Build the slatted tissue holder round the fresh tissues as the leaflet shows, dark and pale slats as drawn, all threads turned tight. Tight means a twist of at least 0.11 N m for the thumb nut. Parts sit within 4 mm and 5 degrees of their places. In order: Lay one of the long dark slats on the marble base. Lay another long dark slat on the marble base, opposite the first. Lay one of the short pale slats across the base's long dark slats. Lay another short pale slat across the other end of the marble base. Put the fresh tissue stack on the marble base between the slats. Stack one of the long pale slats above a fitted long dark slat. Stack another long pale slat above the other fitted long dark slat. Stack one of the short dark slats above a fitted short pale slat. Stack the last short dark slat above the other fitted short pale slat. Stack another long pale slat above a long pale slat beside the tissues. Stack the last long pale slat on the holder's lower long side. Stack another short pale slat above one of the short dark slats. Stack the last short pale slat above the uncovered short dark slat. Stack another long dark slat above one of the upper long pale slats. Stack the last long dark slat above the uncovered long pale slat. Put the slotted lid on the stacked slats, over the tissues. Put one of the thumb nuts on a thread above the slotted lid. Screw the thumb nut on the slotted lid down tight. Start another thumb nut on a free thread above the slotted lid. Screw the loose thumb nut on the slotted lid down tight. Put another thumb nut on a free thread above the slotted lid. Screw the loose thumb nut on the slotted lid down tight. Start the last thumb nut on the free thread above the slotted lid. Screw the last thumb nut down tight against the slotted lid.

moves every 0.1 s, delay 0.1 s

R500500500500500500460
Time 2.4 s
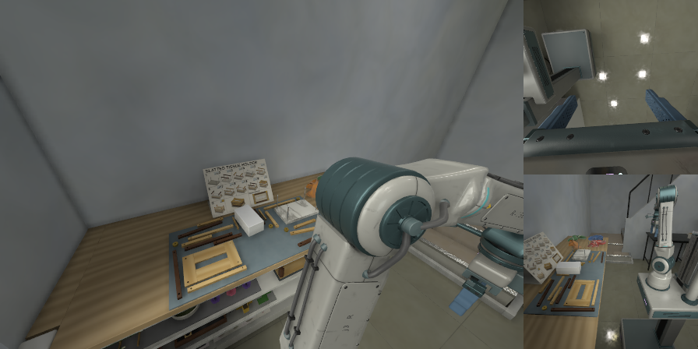C527 R618608308500600500589500546110e534532293 E473526

R495501506500503500460
R486504516500508500460
R476507526500514500460
R469509534500518500460
R466510538500520500485
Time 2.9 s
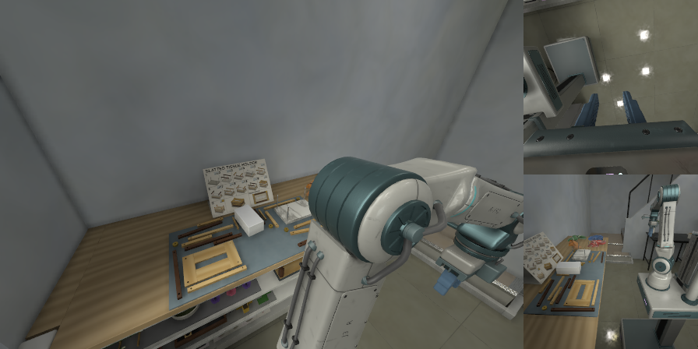C527 R611611316500600500595500532028e531531291 E473526

R464510540500521500500
R464511540500522500500
R463511539501523500500
R460512536501523500500
R457512531500524501500
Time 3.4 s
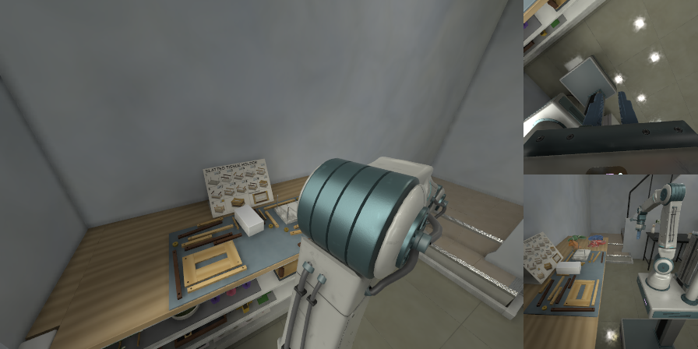C527 R592617337500600500600500492024e526530286 E473526

R455512526500525501500
R452514522501525500500
R450514515501525500500
R449514508501526501500
R448514504500526501500
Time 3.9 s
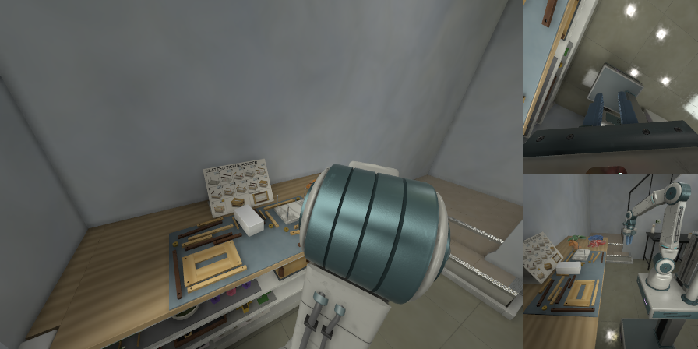C527 R566624349500600500586499449024e525530281 E473526

R448515501500525501500
R449514500500524500500
R451513499500524500500
R459511499500520501500
R470509499501514501500
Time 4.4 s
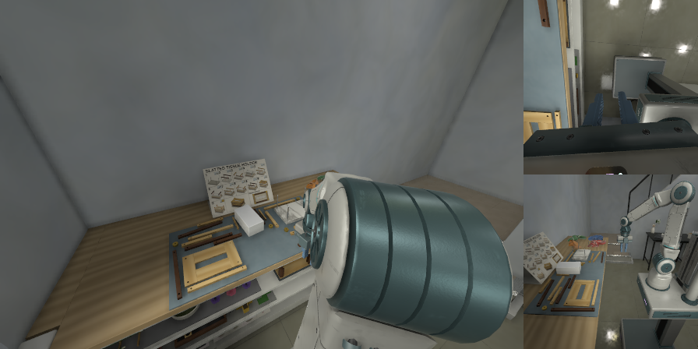C527 R539632349501600499555499416024e525529274 E473526

R483505500501508501500
hold
R499500500500501500500
R500500500
hold
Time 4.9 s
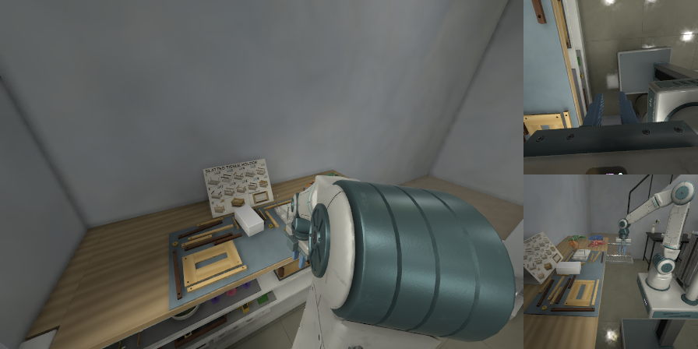C527 R533633349500600500545500411024e525529274 E473526

hold
B500500494
B500500480
B500500465
R501500500 B500500461
B500500472
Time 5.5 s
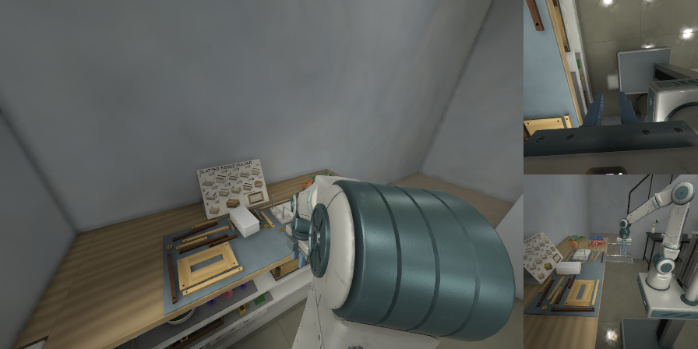C527 R533633349500600500546500411024e525529274 E473526

hold
R499500500 B500500500
B500500501
B500500498
B500500494
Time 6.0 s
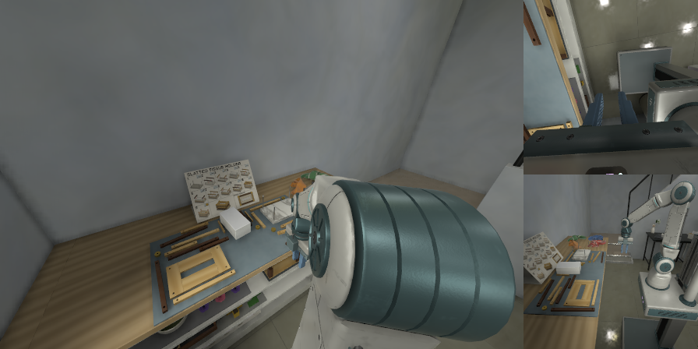C527 R533633349500600500546500411024e525529274 E473526

B500500492
B500500490
B500500489
B500500488
B500500487
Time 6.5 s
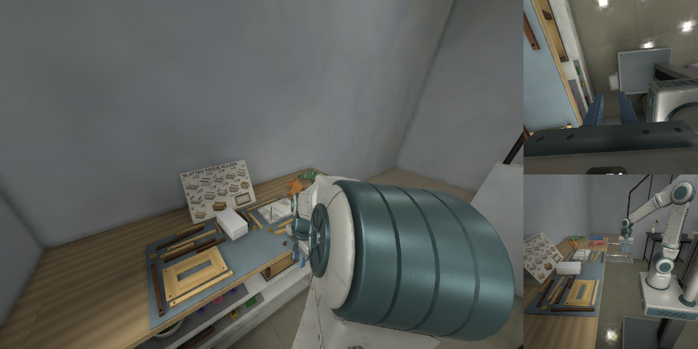C527 R533634349500600500546500411024e525529274 E473526

B500500486
B500500485
B500500485
B500500484
B500500483
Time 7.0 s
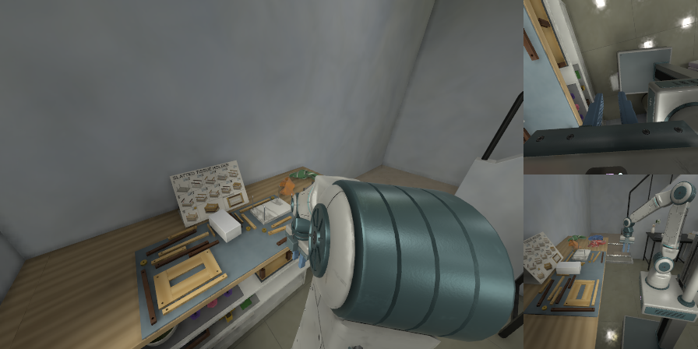C527 R533634349500600500546500411024e525529274 E473526

B500500482
B500500482
B500500483
B500500483
B500500482
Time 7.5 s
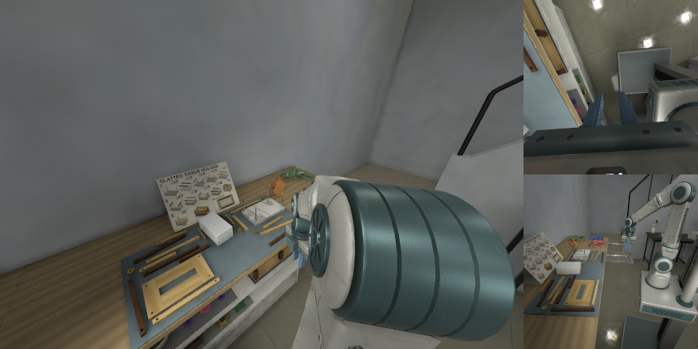C527 R533634349500600500546500411024e525529274 E473526

B500500482
B500500483
B500500484
B500500484
B500500484
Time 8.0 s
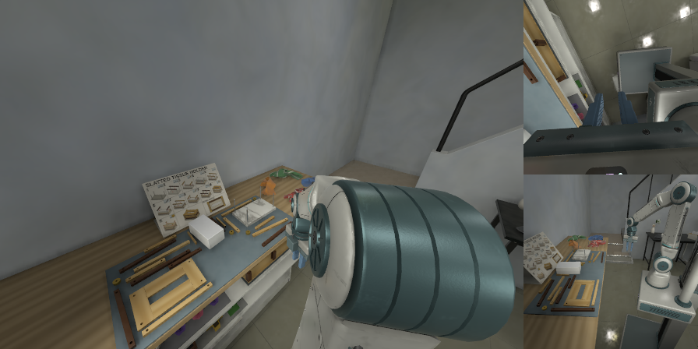C527 R533634349500600500546500411024e525529274 E473526

B500500485
B500500486
B500500488
B500500489
B500500490
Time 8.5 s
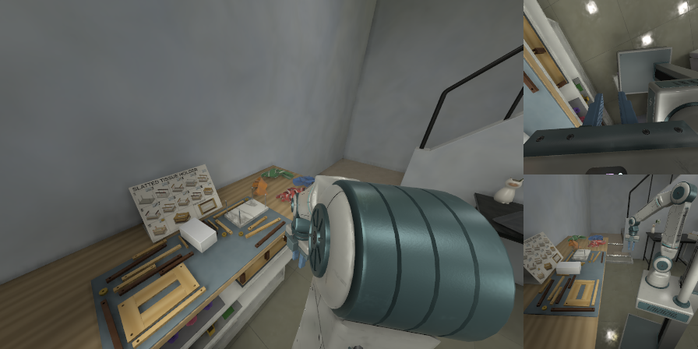C527 R533634349500600500546500411024e525529274 E473526

B500500491
B500500493
B500500494
B500500495
hold
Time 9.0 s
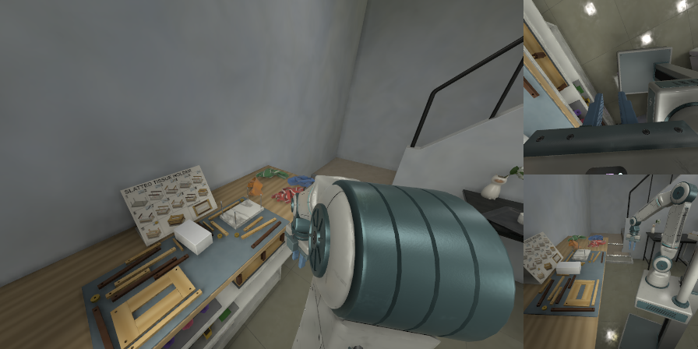C527 R533634349500600500546500411024e525529274 E473526

hold
hold
hold
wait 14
E503501
E513503
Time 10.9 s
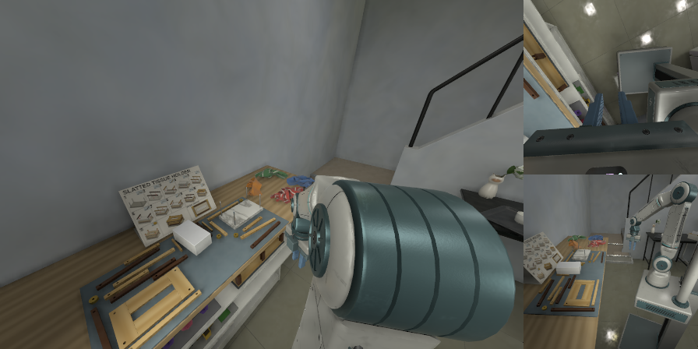C527 R533634349500600500546500411024e525529274 E473526

E530507
E552512
E576518
E598523
E618528
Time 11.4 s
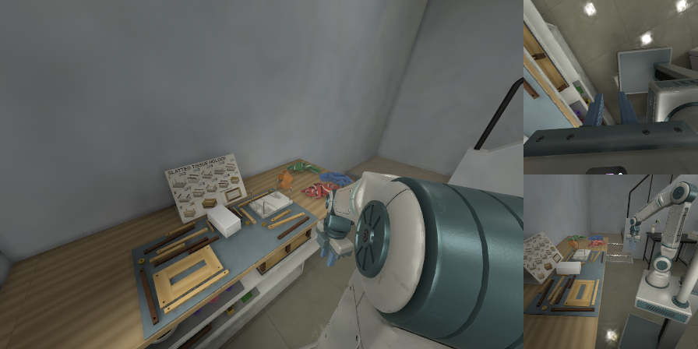C530 R561632338500600500523500403024e536528267 E486529

E636532
E652535
E666538
E675541
E682543
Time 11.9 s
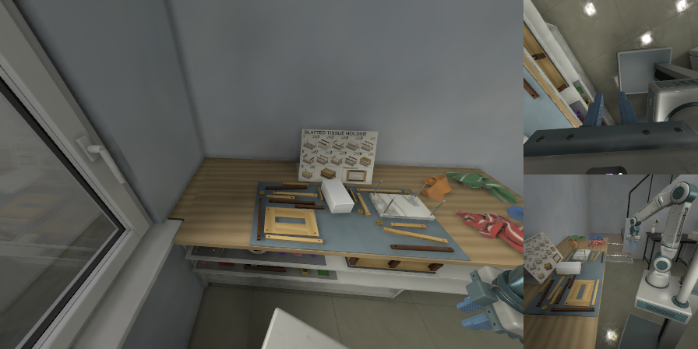C540 R623628265500600500448500415024e555524233 E531540

E685543
E684543
E680542
E673540
E663538
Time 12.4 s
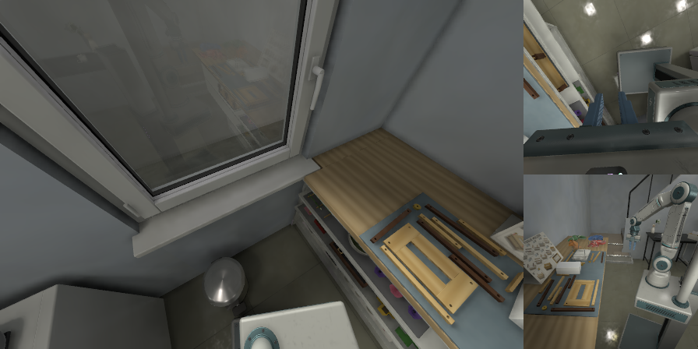C554 R600623150500600500400500497024e535519189 E588553

E649535
E633531
E614527
E593522
E570517
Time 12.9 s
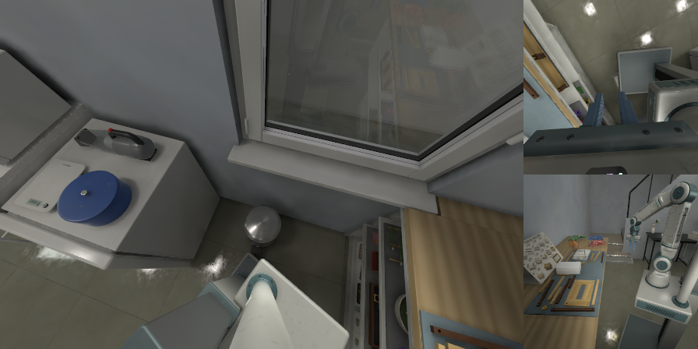C564 R518620107500600500425500566024e498516180 E631563

E546511
hold
hold
hold
hold
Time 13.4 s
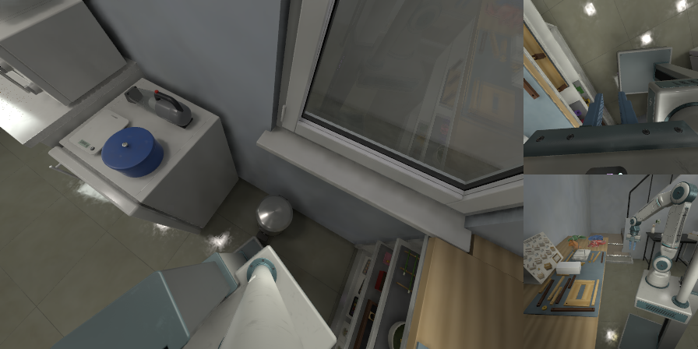C566 R492619107500600500440500580024e487515183 E643566

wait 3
E497499
E485498
E464497
E439495
E414493
E391490
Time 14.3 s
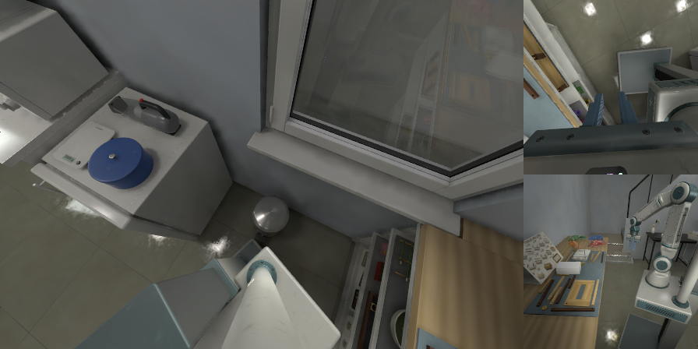C566 R507619107500600500431500572024e493515181 E636565

E370488
E352487
E338486
E328485
E321484
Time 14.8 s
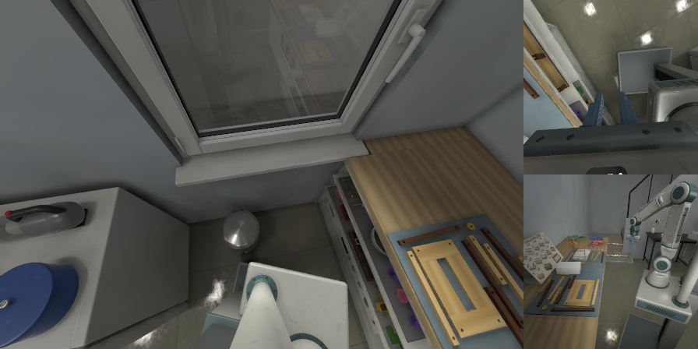C562 R596620147500600500400500502024e533516189 E591561

E319484
E321484
E327485
E338485
E352487
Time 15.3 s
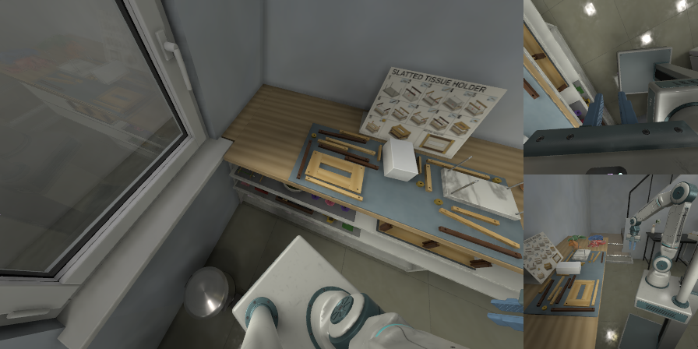C557 R627622249500600500435500424024e555518227 E540557

E370488
E391490
E415492
E441495
hold
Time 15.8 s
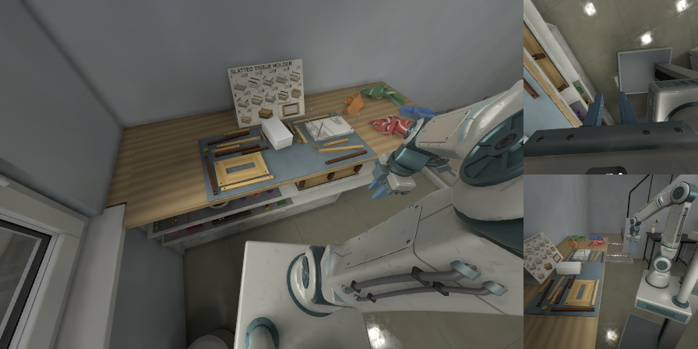C554 R587623323500600500498500400024e545519261 E501553

hold
hold
hold
hold
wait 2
B502500500
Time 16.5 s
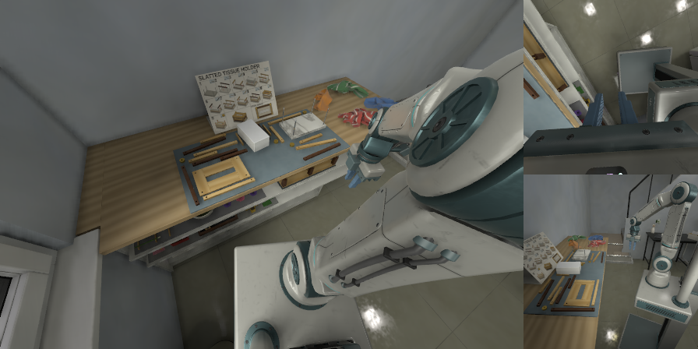C553 R576623332500600500509500400024e541519266 E494553

B511500500
B526500500
B539500500
B543500500
B536500500
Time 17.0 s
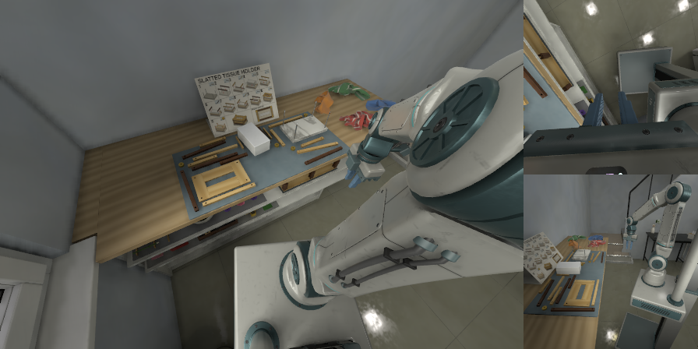C553 R576623332500600500509500400024e541519266 E494553

B522500500
B507500497
B500500490
B499500480
B500500469
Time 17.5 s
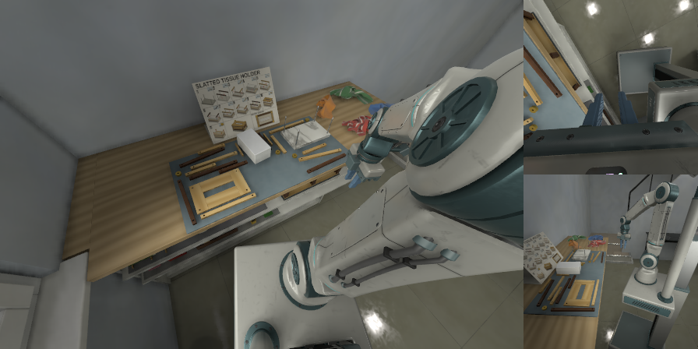C553 R576623332500600500509500400024e541519266 E494553

B501500459
R501500499 B502500450
B502500442
B502500436
B502500430
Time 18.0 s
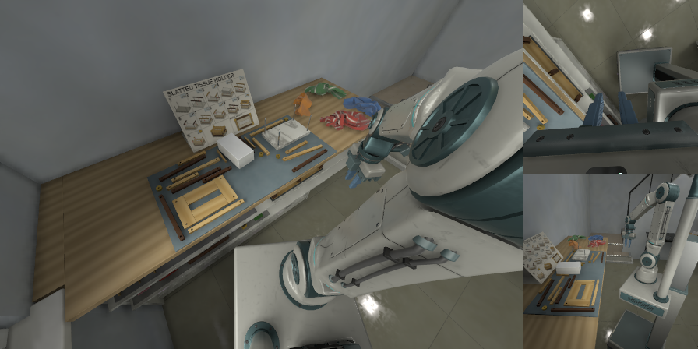C553 R576623332500600500509500400024e541519265 E494553

B503500425
B503500421
B503500419
B503500418
B503500419
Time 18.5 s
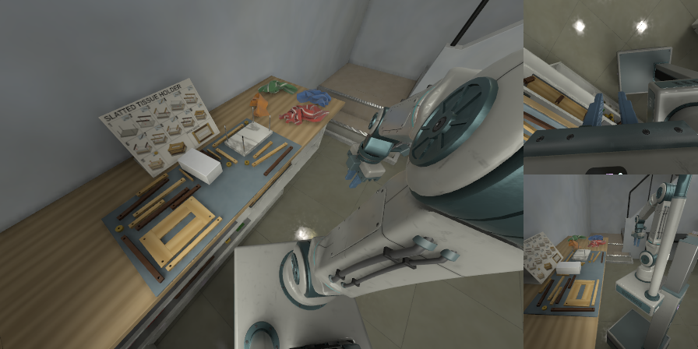C553 R576623332500600500509500400024e541519266 E494553

B503500421
B502500424
B502500429
B502500436
B502500443
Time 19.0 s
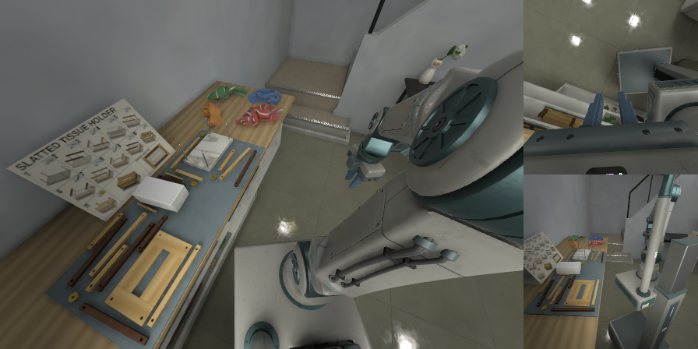C553 R576623332500600500509500400024e541519266 E494553

B502500451
B502500460
B501500470
B501500480
B501500491
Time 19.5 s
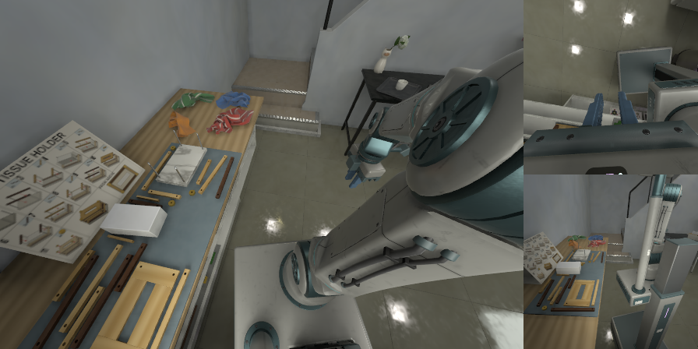C553 R576623332500600500509500400024e541519265 E494553

R499500501 B506500498
B519500501
B536500501
R500501503 B547500500
B550500499
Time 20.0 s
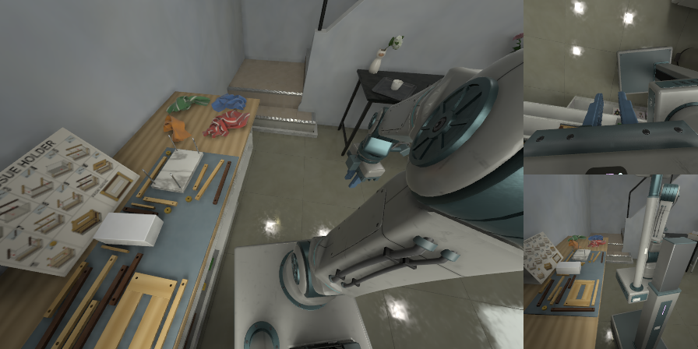C553 R576623333500600500509500400024e541519266 E494553

B544500499
B531500499
B515500500
B503500504
B500500512
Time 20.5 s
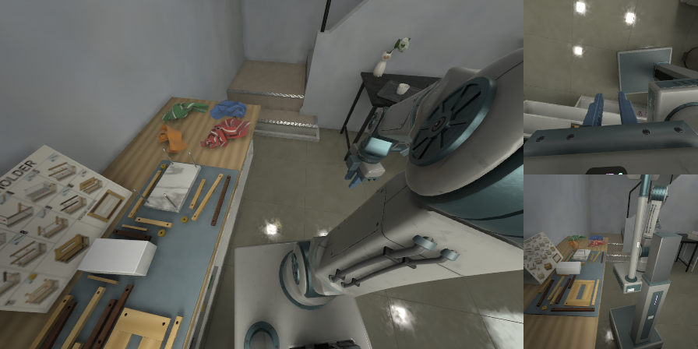C553 R576623332500600500509500400024e541519265 E494553

B501500522
B503500531
B505500539
R499500500 B506500547
R499500501 B507500554
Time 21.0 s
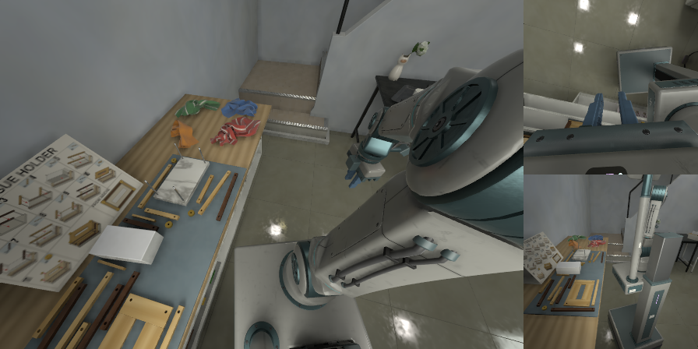C553 R576623332500600500509500400024e541519266 E494553

B507500560
B508500565
B508500570
B509501575
B510501579
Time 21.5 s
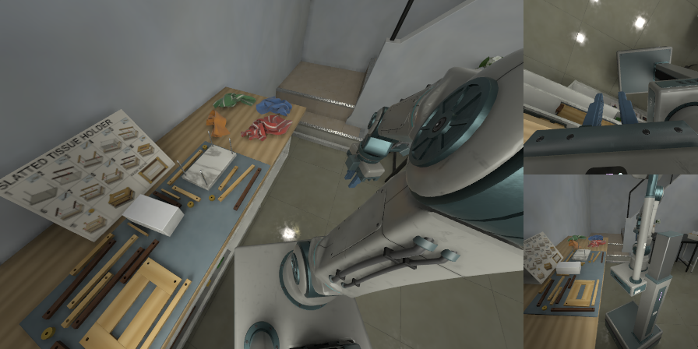C553 R576623332500600500509500400024e541519266 E494553

B510501582
B510501583
B510501584
R499500500 B510501583
B510501581
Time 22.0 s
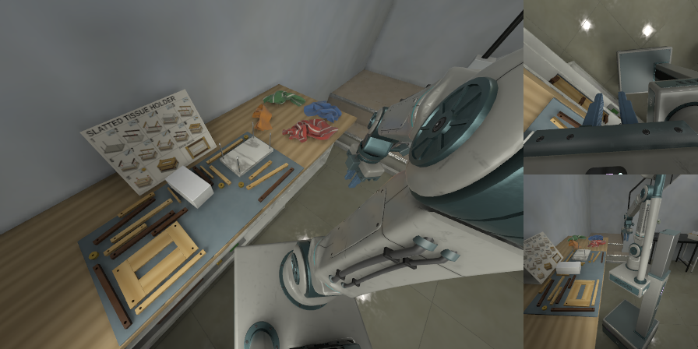C553 R576623333500600500509500400024e541519266 E494553

B509501579
B509501576
B509501571
B508501565
R501500500 B507501559
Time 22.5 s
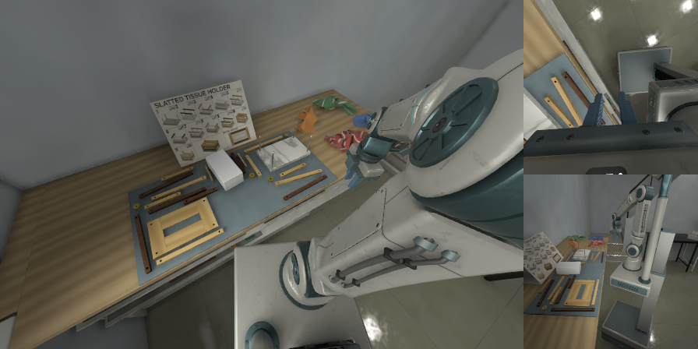C553 R576623332500600500509500400024e541519266 E494553

B506501553
B505501546
B505501538
B504501530
B502500521
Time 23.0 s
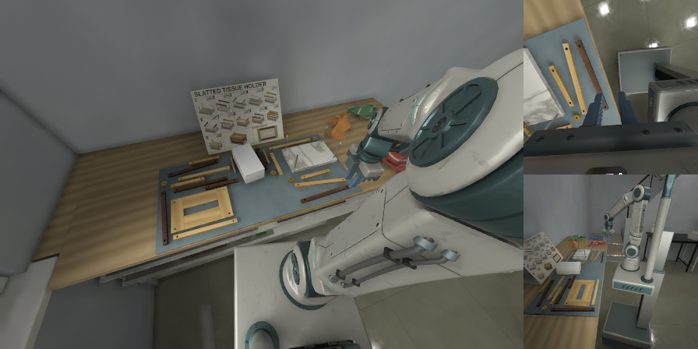C553 R576623332500600500509500400024e541519266 E494553

B501500512
R501500499
R501500500
hold
hold
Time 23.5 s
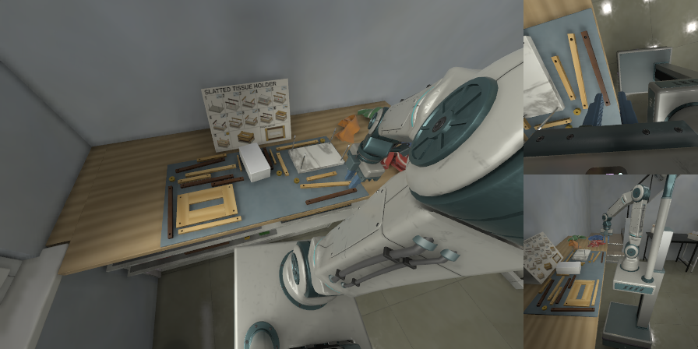C553 R576623332500600500509500400024e541519266 E494553

hold
R497513503500498500500
R493526507500496500500
R490538511500494501500
R489544512500492501500
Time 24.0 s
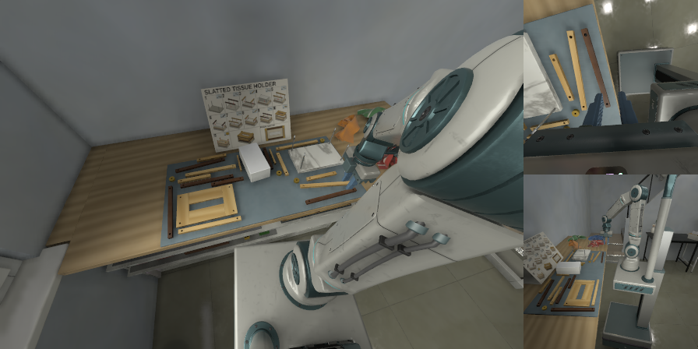C553 R575629334500600500512500401024e541519271 E494553

R489545512500492500500
R489542511500493500500
R491533508500495501500
R494523506500496501500
R497513503
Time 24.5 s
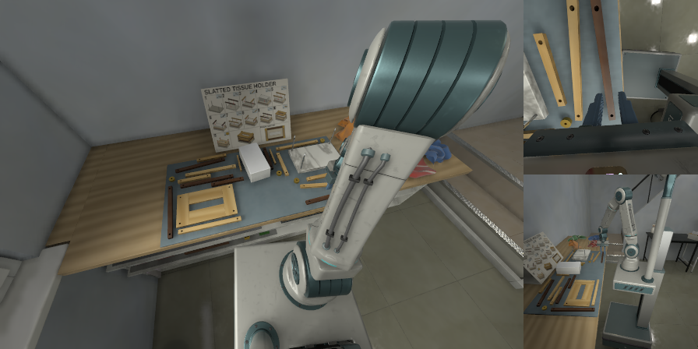C553 R569651339499600499525499403024e539523295 E494553

R499507501
hold
hold
hold
hold
R500511500
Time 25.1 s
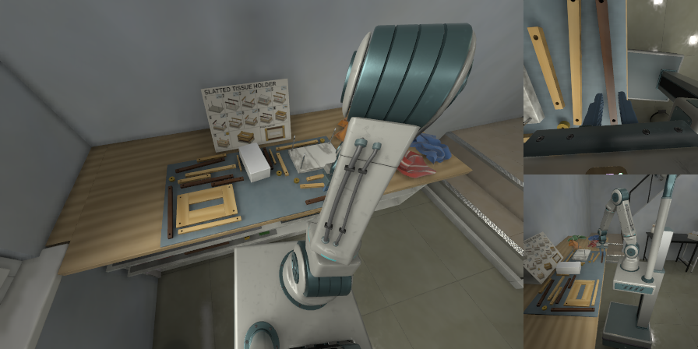C553 R568655340499600499527500404024e539524299 E494553

R500521499500500499500
R500524500
R500519500
R500511499
hold
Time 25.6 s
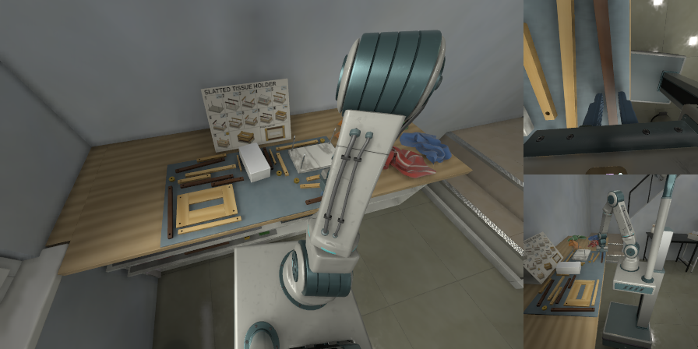C553 R568664340500600499527499404024e541528309 E494553

hold
hold
R501500500500500500477
hold
R500500500
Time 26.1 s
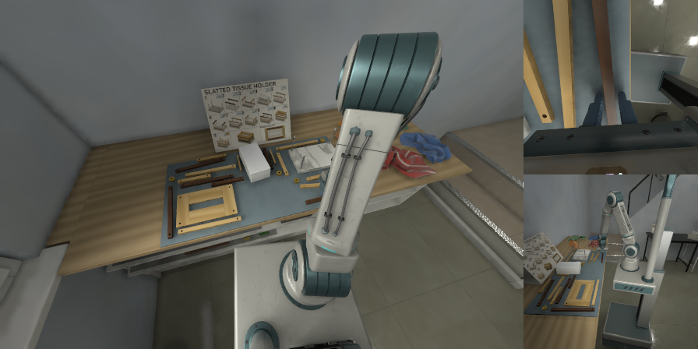C553 R568664340500600499527499404016e541528309 E494553

hold
R500498501
R499487507
R498475515
R497468526
R497467536
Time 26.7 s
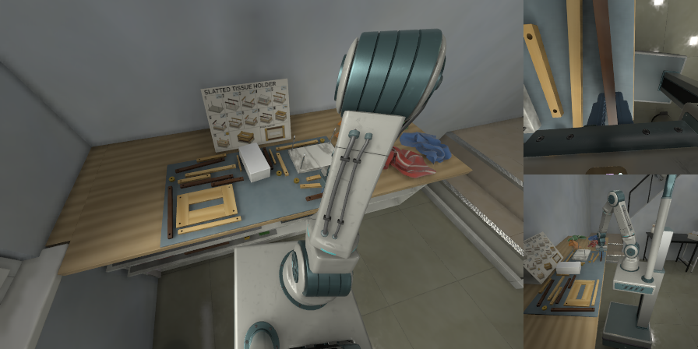C553 R568659343500600499527499404015e539527305 E494553

R496467541
R495467541500501500500
R496466540
R496466540
R496467540
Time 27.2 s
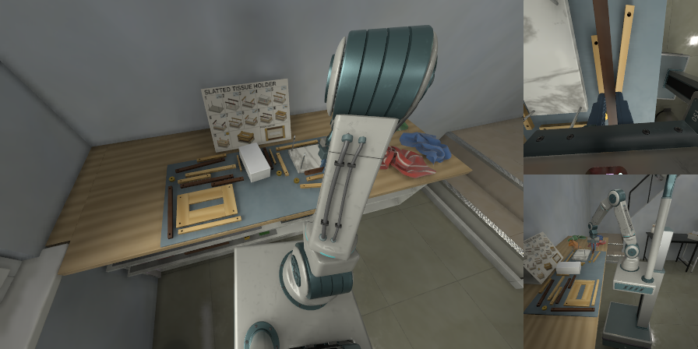C553 R566641364500600499526499403015e535526304 E494553

R496471538
R497485529501501500500
R498499518
R499505508
R500504503
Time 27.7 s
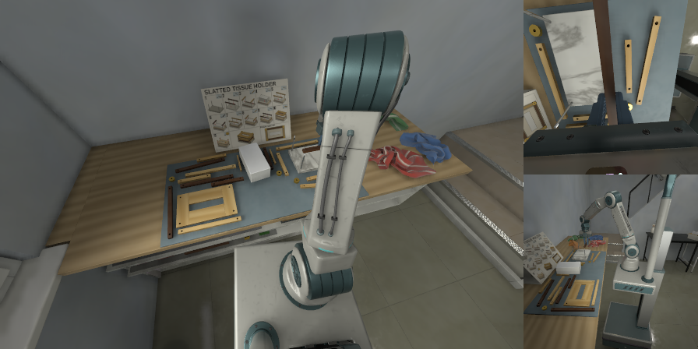C553 R564630381500600499525499403015e533529311 E494553

R500502500
hold
hold
hold
R501503500500500500504
R502507500
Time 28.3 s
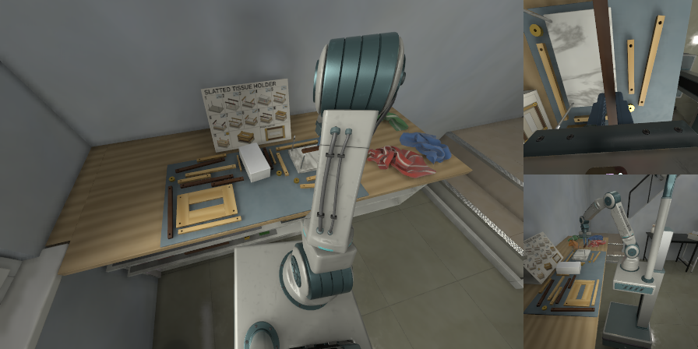C553 R564631382500600500525500403015e533529311 E494553

R502509501
R501510500
R500511499
R500512500
R500508500
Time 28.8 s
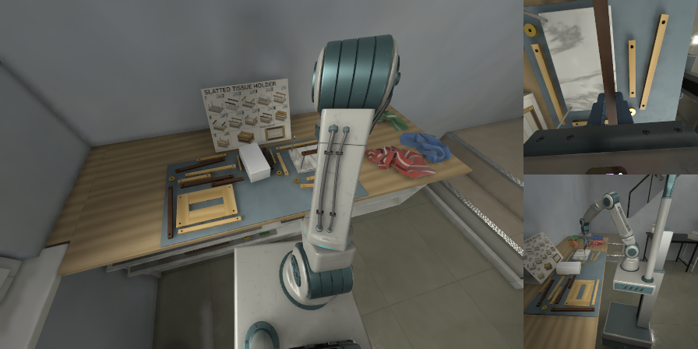C553 R565636382500600500525500403015e533531314 E494553

R500503500
hold
hold
R500513500
R500526500
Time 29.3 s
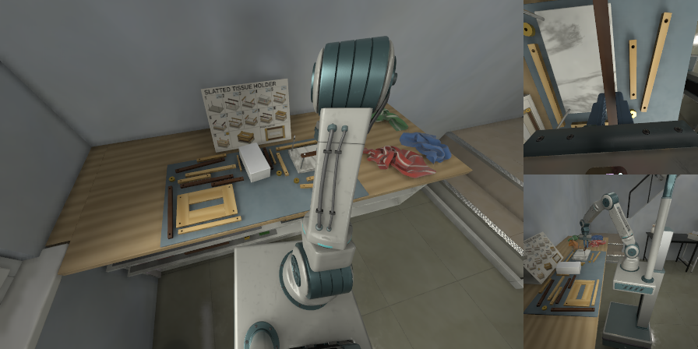C553 R565638382500600500525500403015e533531315 E494553

R500532500
R500532500
R500531500
R501529500
R500519500
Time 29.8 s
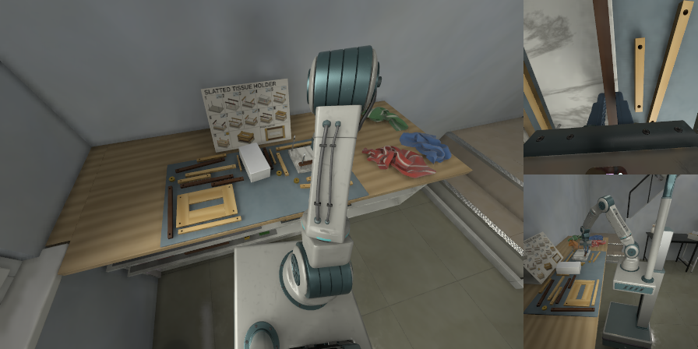C553 R565654382500600500525500403015e534537324 E494553

R500508499
hold
hold
hold
R500501500500500500510
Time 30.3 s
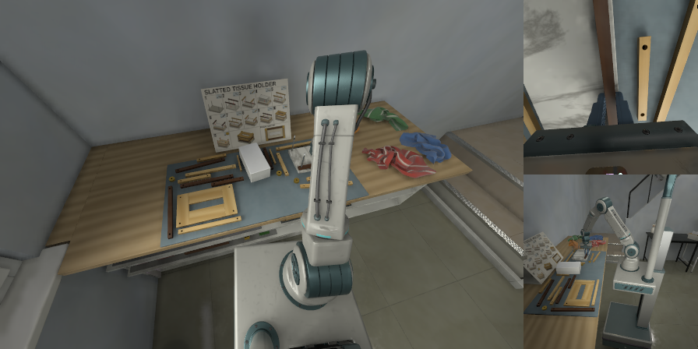C553 R565659382500600500525500403015e535539326 E494553

R500501500500500500508
hold
R500500501
R500491501
R500475500
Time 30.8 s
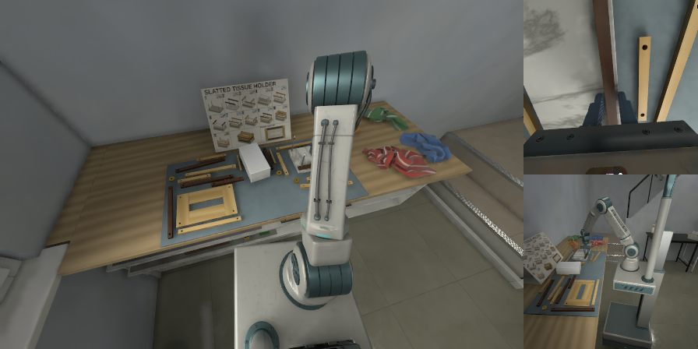C553 R565659382500600500525500403023e535539326 E494553

R497460499
R492451500
R485449500
R475451500
R465460500499499501500
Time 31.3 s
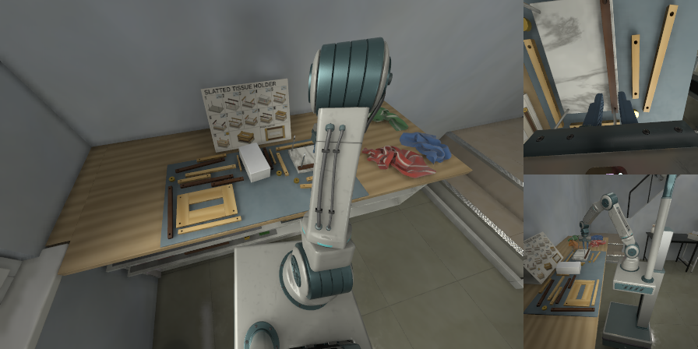C553 R561638382500600500525500403023e532531314 E494553

R455472501
R448486501500499500500
R444497500500499500500
R444505500
R445511501500499500500
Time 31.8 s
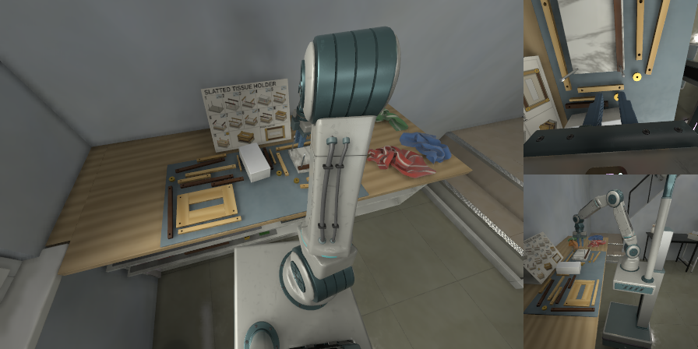C553 R537625382500600500526500404023e526527305 E494553

R446513501500498500500
R445513500
R445513501500499501500
R445514501
R446514501500499500500
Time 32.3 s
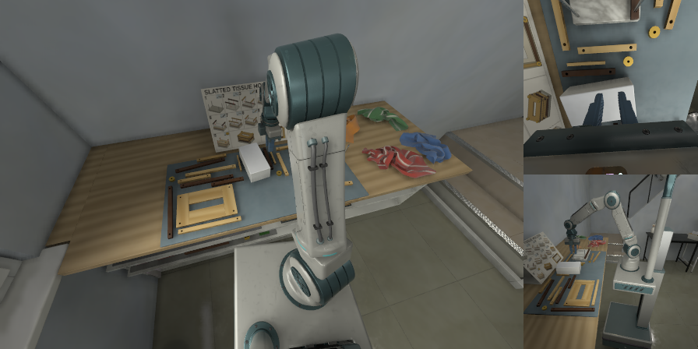C553 R507632382500600499529499404023e516530307 E494553

R445514500
R445513500500499501500
R445513500500499501500
R446513500
R446513500500499500500
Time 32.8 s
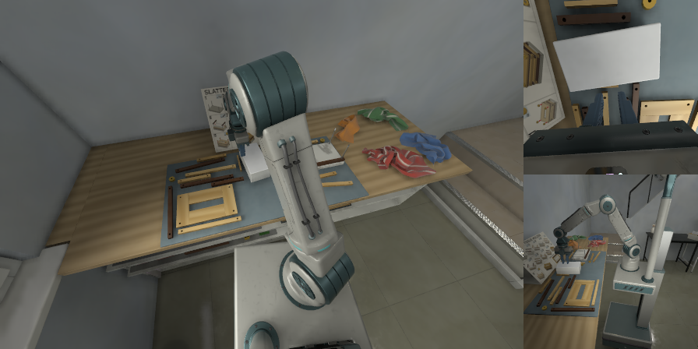C553 R478639383500600499530499405023e502536311 E494553

R446513500
R446514501501498501500
R446514501
R446513500
R445513500500499500500
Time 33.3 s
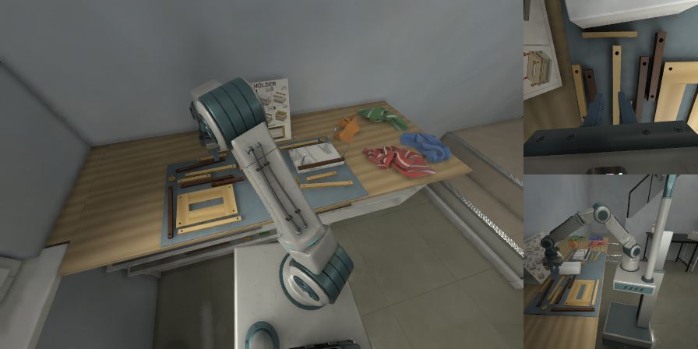C553 R448647383500600499532500405023e487547316 E494553

R446513500
R453512500500499501500
R465509500
R479506501
R491505500
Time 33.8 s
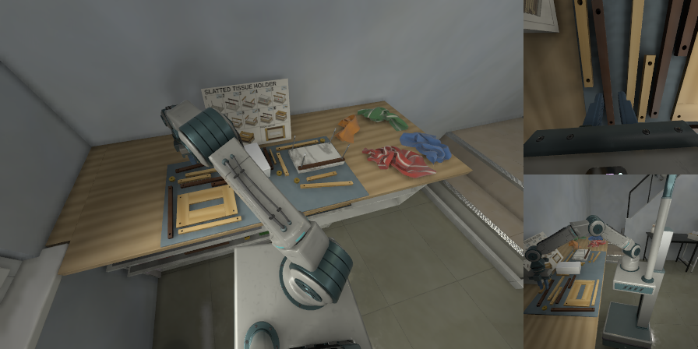C553 R422653383500600499533499406023e474563319 E494553

R498504500
hold
hold
hold
R502509501
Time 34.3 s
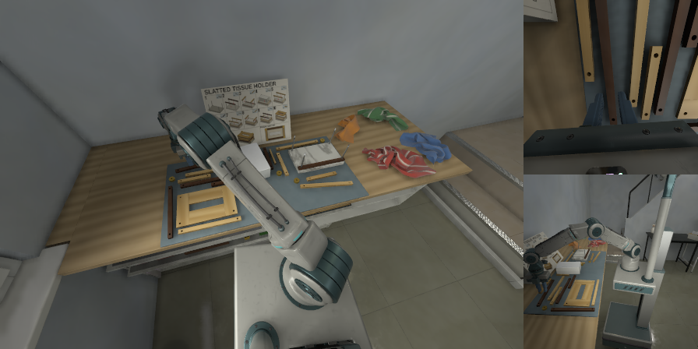C553 R420655383499600499533500406023e472565320 E494553

R503519501500499499500
R502523501
R500520501
R500511500
hold
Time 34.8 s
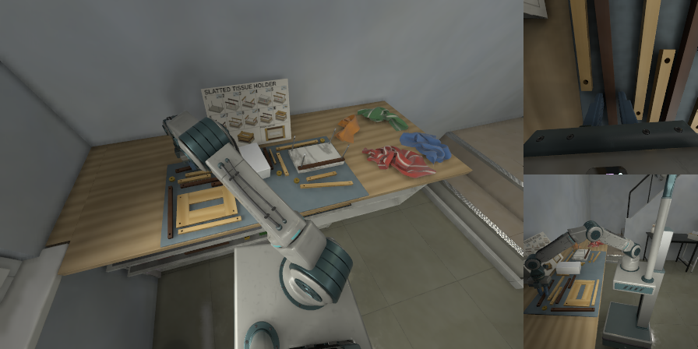C553 R420664384500600499534499406023e471569321 E494553

hold
hold
hold
R501500500500501500477
hold
R500500500
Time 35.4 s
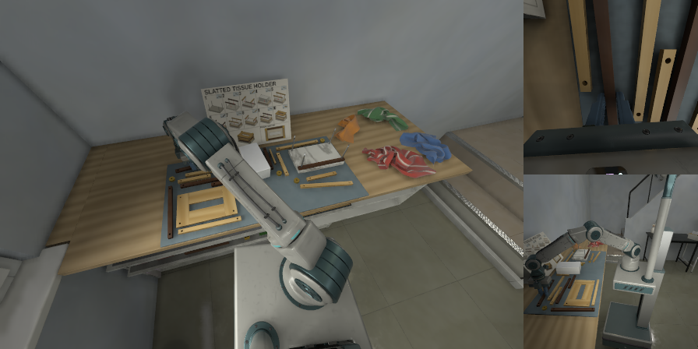C553 R421664384500600499534499406015e471569321 E494553

hold
R501491500
R502475500
R508461502
R518454504
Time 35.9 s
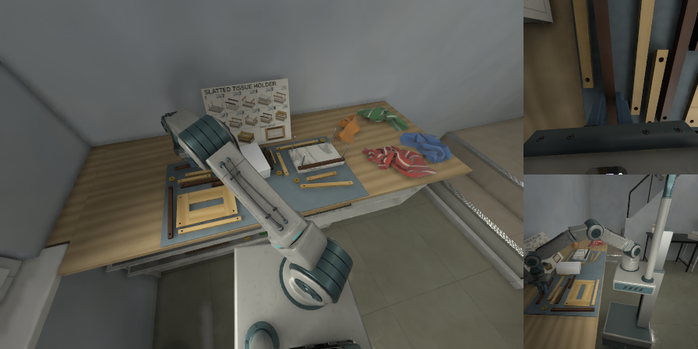C553 R421657384500600499533500406015e472567320 E494553

R531458506
R543467508
R550478510500501500500
R554485511
R555490511500501500500
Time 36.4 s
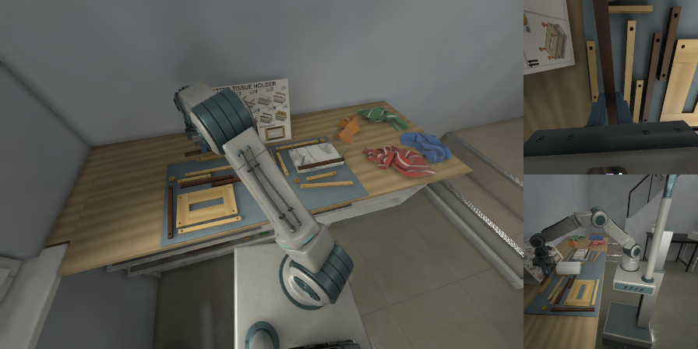C553 R441640388499600500533500406015e484552318 E494553

R555491511
R555491511500501499500
R555491511500502499500
R555491511
R556491511499501500500
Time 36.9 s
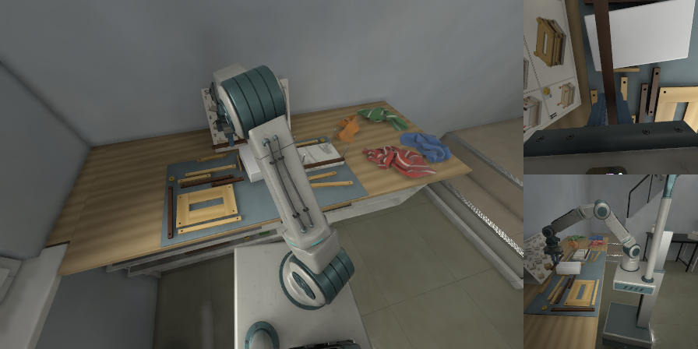C553 R474634394500600500530500405015e500541318 E494553

R556491510
R555491510500501500500
R555491511
R555491511500501500500
R555491511500502499500
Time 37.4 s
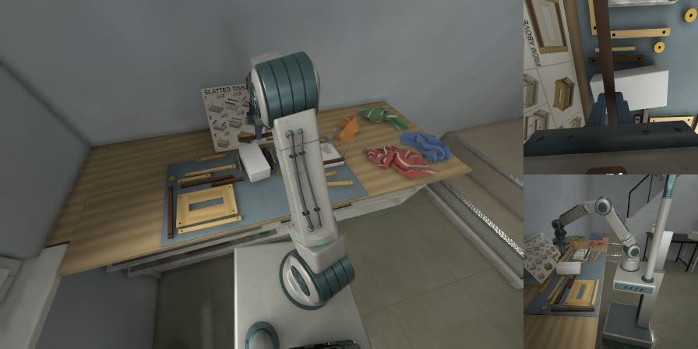C553 R504630400499600499529500404015e513537319 E494553

R555491511
R555491511500501500500
R555491511500501500500
R555491511
R555491510500501500500
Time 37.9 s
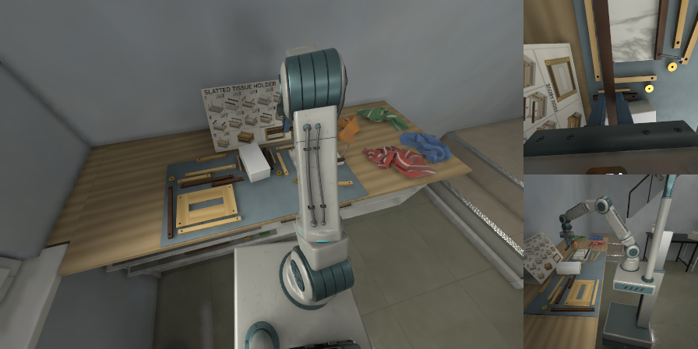C553 R531625405499600499527500404015e522537322 E494553

R554495510e517508513
R553500510500501500500
R541509508500501499500
R523518505
R508519502
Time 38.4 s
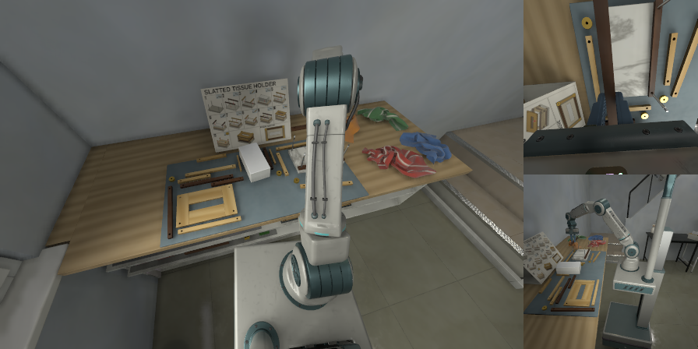C553 R556626410499600499525499403015e531542329 E494553

R501513500
hold
R500501500
hold
hold
hold
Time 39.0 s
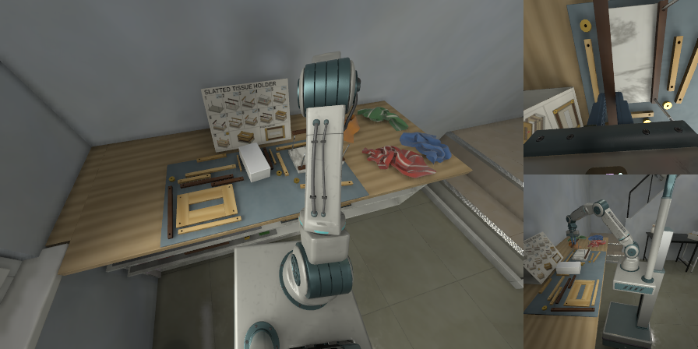C553 R557631410500600499525499403015e532543332 E494553

R500503500500501500504
R501507500
R501509500
R500509500
R500511500
R500512500
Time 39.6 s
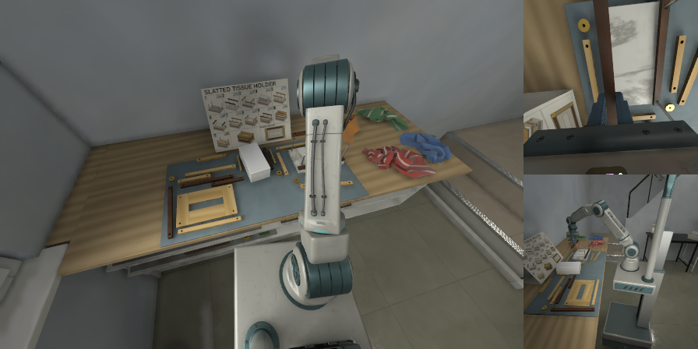C553 R558634410500600499525499403015e532544333 E494553

R500508500
hold
hold
hold
R500498500500500503500
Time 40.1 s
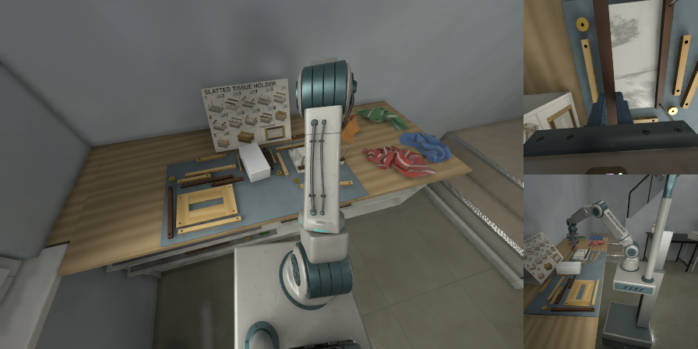C553 R558637411500600500525499403015e532545333 E494553

R500496500499500504500
R500496501
R499499502
R500501500
R501502497501502500500
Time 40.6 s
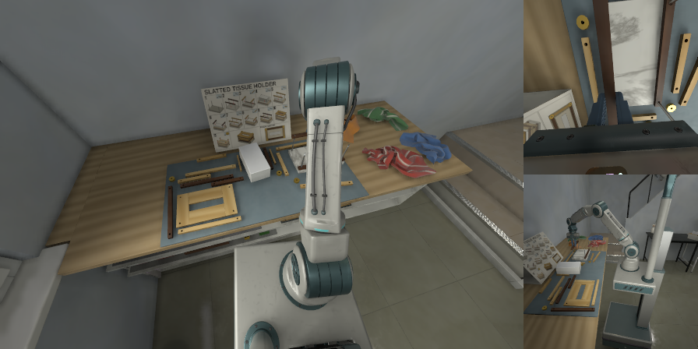C553 R558636411497600498525499403015e533546334 E494553

R501505498500501500500
R500506500
hold
R500501500
hold
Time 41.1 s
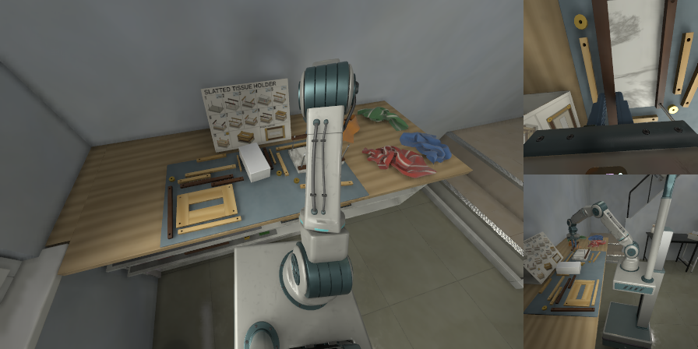C553 R558638410497600498524499403015e533546334 E494553

hold
R500513500500500501500
R500525500
R500531501500500501500
R500530500
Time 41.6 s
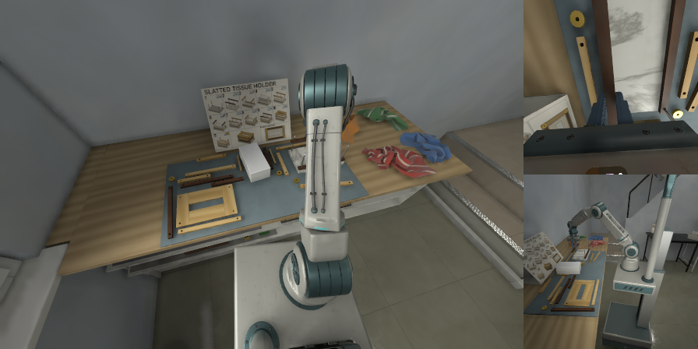C553 R558645410496600498524499403015e534548336 E494553

R500530500
R500528500
R500518500
R500508499
hold
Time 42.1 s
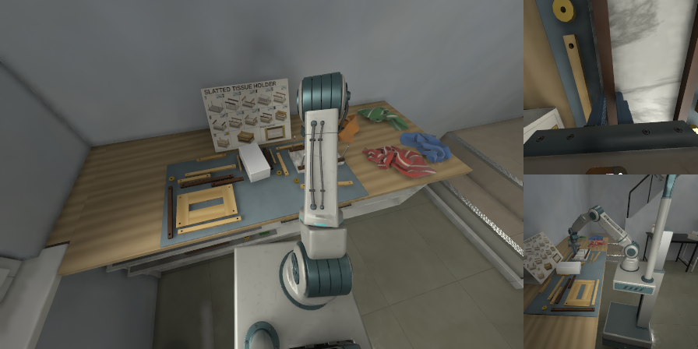C553 R558658410495600498524500403015e534553341 E494553

R500500500
hold
hold
R500500500500500500510
R500500500500500500508
hold
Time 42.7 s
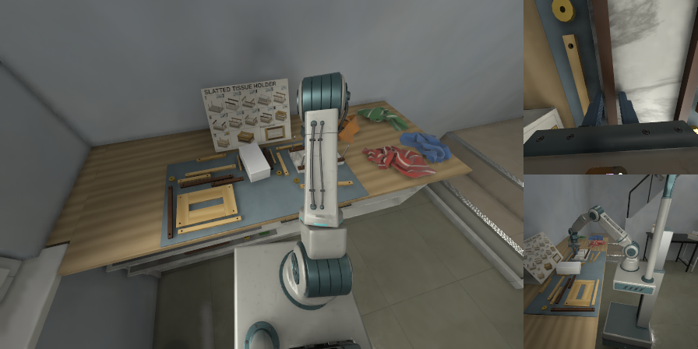C553 R558658410496600499524500403025e534553341 E494553

hold
R500491500
R500475500
R498459499500498500500
R496450496500494500500
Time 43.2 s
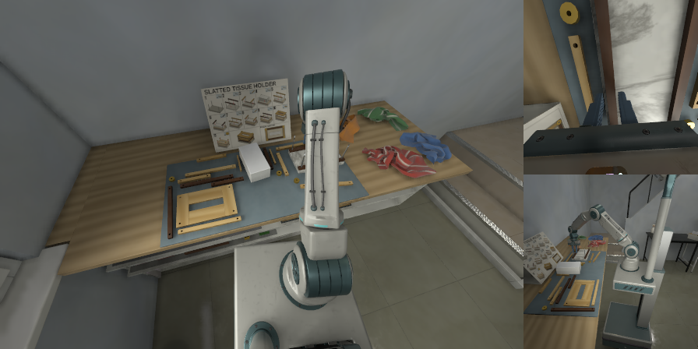C553 R557649410495600499525500403023e534549338 E494553

R491449493500487500500
R485454489501477500500
R479469485501469500500
R476487482501466499500
R475502482501464499500
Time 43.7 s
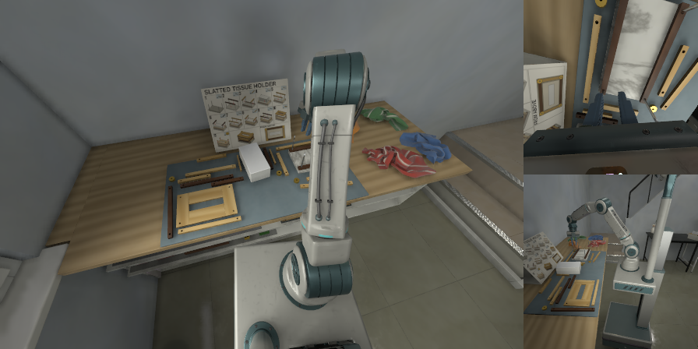C553 R550629405496600499560501420023e533540327 E494553

R475508482501463500500
R475510482501463500500
R475511482501464499500
R475511482501464499500
R475512481501463500500
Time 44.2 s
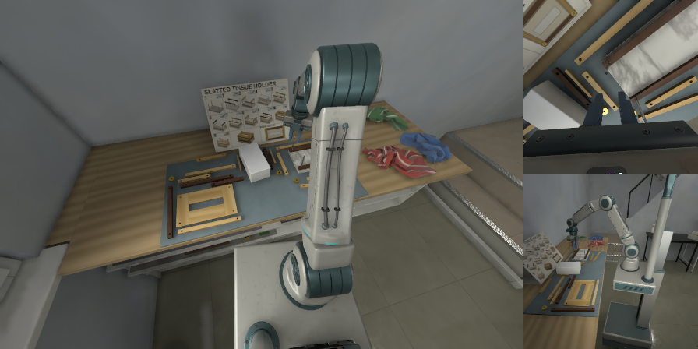C553 R536634395498600499597501476023e532534319 E494553

R478520483501467500500
R482534486500473499500
R487540491500482500500
R494535496500492500500
R499523499500498500500
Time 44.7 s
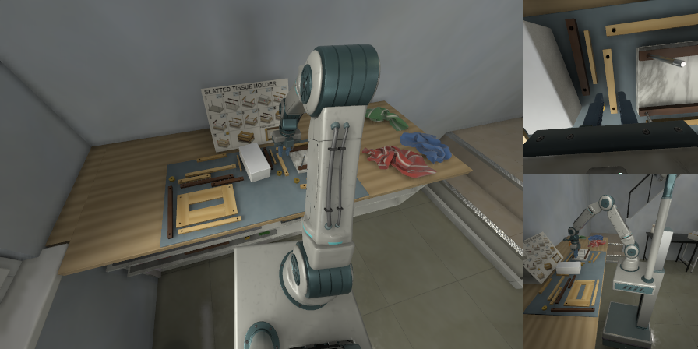C553 R527649388499600499597501525023e531534319 E494553

R500513500
R500505500
hold
hold
R501511500
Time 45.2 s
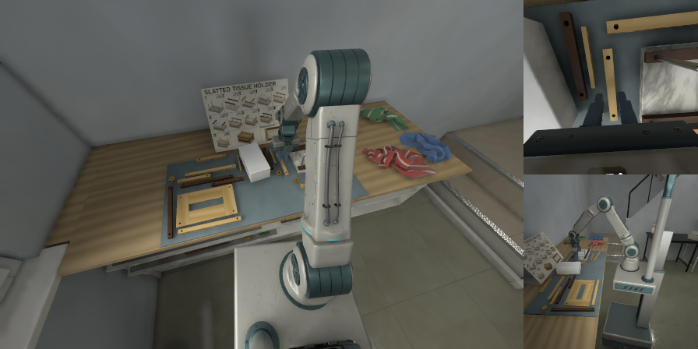C553 R527654388499600499597501525023e531537323 E494553

R502521500500500499500
R501523500
R500519500
R500511499
hold
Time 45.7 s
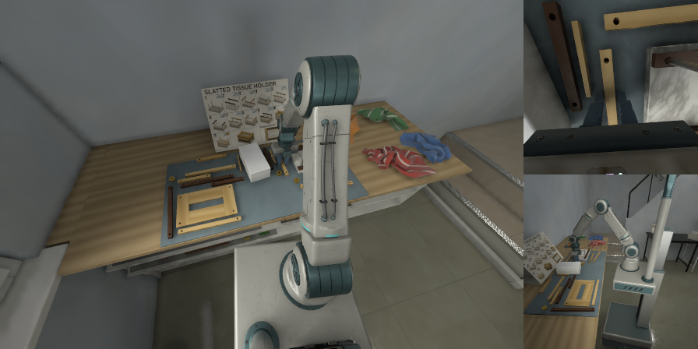C553 R527664388500600499597500525023e530540328 E494553

hold
hold
hold
R500500500500500500477
hold
hold
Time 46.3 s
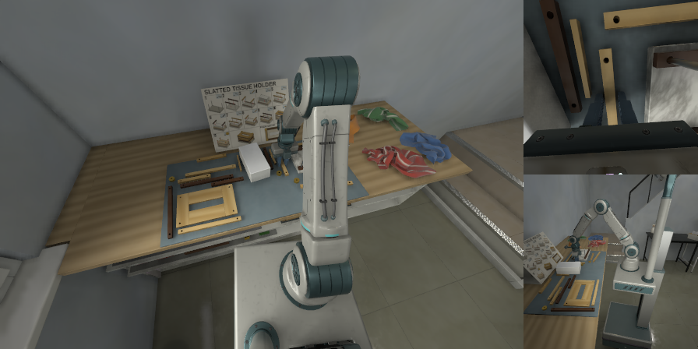C553 R527664388500600499597500525023e530541328 E494553

hold
R500497500
R501485501
R501471501
R504460500
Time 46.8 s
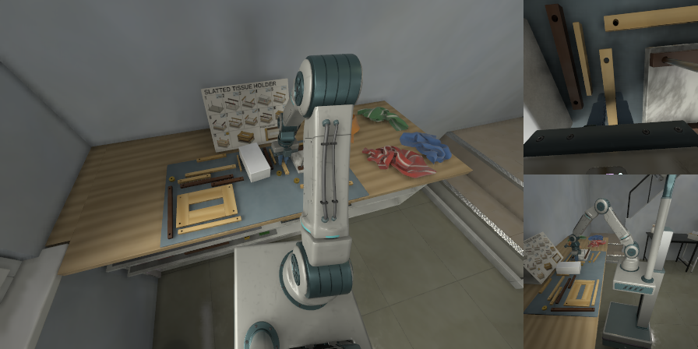C553 R527660388500600499597500525015e530540327 E494553

R508454501
R515452503
R522454504
R528460505
R531467506
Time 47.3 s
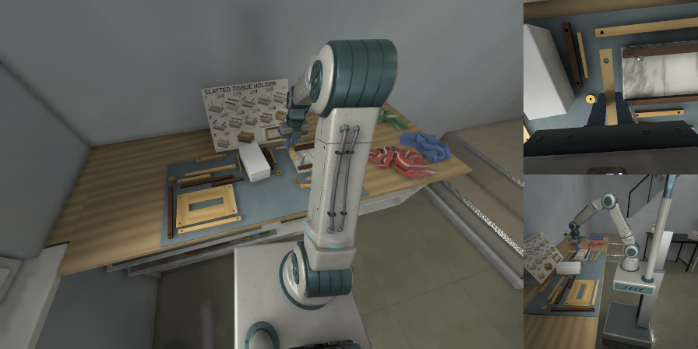C553 R535636389500600500597500526015e533532315 E494553

R525482506
R516498504
R507506502
R502505501
hold
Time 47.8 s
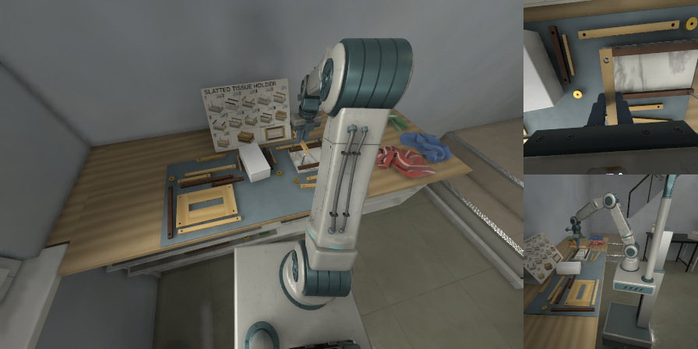C553 R544630391500600499597500525015e537531314 E494553

hold
hold
R499504500500500500504
R499507500
R499509500
R500510500
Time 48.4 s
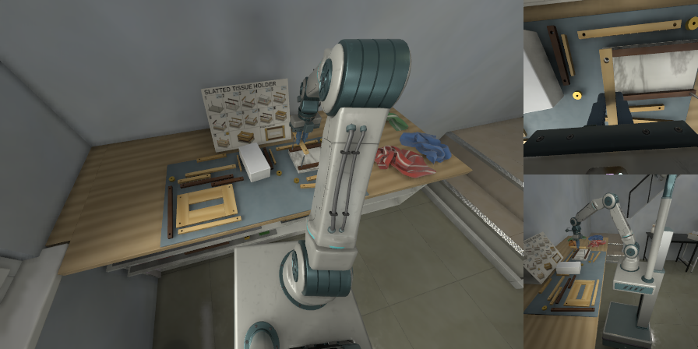C553 R544632391500600499597500525015e537531315 E494553

R500512500
R500513500
R500508499
hold
hold
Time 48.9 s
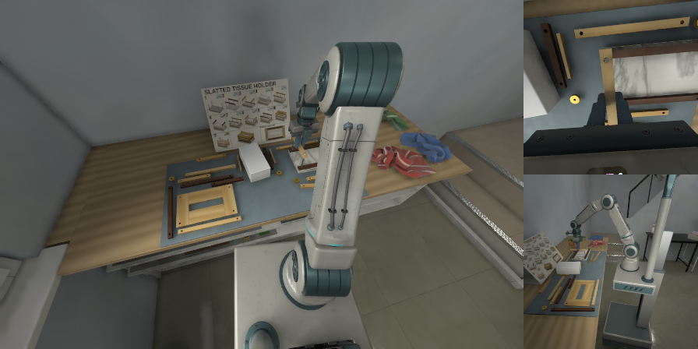C553 R544638391500600499597500525015e537533317 E494553

hold
R500511500
R500523500
R500528501
R500526500
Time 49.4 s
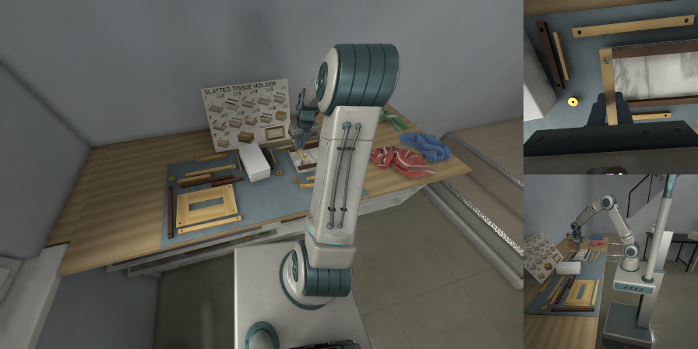C553 R544643391500600499597500525015e537534320 E494553

R500526499
R500525500
R500517500
R500507500
hold
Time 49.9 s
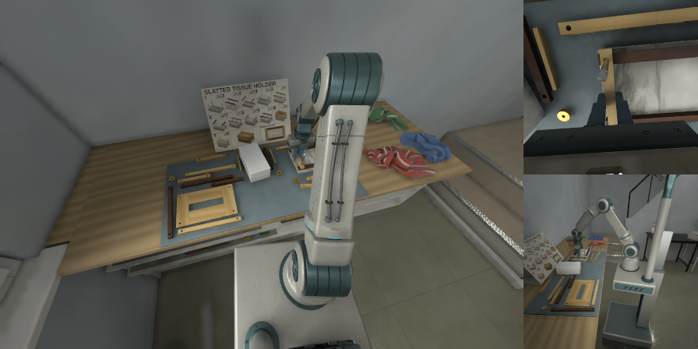C553 R544656391500600499597500525015e538539326 E494553

hold
R500501500500500500510
R500501500500500500508
hold
hold
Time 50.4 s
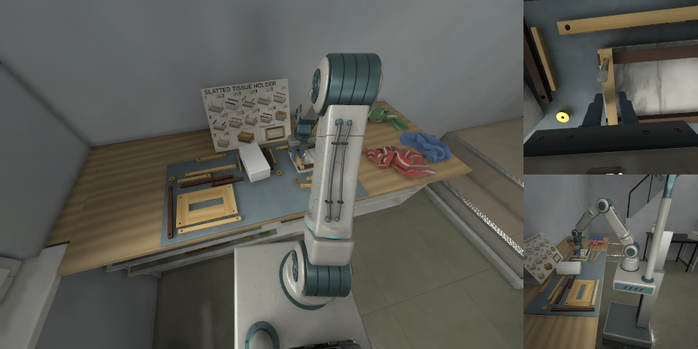C553 R544656391500600499597500525023e538539326 E494553

R501497500
R501484500
R500469500
R501456499500498500500
R503450497500495500500
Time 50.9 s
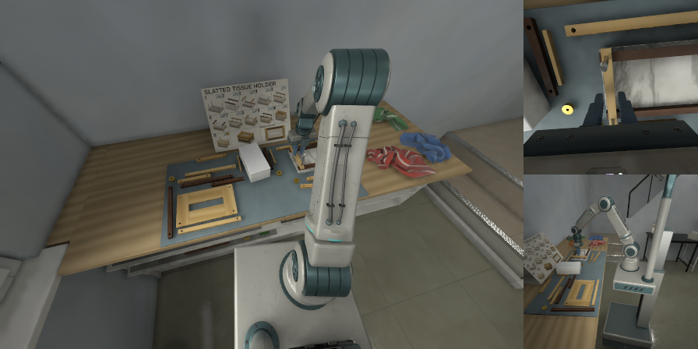C553 R544647391500600499597500526023e537536323 E494553

R508450494500488500500
R512456490500480500500
R517474486499473500500
R520495484499467500500
R522513483500465500500
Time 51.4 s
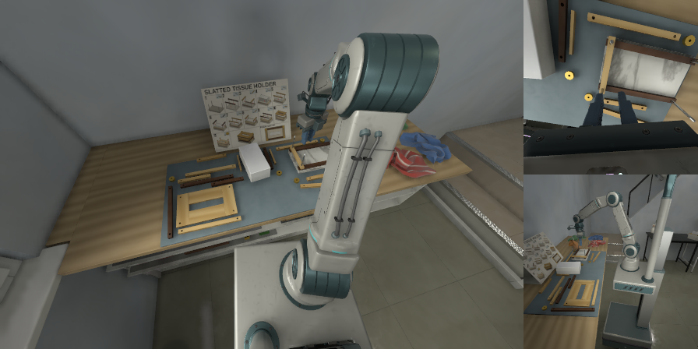C553 R550626386500600499582500557023e540528310 E494553

R522523483500465500500
R521528482500465500500
R521530483500465500500
R521530483500465500500
R521529483500466500500
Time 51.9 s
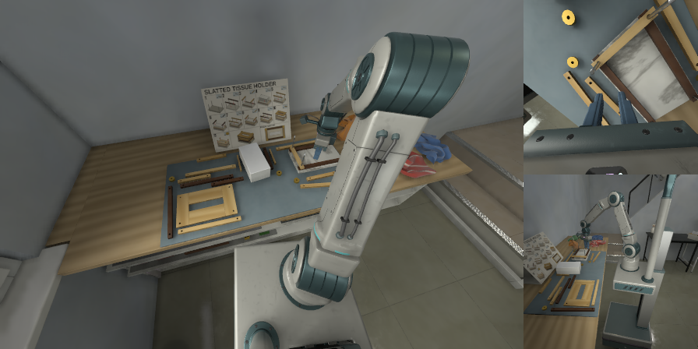C553 R563641376500600499523501597023e549529308 E494553

R520527484500468500500
R518524485500471500500
R513518489500478500500
R508512493500485500500
R504508497
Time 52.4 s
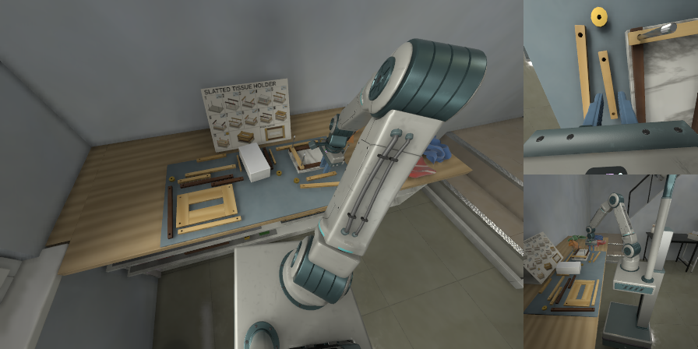C553 R570652369500600499479501598023e555531310 E494553

R502505499500498500500
R500503500
hold
hold
hold
R500510500
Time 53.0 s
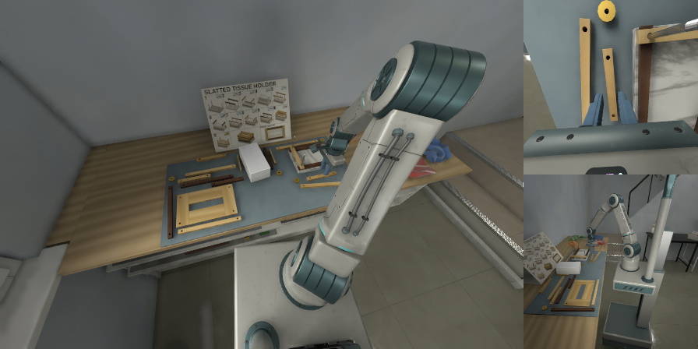C553 R571654369500600499475501597023e557532311 E494553

R500521501501500499500
R500524501
R500520500
R500511500
hold
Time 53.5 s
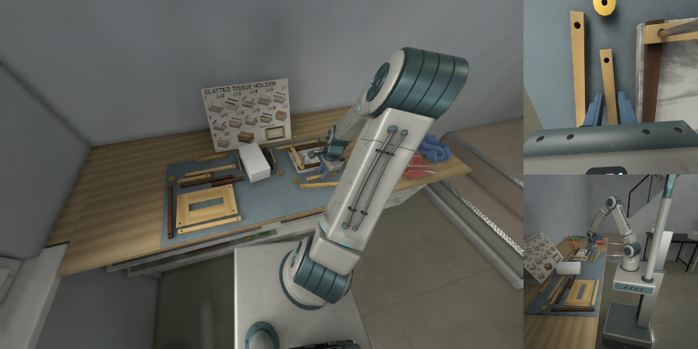C553 R571664369501600500475500597023e559536317 E494553

hold
hold
R500500500500500500477
hold
hold
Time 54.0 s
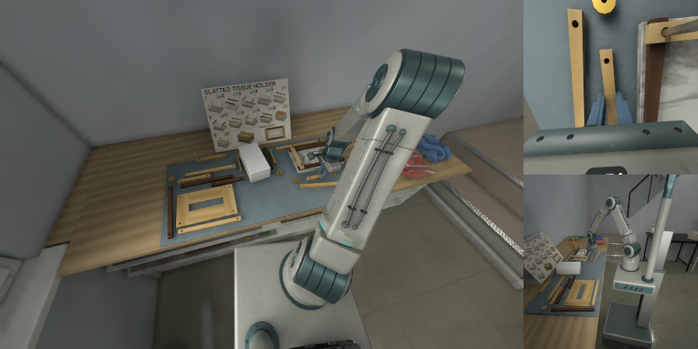C553 R571664369501600500475500597015e559536317 E494553

hold
R501492501500501500500
R502478502500502500500
R504468506500508500500
R508467512500517501500
R512470518500523501500
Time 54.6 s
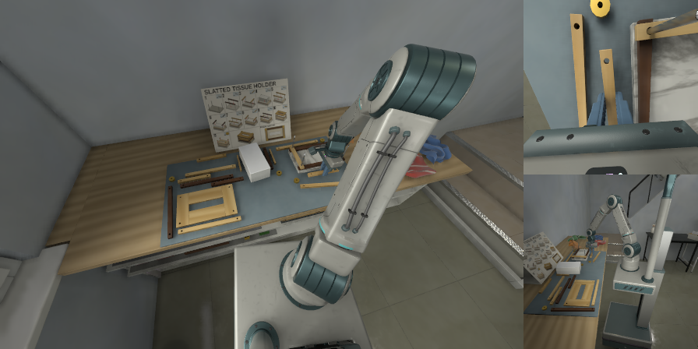C553 R572656371501600500480500598015e557533313 E494553

R514474521500526500500
R513476521500527500500
R513476521500527500500
R514476521500526500500
R514476521500526500500e495504510
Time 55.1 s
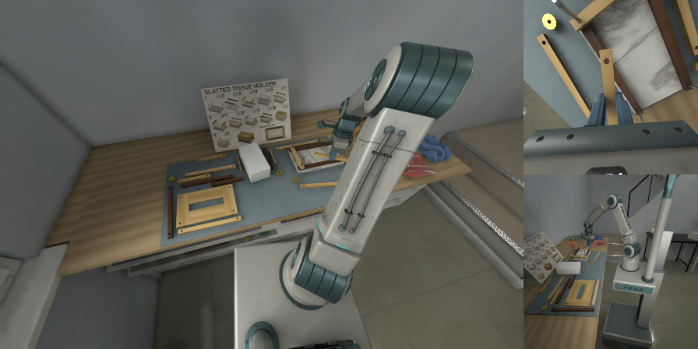C553 R579642381500600500528500596015e555533313 E494553

R513477521500527500500
R513477521500527500500
R514476520500526500500
R514476520500526500500
R513477521500527500500
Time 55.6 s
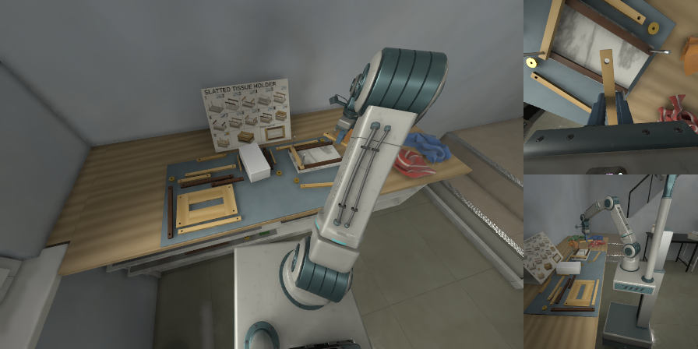C553 R587627393500600500574500567015e554536320 E494553

R514478521500527500500
R513489520500524500500
R511509517500521500500
R508522512500515500500
R504525506500508500500
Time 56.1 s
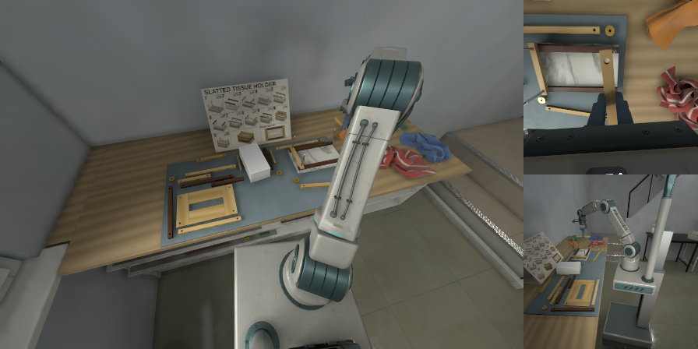C553 R593622403500600499595500531015e555542327 E494553

R501519501
R500512499
R500505500
hold
hold
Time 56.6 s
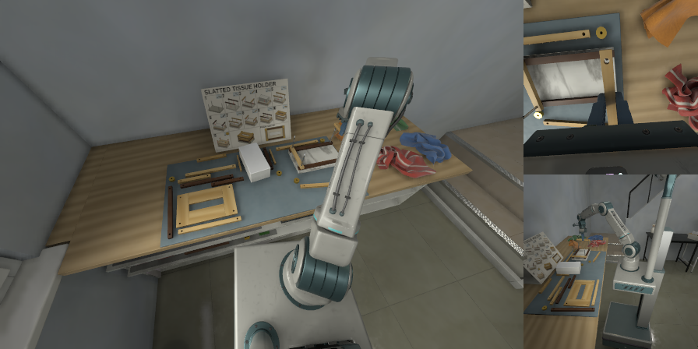C553 R594631405500600499597500525015e556545330 E494553

hold
R500503500500500500504
R499507500
R499509500
R500509500
R500511500
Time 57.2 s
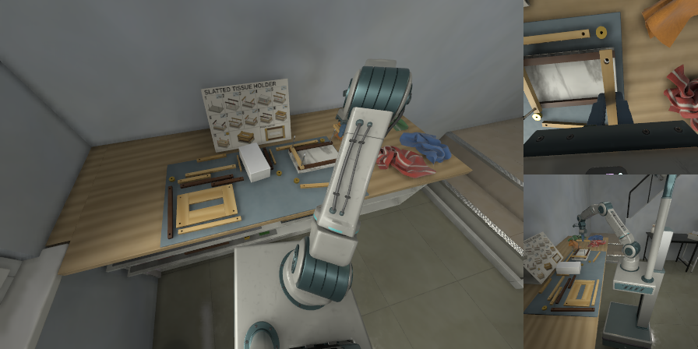C553 R594633405500600499597500525015e556546331 E494553

R500513500
R500509500
hold
hold
hold
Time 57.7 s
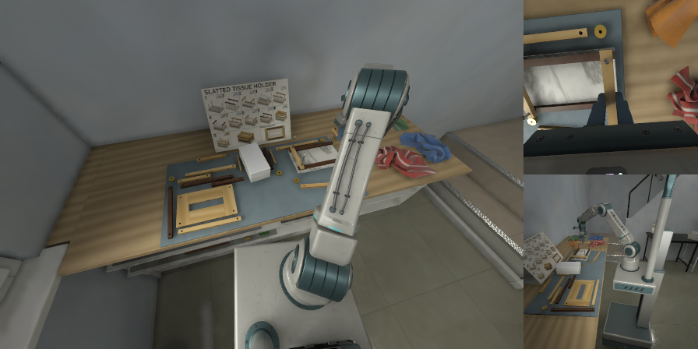C553 R594638405500600499597500525015e557547332 E494553

hold
R500510500
R500522500
R500528500
R500527500
R500526500
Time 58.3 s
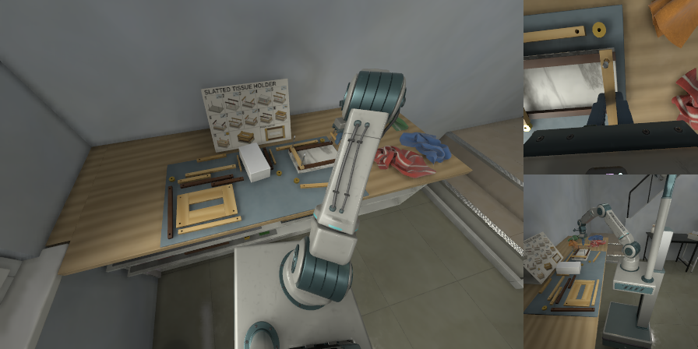C553 R594646405500600499597500525015e558550334 E494553

R500525500
R500516500
R500507499
R500502500
hold
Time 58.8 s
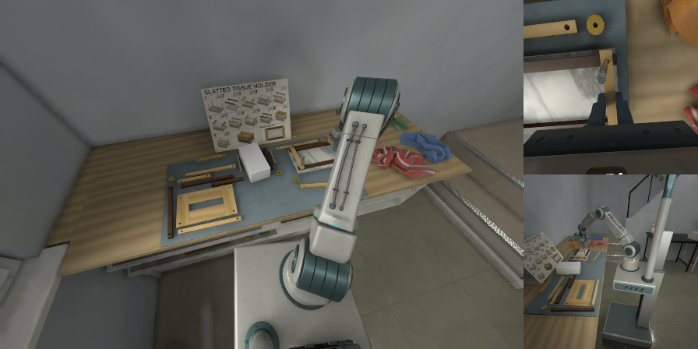C553 R594656404500600499597500525015e559553337 E494553

hold
R500500500501500500540
R500500500501500500540
R500500500500500500540
R500500500500500500540
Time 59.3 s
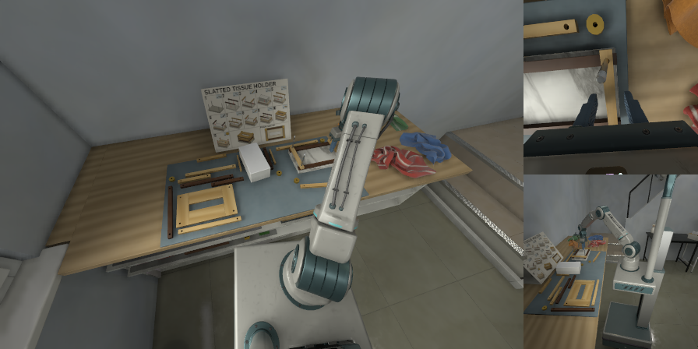C553 R594656404500600499597500525055e559553337 E494553

R500500500500500500540
R500500500500500500525
hold
hold
R497492500
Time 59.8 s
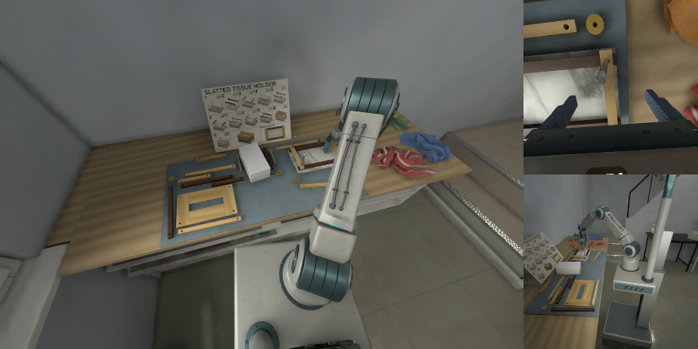C553 R594656405500600499597500525110e559553337 E494553

R492478498
R480473495500499500500
R463480491500498500500
R450489490500498500500
R446494488500498500500
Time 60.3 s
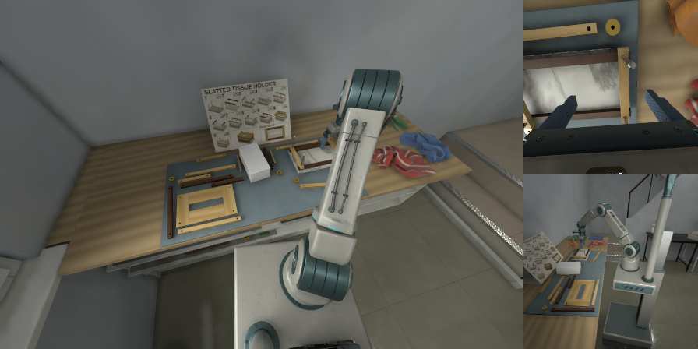C553 R585647403500600499597500526110e553547333 E494553

R447496488500498500500
R447497488499498500500
R446497488
R446497488500498500500
R447496488
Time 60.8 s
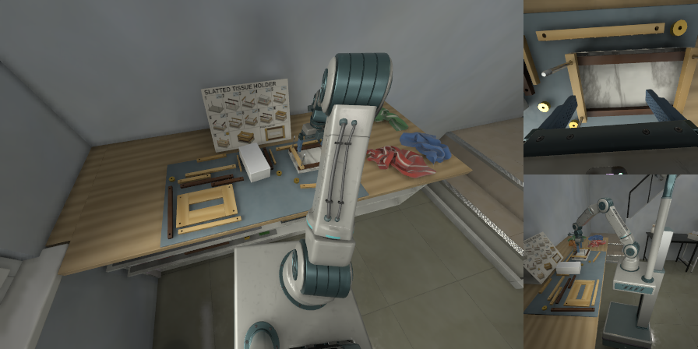C553 R556645396501600499596499529110e540538325 E494553

R447496488500498501500
R446497488499498501500
R446497488499498500500
R447496488500498500500
R447496488500498501500
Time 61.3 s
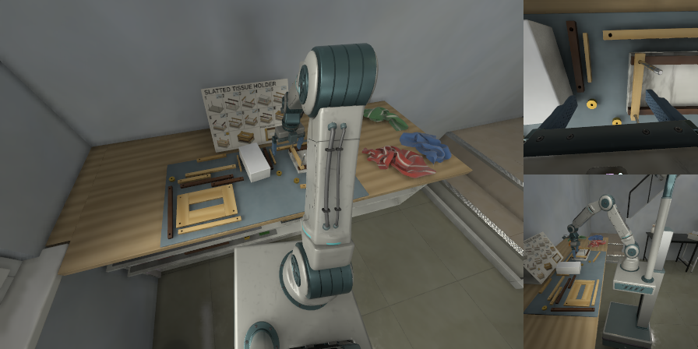C553 R524643389501600499594499533110e527533317 E494553

R447496488500498501500
R447497488500498500500
R454497490
R465498492500499500500
R479500495
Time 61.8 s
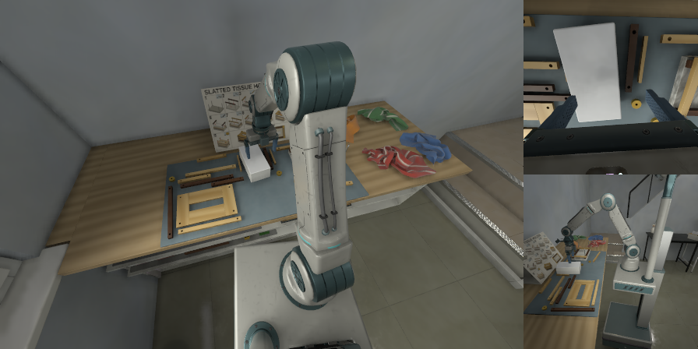C553 R498641383501600500593499536110e518533314 E494553

R492502498
R499503500
hold
hold
hold
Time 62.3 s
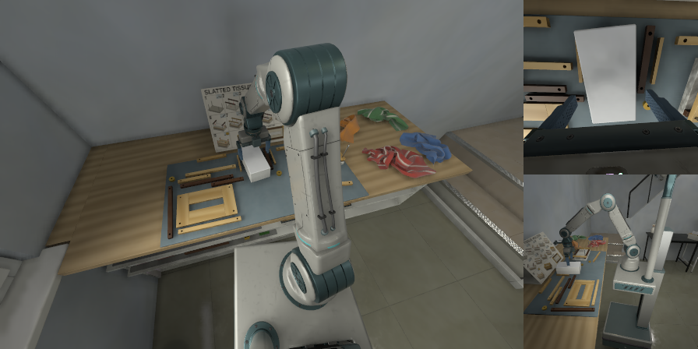C553 R494642382501600499593499536110e517533314 E494553

R501510500
R501520500
R500526500
R500526501
R500523500
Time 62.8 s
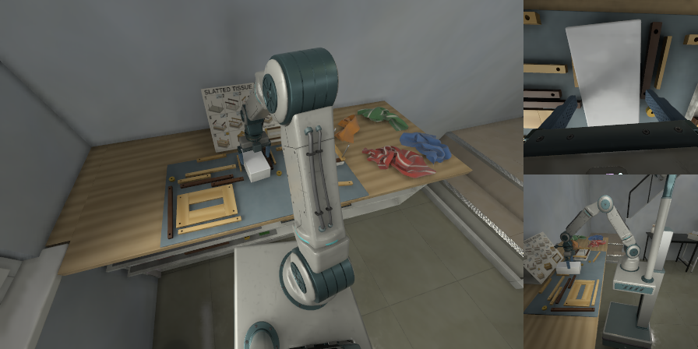C553 R494650382501600499593500536110e516535318 E494553

R500518500
R500509500
hold
hold
R500500500500500500497
hold
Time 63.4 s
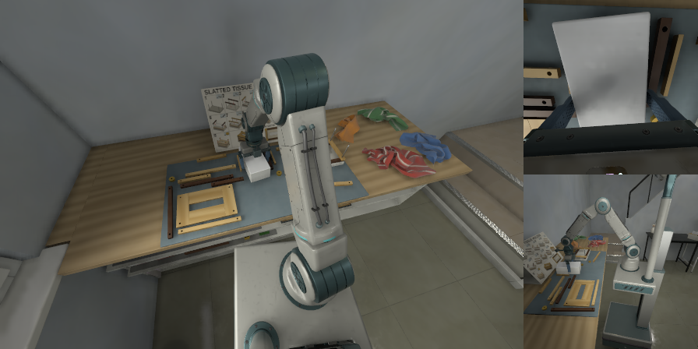C553 R494657382501600499593500536110e514538322 E494553

R500500500500500500497
hold
R500500499500500500497
hold
R500500500500500500497
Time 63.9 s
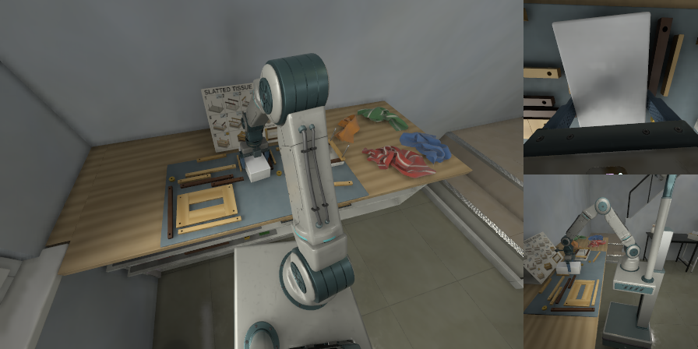C553 R494657382501600499593500536101e514538321 E494553

hold
R501500500500500500497
hold
R500499500500500500497
hold
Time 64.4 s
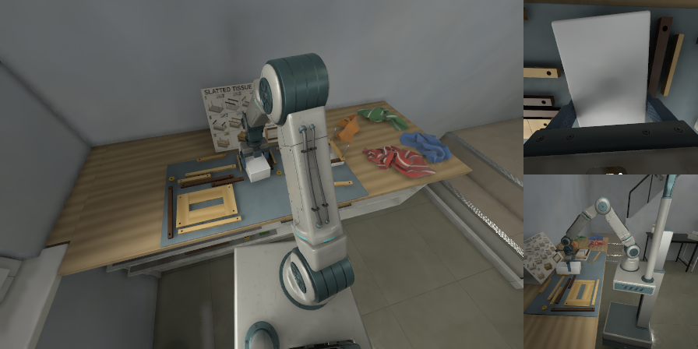C553 R494657382501600499593500536095e514538322 E494553

R500497500500500500497
R501484500
R502468501500499500497
R506455501500496500500
R512450502500493500497
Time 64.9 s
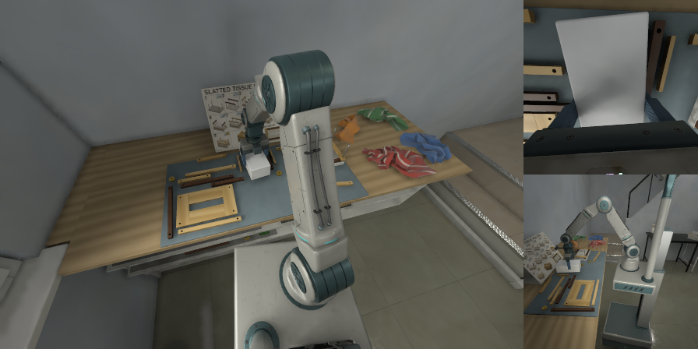C553 R495650382501600499593499537090e516536318 E494553

R523452505500488500500
R534459507500483500500
R543471509500478500497
R548482510499474500500
R551488511499473500500e517499501
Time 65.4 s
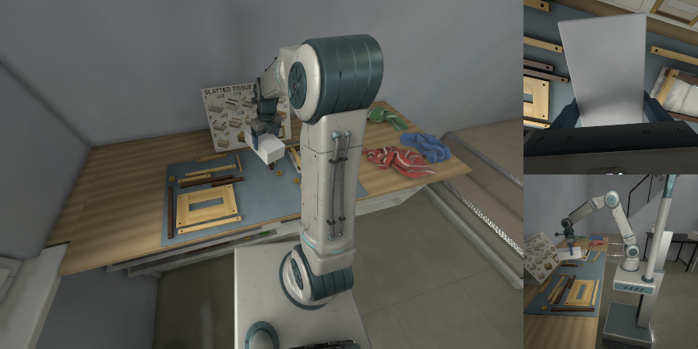C553 R509627385501600500580500560088e526529309 E494553

R552490512500472500500e516500502
R552491511500472500500
R553491511500472500500
R553491511500472500500
R552491511500472500500
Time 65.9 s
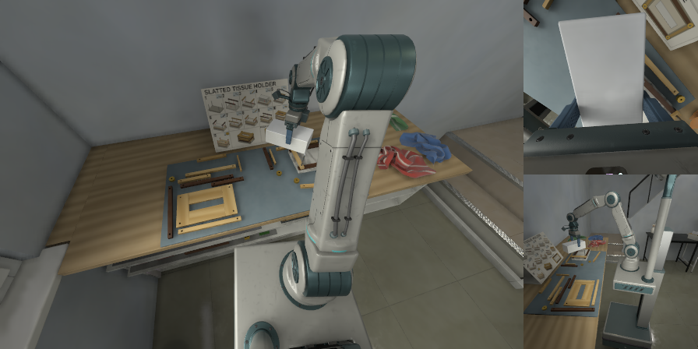C553 R537622391500600499540501592088e536529311 E494553

R552491511500472500500
R552492511500472500500
R549495510501474500500
R543501509501477500500
R528511506500485500500
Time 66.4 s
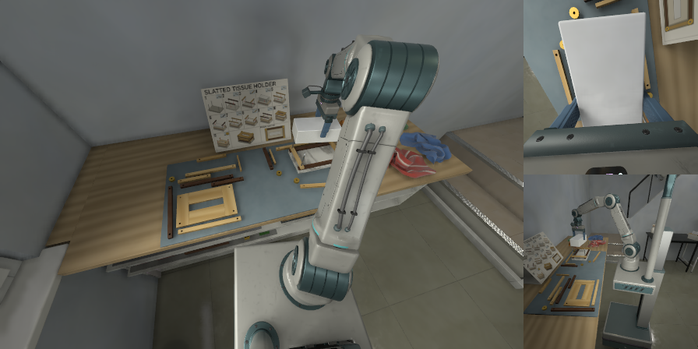C553 R564618397500600499489501599088e548533316 E494553

R512518503500494500500
R502515501
R500507499
R500502499500500500500
hold
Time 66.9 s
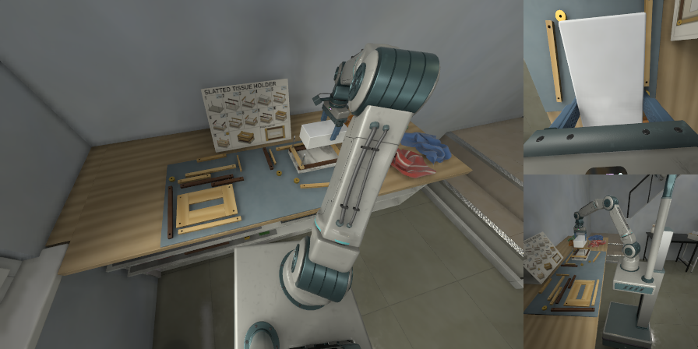C553 R572624399500600499475501597088e552536319 E494553

hold
hold
R500513500
R501527501500499501500
R501536501500499501497
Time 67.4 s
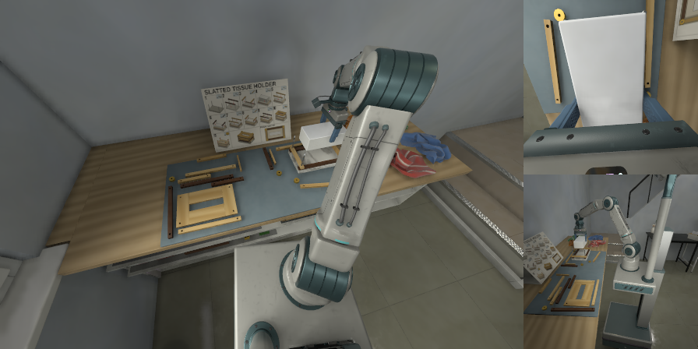C553 R572630399500600499475501597088e553537321 E494553

R501538500
R501537500
R500534500
R500526500
R500516499
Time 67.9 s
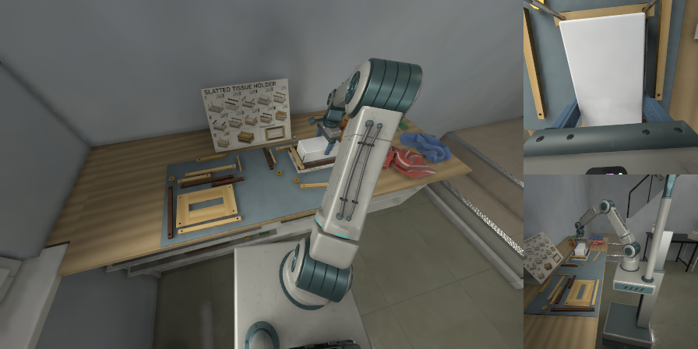C553 R572648399499600499474501597087e555542327 E494553

R500506499
R500501500
hold
hold
R500500500500500500517
hold
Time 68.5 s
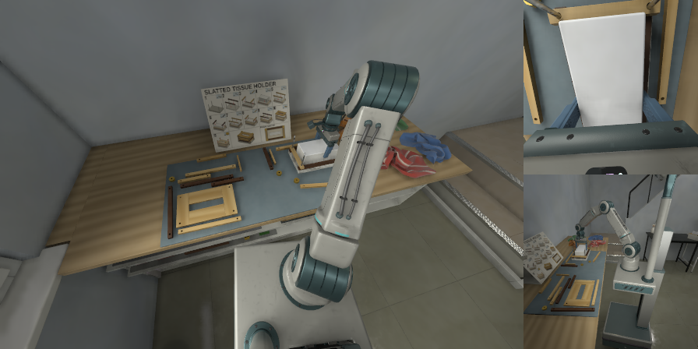C553 R573650399499600499474501597087e556543328 E494553

hold
hold
R500492500
R500476500
R498460501
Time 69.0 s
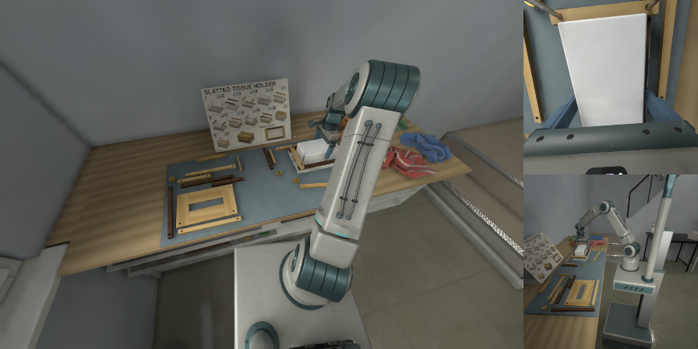C553 R572648399499600499474501597104e555543328 E494553

R495451501
R486451504
R475457507
R464474511
R455498513
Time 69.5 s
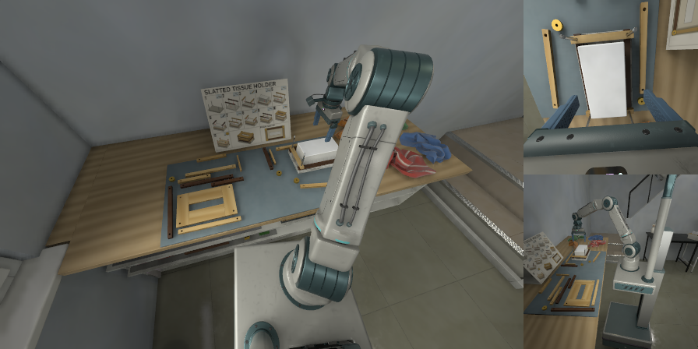C553 R565624401499600500475500597104e551536320 E494553

R453518514
R455528514
R458532513e481513519
R458534512
R458535512500500499500
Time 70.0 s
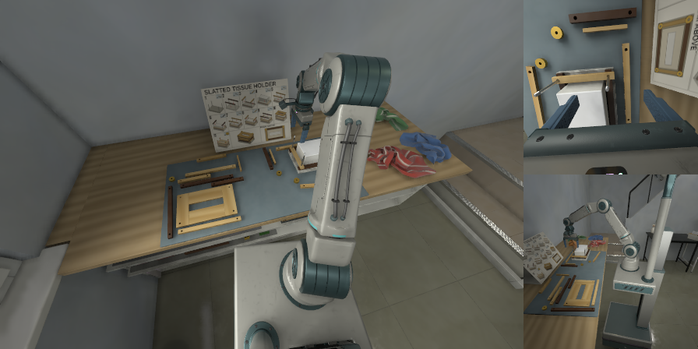C553 R541636409500600499474501597104e542540328 E494553

R460534512
R467531509
R480527506
R491520503
R498512501
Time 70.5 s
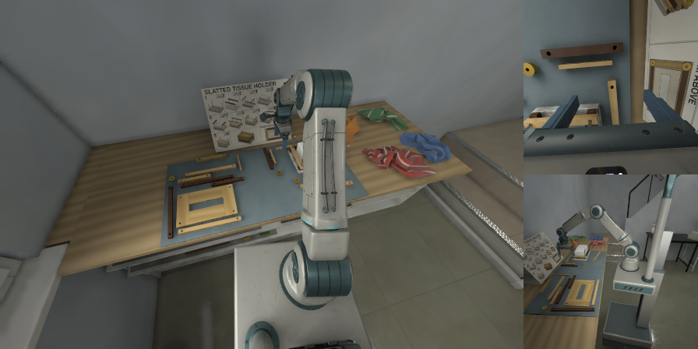C553 R524652413501600499474501597104e533549338 E494553

R500505500
hold
hold
R500500500500499500460
R500500500500499500460
R500500500500500500460
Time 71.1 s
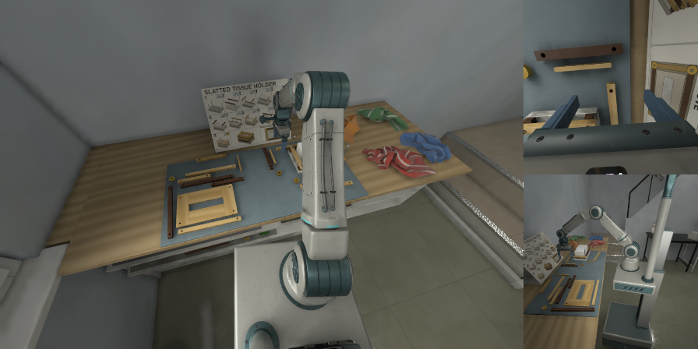C553 R524654414501600499474501597102e533551339 E494553

R500499499500500500460
R500499499500500500461
R500500500
R500502500
R500511501501500500500
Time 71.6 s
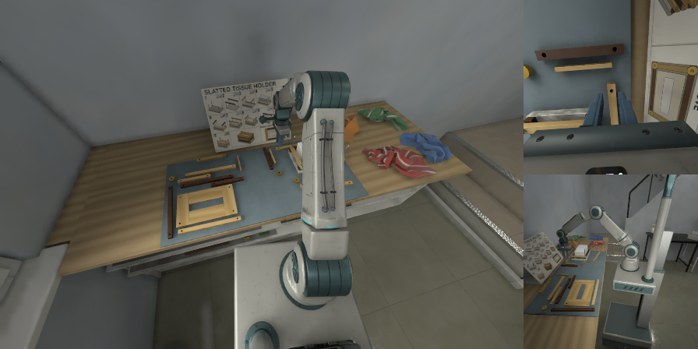C553 R524654413501600499474501596023e533551339 E494553

R500520501
R500523501
R500520500
R500511500
hold
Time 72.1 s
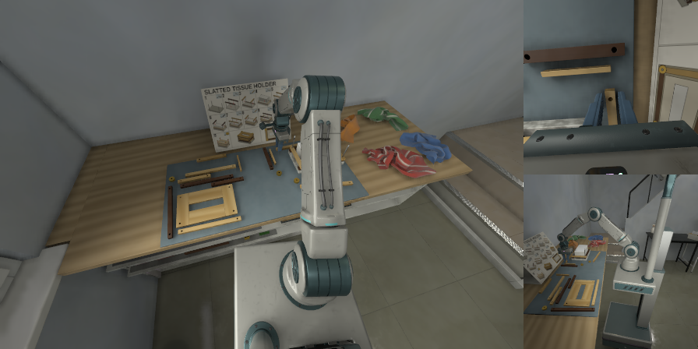C553 R524663414501600500474500596023e533555342 E494553

R500500500
hold
R500500500500500500477
hold
hold
hold
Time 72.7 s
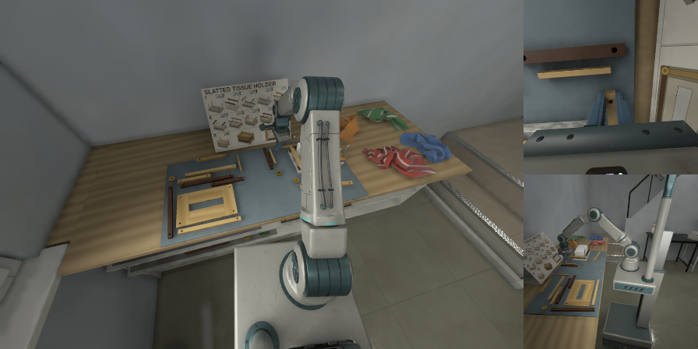C553 R524664414501600500474500596015e533555342 E494553

R501497500
R501483500
R502467499
R505454497
R509448495
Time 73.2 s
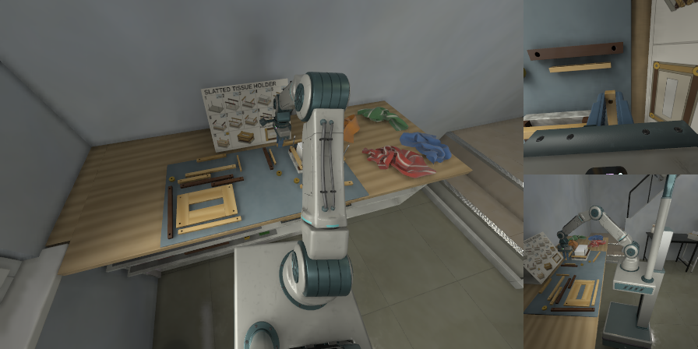C553 R525655413501600500474500596015e534552340 E494553

R515447492
R520449489
R527454487500501500500
R530464486
R523488489
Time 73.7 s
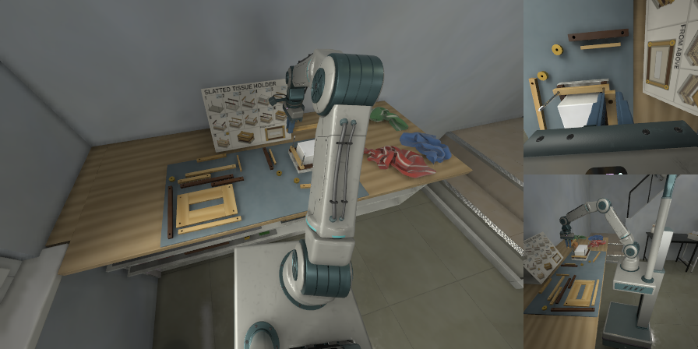C553 R535628408500600501475499597015e538540327 E494553

R511511494
R503516499
R501509500
hold
hold
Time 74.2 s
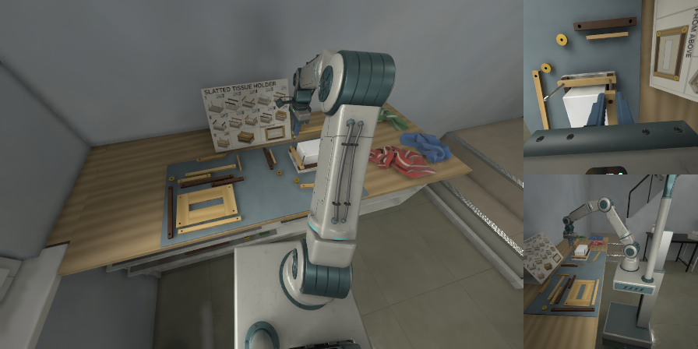C553 R540631406500600500475500597015e541538325 E494553

hold
R500503500500500499504
R500507500
R500509500
R500510500
R500512499
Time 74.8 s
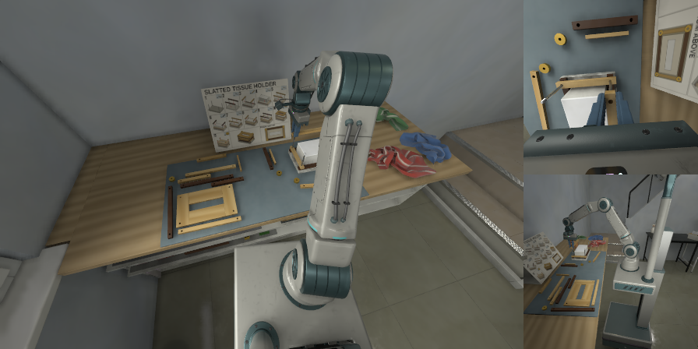C553 R540633406501600500475500597016e540539326 E494553

R500513499
R500508500
hold
hold
hold
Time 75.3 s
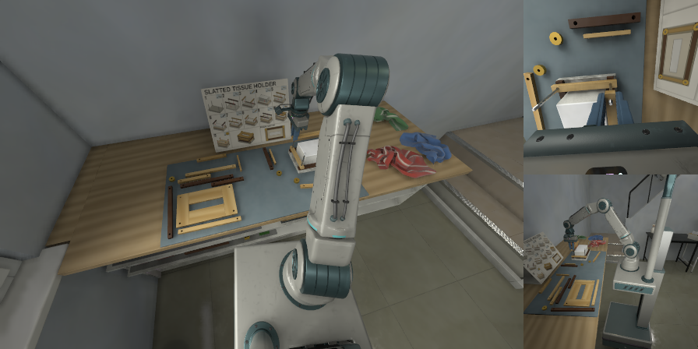C553 R540638406501600500475500597016e541540327 E494553

R500498500
R501496500
R501497500500499500500
hold
R500501500500501500500
R500502500500503500500
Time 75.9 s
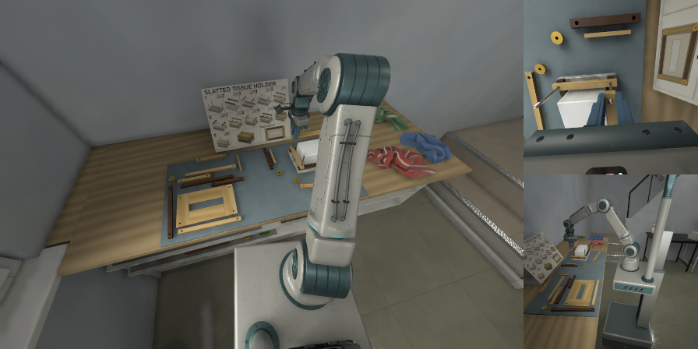C553 R540637406501600500474500597016e541540327 E494553

R500503500500501500500
R500504500
R500503500
hold
hold
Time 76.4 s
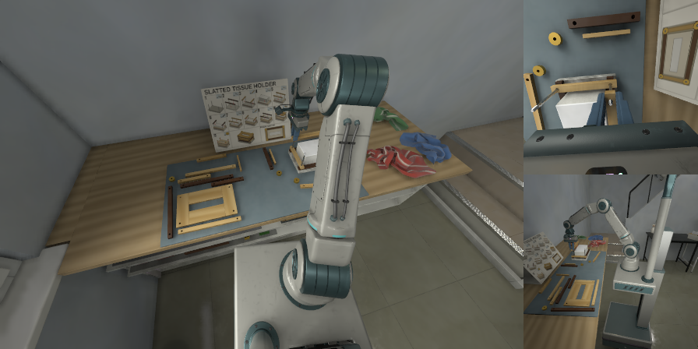C553 R540638406501600500475500597016e541540327 E494553

R500509500
R500517500
R500521500
R500520500
R500521500e497507508
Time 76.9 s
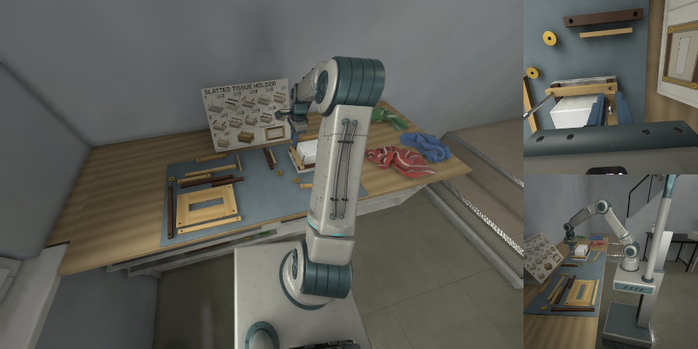C553 R540644406501600500475500597016e541542330 E494553

R500520500e497506508
R500513500e499504505
R501506500e500502502
R500502499
hold
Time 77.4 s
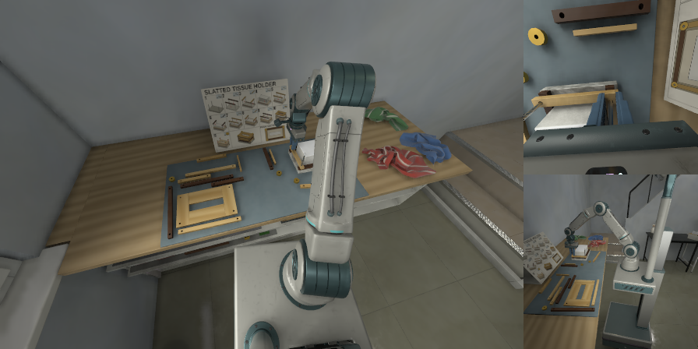C553 R540653406501600500475500597016e540545333 E494553

R500500500
hold
R500500500500499500510
R500500500500499500507
R500500500500500500500
hold
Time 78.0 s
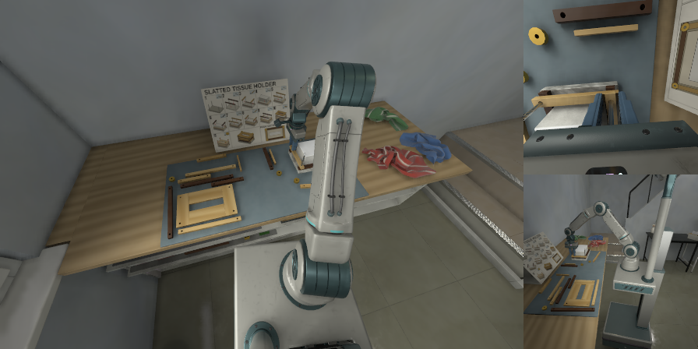C553 R540653406501600500474500597023e540545333 E494553

R500497500
R500483500
R500467500
R500454500
R500447499
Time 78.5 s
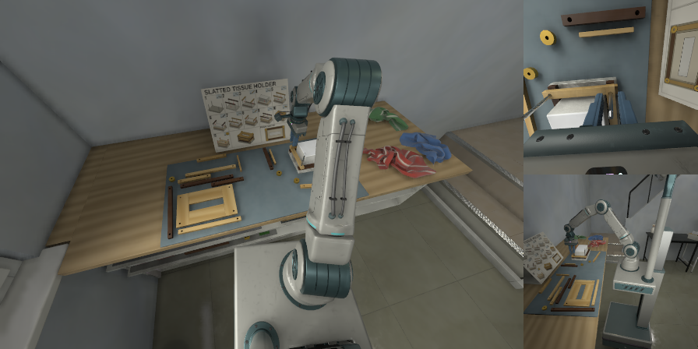C553 R540643406501600500475500597023e540542330 E494553

R501445494500501500500
R502449486
R505467469500503500500
R507488455500505500500
R508507449499505500500
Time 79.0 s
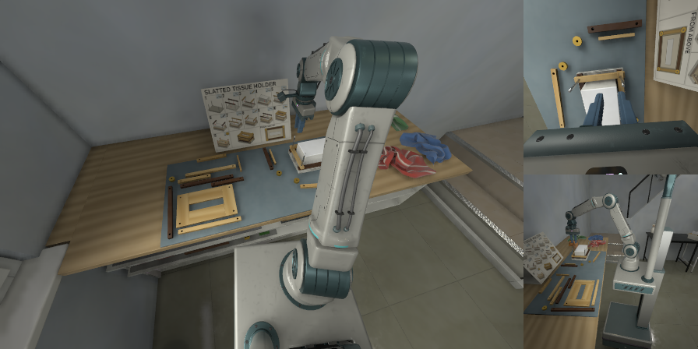C553 R541620396501600501478500598023e540532316 E494553

R508520449499505500500
R508526451500505500500
R508526451500505500500
R508526450499505500500
R507529453499505500500
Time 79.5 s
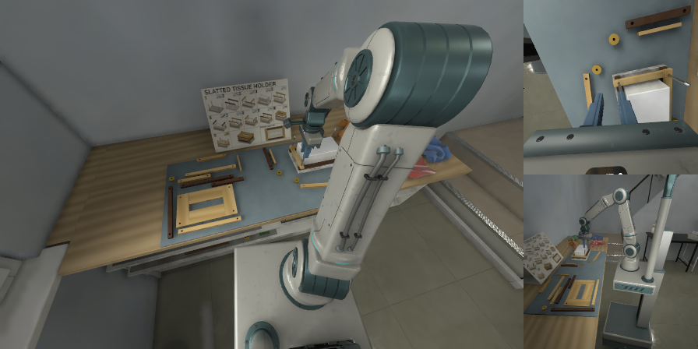C553 R545631369501600501487500599023e540524298 E494553

R506537464
R504543477500502500500
R502540490
R500530497
R500518499
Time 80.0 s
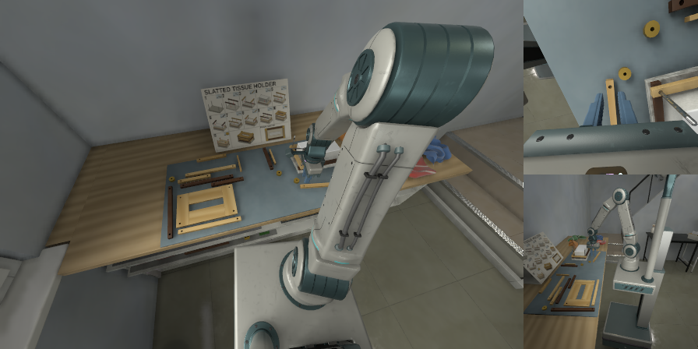C553 R548652355501600500492500600023e541525300 E494553

R500508500
hold
R500500500
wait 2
R500511500
R501521500
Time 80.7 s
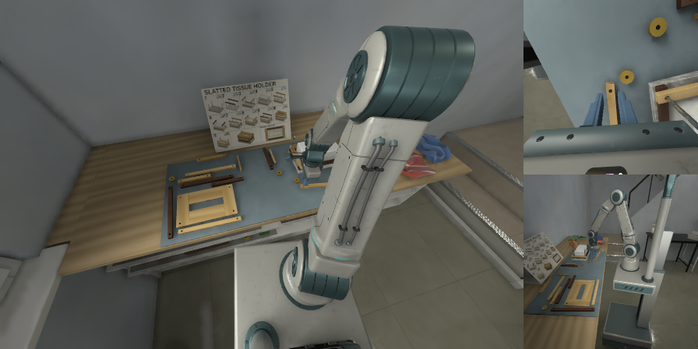C553 R548654355501600500492500600023e541525302 E494553

R501524501
R500519500
R500511499
hold
hold
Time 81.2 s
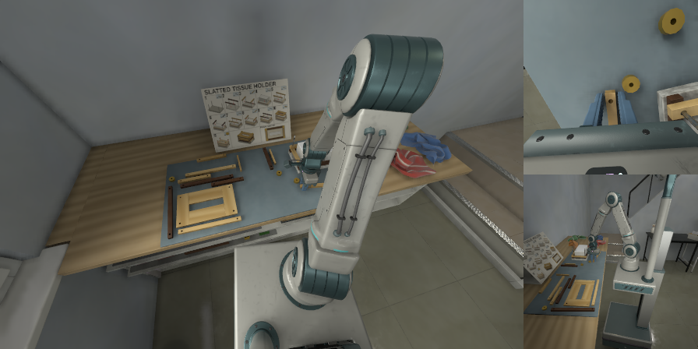C553 R548664355501600500492500600023e543529311 E494553

hold
R500500500500500500477
hold
hold
hold
R500497500
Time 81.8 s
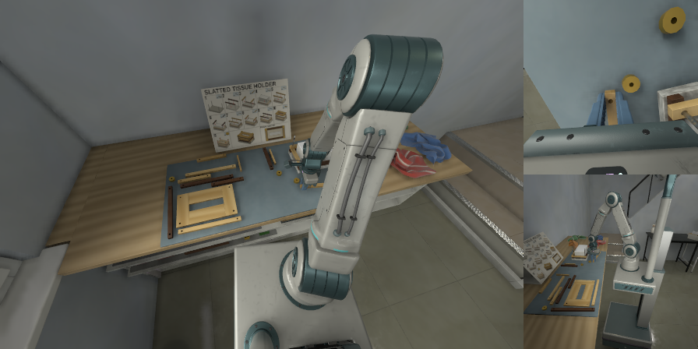C553 R548664355501600500492500600015e543529311 E494553

R500483501
R500467502
R499454503500499500500
R499448508500498500500
R500448517499496500500
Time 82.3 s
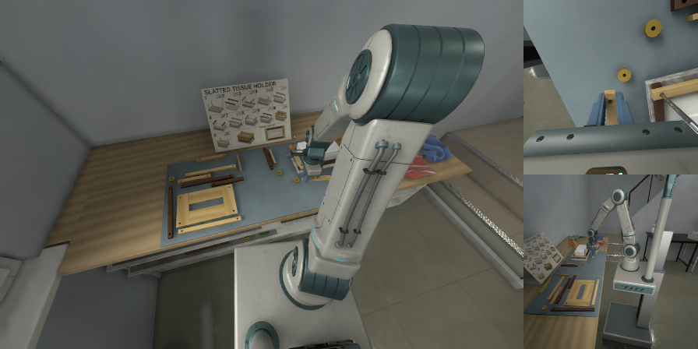C553 R548649356501600501491499600015e541525301 E494553

R500453526499494500500
R499462537500492500500
R499473543500491500500
R499490536500492500500
R500503523500495500500
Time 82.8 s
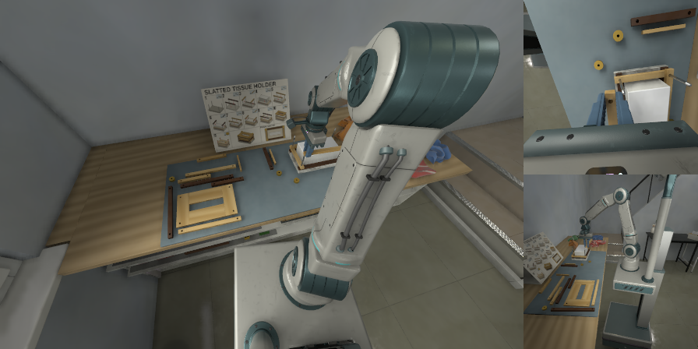C553 R547628373501600500478500598015e541524297 E494553

R500507510
R500506502
hold
hold
hold
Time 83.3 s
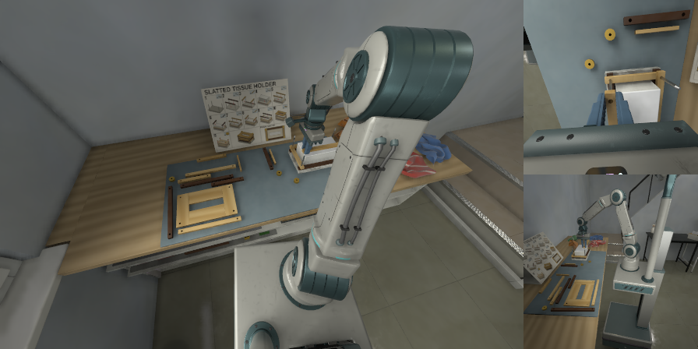C553 R547631377501600500475500597015e542526303 E494553

R500503500500499500504
R500507500
R500509500500499500500
R500510500
R500512500
R500513500
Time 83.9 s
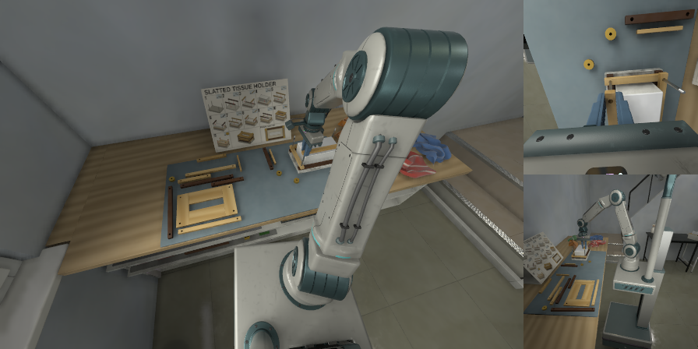C553 R547634377501600500474500597016e542526305 E494553

R501508500
hold
hold
hold
R499498500499501502500e498500500
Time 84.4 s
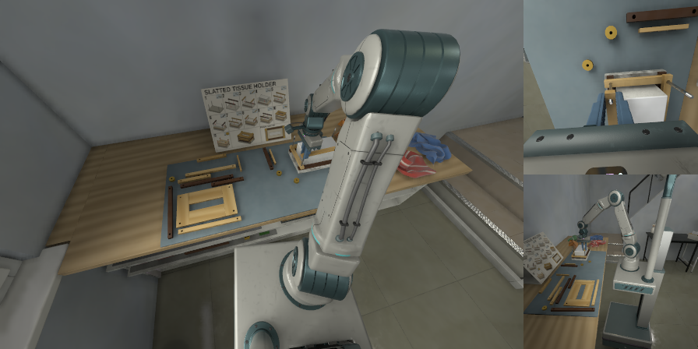C553 R547638377501600500474500597016e542527306 E494553

R499496500499501504500
R500497500499500503500
R500499500500499501500
R500501501500500500500
R500502500500502500500
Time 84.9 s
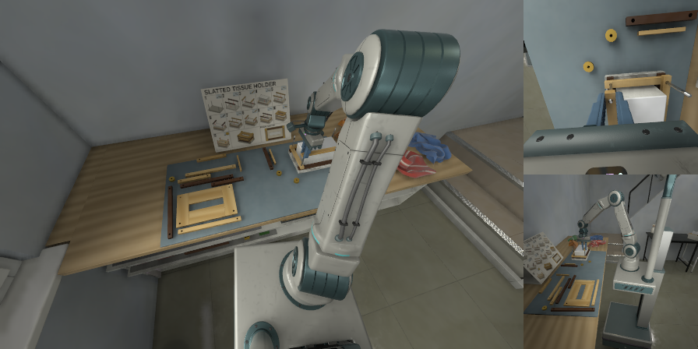C553 R547637377497600499474500597016e542527306 E494553

R500503500
R500504500500500500500
R500503500
hold
hold
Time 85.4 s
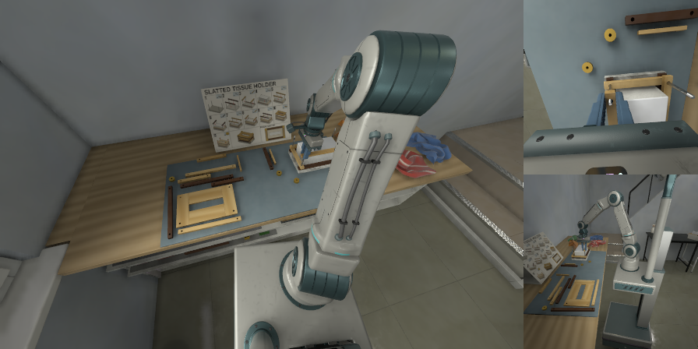C553 R547638377497600499475500597016e543528307 E494553

R500509499
R500518500
R500522500
R500521500
R500520500
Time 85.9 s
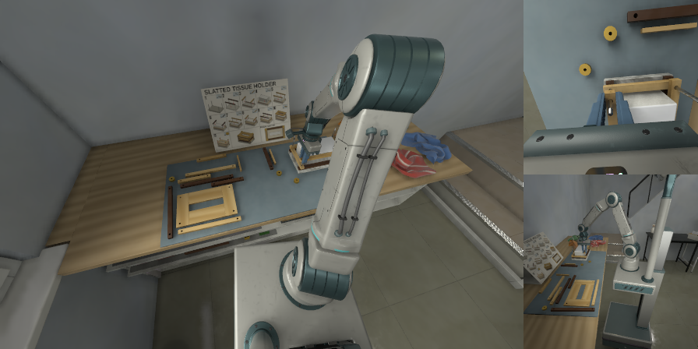C553 R547646377497600499475500597016e543529311 E494553

R500519500
R501513500
R501506499
R500502500
hold
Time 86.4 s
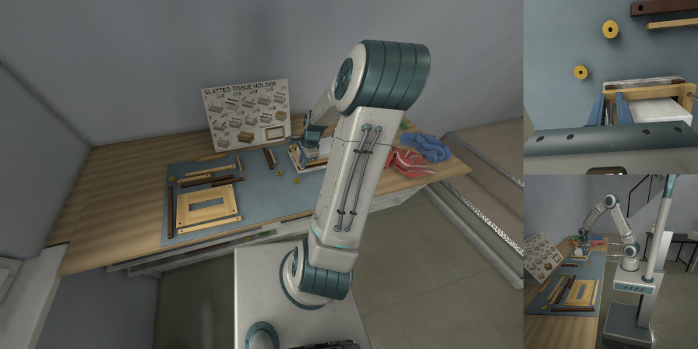C553 R547653377498600499475500597016e544532316 E494553

R500500500500500500500
R500500500
R500500500500500500510
R500500500500500500507
R500498500
R500485500
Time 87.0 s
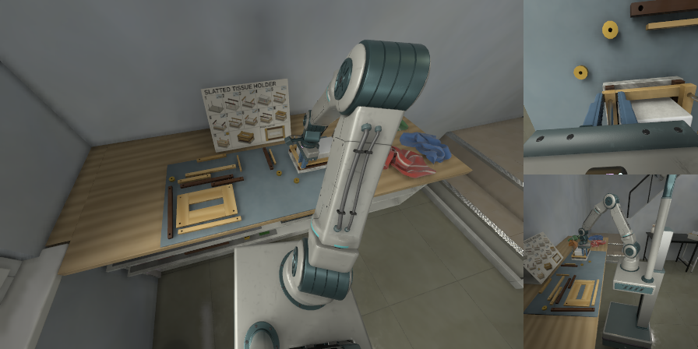C553 R547653377497600499475500597023e544532316 E494553

R500470500
R500458499
R500451500
R499448501500501500500
R496450500500505500500
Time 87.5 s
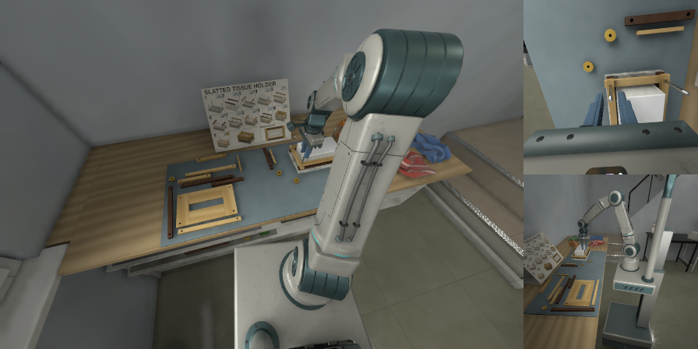C553 R547633377498600500475500597023e542527306 E494553

R488463501499515500500
R481479503499525500500
R476503504499531499500
R475521504499533499500
R475531504499534500500
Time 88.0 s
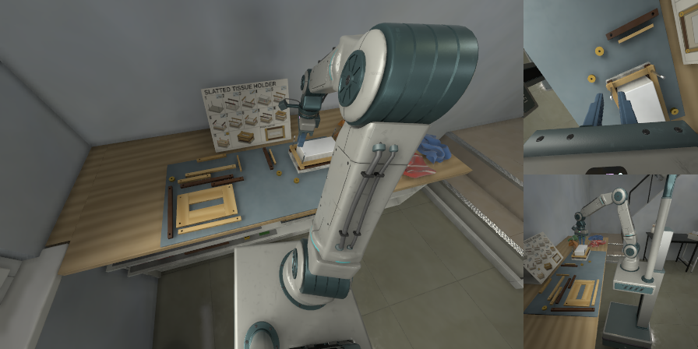C553 R539622379499600500514501599023e539524299 E494553

R475532504499534500500
R475531503499534499500
R474531503500534499500
R474532503500534499500
R475531504500534500500
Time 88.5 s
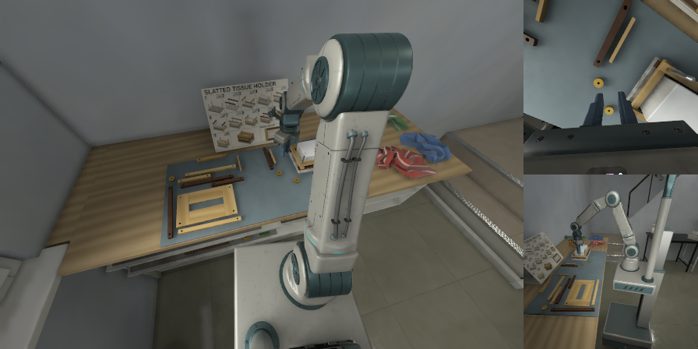C553 R525639380500600499571501571023e532528309 E494553

R477528504500532500500
R480525503500528499500
R485519502500521499500
R490513501500513500500
R495507500501507500500
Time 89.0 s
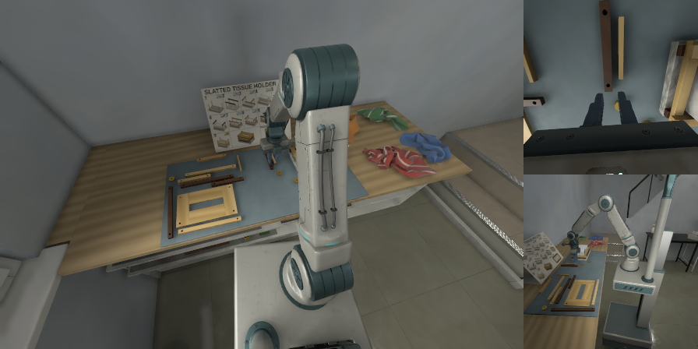C553 R514653382501600499596500527023e523535319 E494553

R499505500
R500502500500500500500
hold
hold
hold
R501511500
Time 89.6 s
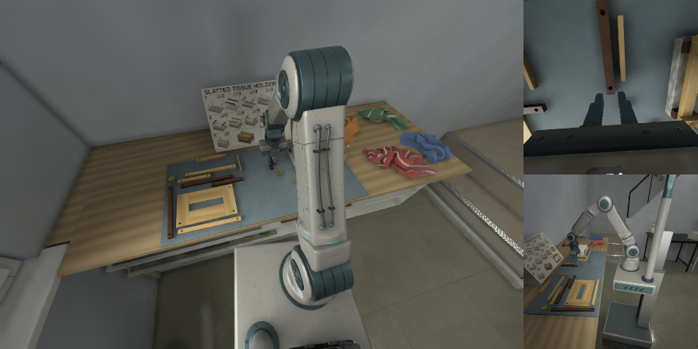C553 R514654382501600499597500525023e522535319 E494553

R501521500
R500524501
R500520500
R500511499
R500504500
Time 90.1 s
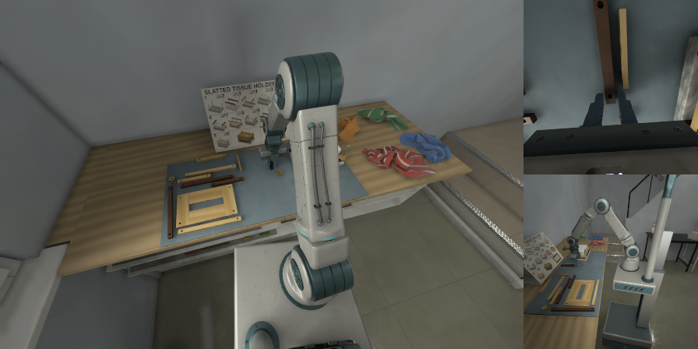C553 R514663382501600499597500525023e521539325 E494553

hold
hold
R500499500500500500477
hold
hold
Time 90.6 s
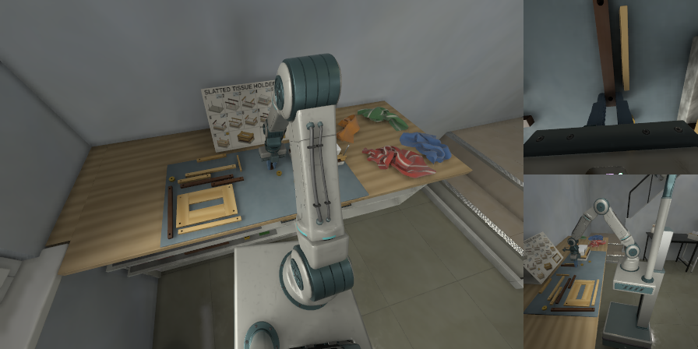C553 R514664382501600499597500525015e521539325 E494553

hold
R500498500
R501486500
R502471500
R505459499
R509453498
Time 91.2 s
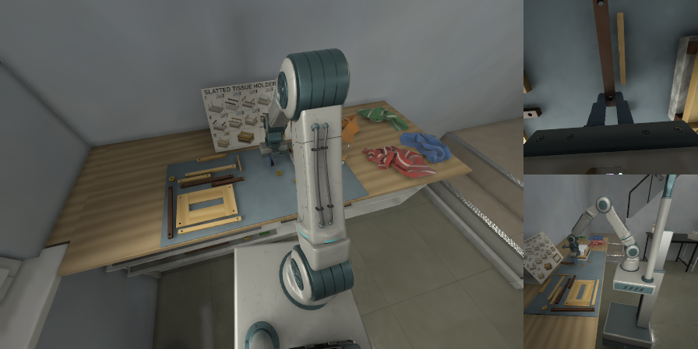C553 R515653382501600499597500525015e523535319 E494553

R518454497
R527458496
R536468494
R543477493
R547485492
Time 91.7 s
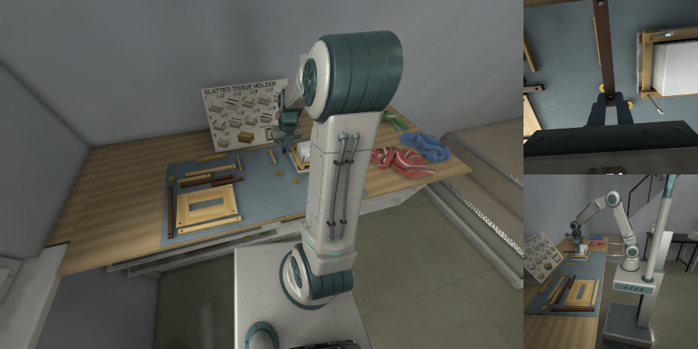C553 R528634380500600499597500525015e529528308 E494553

R547489492
R538493493
R526497496
R514500498
R505503500
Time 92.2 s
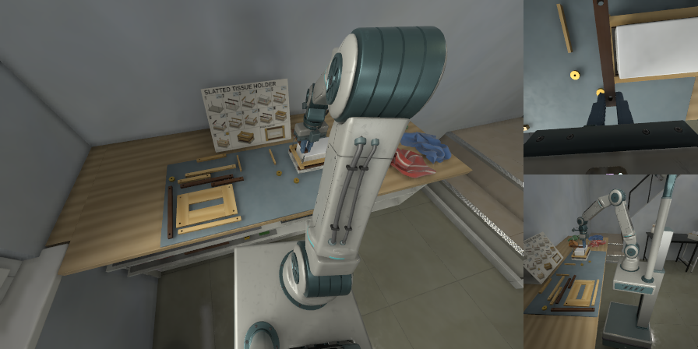C553 R547630377500600499597500525015e536526303 E494553

hold
R499501500
hold
hold
R500503500500500500504
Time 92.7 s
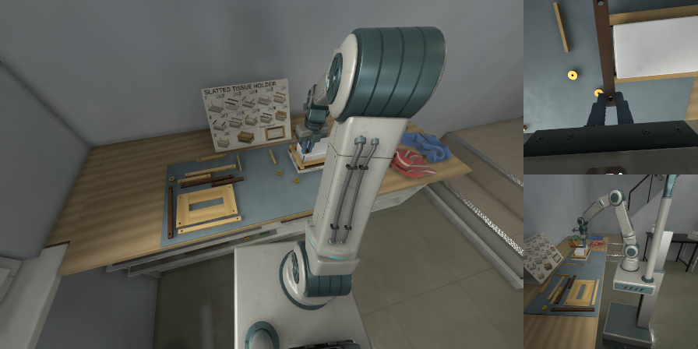C553 R548631376501600499597500525015e536526303 E494553

R500507500
R500509500
R500509500
R500511500
R500513500e496503507
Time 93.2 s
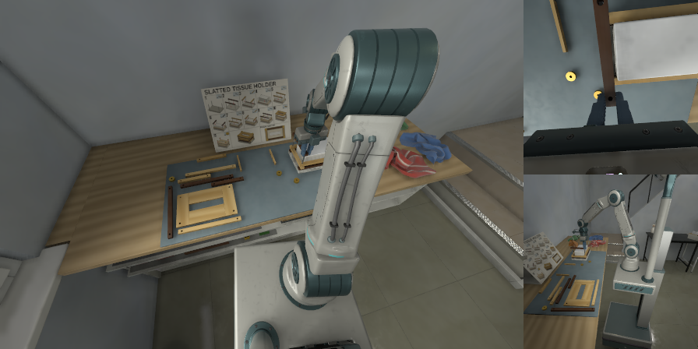C553 R548635376501600499597500525015e536526305 E494553

R500509500
hold
hold
hold
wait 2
R500511500
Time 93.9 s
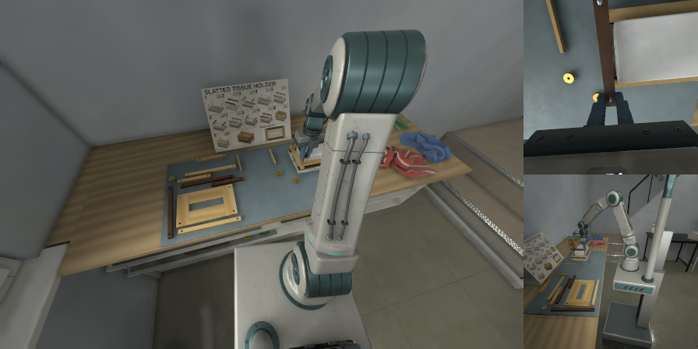C553 R548638376501600499597500525016e535527307 E494553

R500522500
R500527500
R500524500
R500516500
R500507500
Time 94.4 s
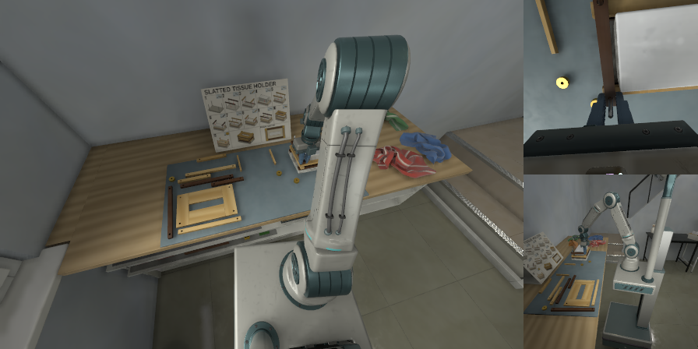C553 R548648376501600499597500525016e535530313 E494553

R500501500
hold
hold
R500500500500500500510
R500500500500500500507
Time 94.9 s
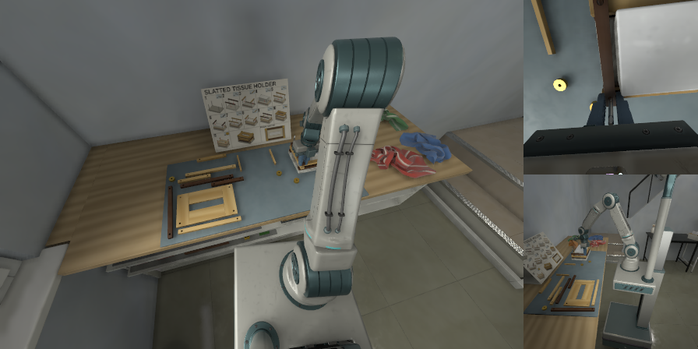C553 R548650376501600499597500525017e535531314 E494553

hold
hold
R500491500
R500475500
R500459500
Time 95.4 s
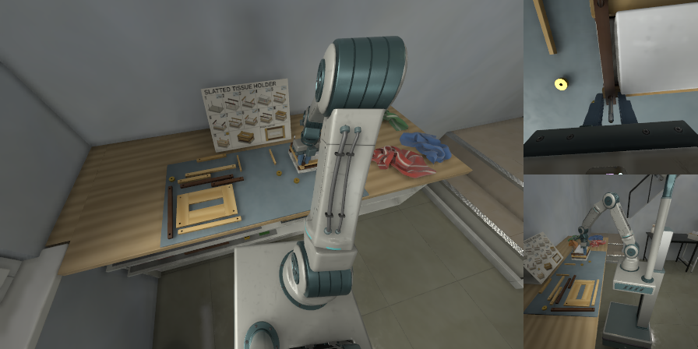C553 R548647376501600499597500525023e535530313 E494553

R500449500
R497446500500501500500
R492449498500505500500
R480467496500513500500
R464497494499523500500
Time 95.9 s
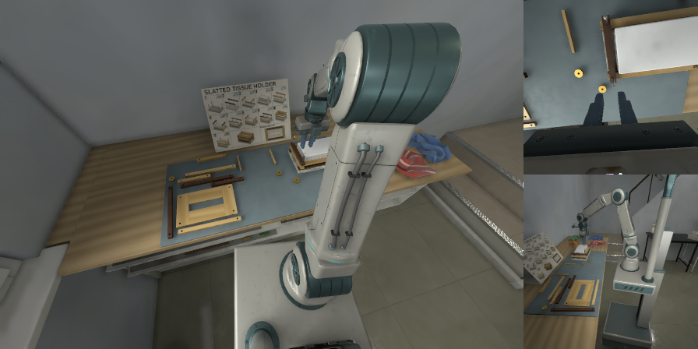C553 R545621376501600500598499519023e535524299 E494553

R453519493499530500500
R450527493500533500500
R450527492501533500500
R450527492500532500500
R450527492500532500500
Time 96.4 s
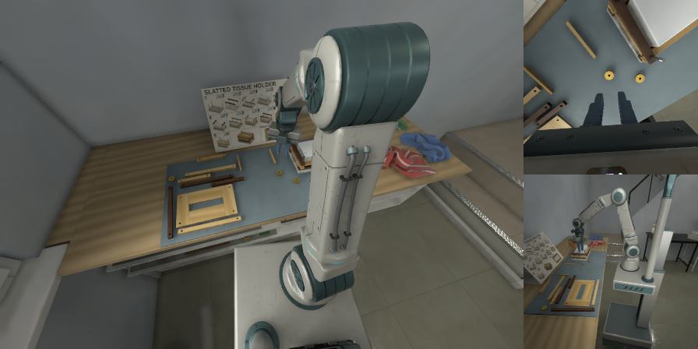C553 R520631372501600499593499464023e528524299 E494553

R450526492500533500500
R450526491500533501500
R450526492501533501500
R453526493501531500500
R456524493500529500500
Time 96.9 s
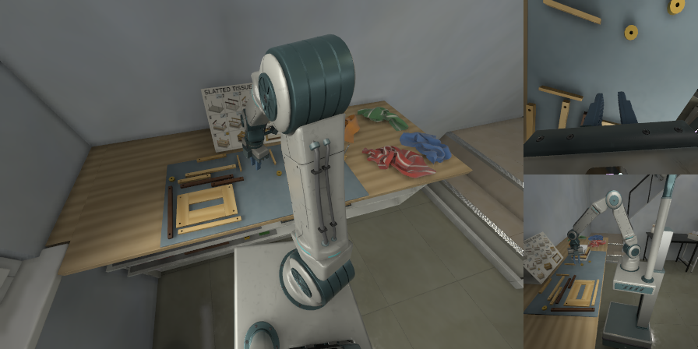C553 R493646368501600499556499417023e515529304 E494553

R464519494500524500500
R475513496500517500500
R485508497501510501500
R494506499
R499504500500501500500
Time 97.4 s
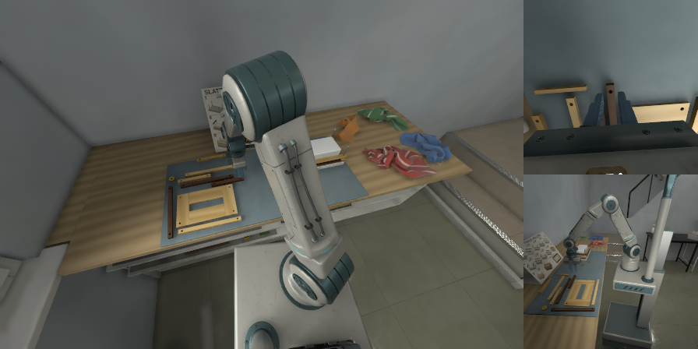C553 R479654365501600499525499403023e502534307 E494553

hold
hold
hold
R500510499500500501500
R500521500
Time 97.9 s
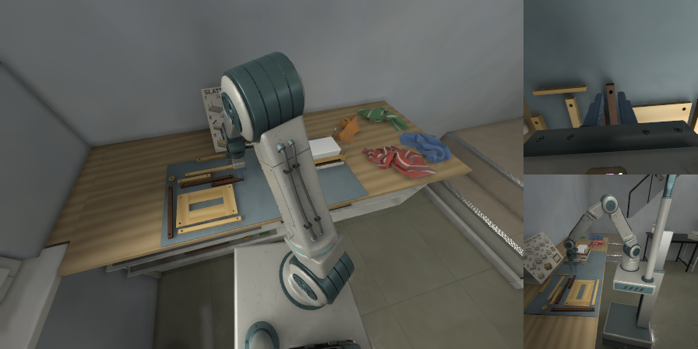C553 R478656365500600499525499403023e501535308 E494553

R500524500500500501500
R500519500
R500510500
R500503500
hold
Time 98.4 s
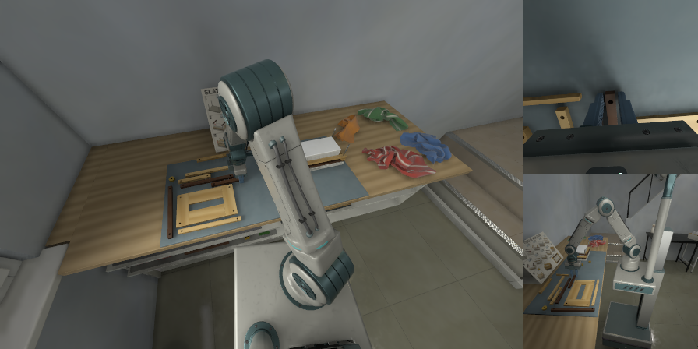C553 R478664365500600499525499403023e499538312 E494553

hold
R500500500500499500477
hold
R500500500500500500500
hold
R501491500
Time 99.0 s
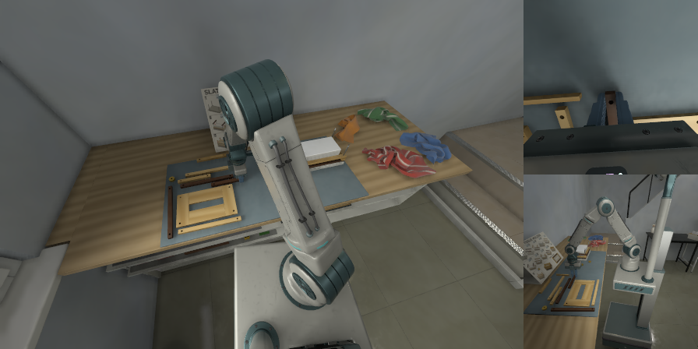C553 R478664365499600499525499403015e499538312 E494553

R501476500
R503461500500501500500
R507451501500503500500
R516449504500506500500
R526452506500510500500
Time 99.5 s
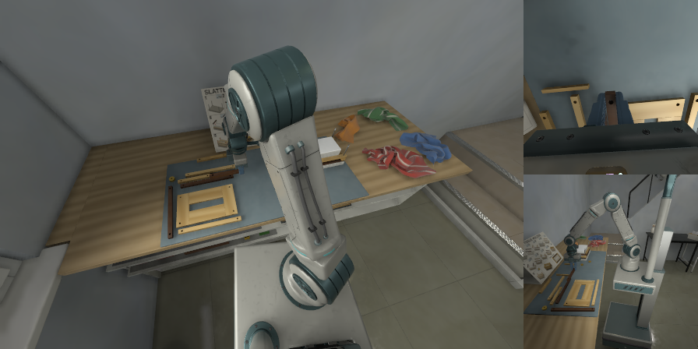C553 R481646366499600500523500403015e505532305 E494553

R536461507499513499500
R544472509499517499500
R550483511500519500500
R553492511500520500500
R555498511500520499500
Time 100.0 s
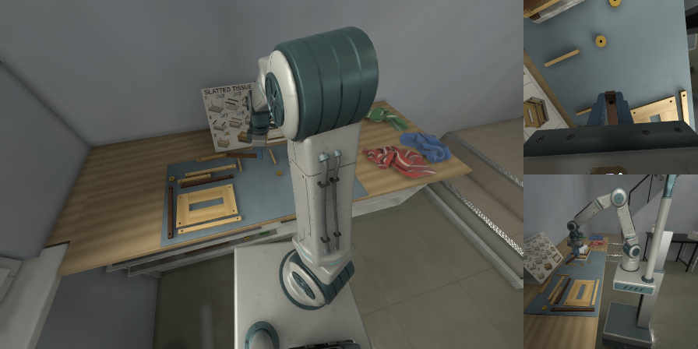C553 R503630370499600500493500400015e516525297 E494553

R555500512500520499500
R555500512500520499500
R555499511500521500500
R554499511501521500500
R554500511501520499500
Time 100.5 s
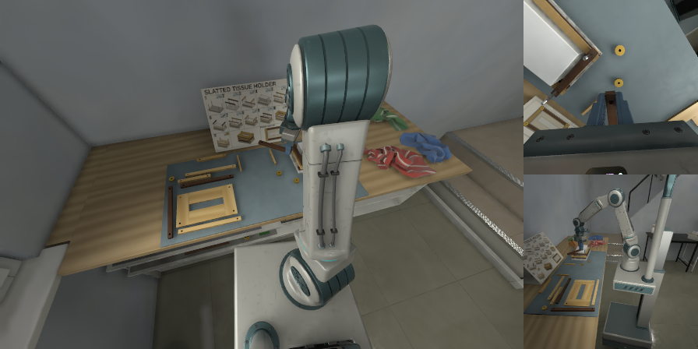C553 R533630376499600499456499410015e522526301 E494553

R555500511500520499500
R555499511500521500500
R555499511500521500500
R554500511500520499500
R554500512500520499500
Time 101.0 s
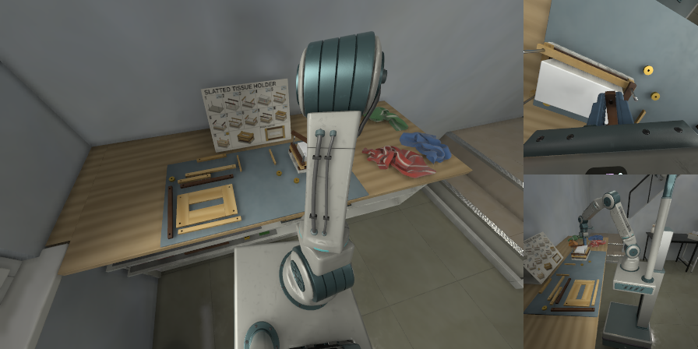C553 R562629382500600499425500434015e527530311 E494553

R555500511501521500500
R554500511501520500500
R553499510500519499500
R545500509500517499500
R533501507501513500500
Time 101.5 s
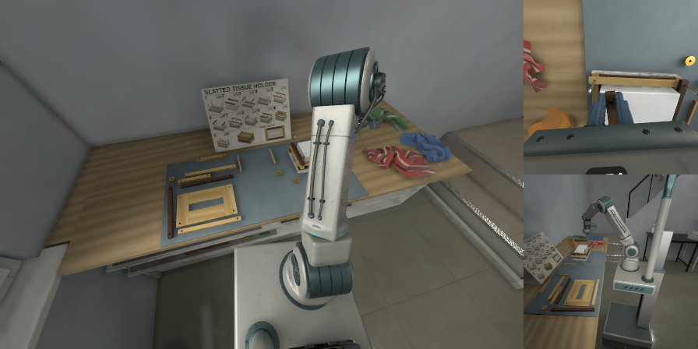C553 R591629388501600499406500466015e536538325 E494553

R520502504501507500500
R508504501500503500500
hold
R500502500
hold
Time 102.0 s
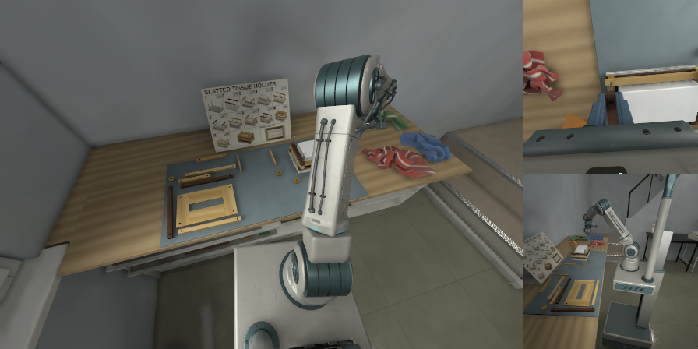C553 R598631390500600500403500475015e540542330 E494553

hold
hold
R499503500501500500504
R499506500
R499508501
R500509501
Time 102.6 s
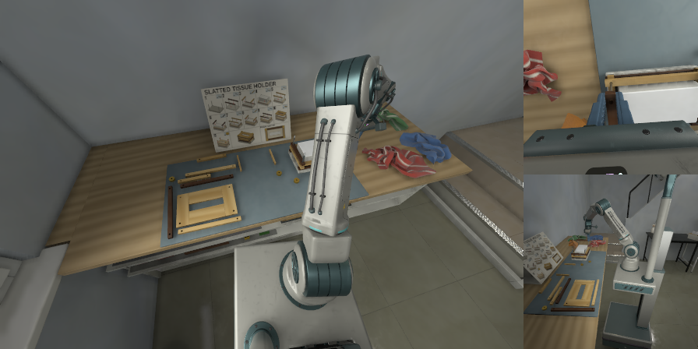C553 R598632390500600501403500475016e540542330 E494553

R500512500
R500513499
R500508500
hold
R500500500
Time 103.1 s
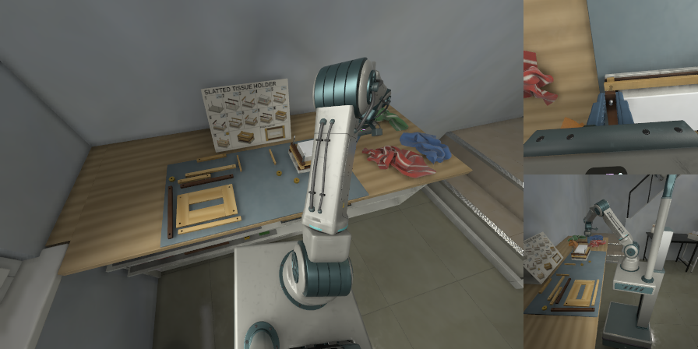C553 R598638390500600501403500475016e541544332 E494553

hold
R500502500
R500511500
R500521500
R500526500
R500524500
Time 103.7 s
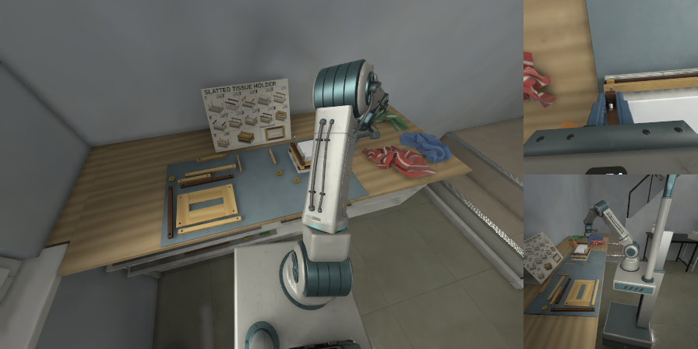C553 R598642390500600500403500475016e541546334 E494553

R500516499
R500507500
hold
hold
R500500500500500500510
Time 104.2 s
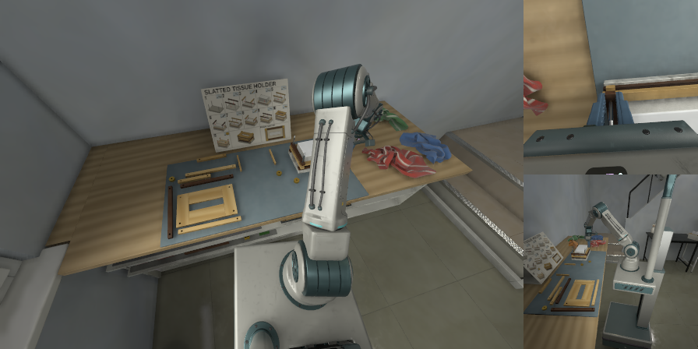C553 R598650390500600501403500475016e542548336 E494553

R500500500500500500507
hold
hold
R500492500
R500476500
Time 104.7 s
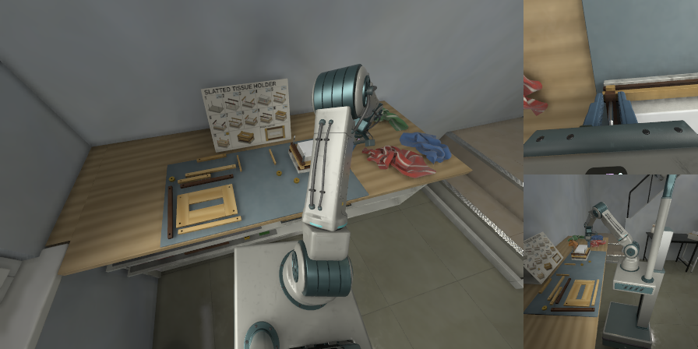C553 R598650390500600501403500475023e542548336 E494553

R499460500
R499450500
R498446500500499500500
R494446499500498500500
R482454499500494500500
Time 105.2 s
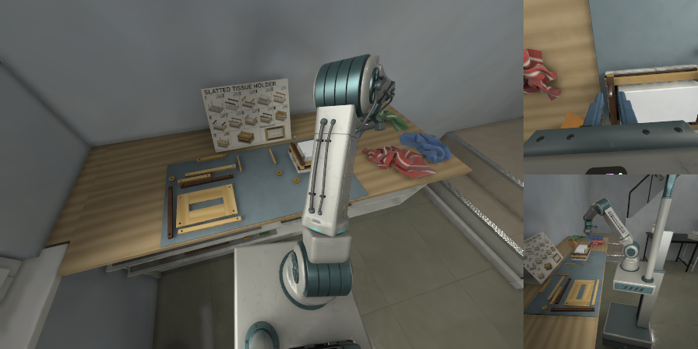C553 R597629390500600501403501474023e540541329 E494553

R466467499499488500500
R454485498499484500500
R449503497500483500500
R447514497500482500500
R447517498499482500500
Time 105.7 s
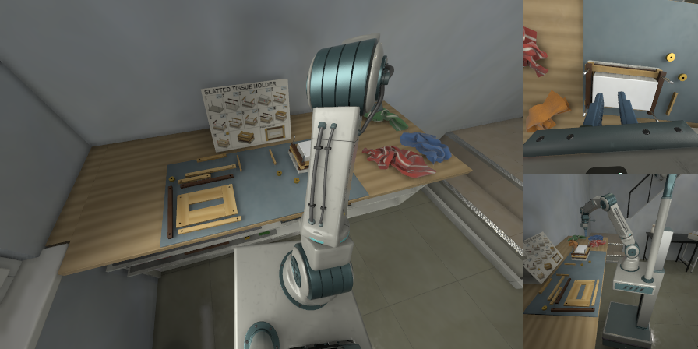C553 R579615389500600501411501454023e532533317 E494553

R447518498499482500500
R448518497500482500500
R448518497500482501500
R447518497499482501500
R448518498499482500500
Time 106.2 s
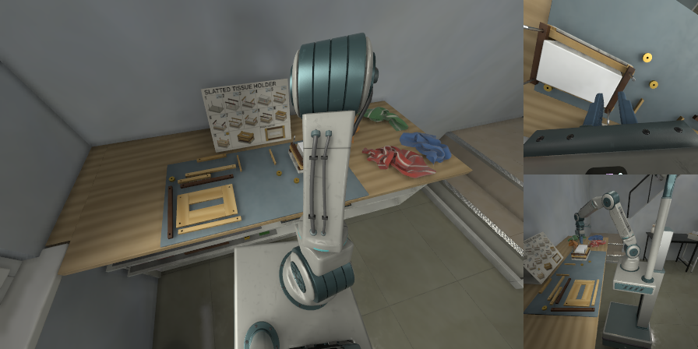C553 R550625388500600501432501427023e524530311 E494553

R448518498500482500500
R447518497500482500500
R447518497500482501500
R447518498500482501500
R448518498500482500500
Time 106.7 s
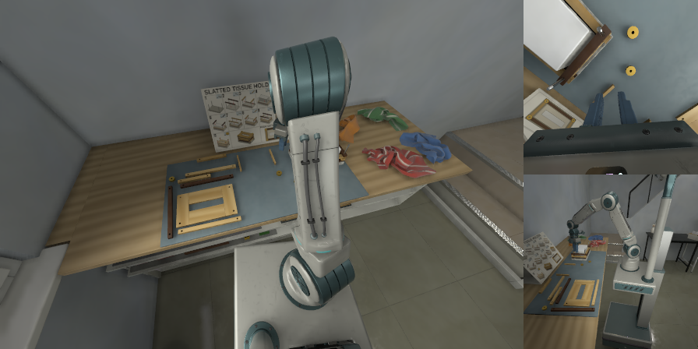C553 R522635386500600500461500408023e516531311 E494553

R448517498500482500500e478509504
R448517497500482501500
R448518497500482501500
R448518497500482500500
R448518497500482500500
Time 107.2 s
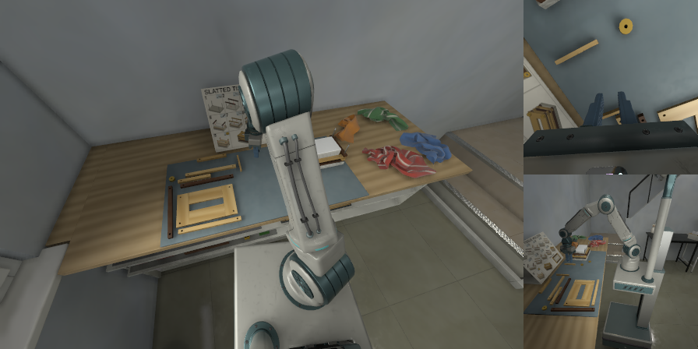C553 R494644385500600500494500400023e505536313 E494553

R449517497500483501500
R458514498500485501500
R469510499500489501500
R482507499500494500500
R493505500
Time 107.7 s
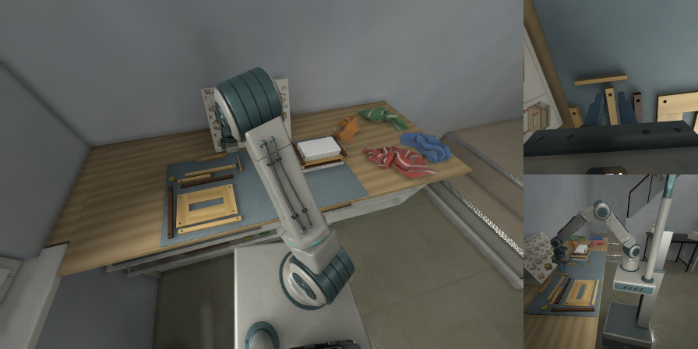C553 R470653384500600499523499403023e496543317 E494553

R499504500
R501502500500500501500
hold
hold
hold
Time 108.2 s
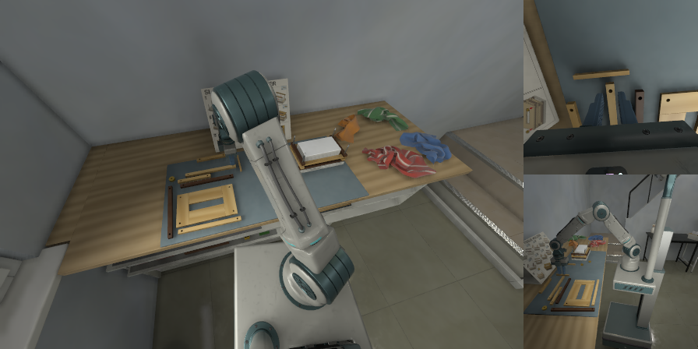C553 R468654384499600499525499403023e494544318 E494553

R500510500
R500521500
R500524500
R500520500
R500511500
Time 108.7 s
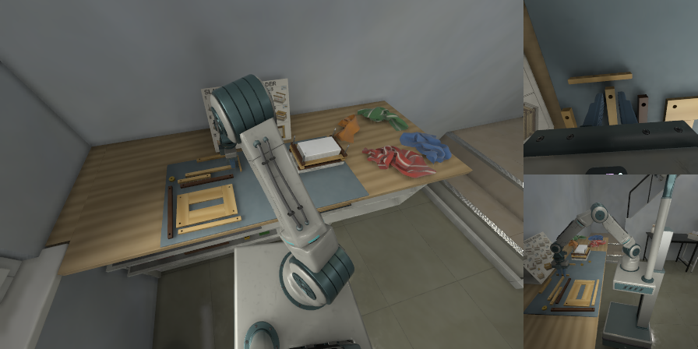C553 R468661384500600499525499403023e493547320 E494553

hold
hold
hold
R500500500500500500477
hold
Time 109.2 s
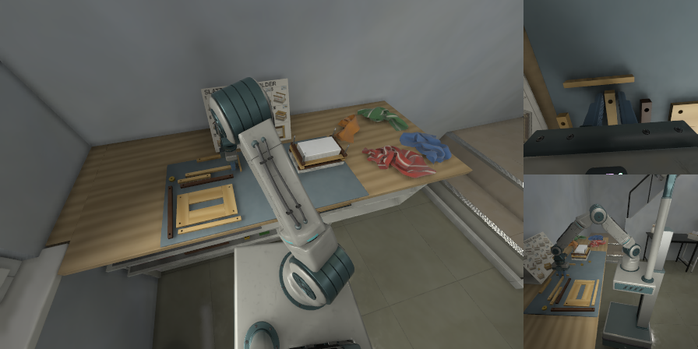C553 R468664384499600499525499403023e492549321 E494553

hold
hold
R501490500
R501474500
R504460501
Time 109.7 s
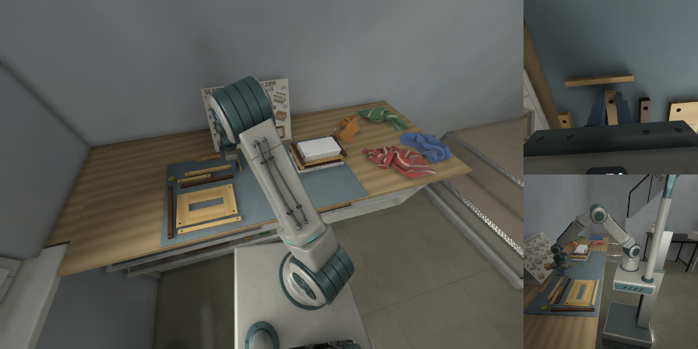C553 R468661384500600499525499403015e493548321 E494553

R509451503
R518449505
R529453508
R539463511
R547473514
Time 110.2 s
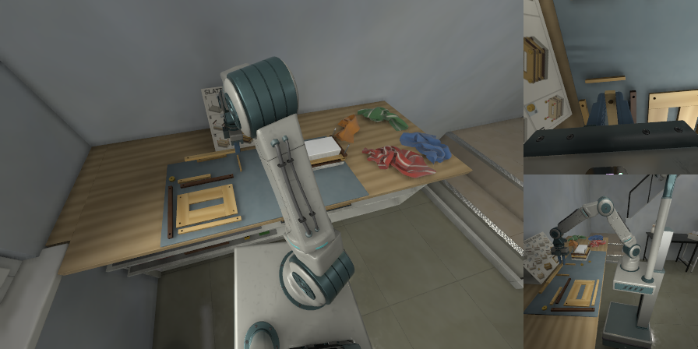C553 R477636387499600499525500403015e501538313 E494553

R551483515500500499500
R553492516
R554497516
R555499516
R556500515
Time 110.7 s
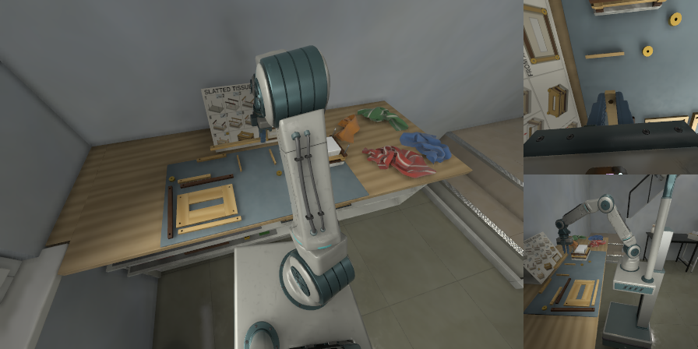C553 R506630395500600499525499403015e513535315 E494553

R555500515
R555499516
R555499516
R555500515
R554500516
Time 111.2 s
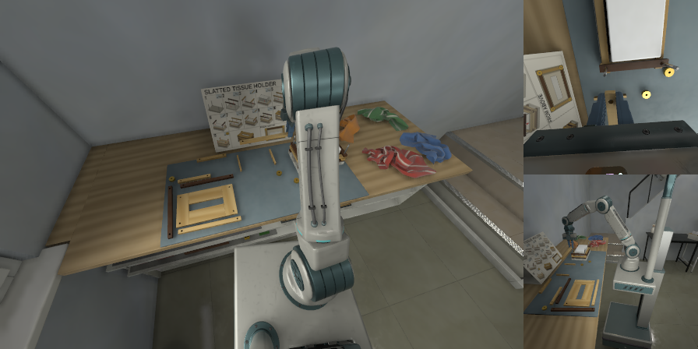C553 R535630403500600499525499403015e523537322 E494553

R554499516
R555499516
R555500515
R555500515
R555500515
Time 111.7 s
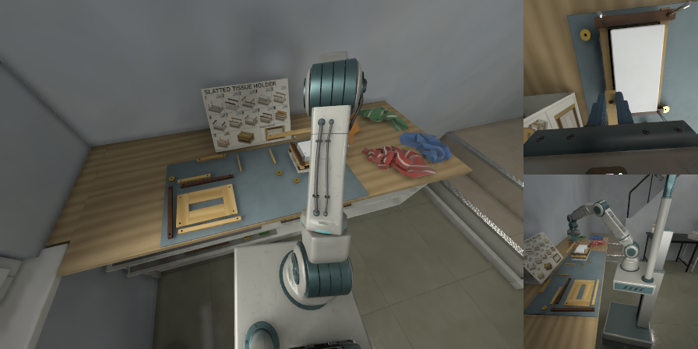C553 R565630411500600499525499403015e535544332 E494553

R554500516
R548500514
R538501511
R524502506
R509504503500500499500
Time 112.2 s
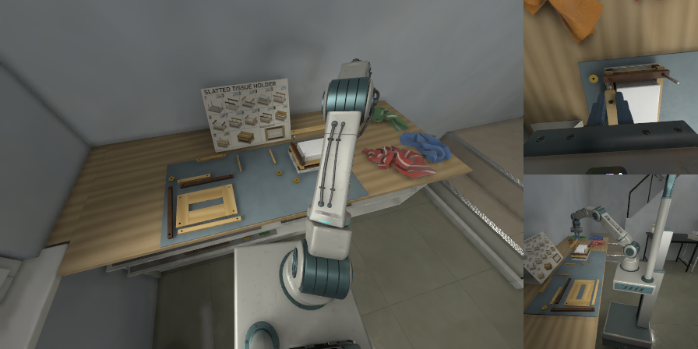C553 R590630419500600499525499403015e550555341 E494553

R501503501
hold
hold
hold
hold
R499503500500499501504
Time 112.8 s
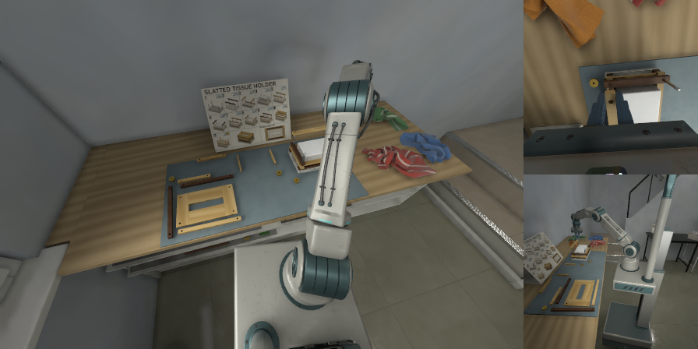C553 R591631419501600499525499403015e551557342 E494553

R498507501500499502500
R499509501
R500509500
R500511499
R500513500
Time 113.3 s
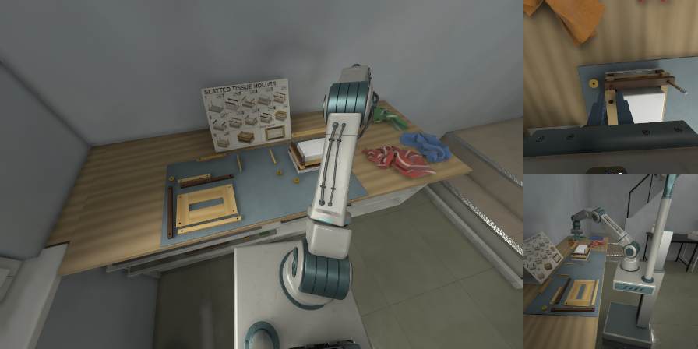C553 R591635419499600499525499403016e552558343 E494553

R500509500
hold
hold
hold
R500498500500499499500
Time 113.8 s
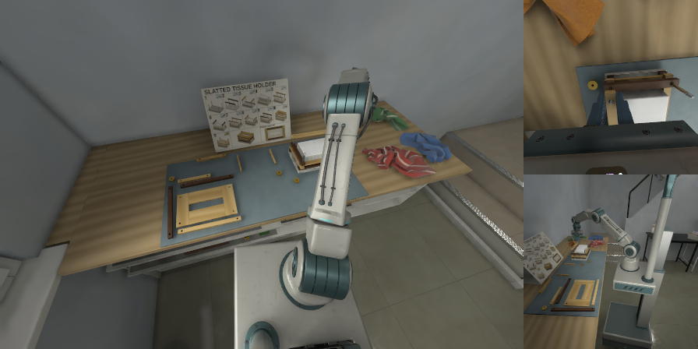C553 R590638419499600499525499403016e552559344 E494553

R500496500500499498500
R500497500500499498500
R500500500500498499500
R500501500500500500500
R500502500500502500500
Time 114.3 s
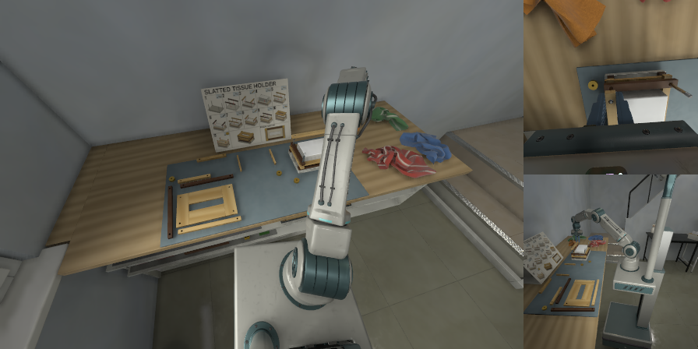C553 R590637419501600499527499404016e551558343 E494553

R500503500500501500500
R500504500
R500503500
hold
hold
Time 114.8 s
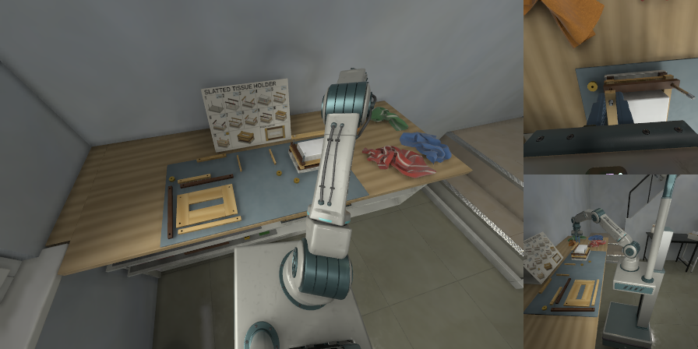C553 R591638419501600499525499403016e551559344 E494553

R500507500500499499500
R500515500501499498500
R499518500
R500516500
R500511500
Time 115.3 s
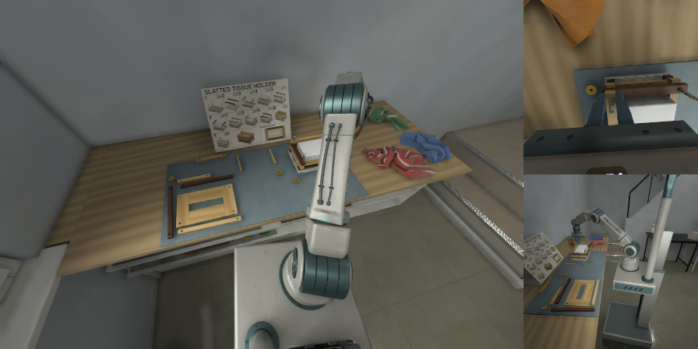C553 R590644419503600500526499403016e550560345 E494553

R500506500
hold
hold
R500501500500500500510
R500501500500500500507
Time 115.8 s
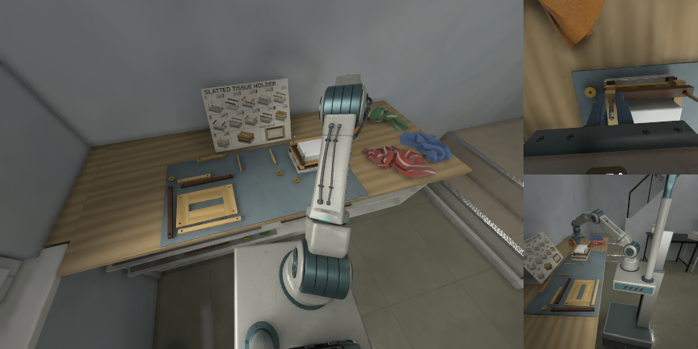C553 R590647419503600500526499403026e550561345 E494553

hold
hold
R501494500
R500480500
R500463500
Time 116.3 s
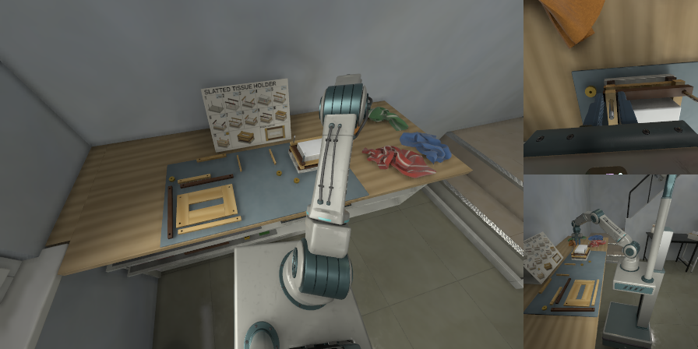C553 R591645419502600500526499403023e550560345 E494553

R500451499
R499447498
R494447495
R486456488
R474480476
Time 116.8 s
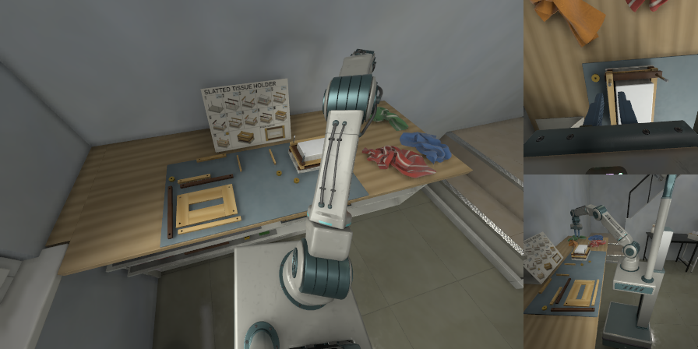C553 R589619418503600500526500403023e549553340 E494553

R464501466499501500500
R459511462
R459514463
R460514463500500501500
R459514463
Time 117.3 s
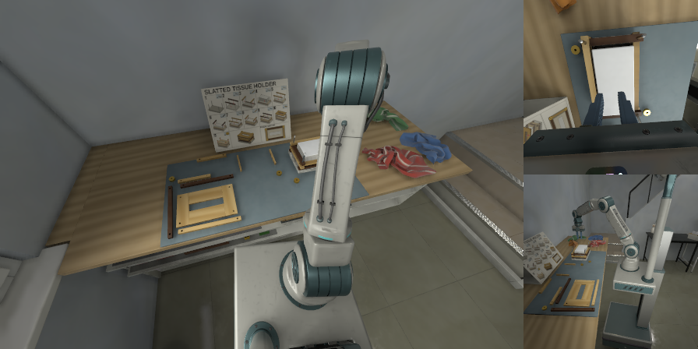C553 R569621400503600500525499403023e538537324 E494553

R459514463
R459514463
R460514463
R460514463499501501500
R460514463
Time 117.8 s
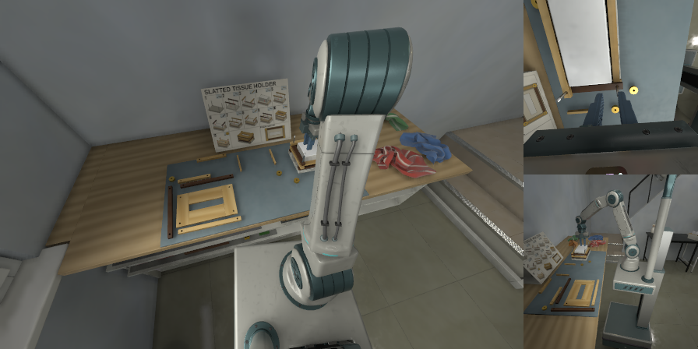C553 R547629379502600500525500403023e531527306 E494553

R460514463
R460514463
R459514463
R459514464
R459514463500500501500
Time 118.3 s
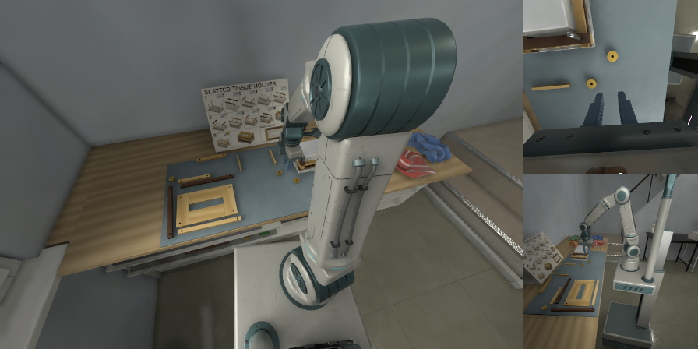C553 R525637359501600500525499403023e528522293 E494553

R459514463
R460514463
R460514463
R459514463499501501500
R459514463
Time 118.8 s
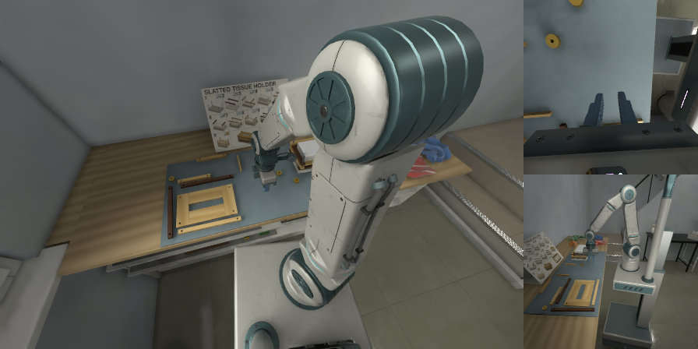C553 R503644339501600500524500403023e526521285 E494553

R460514463
R460514463500500501500
R463513465
R471511472
R480508482
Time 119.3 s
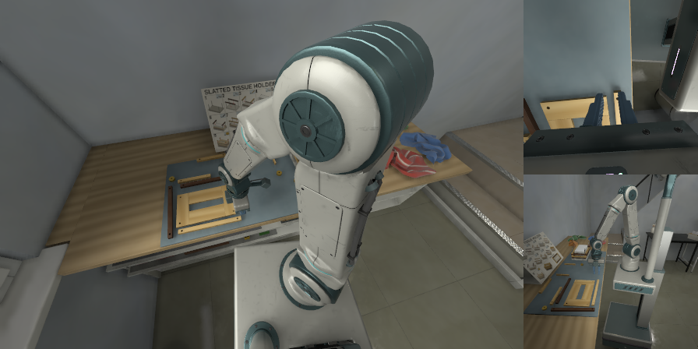C553 R483652320500600500524500403023e519522283 E494553

R490505492
R497503498
R500502500
hold
hold
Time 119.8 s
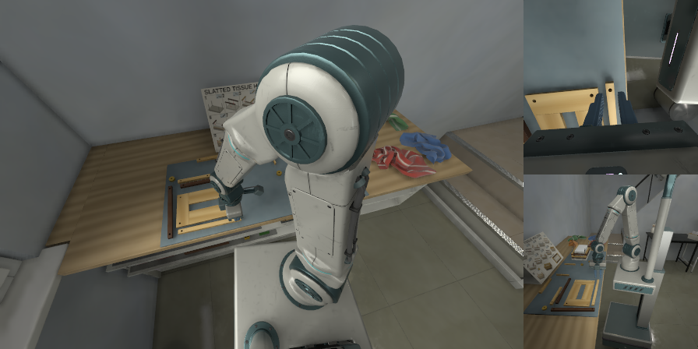C553 R479654317500600500524500403023e515522284 E494553

R501511501
R501521501
R500524501
R501520500
R501511500
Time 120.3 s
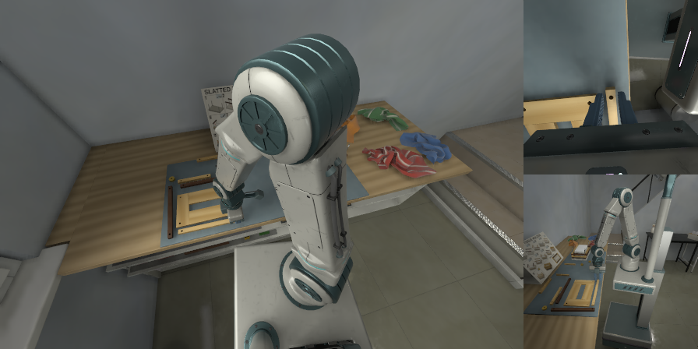C553 R479663317500600499524499403023e508526290 E494553

R500504500
R500500500
hold
hold
hold
R500500500500500500477
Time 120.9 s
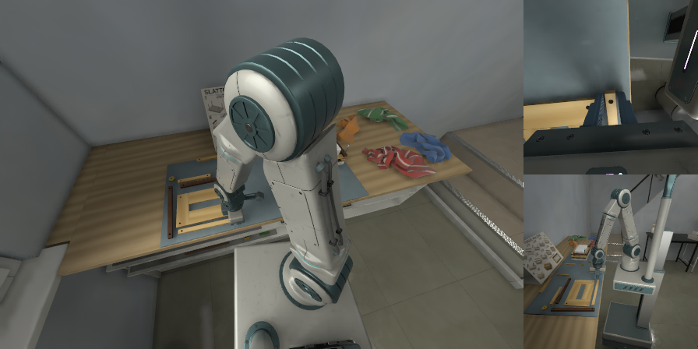C553 R479664317500600499524500403023e507526291 E494553

hold
hold
hold
R501491500
R502476501
R507462504
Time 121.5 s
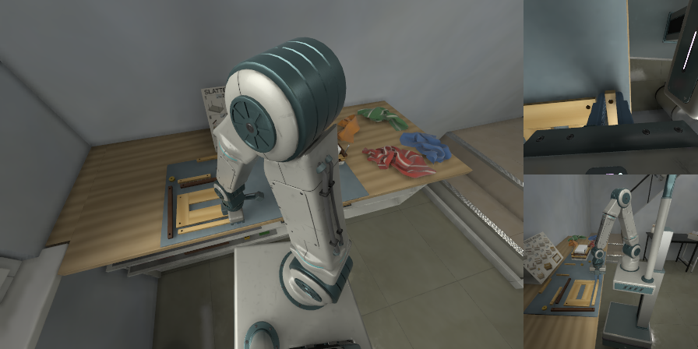C553 R479663317500600499524499403015e508526290 E494553

R515455509
R526459516
R536469522
R542480527
R546488529
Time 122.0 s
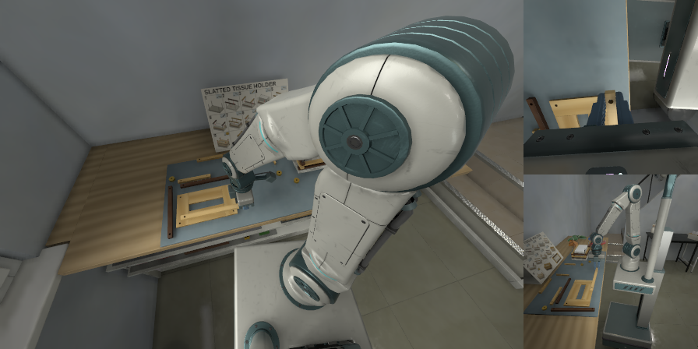C553 R490643324499600499524500403015e527520277 E494553

R547493529
R548494529
R548494530
R548494530501500499500
R547494530
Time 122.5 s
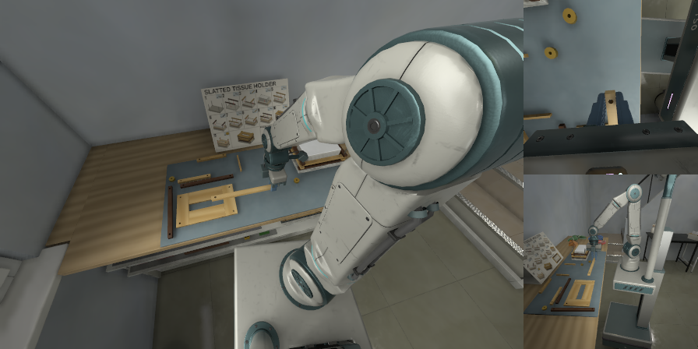C553 R515638339499600499524499403015e533519277 E494553

R547494530
R547493530
R547493529
R547494529500499500500
R548494529e497507528
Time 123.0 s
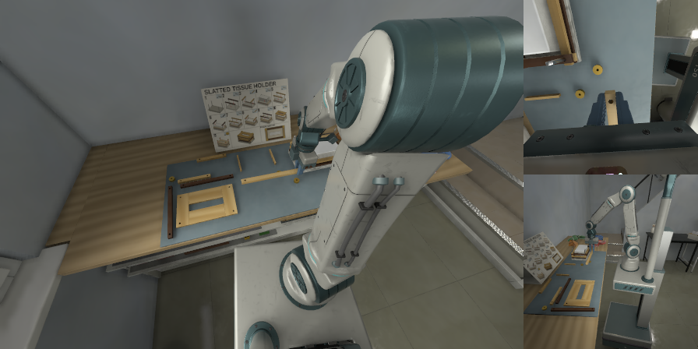C553 R540634355499600500524500403015e533521287 E494553

R547494529e499508530
R546493529e503509531
R547493529
R547494529
R547494529
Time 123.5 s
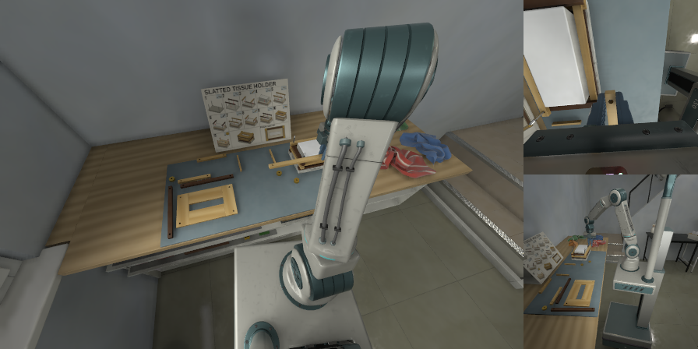C553 R565630371499600499525500403015e533526303 E494553

R547494529501500500500
R547494529
R546493528
R538498524
R525508516
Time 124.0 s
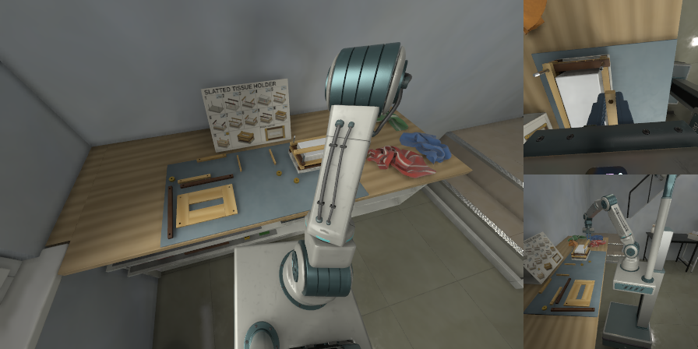C553 R591627386499600500525500403015e542535321 E494553

R513512508
R505508502
R501503500
hold
hold
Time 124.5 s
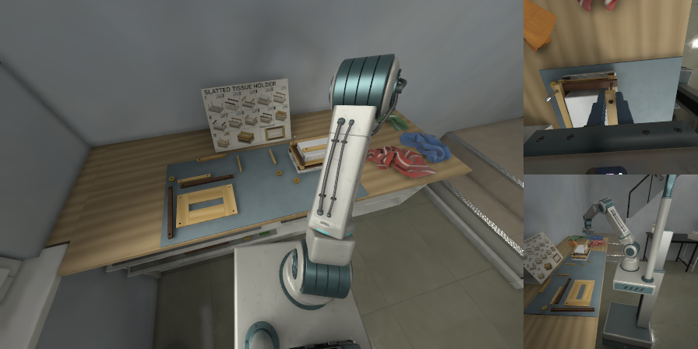C553 R598631391499600500525500403015e547540327 E494553

hold
R499503500500499500504
R499507500
R500509499
R500510499
R500512500
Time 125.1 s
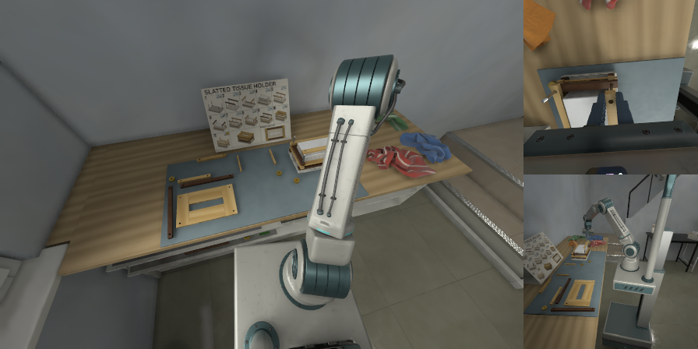C553 R598633391499600500525500403016e547541327 E494553

R500513500
R500509500
hold
hold
hold
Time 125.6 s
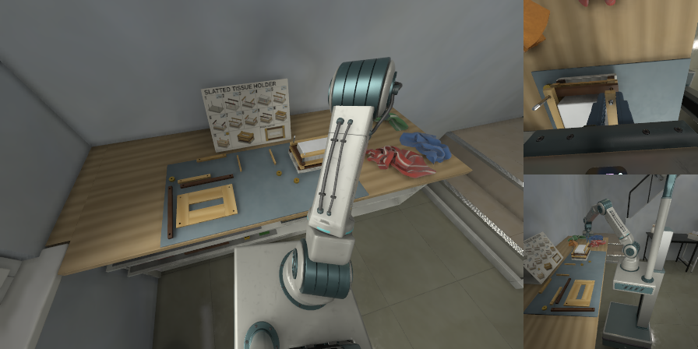C553 R598638391499600500525500403016e547542329 E494553

R500508500
R500516500
R500520500
R500518500
R500512500
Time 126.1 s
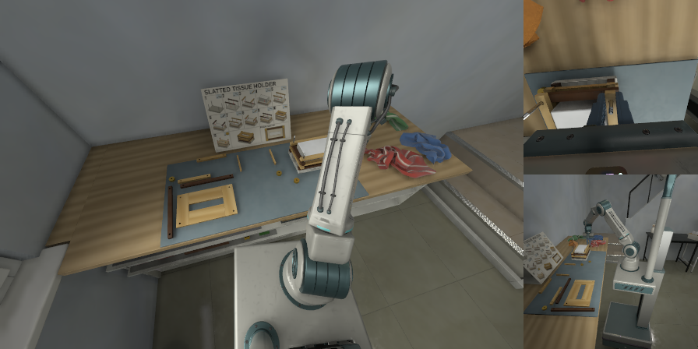C553 R598645391499600500525500403016e548544331 E494553

R500505500
hold
R500501500
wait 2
R500501500500500500510
R500501500500500500506
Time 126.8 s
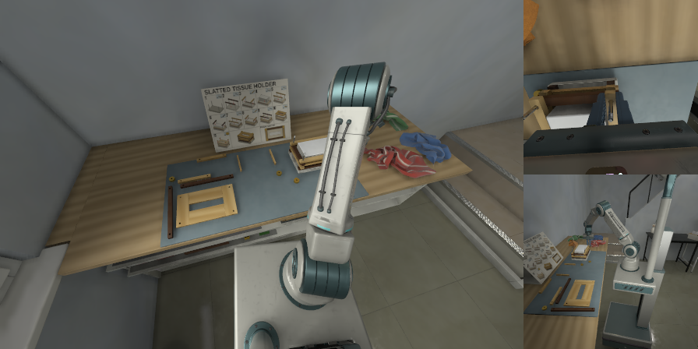C553 R598647391499600500525500403016e548545332 E494553

hold
hold
R500491500
R500475500
R499459500
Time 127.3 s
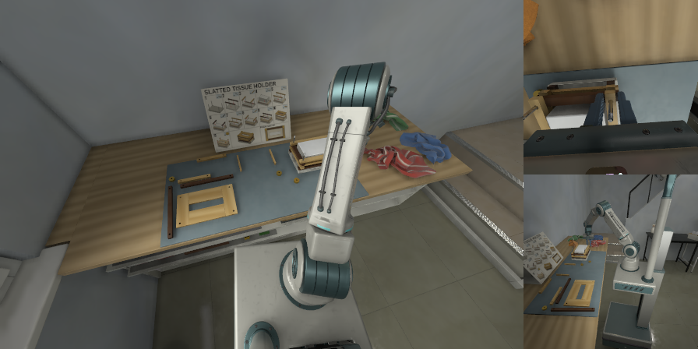C553 R598646391499600500525500403022e548545332 E494553

R499449500
R493449499
R481453497
R466467495
R454487494
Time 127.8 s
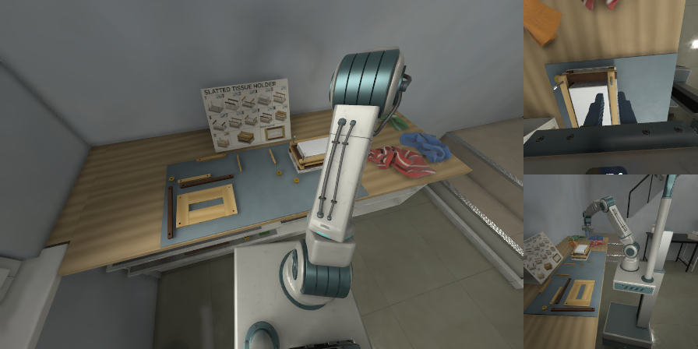C553 R594621390499600500525501403022e544537322 E494553

R448503494
R446511494
R446513493
R446514493
R446514494
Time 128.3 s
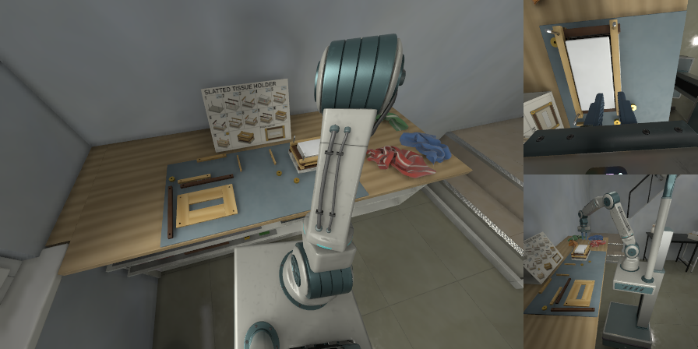C553 R564622386500600500525500403022e532529311 E494553

R446514494
R446514493
R446514493
R446514494e480501496
R447514493
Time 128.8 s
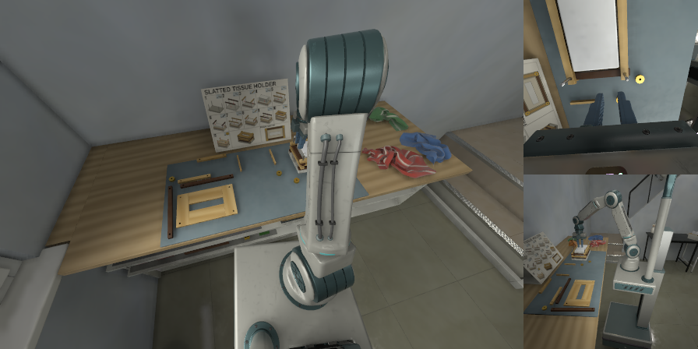C553 R538629383500600500525500403022e525528307 E494553

R446514493
R446514493
R447514494
R446514494
R446514493
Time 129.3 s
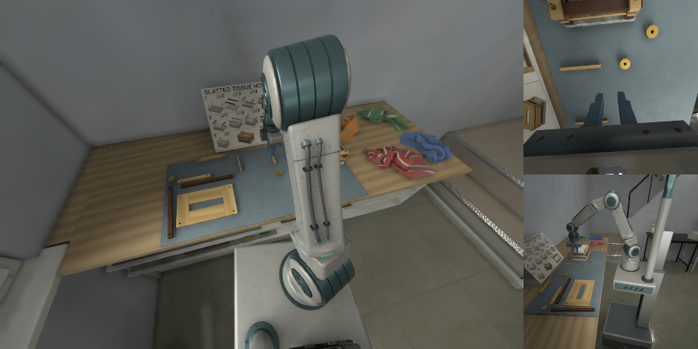C553 R509637380500600500525500403022e514530306 E494553

R446514493
R447514493
R447514494
R446514493
R446514493499500500500
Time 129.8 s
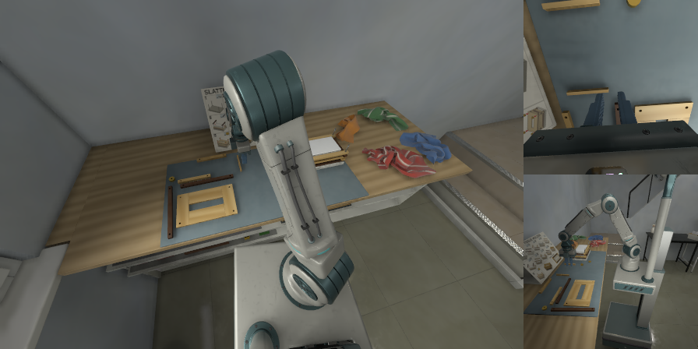C553 R480644376500600500525500403022e501535308 E494553

R447514493
R448514494
R454512494
R465509495
R479506497
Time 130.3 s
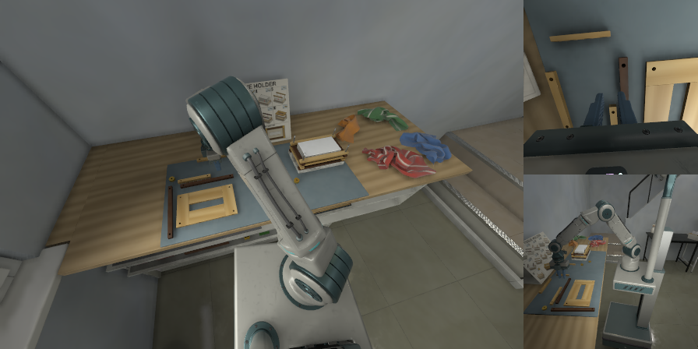C553 R452652373500600499525499403022e486544309 E494553

R491505499
R498504500
hold
hold
hold
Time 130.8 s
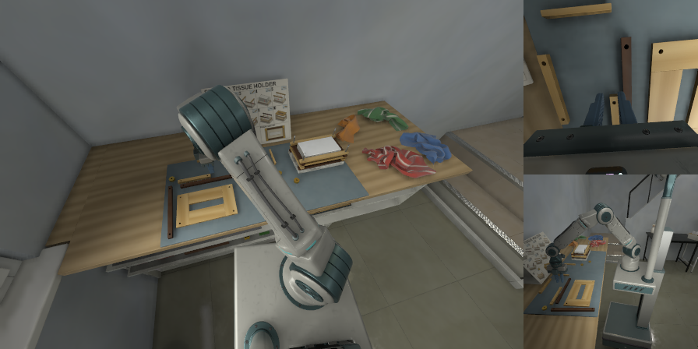C553 R446654372500600499525499403022e483547309 E494553

R501510500
R501521500
R500524500500501500500
R501520500
R502511498
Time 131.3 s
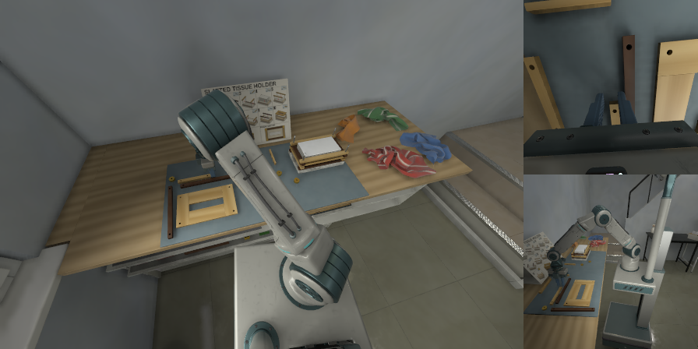C553 R446662372500600499525499403022e481549311 E494553

R501504496
R497500496
R494499497
R491500497
R489500497
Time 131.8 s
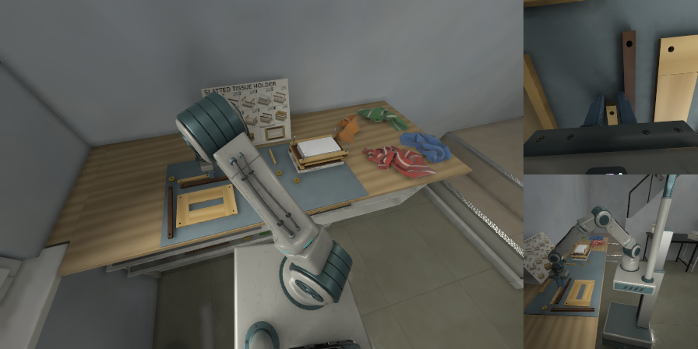C553 R445664370500600499525499403022e480550311 E494553

R489500497
R491500498
hold
hold
hold
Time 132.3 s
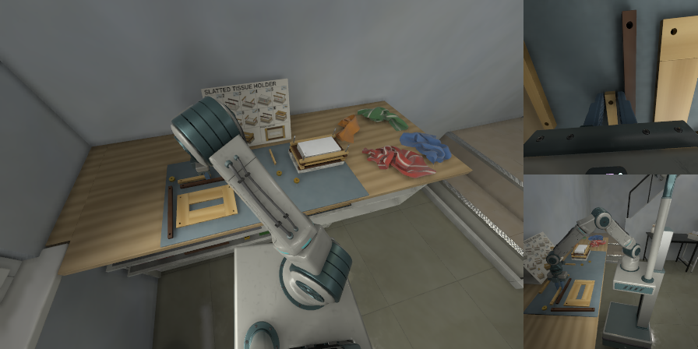C553 R440664369500600500525500403022e478552311 E494553

R500500500500500500478
hold
hold
hold
R501491500500499500500
R502476500
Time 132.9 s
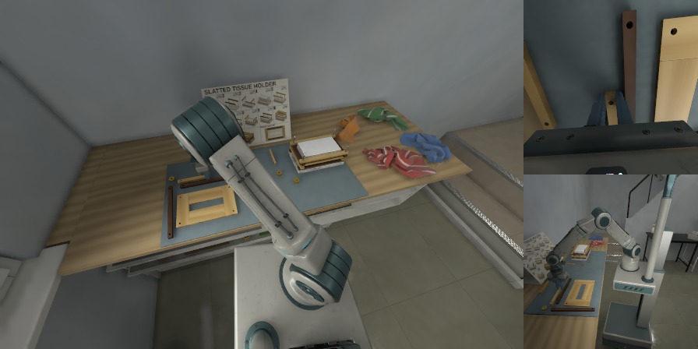C553 R440664369500600499525500403015e478552311 E494553

R510464504500495500500
R523461509500490500500
R536468514500484500500
R546479517500480500500
R550487518500478500500
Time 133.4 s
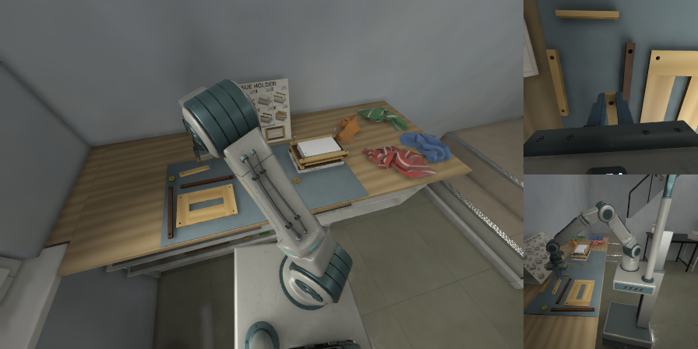C553 R449648373500600500539500408015e487543309 E494553

R551490519500477500500
R551490520500477500500
R550490519500477500500
R551490519500477499500
R551490519500477499500
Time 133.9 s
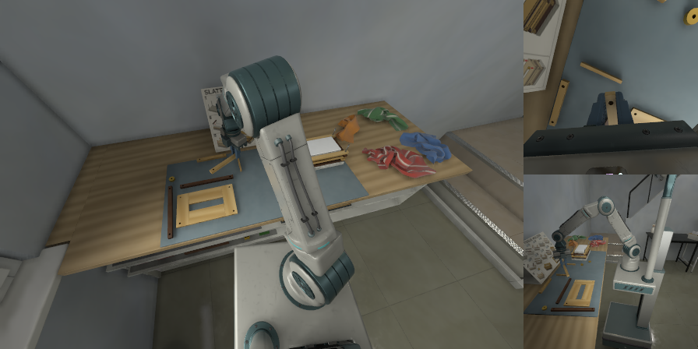C553 R477642383499600500573500432015e504537313 E494553

R551490519500478499500
R551490520500477500500
R551489519500477500500
R551490519500477500500
R550490519500477500500
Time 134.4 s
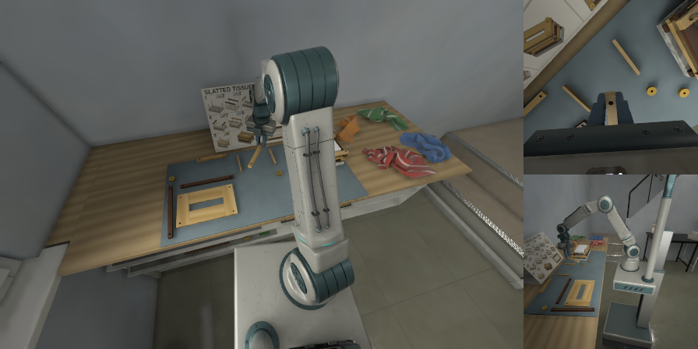C553 R504637393500600500595500469015e518535318 E494553

R551490519500477500500
R550490519500478499500
R549491518500478499500
R541493515500481500500
R530496511500486500500
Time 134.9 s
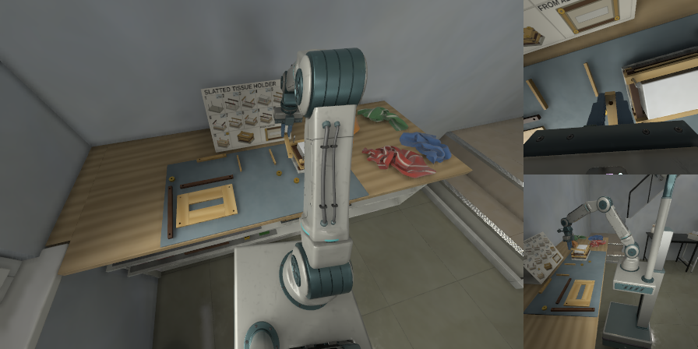C553 R534631404500600499599500515015e532538324 E494553

R518499507500492500500
R507502503
R501503500
R499502500500500499500
hold
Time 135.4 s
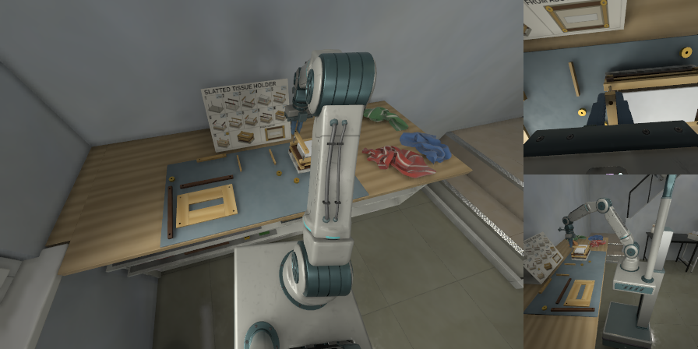C553 R540631407500600499597500525015e535539326 E494553

R500500500
hold
hold
R499503500500500501504
R499507500
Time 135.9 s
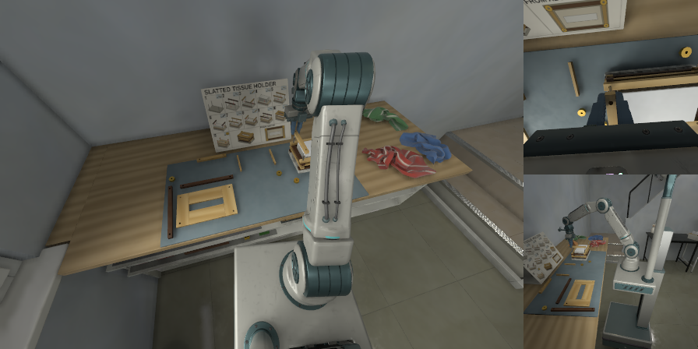C553 R540631407501600499597499525015e534539326 E494553

R500509500
R500509500
R500511500
R500512500
R501509500
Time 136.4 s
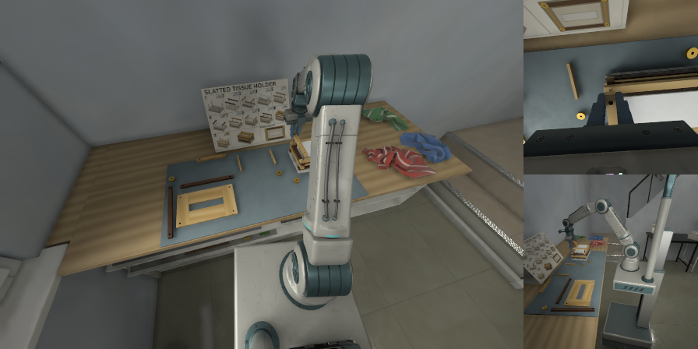C553 R540636407500600499597500525016e535540328 E494553

hold
hold
hold
R500510500
R500519500
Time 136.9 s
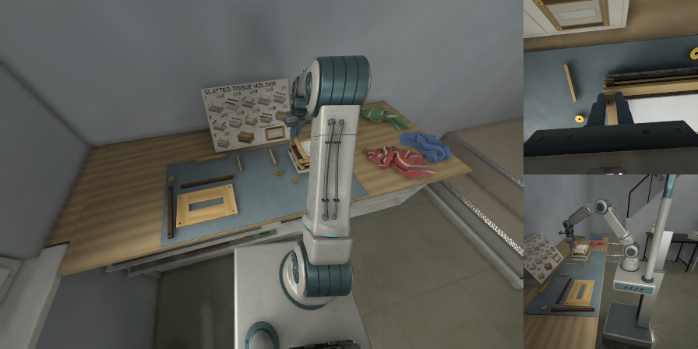C553 R540638407500600499597500525016e535541328 E494553

R500516500
R500507500
hold
hold
hold
R500500500500500500510
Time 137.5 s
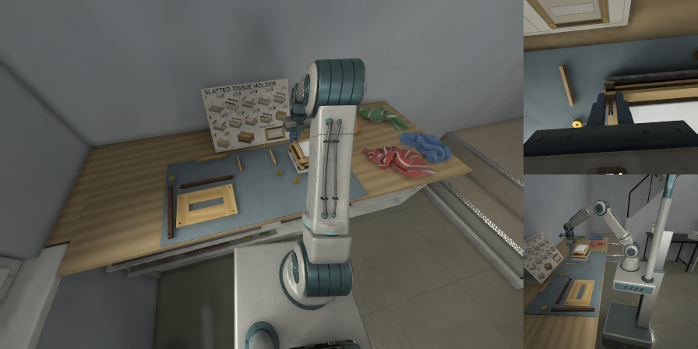C553 R540644407500600499597500525016e535543331 E494553

R500500500500500500507
hold
hold
R500492500
R500477500
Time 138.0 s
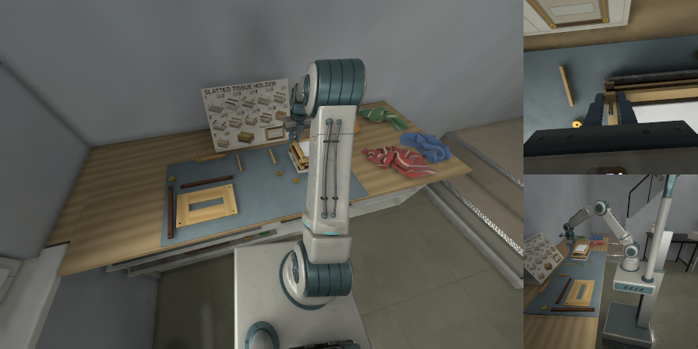C553 R540644407500600499597500525023e535543331 E494553

R499462499
R498453499
R489456499500505500500
R474469499500514500500
R460488498500521500500
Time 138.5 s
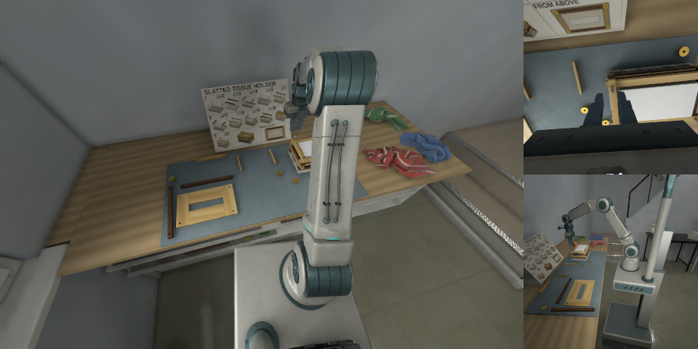C553 R538625407500600499598500522023e534537324 E494553

R453507498500524500500
R452518497499525500500
R451521497499526500500e471507504
R451521497500526500500
R450521497500525500500
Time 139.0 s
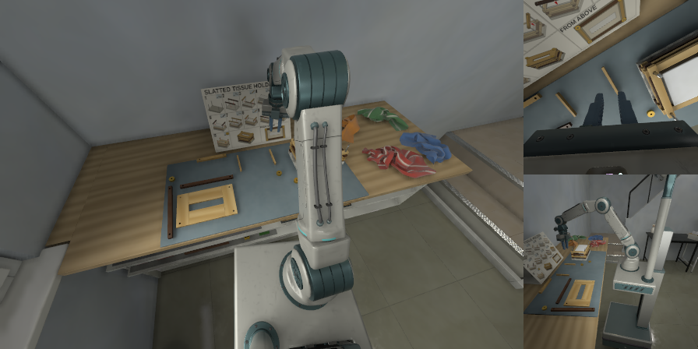C553 R514628405500600499598499478023e521538324 E494553

R451521498500525500500
R451521497500526500500
R451521497501526500500
R451521497501526500500
R452521497500526501500
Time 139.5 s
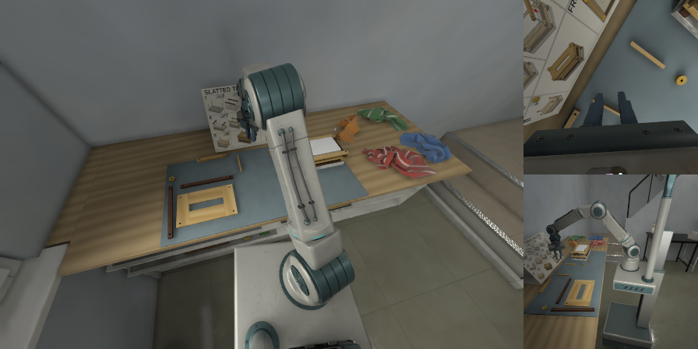C553 R487639404500600499576499435023e506545326 E494553

R451521497500526501500
R453520497500524500500
R456519497500523500500
R464515498500519500500
R475511499501514500500
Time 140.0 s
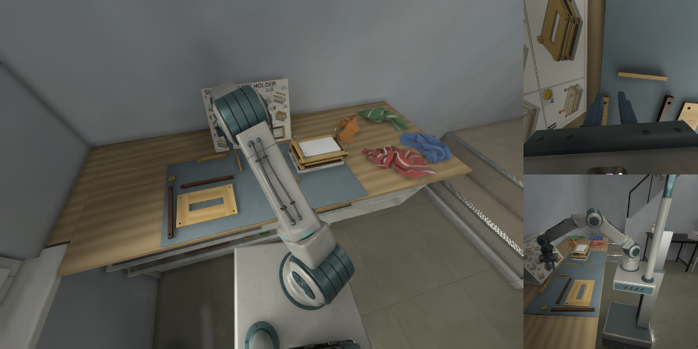C553 R462650402500600499539499408023e490556327 E494553

R485507499501508501500
R494505499500503501500
R500504500
hold
hold
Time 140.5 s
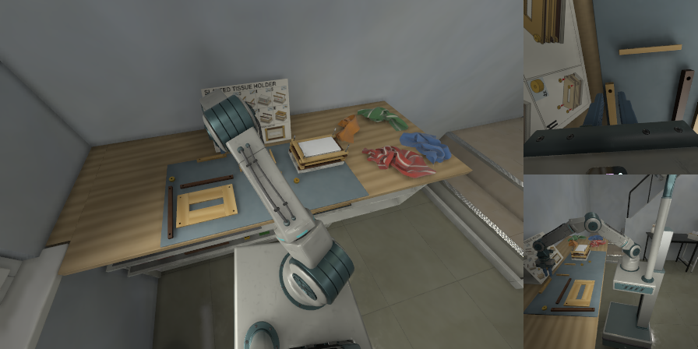C553 R454654402500600499526499403023e485560328 E494553

hold
R500510500
R500520500
R500524500
R500520500
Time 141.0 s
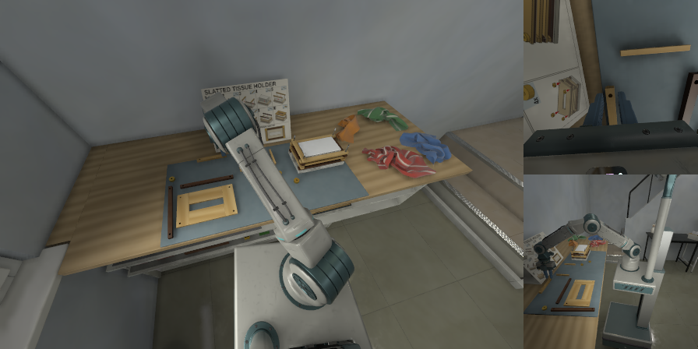C553 R454661402500600499526499403023e484563329 E494553

R500511500
hold
hold
hold
R500500500500500500477
hold
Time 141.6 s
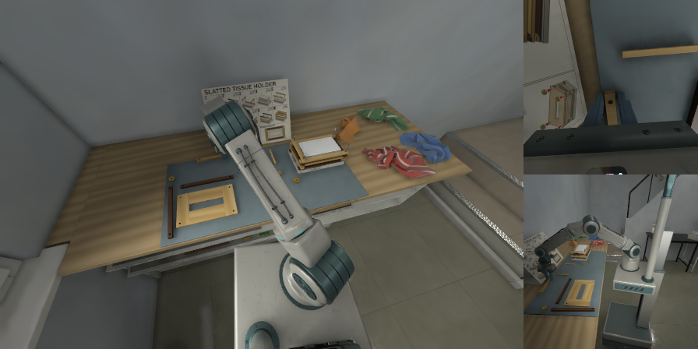C553 R454664402499600499526499403023e483564330 E494553

hold
hold
R502492501
R506477501500498500500
R519469502500494500500
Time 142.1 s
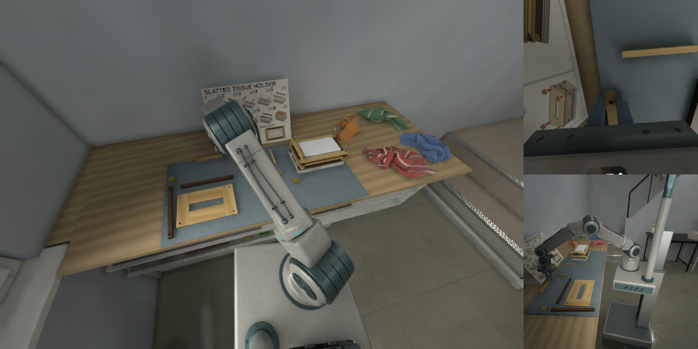C553 R454663402499600499526499403015e484564330 E494553

R536471504500488500500
R547478506500485500500
R552482507500483500500
R553484507500483500500
R553484507500483499500
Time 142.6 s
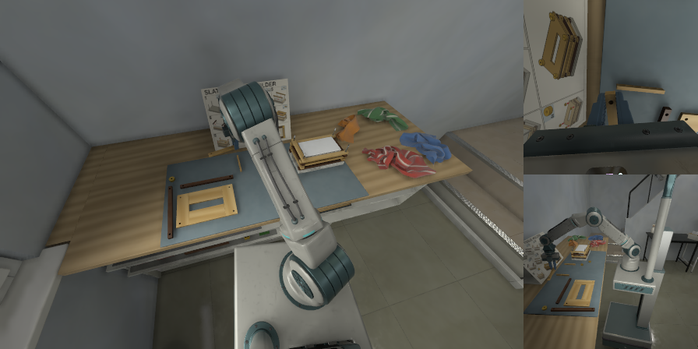C553 R473650404499600500546500411015e496553329 E494553

R553484507500483499500
R553484507500482500500
R553484507500482500500
R554484507500483500500
R553484507499483500500
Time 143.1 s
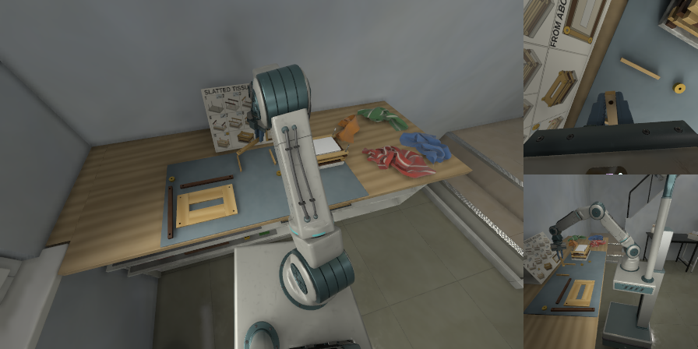C553 R502641408500600500573500432015e512545329 E494553

R553484507500483500500
R553485507500483499500
R553484507500483499500
R553484507500482500500
R553484507500482500500
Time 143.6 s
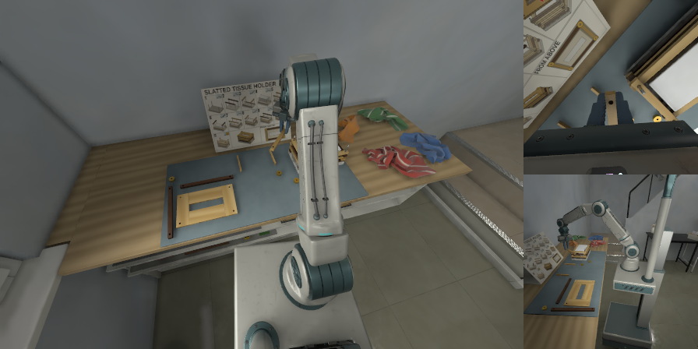C553 R531633412500600499591499458015e527543330 E494553

R553484507500483500500
R553485507500483500500
R553485507500483500500
R553485507500483500500
R553485507500483499500
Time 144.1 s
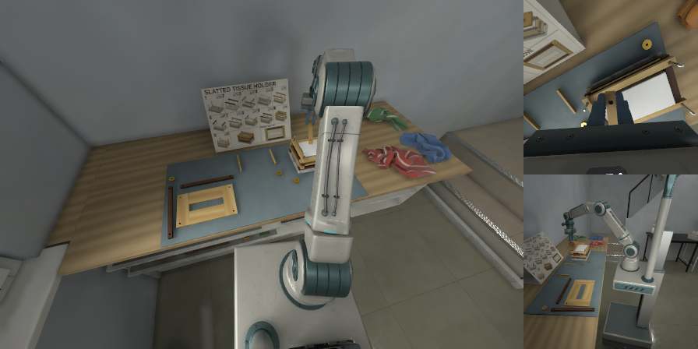C553 R559624416500600499599500490015e542545333 E494553

R553485507500482499500
R549496506500483500500
R543514505500486500500
R531526504500491500500
R514528503500495500500
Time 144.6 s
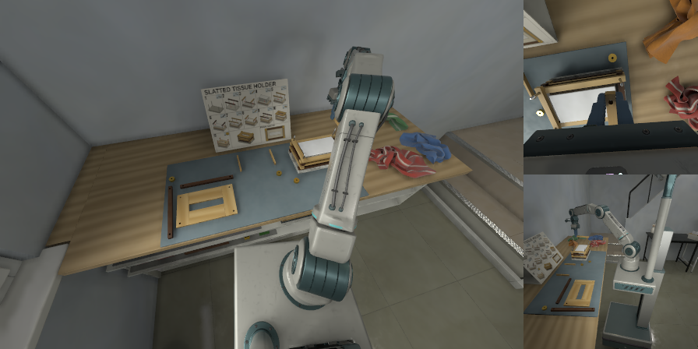C553 R586621419500600499598500521015e556553338 E494553

R503522501
R500512500
R500504499
R500501499
R500500500
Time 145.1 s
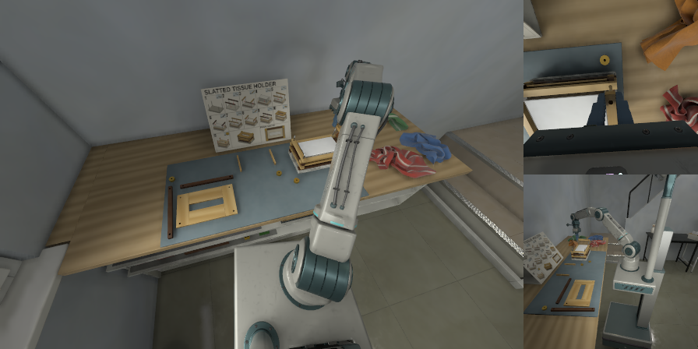C553 R590631420500600499597500525015e559556340 E494553

hold
hold
R500503500500500500504
R500507500
R500509500499500500500
R500509500
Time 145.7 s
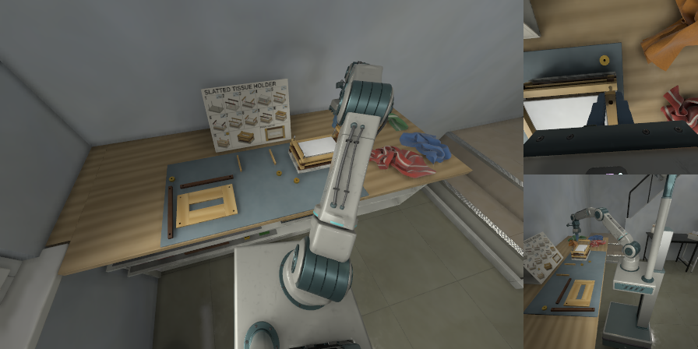C553 R590632420500600499597500525016e559557340 E494553

R500511500
R500513500
R500509500
hold
hold
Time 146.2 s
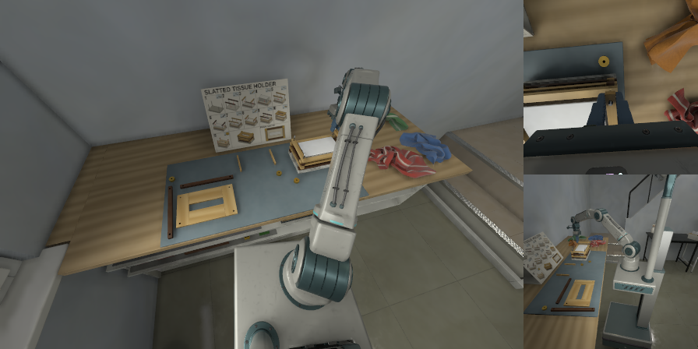C553 R590638420500600498597500525016e559558341 E494553

hold
R500510500
R500519500
R500517500
R500507500
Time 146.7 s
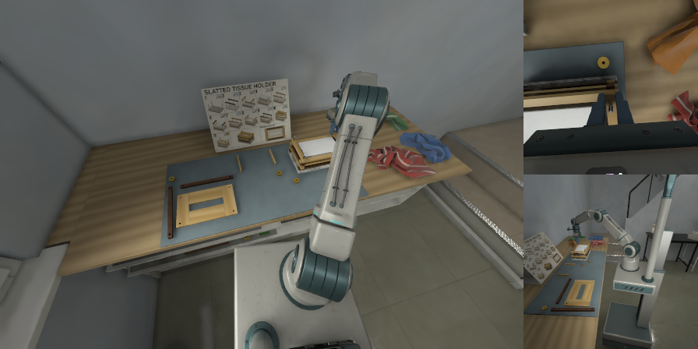C553 R590643420500600498597500525016e559559342 E494553

hold
hold
R500501500500500500510
R500501500500500500507
hold
hold
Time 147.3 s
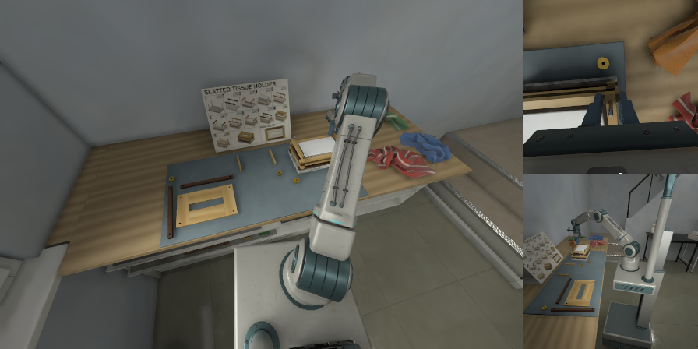C553 R590644420500600498597500525023e559560343 E494553

R500490500
R500475500
R500459499
R500449499
R493448497500498500500
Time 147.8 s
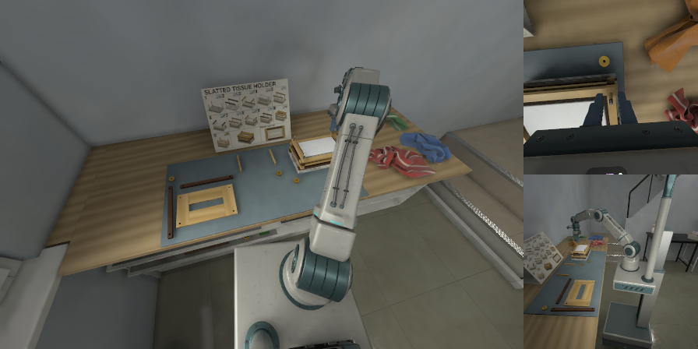C553 R590635420500600498597500525023e559557341 E494553

R482452493500494500500
R468467488500490500500
R457488483500487500500
R450506481500484500500
R449513480500484500500
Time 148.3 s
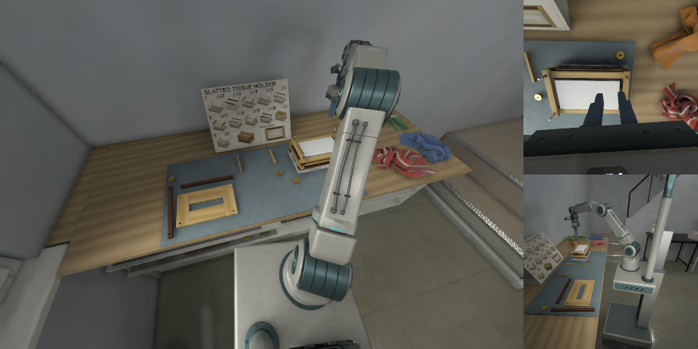C553 R575615414501600499591500541023e550543330 E494553

R449514480500484501500
R449514480500484501500
R449515480500484500500
R450515480499484500500
R449515480499484501500
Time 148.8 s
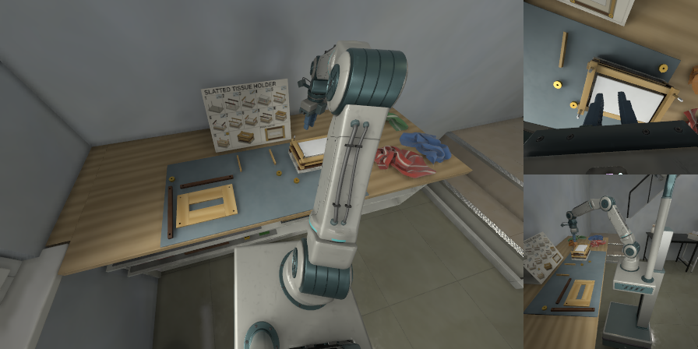C553 R550623404501600499577500564023e542536322 E494553

R450515480500484501500
R449515480500484500500e482494491
R449515480500484500500e482496493
R449515480500484501500
R451515480500484501500
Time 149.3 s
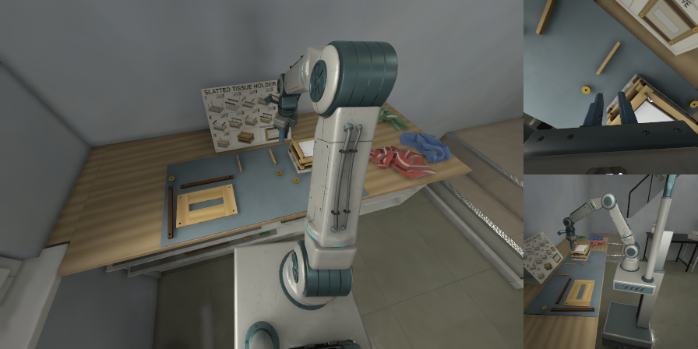C553 R523631393501600499554501584023e533532316 E494553

R450515480500484501500
R449515480500484500500
R449515480500484500500
R450515480500484501500
R450515480500484501500
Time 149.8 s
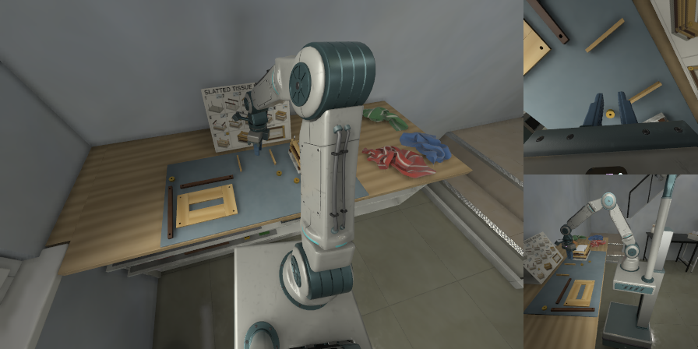C553 R495639382500600499526501596023e525532316 E494553

R449515480500484500500
R449515480500484500500
R449515480500484501500
R451515481500485501500
R452515481500485501500
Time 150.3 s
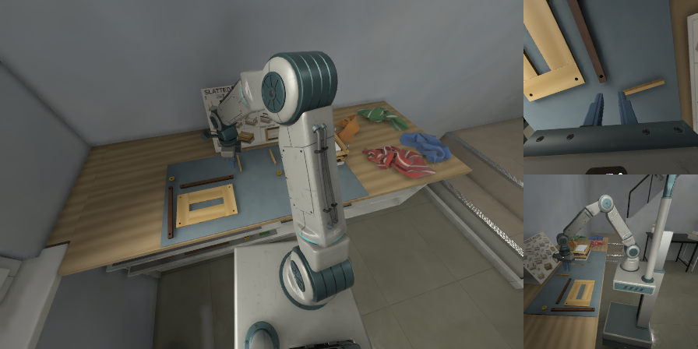C553 R468647372500600499496501600023e514536319 E494553

R458512483501487500500
R469509487501490500500
R482506493500494501500
R493505498
R499504500
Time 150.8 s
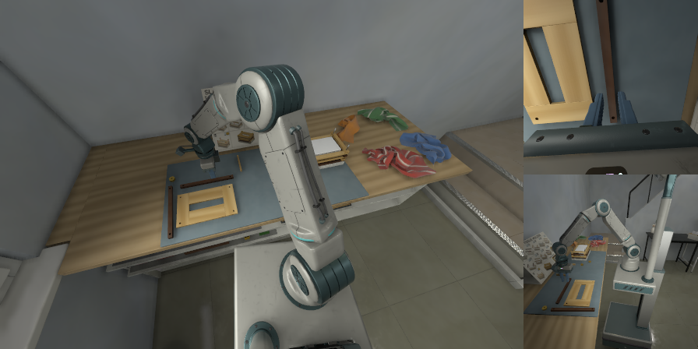C553 R449653364500600500475500597023e505542321 E494553

hold
hold
hold
R501510500501500499500
R501520499501500498500
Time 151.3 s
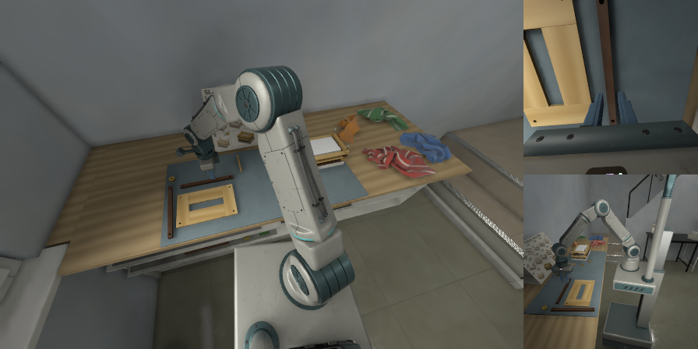C553 R448656364500600500475500597023e503543322 E494553

R500524499
R500520500
R500511500
hold
R501500500
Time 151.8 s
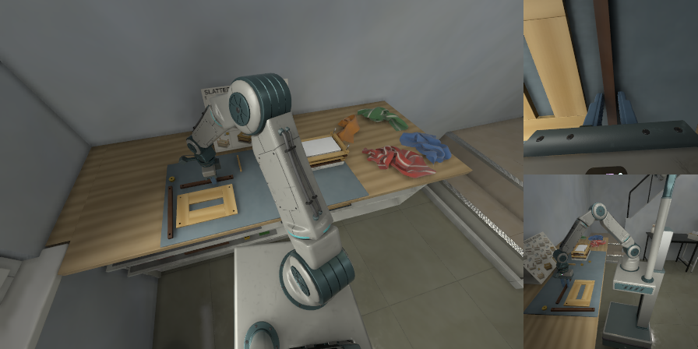C553 R449664364501600500475500597023e500547325 E494553

R501500500
R500500500500501500477
hold
hold
hold
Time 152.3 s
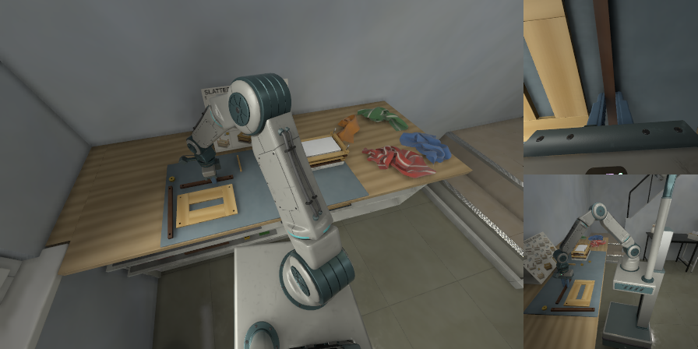C553 R449664364501600500476500597015e500547325 E494553

R501497500
R502484500
R506469501
R518461503
R531462505
R543470507
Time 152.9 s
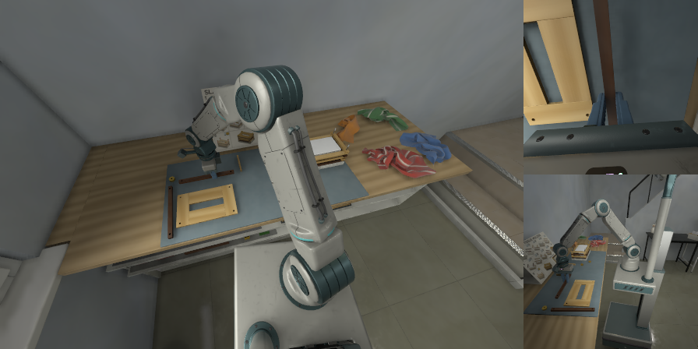C553 R452653364501600501476500597015e506541321 E494553

R550479508
R552485509
R553486510
R553486509
R553486509500499500500
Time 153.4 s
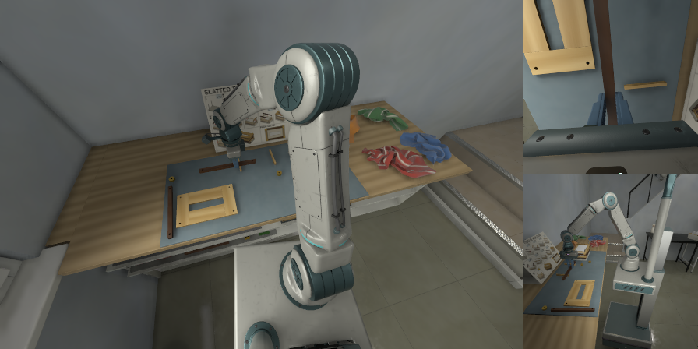C553 R478641369501600500476500597015e522531313 E494553

R553487509
R553486509
R553486509
R553486509
R553487509
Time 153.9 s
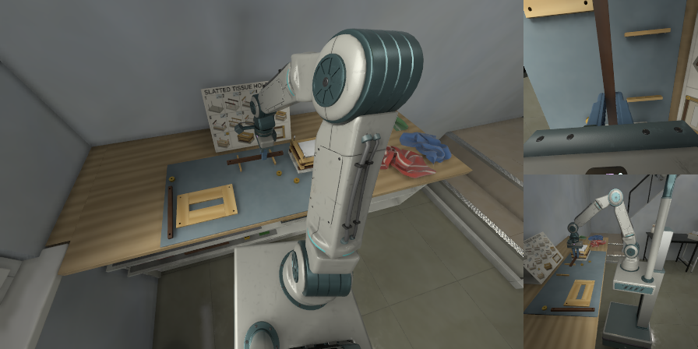C553 R507634373500600500475500597015e533527305 E494553

R553486510
R553486509
R553486509
R553486509
R553486509
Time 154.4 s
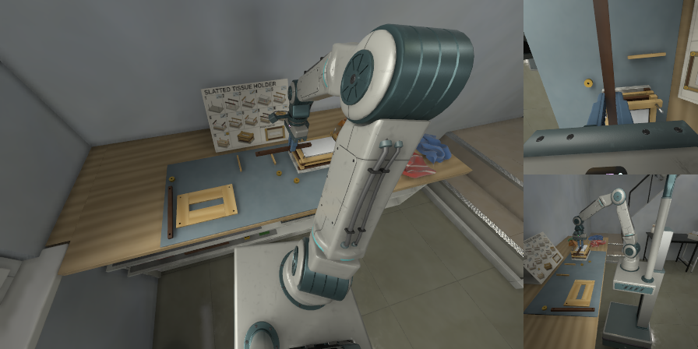C553 R535626378500600500475500597015e541525302 E494553

R553487509
R553487509
R553487509
R552491509
R547506508
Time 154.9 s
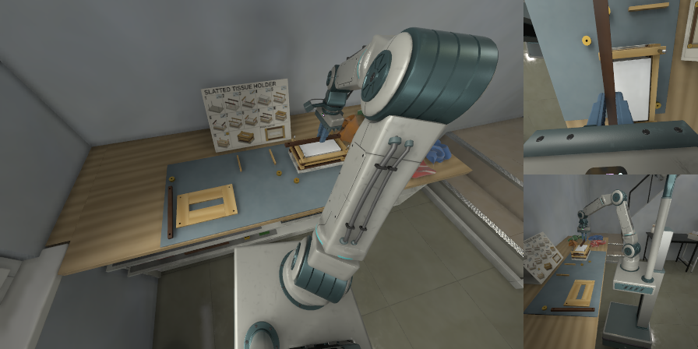C553 R564619383500600500475500597015e549527303 E494553

R538523506
R522529504
R509525502
R501516500
R499508499
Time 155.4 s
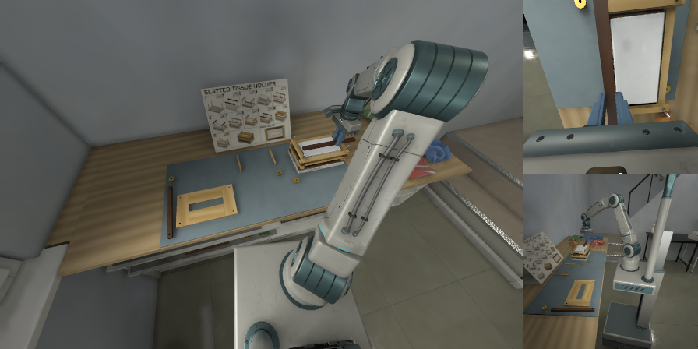C553 R580629386500600500475500597015e557532310 E494553

R500503500
hold
hold
hold
R500502500500500500504
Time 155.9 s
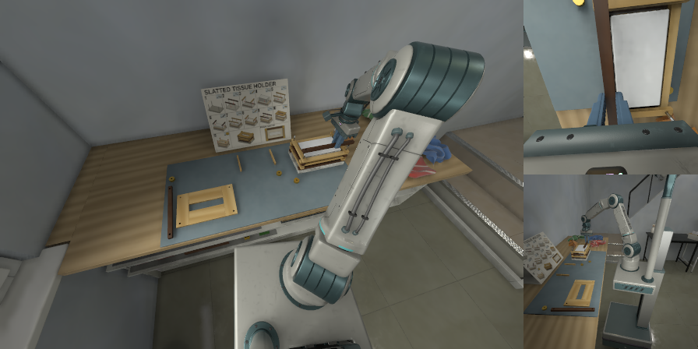C553 R580631386500600500475500597015e557532311 E494553

R500506500
R500509500
R500509500
R500511499
R500514500
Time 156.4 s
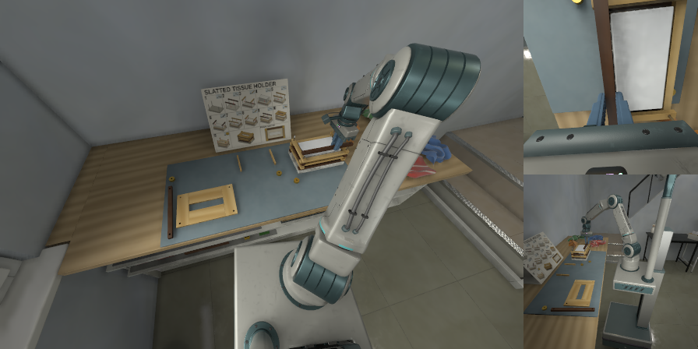C553 R580635386500600500475500597015e558533312 E494553

R500515500
R500513500
R500508500
hold
hold
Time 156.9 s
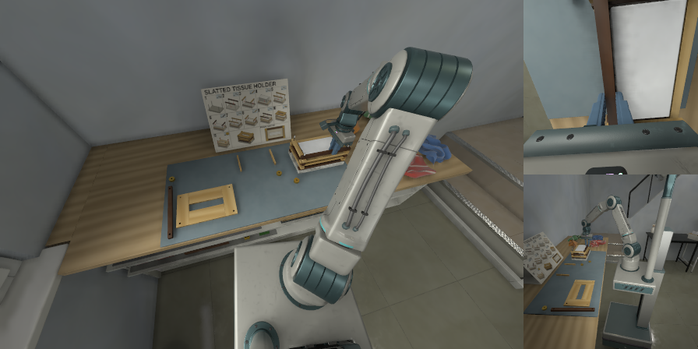C553 R580641386500600500475500597015e559535315 E494553

R500500500500500500510
R500500500500500500508
hold
hold
R500497499
R499484499
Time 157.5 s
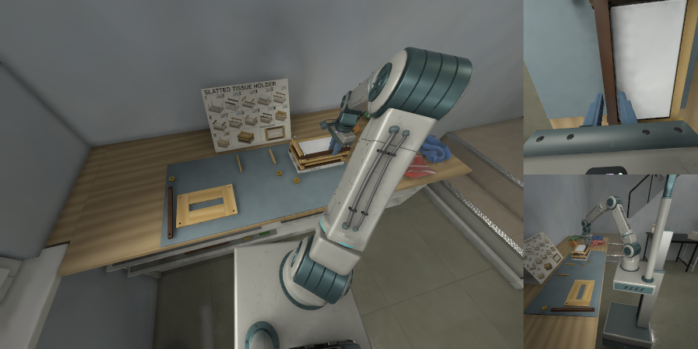C553 R580641386500600500475500597023e559535315 E494553

R496469498500501500500
R485459494500503500500
R473460490500507500500
R460476485500510500500
R452493481500512500500
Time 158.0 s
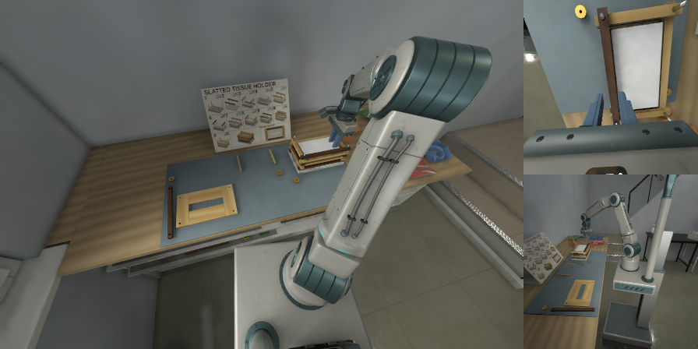C553 R572624383501600500483500598023e551527304 E494553

R449504480500513500500
R448508479500513500500
R448510480500513500500
R448510480500514501500
R449510479499514501500
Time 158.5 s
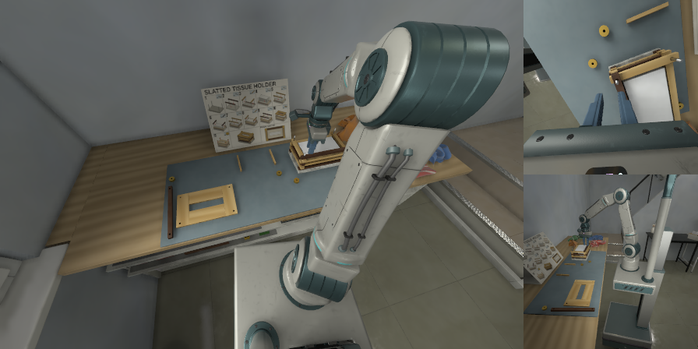C553 R547626373501600501504499600023e542524297 E494553

R449510479499513501500
R448510480500513500500
R448510480500513500500
R448511479500513501500
R449510479500514501500
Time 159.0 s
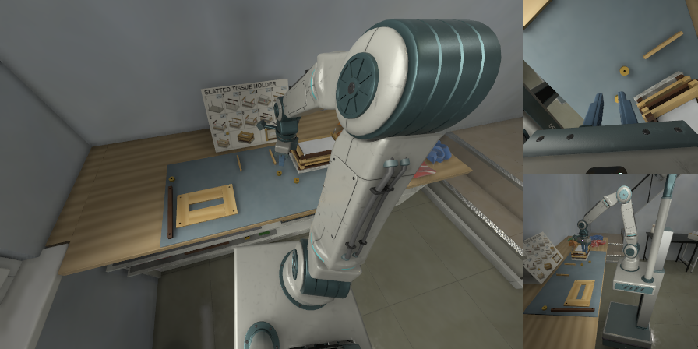C553 R519632362501600500529499596023e535522292 E494553

R449510480500514500500
R448510479500513500500
R448511480500513501500
R449510479500514501500
R449510480500514501500
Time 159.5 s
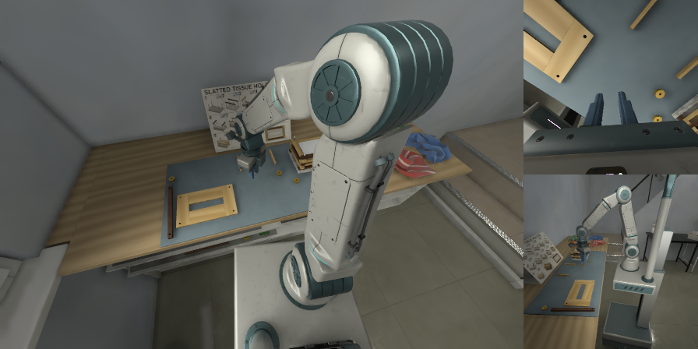C553 R491638351501600501552499585023e528523294 E494553

R448510480500513501500
R448510479500513500500
R448510479500513500500
R449510479500514501500
R449510480500514501500
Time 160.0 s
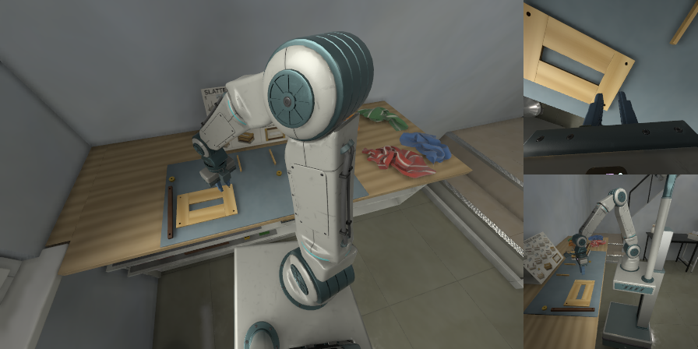C553 R463643339502600501572498570023e515527299 E494553

R449510479500513501500
R448511479500513500500
R449510480500514500500
R449510480500513501500
R450510479500513501500
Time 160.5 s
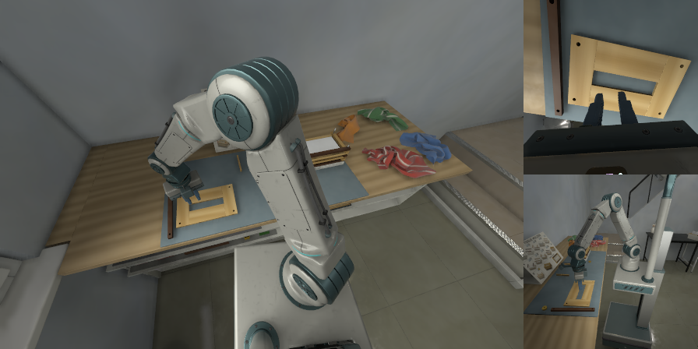C553 R436649328502600501587498549023e497534302 E494553

R453510480500513501500
R462508485500510501500
R474505490500506501500
R487504495500503500500
R496503498
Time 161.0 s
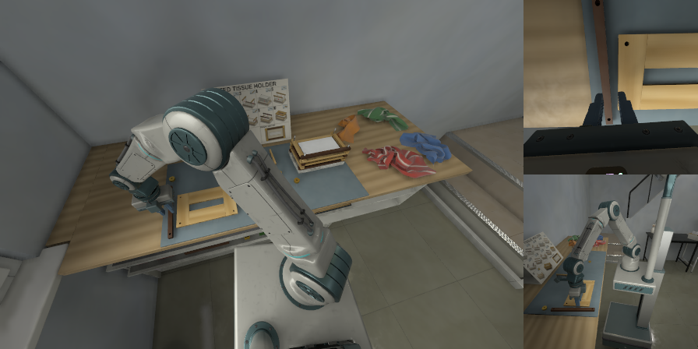C553 R414653320501600500595499531023e482543300 E494553

R500502500
hold
hold
hold
R501511501
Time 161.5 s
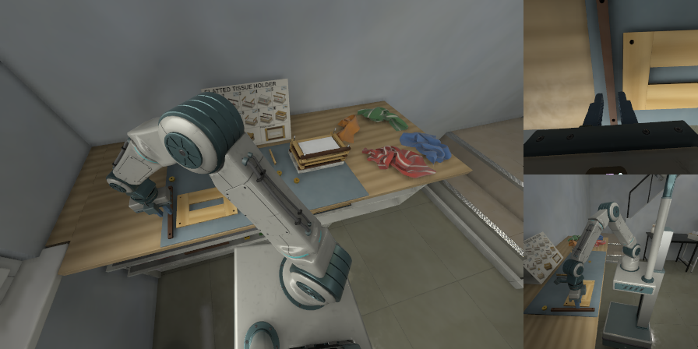C553 R412654319501600500595498530023e480544300 E494553

R501521500499500501500
R500524500
R500520500
R501512500
hold
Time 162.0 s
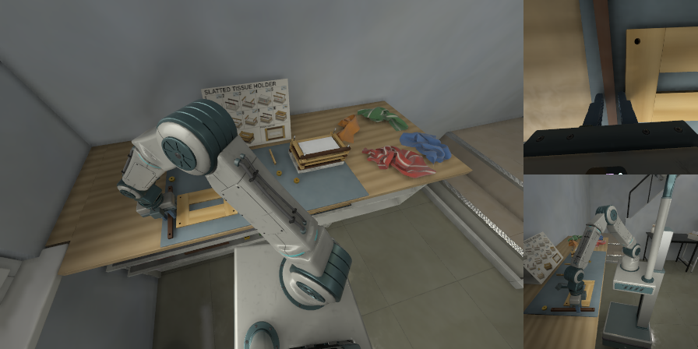C553 R413664319501600500595499530023e477548302 E494553

hold
hold
R500500500500500500477
hold
hold
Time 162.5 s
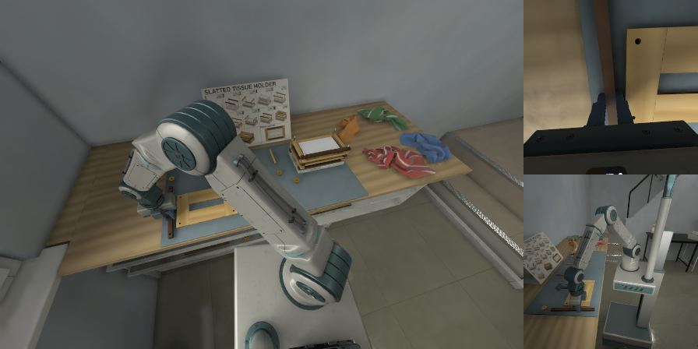C553 R413664319501600500595500530015e477548303 E494553

hold
R500497500
R500483500
R501466500
R504453502500502500500
R508447505500503499500
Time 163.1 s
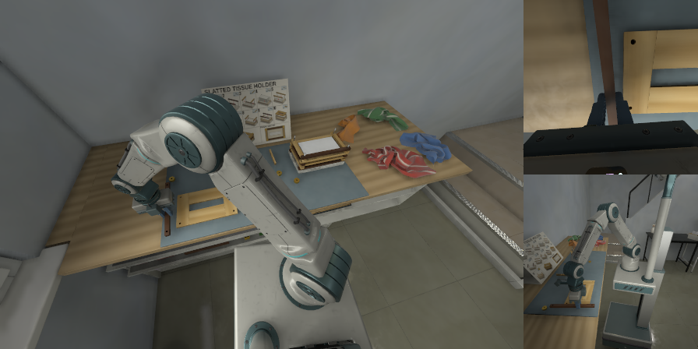C553 R413655319500600500595500530015e480545301 E494553

R515447510500505499500
R522450514500507500500
R531458519500509500500
R537467523500511500500
R543479527500514500500
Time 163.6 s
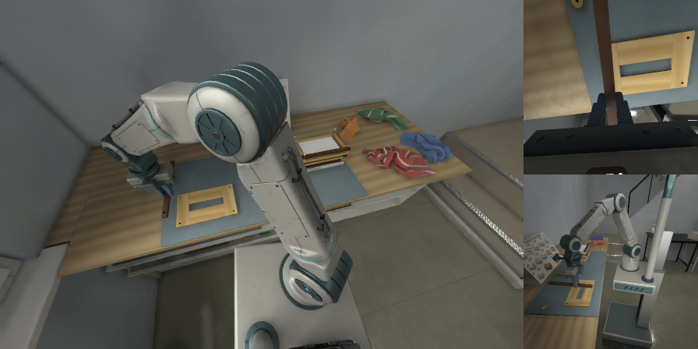C553 R424629327500600500598500518015e495533296 E494553

R546488530500515499500
R548495530500515499500
R548500531500515500500
R548502530500516500500
R548502530500516500500
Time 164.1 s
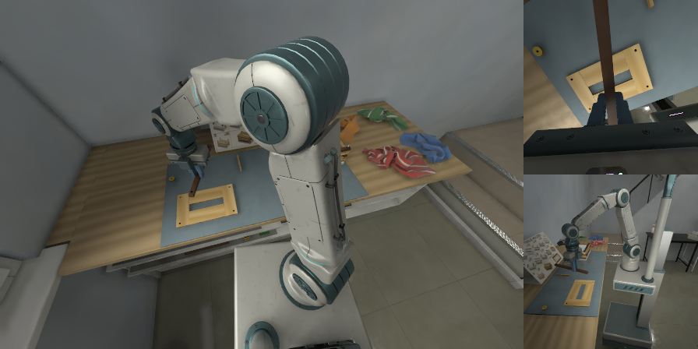C553 R449625342500600499599500489015e509526294 E494553

R548502531500515500500
R548501531500515500500
R548502530500515499500
R549502530500515499500
R549502530500516500500
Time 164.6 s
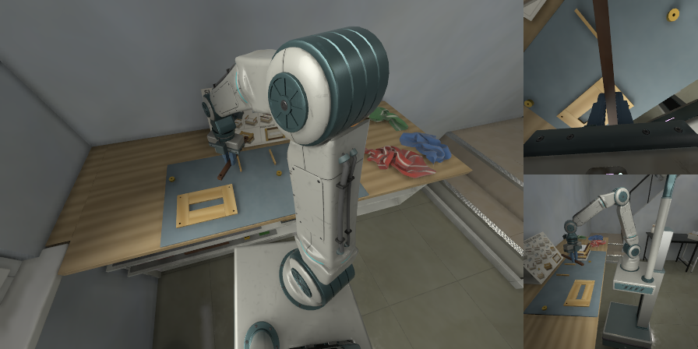C553 R475626359500600499592499461015e517525295 E494553

R548502530501516500500
R548502531501515500500
R548502531500515500500
R548502530500516500500
R548502530500516499500
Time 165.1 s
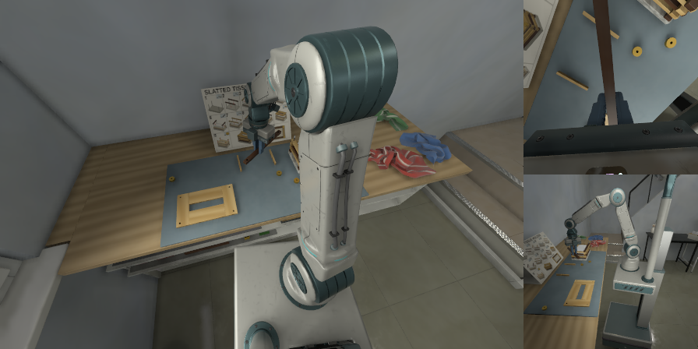C553 R502627375499600499577500436015e522526301 E494553

R549502530500515499500
R548502531500515500500
R548502530500515500500
R548502530500515500500
R548502530501516500500
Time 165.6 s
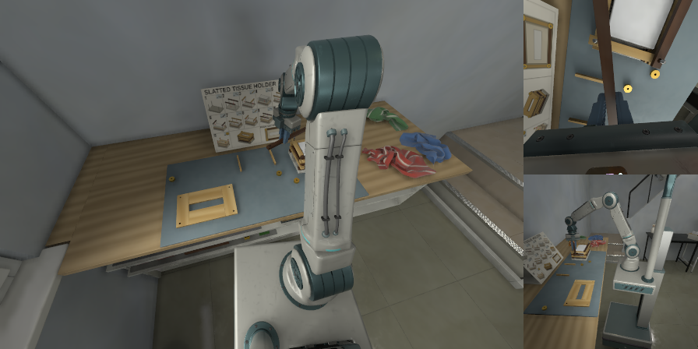C553 R527628391499600499556499417015e527530312 E494553

R548502530501516500500
R548502530500515500500
R546502529500514499500
R537503523500512499500
R525503515501508500500
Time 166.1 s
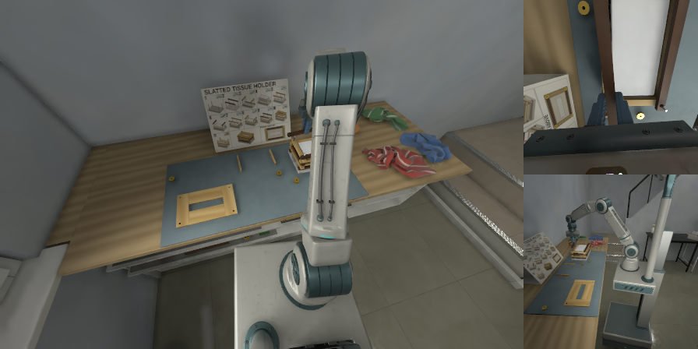C553 R553629407499600499530499405015e533539326 E494553

R512504507501504500500
R504504503
hold
hold
hold
R500503499500500500504
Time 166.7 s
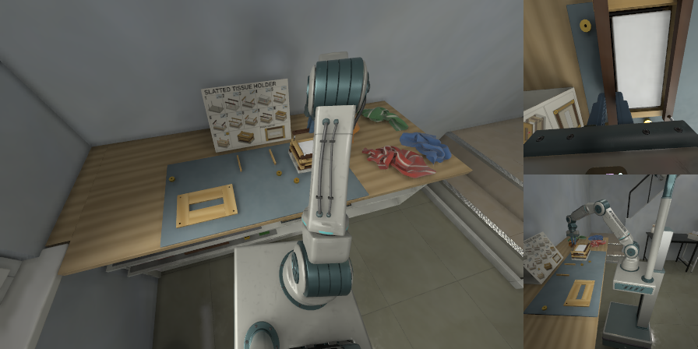C553 R557631410499600500525500403015e536543331 E494553

R500507500500500499500
R500509500
R499510500
R500512500
R500514500
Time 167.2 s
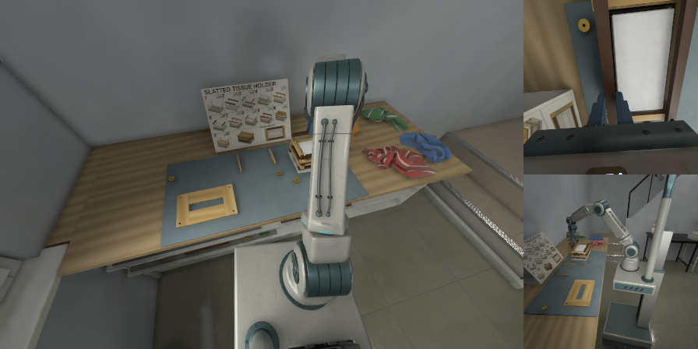C553 R557634410500600500525500403015e536543332 E494553

R500515500
R500513500
R500507500
R500502500
hold
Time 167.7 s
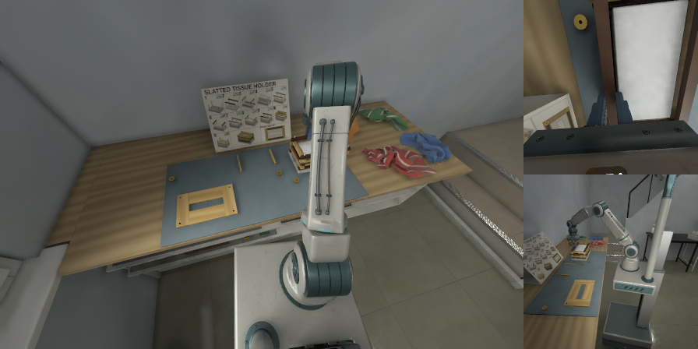C553 R557641410500600499525500403015e536545334 E494553

hold
R500500500500500500540
R500500500500500500540
R500500500500500500535
hold
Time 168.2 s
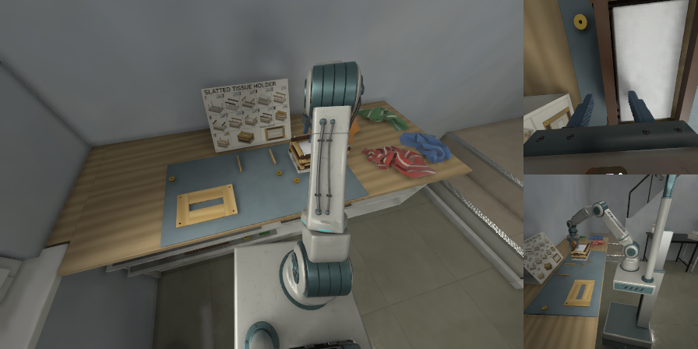C553 R557641410500600500525500403056e536545334 E494553

hold
hold
R499492499
R498477498
R488469493
R473472484
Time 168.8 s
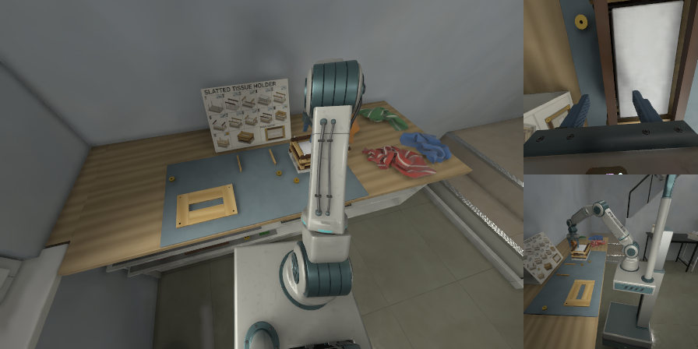C553 R557637410500600500525500403068e535544332 E494553

R461485478
R455499474
R454509473
R453511473
R453511473
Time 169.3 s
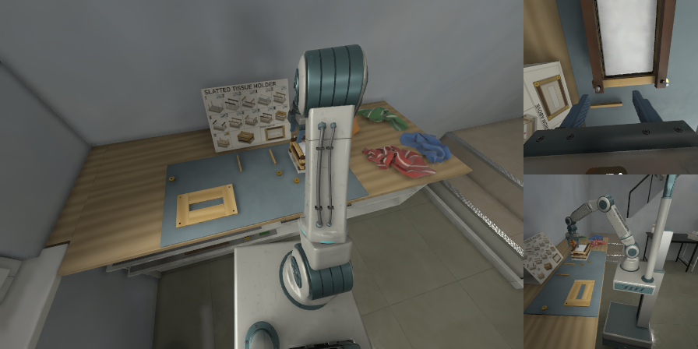C553 R537631399500600500525500403068e527535320 E494553

R453511473
R453511473
R453511474
R454511473
R454511473
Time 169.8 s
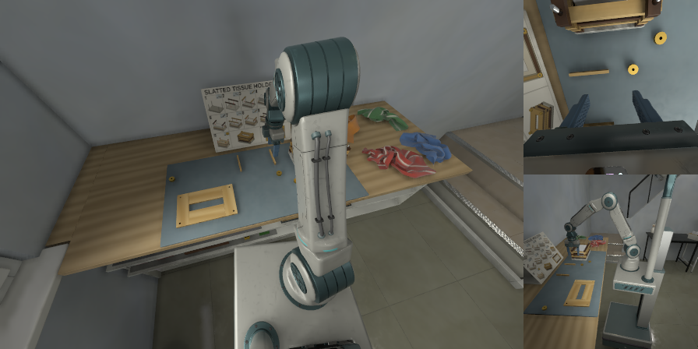C553 R511637384500600500525500403068e519531311 E494553

R453511473
R453511473
R453512473
R454511473
R454511473
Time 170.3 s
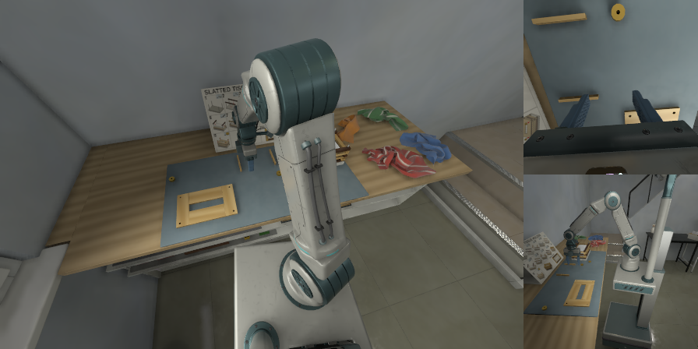C553 R486644369500600500525500403068e510530305 E494553

R453511473
R453511473
R453511474
R454511474
R454511473
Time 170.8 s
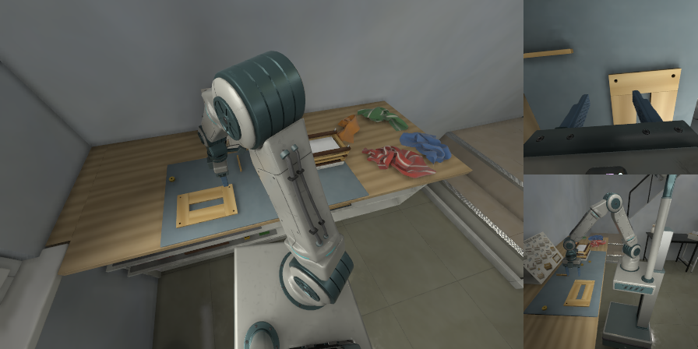C553 R461650355500600500525500403068e499533301 E494553

R460510476
R470508482
R482505490500500501500
R493504496
R499503499
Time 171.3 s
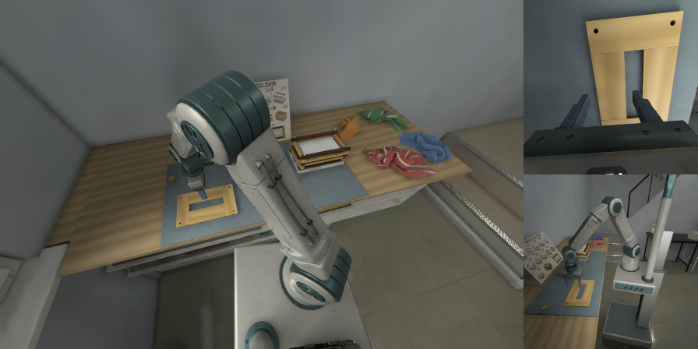C553 R443654344500600500525500403068e489537299 E494553

hold
hold
R500500500
hold
R500505500
R501515500
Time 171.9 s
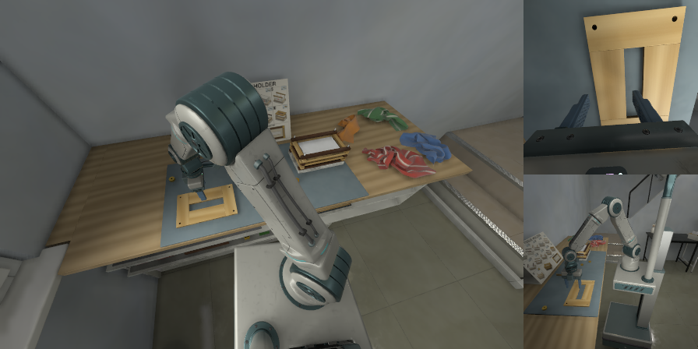C553 R442655344500600500525500403068e489537299 E494553

R501521500
R500521500
R500514500
R500507500
hold
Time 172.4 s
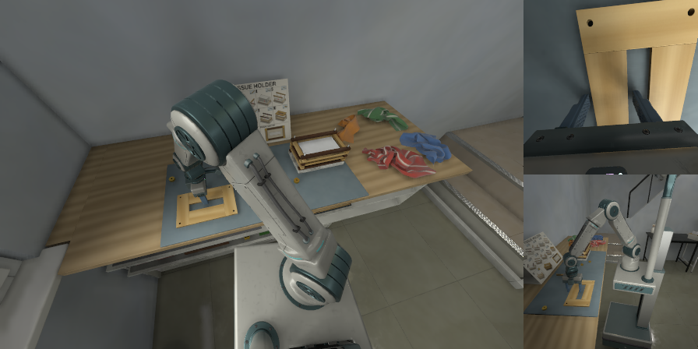C553 R442664344500600500525500403068e485541302 E494553

hold
R500499500500500500460
R501499500500500500460
R501500500500500500460
R500500500500500500490
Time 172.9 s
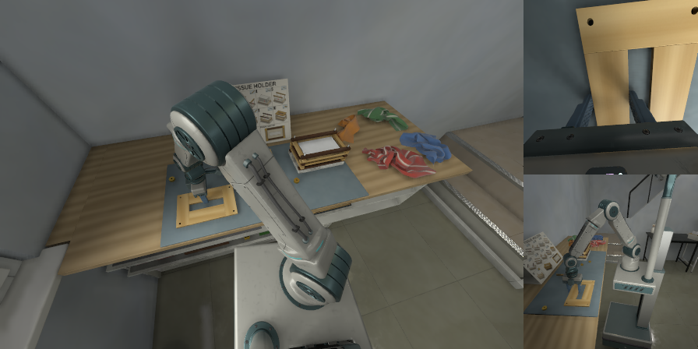C553 R442665344500600500525500403056e485541302 E494553

R500497500500500500490
R501483501500500500490
R504467502
R512455506
R522454511
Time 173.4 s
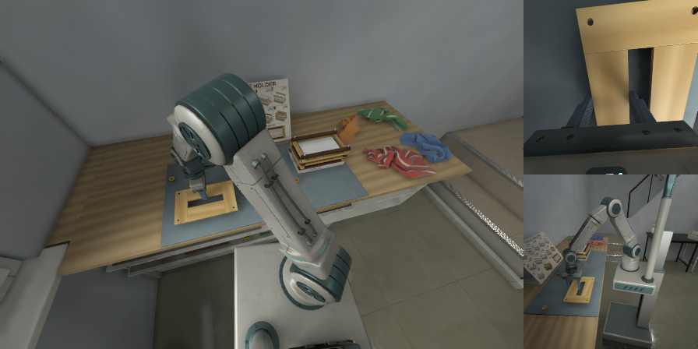C553 R443655345500600500525500403056e488538300 E494553

R534462518
R542473522
R547482525
R550488526
R550491526
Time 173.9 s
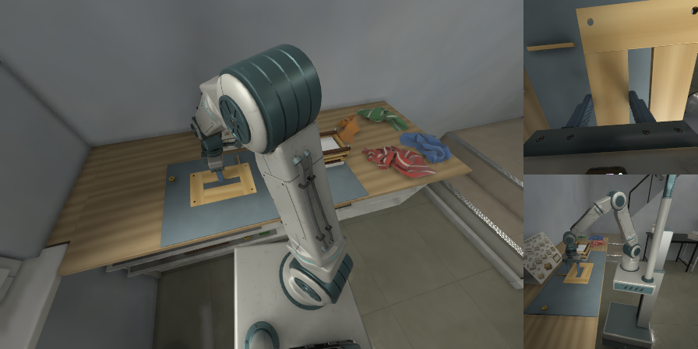C553 R464639356500600500525500403056e503529297 E494553

R550492526
R550491526
R550490526
R550491526
R550491526
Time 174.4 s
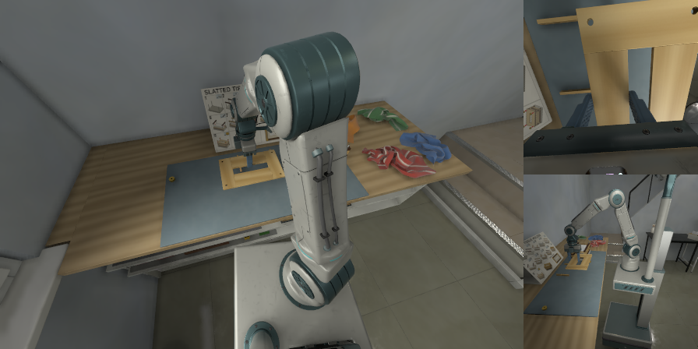C553 R491635370499600500525500403056e514527300 E494553

R549491526
R550491526
R550491526
R550491526
R550491526
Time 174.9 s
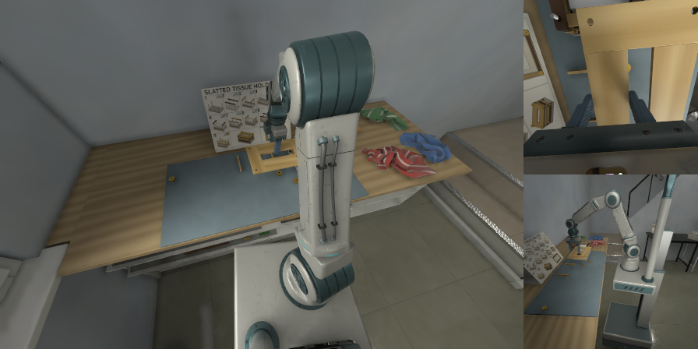C553 R521629385499600500525500403056e522529308 E494553

R550491526
R549491526
R549491525
R550491525
R550492526
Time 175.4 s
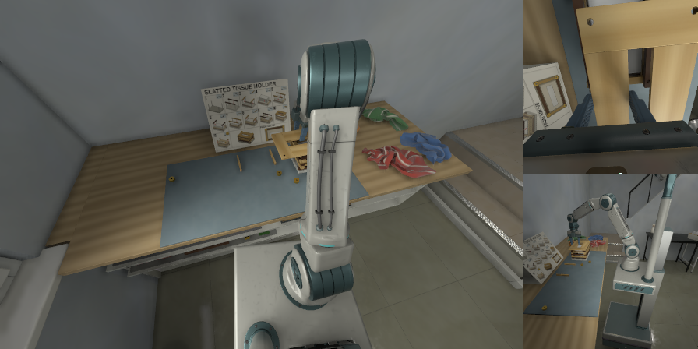C553 R545625398499600499525500403056e528533317 E494553

R549497525
R544504523
R529513515
R513520507
R502516501
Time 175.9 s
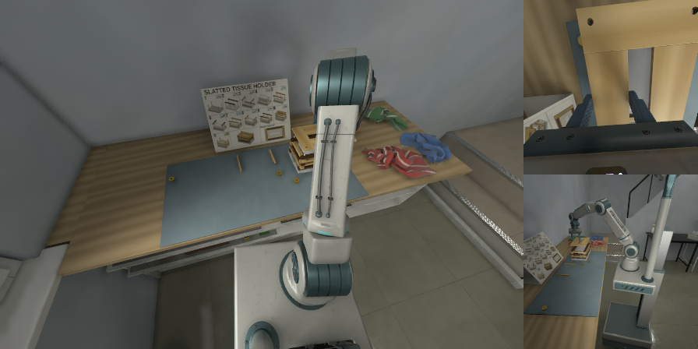C553 R566628409499600499525500403056e537542329 E494553

R500508500
hold
R500500499
hold
hold
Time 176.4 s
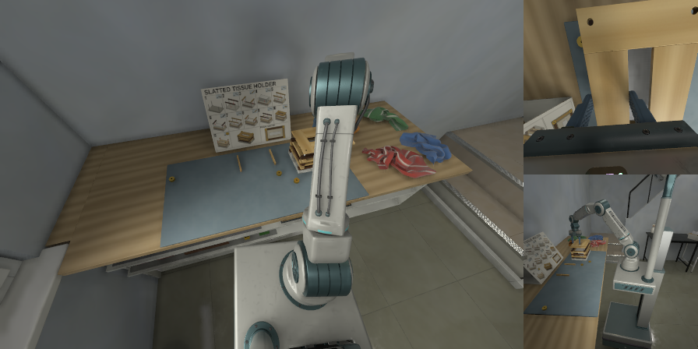C553 R566631409499600500525500403056e538543331 E494553

R500503500499500500500
R500506500
R500508500
R500508499
R500508499
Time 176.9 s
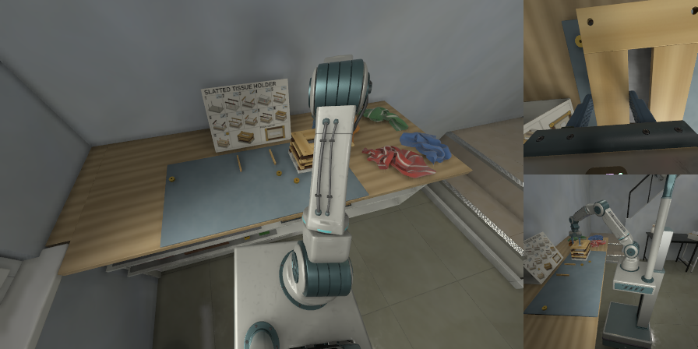C553 R566634409499600499525499403056e538544332 E494553

R500508500
R500508500
R500506500
R500504500
hold
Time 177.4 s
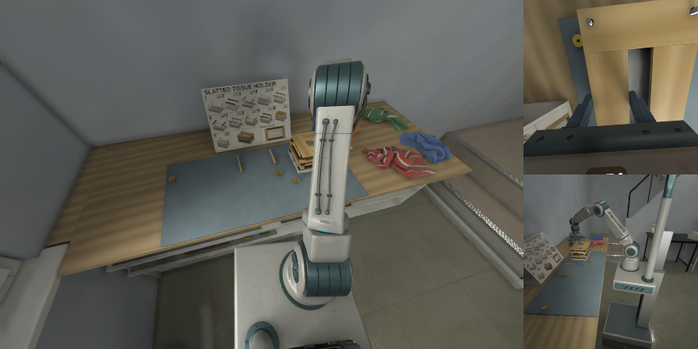C553 R566637409499600499525499403056e538545334 E494553

hold
R500500500500500498500
R499498500501500497500
R499497501501499497500
R499499502
R500500500500500499500
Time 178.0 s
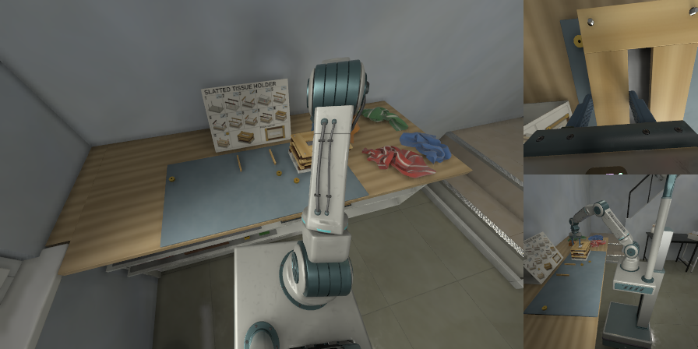C553 R566637409501600500525499403056e537544333 E494553

R501501498500501500500
R501502498
R500503500500500500500
hold
hold
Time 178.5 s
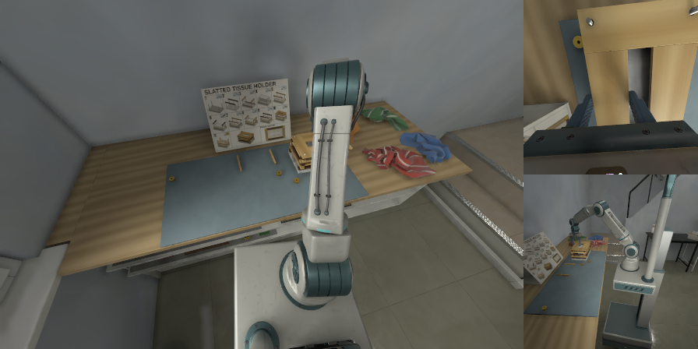C553 R566638409502600500525499403056e537545333 E494553

R500500500
hold
R500500500500500500510
hold
R500500500
hold
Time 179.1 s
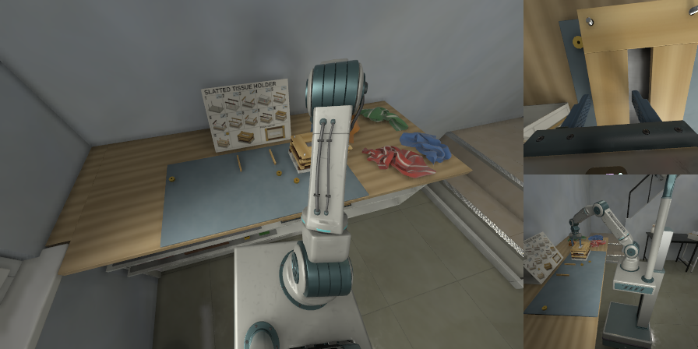C553 R566638409502600500525499403066e537545333 E494553

R500498500
R500485500
R500469500
R500456500
R500450500
R500448501499498500500
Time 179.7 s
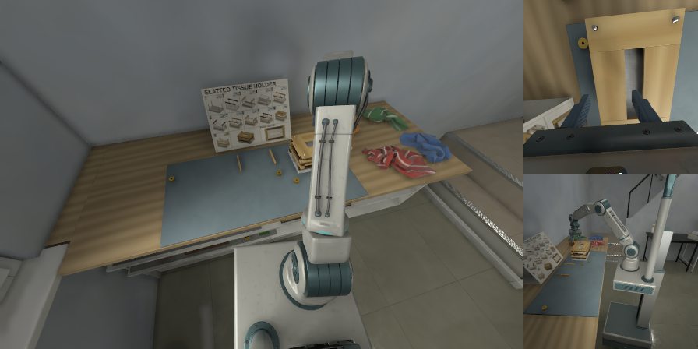C553 R566627409502600500525500403066e537542330 E494553

R502450502499493500500
R507465507498481500500
R511485512496468499500
R515512516494459499500
R516532517494455500500
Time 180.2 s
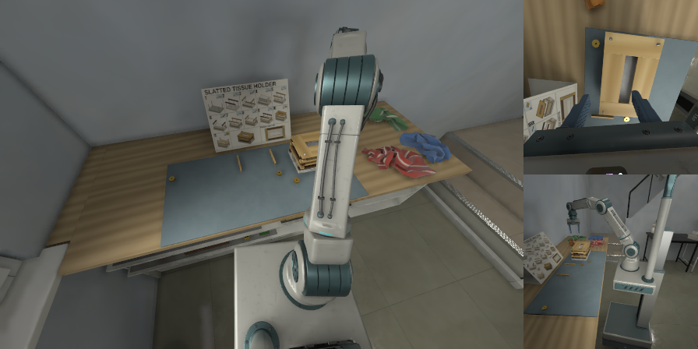C553 R568605412503600498550496413066e540542330 E494553

R517541518493454500500
R516541518493453501500
R515541518493453502500
R516540517493454503500
R517540517493455503500
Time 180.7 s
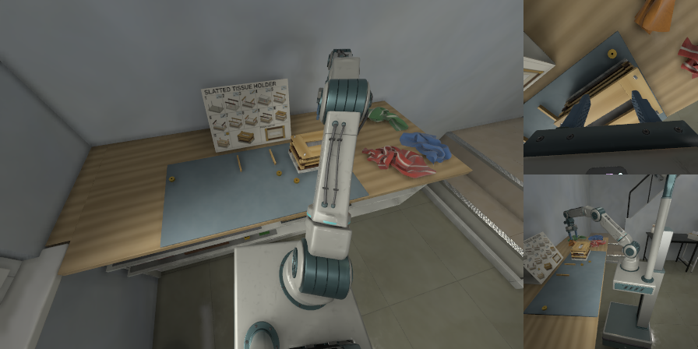C553 R577625421507599489598491483066e549558344 E494553

R516539517493457503500
R512538513493464503500
R509536509495474503500
R504531505498486502500
R502525502
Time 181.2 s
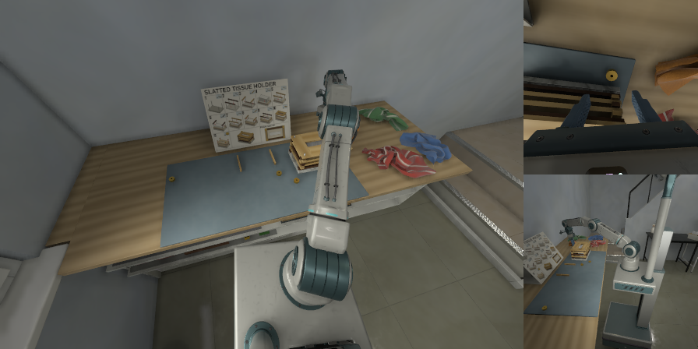C553 R584646429511598482586500551066e556580354 E494553

R500516500500499500500
R500508500
hold
hold
hold
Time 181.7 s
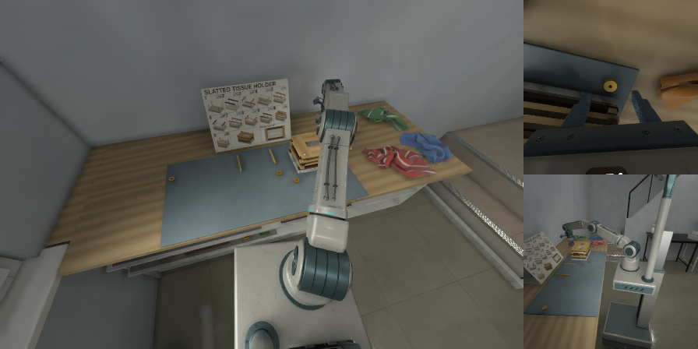C553 R585654430511598482583501555066e556583356 E494553

R500500500500500500469
hold
hold
hold
R500505500
R500516500
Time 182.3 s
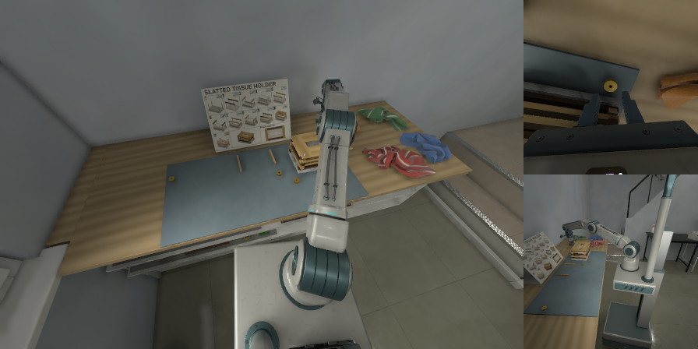C553 R585654430511598482583500555035e556583356 E494553

R500523501500500499500
R500522500
R500515500
R500507500
hold
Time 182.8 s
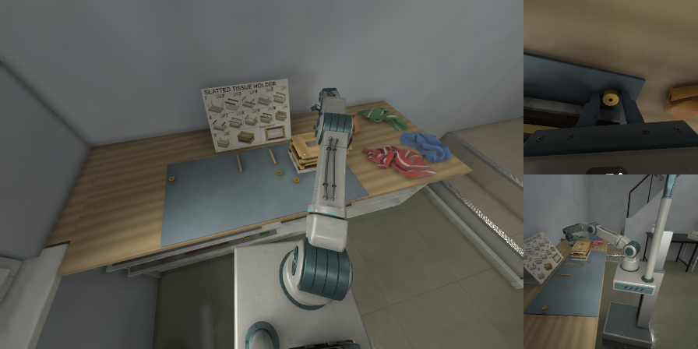C553 R585663430512598482583500555035e556587357 E494553

R500500500
hold
R500500500500500500465
hold
hold
hold
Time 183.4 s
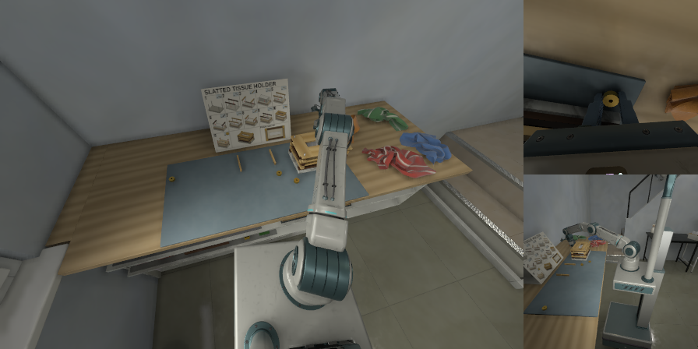C553 R585664430512598482583500555025e556587357 E494553

R500491500
R500476500
R500460500
R500450499
R500446499500499501500
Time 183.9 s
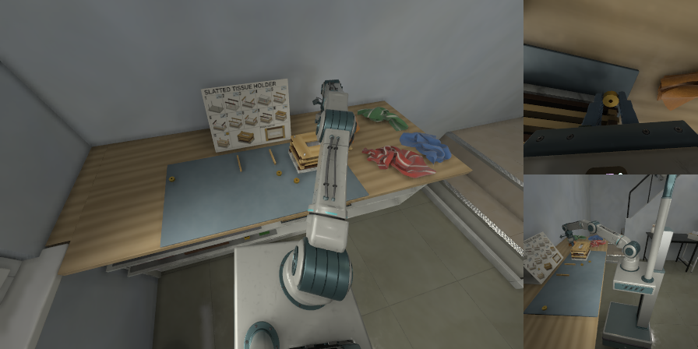C553 R585651430512598483583500555025e556584356 E494553

R501445499500496501500
R502449497500488502500
R502456495501476504500
R503469493502464505500
R504486492503457505500
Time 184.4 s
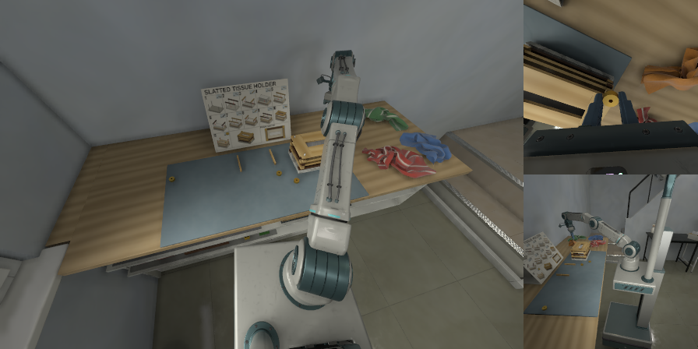C553 R586624428511599488560503580025e557570350 E494553

R504499492503454504500
R505503492503452503500
R504502491503452502500
R504502491503452500500
R504502491503452499500
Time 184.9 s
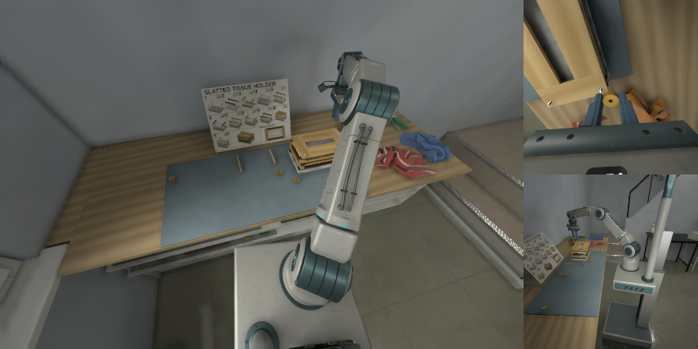C553 R588624424510599502484500599025e561556339 E494553

R505502491503452498500
R505502492503455496500
R504502493503459496500
R502505495502469496500
R501511497502483498500
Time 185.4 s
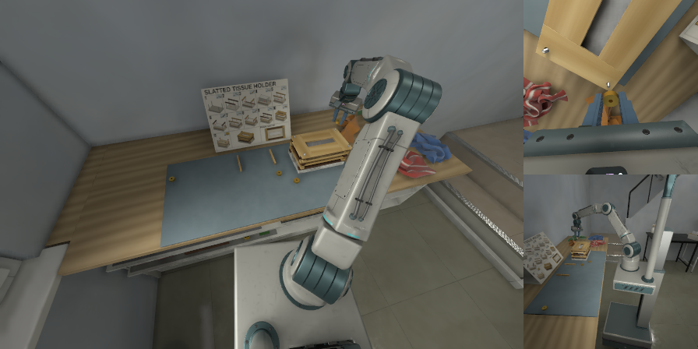C553 R590626420509598515417499555025e567547328 E494553

R500513499501493499500
R500509499
R501505499
R501502500500500500500
hold
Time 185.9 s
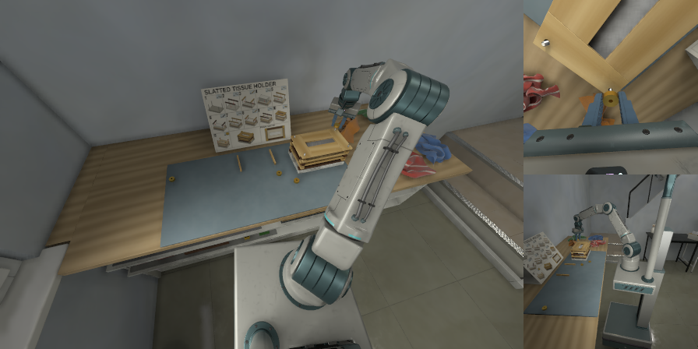C553 R590631419509598517411500546025e569547326 E494553

hold
hold
R500502500
R500505501
R500507501
R500506500
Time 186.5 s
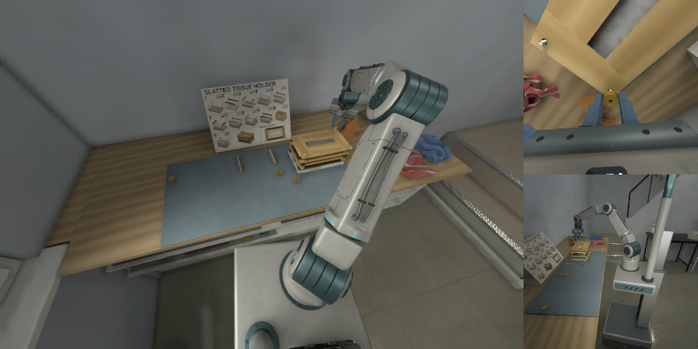C553 R590632419509598517411500546025e569548327 E494553

R500505500
R500504500
R500503500
hold
hold
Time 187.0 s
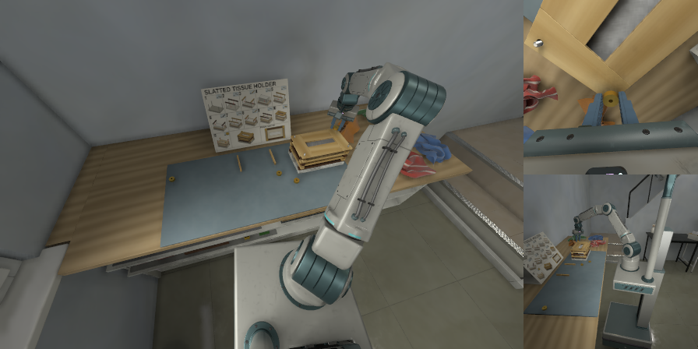C553 R590634419509598517411500546025e570548328 E494553

R500500500500500500510
R500500500500500500509
hold
R500500500
R500500500498500502500
R500501500493500504500
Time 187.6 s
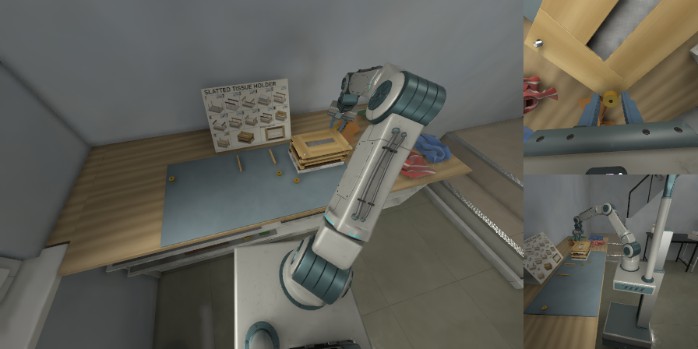C553 R590634419509598517411500546034e570548328 E494553

R500501500490500505500
R500502500489500505500
R500501499491500504500
hold
R500500500499500501500
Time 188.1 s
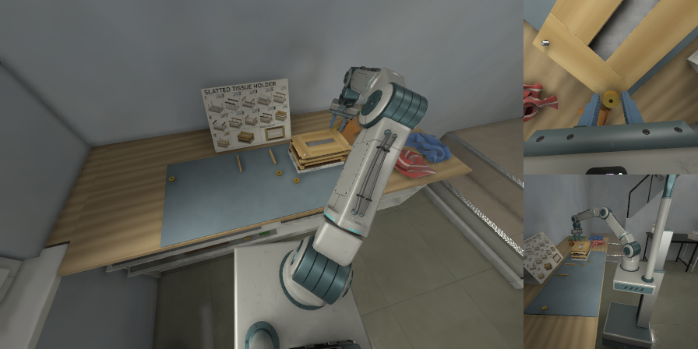C553 R590635419501600501411500546034e572557334 E494553

hold
R500500500
R500500500500503500487
R500499500500507500500
R500499500500519500500
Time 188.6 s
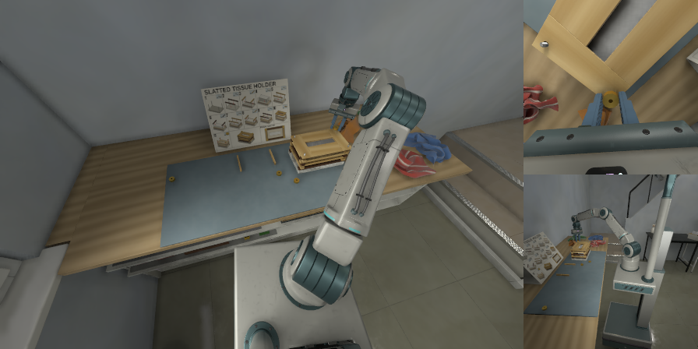C553 R590635419500600500413500549025e572557335 E494553

R500499500500538500500
R500499500500550500494
R500499500500554500500
R500499500500554500500
R500499500500554501500
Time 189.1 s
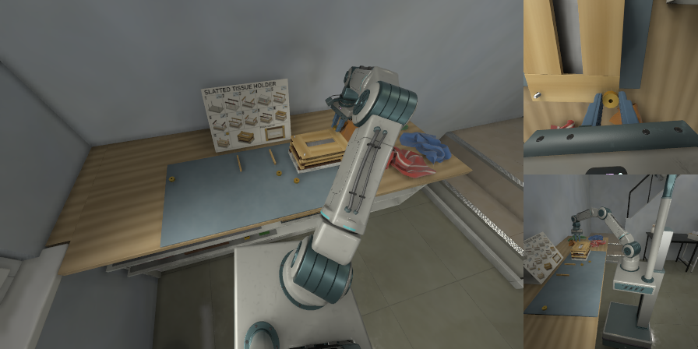C553 R590635419500600500473500596025e568556336 E494553

R500499500500554501500
R500499500500555500500
R500499500500555500500
R500499501500554500500
R500499501500554500500
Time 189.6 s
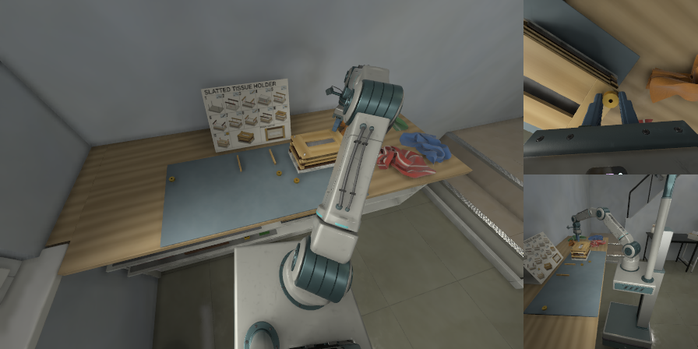C553 R590635419500600500568500573025e562556338 E494553

R500499501500555500500
R500499501500555500500
R500499501501554500500
R500499501501554500500
R500499501501554501500
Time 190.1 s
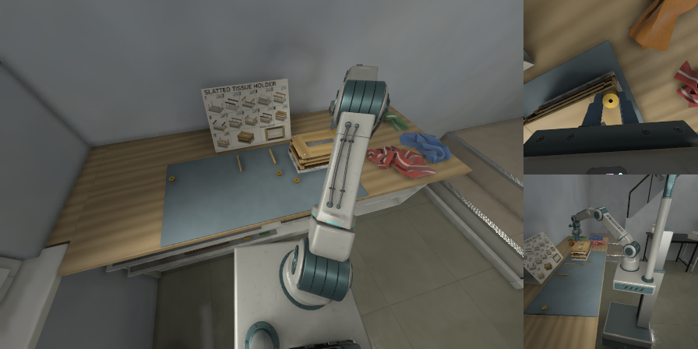C553 R590635419501600500598499480025e556556340 E494553

R500499501500555501500
R500499501500555500500
R500499501501554500500
R500499501501554500500
R500499501500555500500
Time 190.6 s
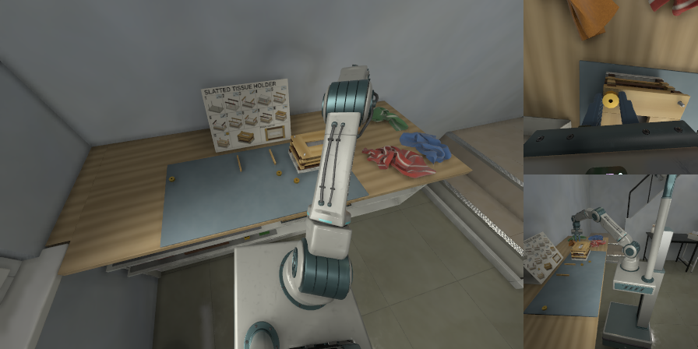C553 R590635419500600500524500403025e549558343 E494553

R500499501500555500500
R500499500501554500500
R500499500501554500500
R500499500500554501500
R500499500500555501500e488508506
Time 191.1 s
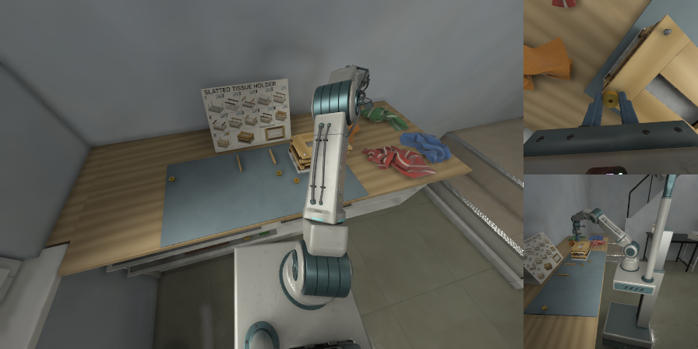C553 R590635419500600500438500422025e545559345 E494553

R500499500500555500500
R500500500500554500500
R500499500500542500500
R500499500500521500500
hold
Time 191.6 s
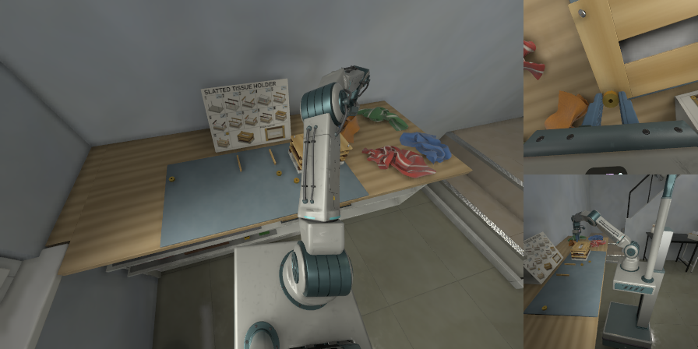C553 R590635419500600500400500499025e540563348 E494553

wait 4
R499498500
hold
hold
R499498500500495500510
R499498500500488500507
R499498500500473500500
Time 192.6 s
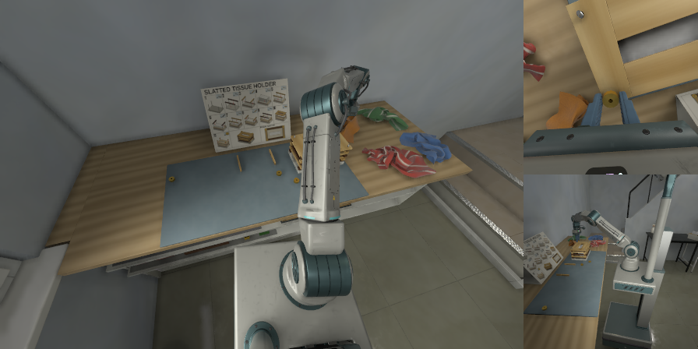C553 R590635419500600500400500495034e540563348 E494553

R501501499500457500500
R501501500500450500500
R500500500500449499500
R500499500500448499500
R500500499500448500500
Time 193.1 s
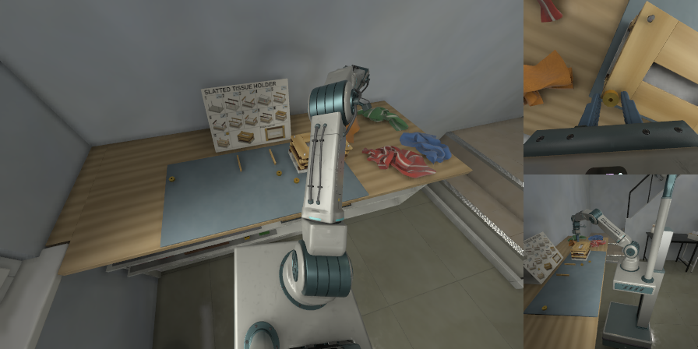C553 R590635419501600500436501424032e544560346 E494553

R501500499500449500500
R500500500500449500500
R500500500500449500500
R500499500500449500500
R500499500500448499500
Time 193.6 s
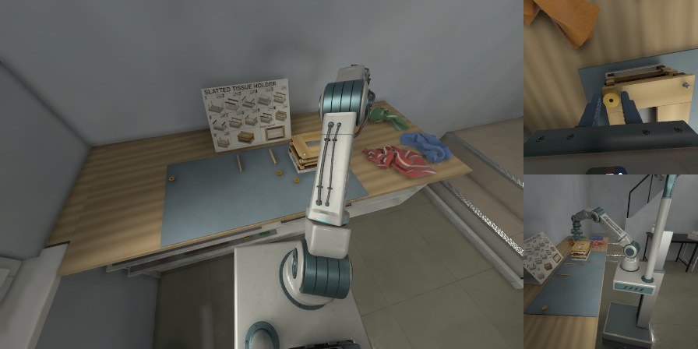C553 R590635419500600501526501403032e549557343 E494553

R500500500500448499500
R500500500499449500500
R500500500499449500500
R500500500500448500500
R500500500501448500500
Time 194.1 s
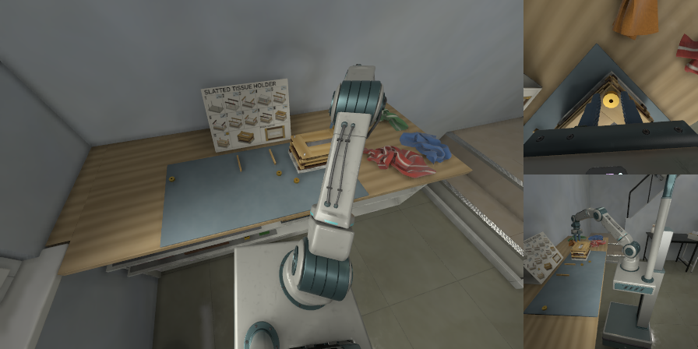C553 R590635419500600500594500467032e555556341 E494553

R501499500500449499500
R500500500500449499500
R499500500500449500500
R500500499500449500500
R501500499500448499500
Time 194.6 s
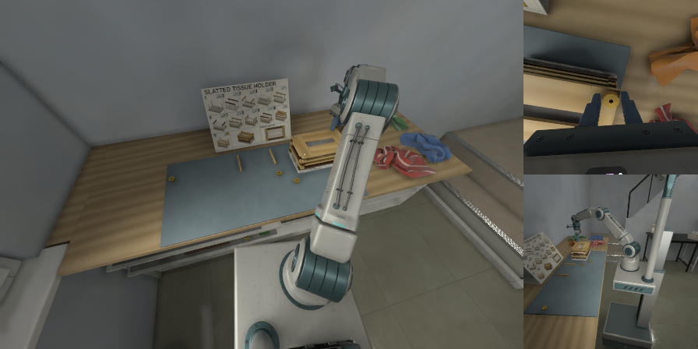C553 R590634419500600500581500559032e560556339 E494553

R500500500500448499500
R500499500500449500500
R500500500500449500500
R500500500500449499500
R500500500500452499500
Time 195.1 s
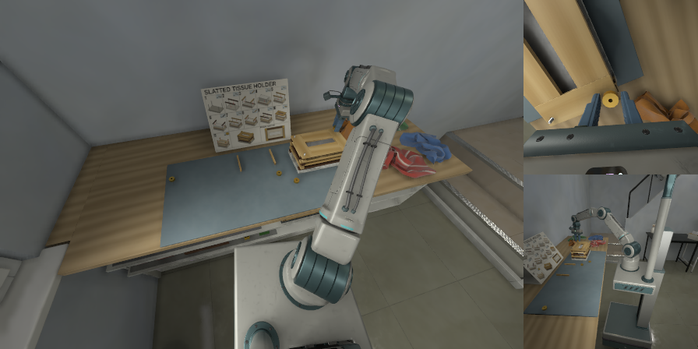C553 R590635419500600500498500600032e566556337 E494553

R500500500500470500500
R500500500500489500500
hold
hold
hold
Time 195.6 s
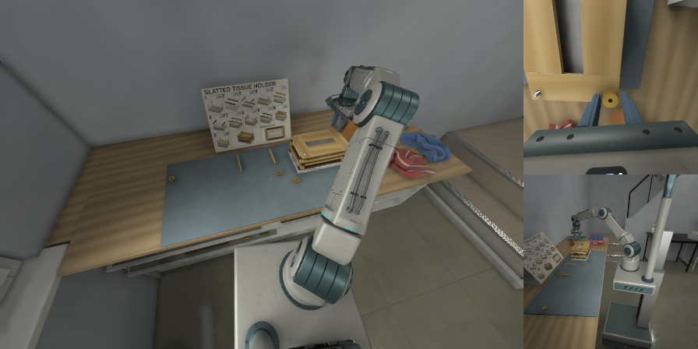C553 R590635419501600500462500592032e569556336 E494553

hold
hold
R500501500
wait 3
R500500500500504500489
R500500500500512500500
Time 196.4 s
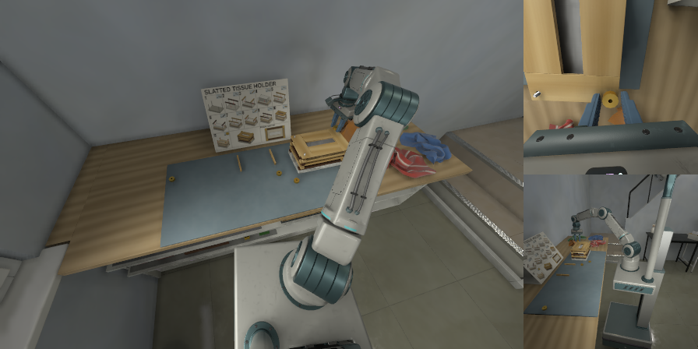C553 R590635419501600500463500593029e569556336 E494553

R500500500500528501500
R500500500500543501500
R500500500500550500496e486498504
R500500500500551500500
R500500500500551500500
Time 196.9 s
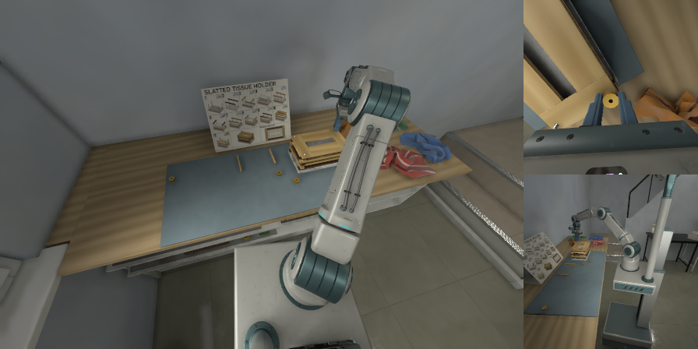C553 R590635419500600500529500596024e565556337 E494553

R500500500500551500500
R500500500500552500500
R500500500500552500500
R500500500500551501500
R500500500500551501500
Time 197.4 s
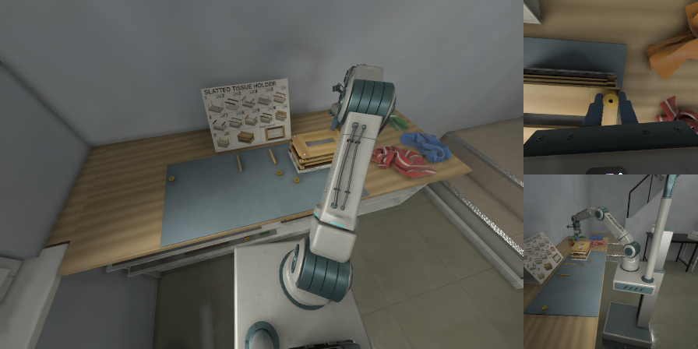C553 R590635419501600500595499531023e559556339 E494553

R500500500500552501500
R500500500500552500500
R500500500500551500500
R500500500500551501500
R500500500500551501500
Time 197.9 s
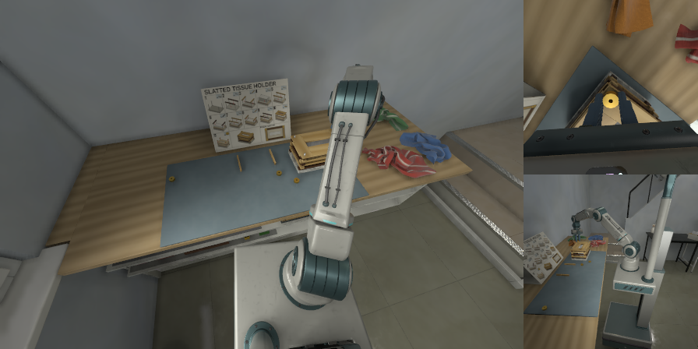C553 R590635419500600500580500439023e554556341 E494553

R500500500500552500500
R500500500500552500500
R499500500500551500500
R499500500500551500500
R499500500500552500500
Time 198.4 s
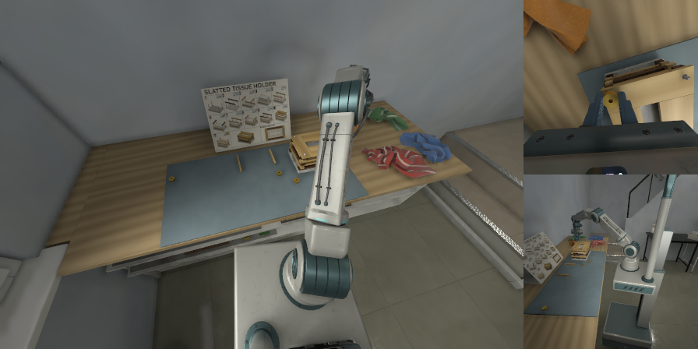C553 R590635419500600500495500400023e548558344 E494553

R500500500501552500500
R500500501501551500500
R500500501500551500500
R500500501500551500500
R500500501501552500500e488507506
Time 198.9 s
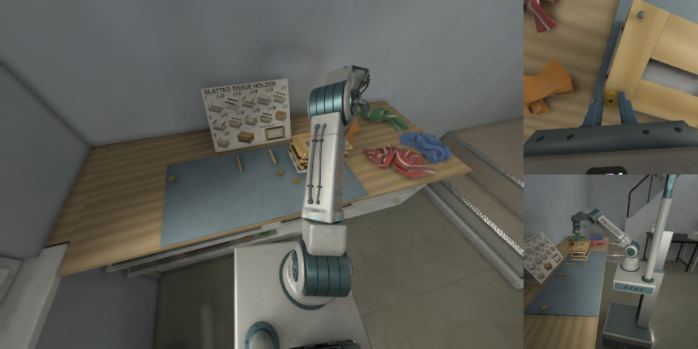C553 R590635419500600500415500447023e544560346 E494553

R500500501501548500500
R500500501500530500500
R500500501500511500500
hold
hold
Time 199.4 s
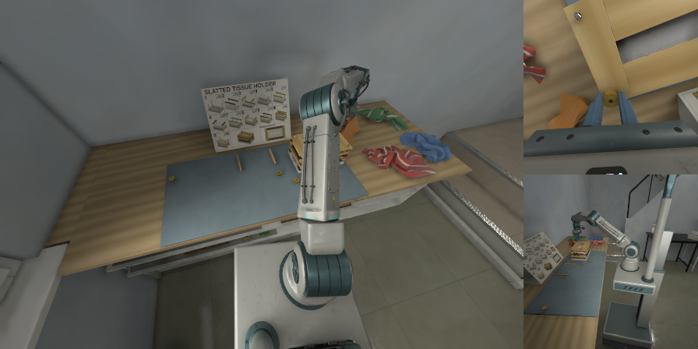C553 R590635419500600500400500501023e540563348 E494553

R500500501501495500510
R500500501501487500509
R500500501500470500500
R500500499500454500500
R500499499500446500500
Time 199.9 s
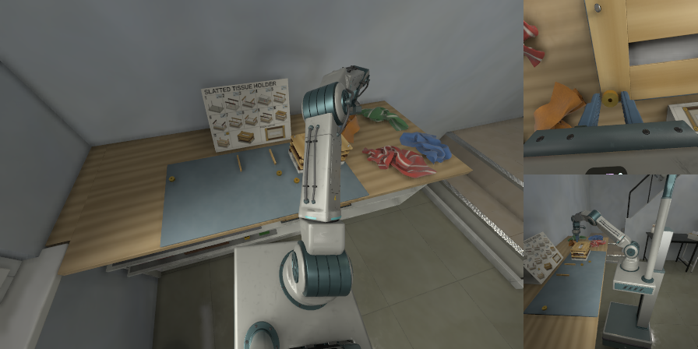C553 R590635419500600500405500470032e541562347 E494553

R500499500500444499500
R501500500500444499500
R500500500500444500500
R500499500500445500500
R500500500500445500500
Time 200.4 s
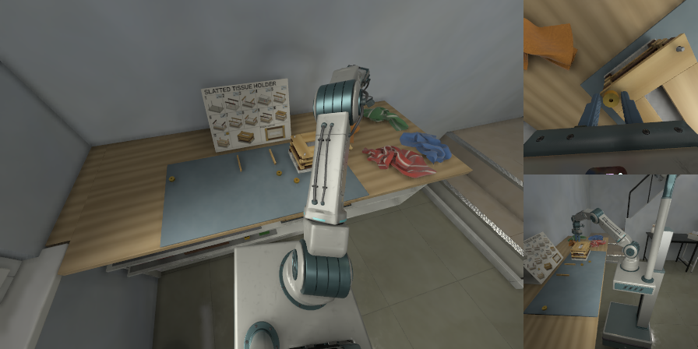C553 R590635419500600501478501402032e546559345 E494553

R500500500500444499500
R501500499500444499500
R500500499500445500500
R500500500499445500500
R500500501500444499500
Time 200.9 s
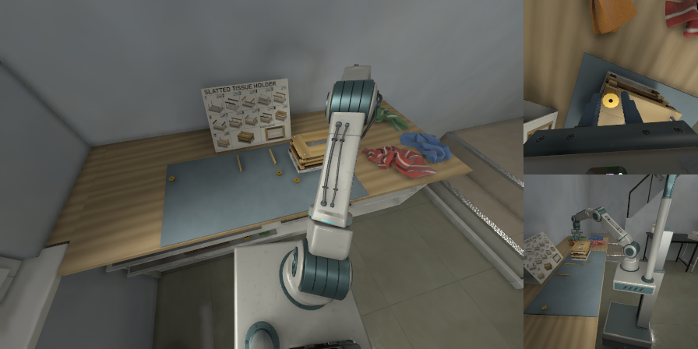C553 R590635419500600501573500432032e552556342 E494553

R500500500500444500500
R500499499500445500500
R500499500500445499500
R500500500500444499500
R500500500500444500500
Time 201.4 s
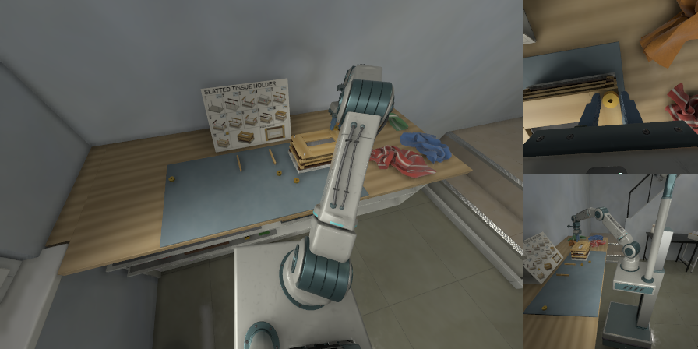C553 R590635419500600501596499529032e558556339 E494553

R500500500500445500500
R500500500500445499500
R500500500500445499500
R500500500500444500500
R500500500500444500500e508500497
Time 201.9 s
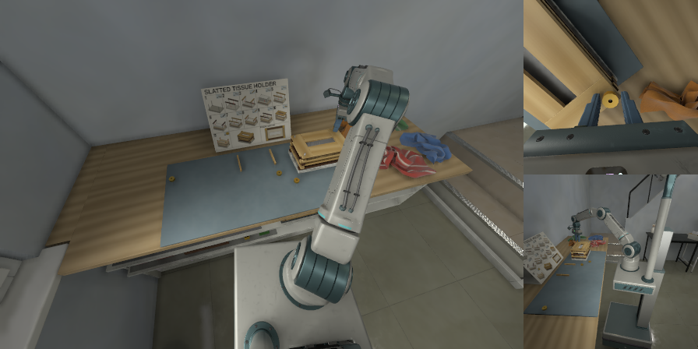C553 R590635419500600500524500597032e565556337 E494553

R500500500500445499500
R499500500500445499500
R501500499500448500500
R501500500500467500500
R500500500
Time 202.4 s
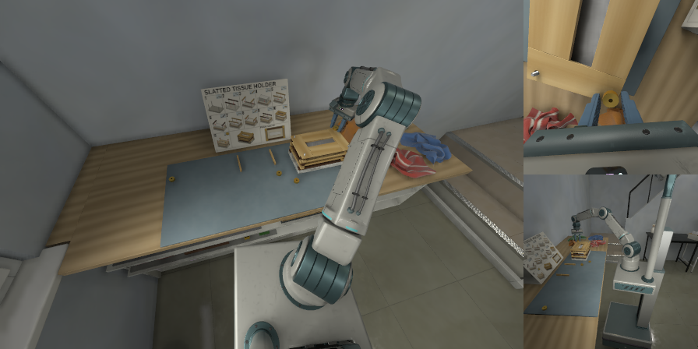C553 R590635419500600500432500574032e570557336 E494553

hold
hold
R500500500500505500489
R500500500500512500500
R500500500500529500500
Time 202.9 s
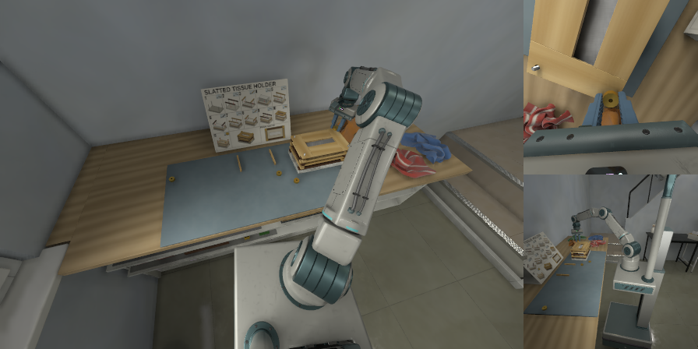C553 R590635419500600500433500574024e570557336 E494553

R500500500500546501496
R500500500500554501500
R500500500500555500500
R500500500500556500500
R500500500500556500500
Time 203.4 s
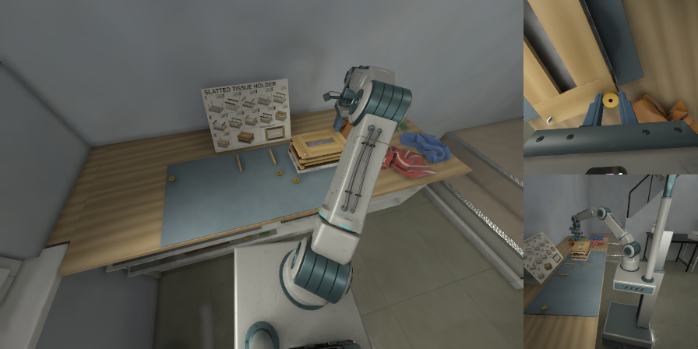C553 R590635419500600500515500599024e566556337 E494553

R500500500500555500500
R500500501500555500500
R500500501500556501500
R500500501500556501500
R500500501500555500500
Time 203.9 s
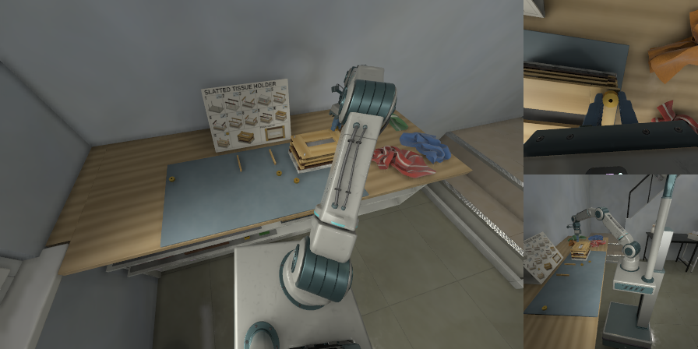C553 R590635419500600500596500527023e559556340 E494553

R500500501500555500500
R500500501500556500500
R500500501500556500500
R500500501500556500500
R500500501501555500500
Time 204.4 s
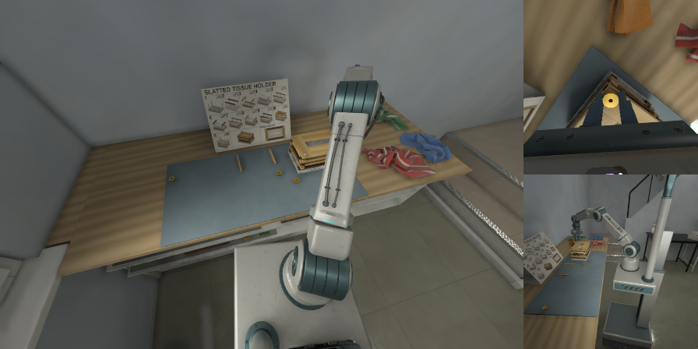C553 R590635419500600500579500438023e554557342 E494553

R500500501501555500500
R500500501500556500500
R500500500500556501500
R500500500501555500500
R500500500500555500500
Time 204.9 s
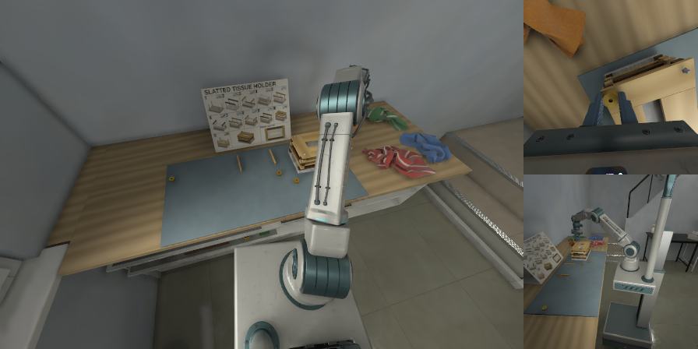C553 R590635419500600500476500403023e547559344 E494553

R500500500500556500500
R500500500500556500500
R500500500500555500500e487508506
R500500500500555500500
R500500500500552500500
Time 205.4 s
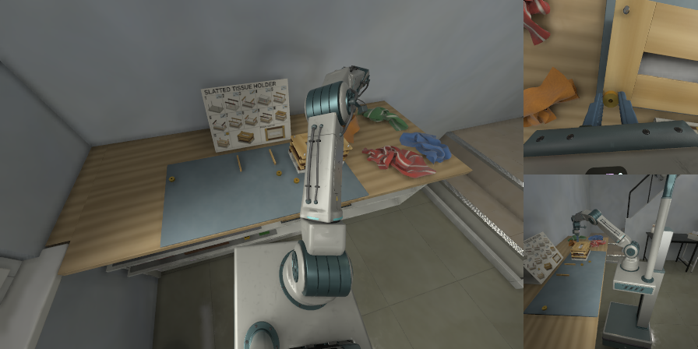C553 R590635419500600500408500462023e542561347 E494553

R500500500500533500500
hold
hold
hold
R500500500500496500510
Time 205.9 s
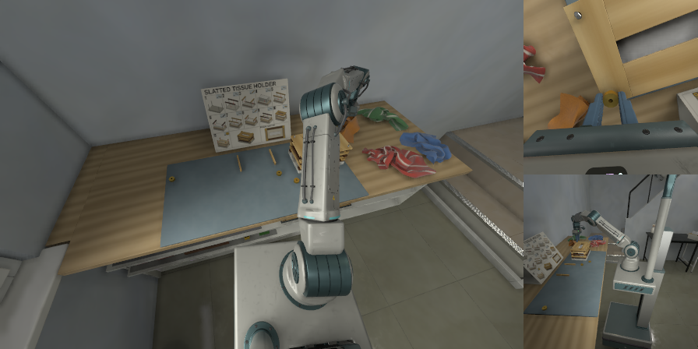C553 R590635419500600500400500500023e540563348 E494553

R500500500500488500509
R500500500500470500500
R500500500500454500500
R500500500500446500500
R500499500500445500500
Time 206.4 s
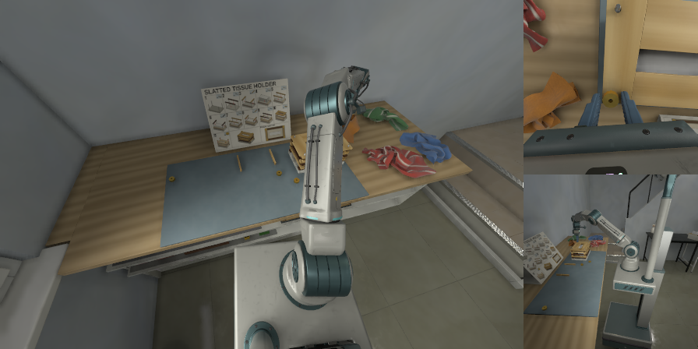C553 R590635419500600500413500451032e542562347 E494553

R500499500500445500500
R500500500500444500500
R500500500500444499500
R500500500500445499500
R500500500500445500500
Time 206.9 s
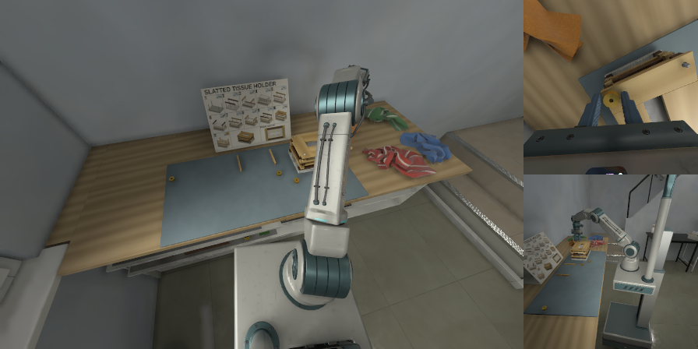C553 R590635419501600500499500400032e547558344 E494553

R501499499500444500500
R500499499500444500500
R499500500500445500500
R500500501500445500500
R501500500500444499500
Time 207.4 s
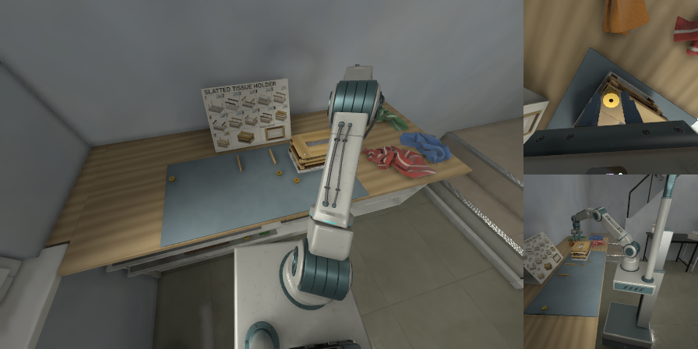C553 R590635419500600501586500448032e554556341 E494553

R500500499500444499500
R499500500500445500500
R500500500500445500500
R501500500500444499500
R500499500500444499500
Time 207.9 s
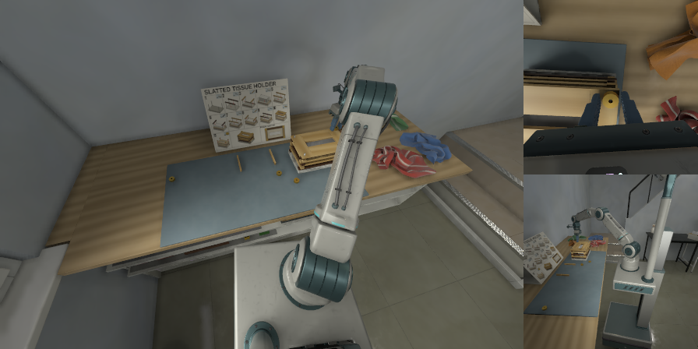C553 R590635419500600501588500548032e560556339 E494553

R500500500500445499500
R500500499500445500500e508501498
R500500499500445500500
R500500500500444499500
R500500500500444499500
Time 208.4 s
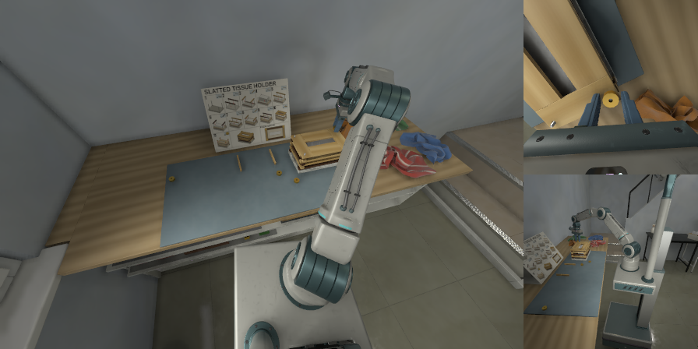C553 R590635419500600501503499600032e565556337 E494553

R500500500500445500500
R500500500500449500500
R500500500500468500500
R500500500500488500500
hold
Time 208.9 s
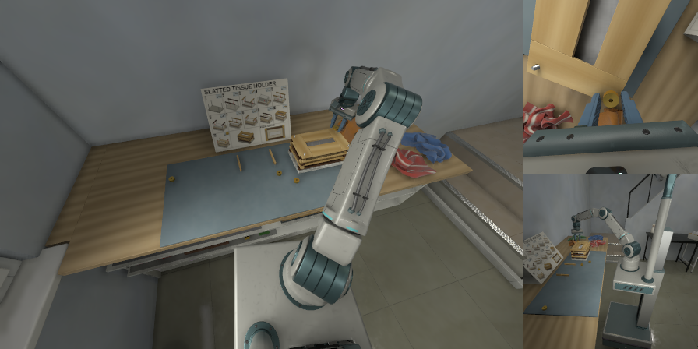C553 R590635419500600500430500571032e570557336 E494553

hold
R500500500500505500489
R500500500500512500500
R500500500500529500496
R500500500500546500500
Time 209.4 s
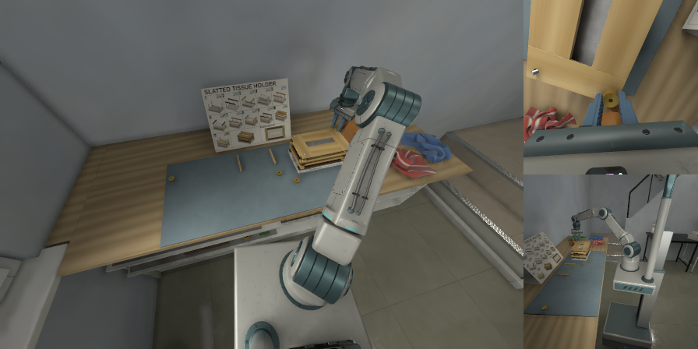C553 R590635419500600500440500580024e570557336 E494553

R500500500500554500500
R500500500500556500500
R500500500500556500500
R500500500500555500500
R500500500500555501500
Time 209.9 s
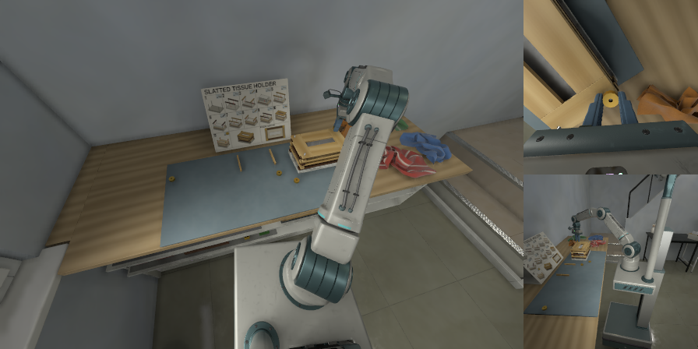C553 R590635419500600500535499594024e564556337 E494553

R500500501500556501500
R500500501500556500500
R500500501500556500500
R500500501500555500500
R500500501500555500500
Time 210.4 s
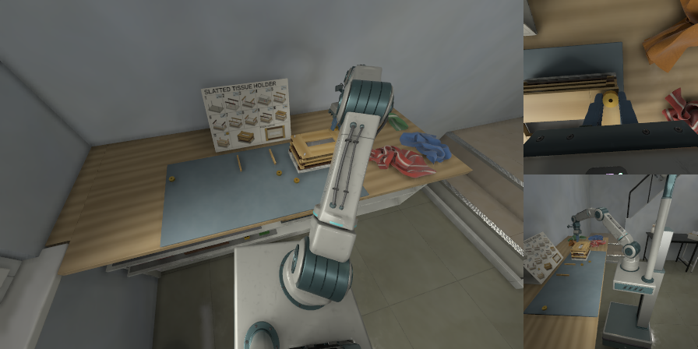C553 R590635419500600500599500516023e558556340 E494553

R500500501500556500500
R500500501500556500500
R500500501501555500500
R500500501501555500500
R500500501501556501500
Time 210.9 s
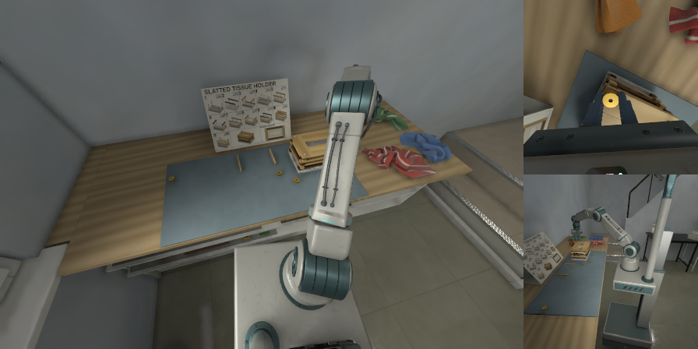C553 R590635419501600500564500423023e552557342 E494553

R500500501500556501500
R500500501500555500500
R500500500500555500500
R500500500501556500500
R500500500500556500500
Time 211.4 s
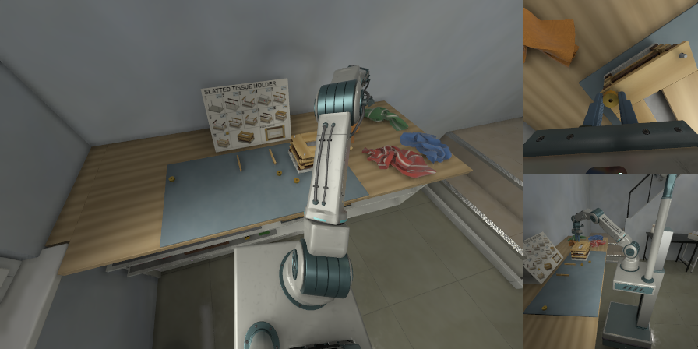C553 R590635419500600500466500406023e547559344 E494553

R500500500500555500500
R500500500500555500500
R500500500500556500500e487507507
R500500500500552500500
R500500500500532500500
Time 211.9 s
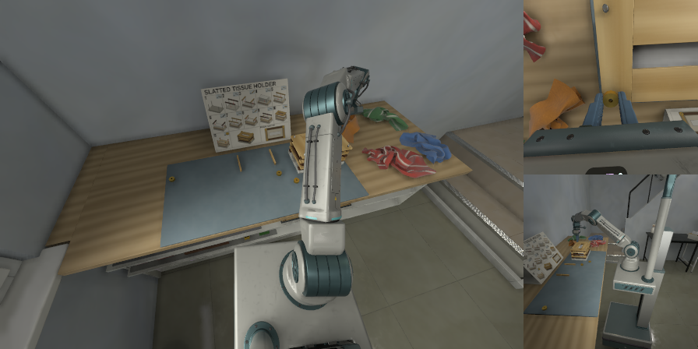C553 R590635419500600500402500481023e541562347 E494553

R500500500500512500500
hold
hold
R500500500500495500510
R500500500500488500509
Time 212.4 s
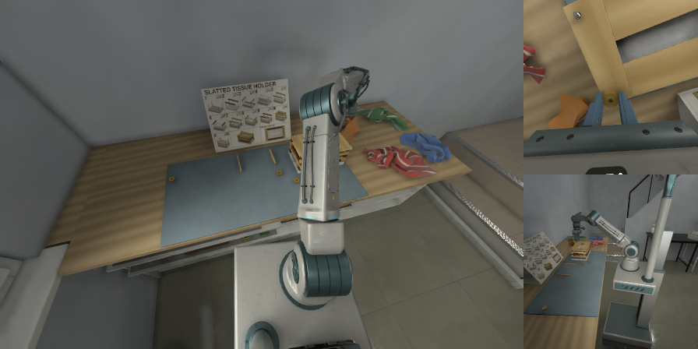C553 R590635419500600500400500500023e540563348 E494553

R500500500500472500500
R500500500500457500500
R500500500500450500500
R500499500500449500500
R500499500500449499500
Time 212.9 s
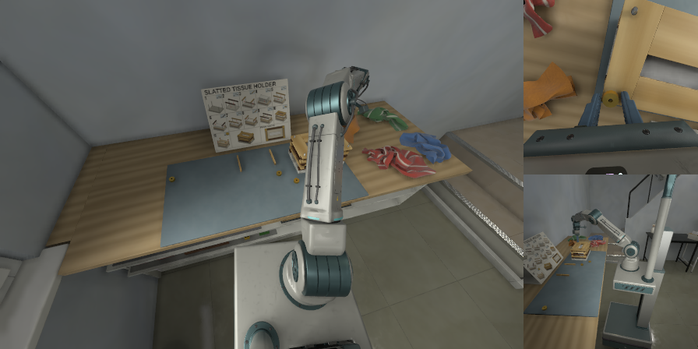C553 R590636419500600500422500437032e543561347 E494553

R500500500500448499500
R500500500500448500500
R500500500500449500500
R500500499500449500500
R500500499500449500500
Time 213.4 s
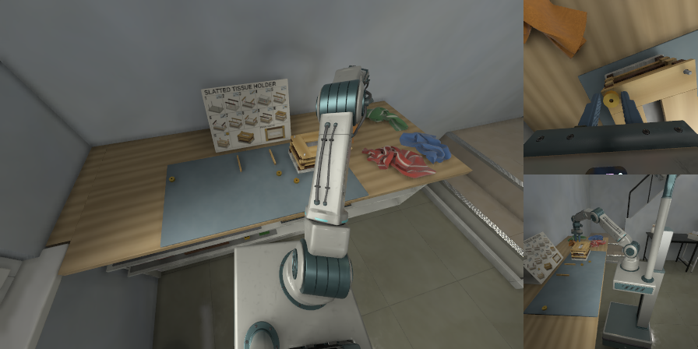C553 R590636419500600501507500400032e548558344 E494553

R500499500500449500500
R500499500500448500500
R500500500500448499500
R500500500500449499500
R500500500500449500500
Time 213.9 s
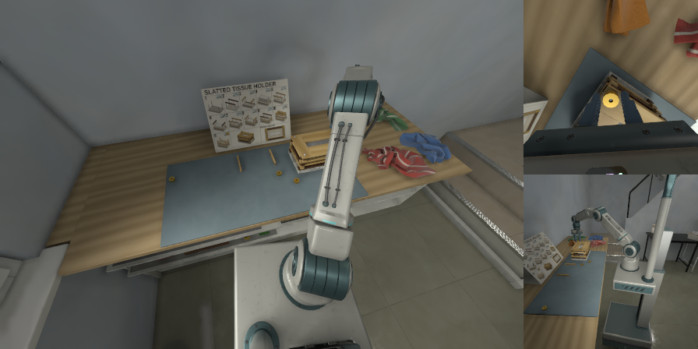C553 R590636419501600501586500449032e553556341 E494553

R500500500500449500500
R501500500500449499500
R500499500500448499500
R499499500500448500500
R500500500500449500500
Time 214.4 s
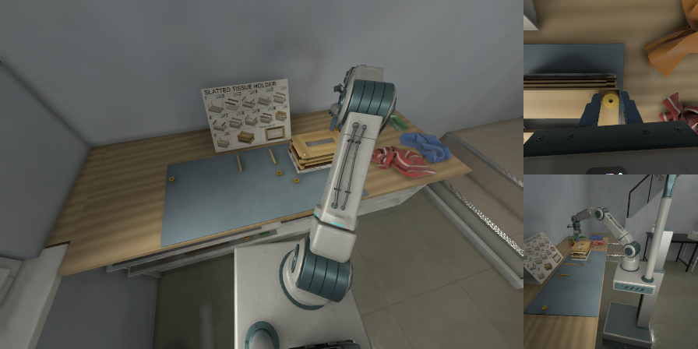C553 R590635419500600501591499542032e559556339 E494553

R501501500500449499500
R500500500500449499500
R500500499500449499500e506501498
R500500499500452500500
R499500500500470500500
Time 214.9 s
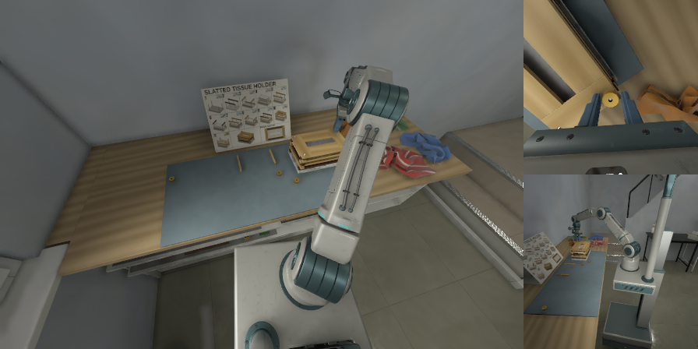C553 R590635419500600501518499598032e564556337 E494553

R500499500500489500500
hold
R500500500
R500500500500501500489
R500500500500505500500
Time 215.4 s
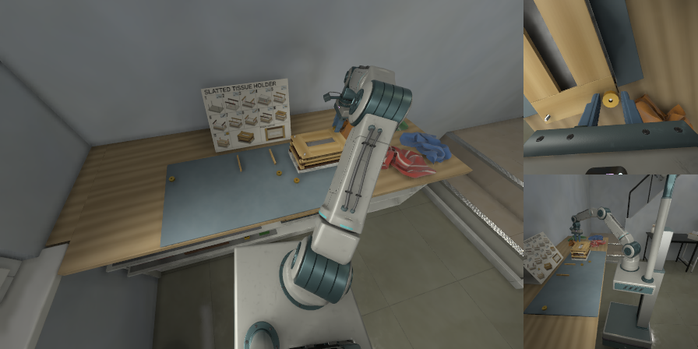C553 R590635419500600500500500600024e566556337 E494553

R500500500500512500500
R500500500500529500496
R500500500500546500500
R500500500500554500500
R500500500500555500500
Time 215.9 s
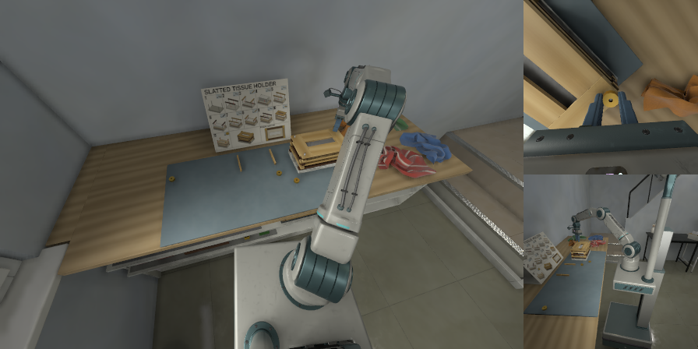C553 R590635419500600500550500587023e563556338 E494553

R500500501500555501500
R500500501500555501500
R500500501500555500500
R500500501500555500500
R500500501500555500500
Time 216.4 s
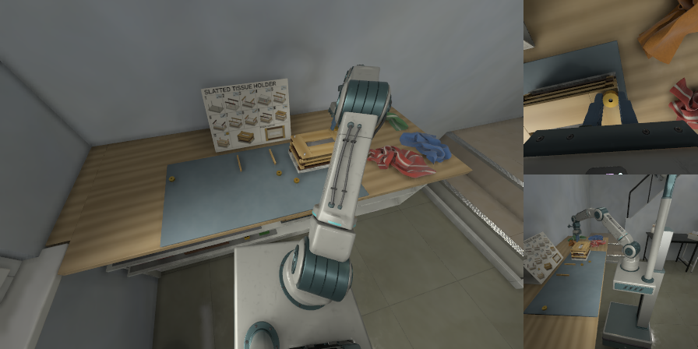C553 R590635419500600500600500502023e557556340 E494553

R500500501500555500500
R500500501501555500500
R500500501501555500500
R500500501500555501500
R500500501500555501500
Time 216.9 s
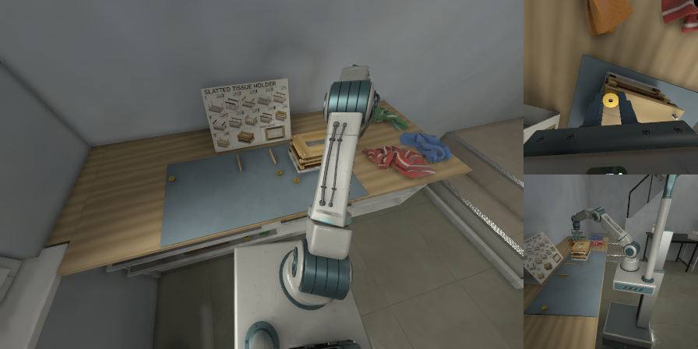C553 R590635419500600500553500415023e551557342 E494553

R500500500500555500500
R500500500500556500500
R500500500500556500500
R500500500500555500500
R500500500500555500500
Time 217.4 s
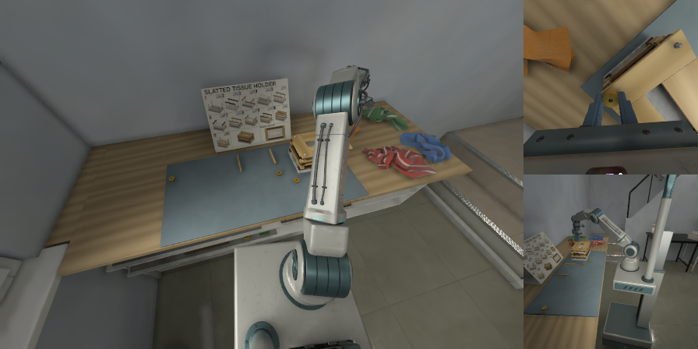C553 R590635419500600500454500411023e546559345 E494553

R500500500500551500500
R500500500500532500500
R500500500500512500500
hold
hold
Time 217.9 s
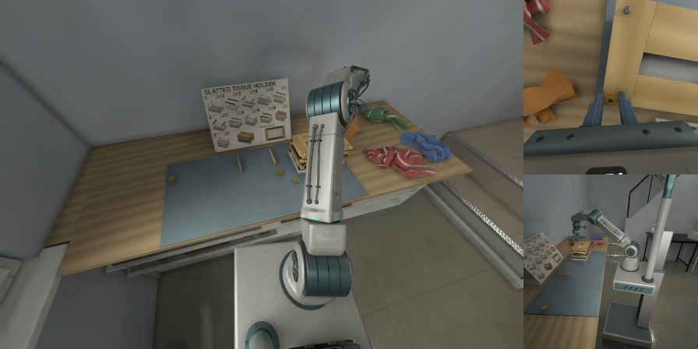C553 R590635419500600500412500452024e543561347 E494553

R500500500500521500500
R500500500500538500500
R500500500500528500500e492505504
hold
R500500500500502500500
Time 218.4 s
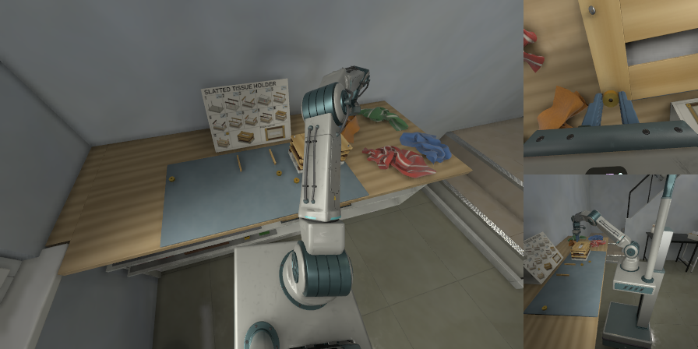C553 R590635419500600500401500486025e541563348 E494553

R500500500500501500494
hold
R500500500500500500510
hold
hold
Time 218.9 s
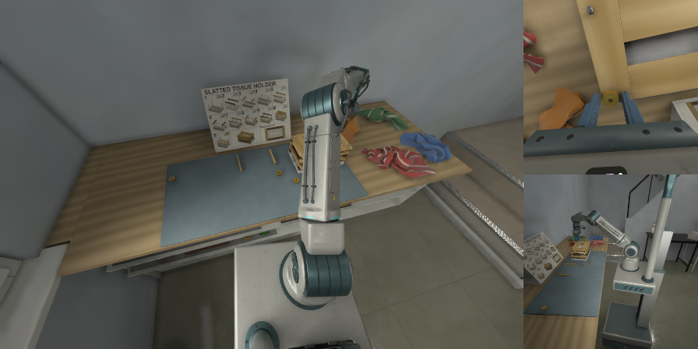C553 R590635419500600500401500486035e540563348 E494553

hold
R500498500
R499484500
R497468499500498499500
R488458496500492500500
R476458493500484500500
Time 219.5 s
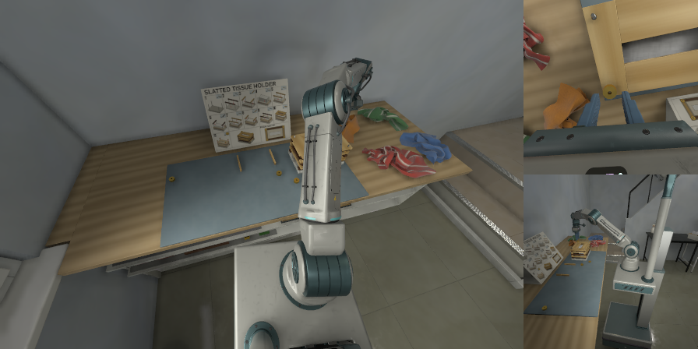C553 R588624419500600500402500481035e540559345 E494553

R462474489500475500500
R451493486500468500500
R447506485500465500500
R447510485500464500500
R448510485500464499500
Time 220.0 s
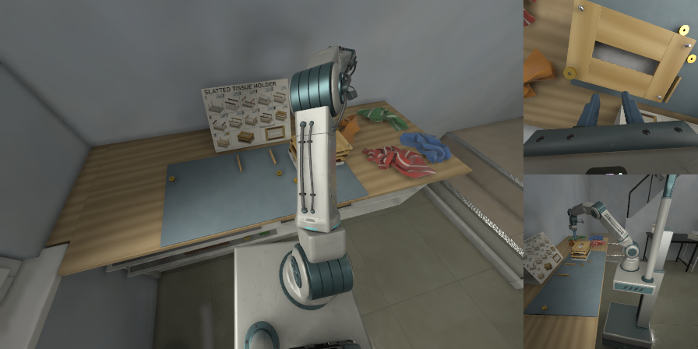C553 R566619412500600501423501436035e529547335 E494553

R447510485499464499500
R447510485499464500500
R447511485499465500500
R447511485500465500500
R447510485500464500500
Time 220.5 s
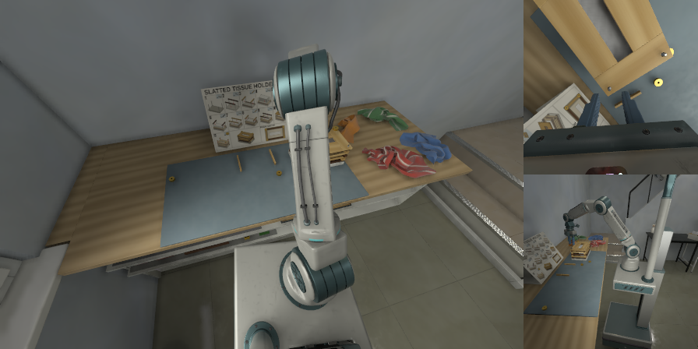C553 R537625404501600500481501402035e520539324 E494553

R448510485499464500500
R448510484499465500500
R447511485500465500500
R447511485500464500500
R447511485499464500500
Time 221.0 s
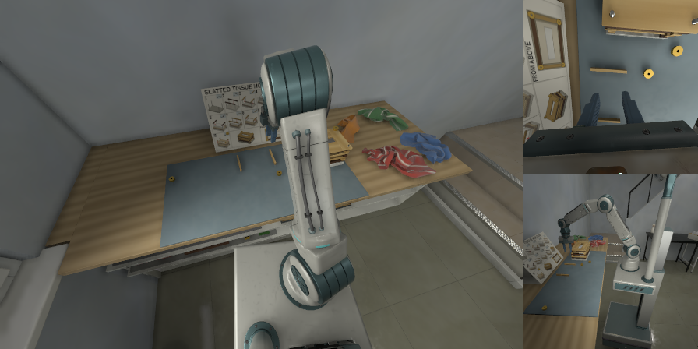C553 R509631396501600501547500412035e514535316 E494553

R447510485499465500500
R447510484500465500500
R447510484500464500500
R448511485500464500500
R448511485499465500500
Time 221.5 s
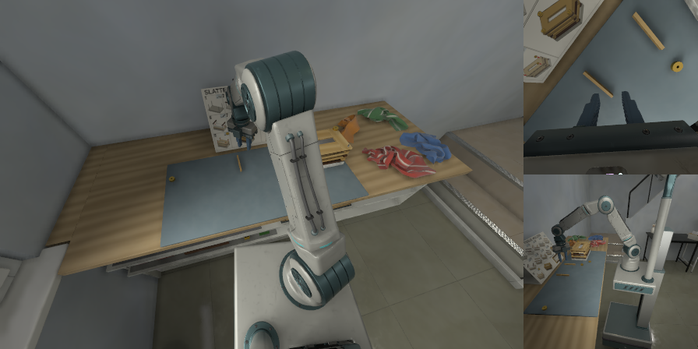C553 R480636388501600501592499461035e508536315 E494553

R448511485499465500500
R447511485500464500500
R447511485500464500500
R447510484500465500500
R448510485500465500500
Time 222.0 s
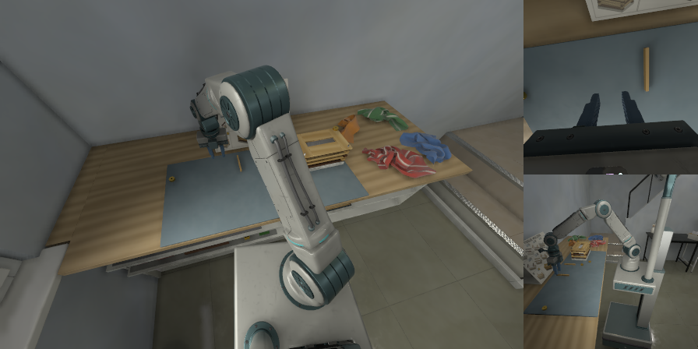C553 R452642380502600500596498527035e498542317 E494553

R448511485499464501500
R448511485499464500500
R448511485500465500500
R447511484500465501500
R448511485500465501500
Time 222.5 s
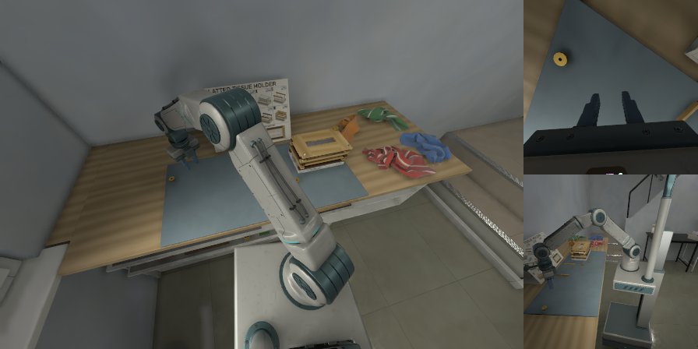C553 R423648371501600500559499581035e486552321 E494553

R453510487500467500500
R458508488500472500500
R469506491500479500500
R480504494500486500500
R491504497
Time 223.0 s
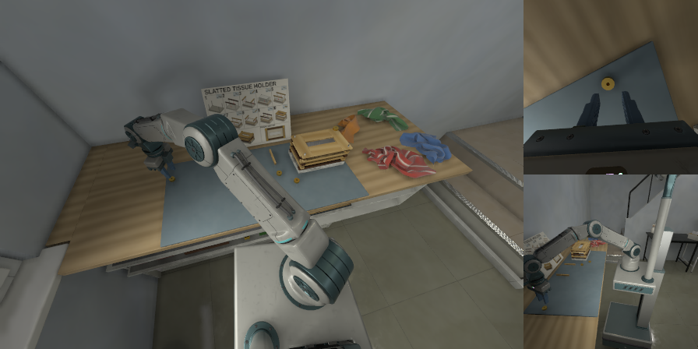C553 R402653365502600500511500599035e474567323 E494553

R497504499500498501500
hold
hold
hold
R501511500
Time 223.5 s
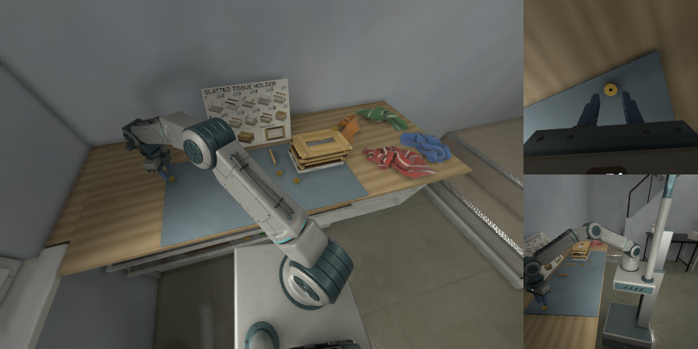C553 R400654365501600500507500600035e472569323 E494553

R501521501
R500524501
R500519500
R500511499
R500504500
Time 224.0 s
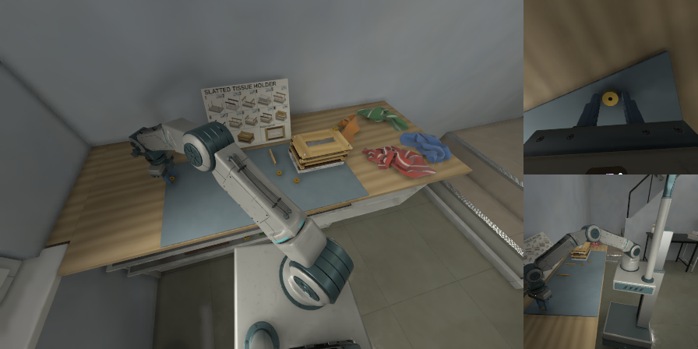C553 R400664365501600500507500600035e471573324 E494553

hold
hold
R501499500500500500465
hold
R500500500
hold
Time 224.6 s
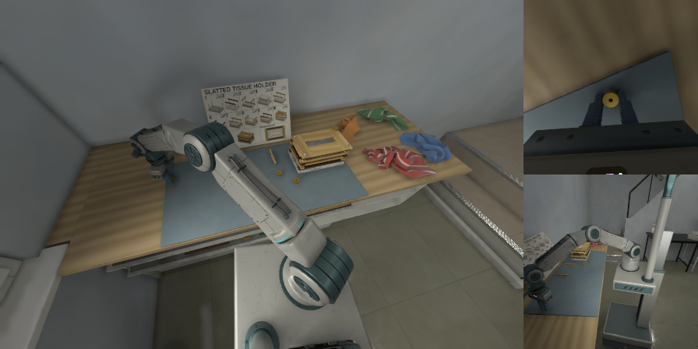C553 R400664365501600500507500600024e471573324 E494553

R501498500
R509491502500498500500
R520482506500494500500
R534481510500490500500
R546485514500487500500
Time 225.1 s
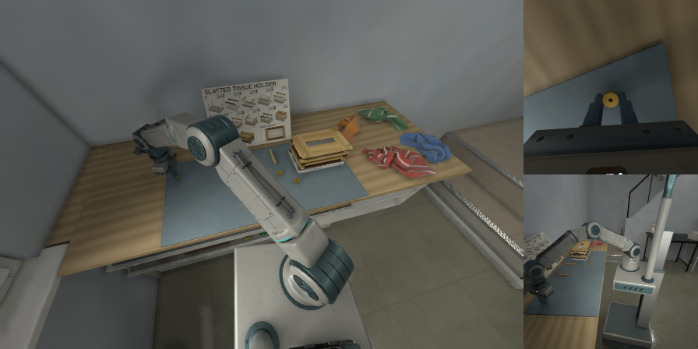C553 R406659367501600500501500600024e474569325 E494553

R551487515500485500500
R552487515499484500500
R551487515499484499500
R551487515500485499500
R551487515500485500500
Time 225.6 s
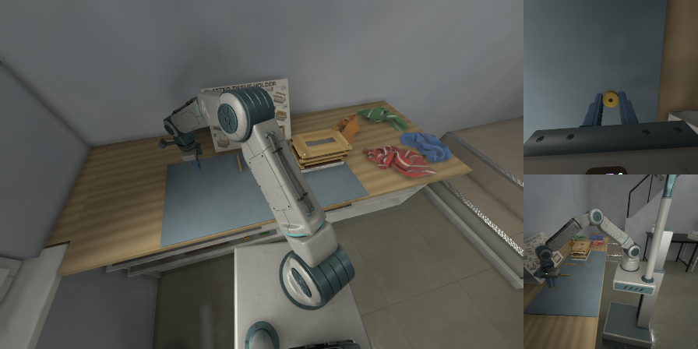C553 R433652375501600500473500596024e493554328 E494553

R552487515500485500500e533481499
R552488515500485500500
R551487515500484500500
R551487515500484499500
R551487516499485499500
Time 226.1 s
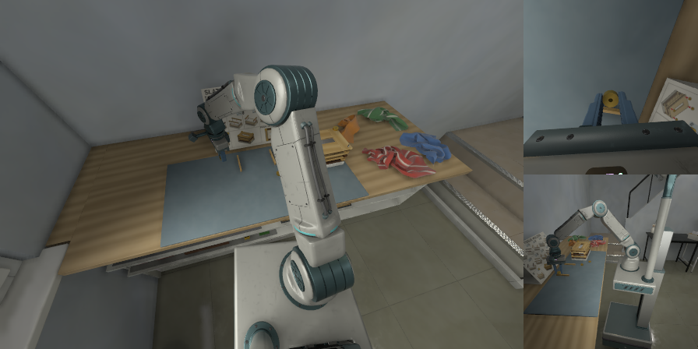C553 R461646383501600501446500584024e512544328 E494553

R551488515499485500500
R552488515500485500500
R552488515500485500500
R551487515500484500500
R551488515500484500500
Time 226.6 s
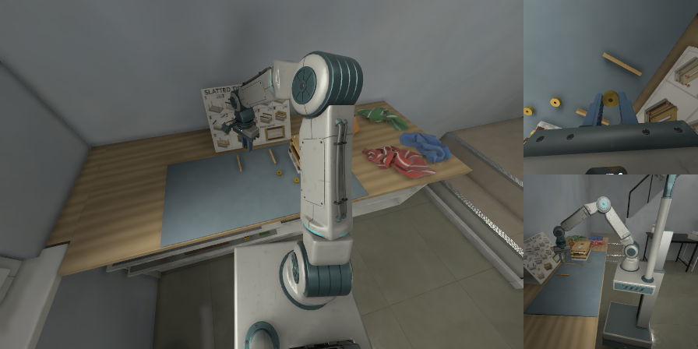C553 R489639391501600500425500566024e529539326 E494553

R551487515500485499500
R551487515500485499500
R552488515500484500500
R552488515500484500500
R552488515500485500500
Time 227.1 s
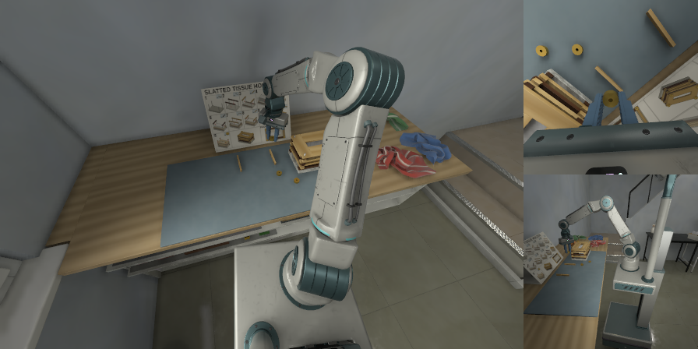C553 R519632400501600500407501538024e546538324 E494553

R550488515500485500500
R546490514500486500500
R534499510500490499500
R519509505500494499500
R507510502
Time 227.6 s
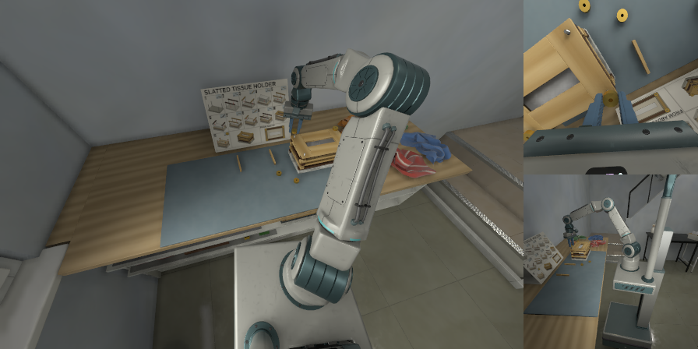C553 R539629406501600500402501518024e555540325 E494553

R502506501
hold
hold
hold
R500502500
R499505500
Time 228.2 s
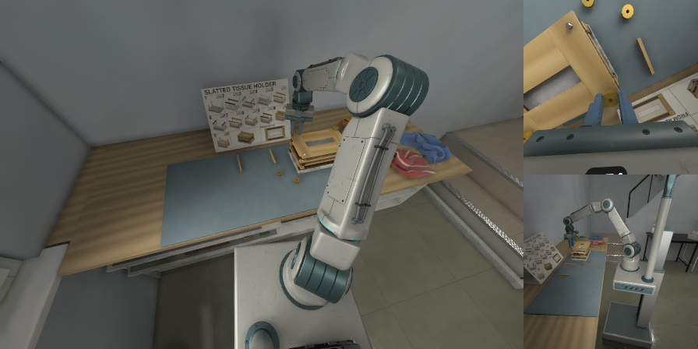C553 R540631406501600500401501517024e556541326 E494553

R499507500
R500506500
R501505500
R500505500500504500500
R500503500500523501500
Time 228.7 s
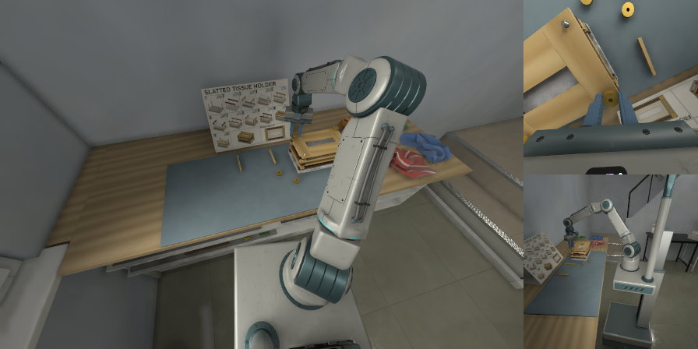C553 R540634406501600500401501517024e556542327 E494553

R500501500500543501500
R500501500500553500500
R499501500500555500500
R499501500500555500500
R499501500500555500500
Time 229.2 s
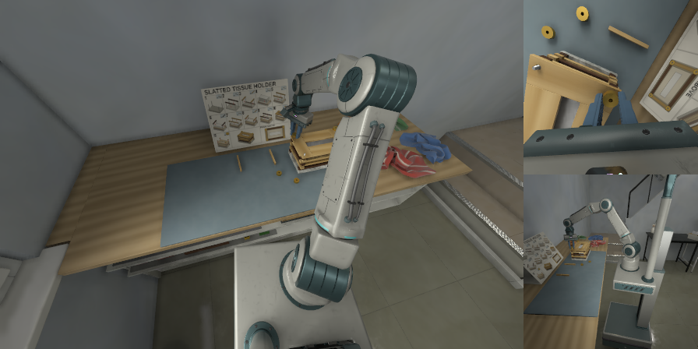C553 R540635406501600500439501579023e551541327 E494553

R499501500501556500500
R499501500501556500500
R499501501501555500500
R499501501501555500500
R499501501501555500500
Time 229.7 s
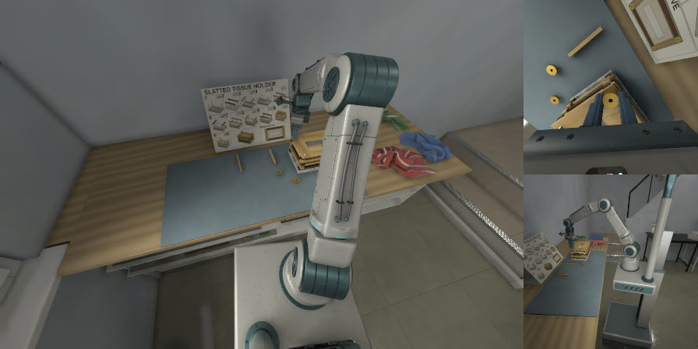C553 R540635406501600500537500593023e543539327 E494553

R499501501501555500500
R499501501501555500500
R499501501501555500500
R500501502501555500500
R500501502501555500500
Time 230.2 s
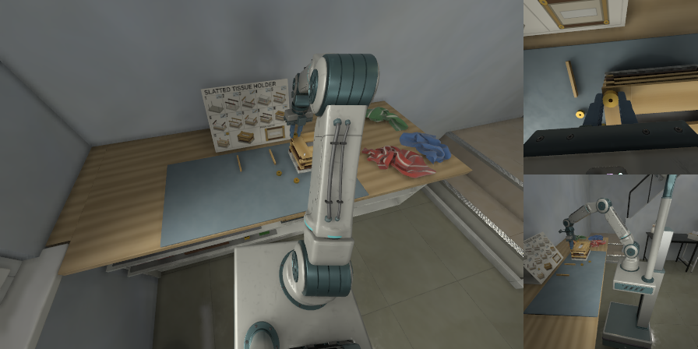C553 R540635406501600499599500515023e536539327 E494553

R500501502502555499500
R500501502501555499500
R500501501501555500500
R500501501501556500500
R500501501501556500500
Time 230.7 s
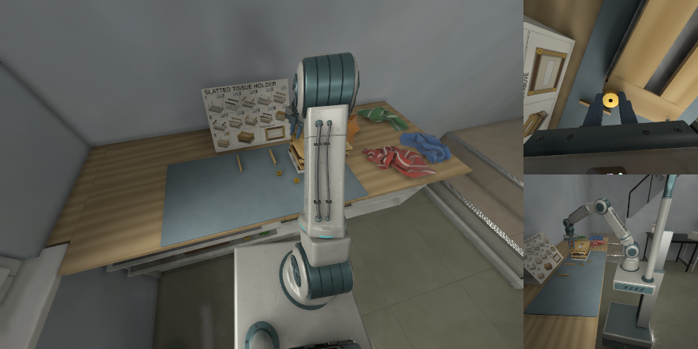C553 R540635406500600500564499423023e528540327 E494553

R500501501501555500500
R500501501501555500500
R500501501501555500500
R500501501501555500500
R500501500501555500500
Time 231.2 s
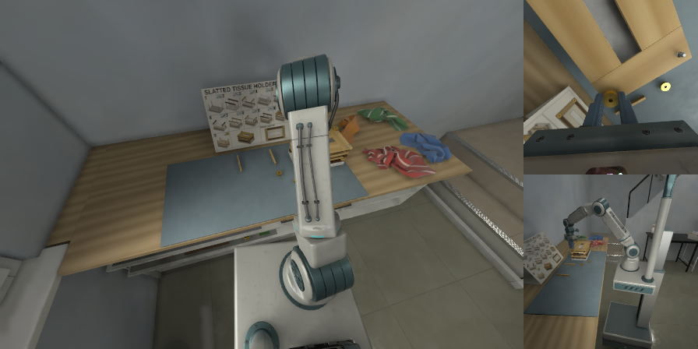C553 R540635406500600500466500406023e521542328 E494553

R500501500501555499500
R500500500501552499500
R500500500501533500500
hold
hold
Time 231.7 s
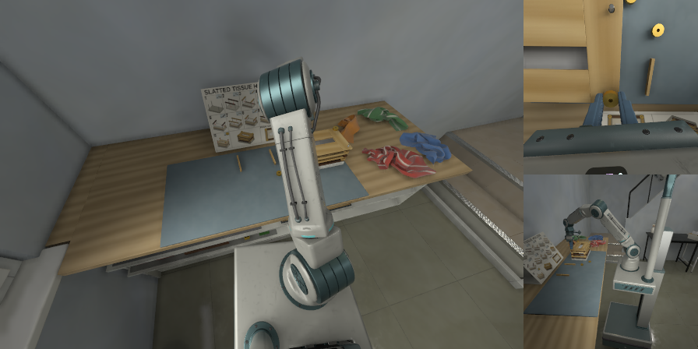C553 R540635406500600500405500468023e514544328 E494553

hold
R500500500500496499510
R500500500500488499509
R500500500500470500500
R501500500500454500500
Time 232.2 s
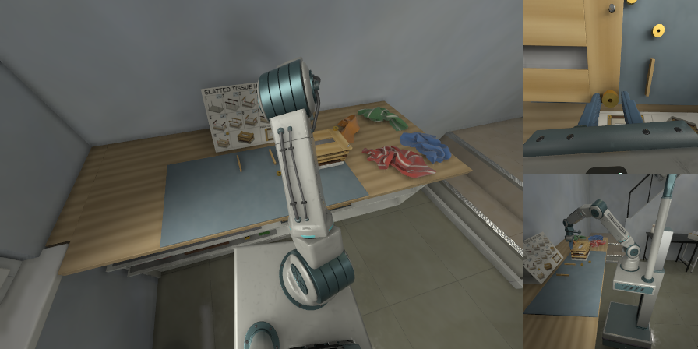C553 R540635406501600500408501462032e514544328 E494553

R501500500500446500500
R500500500500445500500
R500500500500445500500
R501500500500444500500
R500500500499444500500
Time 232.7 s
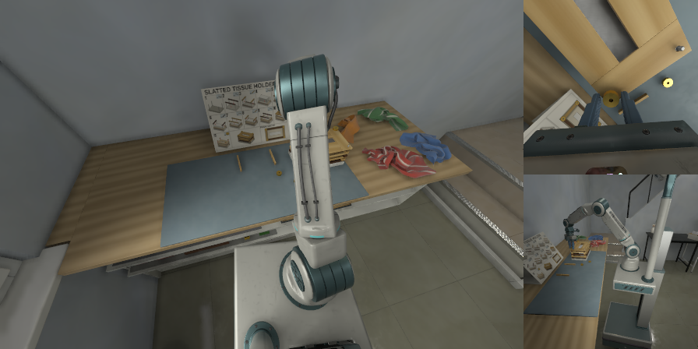C553 R540635406501600500478500402032e522541327 E494553

R500499500499445500500
R500499500500445500500
R500500500500444500500
R500500499499444499500
R500500500499445499500
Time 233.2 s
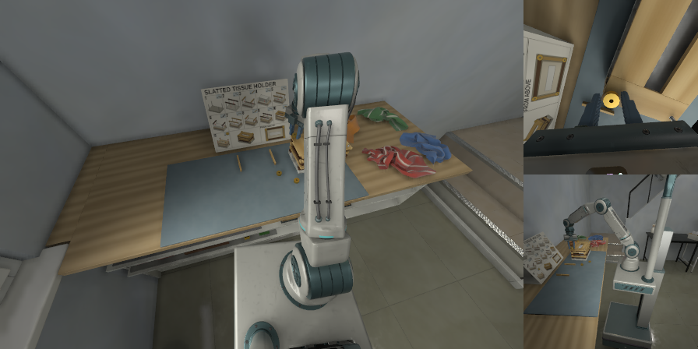C553 R540635406501600500573500432032e530540327 E494553

R500500500500445500500
R501500500500445500500
R501500500499444500500
R500500500499444500500
R500500500500445500500
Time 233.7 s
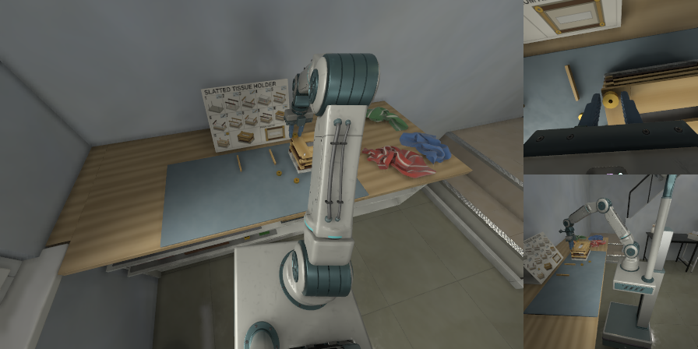C553 R540635406501600500596499529032e537539327 E494553

R500500499500445500500
R500499500500445500500
R500500500499444500500
R500500500499444500500
R500500500500445500500
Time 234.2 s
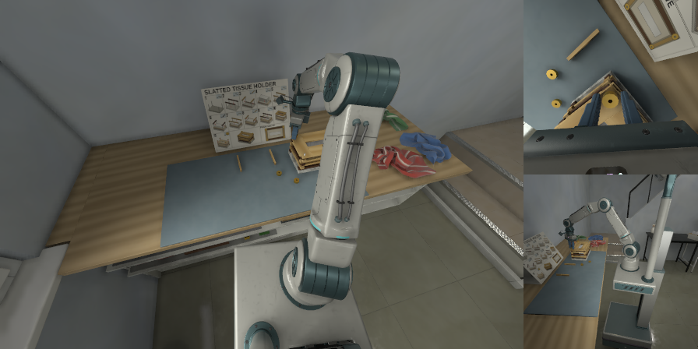C553 R540635406501600500513500599032e546540327 E494553

R500500500500445500500
R500500500500445500500
R500500500500444500500e511502500
R500500500500448500500
R500500500500468500500
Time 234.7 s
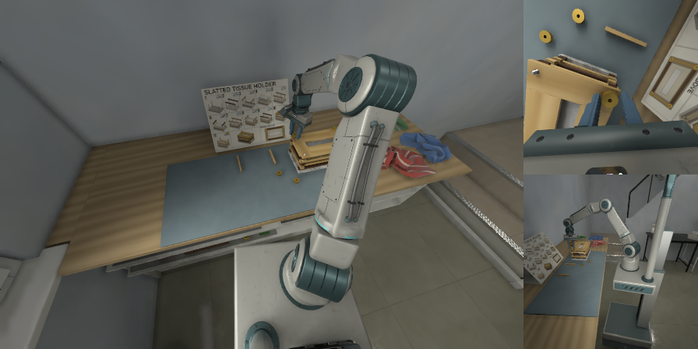C553 R540635406501600500428501569032e552541327 E494553

R501500500500489500500
hold
R499500500500500500500
R499500500500501500489
R500500500500504500500
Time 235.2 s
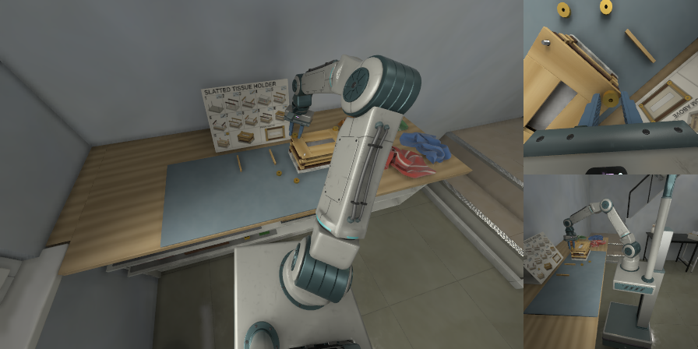C553 R540635406501600500411501546032e554542327 E494553

R500500500500511500500
R500500500500529500500
R500500500500547500496
R499500500501555500500
R499500500501555500500
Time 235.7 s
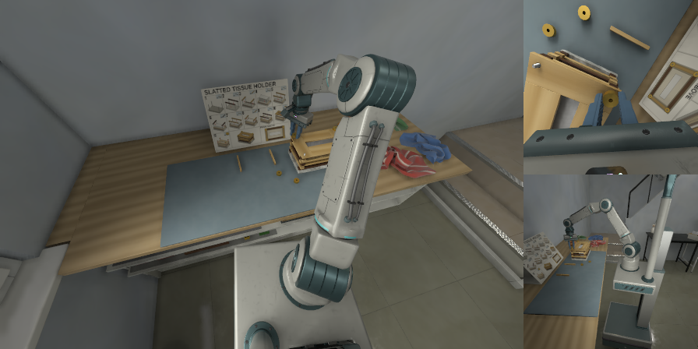C553 R540635406501600500437501578023e551541327 E494553

R499500500501555500500
R499500500500556501500
R499500501501556501500
R499500501501555500500
R499500501501555500500
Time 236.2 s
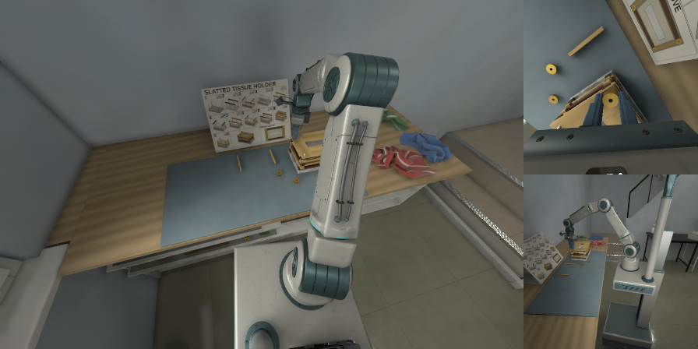C553 R540635406501600500535500593023e543539327 E494553

R499500501501556500500
R499500501501556500500
R499500501501555500500
R500500502501555500500
R500500502501556500500
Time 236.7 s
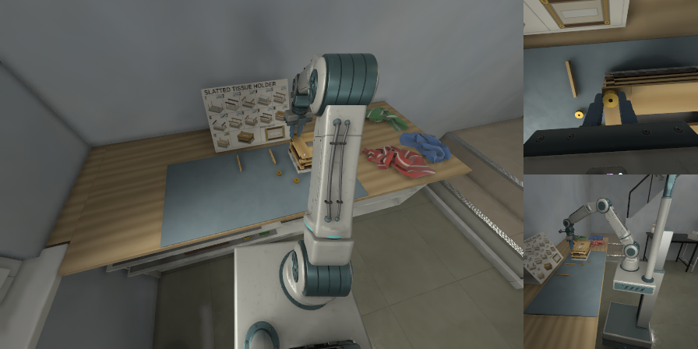C553 R540635406501600500599499517023e535539327 E494553

R500500502501556500500
R500500502501555500500
R500500501501555500500
R500500501501556500500
R500500501501556500500
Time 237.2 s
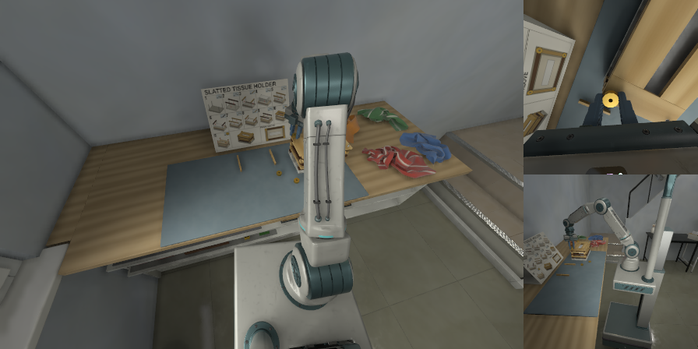C553 R540635406501600499564499423023e528540327 E494553

R500500501501555500500
R500500501501555500500
R500500501501556500500
R500500501501556500500
R500500500501555499500
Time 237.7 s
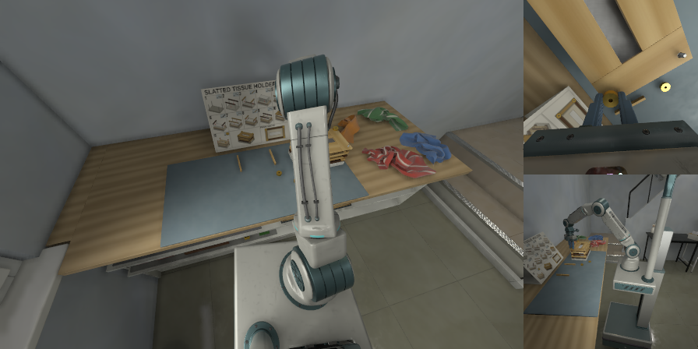C553 R540635406500600499466500406023e520542328 E494553

R500500500501555499500
R500500500501552500500
R500500500501533500500
hold
hold
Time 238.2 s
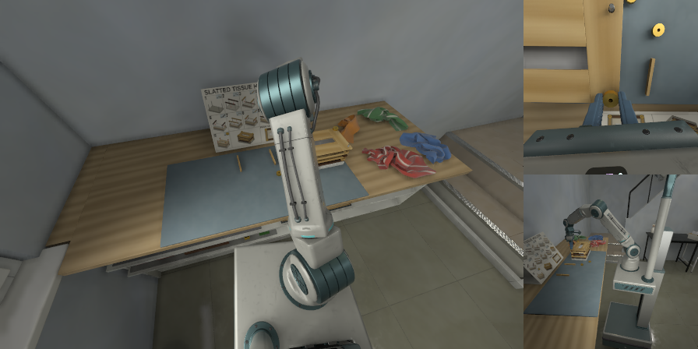C553 R540635406501600500405501468023e513544328 E494553

hold
R500500500500495500510
R500500500500488500509
R500500500500471499500
R501500500500454499500
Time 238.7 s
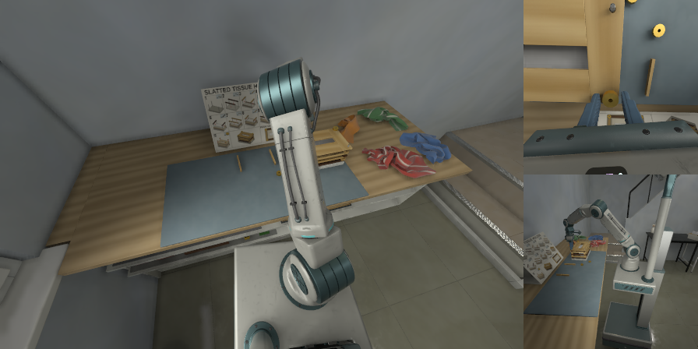C553 R540635406501600500410501457032e515544328 E494553

R501500500499446500500
R500500500499445500500
R500500500500444500500
R500499499500444500500
R500499500499445500500
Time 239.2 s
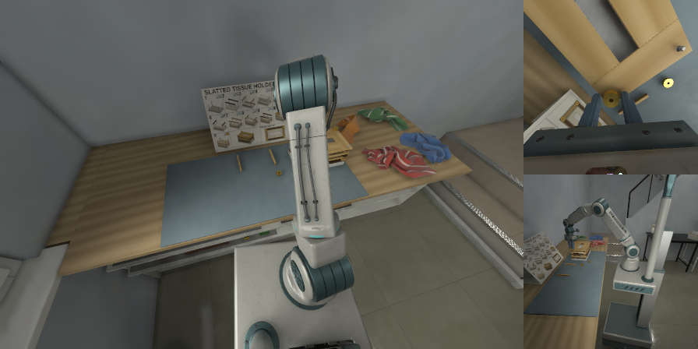C553 R540635406501600500478500402032e522541327 E494553

R500500500499445500500
R500500500500444500500
R500500500500444500500
R500500500499445500500
R500500500499445500500
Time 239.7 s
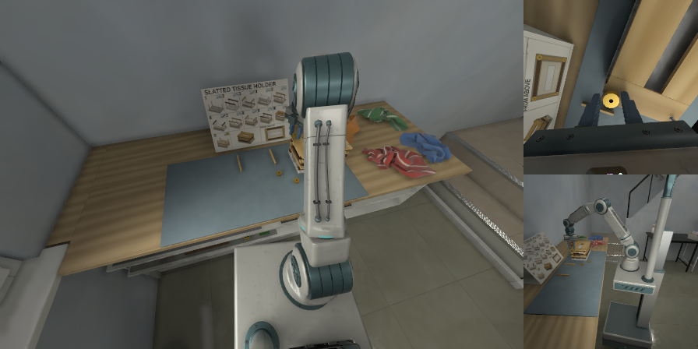C553 R540635406501600500574500432032e529540327 E494553

R500500500500445500500
R500500500500445500500
R500500500500444500500
R500500500500444500500
R501499499500445499500
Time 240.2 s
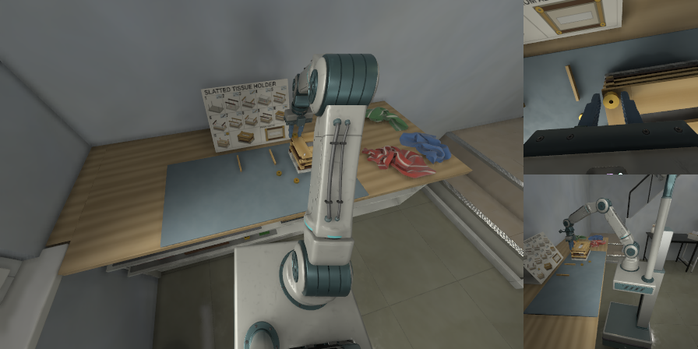C553 R540635406501600500596499529032e537539327 E494553

R500499500500445499500
R500500500499444500500
R500500500499444500500
R500500500500445500500
R500500500500445500500
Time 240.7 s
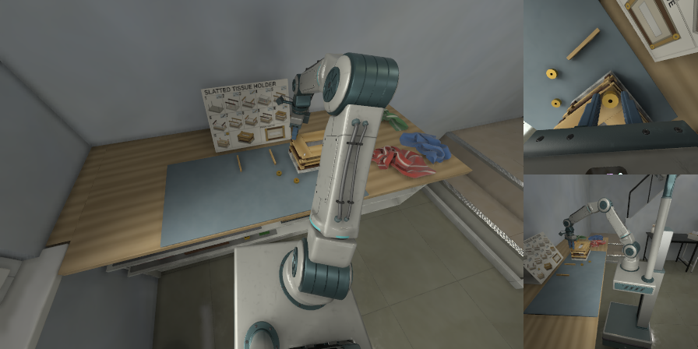C553 R540635406501600500523500597032e544540327 E494553

R500501500500445500500
R501500500500445500500
R500500499500444500500
R500500500500448499500
R500500500500468499500
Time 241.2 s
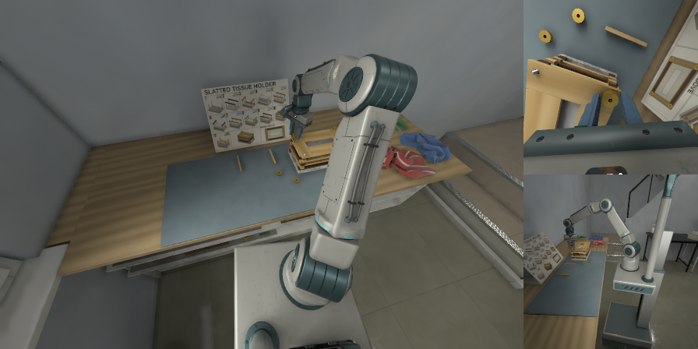C553 R540635406501600500428500569032e553541327 E494553

R500500500500489500500
hold
R500500500500500500500
R500500500500501500489
R500500500500505500500
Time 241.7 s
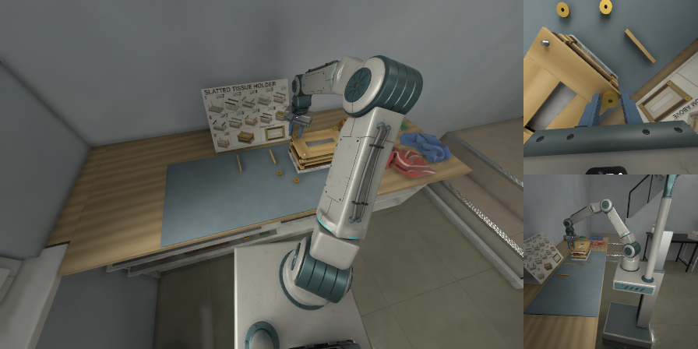C553 R540635406501600500411501546032e555542327 E494553

R500500501500512500500
R500500501500529500496
R500500501500546500500
R500500501500554500500
R500500501501556500500
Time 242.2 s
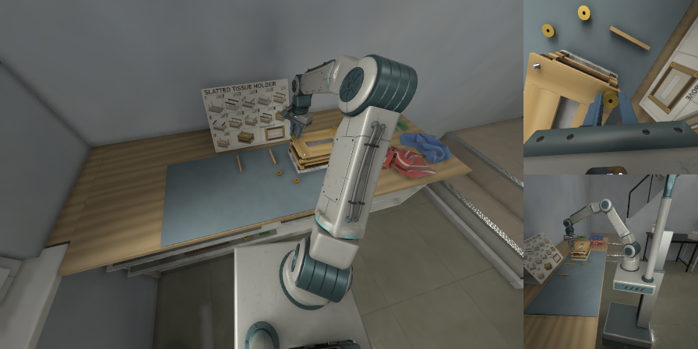C553 R540635406501600500437501578023e551541327 E494553

R500500501501556500500
R500500501501556500500
R500500501501555500500
R500500501501555500500
R500500501501556500500
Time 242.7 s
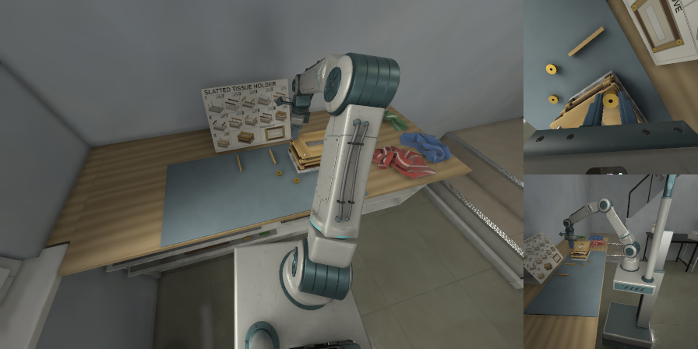C553 R540635406501600500535500594023e544540327 E494553

R500500501501556500500
R500500501501556500500
R500500501501555500500
R500500501501555500500
R500500501501556500500
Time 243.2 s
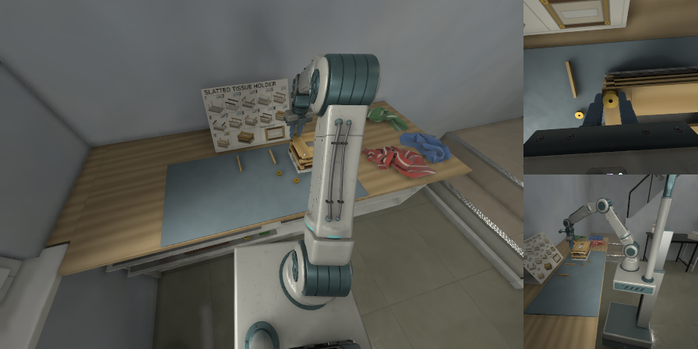C553 R540635406501600500599499517023e536539327 E494553

R500500501501556500500
R500500501501556500500
R500500501501556500500
R500500501501555500500
R500500501501555500500
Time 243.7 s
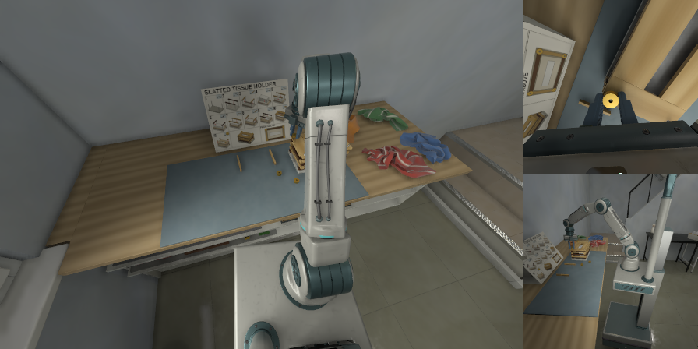C553 R540635406501600500564499423023e529540327 E494553

R500500501501556500500
R500500501501556500500
R500500501501556500500
R500500501501555500500e481506501
R500500501501555500500
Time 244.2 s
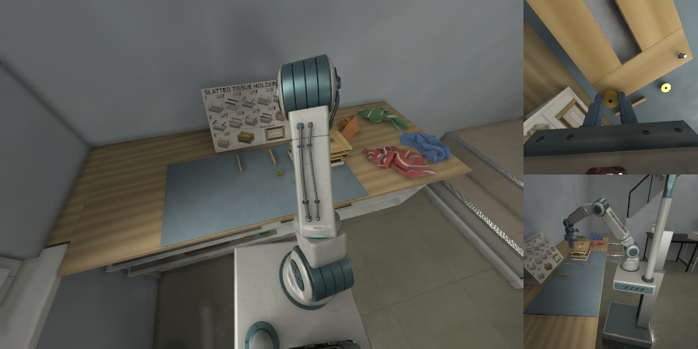C553 R540635406501600499466500406023e521542328 E494553

R500500501501556500500
R500500501501552499500
R500500501501532499500
R500500501501512500500
hold
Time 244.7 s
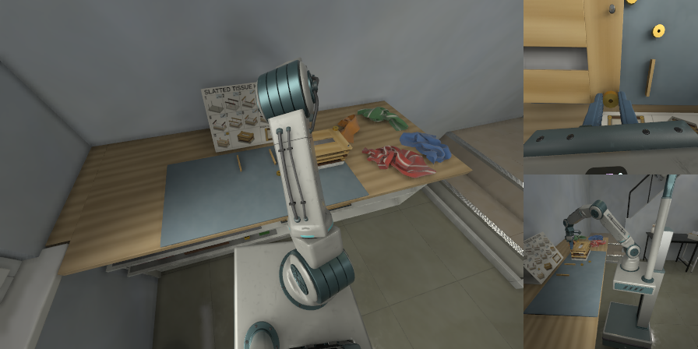C553 R540635406501600500405501468023e513545329 E494553

hold
R500500501500495500510
R500500501500487500509
R500500500500470500500
R500500499500453500500
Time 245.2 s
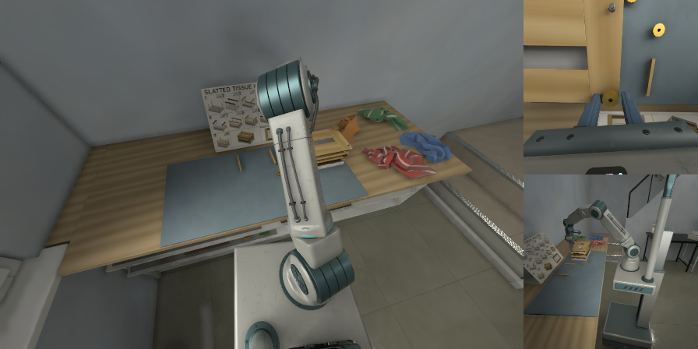C553 R540635406501600500407501462033e513544329 E494553

R500500499500446500500
R500500500500445500500
R500500500499444500500
R500499500499444500500
R500500500500444500500
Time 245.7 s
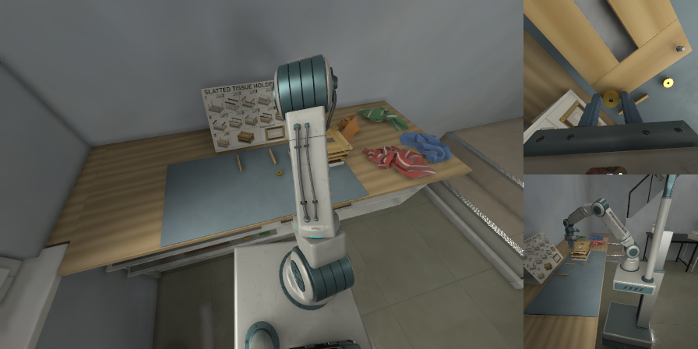C553 R540635406501600500478500402032e521541328 E494553

R500500500500445500500
R500500500500445500500
R500500500500445500500
R500500500499444500500
R500500500499444499500
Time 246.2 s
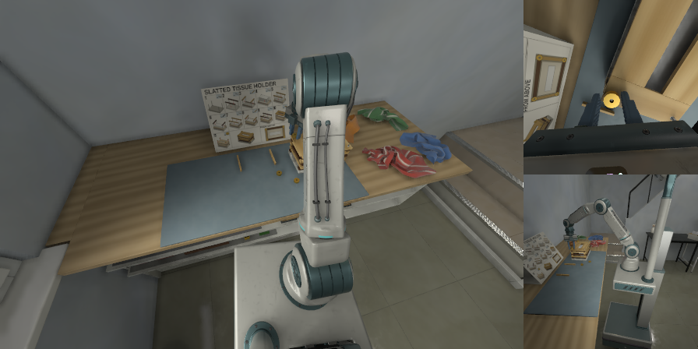C553 R540635406501600500573500432032e529540327 E494553

R500500500500445500500
R500500499500445500500
R501499500500444500500
R500499500500444500500
R500500500499445500500
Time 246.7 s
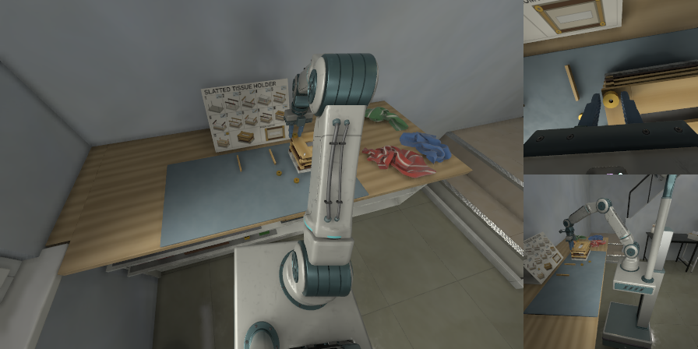C553 R540635406501600500596499529032e537539327 E494553

R500500500499445499500
R500500500500445500500
R500500500500445500500
R501500500500444500500
R500500500500444500500
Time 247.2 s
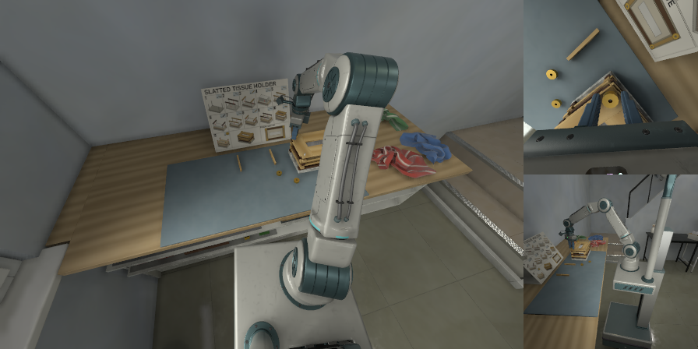C553 R540635406501600500524500597032e544540327 E494553

R500500499500445500500
R500500499500445499500
R500500500500444499500
R500500501499448500500
R501500501500468500500
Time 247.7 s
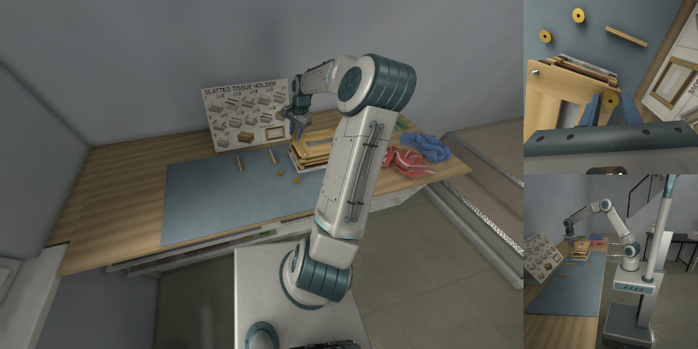C553 R540635406501600500428501569032e552541327 E494553

R501500500500489500500
hold
hold
R500500500500505500489
R500500500500512500500
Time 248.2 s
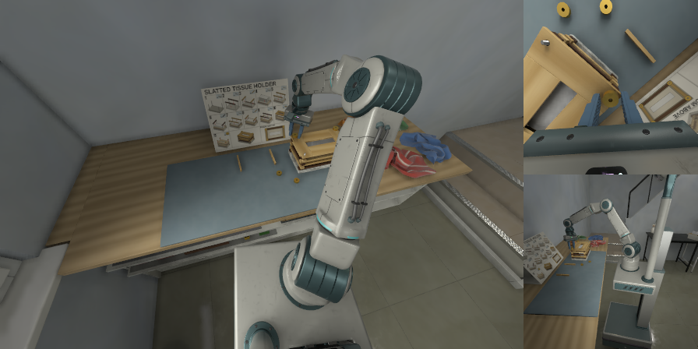C553 R540635406501600500411501546032e554542327 E494553

R499500500500529500500
R499500500500546500496
R499500500500554500500
R499500500501555500500
R499500500501556500500
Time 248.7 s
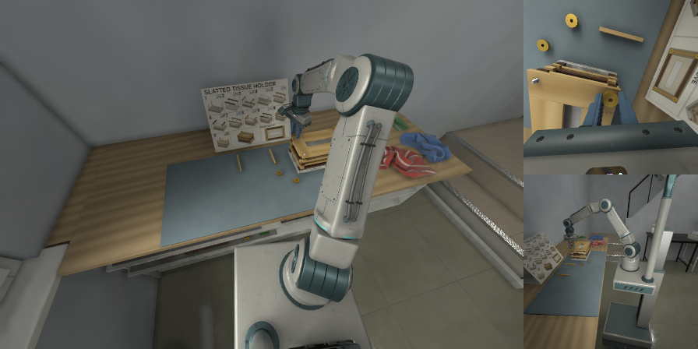C553 R540635406501600500464501593023e548540327 E494553

R499500500501556500500
R499500501501555500500
R499500501501555501500
R499500501501556501500
R499500501500556500500
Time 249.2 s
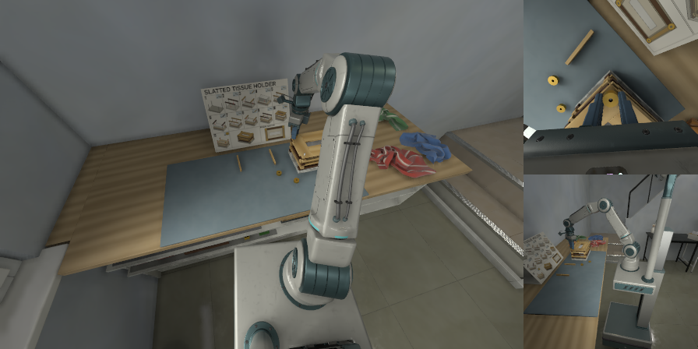C553 R540635406501600500554500584023e542539327 E494553

R499501501500555500500
R499501501501555500500
R500501501501555500500
R500501501501556500500
R500501501501556500500
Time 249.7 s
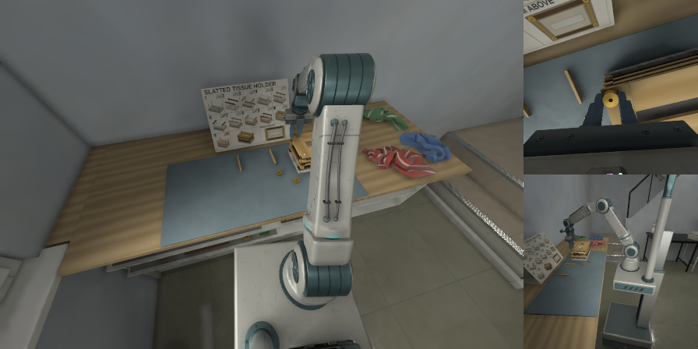C553 R540635406501600500600499496023e534539327 E494553

R500501501501556500500
R500501501501555500500
R500501501501555500500
R500501501501556500500
R500501501501556500500
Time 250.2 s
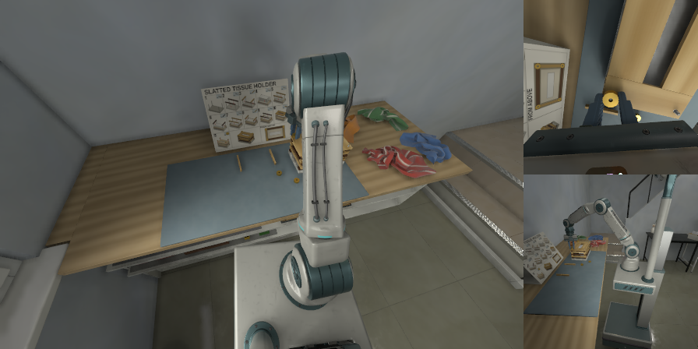C553 R540635406501600500547499412023e527540327 E494553

R500501501501555500500
R500501501501555500500
R500501501501556500500
R500501500501556500500
R500501500501555500500
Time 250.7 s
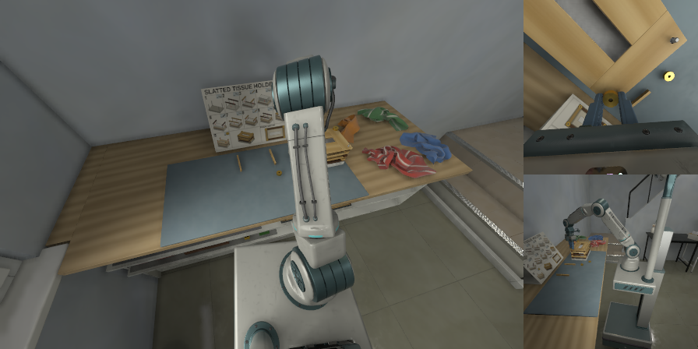C553 R540635406501600499447500415023e519542328 E494553

R500501500501552500500
R500501500501533500500
hold
hold
hold
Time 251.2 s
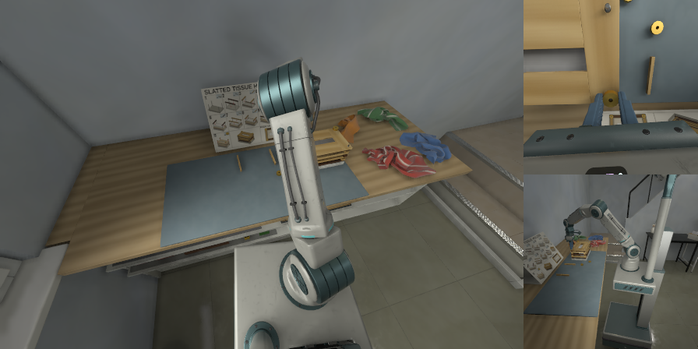C553 R540635406501600500405501469023e513544328 E494553

R500500500500495500510
R500500500499488500509
R500500500499473499500
R501500500500457499500
R501500500500450500500
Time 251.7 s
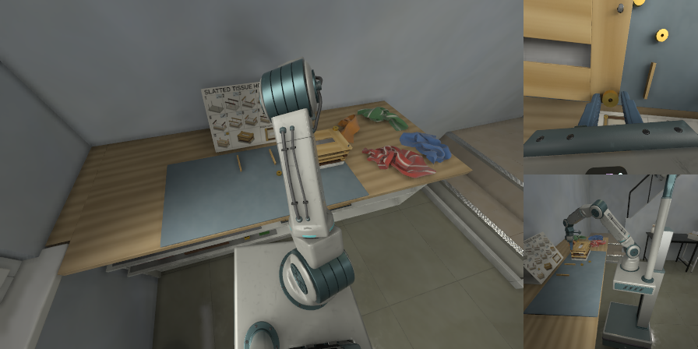C553 R540635406501600500413501450032e515544328 E494553

R501500500500449500500
R500500500500448500500
R499499500499448500500
R500499500499449500500
R500500500500449500500
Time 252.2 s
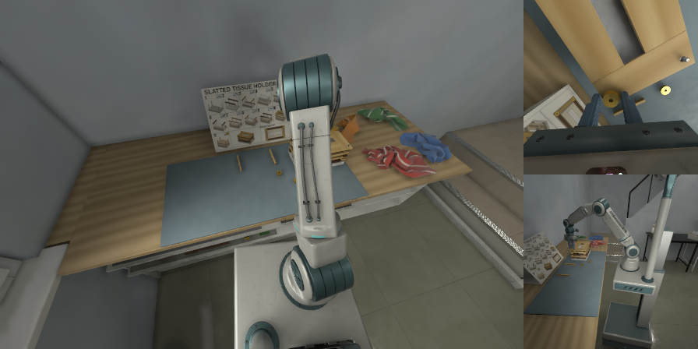C553 R540635406501600500491500400032e523541328 E494553

R500500500500449500500
R500500500499449500500
R500500500499449500500
R500500499500448500500
R501500499500448500500
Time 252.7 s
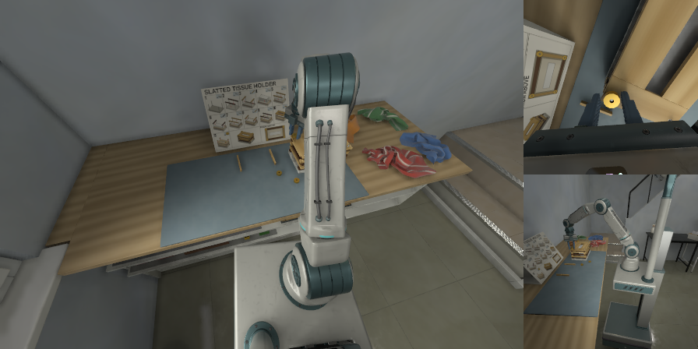C553 R540635406501600500582499443032e532539327 E494553

R501500500499449500500
R500500501499449500500
R500500500500449500500
R500500499500449500500
R500500500500449500500
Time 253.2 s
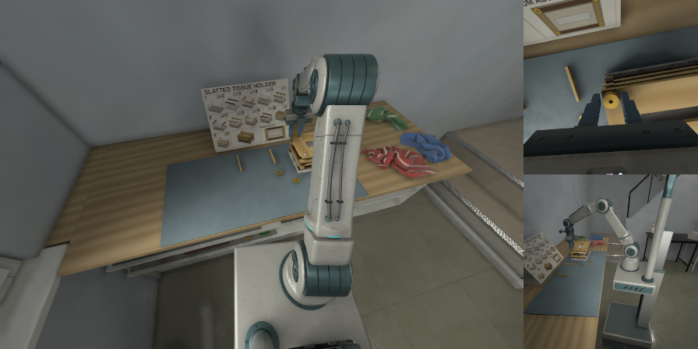C553 R540635406501600500597499526032e537539327 E494553

R500500500500449500500
R500499500500448499500
R500500500500448499500
R500500500500449500500
R501500500499449500500
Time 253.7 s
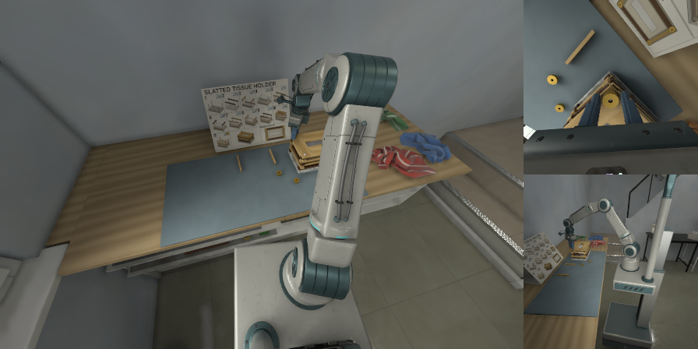C553 R540635406501600500533499594032e544540327 E494553

R501500500499452500500
R500500500500470500500
hold
hold
R499500500500500500500
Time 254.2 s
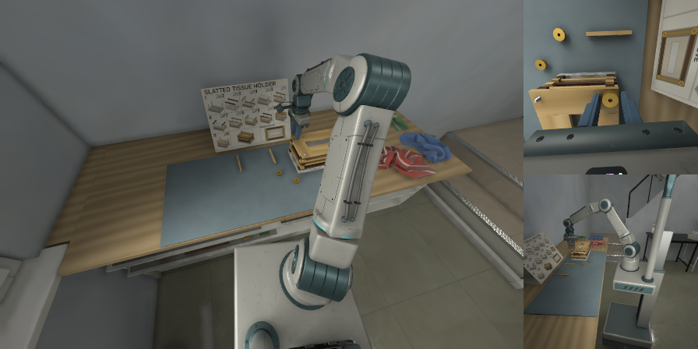C553 R540635406501600500469500595032e549540327 E494553

hold
R500500500500501500489
R500500500500505500500
R500500501500511500500
R500500501500529500496
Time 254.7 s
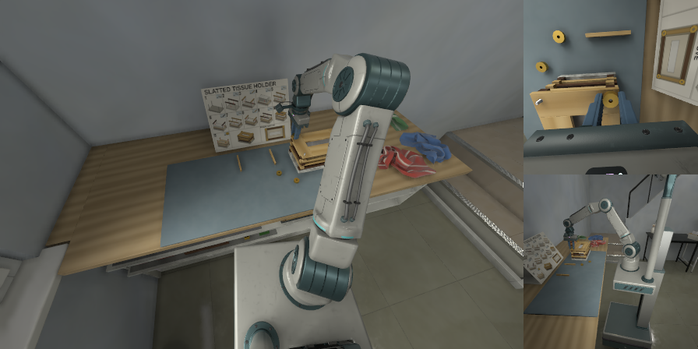C553 R540635406501600500474500597024e549540327 E494553

R500500501501546500500
R500500501501554500500
R500500501501556500500
R500500500501556500500
R500500500501556500500
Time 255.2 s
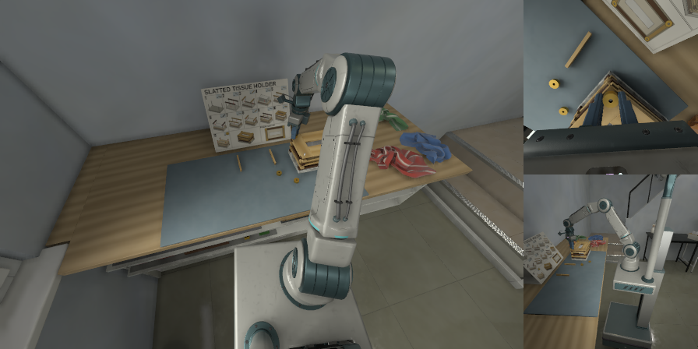C553 R540635406501600500558500581023e543540327 E494553

R500500500500556500500
R500500500500555500500
R500500500501555500500
R500500500501555500500
R500500500500556500500
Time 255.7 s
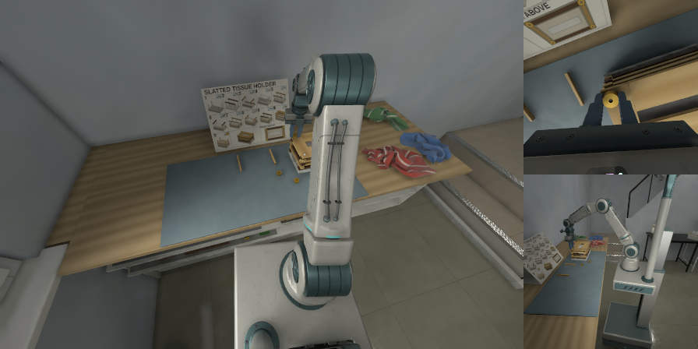C553 R540635406501600500598499481023e534539327 E494553

R500500500500556500500
R500500500501555500500e482502501
R500500500501555500500
R500500500501555500500
R499500500501556500500
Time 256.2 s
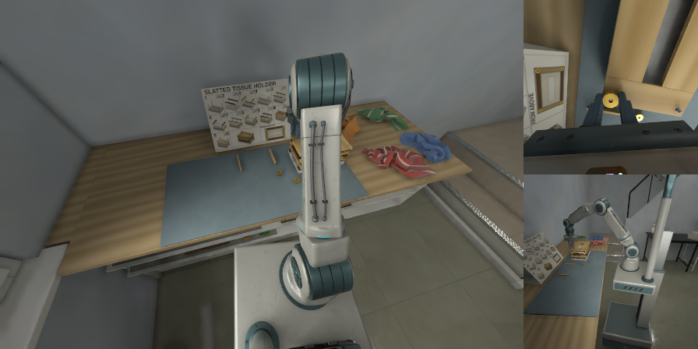C553 R540635406501600500533499406023e525540327 E494553

R499500501501556500500
R499500501501552500500
R499500501501532500500
R500500501501512500500
hold
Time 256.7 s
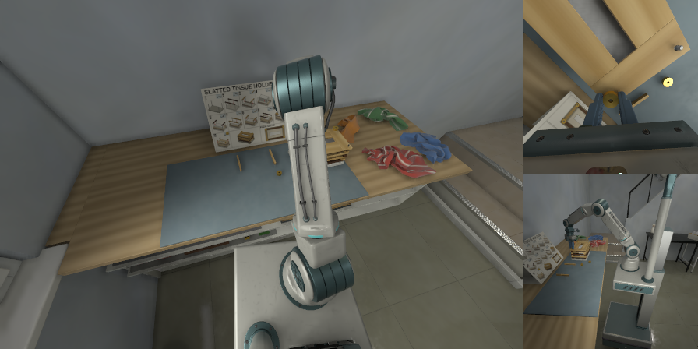C553 R540635406501600499464500407023e520542328 E494553

hold
R500500501501520500500
R499500501501536500500
R499500501501527500500
R500500501500511500500
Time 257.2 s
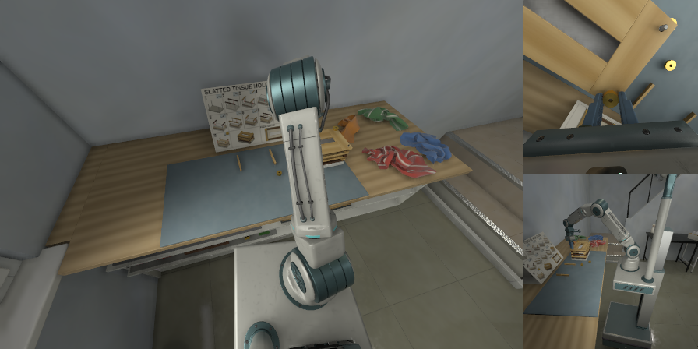C553 R540635406501600500436500423024e518543328 E494553

hold
hold
R500500500501500500511
hold
hold
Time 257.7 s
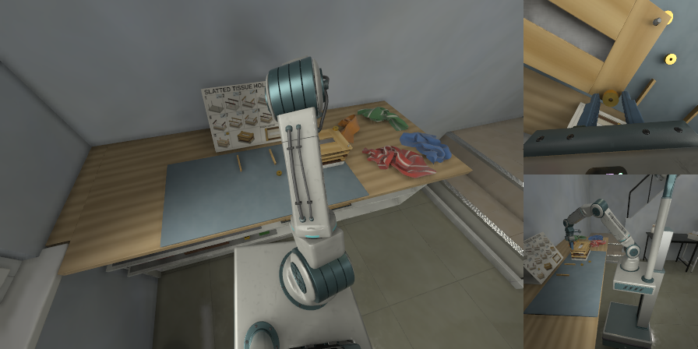C553 R540635406501600500433501426035e517543328 E494553

hold
R501498500
R501484499500499500500
R500468498500497500500
R500459492500489500500
R500461485500479500500
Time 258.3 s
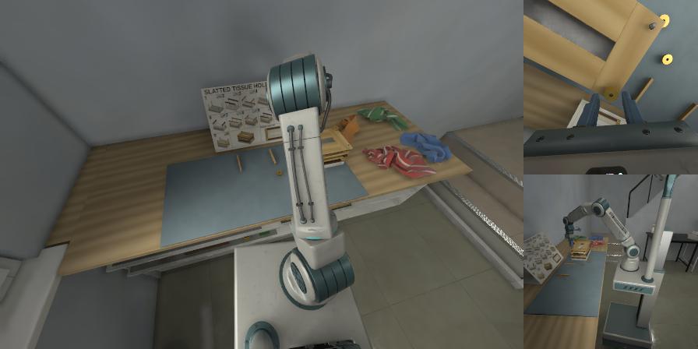C553 R540629406501600500435501424035e518540325 E494553

R501480476501466499500
R502501469502456499500
R501514466501452499500
R501517466501452498500
R501518467501451497500
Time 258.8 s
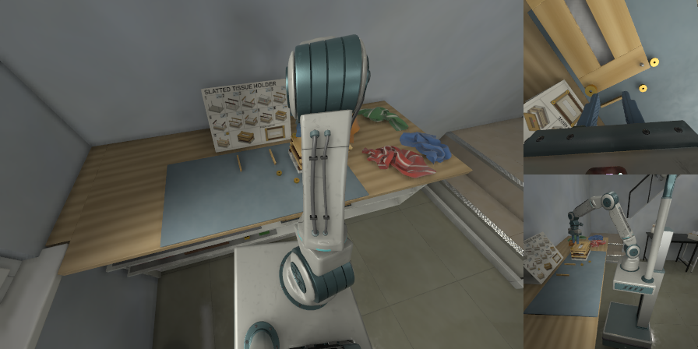C553 R541622393501600503494503400035e524530311 E494553

R501517466501451497500
R501518466501451497500
R501518466501451497500
R501519467501452496500
R501521468501454496500
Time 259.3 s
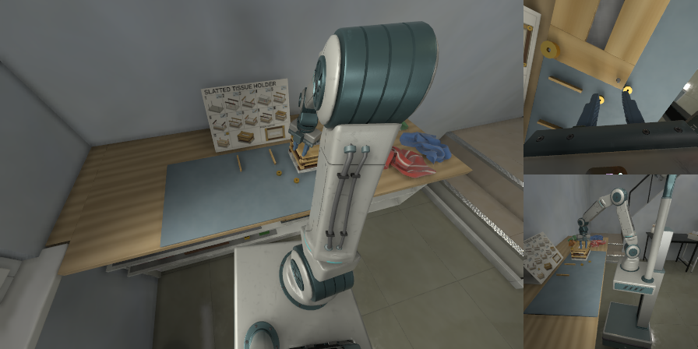C553 R541631374502600507576504435035e531524298 E494553

R501532475501464496500
R501541483501475497500
R500539492500487499500
R500529497
R500517499500499500500
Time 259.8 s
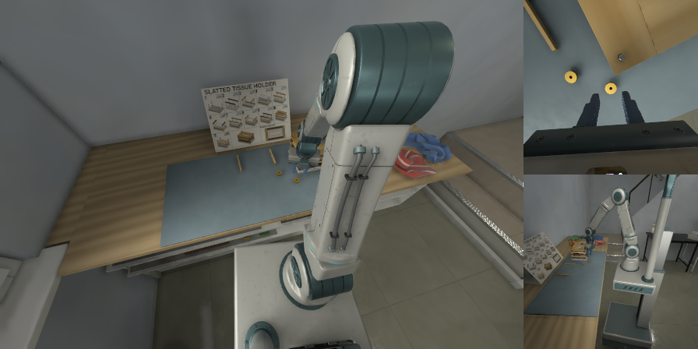C553 R541649363502599510599499488035e532524299 E494553

R500508500
hold
hold
R500500500
hold
R500502500
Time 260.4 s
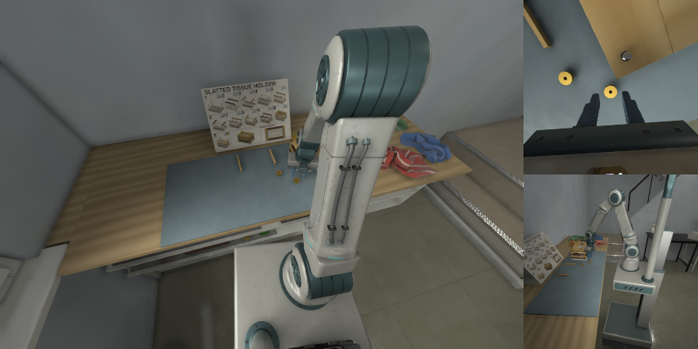C553 R541654363502599510599499489035e532526303 E494553

R500511499499500500500
R500520499
R500523500499500501500
R500520500
R500511499
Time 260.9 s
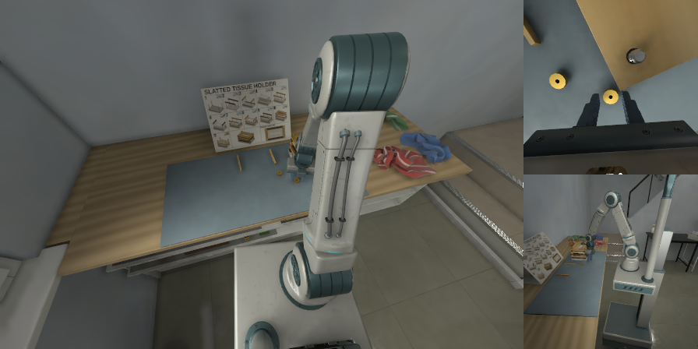C553 R541662362501600509599500489035e532529310 E494553

R500503499
R500500500
hold
hold
hold
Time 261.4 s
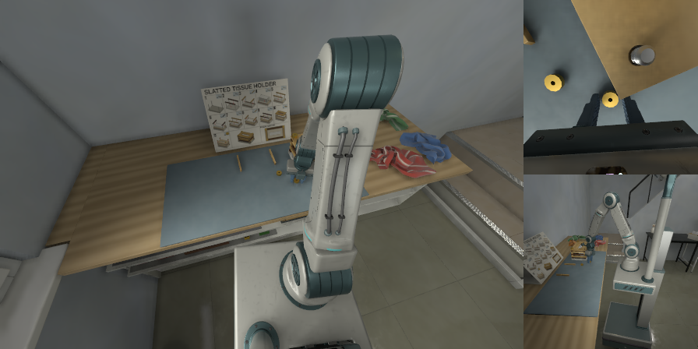C553 R541664362501600509599500489035e533530312 E494553

R500500500500500500465
R500500500
hold
hold
R500491500
R500476500
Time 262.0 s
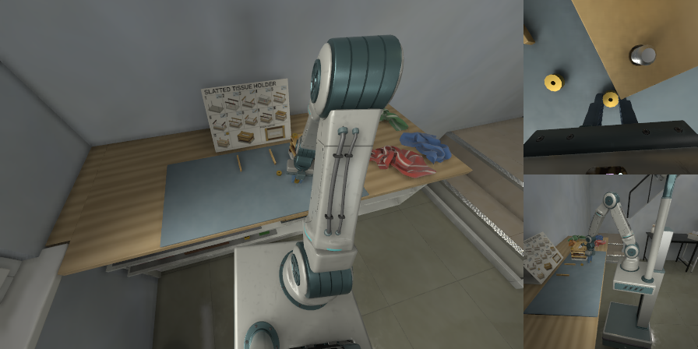C553 R541664362501600509599500489023e533530312 E494553

R500460500
R500450500
R500446500500498499500
R501445500499495499500
R502456502498485499500
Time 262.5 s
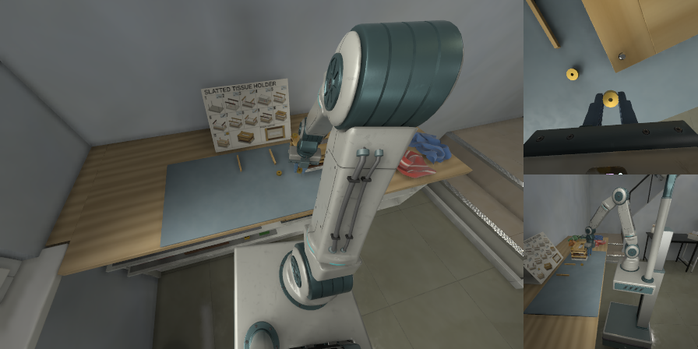C553 R541642362501600509600500490023e533523294 E494553

R503475506497469498500
R503491509497457497500
R503498510497453497500
R503500509497452498500
R503500508497451499500
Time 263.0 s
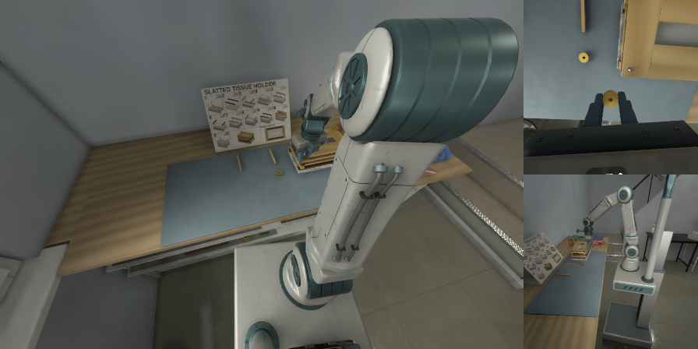C553 R543630365501600505588497547023e535521290 E494553

R504500509497451499500
R504500508497451499500
R504500509498451500500
R504499509498451501500
R504499508497451501500
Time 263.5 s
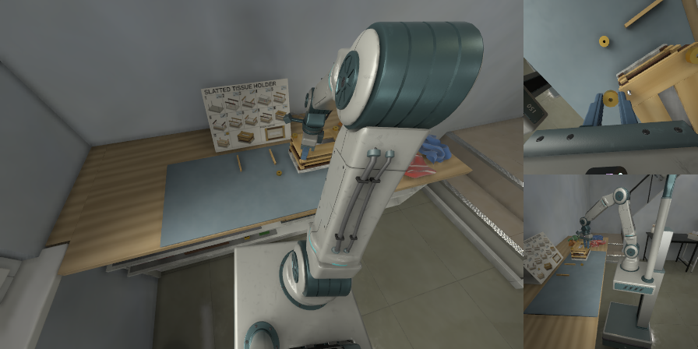C553 R545630370500600500516500599023e537523297 E494553

R503500508497451501500
R503500509498452502500
R504499509498452503500e504504512
R504499508498453504500
R503500508498458504500
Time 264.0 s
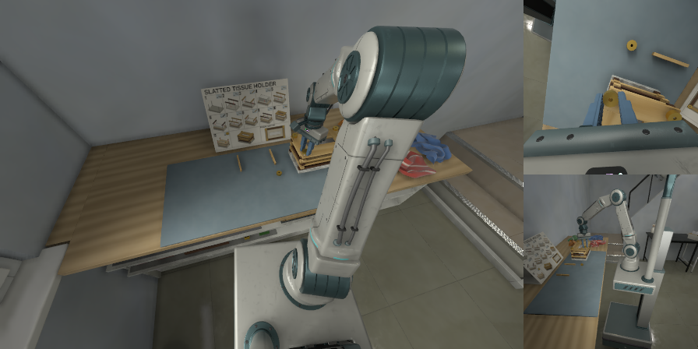C553 R546629375499600494432504573023e539526303 E494553

R503501505499466503500
R502501504499476502500
R500502502500486501500
R500504501
hold
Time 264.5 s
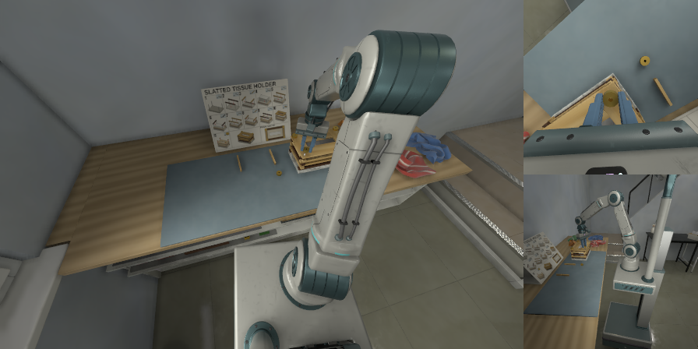C553 R548630377498600491403501526023e542528307 E494553

R500501500
hold
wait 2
R500503500
R500505500
R500506500
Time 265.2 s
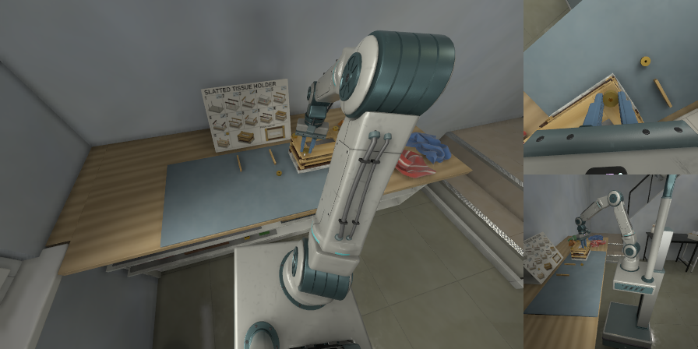C553 R548631378498600491403501525023e542528308 E494553

R500506500
R500505500
R500505500
hold
hold
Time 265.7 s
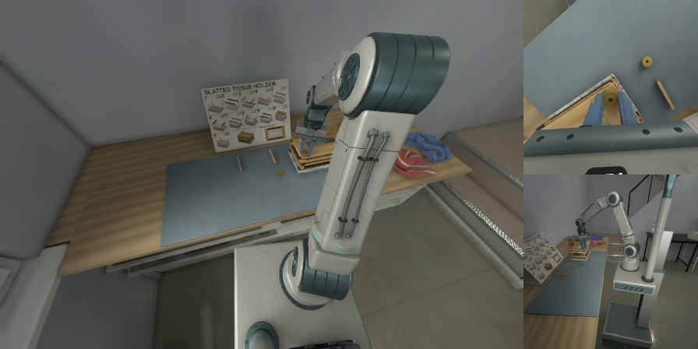C553 R548635378498600491403501525023e543529309 E494553

R500501500499500500510
hold
hold
hold
R500500500501500500500
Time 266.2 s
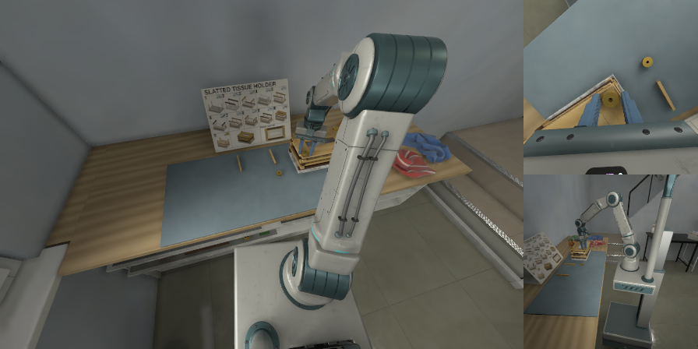C553 R548635378498599490403501525033e543529310 E494553

R500500500506499499500
R500500500510499498500
R500499499508499499500
hold
R500500501
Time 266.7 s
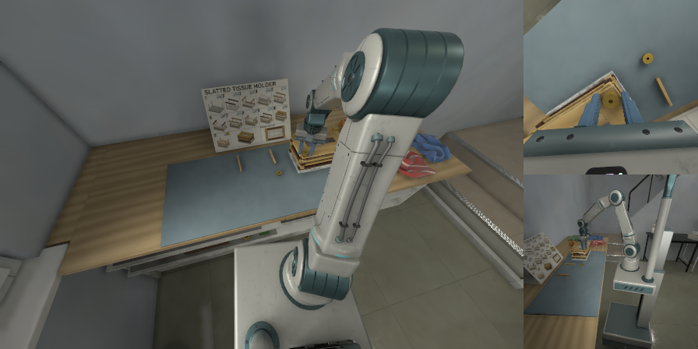C553 R548635377500600500403500524033e542527305 E494553

hold
hold
hold
R500500500500505500488
R500500500500512500500
R500500500500529500500
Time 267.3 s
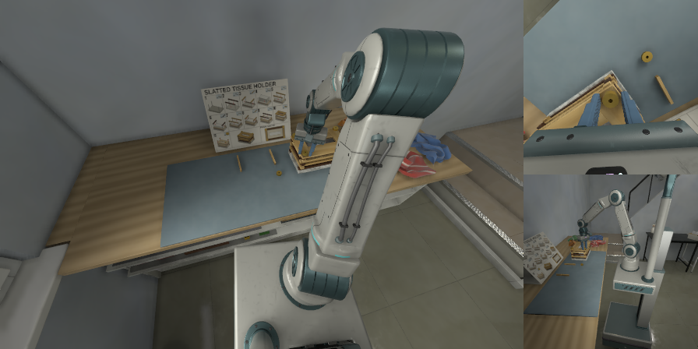C553 R547635377500600500404500529033e542527305 E494553

R500500500500545500500
R500500500500553500500
R500500500500554500500
R500500501500555500500
R500500501500555501500
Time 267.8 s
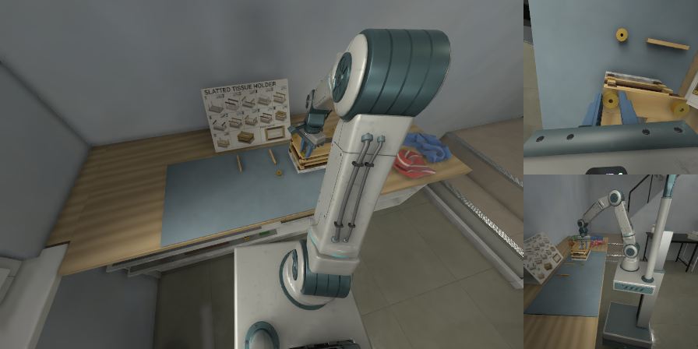C553 R547635377500600500460500592025e539527305 E494553

R500500501500554501494
R500500501500554500500
R500500501500555500500e489501501
R500500501500555501500
R500500501500554500500
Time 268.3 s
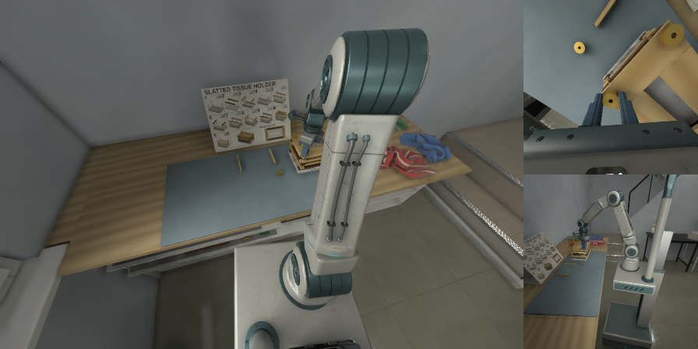C553 R547635377500600500558500582025e534527306 E494553

R500500501500554500500
R500500501500555501500
R500500501501555501500
R500500501501555500500
R500500501500554500500
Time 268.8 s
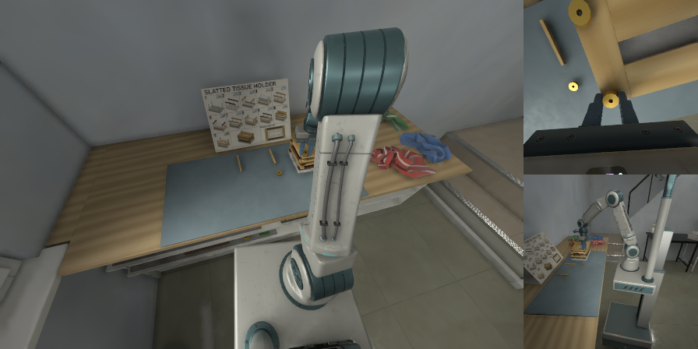C553 R547635377500600501600500493025e530527306 E494553

R500500501500554501500e487502503
R500500501500555501500
R500500501501555500500
R500500501501554500500
R500500501501554501500
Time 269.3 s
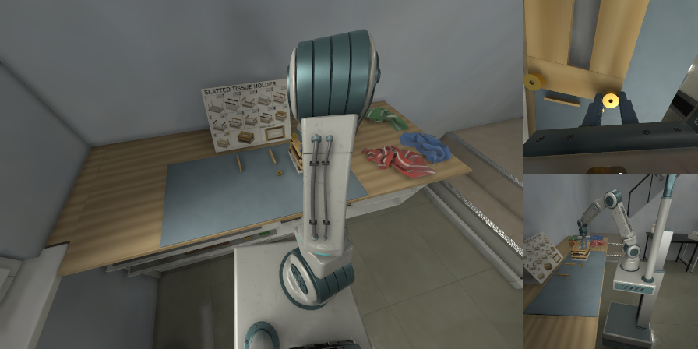C553 R547635377501600500546500411025e523528308 E494553

R500500501500555501500
R500500501500555501500
R500500501501554500500
R500500501501554500500e480507503
R500500501500555500500
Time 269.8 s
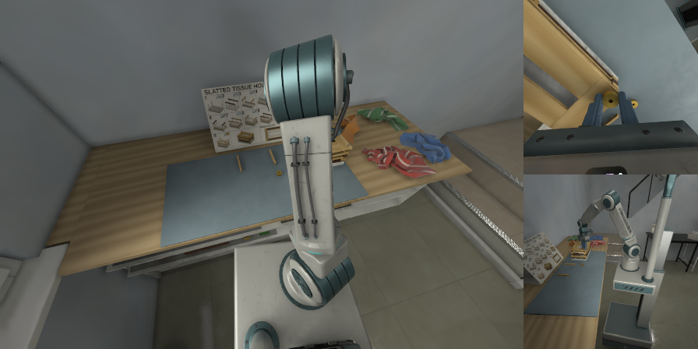C553 R547635377500600500440500420025e514531310 E494553

R500500501500555500500
R500500501501551500500
R500500501501532500500
hold
hold
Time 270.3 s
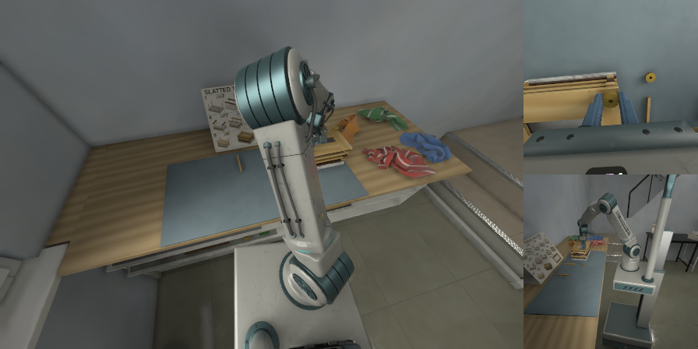C553 R547635377500600500403500477025e506535311 E494553

hold
R500499501500495500510
R500499501500488500508
R500500500500472500500
R501501499500457500500
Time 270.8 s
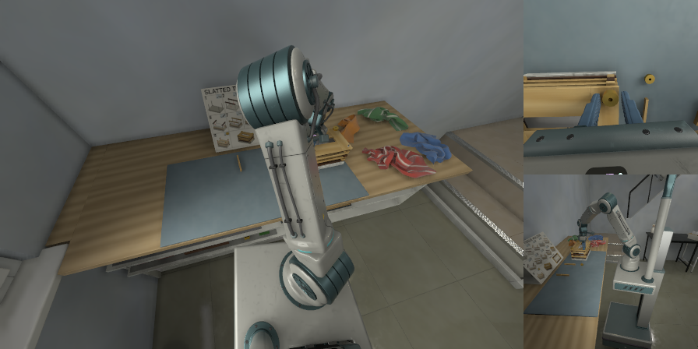C553 R547635378500600500407500464033e507534311 E494553

R501500499500450500500
R500500500500448499500
R499500500500448499500
R500500500500449500500
R501499500500449500500
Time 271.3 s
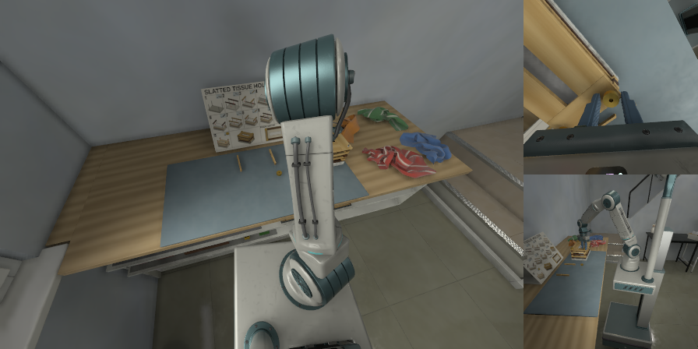C553 R547635378501600500474501403033e517530309 E494553

R500499500500448500500
R499500500500448500500
R500500500500449500500
R501500500500449499500
R500500500500449499500
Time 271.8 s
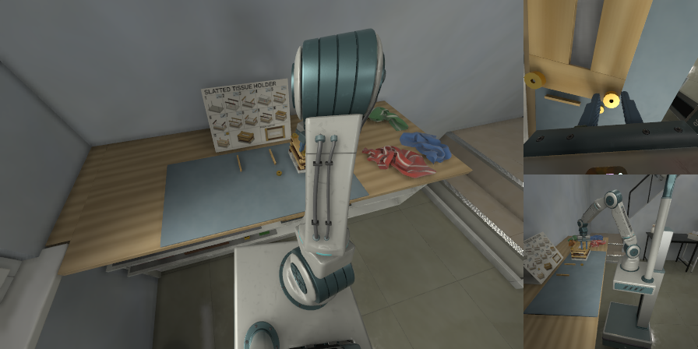C553 R548635378500600501572500430033e526528307 E494553

R499500500499449500500e507499500
R500500500499449500500
R500500500500448500500
R501499500500448500500
R501500499500449499500
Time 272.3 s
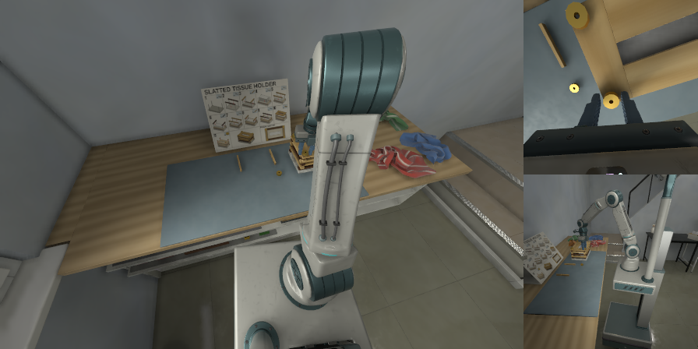C553 R547635378500600500600500510033e529527307 E494553

R500500500500449499500
R500500500500448500500
R500500500500448500500
R500500500500449500500
R499500500500449500500
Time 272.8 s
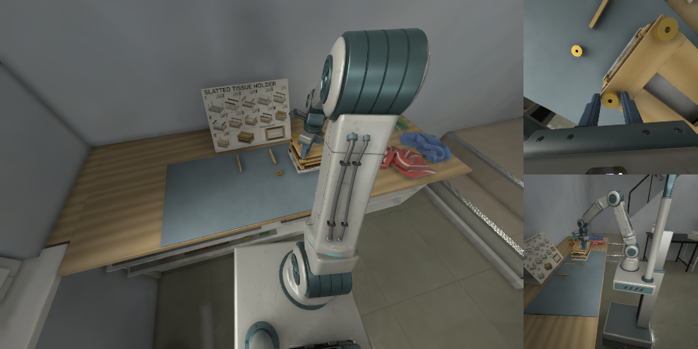C553 R547635378500600500548500587033e534527306 E494553

R500500500500449499500
R501500500500449499500
R500499500500448500500e504499499
R500499500500452500500
R500500500500470500500
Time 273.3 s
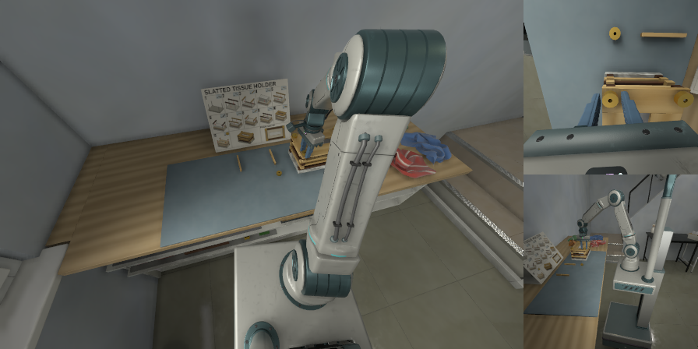C553 R547635378500600500456500590033e538527305 E494553

R500500500500489500500
R500500500
R500500500
R500500500500501500488
R500500500500505500500
R500500500500512500500
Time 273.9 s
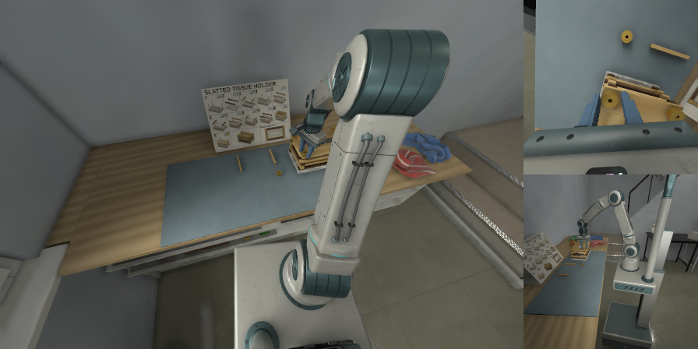C553 R547635378500600500441500581031e539527305 E494553

R500500501501527501500
R500500501501543501500
R500500501500550500495
R500500501500551500500
R500500501500552500500
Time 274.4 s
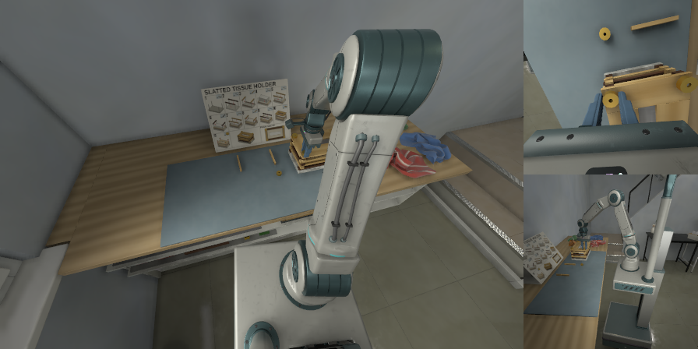C553 R547635378500600500505500600024e536527306 E494553

R500500501500552501500
R500500501500552501500
R500500501500552500500
R500500501500551500500
R500500501500551500500
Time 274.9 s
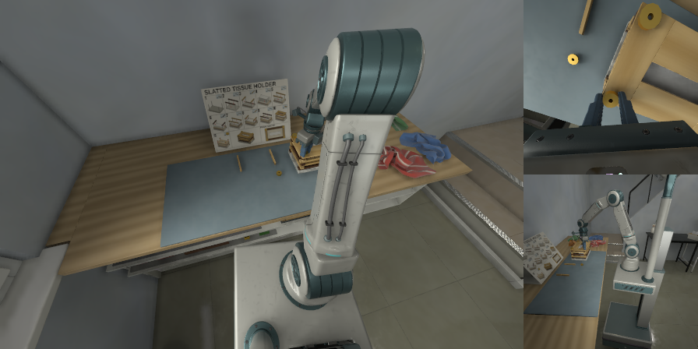C553 R547635378500600500580500560024e533527306 E494553

R500500501501552500500
R500500501501552500500e488502501
R500500501500551501500
R500500501500551501500
R500500501501552500500
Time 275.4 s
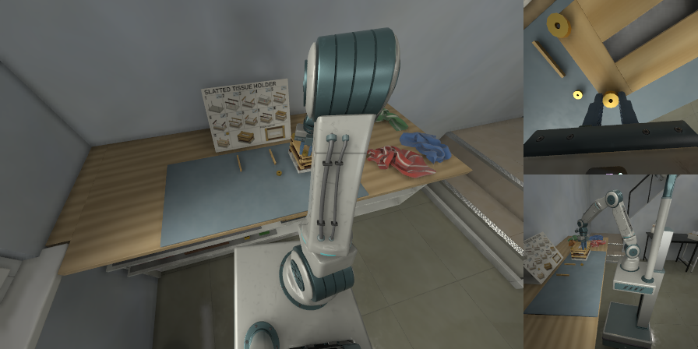C553 R548635378500600500595500469024e528528307 E494553

R500500501501552500500
R500500501500551501500
R500500501500551501500
R500500501501552500500e485504503
R500500501501552500500
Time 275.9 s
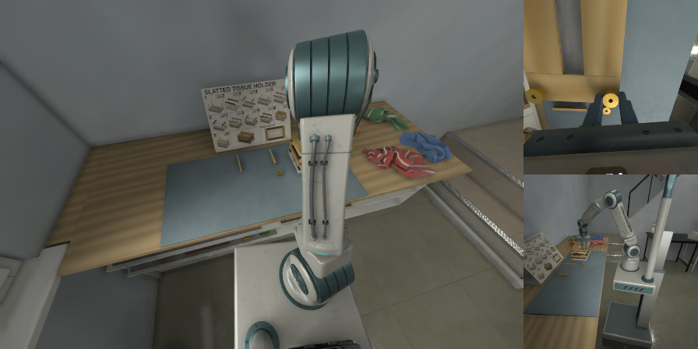C553 R547635378500600500529500404024e522529308 E494553

R500500501500551500500
R500500501500551500500
R500500501500552500500
R500500501501552500500
R500500500501551500500
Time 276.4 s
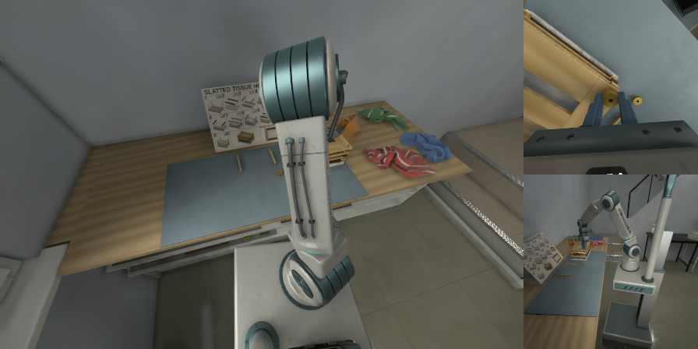C553 R547635378500600500437500422024e514531310 E494553

R500500500500548500500e479509505
R500500500500530500500
R500500500500511500500
hold
hold
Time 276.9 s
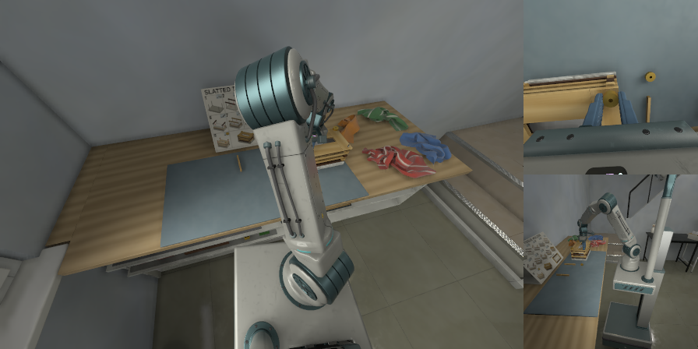C553 R547635378500600500403500477023e506535311 E494553

R500500500500495500510
R500500500500488500509
R500500500500471500500
R501500500500454500500
R501500500500446500500
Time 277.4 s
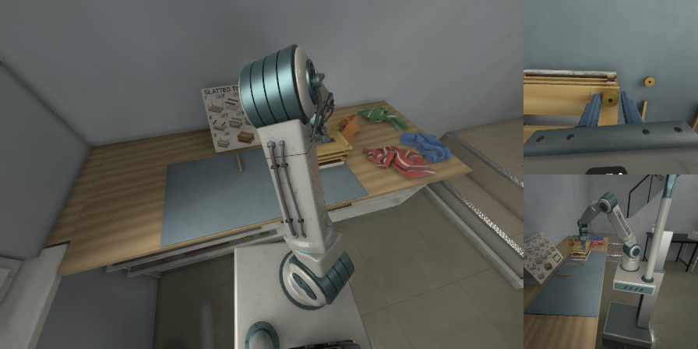C553 R547635378500600500410500456032e509533311 E494553

R500500500500444499500
R500499500500444499500
R500499500500444500500
R500500500500445500500
R500500500500445500500
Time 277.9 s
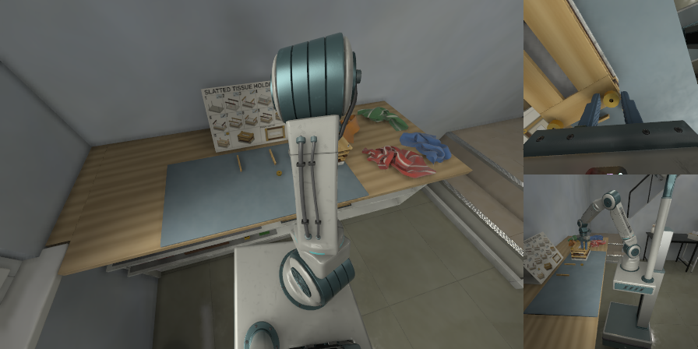C553 R547635378500600500492501400032e519529308 E494553

R500500500500444500500
R500500500500444499500
R500500500500445499500
R500500500499445500500
R501500500500445500500e507499499
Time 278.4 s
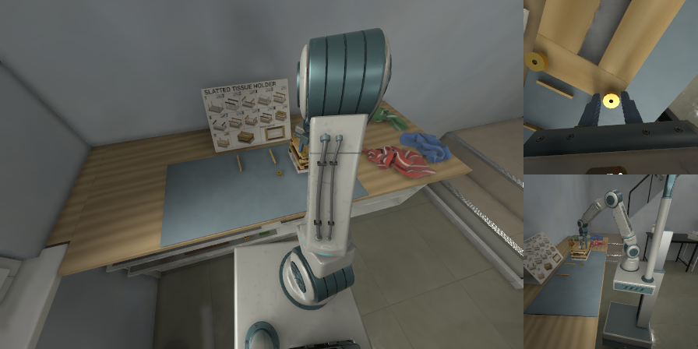C553 R547635378500600501582500442032e527528307 E494553

R500500500500444500500
R499499499500444499500
R500499500500445499500
R501500500500445500500
R500500500500444500500
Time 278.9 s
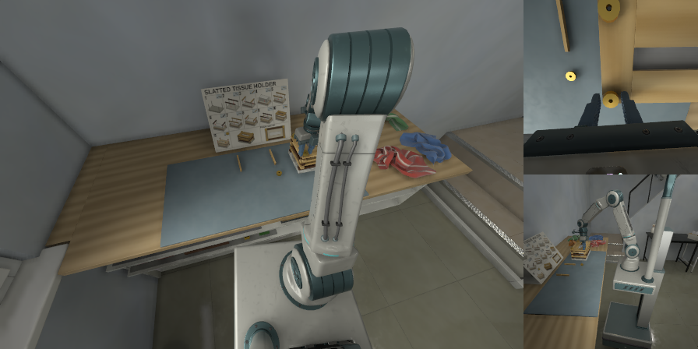C553 R547635378500600500591500541032e531527306 E494553

R500500500500444499500
R500500500500445499500
R500500500500445500500
R500500500500444500500
R500500500500444500500
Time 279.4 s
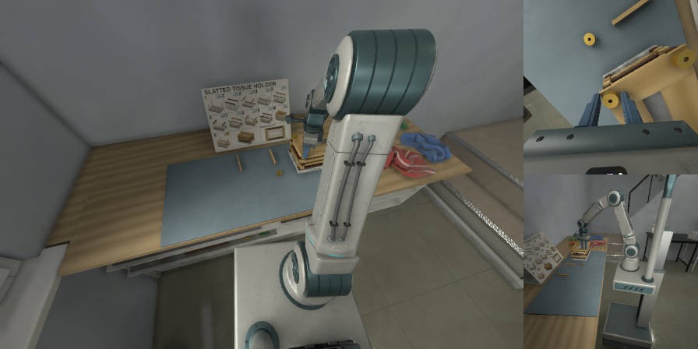C553 R547635378500600500510500599032e536527306 E494553

R500500500500445499500
R500500500500445499500
R500500500500448500500
R501500500500467500500
hold
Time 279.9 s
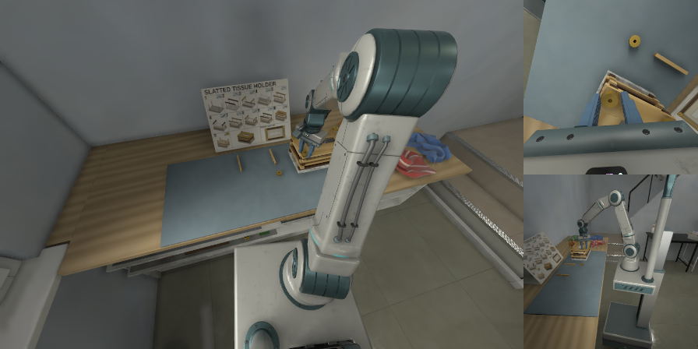C553 R547635378500600500420500561032e541527305 E494553

hold
hold
R500500500500505500489
R500500500500512501500
R500500500500529501500
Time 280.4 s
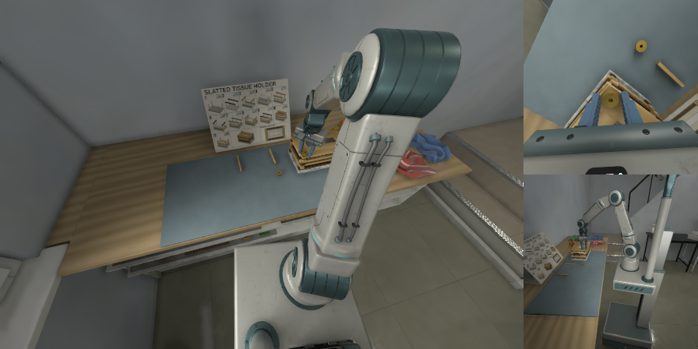C553 R548635378501600500416500554032e541527305 E494553

R500500500500546500496
R499500500500554500500e488500501
R499500500500556500500
R499500500500556500500
R500500500500555500500
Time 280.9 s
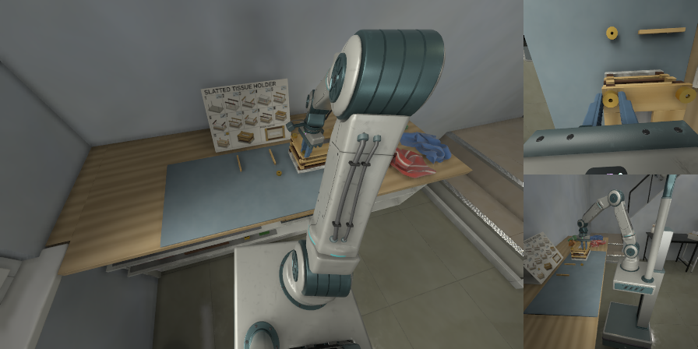C553 R547635377500600500481500598024e537527306 E494553

R500500501500555501500
R500500501501556501500
R500500501500556500500
R500500501500555500500
R500500501500555500500
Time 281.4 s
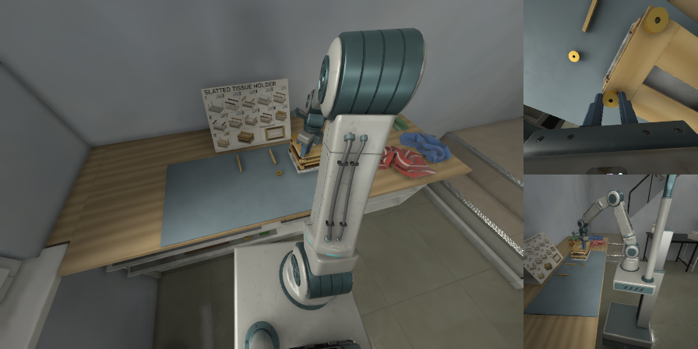C553 R547635377500600500575500566023e533527306 E494553

R500500501501556500500
R500500501501556500500
R500500501500556501500
R500500501500555501500e487502503
R500500501501555501500
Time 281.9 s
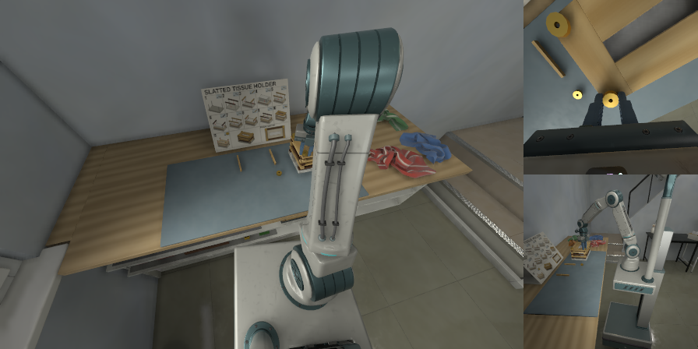C553 R547635377500600500595500468023e528528307 E494553

R500500501501556500500
R500500501500556500500
R500500501500556500500
R500500501501555500500
R500500501501555500500
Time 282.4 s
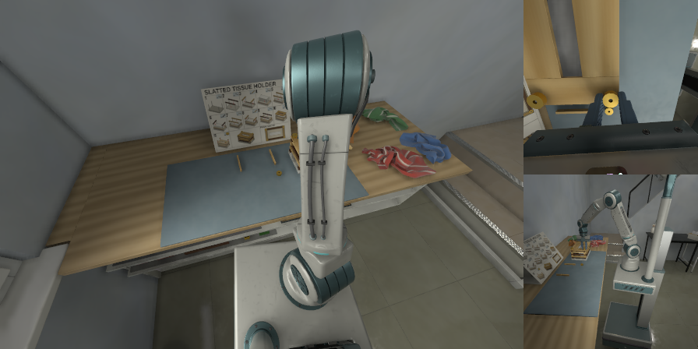C553 R547635377500600500520500402023e521529308 E494553

R500500501500556501500e482506504
R501500501500556501500
R501500501500555500500
R500500500500555500500
R500500500501552500500
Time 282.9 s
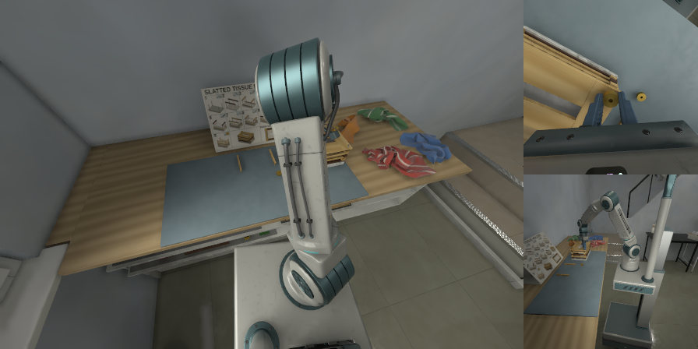C553 R547635378500600500426500433023e512532310 E494553

R500500500500533500500
R500500500500512500500
hold
hold
R500500500500495500510
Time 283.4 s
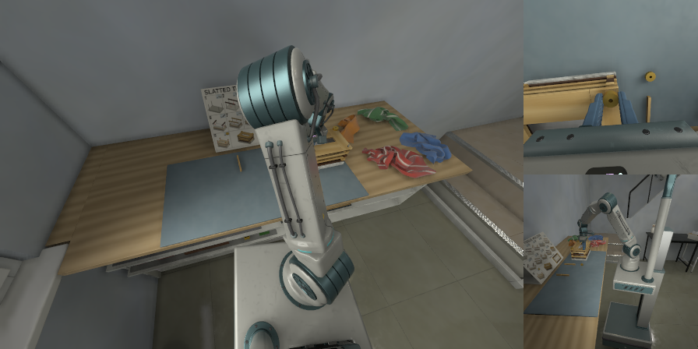C553 R547635378500600500403500477023e507534311 E494553

R500500500500488500509
R501500500500471499500
R500500500500454499500
R500499500500446500500
R500499500500444500500
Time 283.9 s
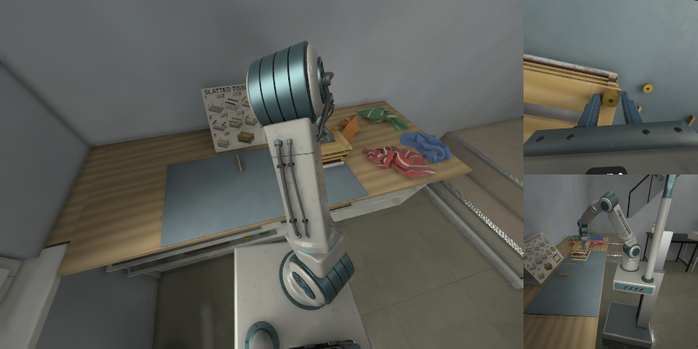C553 R547635378500600500420501440033e512532310 E494553

R500500500500444500500
R500500500500445500500
R501500500500445499500
R501499500500444499500
R500500500500444500500e510498498
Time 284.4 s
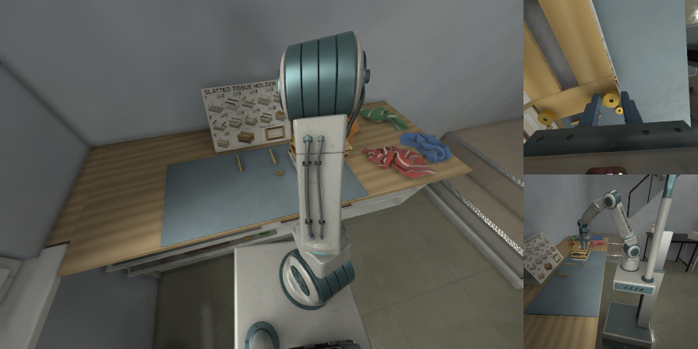C553 R547635378500600501512501401032e521529308 E494553

R500500500500445500500
R500500500500445499500
R500500500500444499500
R500500500499444500500
R500500500499445500500
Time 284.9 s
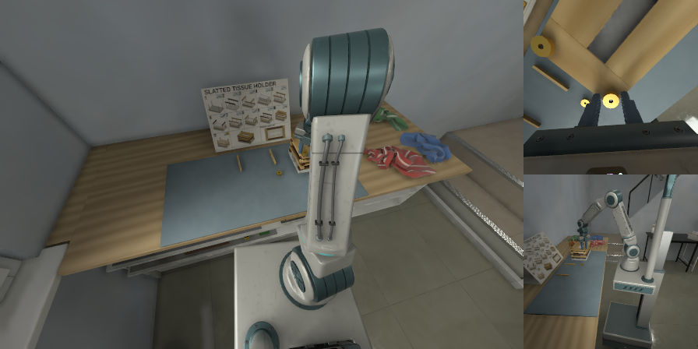C553 R547635378500600501592500461032e527528307 E494553

R500499500500445500500
R500499499500444500500
R500500499500444499500
R500501500500445499500
R500500500500445500500
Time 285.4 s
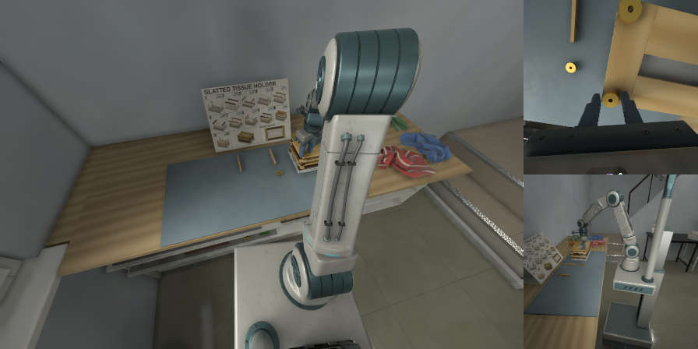C553 R547635377500600500574500568032e534527306 E494553

R500499501500445500500
R500500500500444500500
R500500500500444500500
R501500500501445500500
R500500500501445500500e504499499
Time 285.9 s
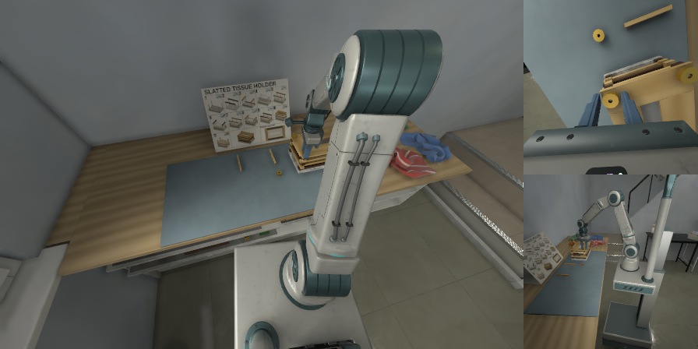C553 R547635378500600500489500599032e538527306 E494553

R500500500500444499500
R499500500500448499500
R500500500500468500500
R501500500500488500500
R500500500
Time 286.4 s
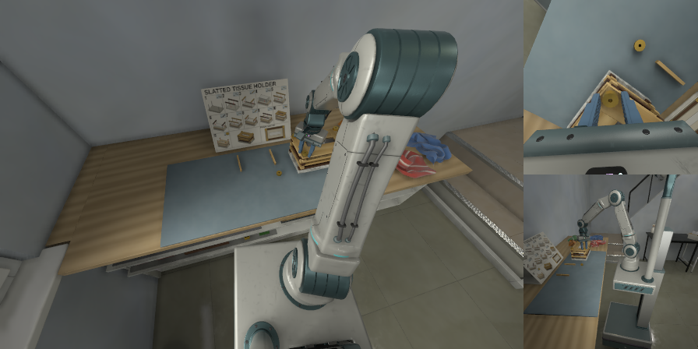C553 R547635378500600500416500554032e541527305 E494553

hold
R500499500500502500489
R500500500500505500500
R500500500500511500500
R500500500500529500496
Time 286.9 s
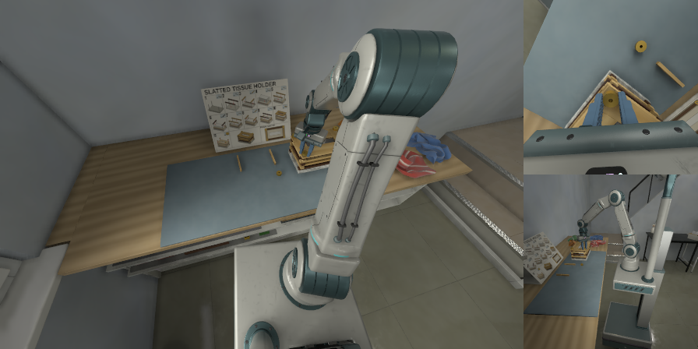C553 R547635378500600500416500554024e541527305 E494553

R500500500500547501500
R500500500501554501500
R500500501501555500500
R500500501500556500500
R500500501500556501500
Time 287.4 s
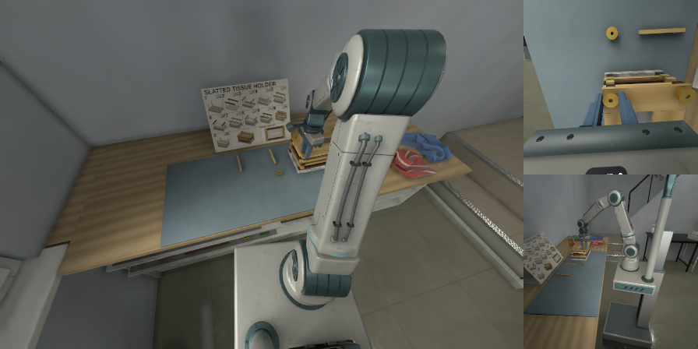C553 R548635378500600500491500600023e537527306 E494553

R500500501500555501500
R500500501500555500500
R500500501500556500500
R500500501500556501500
R500500501500556501500
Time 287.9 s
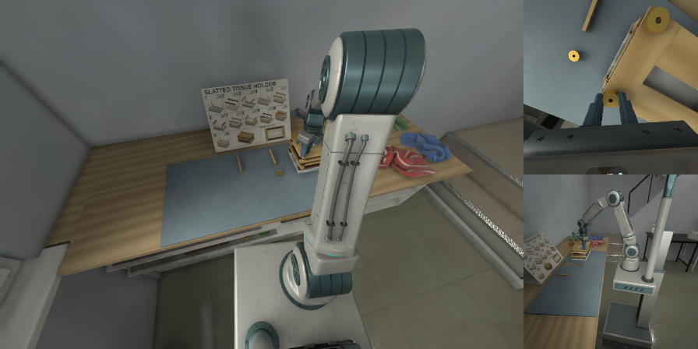C553 R548635377500600500582500558023e533527306 E494553

R500500501500556500500e488502501
R500500501500555500500
R500500501501555500500
R500500501501556500500
R500500501500556501500
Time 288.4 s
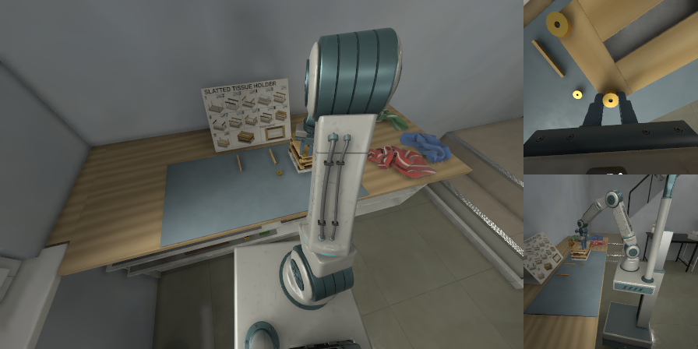C553 R547635377500600500595500469023e528527307 E494553

R500500501500556501500
R500500501501556500500e485502503
R500500501501555500500
R500500501501555500500
R500500501501556500500
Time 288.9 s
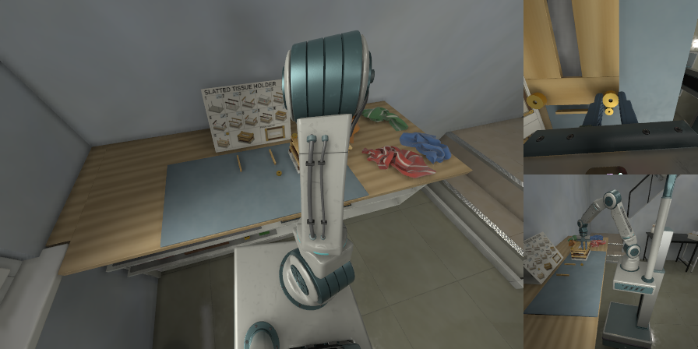C553 R547635377500600500521500402023e521529308 E494553

R500500501501556500500
R500500501501555501500
R500500501501555501500
R500500500500556500500e478510505
R500500500500552500500
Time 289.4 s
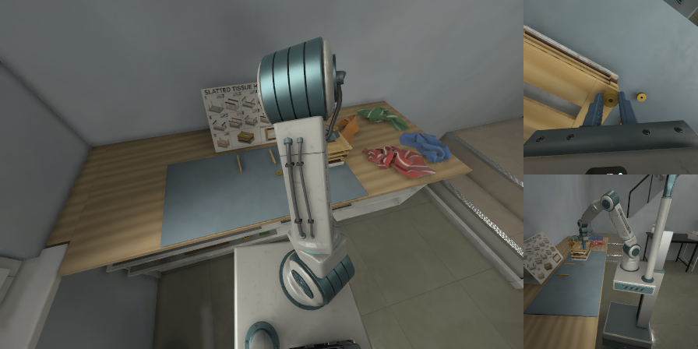C553 R547635378500600500426500433023e513532310 E494553

R500500500500532500500
R500500500500511500500
R500500500500502500500
hold
hold
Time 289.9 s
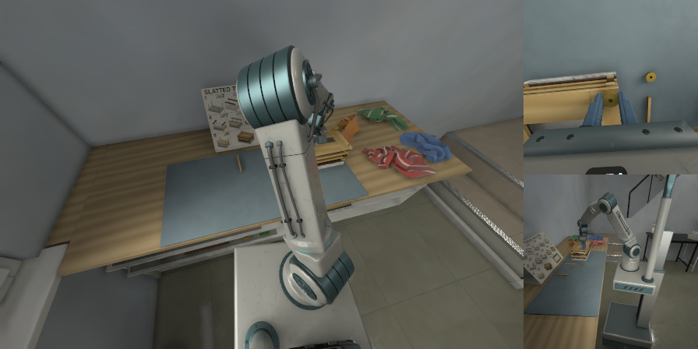C553 R547635378500600500403500477023e507534311 E494553

R500500500500495500510
R500500500500488500509
R500500500500472500500
R500500500500457500500
R501499500500450500500
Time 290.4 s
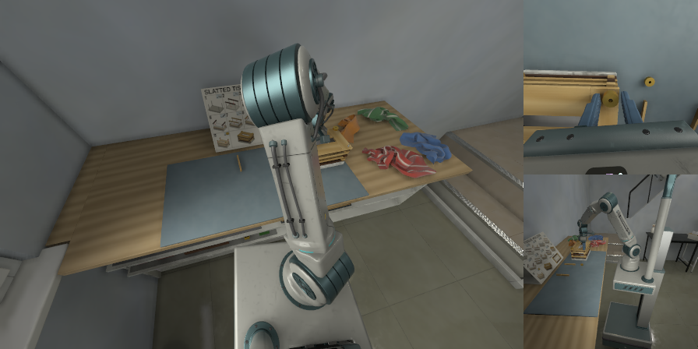C553 R547635377500600500410500457032e510533311 E494553

R501499500500449499500
R500500500500449499500
R500500500500449500500
R500500500500448500500
R500500500500448500500
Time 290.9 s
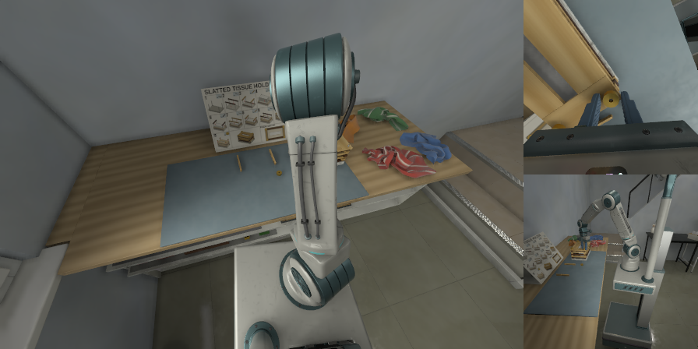C553 R548635378500600500483500402032e519530309 E494553

R500500500500449500500
R500499500500449500500
R500499500500449499500
R500500500500449499500
R500500500500449500500
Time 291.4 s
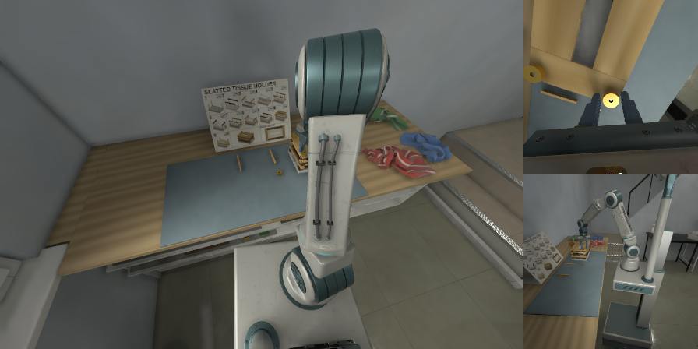C553 R547635378500600501571500430032e526528307 E494553

R500500500500448500500
R500500500500448499500e505499500
R500500500500449499500
R500500500500449500500
R501500500500449500500
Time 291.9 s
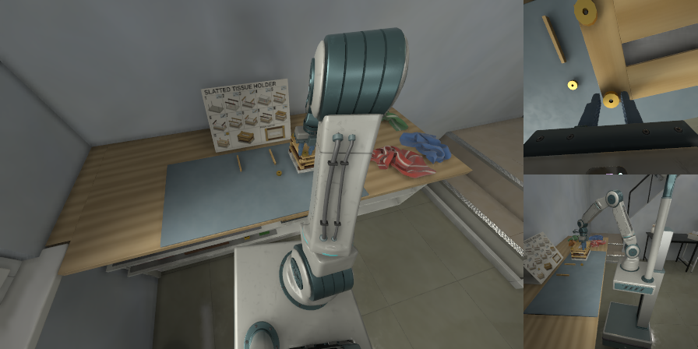C553 R547635378500600501598500519032e531527306 E494553

R500500500500449499500
R499500500500448499500
R500500500500448500500
R501500500500449500500
R500500500500449499500
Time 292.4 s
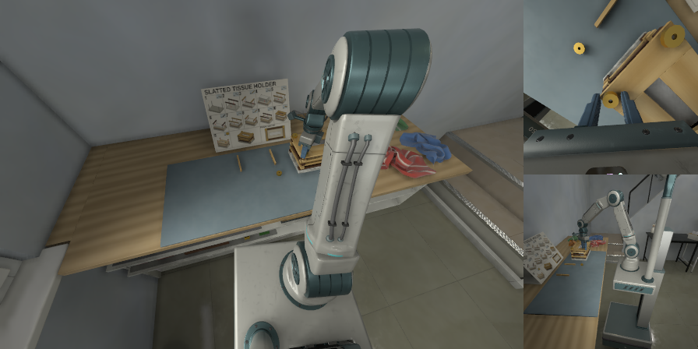C553 R547635378500600500540500591032e535527306 E494553

R499499500500452499500
R500499500500470500500
R501500500500489500500
hold
hold
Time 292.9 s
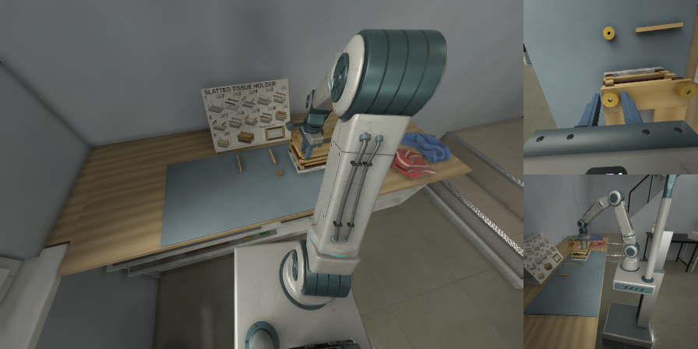C553 R548635378500600500476500597032e538527306 E494553

R500500500500505500489
R500500500500512500500
R500500500500529501500
R500500501500546501496
R500500501500554500500
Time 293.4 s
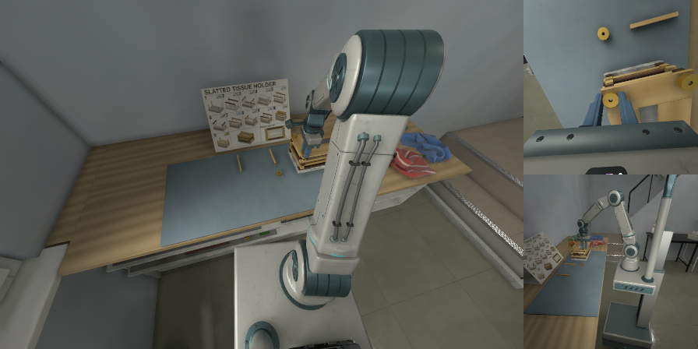C553 R548635378500600500498500600024e538527306 E494553

R500500501500556500500
R500500501501556500500e488501501
R500500501501556500500
R500500501500556500500
R500500501500555501500
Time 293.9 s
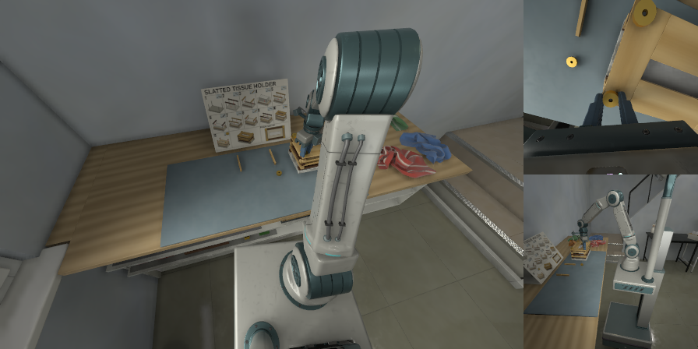C553 R548635377500600500584500554023e532527306 E494553

R500500501501555501500
R500500501501556500500
R500500501500556500500
R500500501500556501500
R500500501500555501500
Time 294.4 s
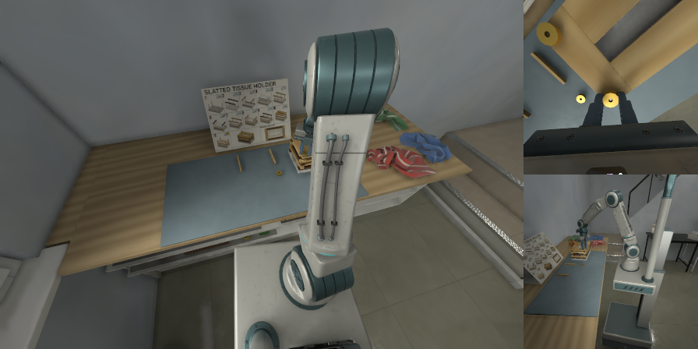C553 R547635377500600500589500455023e528528307 E494553

R500500501500555500500e485503503
R500500501501556500500
R500500501501556500500
R500500501500555500500
R501500501500555500500
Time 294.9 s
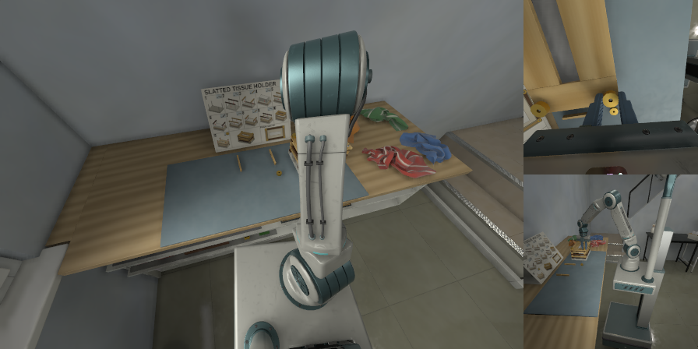C553 R547635377500600500507500400023e521529308 E494553

R500500501501555500500
R500500501501552500500
R500500501501533500500
hold
hold
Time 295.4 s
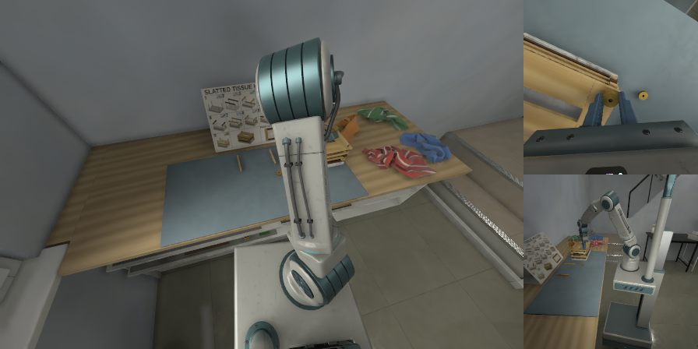C553 R547635378500600500427500432023e513532310 E494553

R500500500500500500500
hold
hold
R500500500500520500500e490504502
R500500500500537500500
R500500500500528500500
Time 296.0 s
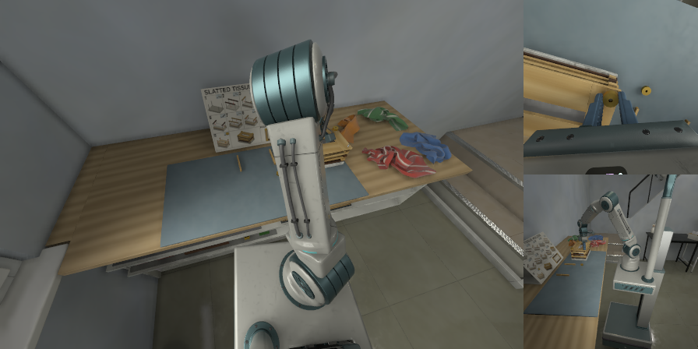C553 R547635377500600500414500449023e512532310 E494553

hold
hold
hold
R500500500500521500500
R500500500501537500500
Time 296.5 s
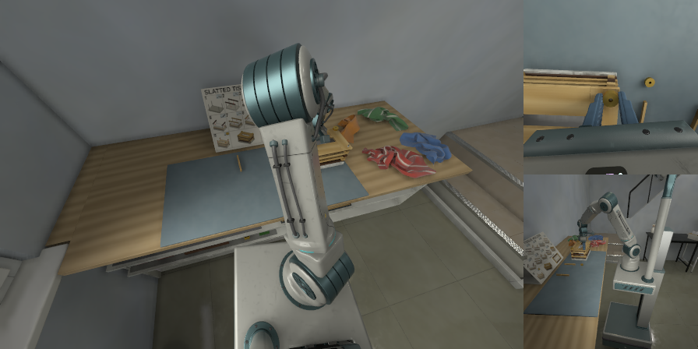C553 R547635378500600500406500466024e509534311 E494553

R500500500501528500500
R500500500500511500500
R500500500500502500493
R500500500500500500500
hold
hold
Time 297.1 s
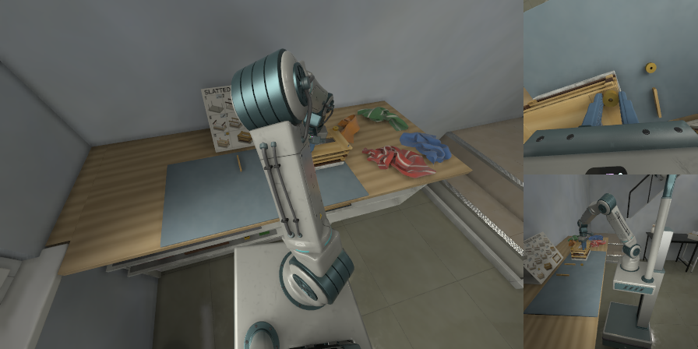C553 R547635378500600501400500499025e505535312 E494553

hold
R500500500500500500510
hold
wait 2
R500491500
R500475500500499500500
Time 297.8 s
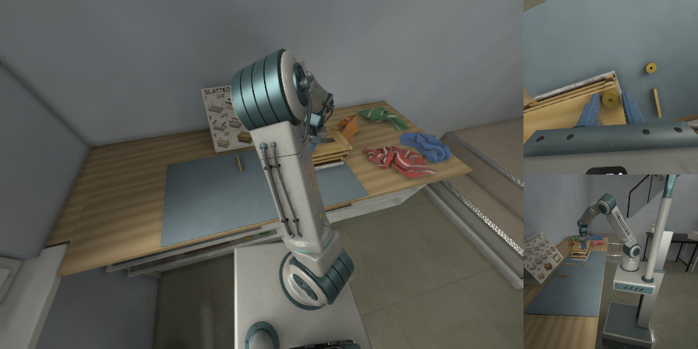C553 R547635378500600501400500499035e505535312 E494553

R498463499500492500500
R494460498500481500500
R490473498499469500500
R488497498499458500500
R486516498499452500500
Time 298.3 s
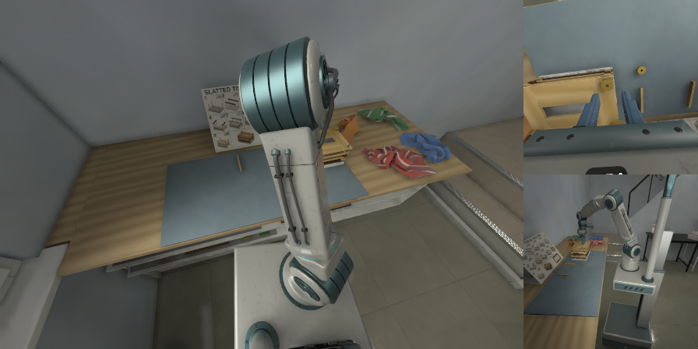C553 R545619377500600501404500472035e510529303 E494553

R485523497500450500500
R485523496500450500500
R485523497500451500500
R485524498500451500500
R484523498500450500500
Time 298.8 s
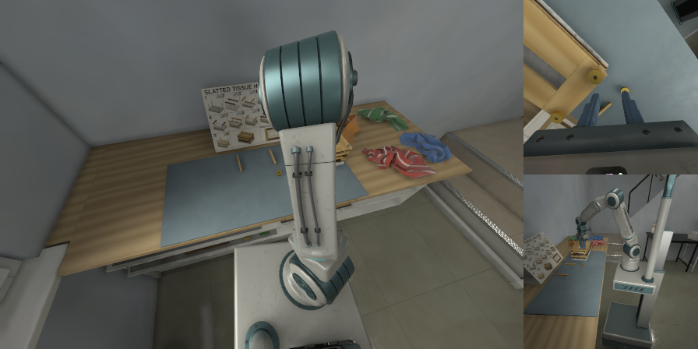C553 R537630376500600500464500407035e515528303 E494553

R485523497499450500500
R485523497499450500500e500504508
R485523497500450500500e500504509
R485523497500451500500
R486522497500454500500
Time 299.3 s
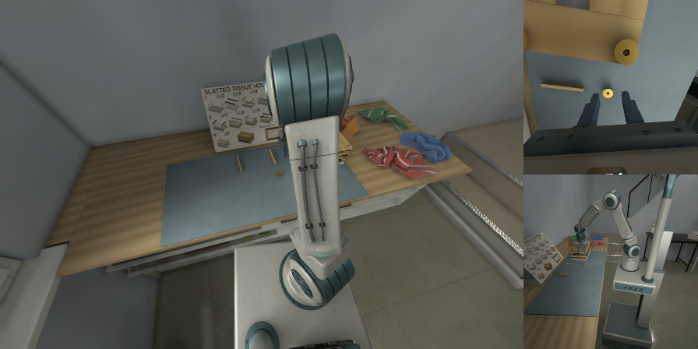C553 R529643374501600499554499416035e516529307 E494553

R488520497499458501500
R490514498499467501500
R493510499500477500500
R496507499500487500500
R498505499500495500500
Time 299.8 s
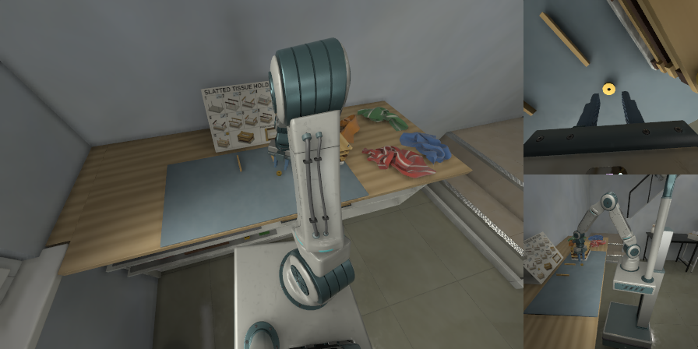C553 R523652373501600499595499470035e517532312 E494553

R500503500
hold
hold
R500500500
hold
R500506500
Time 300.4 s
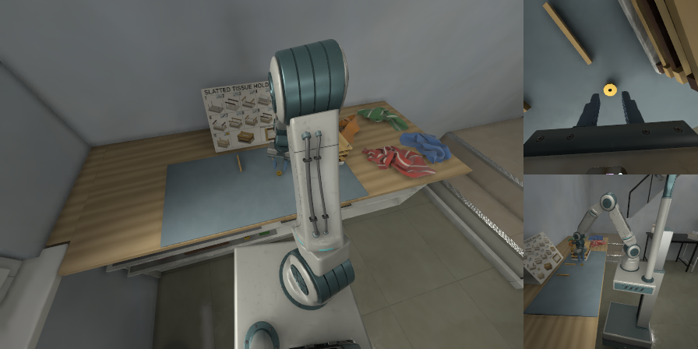C553 R522654373501600499597499474035e517532313 E494553

R500516500
R500523500500501501500
R500523500
R500516499
hold
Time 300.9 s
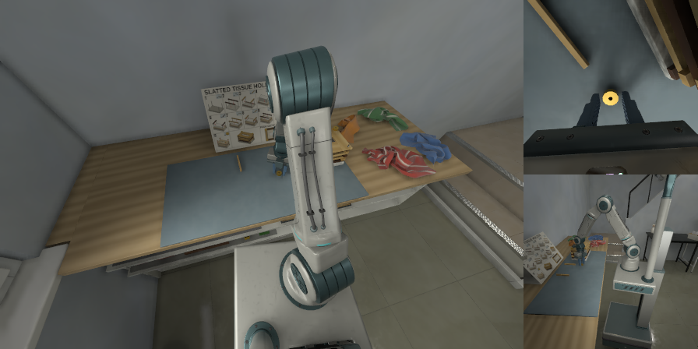C553 R522663373500600499596500473035e516536318 E494553

R500501500
hold
hold
R500500500500500500465
hold
hold
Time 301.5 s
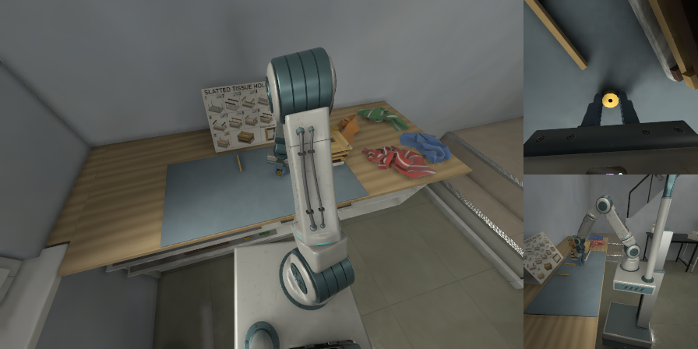C553 R522664373500600499596500473025e516536319 E494553

hold
R500492500
R500478500
R501463500500499500500
R503453500500497500500
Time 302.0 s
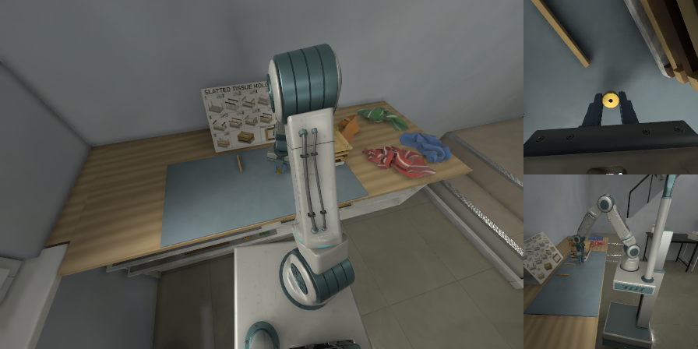C553 R522658373500600499596500473025e517534316 E494553

R506449501500494500500
R510449502500490500500
R517452504500483500500
R525457506500474500500
R533468508500465500500
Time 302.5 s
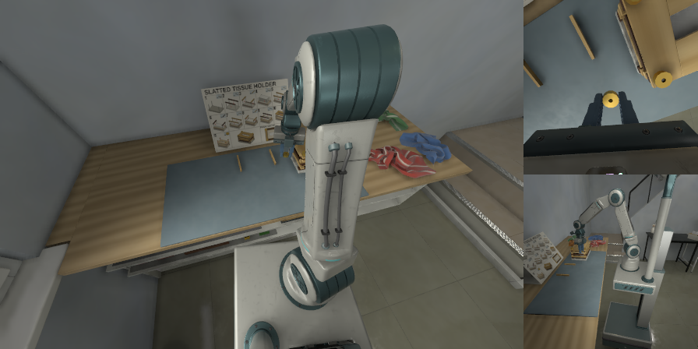C553 R528631374500600500600500495025e524526301 E494553

R539483510500458499500
R542495511500455499500
R543501511500454500500
R544504510500453500500
R544504510501453500500e513507515
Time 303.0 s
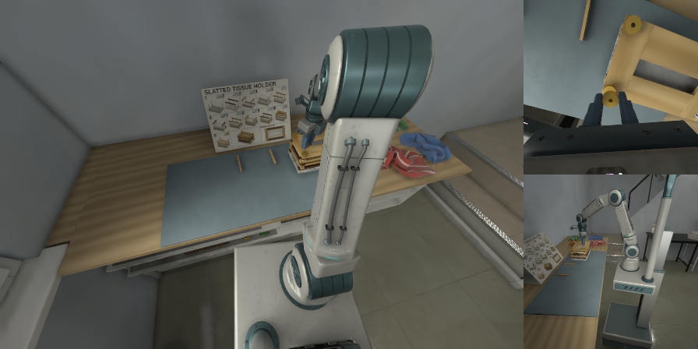C553 R550625379500600499573501568025e533526303 E494553

R543504510501453500500e515507515
R543504510501453500500
R544504510501453500500
R543504510501454499500
R542503510501454499500
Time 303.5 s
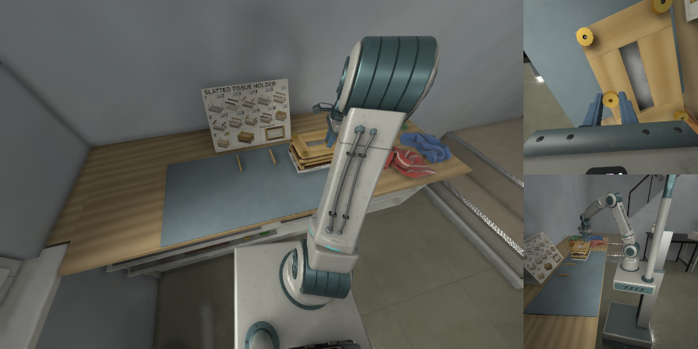C553 R573627385499600500495500600025e542530311 E494553

R542503510501454500500
R540504509501457500500
R535503508500463499500
R526502507500472499500
R517503504501481500500
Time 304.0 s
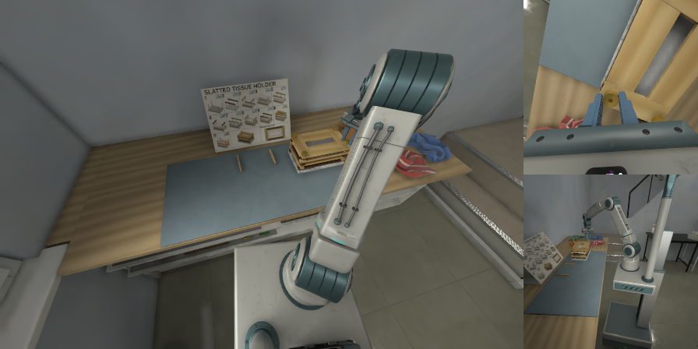C553 R594629390500600500427500568025e556535317 E494553

R510504502501488500500e512504500
R504504501e510502499
R501503500e505501499
hold
hold
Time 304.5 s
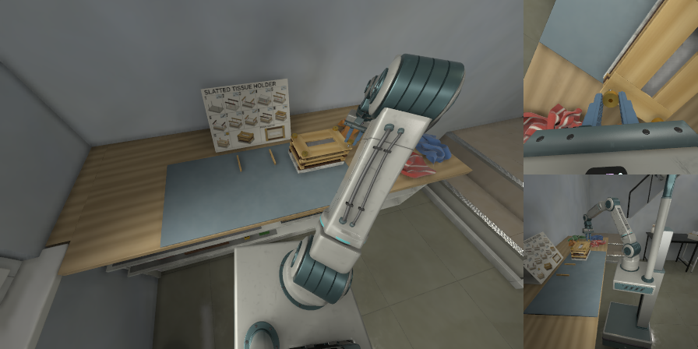C553 R598631391500600500418499557025e562538318 E494553

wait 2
R500503500
R500505500e505502500
R500506500e508502499
R501506500e507502499
R500505500e506502500
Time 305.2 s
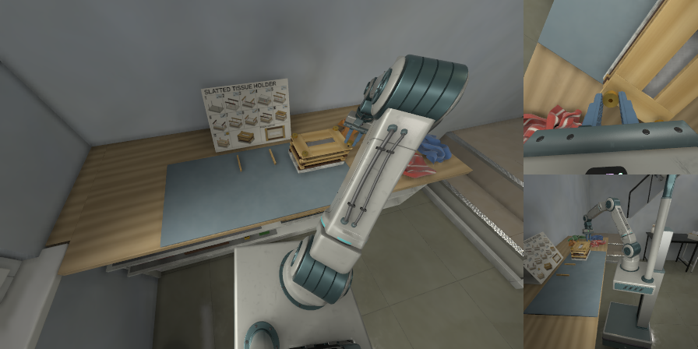C553 R598633391500600500418499557025e563538318 E494553

R500505500500504500500e506502499
R500503500500523500500e501501501
R500500500500543501500
R500500500500553501500
R500500500500555501500
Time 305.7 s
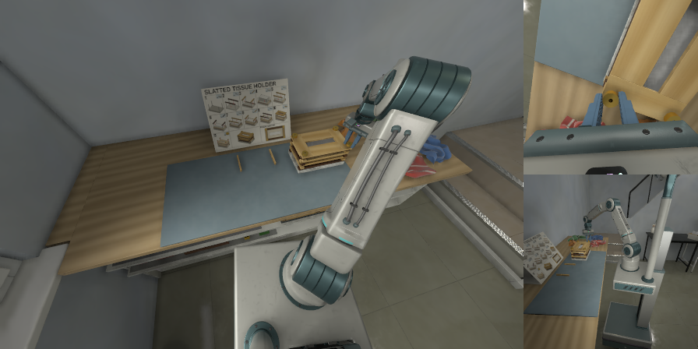C553 R598635391500600500441499581025e564539318 E494553

R500500500500556501500
R500500500500555501500
R500500500499555500500
R500500501499555501500
R500500501500555501500
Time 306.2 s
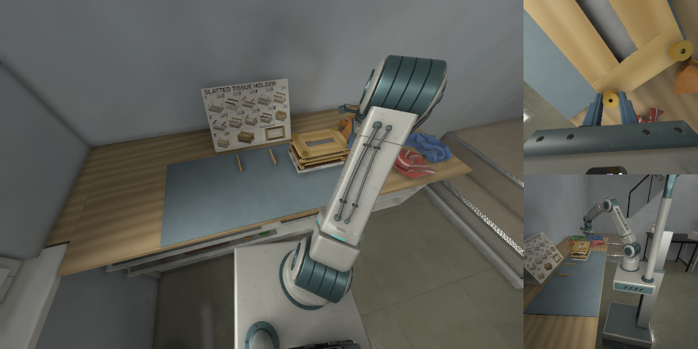C553 R598635391500600501539500592025e558539321 E494553

R500500501500555501500
R500500501499555501500
R500500501499555501500
R500500501499556501500e485504510
R500500501500556501500
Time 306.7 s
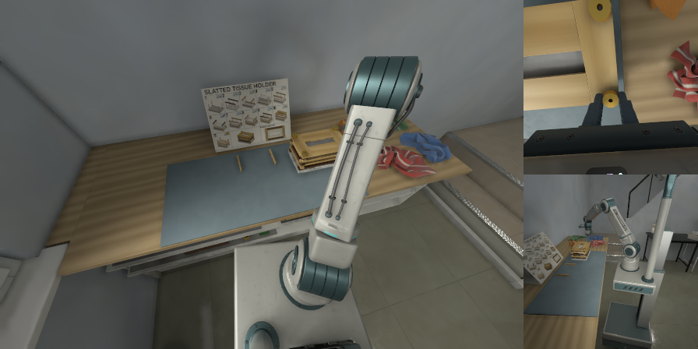C553 R598635390500600500599500514025e552539325 E494553

R500500501500555500500
R500500501500555501500
R501500501500555501500
R501500501500555501500
R501500501500555500500
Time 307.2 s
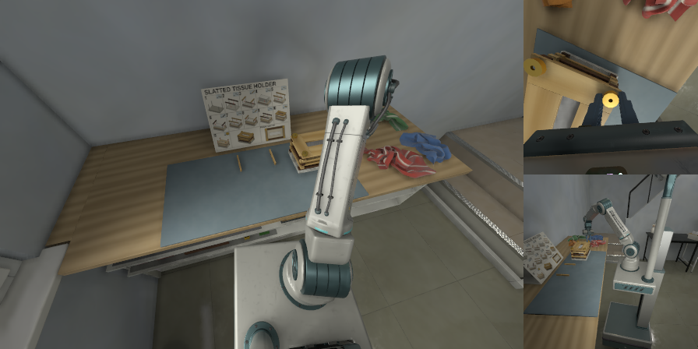C553 R598635391499600500562501421025e545542329 E494553

R501500501500555500500
R501500501500555500500e484509511
R501500501500555500500
R501500500500555500500
R501500500500556501500
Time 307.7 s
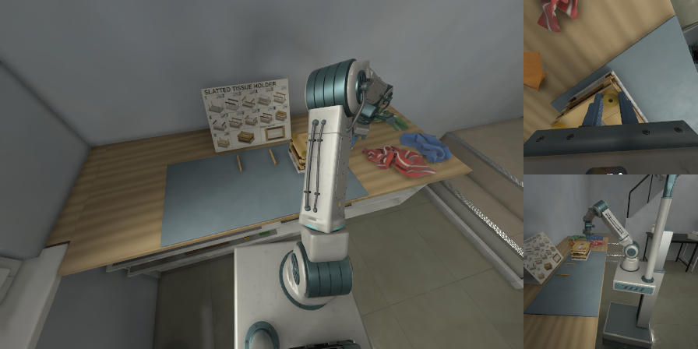C553 R598635391500600501464500407025e537546334 E494553

R501500500499556501500
R501500500499555501500
R500500500499555500500e486515512
R500500500500551500500
R500500500500532500500
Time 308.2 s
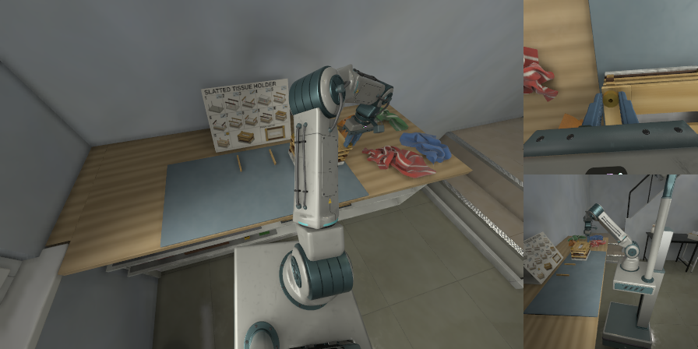C553 R598635391500600500400500493025e529553340 E494553

R500500500500512500500
hold
hold
R500500500500495500510
R500500500500488500508
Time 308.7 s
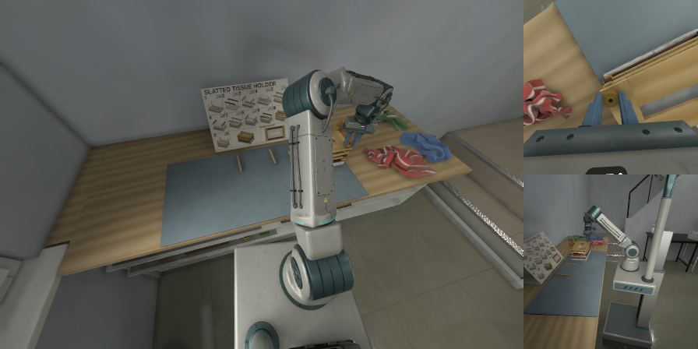C553 R598635391500600501401500513025e528554341 E494553

R500500500500472500500
R500500500500457500500
R501499499500450500500
R500500500500449500500e510491492
R500500500500449500500
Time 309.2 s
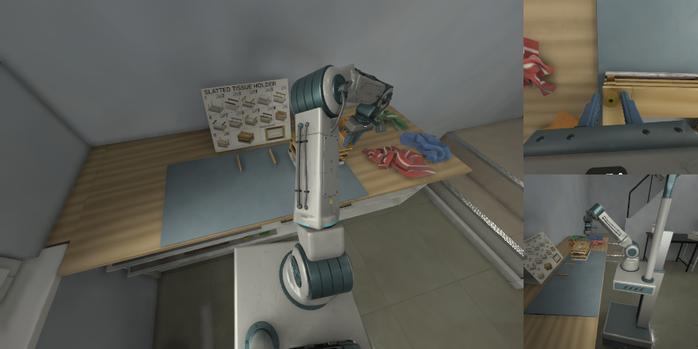C553 R598635391499600500410500455033e532550338 E494553

R500500500500448499500
R500499500501448500500
R500499500501449500500
R500500500500449500500
R500500500500449499500
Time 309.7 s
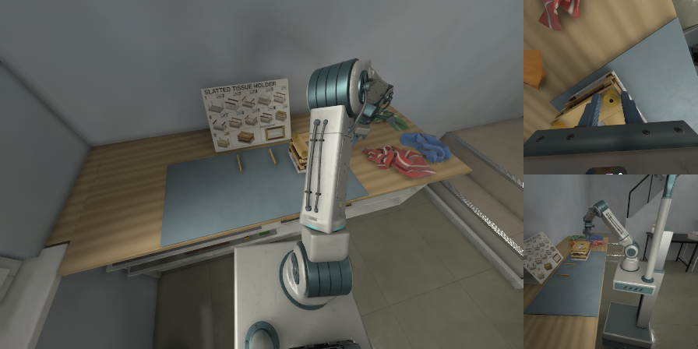C553 R598635391499600501486501401033e539545333 E494553

R500500500500449499500
R500499500500448500500
R500500500500448500500e511496494
R500500500500449500500
R499500499500449500500
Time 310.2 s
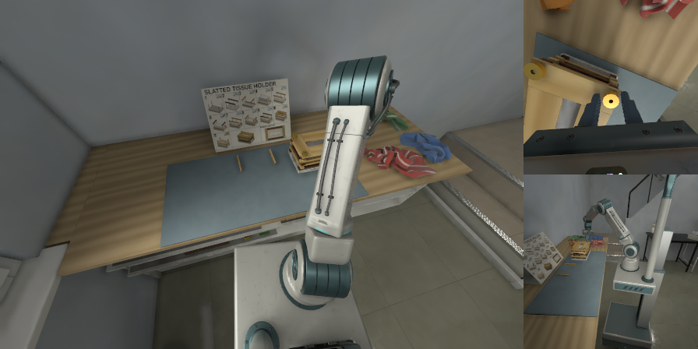C553 R598635391500600500574501432033e546541329 E494553

R500500500501449500500
R501500500501449500500
R500499500500448499500
R500499500500448499500
R500500500500449500500
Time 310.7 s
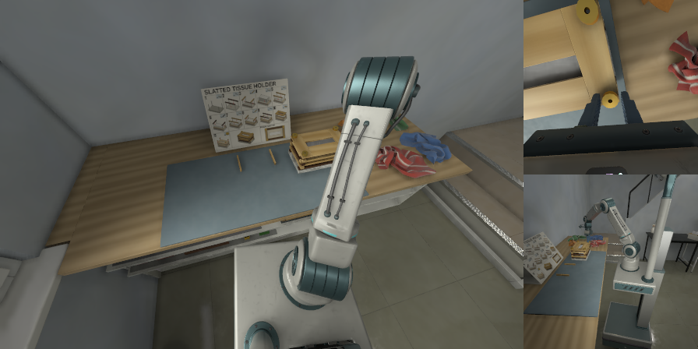C553 R598635391499600500598500522033e552540325 E494553

R500500500500449500500
R500500500501449500500
R500500500501449500500e508498495
R500500499500448499500
R499500500500448499500
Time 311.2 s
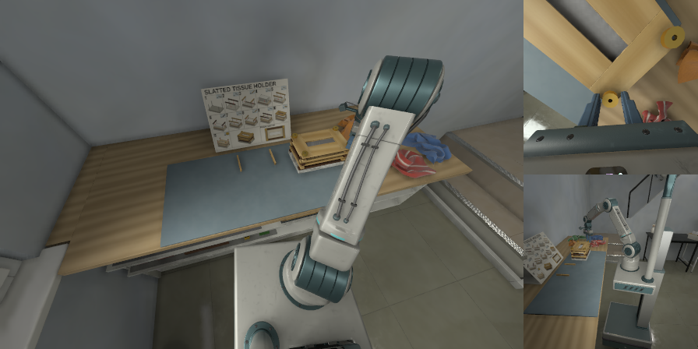C553 R598635391499600500538500593033e558539322 E494553

R500500500501452500500
R501499500501470500500
hold
hold
hold
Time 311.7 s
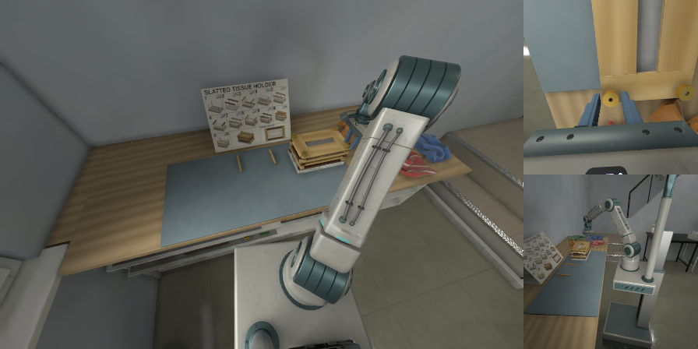C553 R598635391500600501473499596033e562538319 E494553

R500501500500505500488
R500501500500512500500
R499500500500527500500
R499500500500543501500
R499500500499550501496
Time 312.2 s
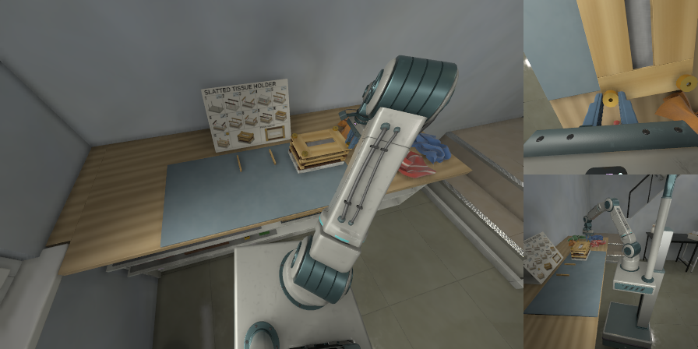C553 R598635391500600501494499600023e561538320 E494553

R500500501499551501500
R500500501500552500500
R500500501500552500500
R500500501500551501500
R500500501500551501500
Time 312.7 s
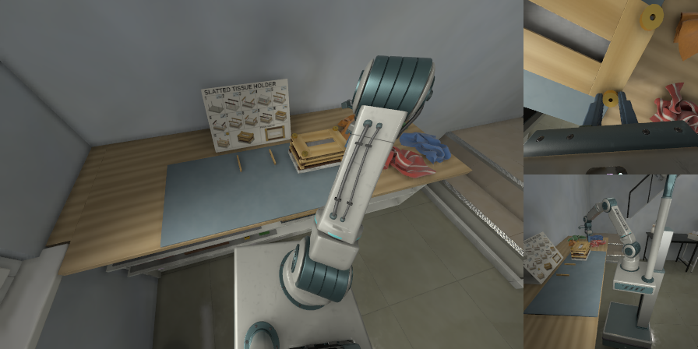C553 R598635391500600500578500562023e555539323 E494553

R500500501500552500500e486504509
R500500501499552500500
R500500501500551501500
R500500501500551501500
R501500501500552500500
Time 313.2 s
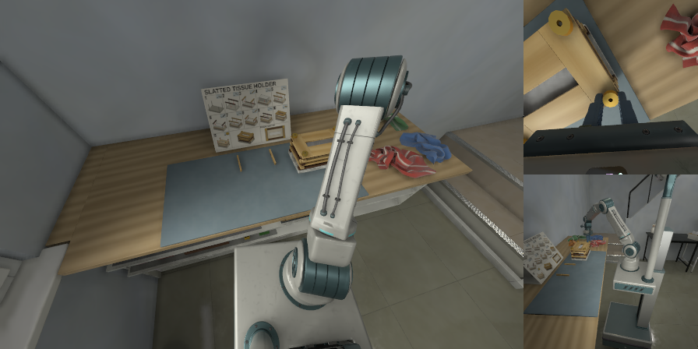C553 R598635390500600500596500471023e549540327 E494553

R501500501500552500500
R501501501500551500500
R501501501500551500500
R501501501500552501500e486508510
R501501501500552501500
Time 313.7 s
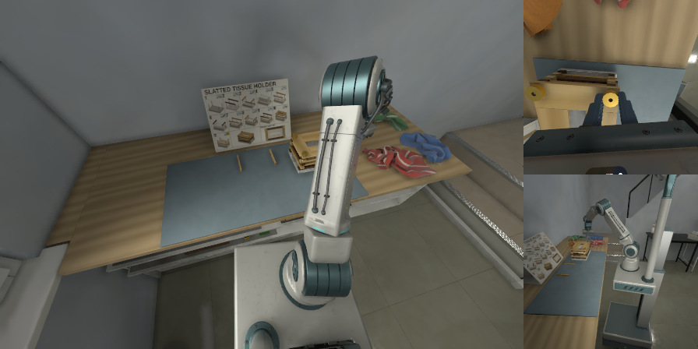C553 R598635391500600500531500405023e542543331 E494553

R501501501500551500500
R501501500500551500500
R501501500499552500500
R501501500499552500500
R501501500500551500500
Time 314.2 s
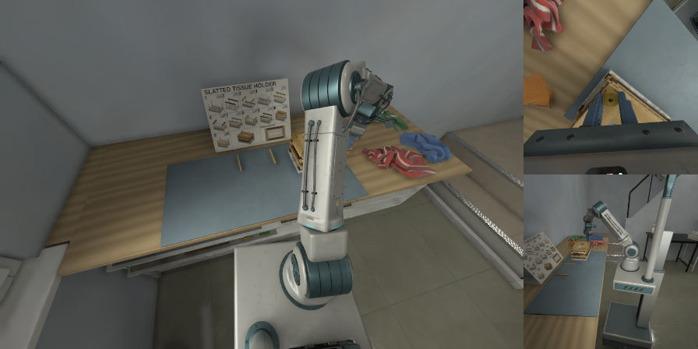C553 R598635391499600501439500421023e535547335 E494553

R501501500500551500500e486513512
R501501500499552500500
R500501500499548500500
R500501500500530500500
R500501500500511500500
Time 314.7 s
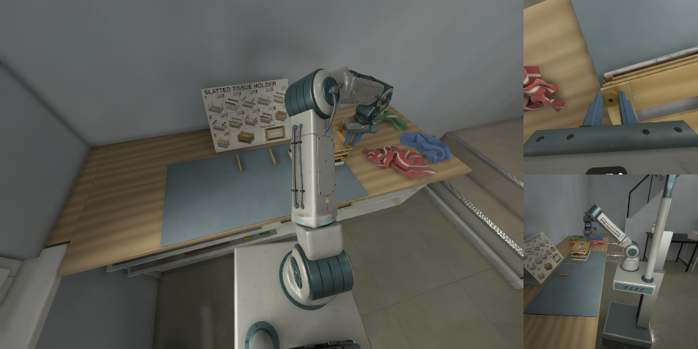C553 R598635391500600500400500503023e529553341 E494553

hold
hold
R500501500500495500510
R500501500500488500509
R501500499500470500500
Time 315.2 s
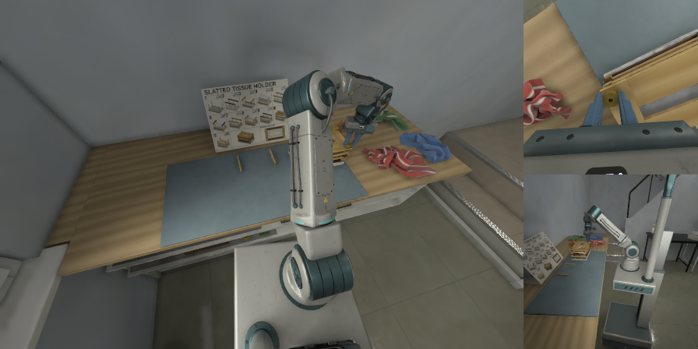C553 R598635391500600500401500510033e528554341 E494553

R501499499500453500500
R500499500500446500500
R500500500500445500500e511490491
R500500500501445500500
R500500500501444500500
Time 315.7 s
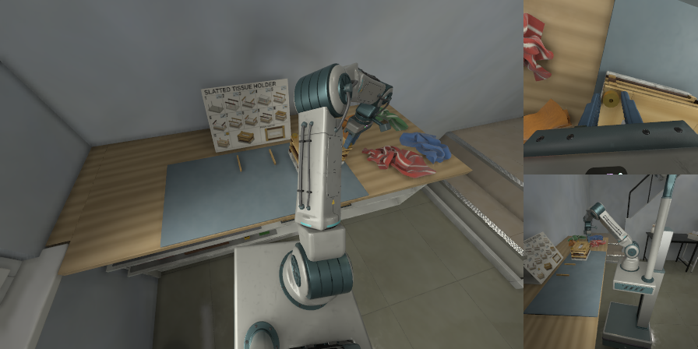C553 R598635391499600500424499435032e534549337 E494553

R500499500500444499500
R500499500500445499500
R500500500500445500500
R500500500500445500500
R500500500501444500500
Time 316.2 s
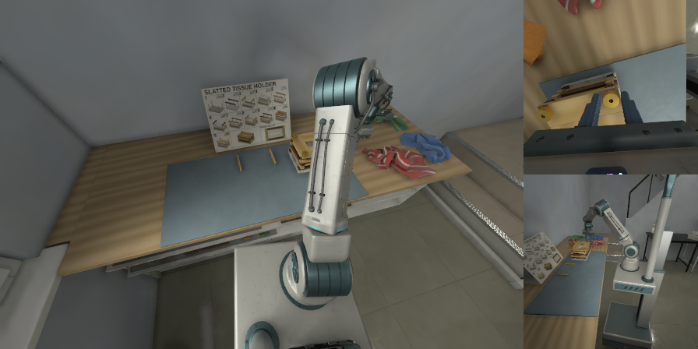C553 R598635391500600500518500402032e542544332 E494553

R500499500501444500500e511495492
R500499500500445500500
R500500500500445499500
R500500500500444499500
R500500499500444500500
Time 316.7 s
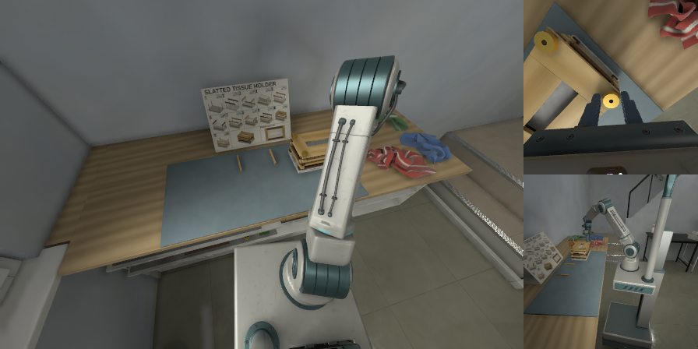C553 R598635391500600500594501466032e548541327 E494553

R500500500500445500500
R500500500501445500500
R500500500501445500500
R500500500500445499500
R500500500500444499500
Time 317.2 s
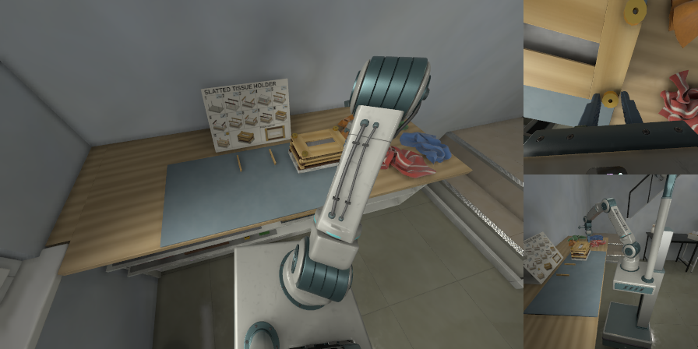C553 R598635391499600500577500564032e556539323 E494553

R500499500501444500500
R500499500501445500500
R500500500500445499500e509500495
R500500500500445499500
R500500500500448500500
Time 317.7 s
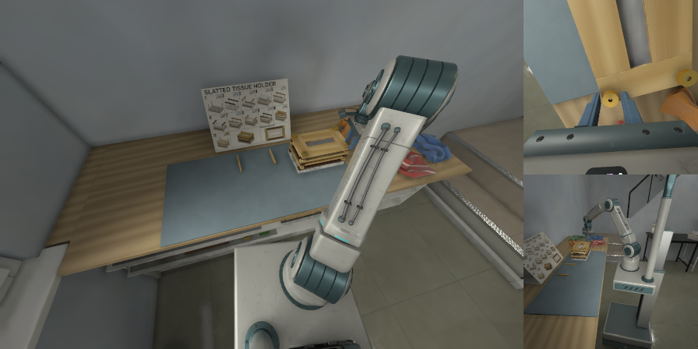C553 R598635391500600500484500599032e562539320 E494553

R501500500500467500500
R500500500
hold
hold
R500500500500505500489
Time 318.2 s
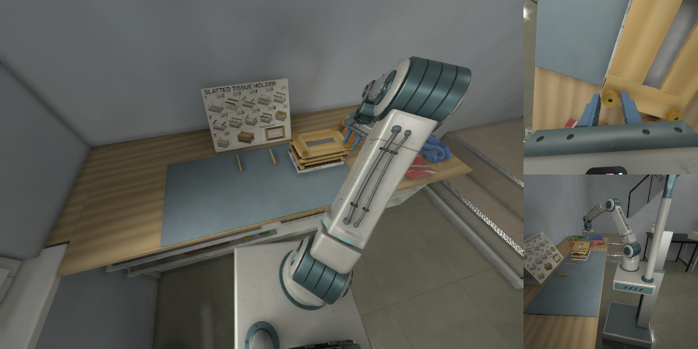C553 R598635391500600500438500579032e565539318 E494553

R500500500500512500500
R500500500500529501500
R500500500500546501496
R500500500500554500500
R500500500500555500500
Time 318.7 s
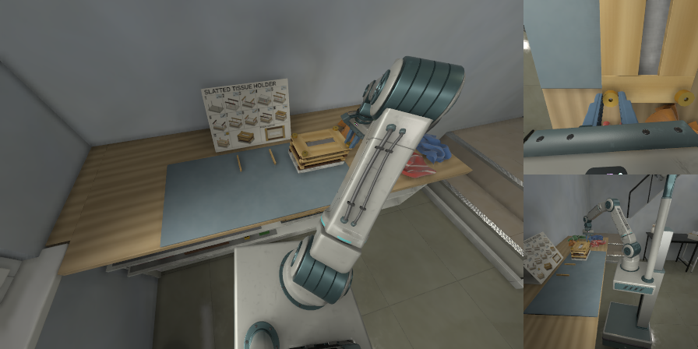C553 R598635391499600500476500597023e563539319 E494553

R500500500500556500500e485500508
R500500501499556500500
R500500501499555501500
R500500501500555501500
R500500501500556500500
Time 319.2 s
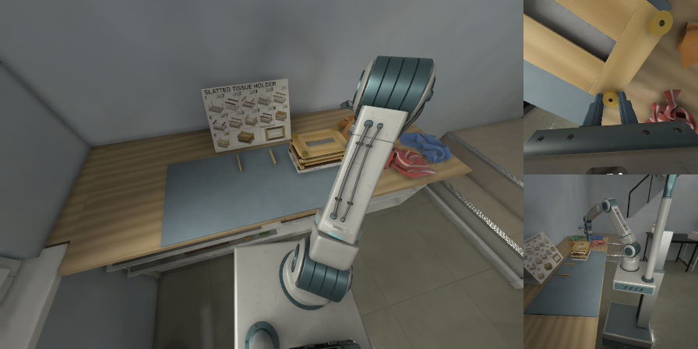C553 R598635391499600500571500570023e556539323 E494553

R500500501500556500500
R500500501500555500500
R500500501500555501500
R500500501500556501500e486505510
R500500501500556501500
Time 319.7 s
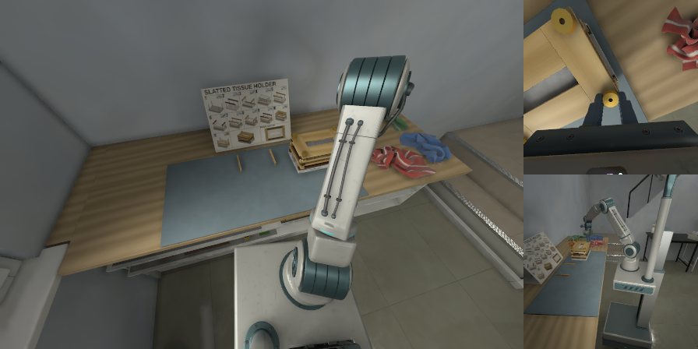C553 R598635390499600500593501464023e547541328 E494553

R501500501500555500500
R501501501500555500500
R501501501500556500500
R501501501500556501500
R501501501500555501500
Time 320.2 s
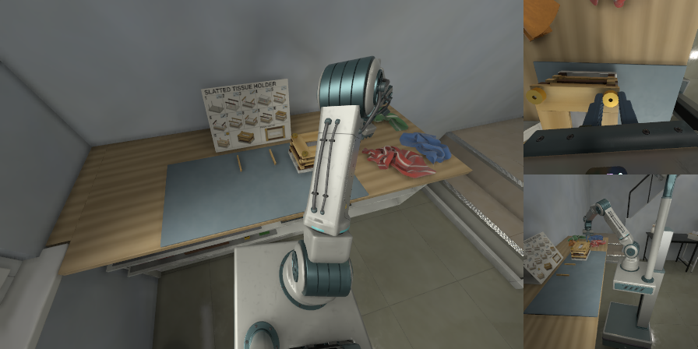C553 R598635391500600501526501403023e542543331 E494553

R501501501499555500500e485511512
R501501500499556500500
R501501500500556500500
R501501500500555500500
R501501500500555500500
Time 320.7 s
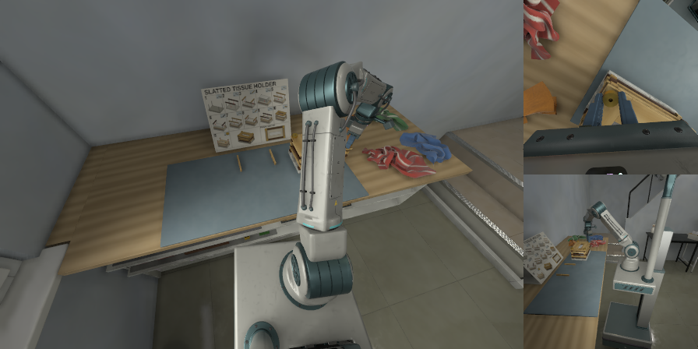C553 R598635391500600501430500429023e534548336 E494553

R501501500499556501500e486515512
R500501500499552501500
R500501500500532500500
R500501500500512500500
hold
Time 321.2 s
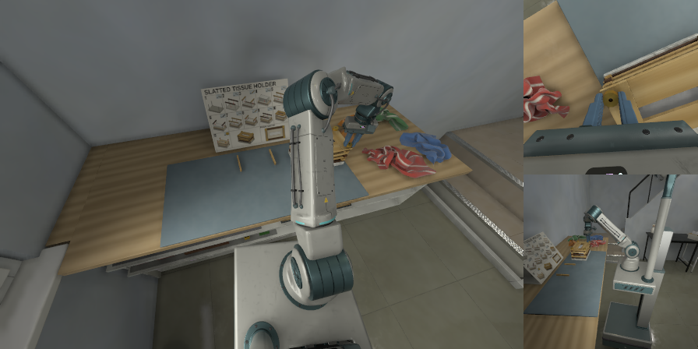C553 R598635391499600501401499511023e528554341 E494553

hold
R500501500500495500510
R500501500500487500509
R500501500500470500500
R500500499500454499500
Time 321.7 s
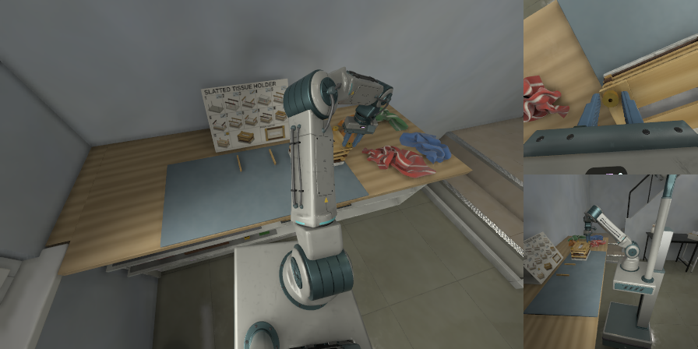C553 R598635391499600501400499504033e529553341 E494553

R501499499500446499500
R500499500500445500500e512490491
R500499501500445500500
R500500500500444500500
R500500499500444500500
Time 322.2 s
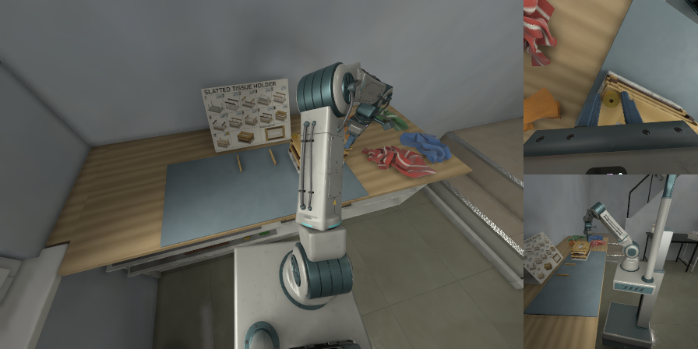C553 R598635391500600500439500421032e535548336 E494553

R500499500501445500500
R500499500501445500500
R500500500500444499500
R500500500500444499500
R500500500500445500500e511496493
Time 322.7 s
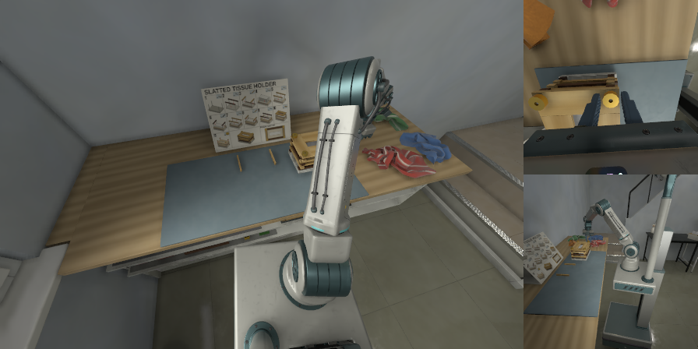C553 R598635391500600500548500412032e544542329 E494553

R500499499500445500500
R500500500500445500500
R500500500500444500500
R500500500501444500500
R500499500501445499500
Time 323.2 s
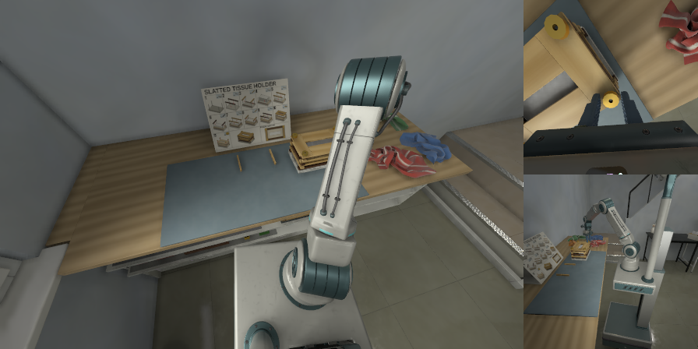C553 R598635391499600500600501497032e551540325 E494553

R500500500500445499500
R500500500500445500500
R500500500500444500500
R500499500501444500500
R500500500501445500500e509498495
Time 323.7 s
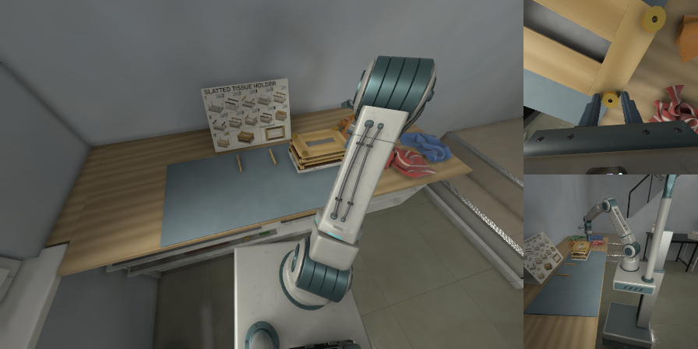C553 R598635391499600500562500578032e557539322 E494553

R501500500501445499500
R500500500500444499500
R500500500500445499500
R500500500500449500500
R500500500500467500500
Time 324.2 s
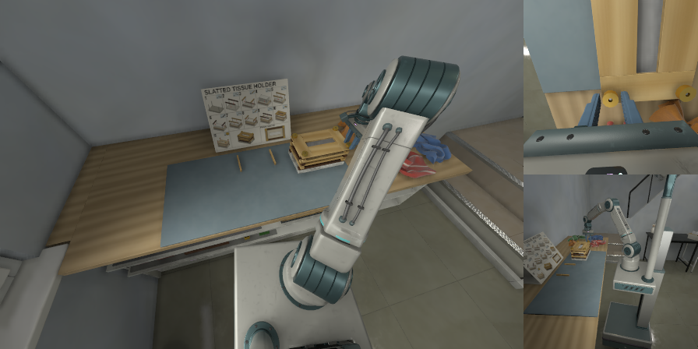C553 R598635391500600500464500593032e563539319 E494553

hold
hold
hold
R500500500500505500489
R500500500500512500500
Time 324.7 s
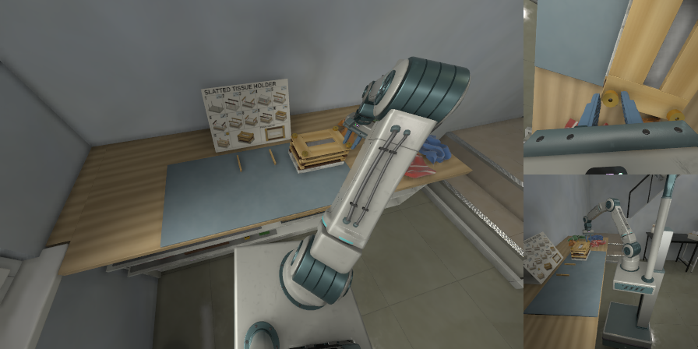C553 R598635391500600500438500579032e565539318 E494553

R500500500500529500500
R500500500500546500496
R499500500500554501500
R499500500500556501500
R500500500500556500500
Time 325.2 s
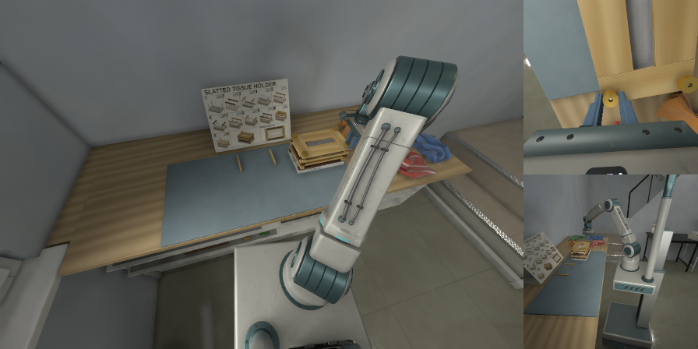C553 R598635391499600500496500600024e561539320 E494553

R500500500499555500500
R500500501499555501500
R500500501500556501500e485503508
R500500501500556500500
R500500501500555500500
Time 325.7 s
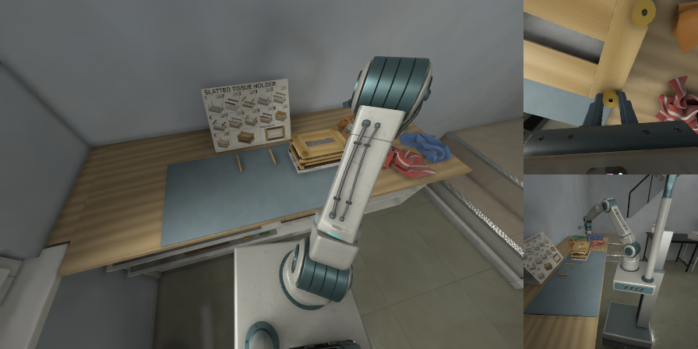C553 R598635391499600500584501554023e554539324 E494553

R500500501500555500500
R500500501500556500500
R500500501500556501500
R500500501500555501500
R501500501500555501500
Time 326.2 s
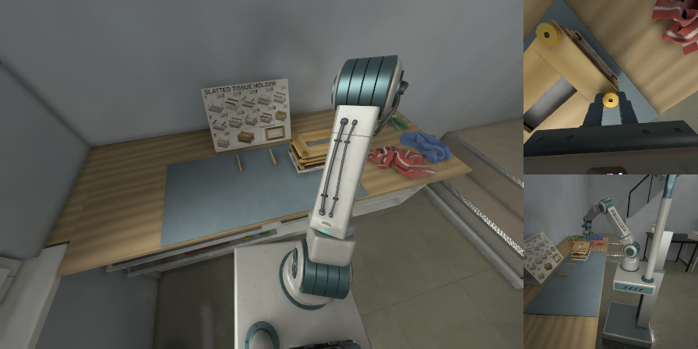C553 R598635390500600500589501454023e547541327 E494553

R501500501500556500500
R501500501500556500500e484507511
R501500501500555500500
R501500501500555500500
R501500500500556501500
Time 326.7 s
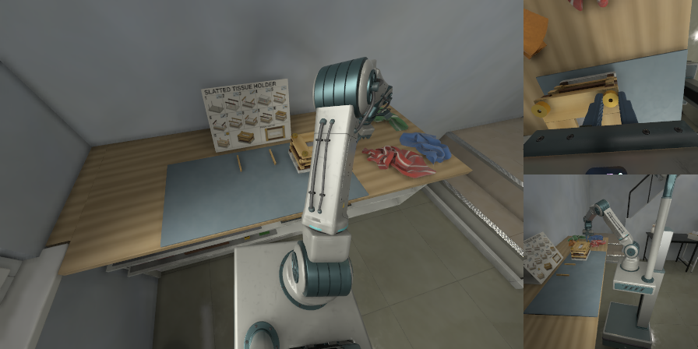C553 R598635391500600501506501400023e540544332 E494553

R501500500500556501500
R501500500499556500500
R501500500499556500500
R501500500499555500500e485514512
R500500500500555500500
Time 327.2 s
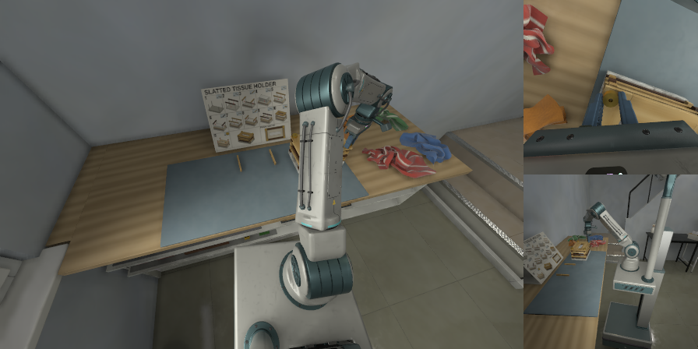C553 R598635391500600500416500445023e533549337 E494553

R500500500500552500500
R500500500500533500500
hold
hold
hold
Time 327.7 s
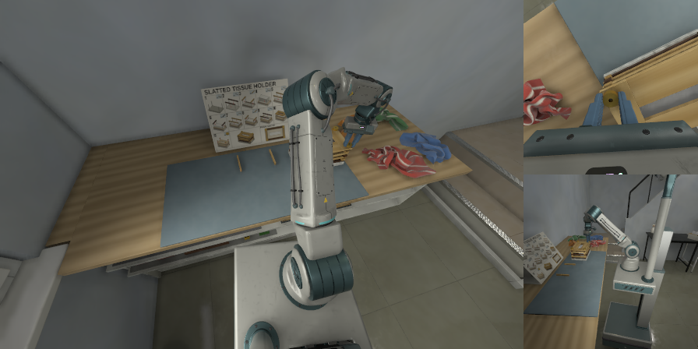C553 R598635391500600501401500512023e528554341 E494553

R500500500500496500510
R500500500500488500509
R500500499500472500500
R500500499500457500500
R501499500500450500500e510491492
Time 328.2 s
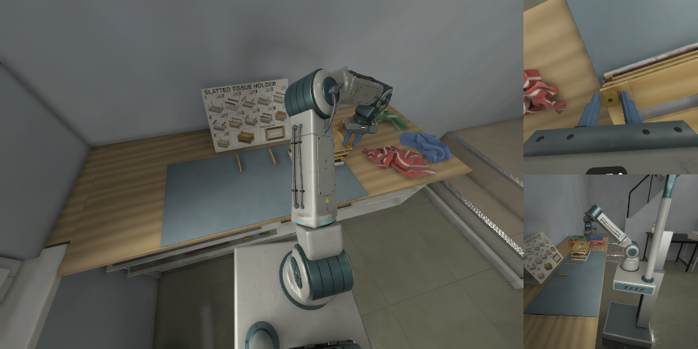C553 R598635391500600501400500491032e530552340 E494553

R500500500500449500500
R500500500500449500500
R500499500500449499500
R500499500501448499500
R500500500501448500500
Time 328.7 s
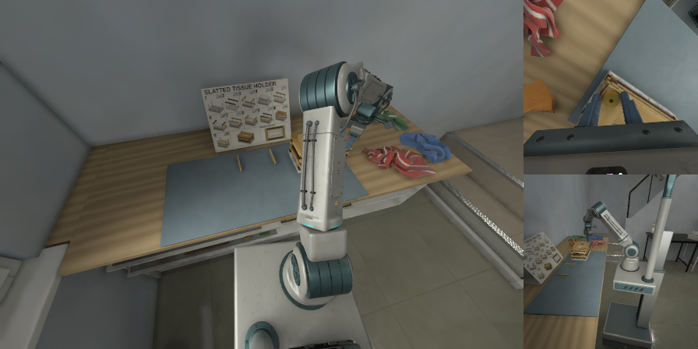C553 R598635391500600500449500414032e536547335 E494553

R500500500500449500500
R500500500500449500500
R499500500500449500500
R500499500500449500500e510495494
R501500500500449499500
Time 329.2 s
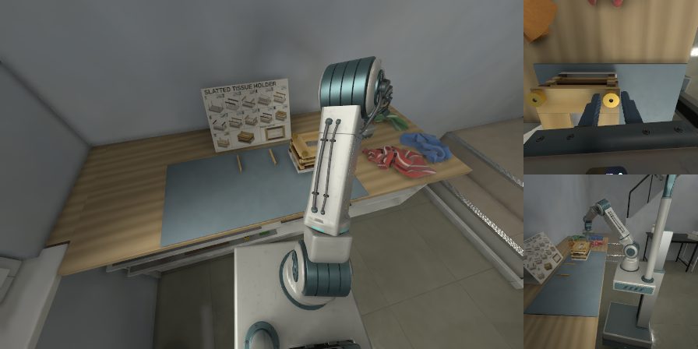C553 R598635391499600500542501409032e544543330 E494553

R500500500500449499500
R500500500500448500500
R500500500500448500500
R500500500501449500500
R500499500501449500500
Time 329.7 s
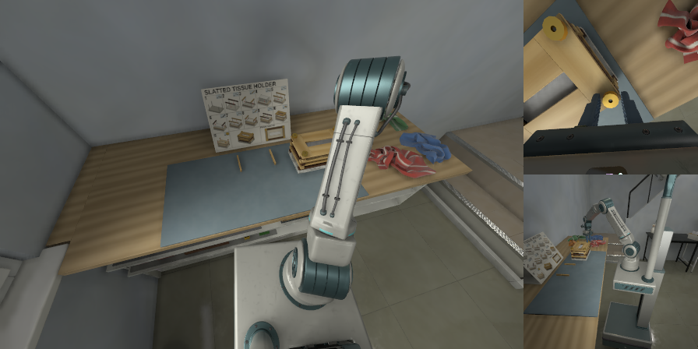C553 R598636391500600500599500483032e550541327 E494553

R500499500500449500500
R500500500500449499500
R500500500500449499500
R500500499500449500500e508499495
R500500500500448500500
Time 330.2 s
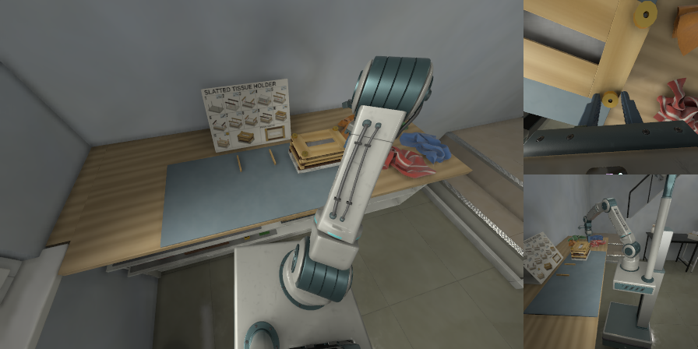C553 R598635391500600500570500571032e556539323 E494553

R499500501501452500500
R500499500501470500500
hold
hold
hold
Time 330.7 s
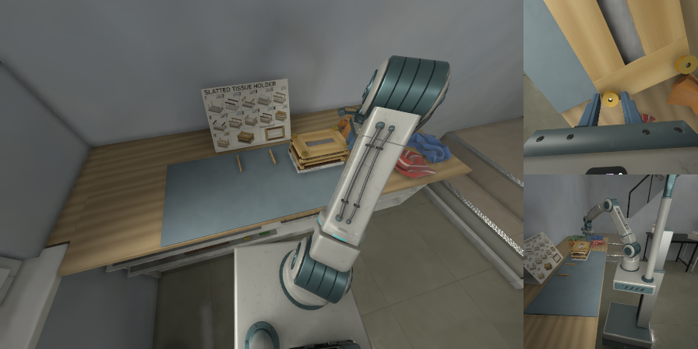C553 R598635391499600501512500599032e560539321 E494553

R500500500500505500489
R500500500500512500500
R500500500500529500500
R500500500500546500496
R500500500499553500500
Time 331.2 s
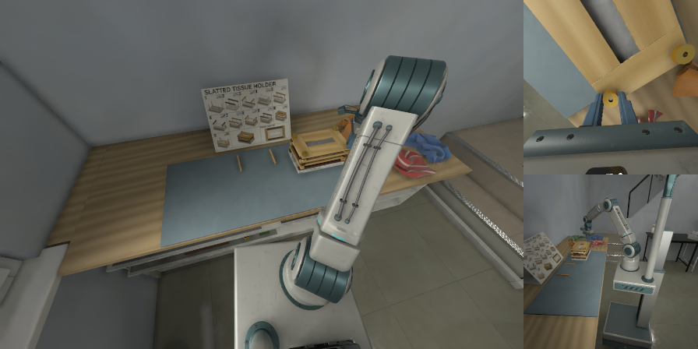C553 R598635391499600501534500594024e558539321 E494553

R500500500499555501500
R500500501500555501500
R500500501500555501500
R500500501500555501500
R500500501500555500500e485505509
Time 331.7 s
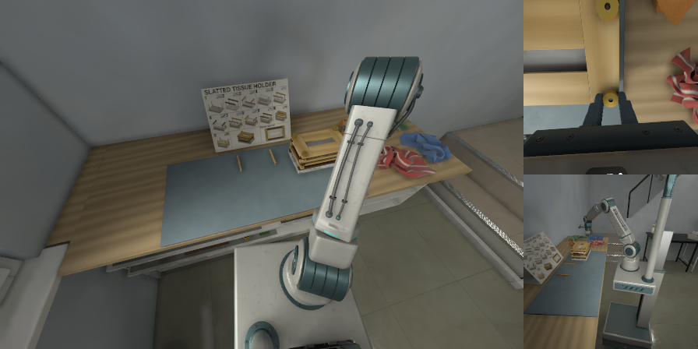C553 R598635391500600500598500521023e552540325 E494553

R500500501500555500500
R500500501500555501500
R500500501500556501500
R500500501500556501500
R500501500500555500500
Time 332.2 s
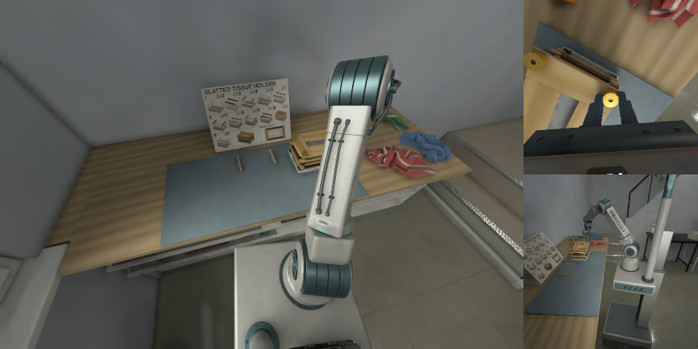C553 R598635391500600500568501426023e545542329 E494553

R500501500500555500500
R500501500500555501500e485509512
R500501500500555501500
R500501500499555500500
R500501500499555500500
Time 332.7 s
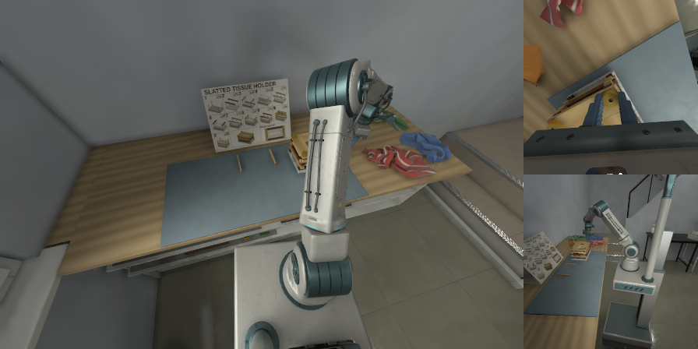C553 R598635391499600501471501404023e537546334 E494553

R500501500499555501500
R500501500500552501500
R500501500500533500500
hold
hold
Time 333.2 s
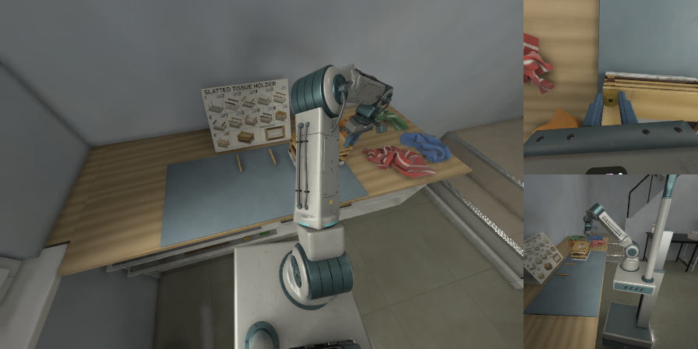C553 R598635391499600501407500462023e532550338 E494553

hold
R500501500500520500500
R500501500500537500500
R500501500500528500500e492510508
R500501500499511500500
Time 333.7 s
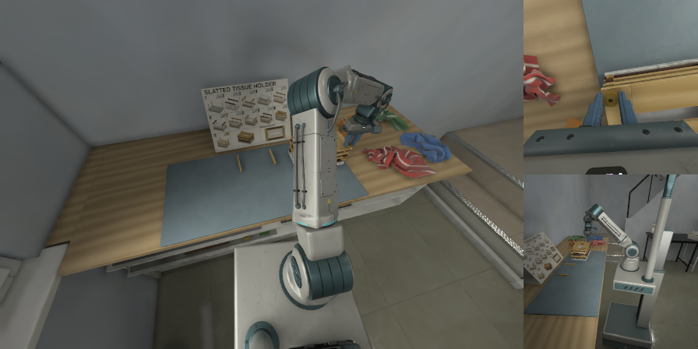C553 R598635391500600501401500489024e530552340 E494553

hold
hold
R500500500500500500521
hold
hold
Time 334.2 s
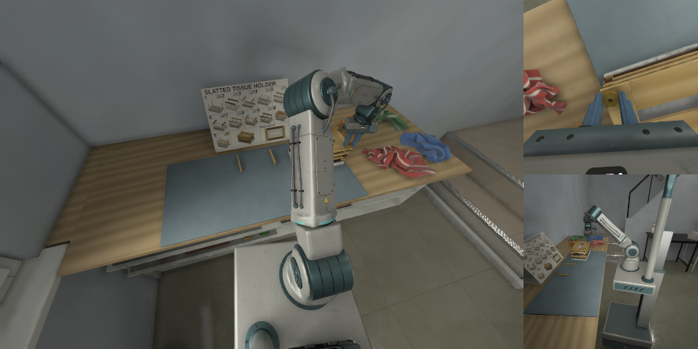C553 R598635391500600500400500499033e529554341 E494553

hold
R500498500
R500488500
R500475498
R497466494
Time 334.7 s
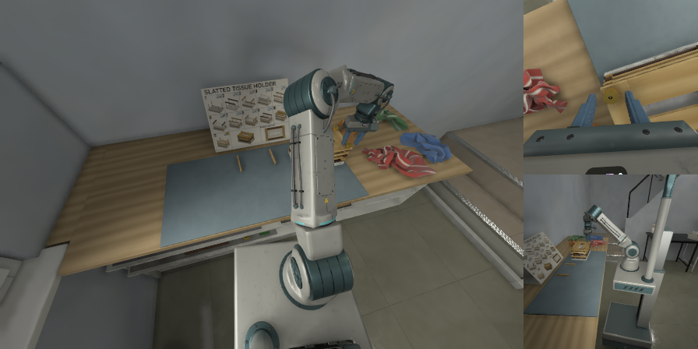C553 R598632391500600500400500499046e528553340 E494553

R494463488
R490468480
R488474474
R487481475
R489488480
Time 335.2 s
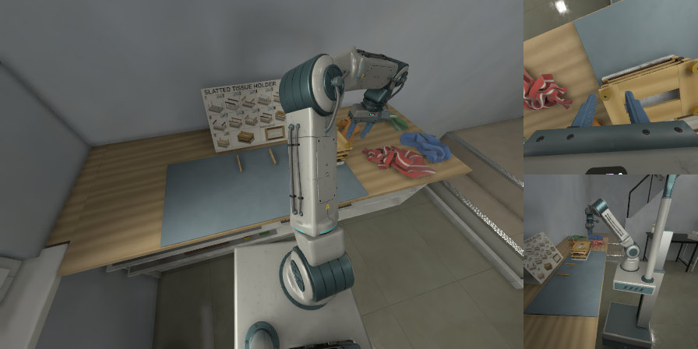C553 R593615381500600501400500499046e525543330 E494553

R494494489
R499498496
hold
hold
hold
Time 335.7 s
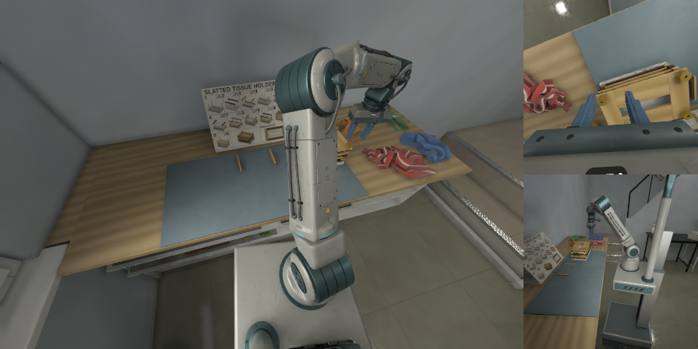C553 R591613377500600500400500499046e522539324 E494553

hold
hold
hold
hold
hold
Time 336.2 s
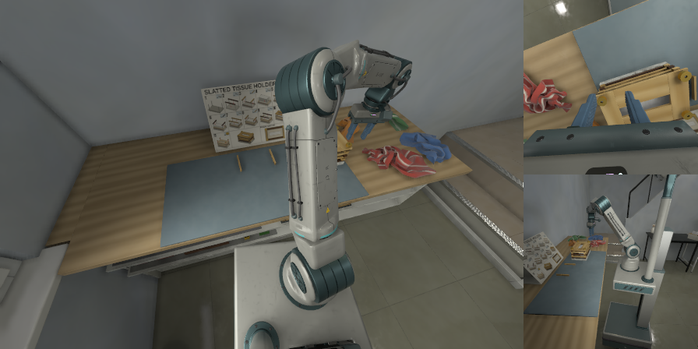C553 R591613377500600500400500499046e522539324 E494553

hold
hold
hold
hold
hold
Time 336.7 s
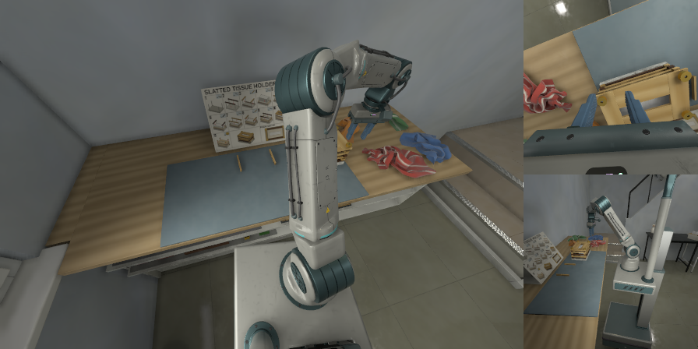C553 R591613377500600500400500499046e522539324 E494553

done
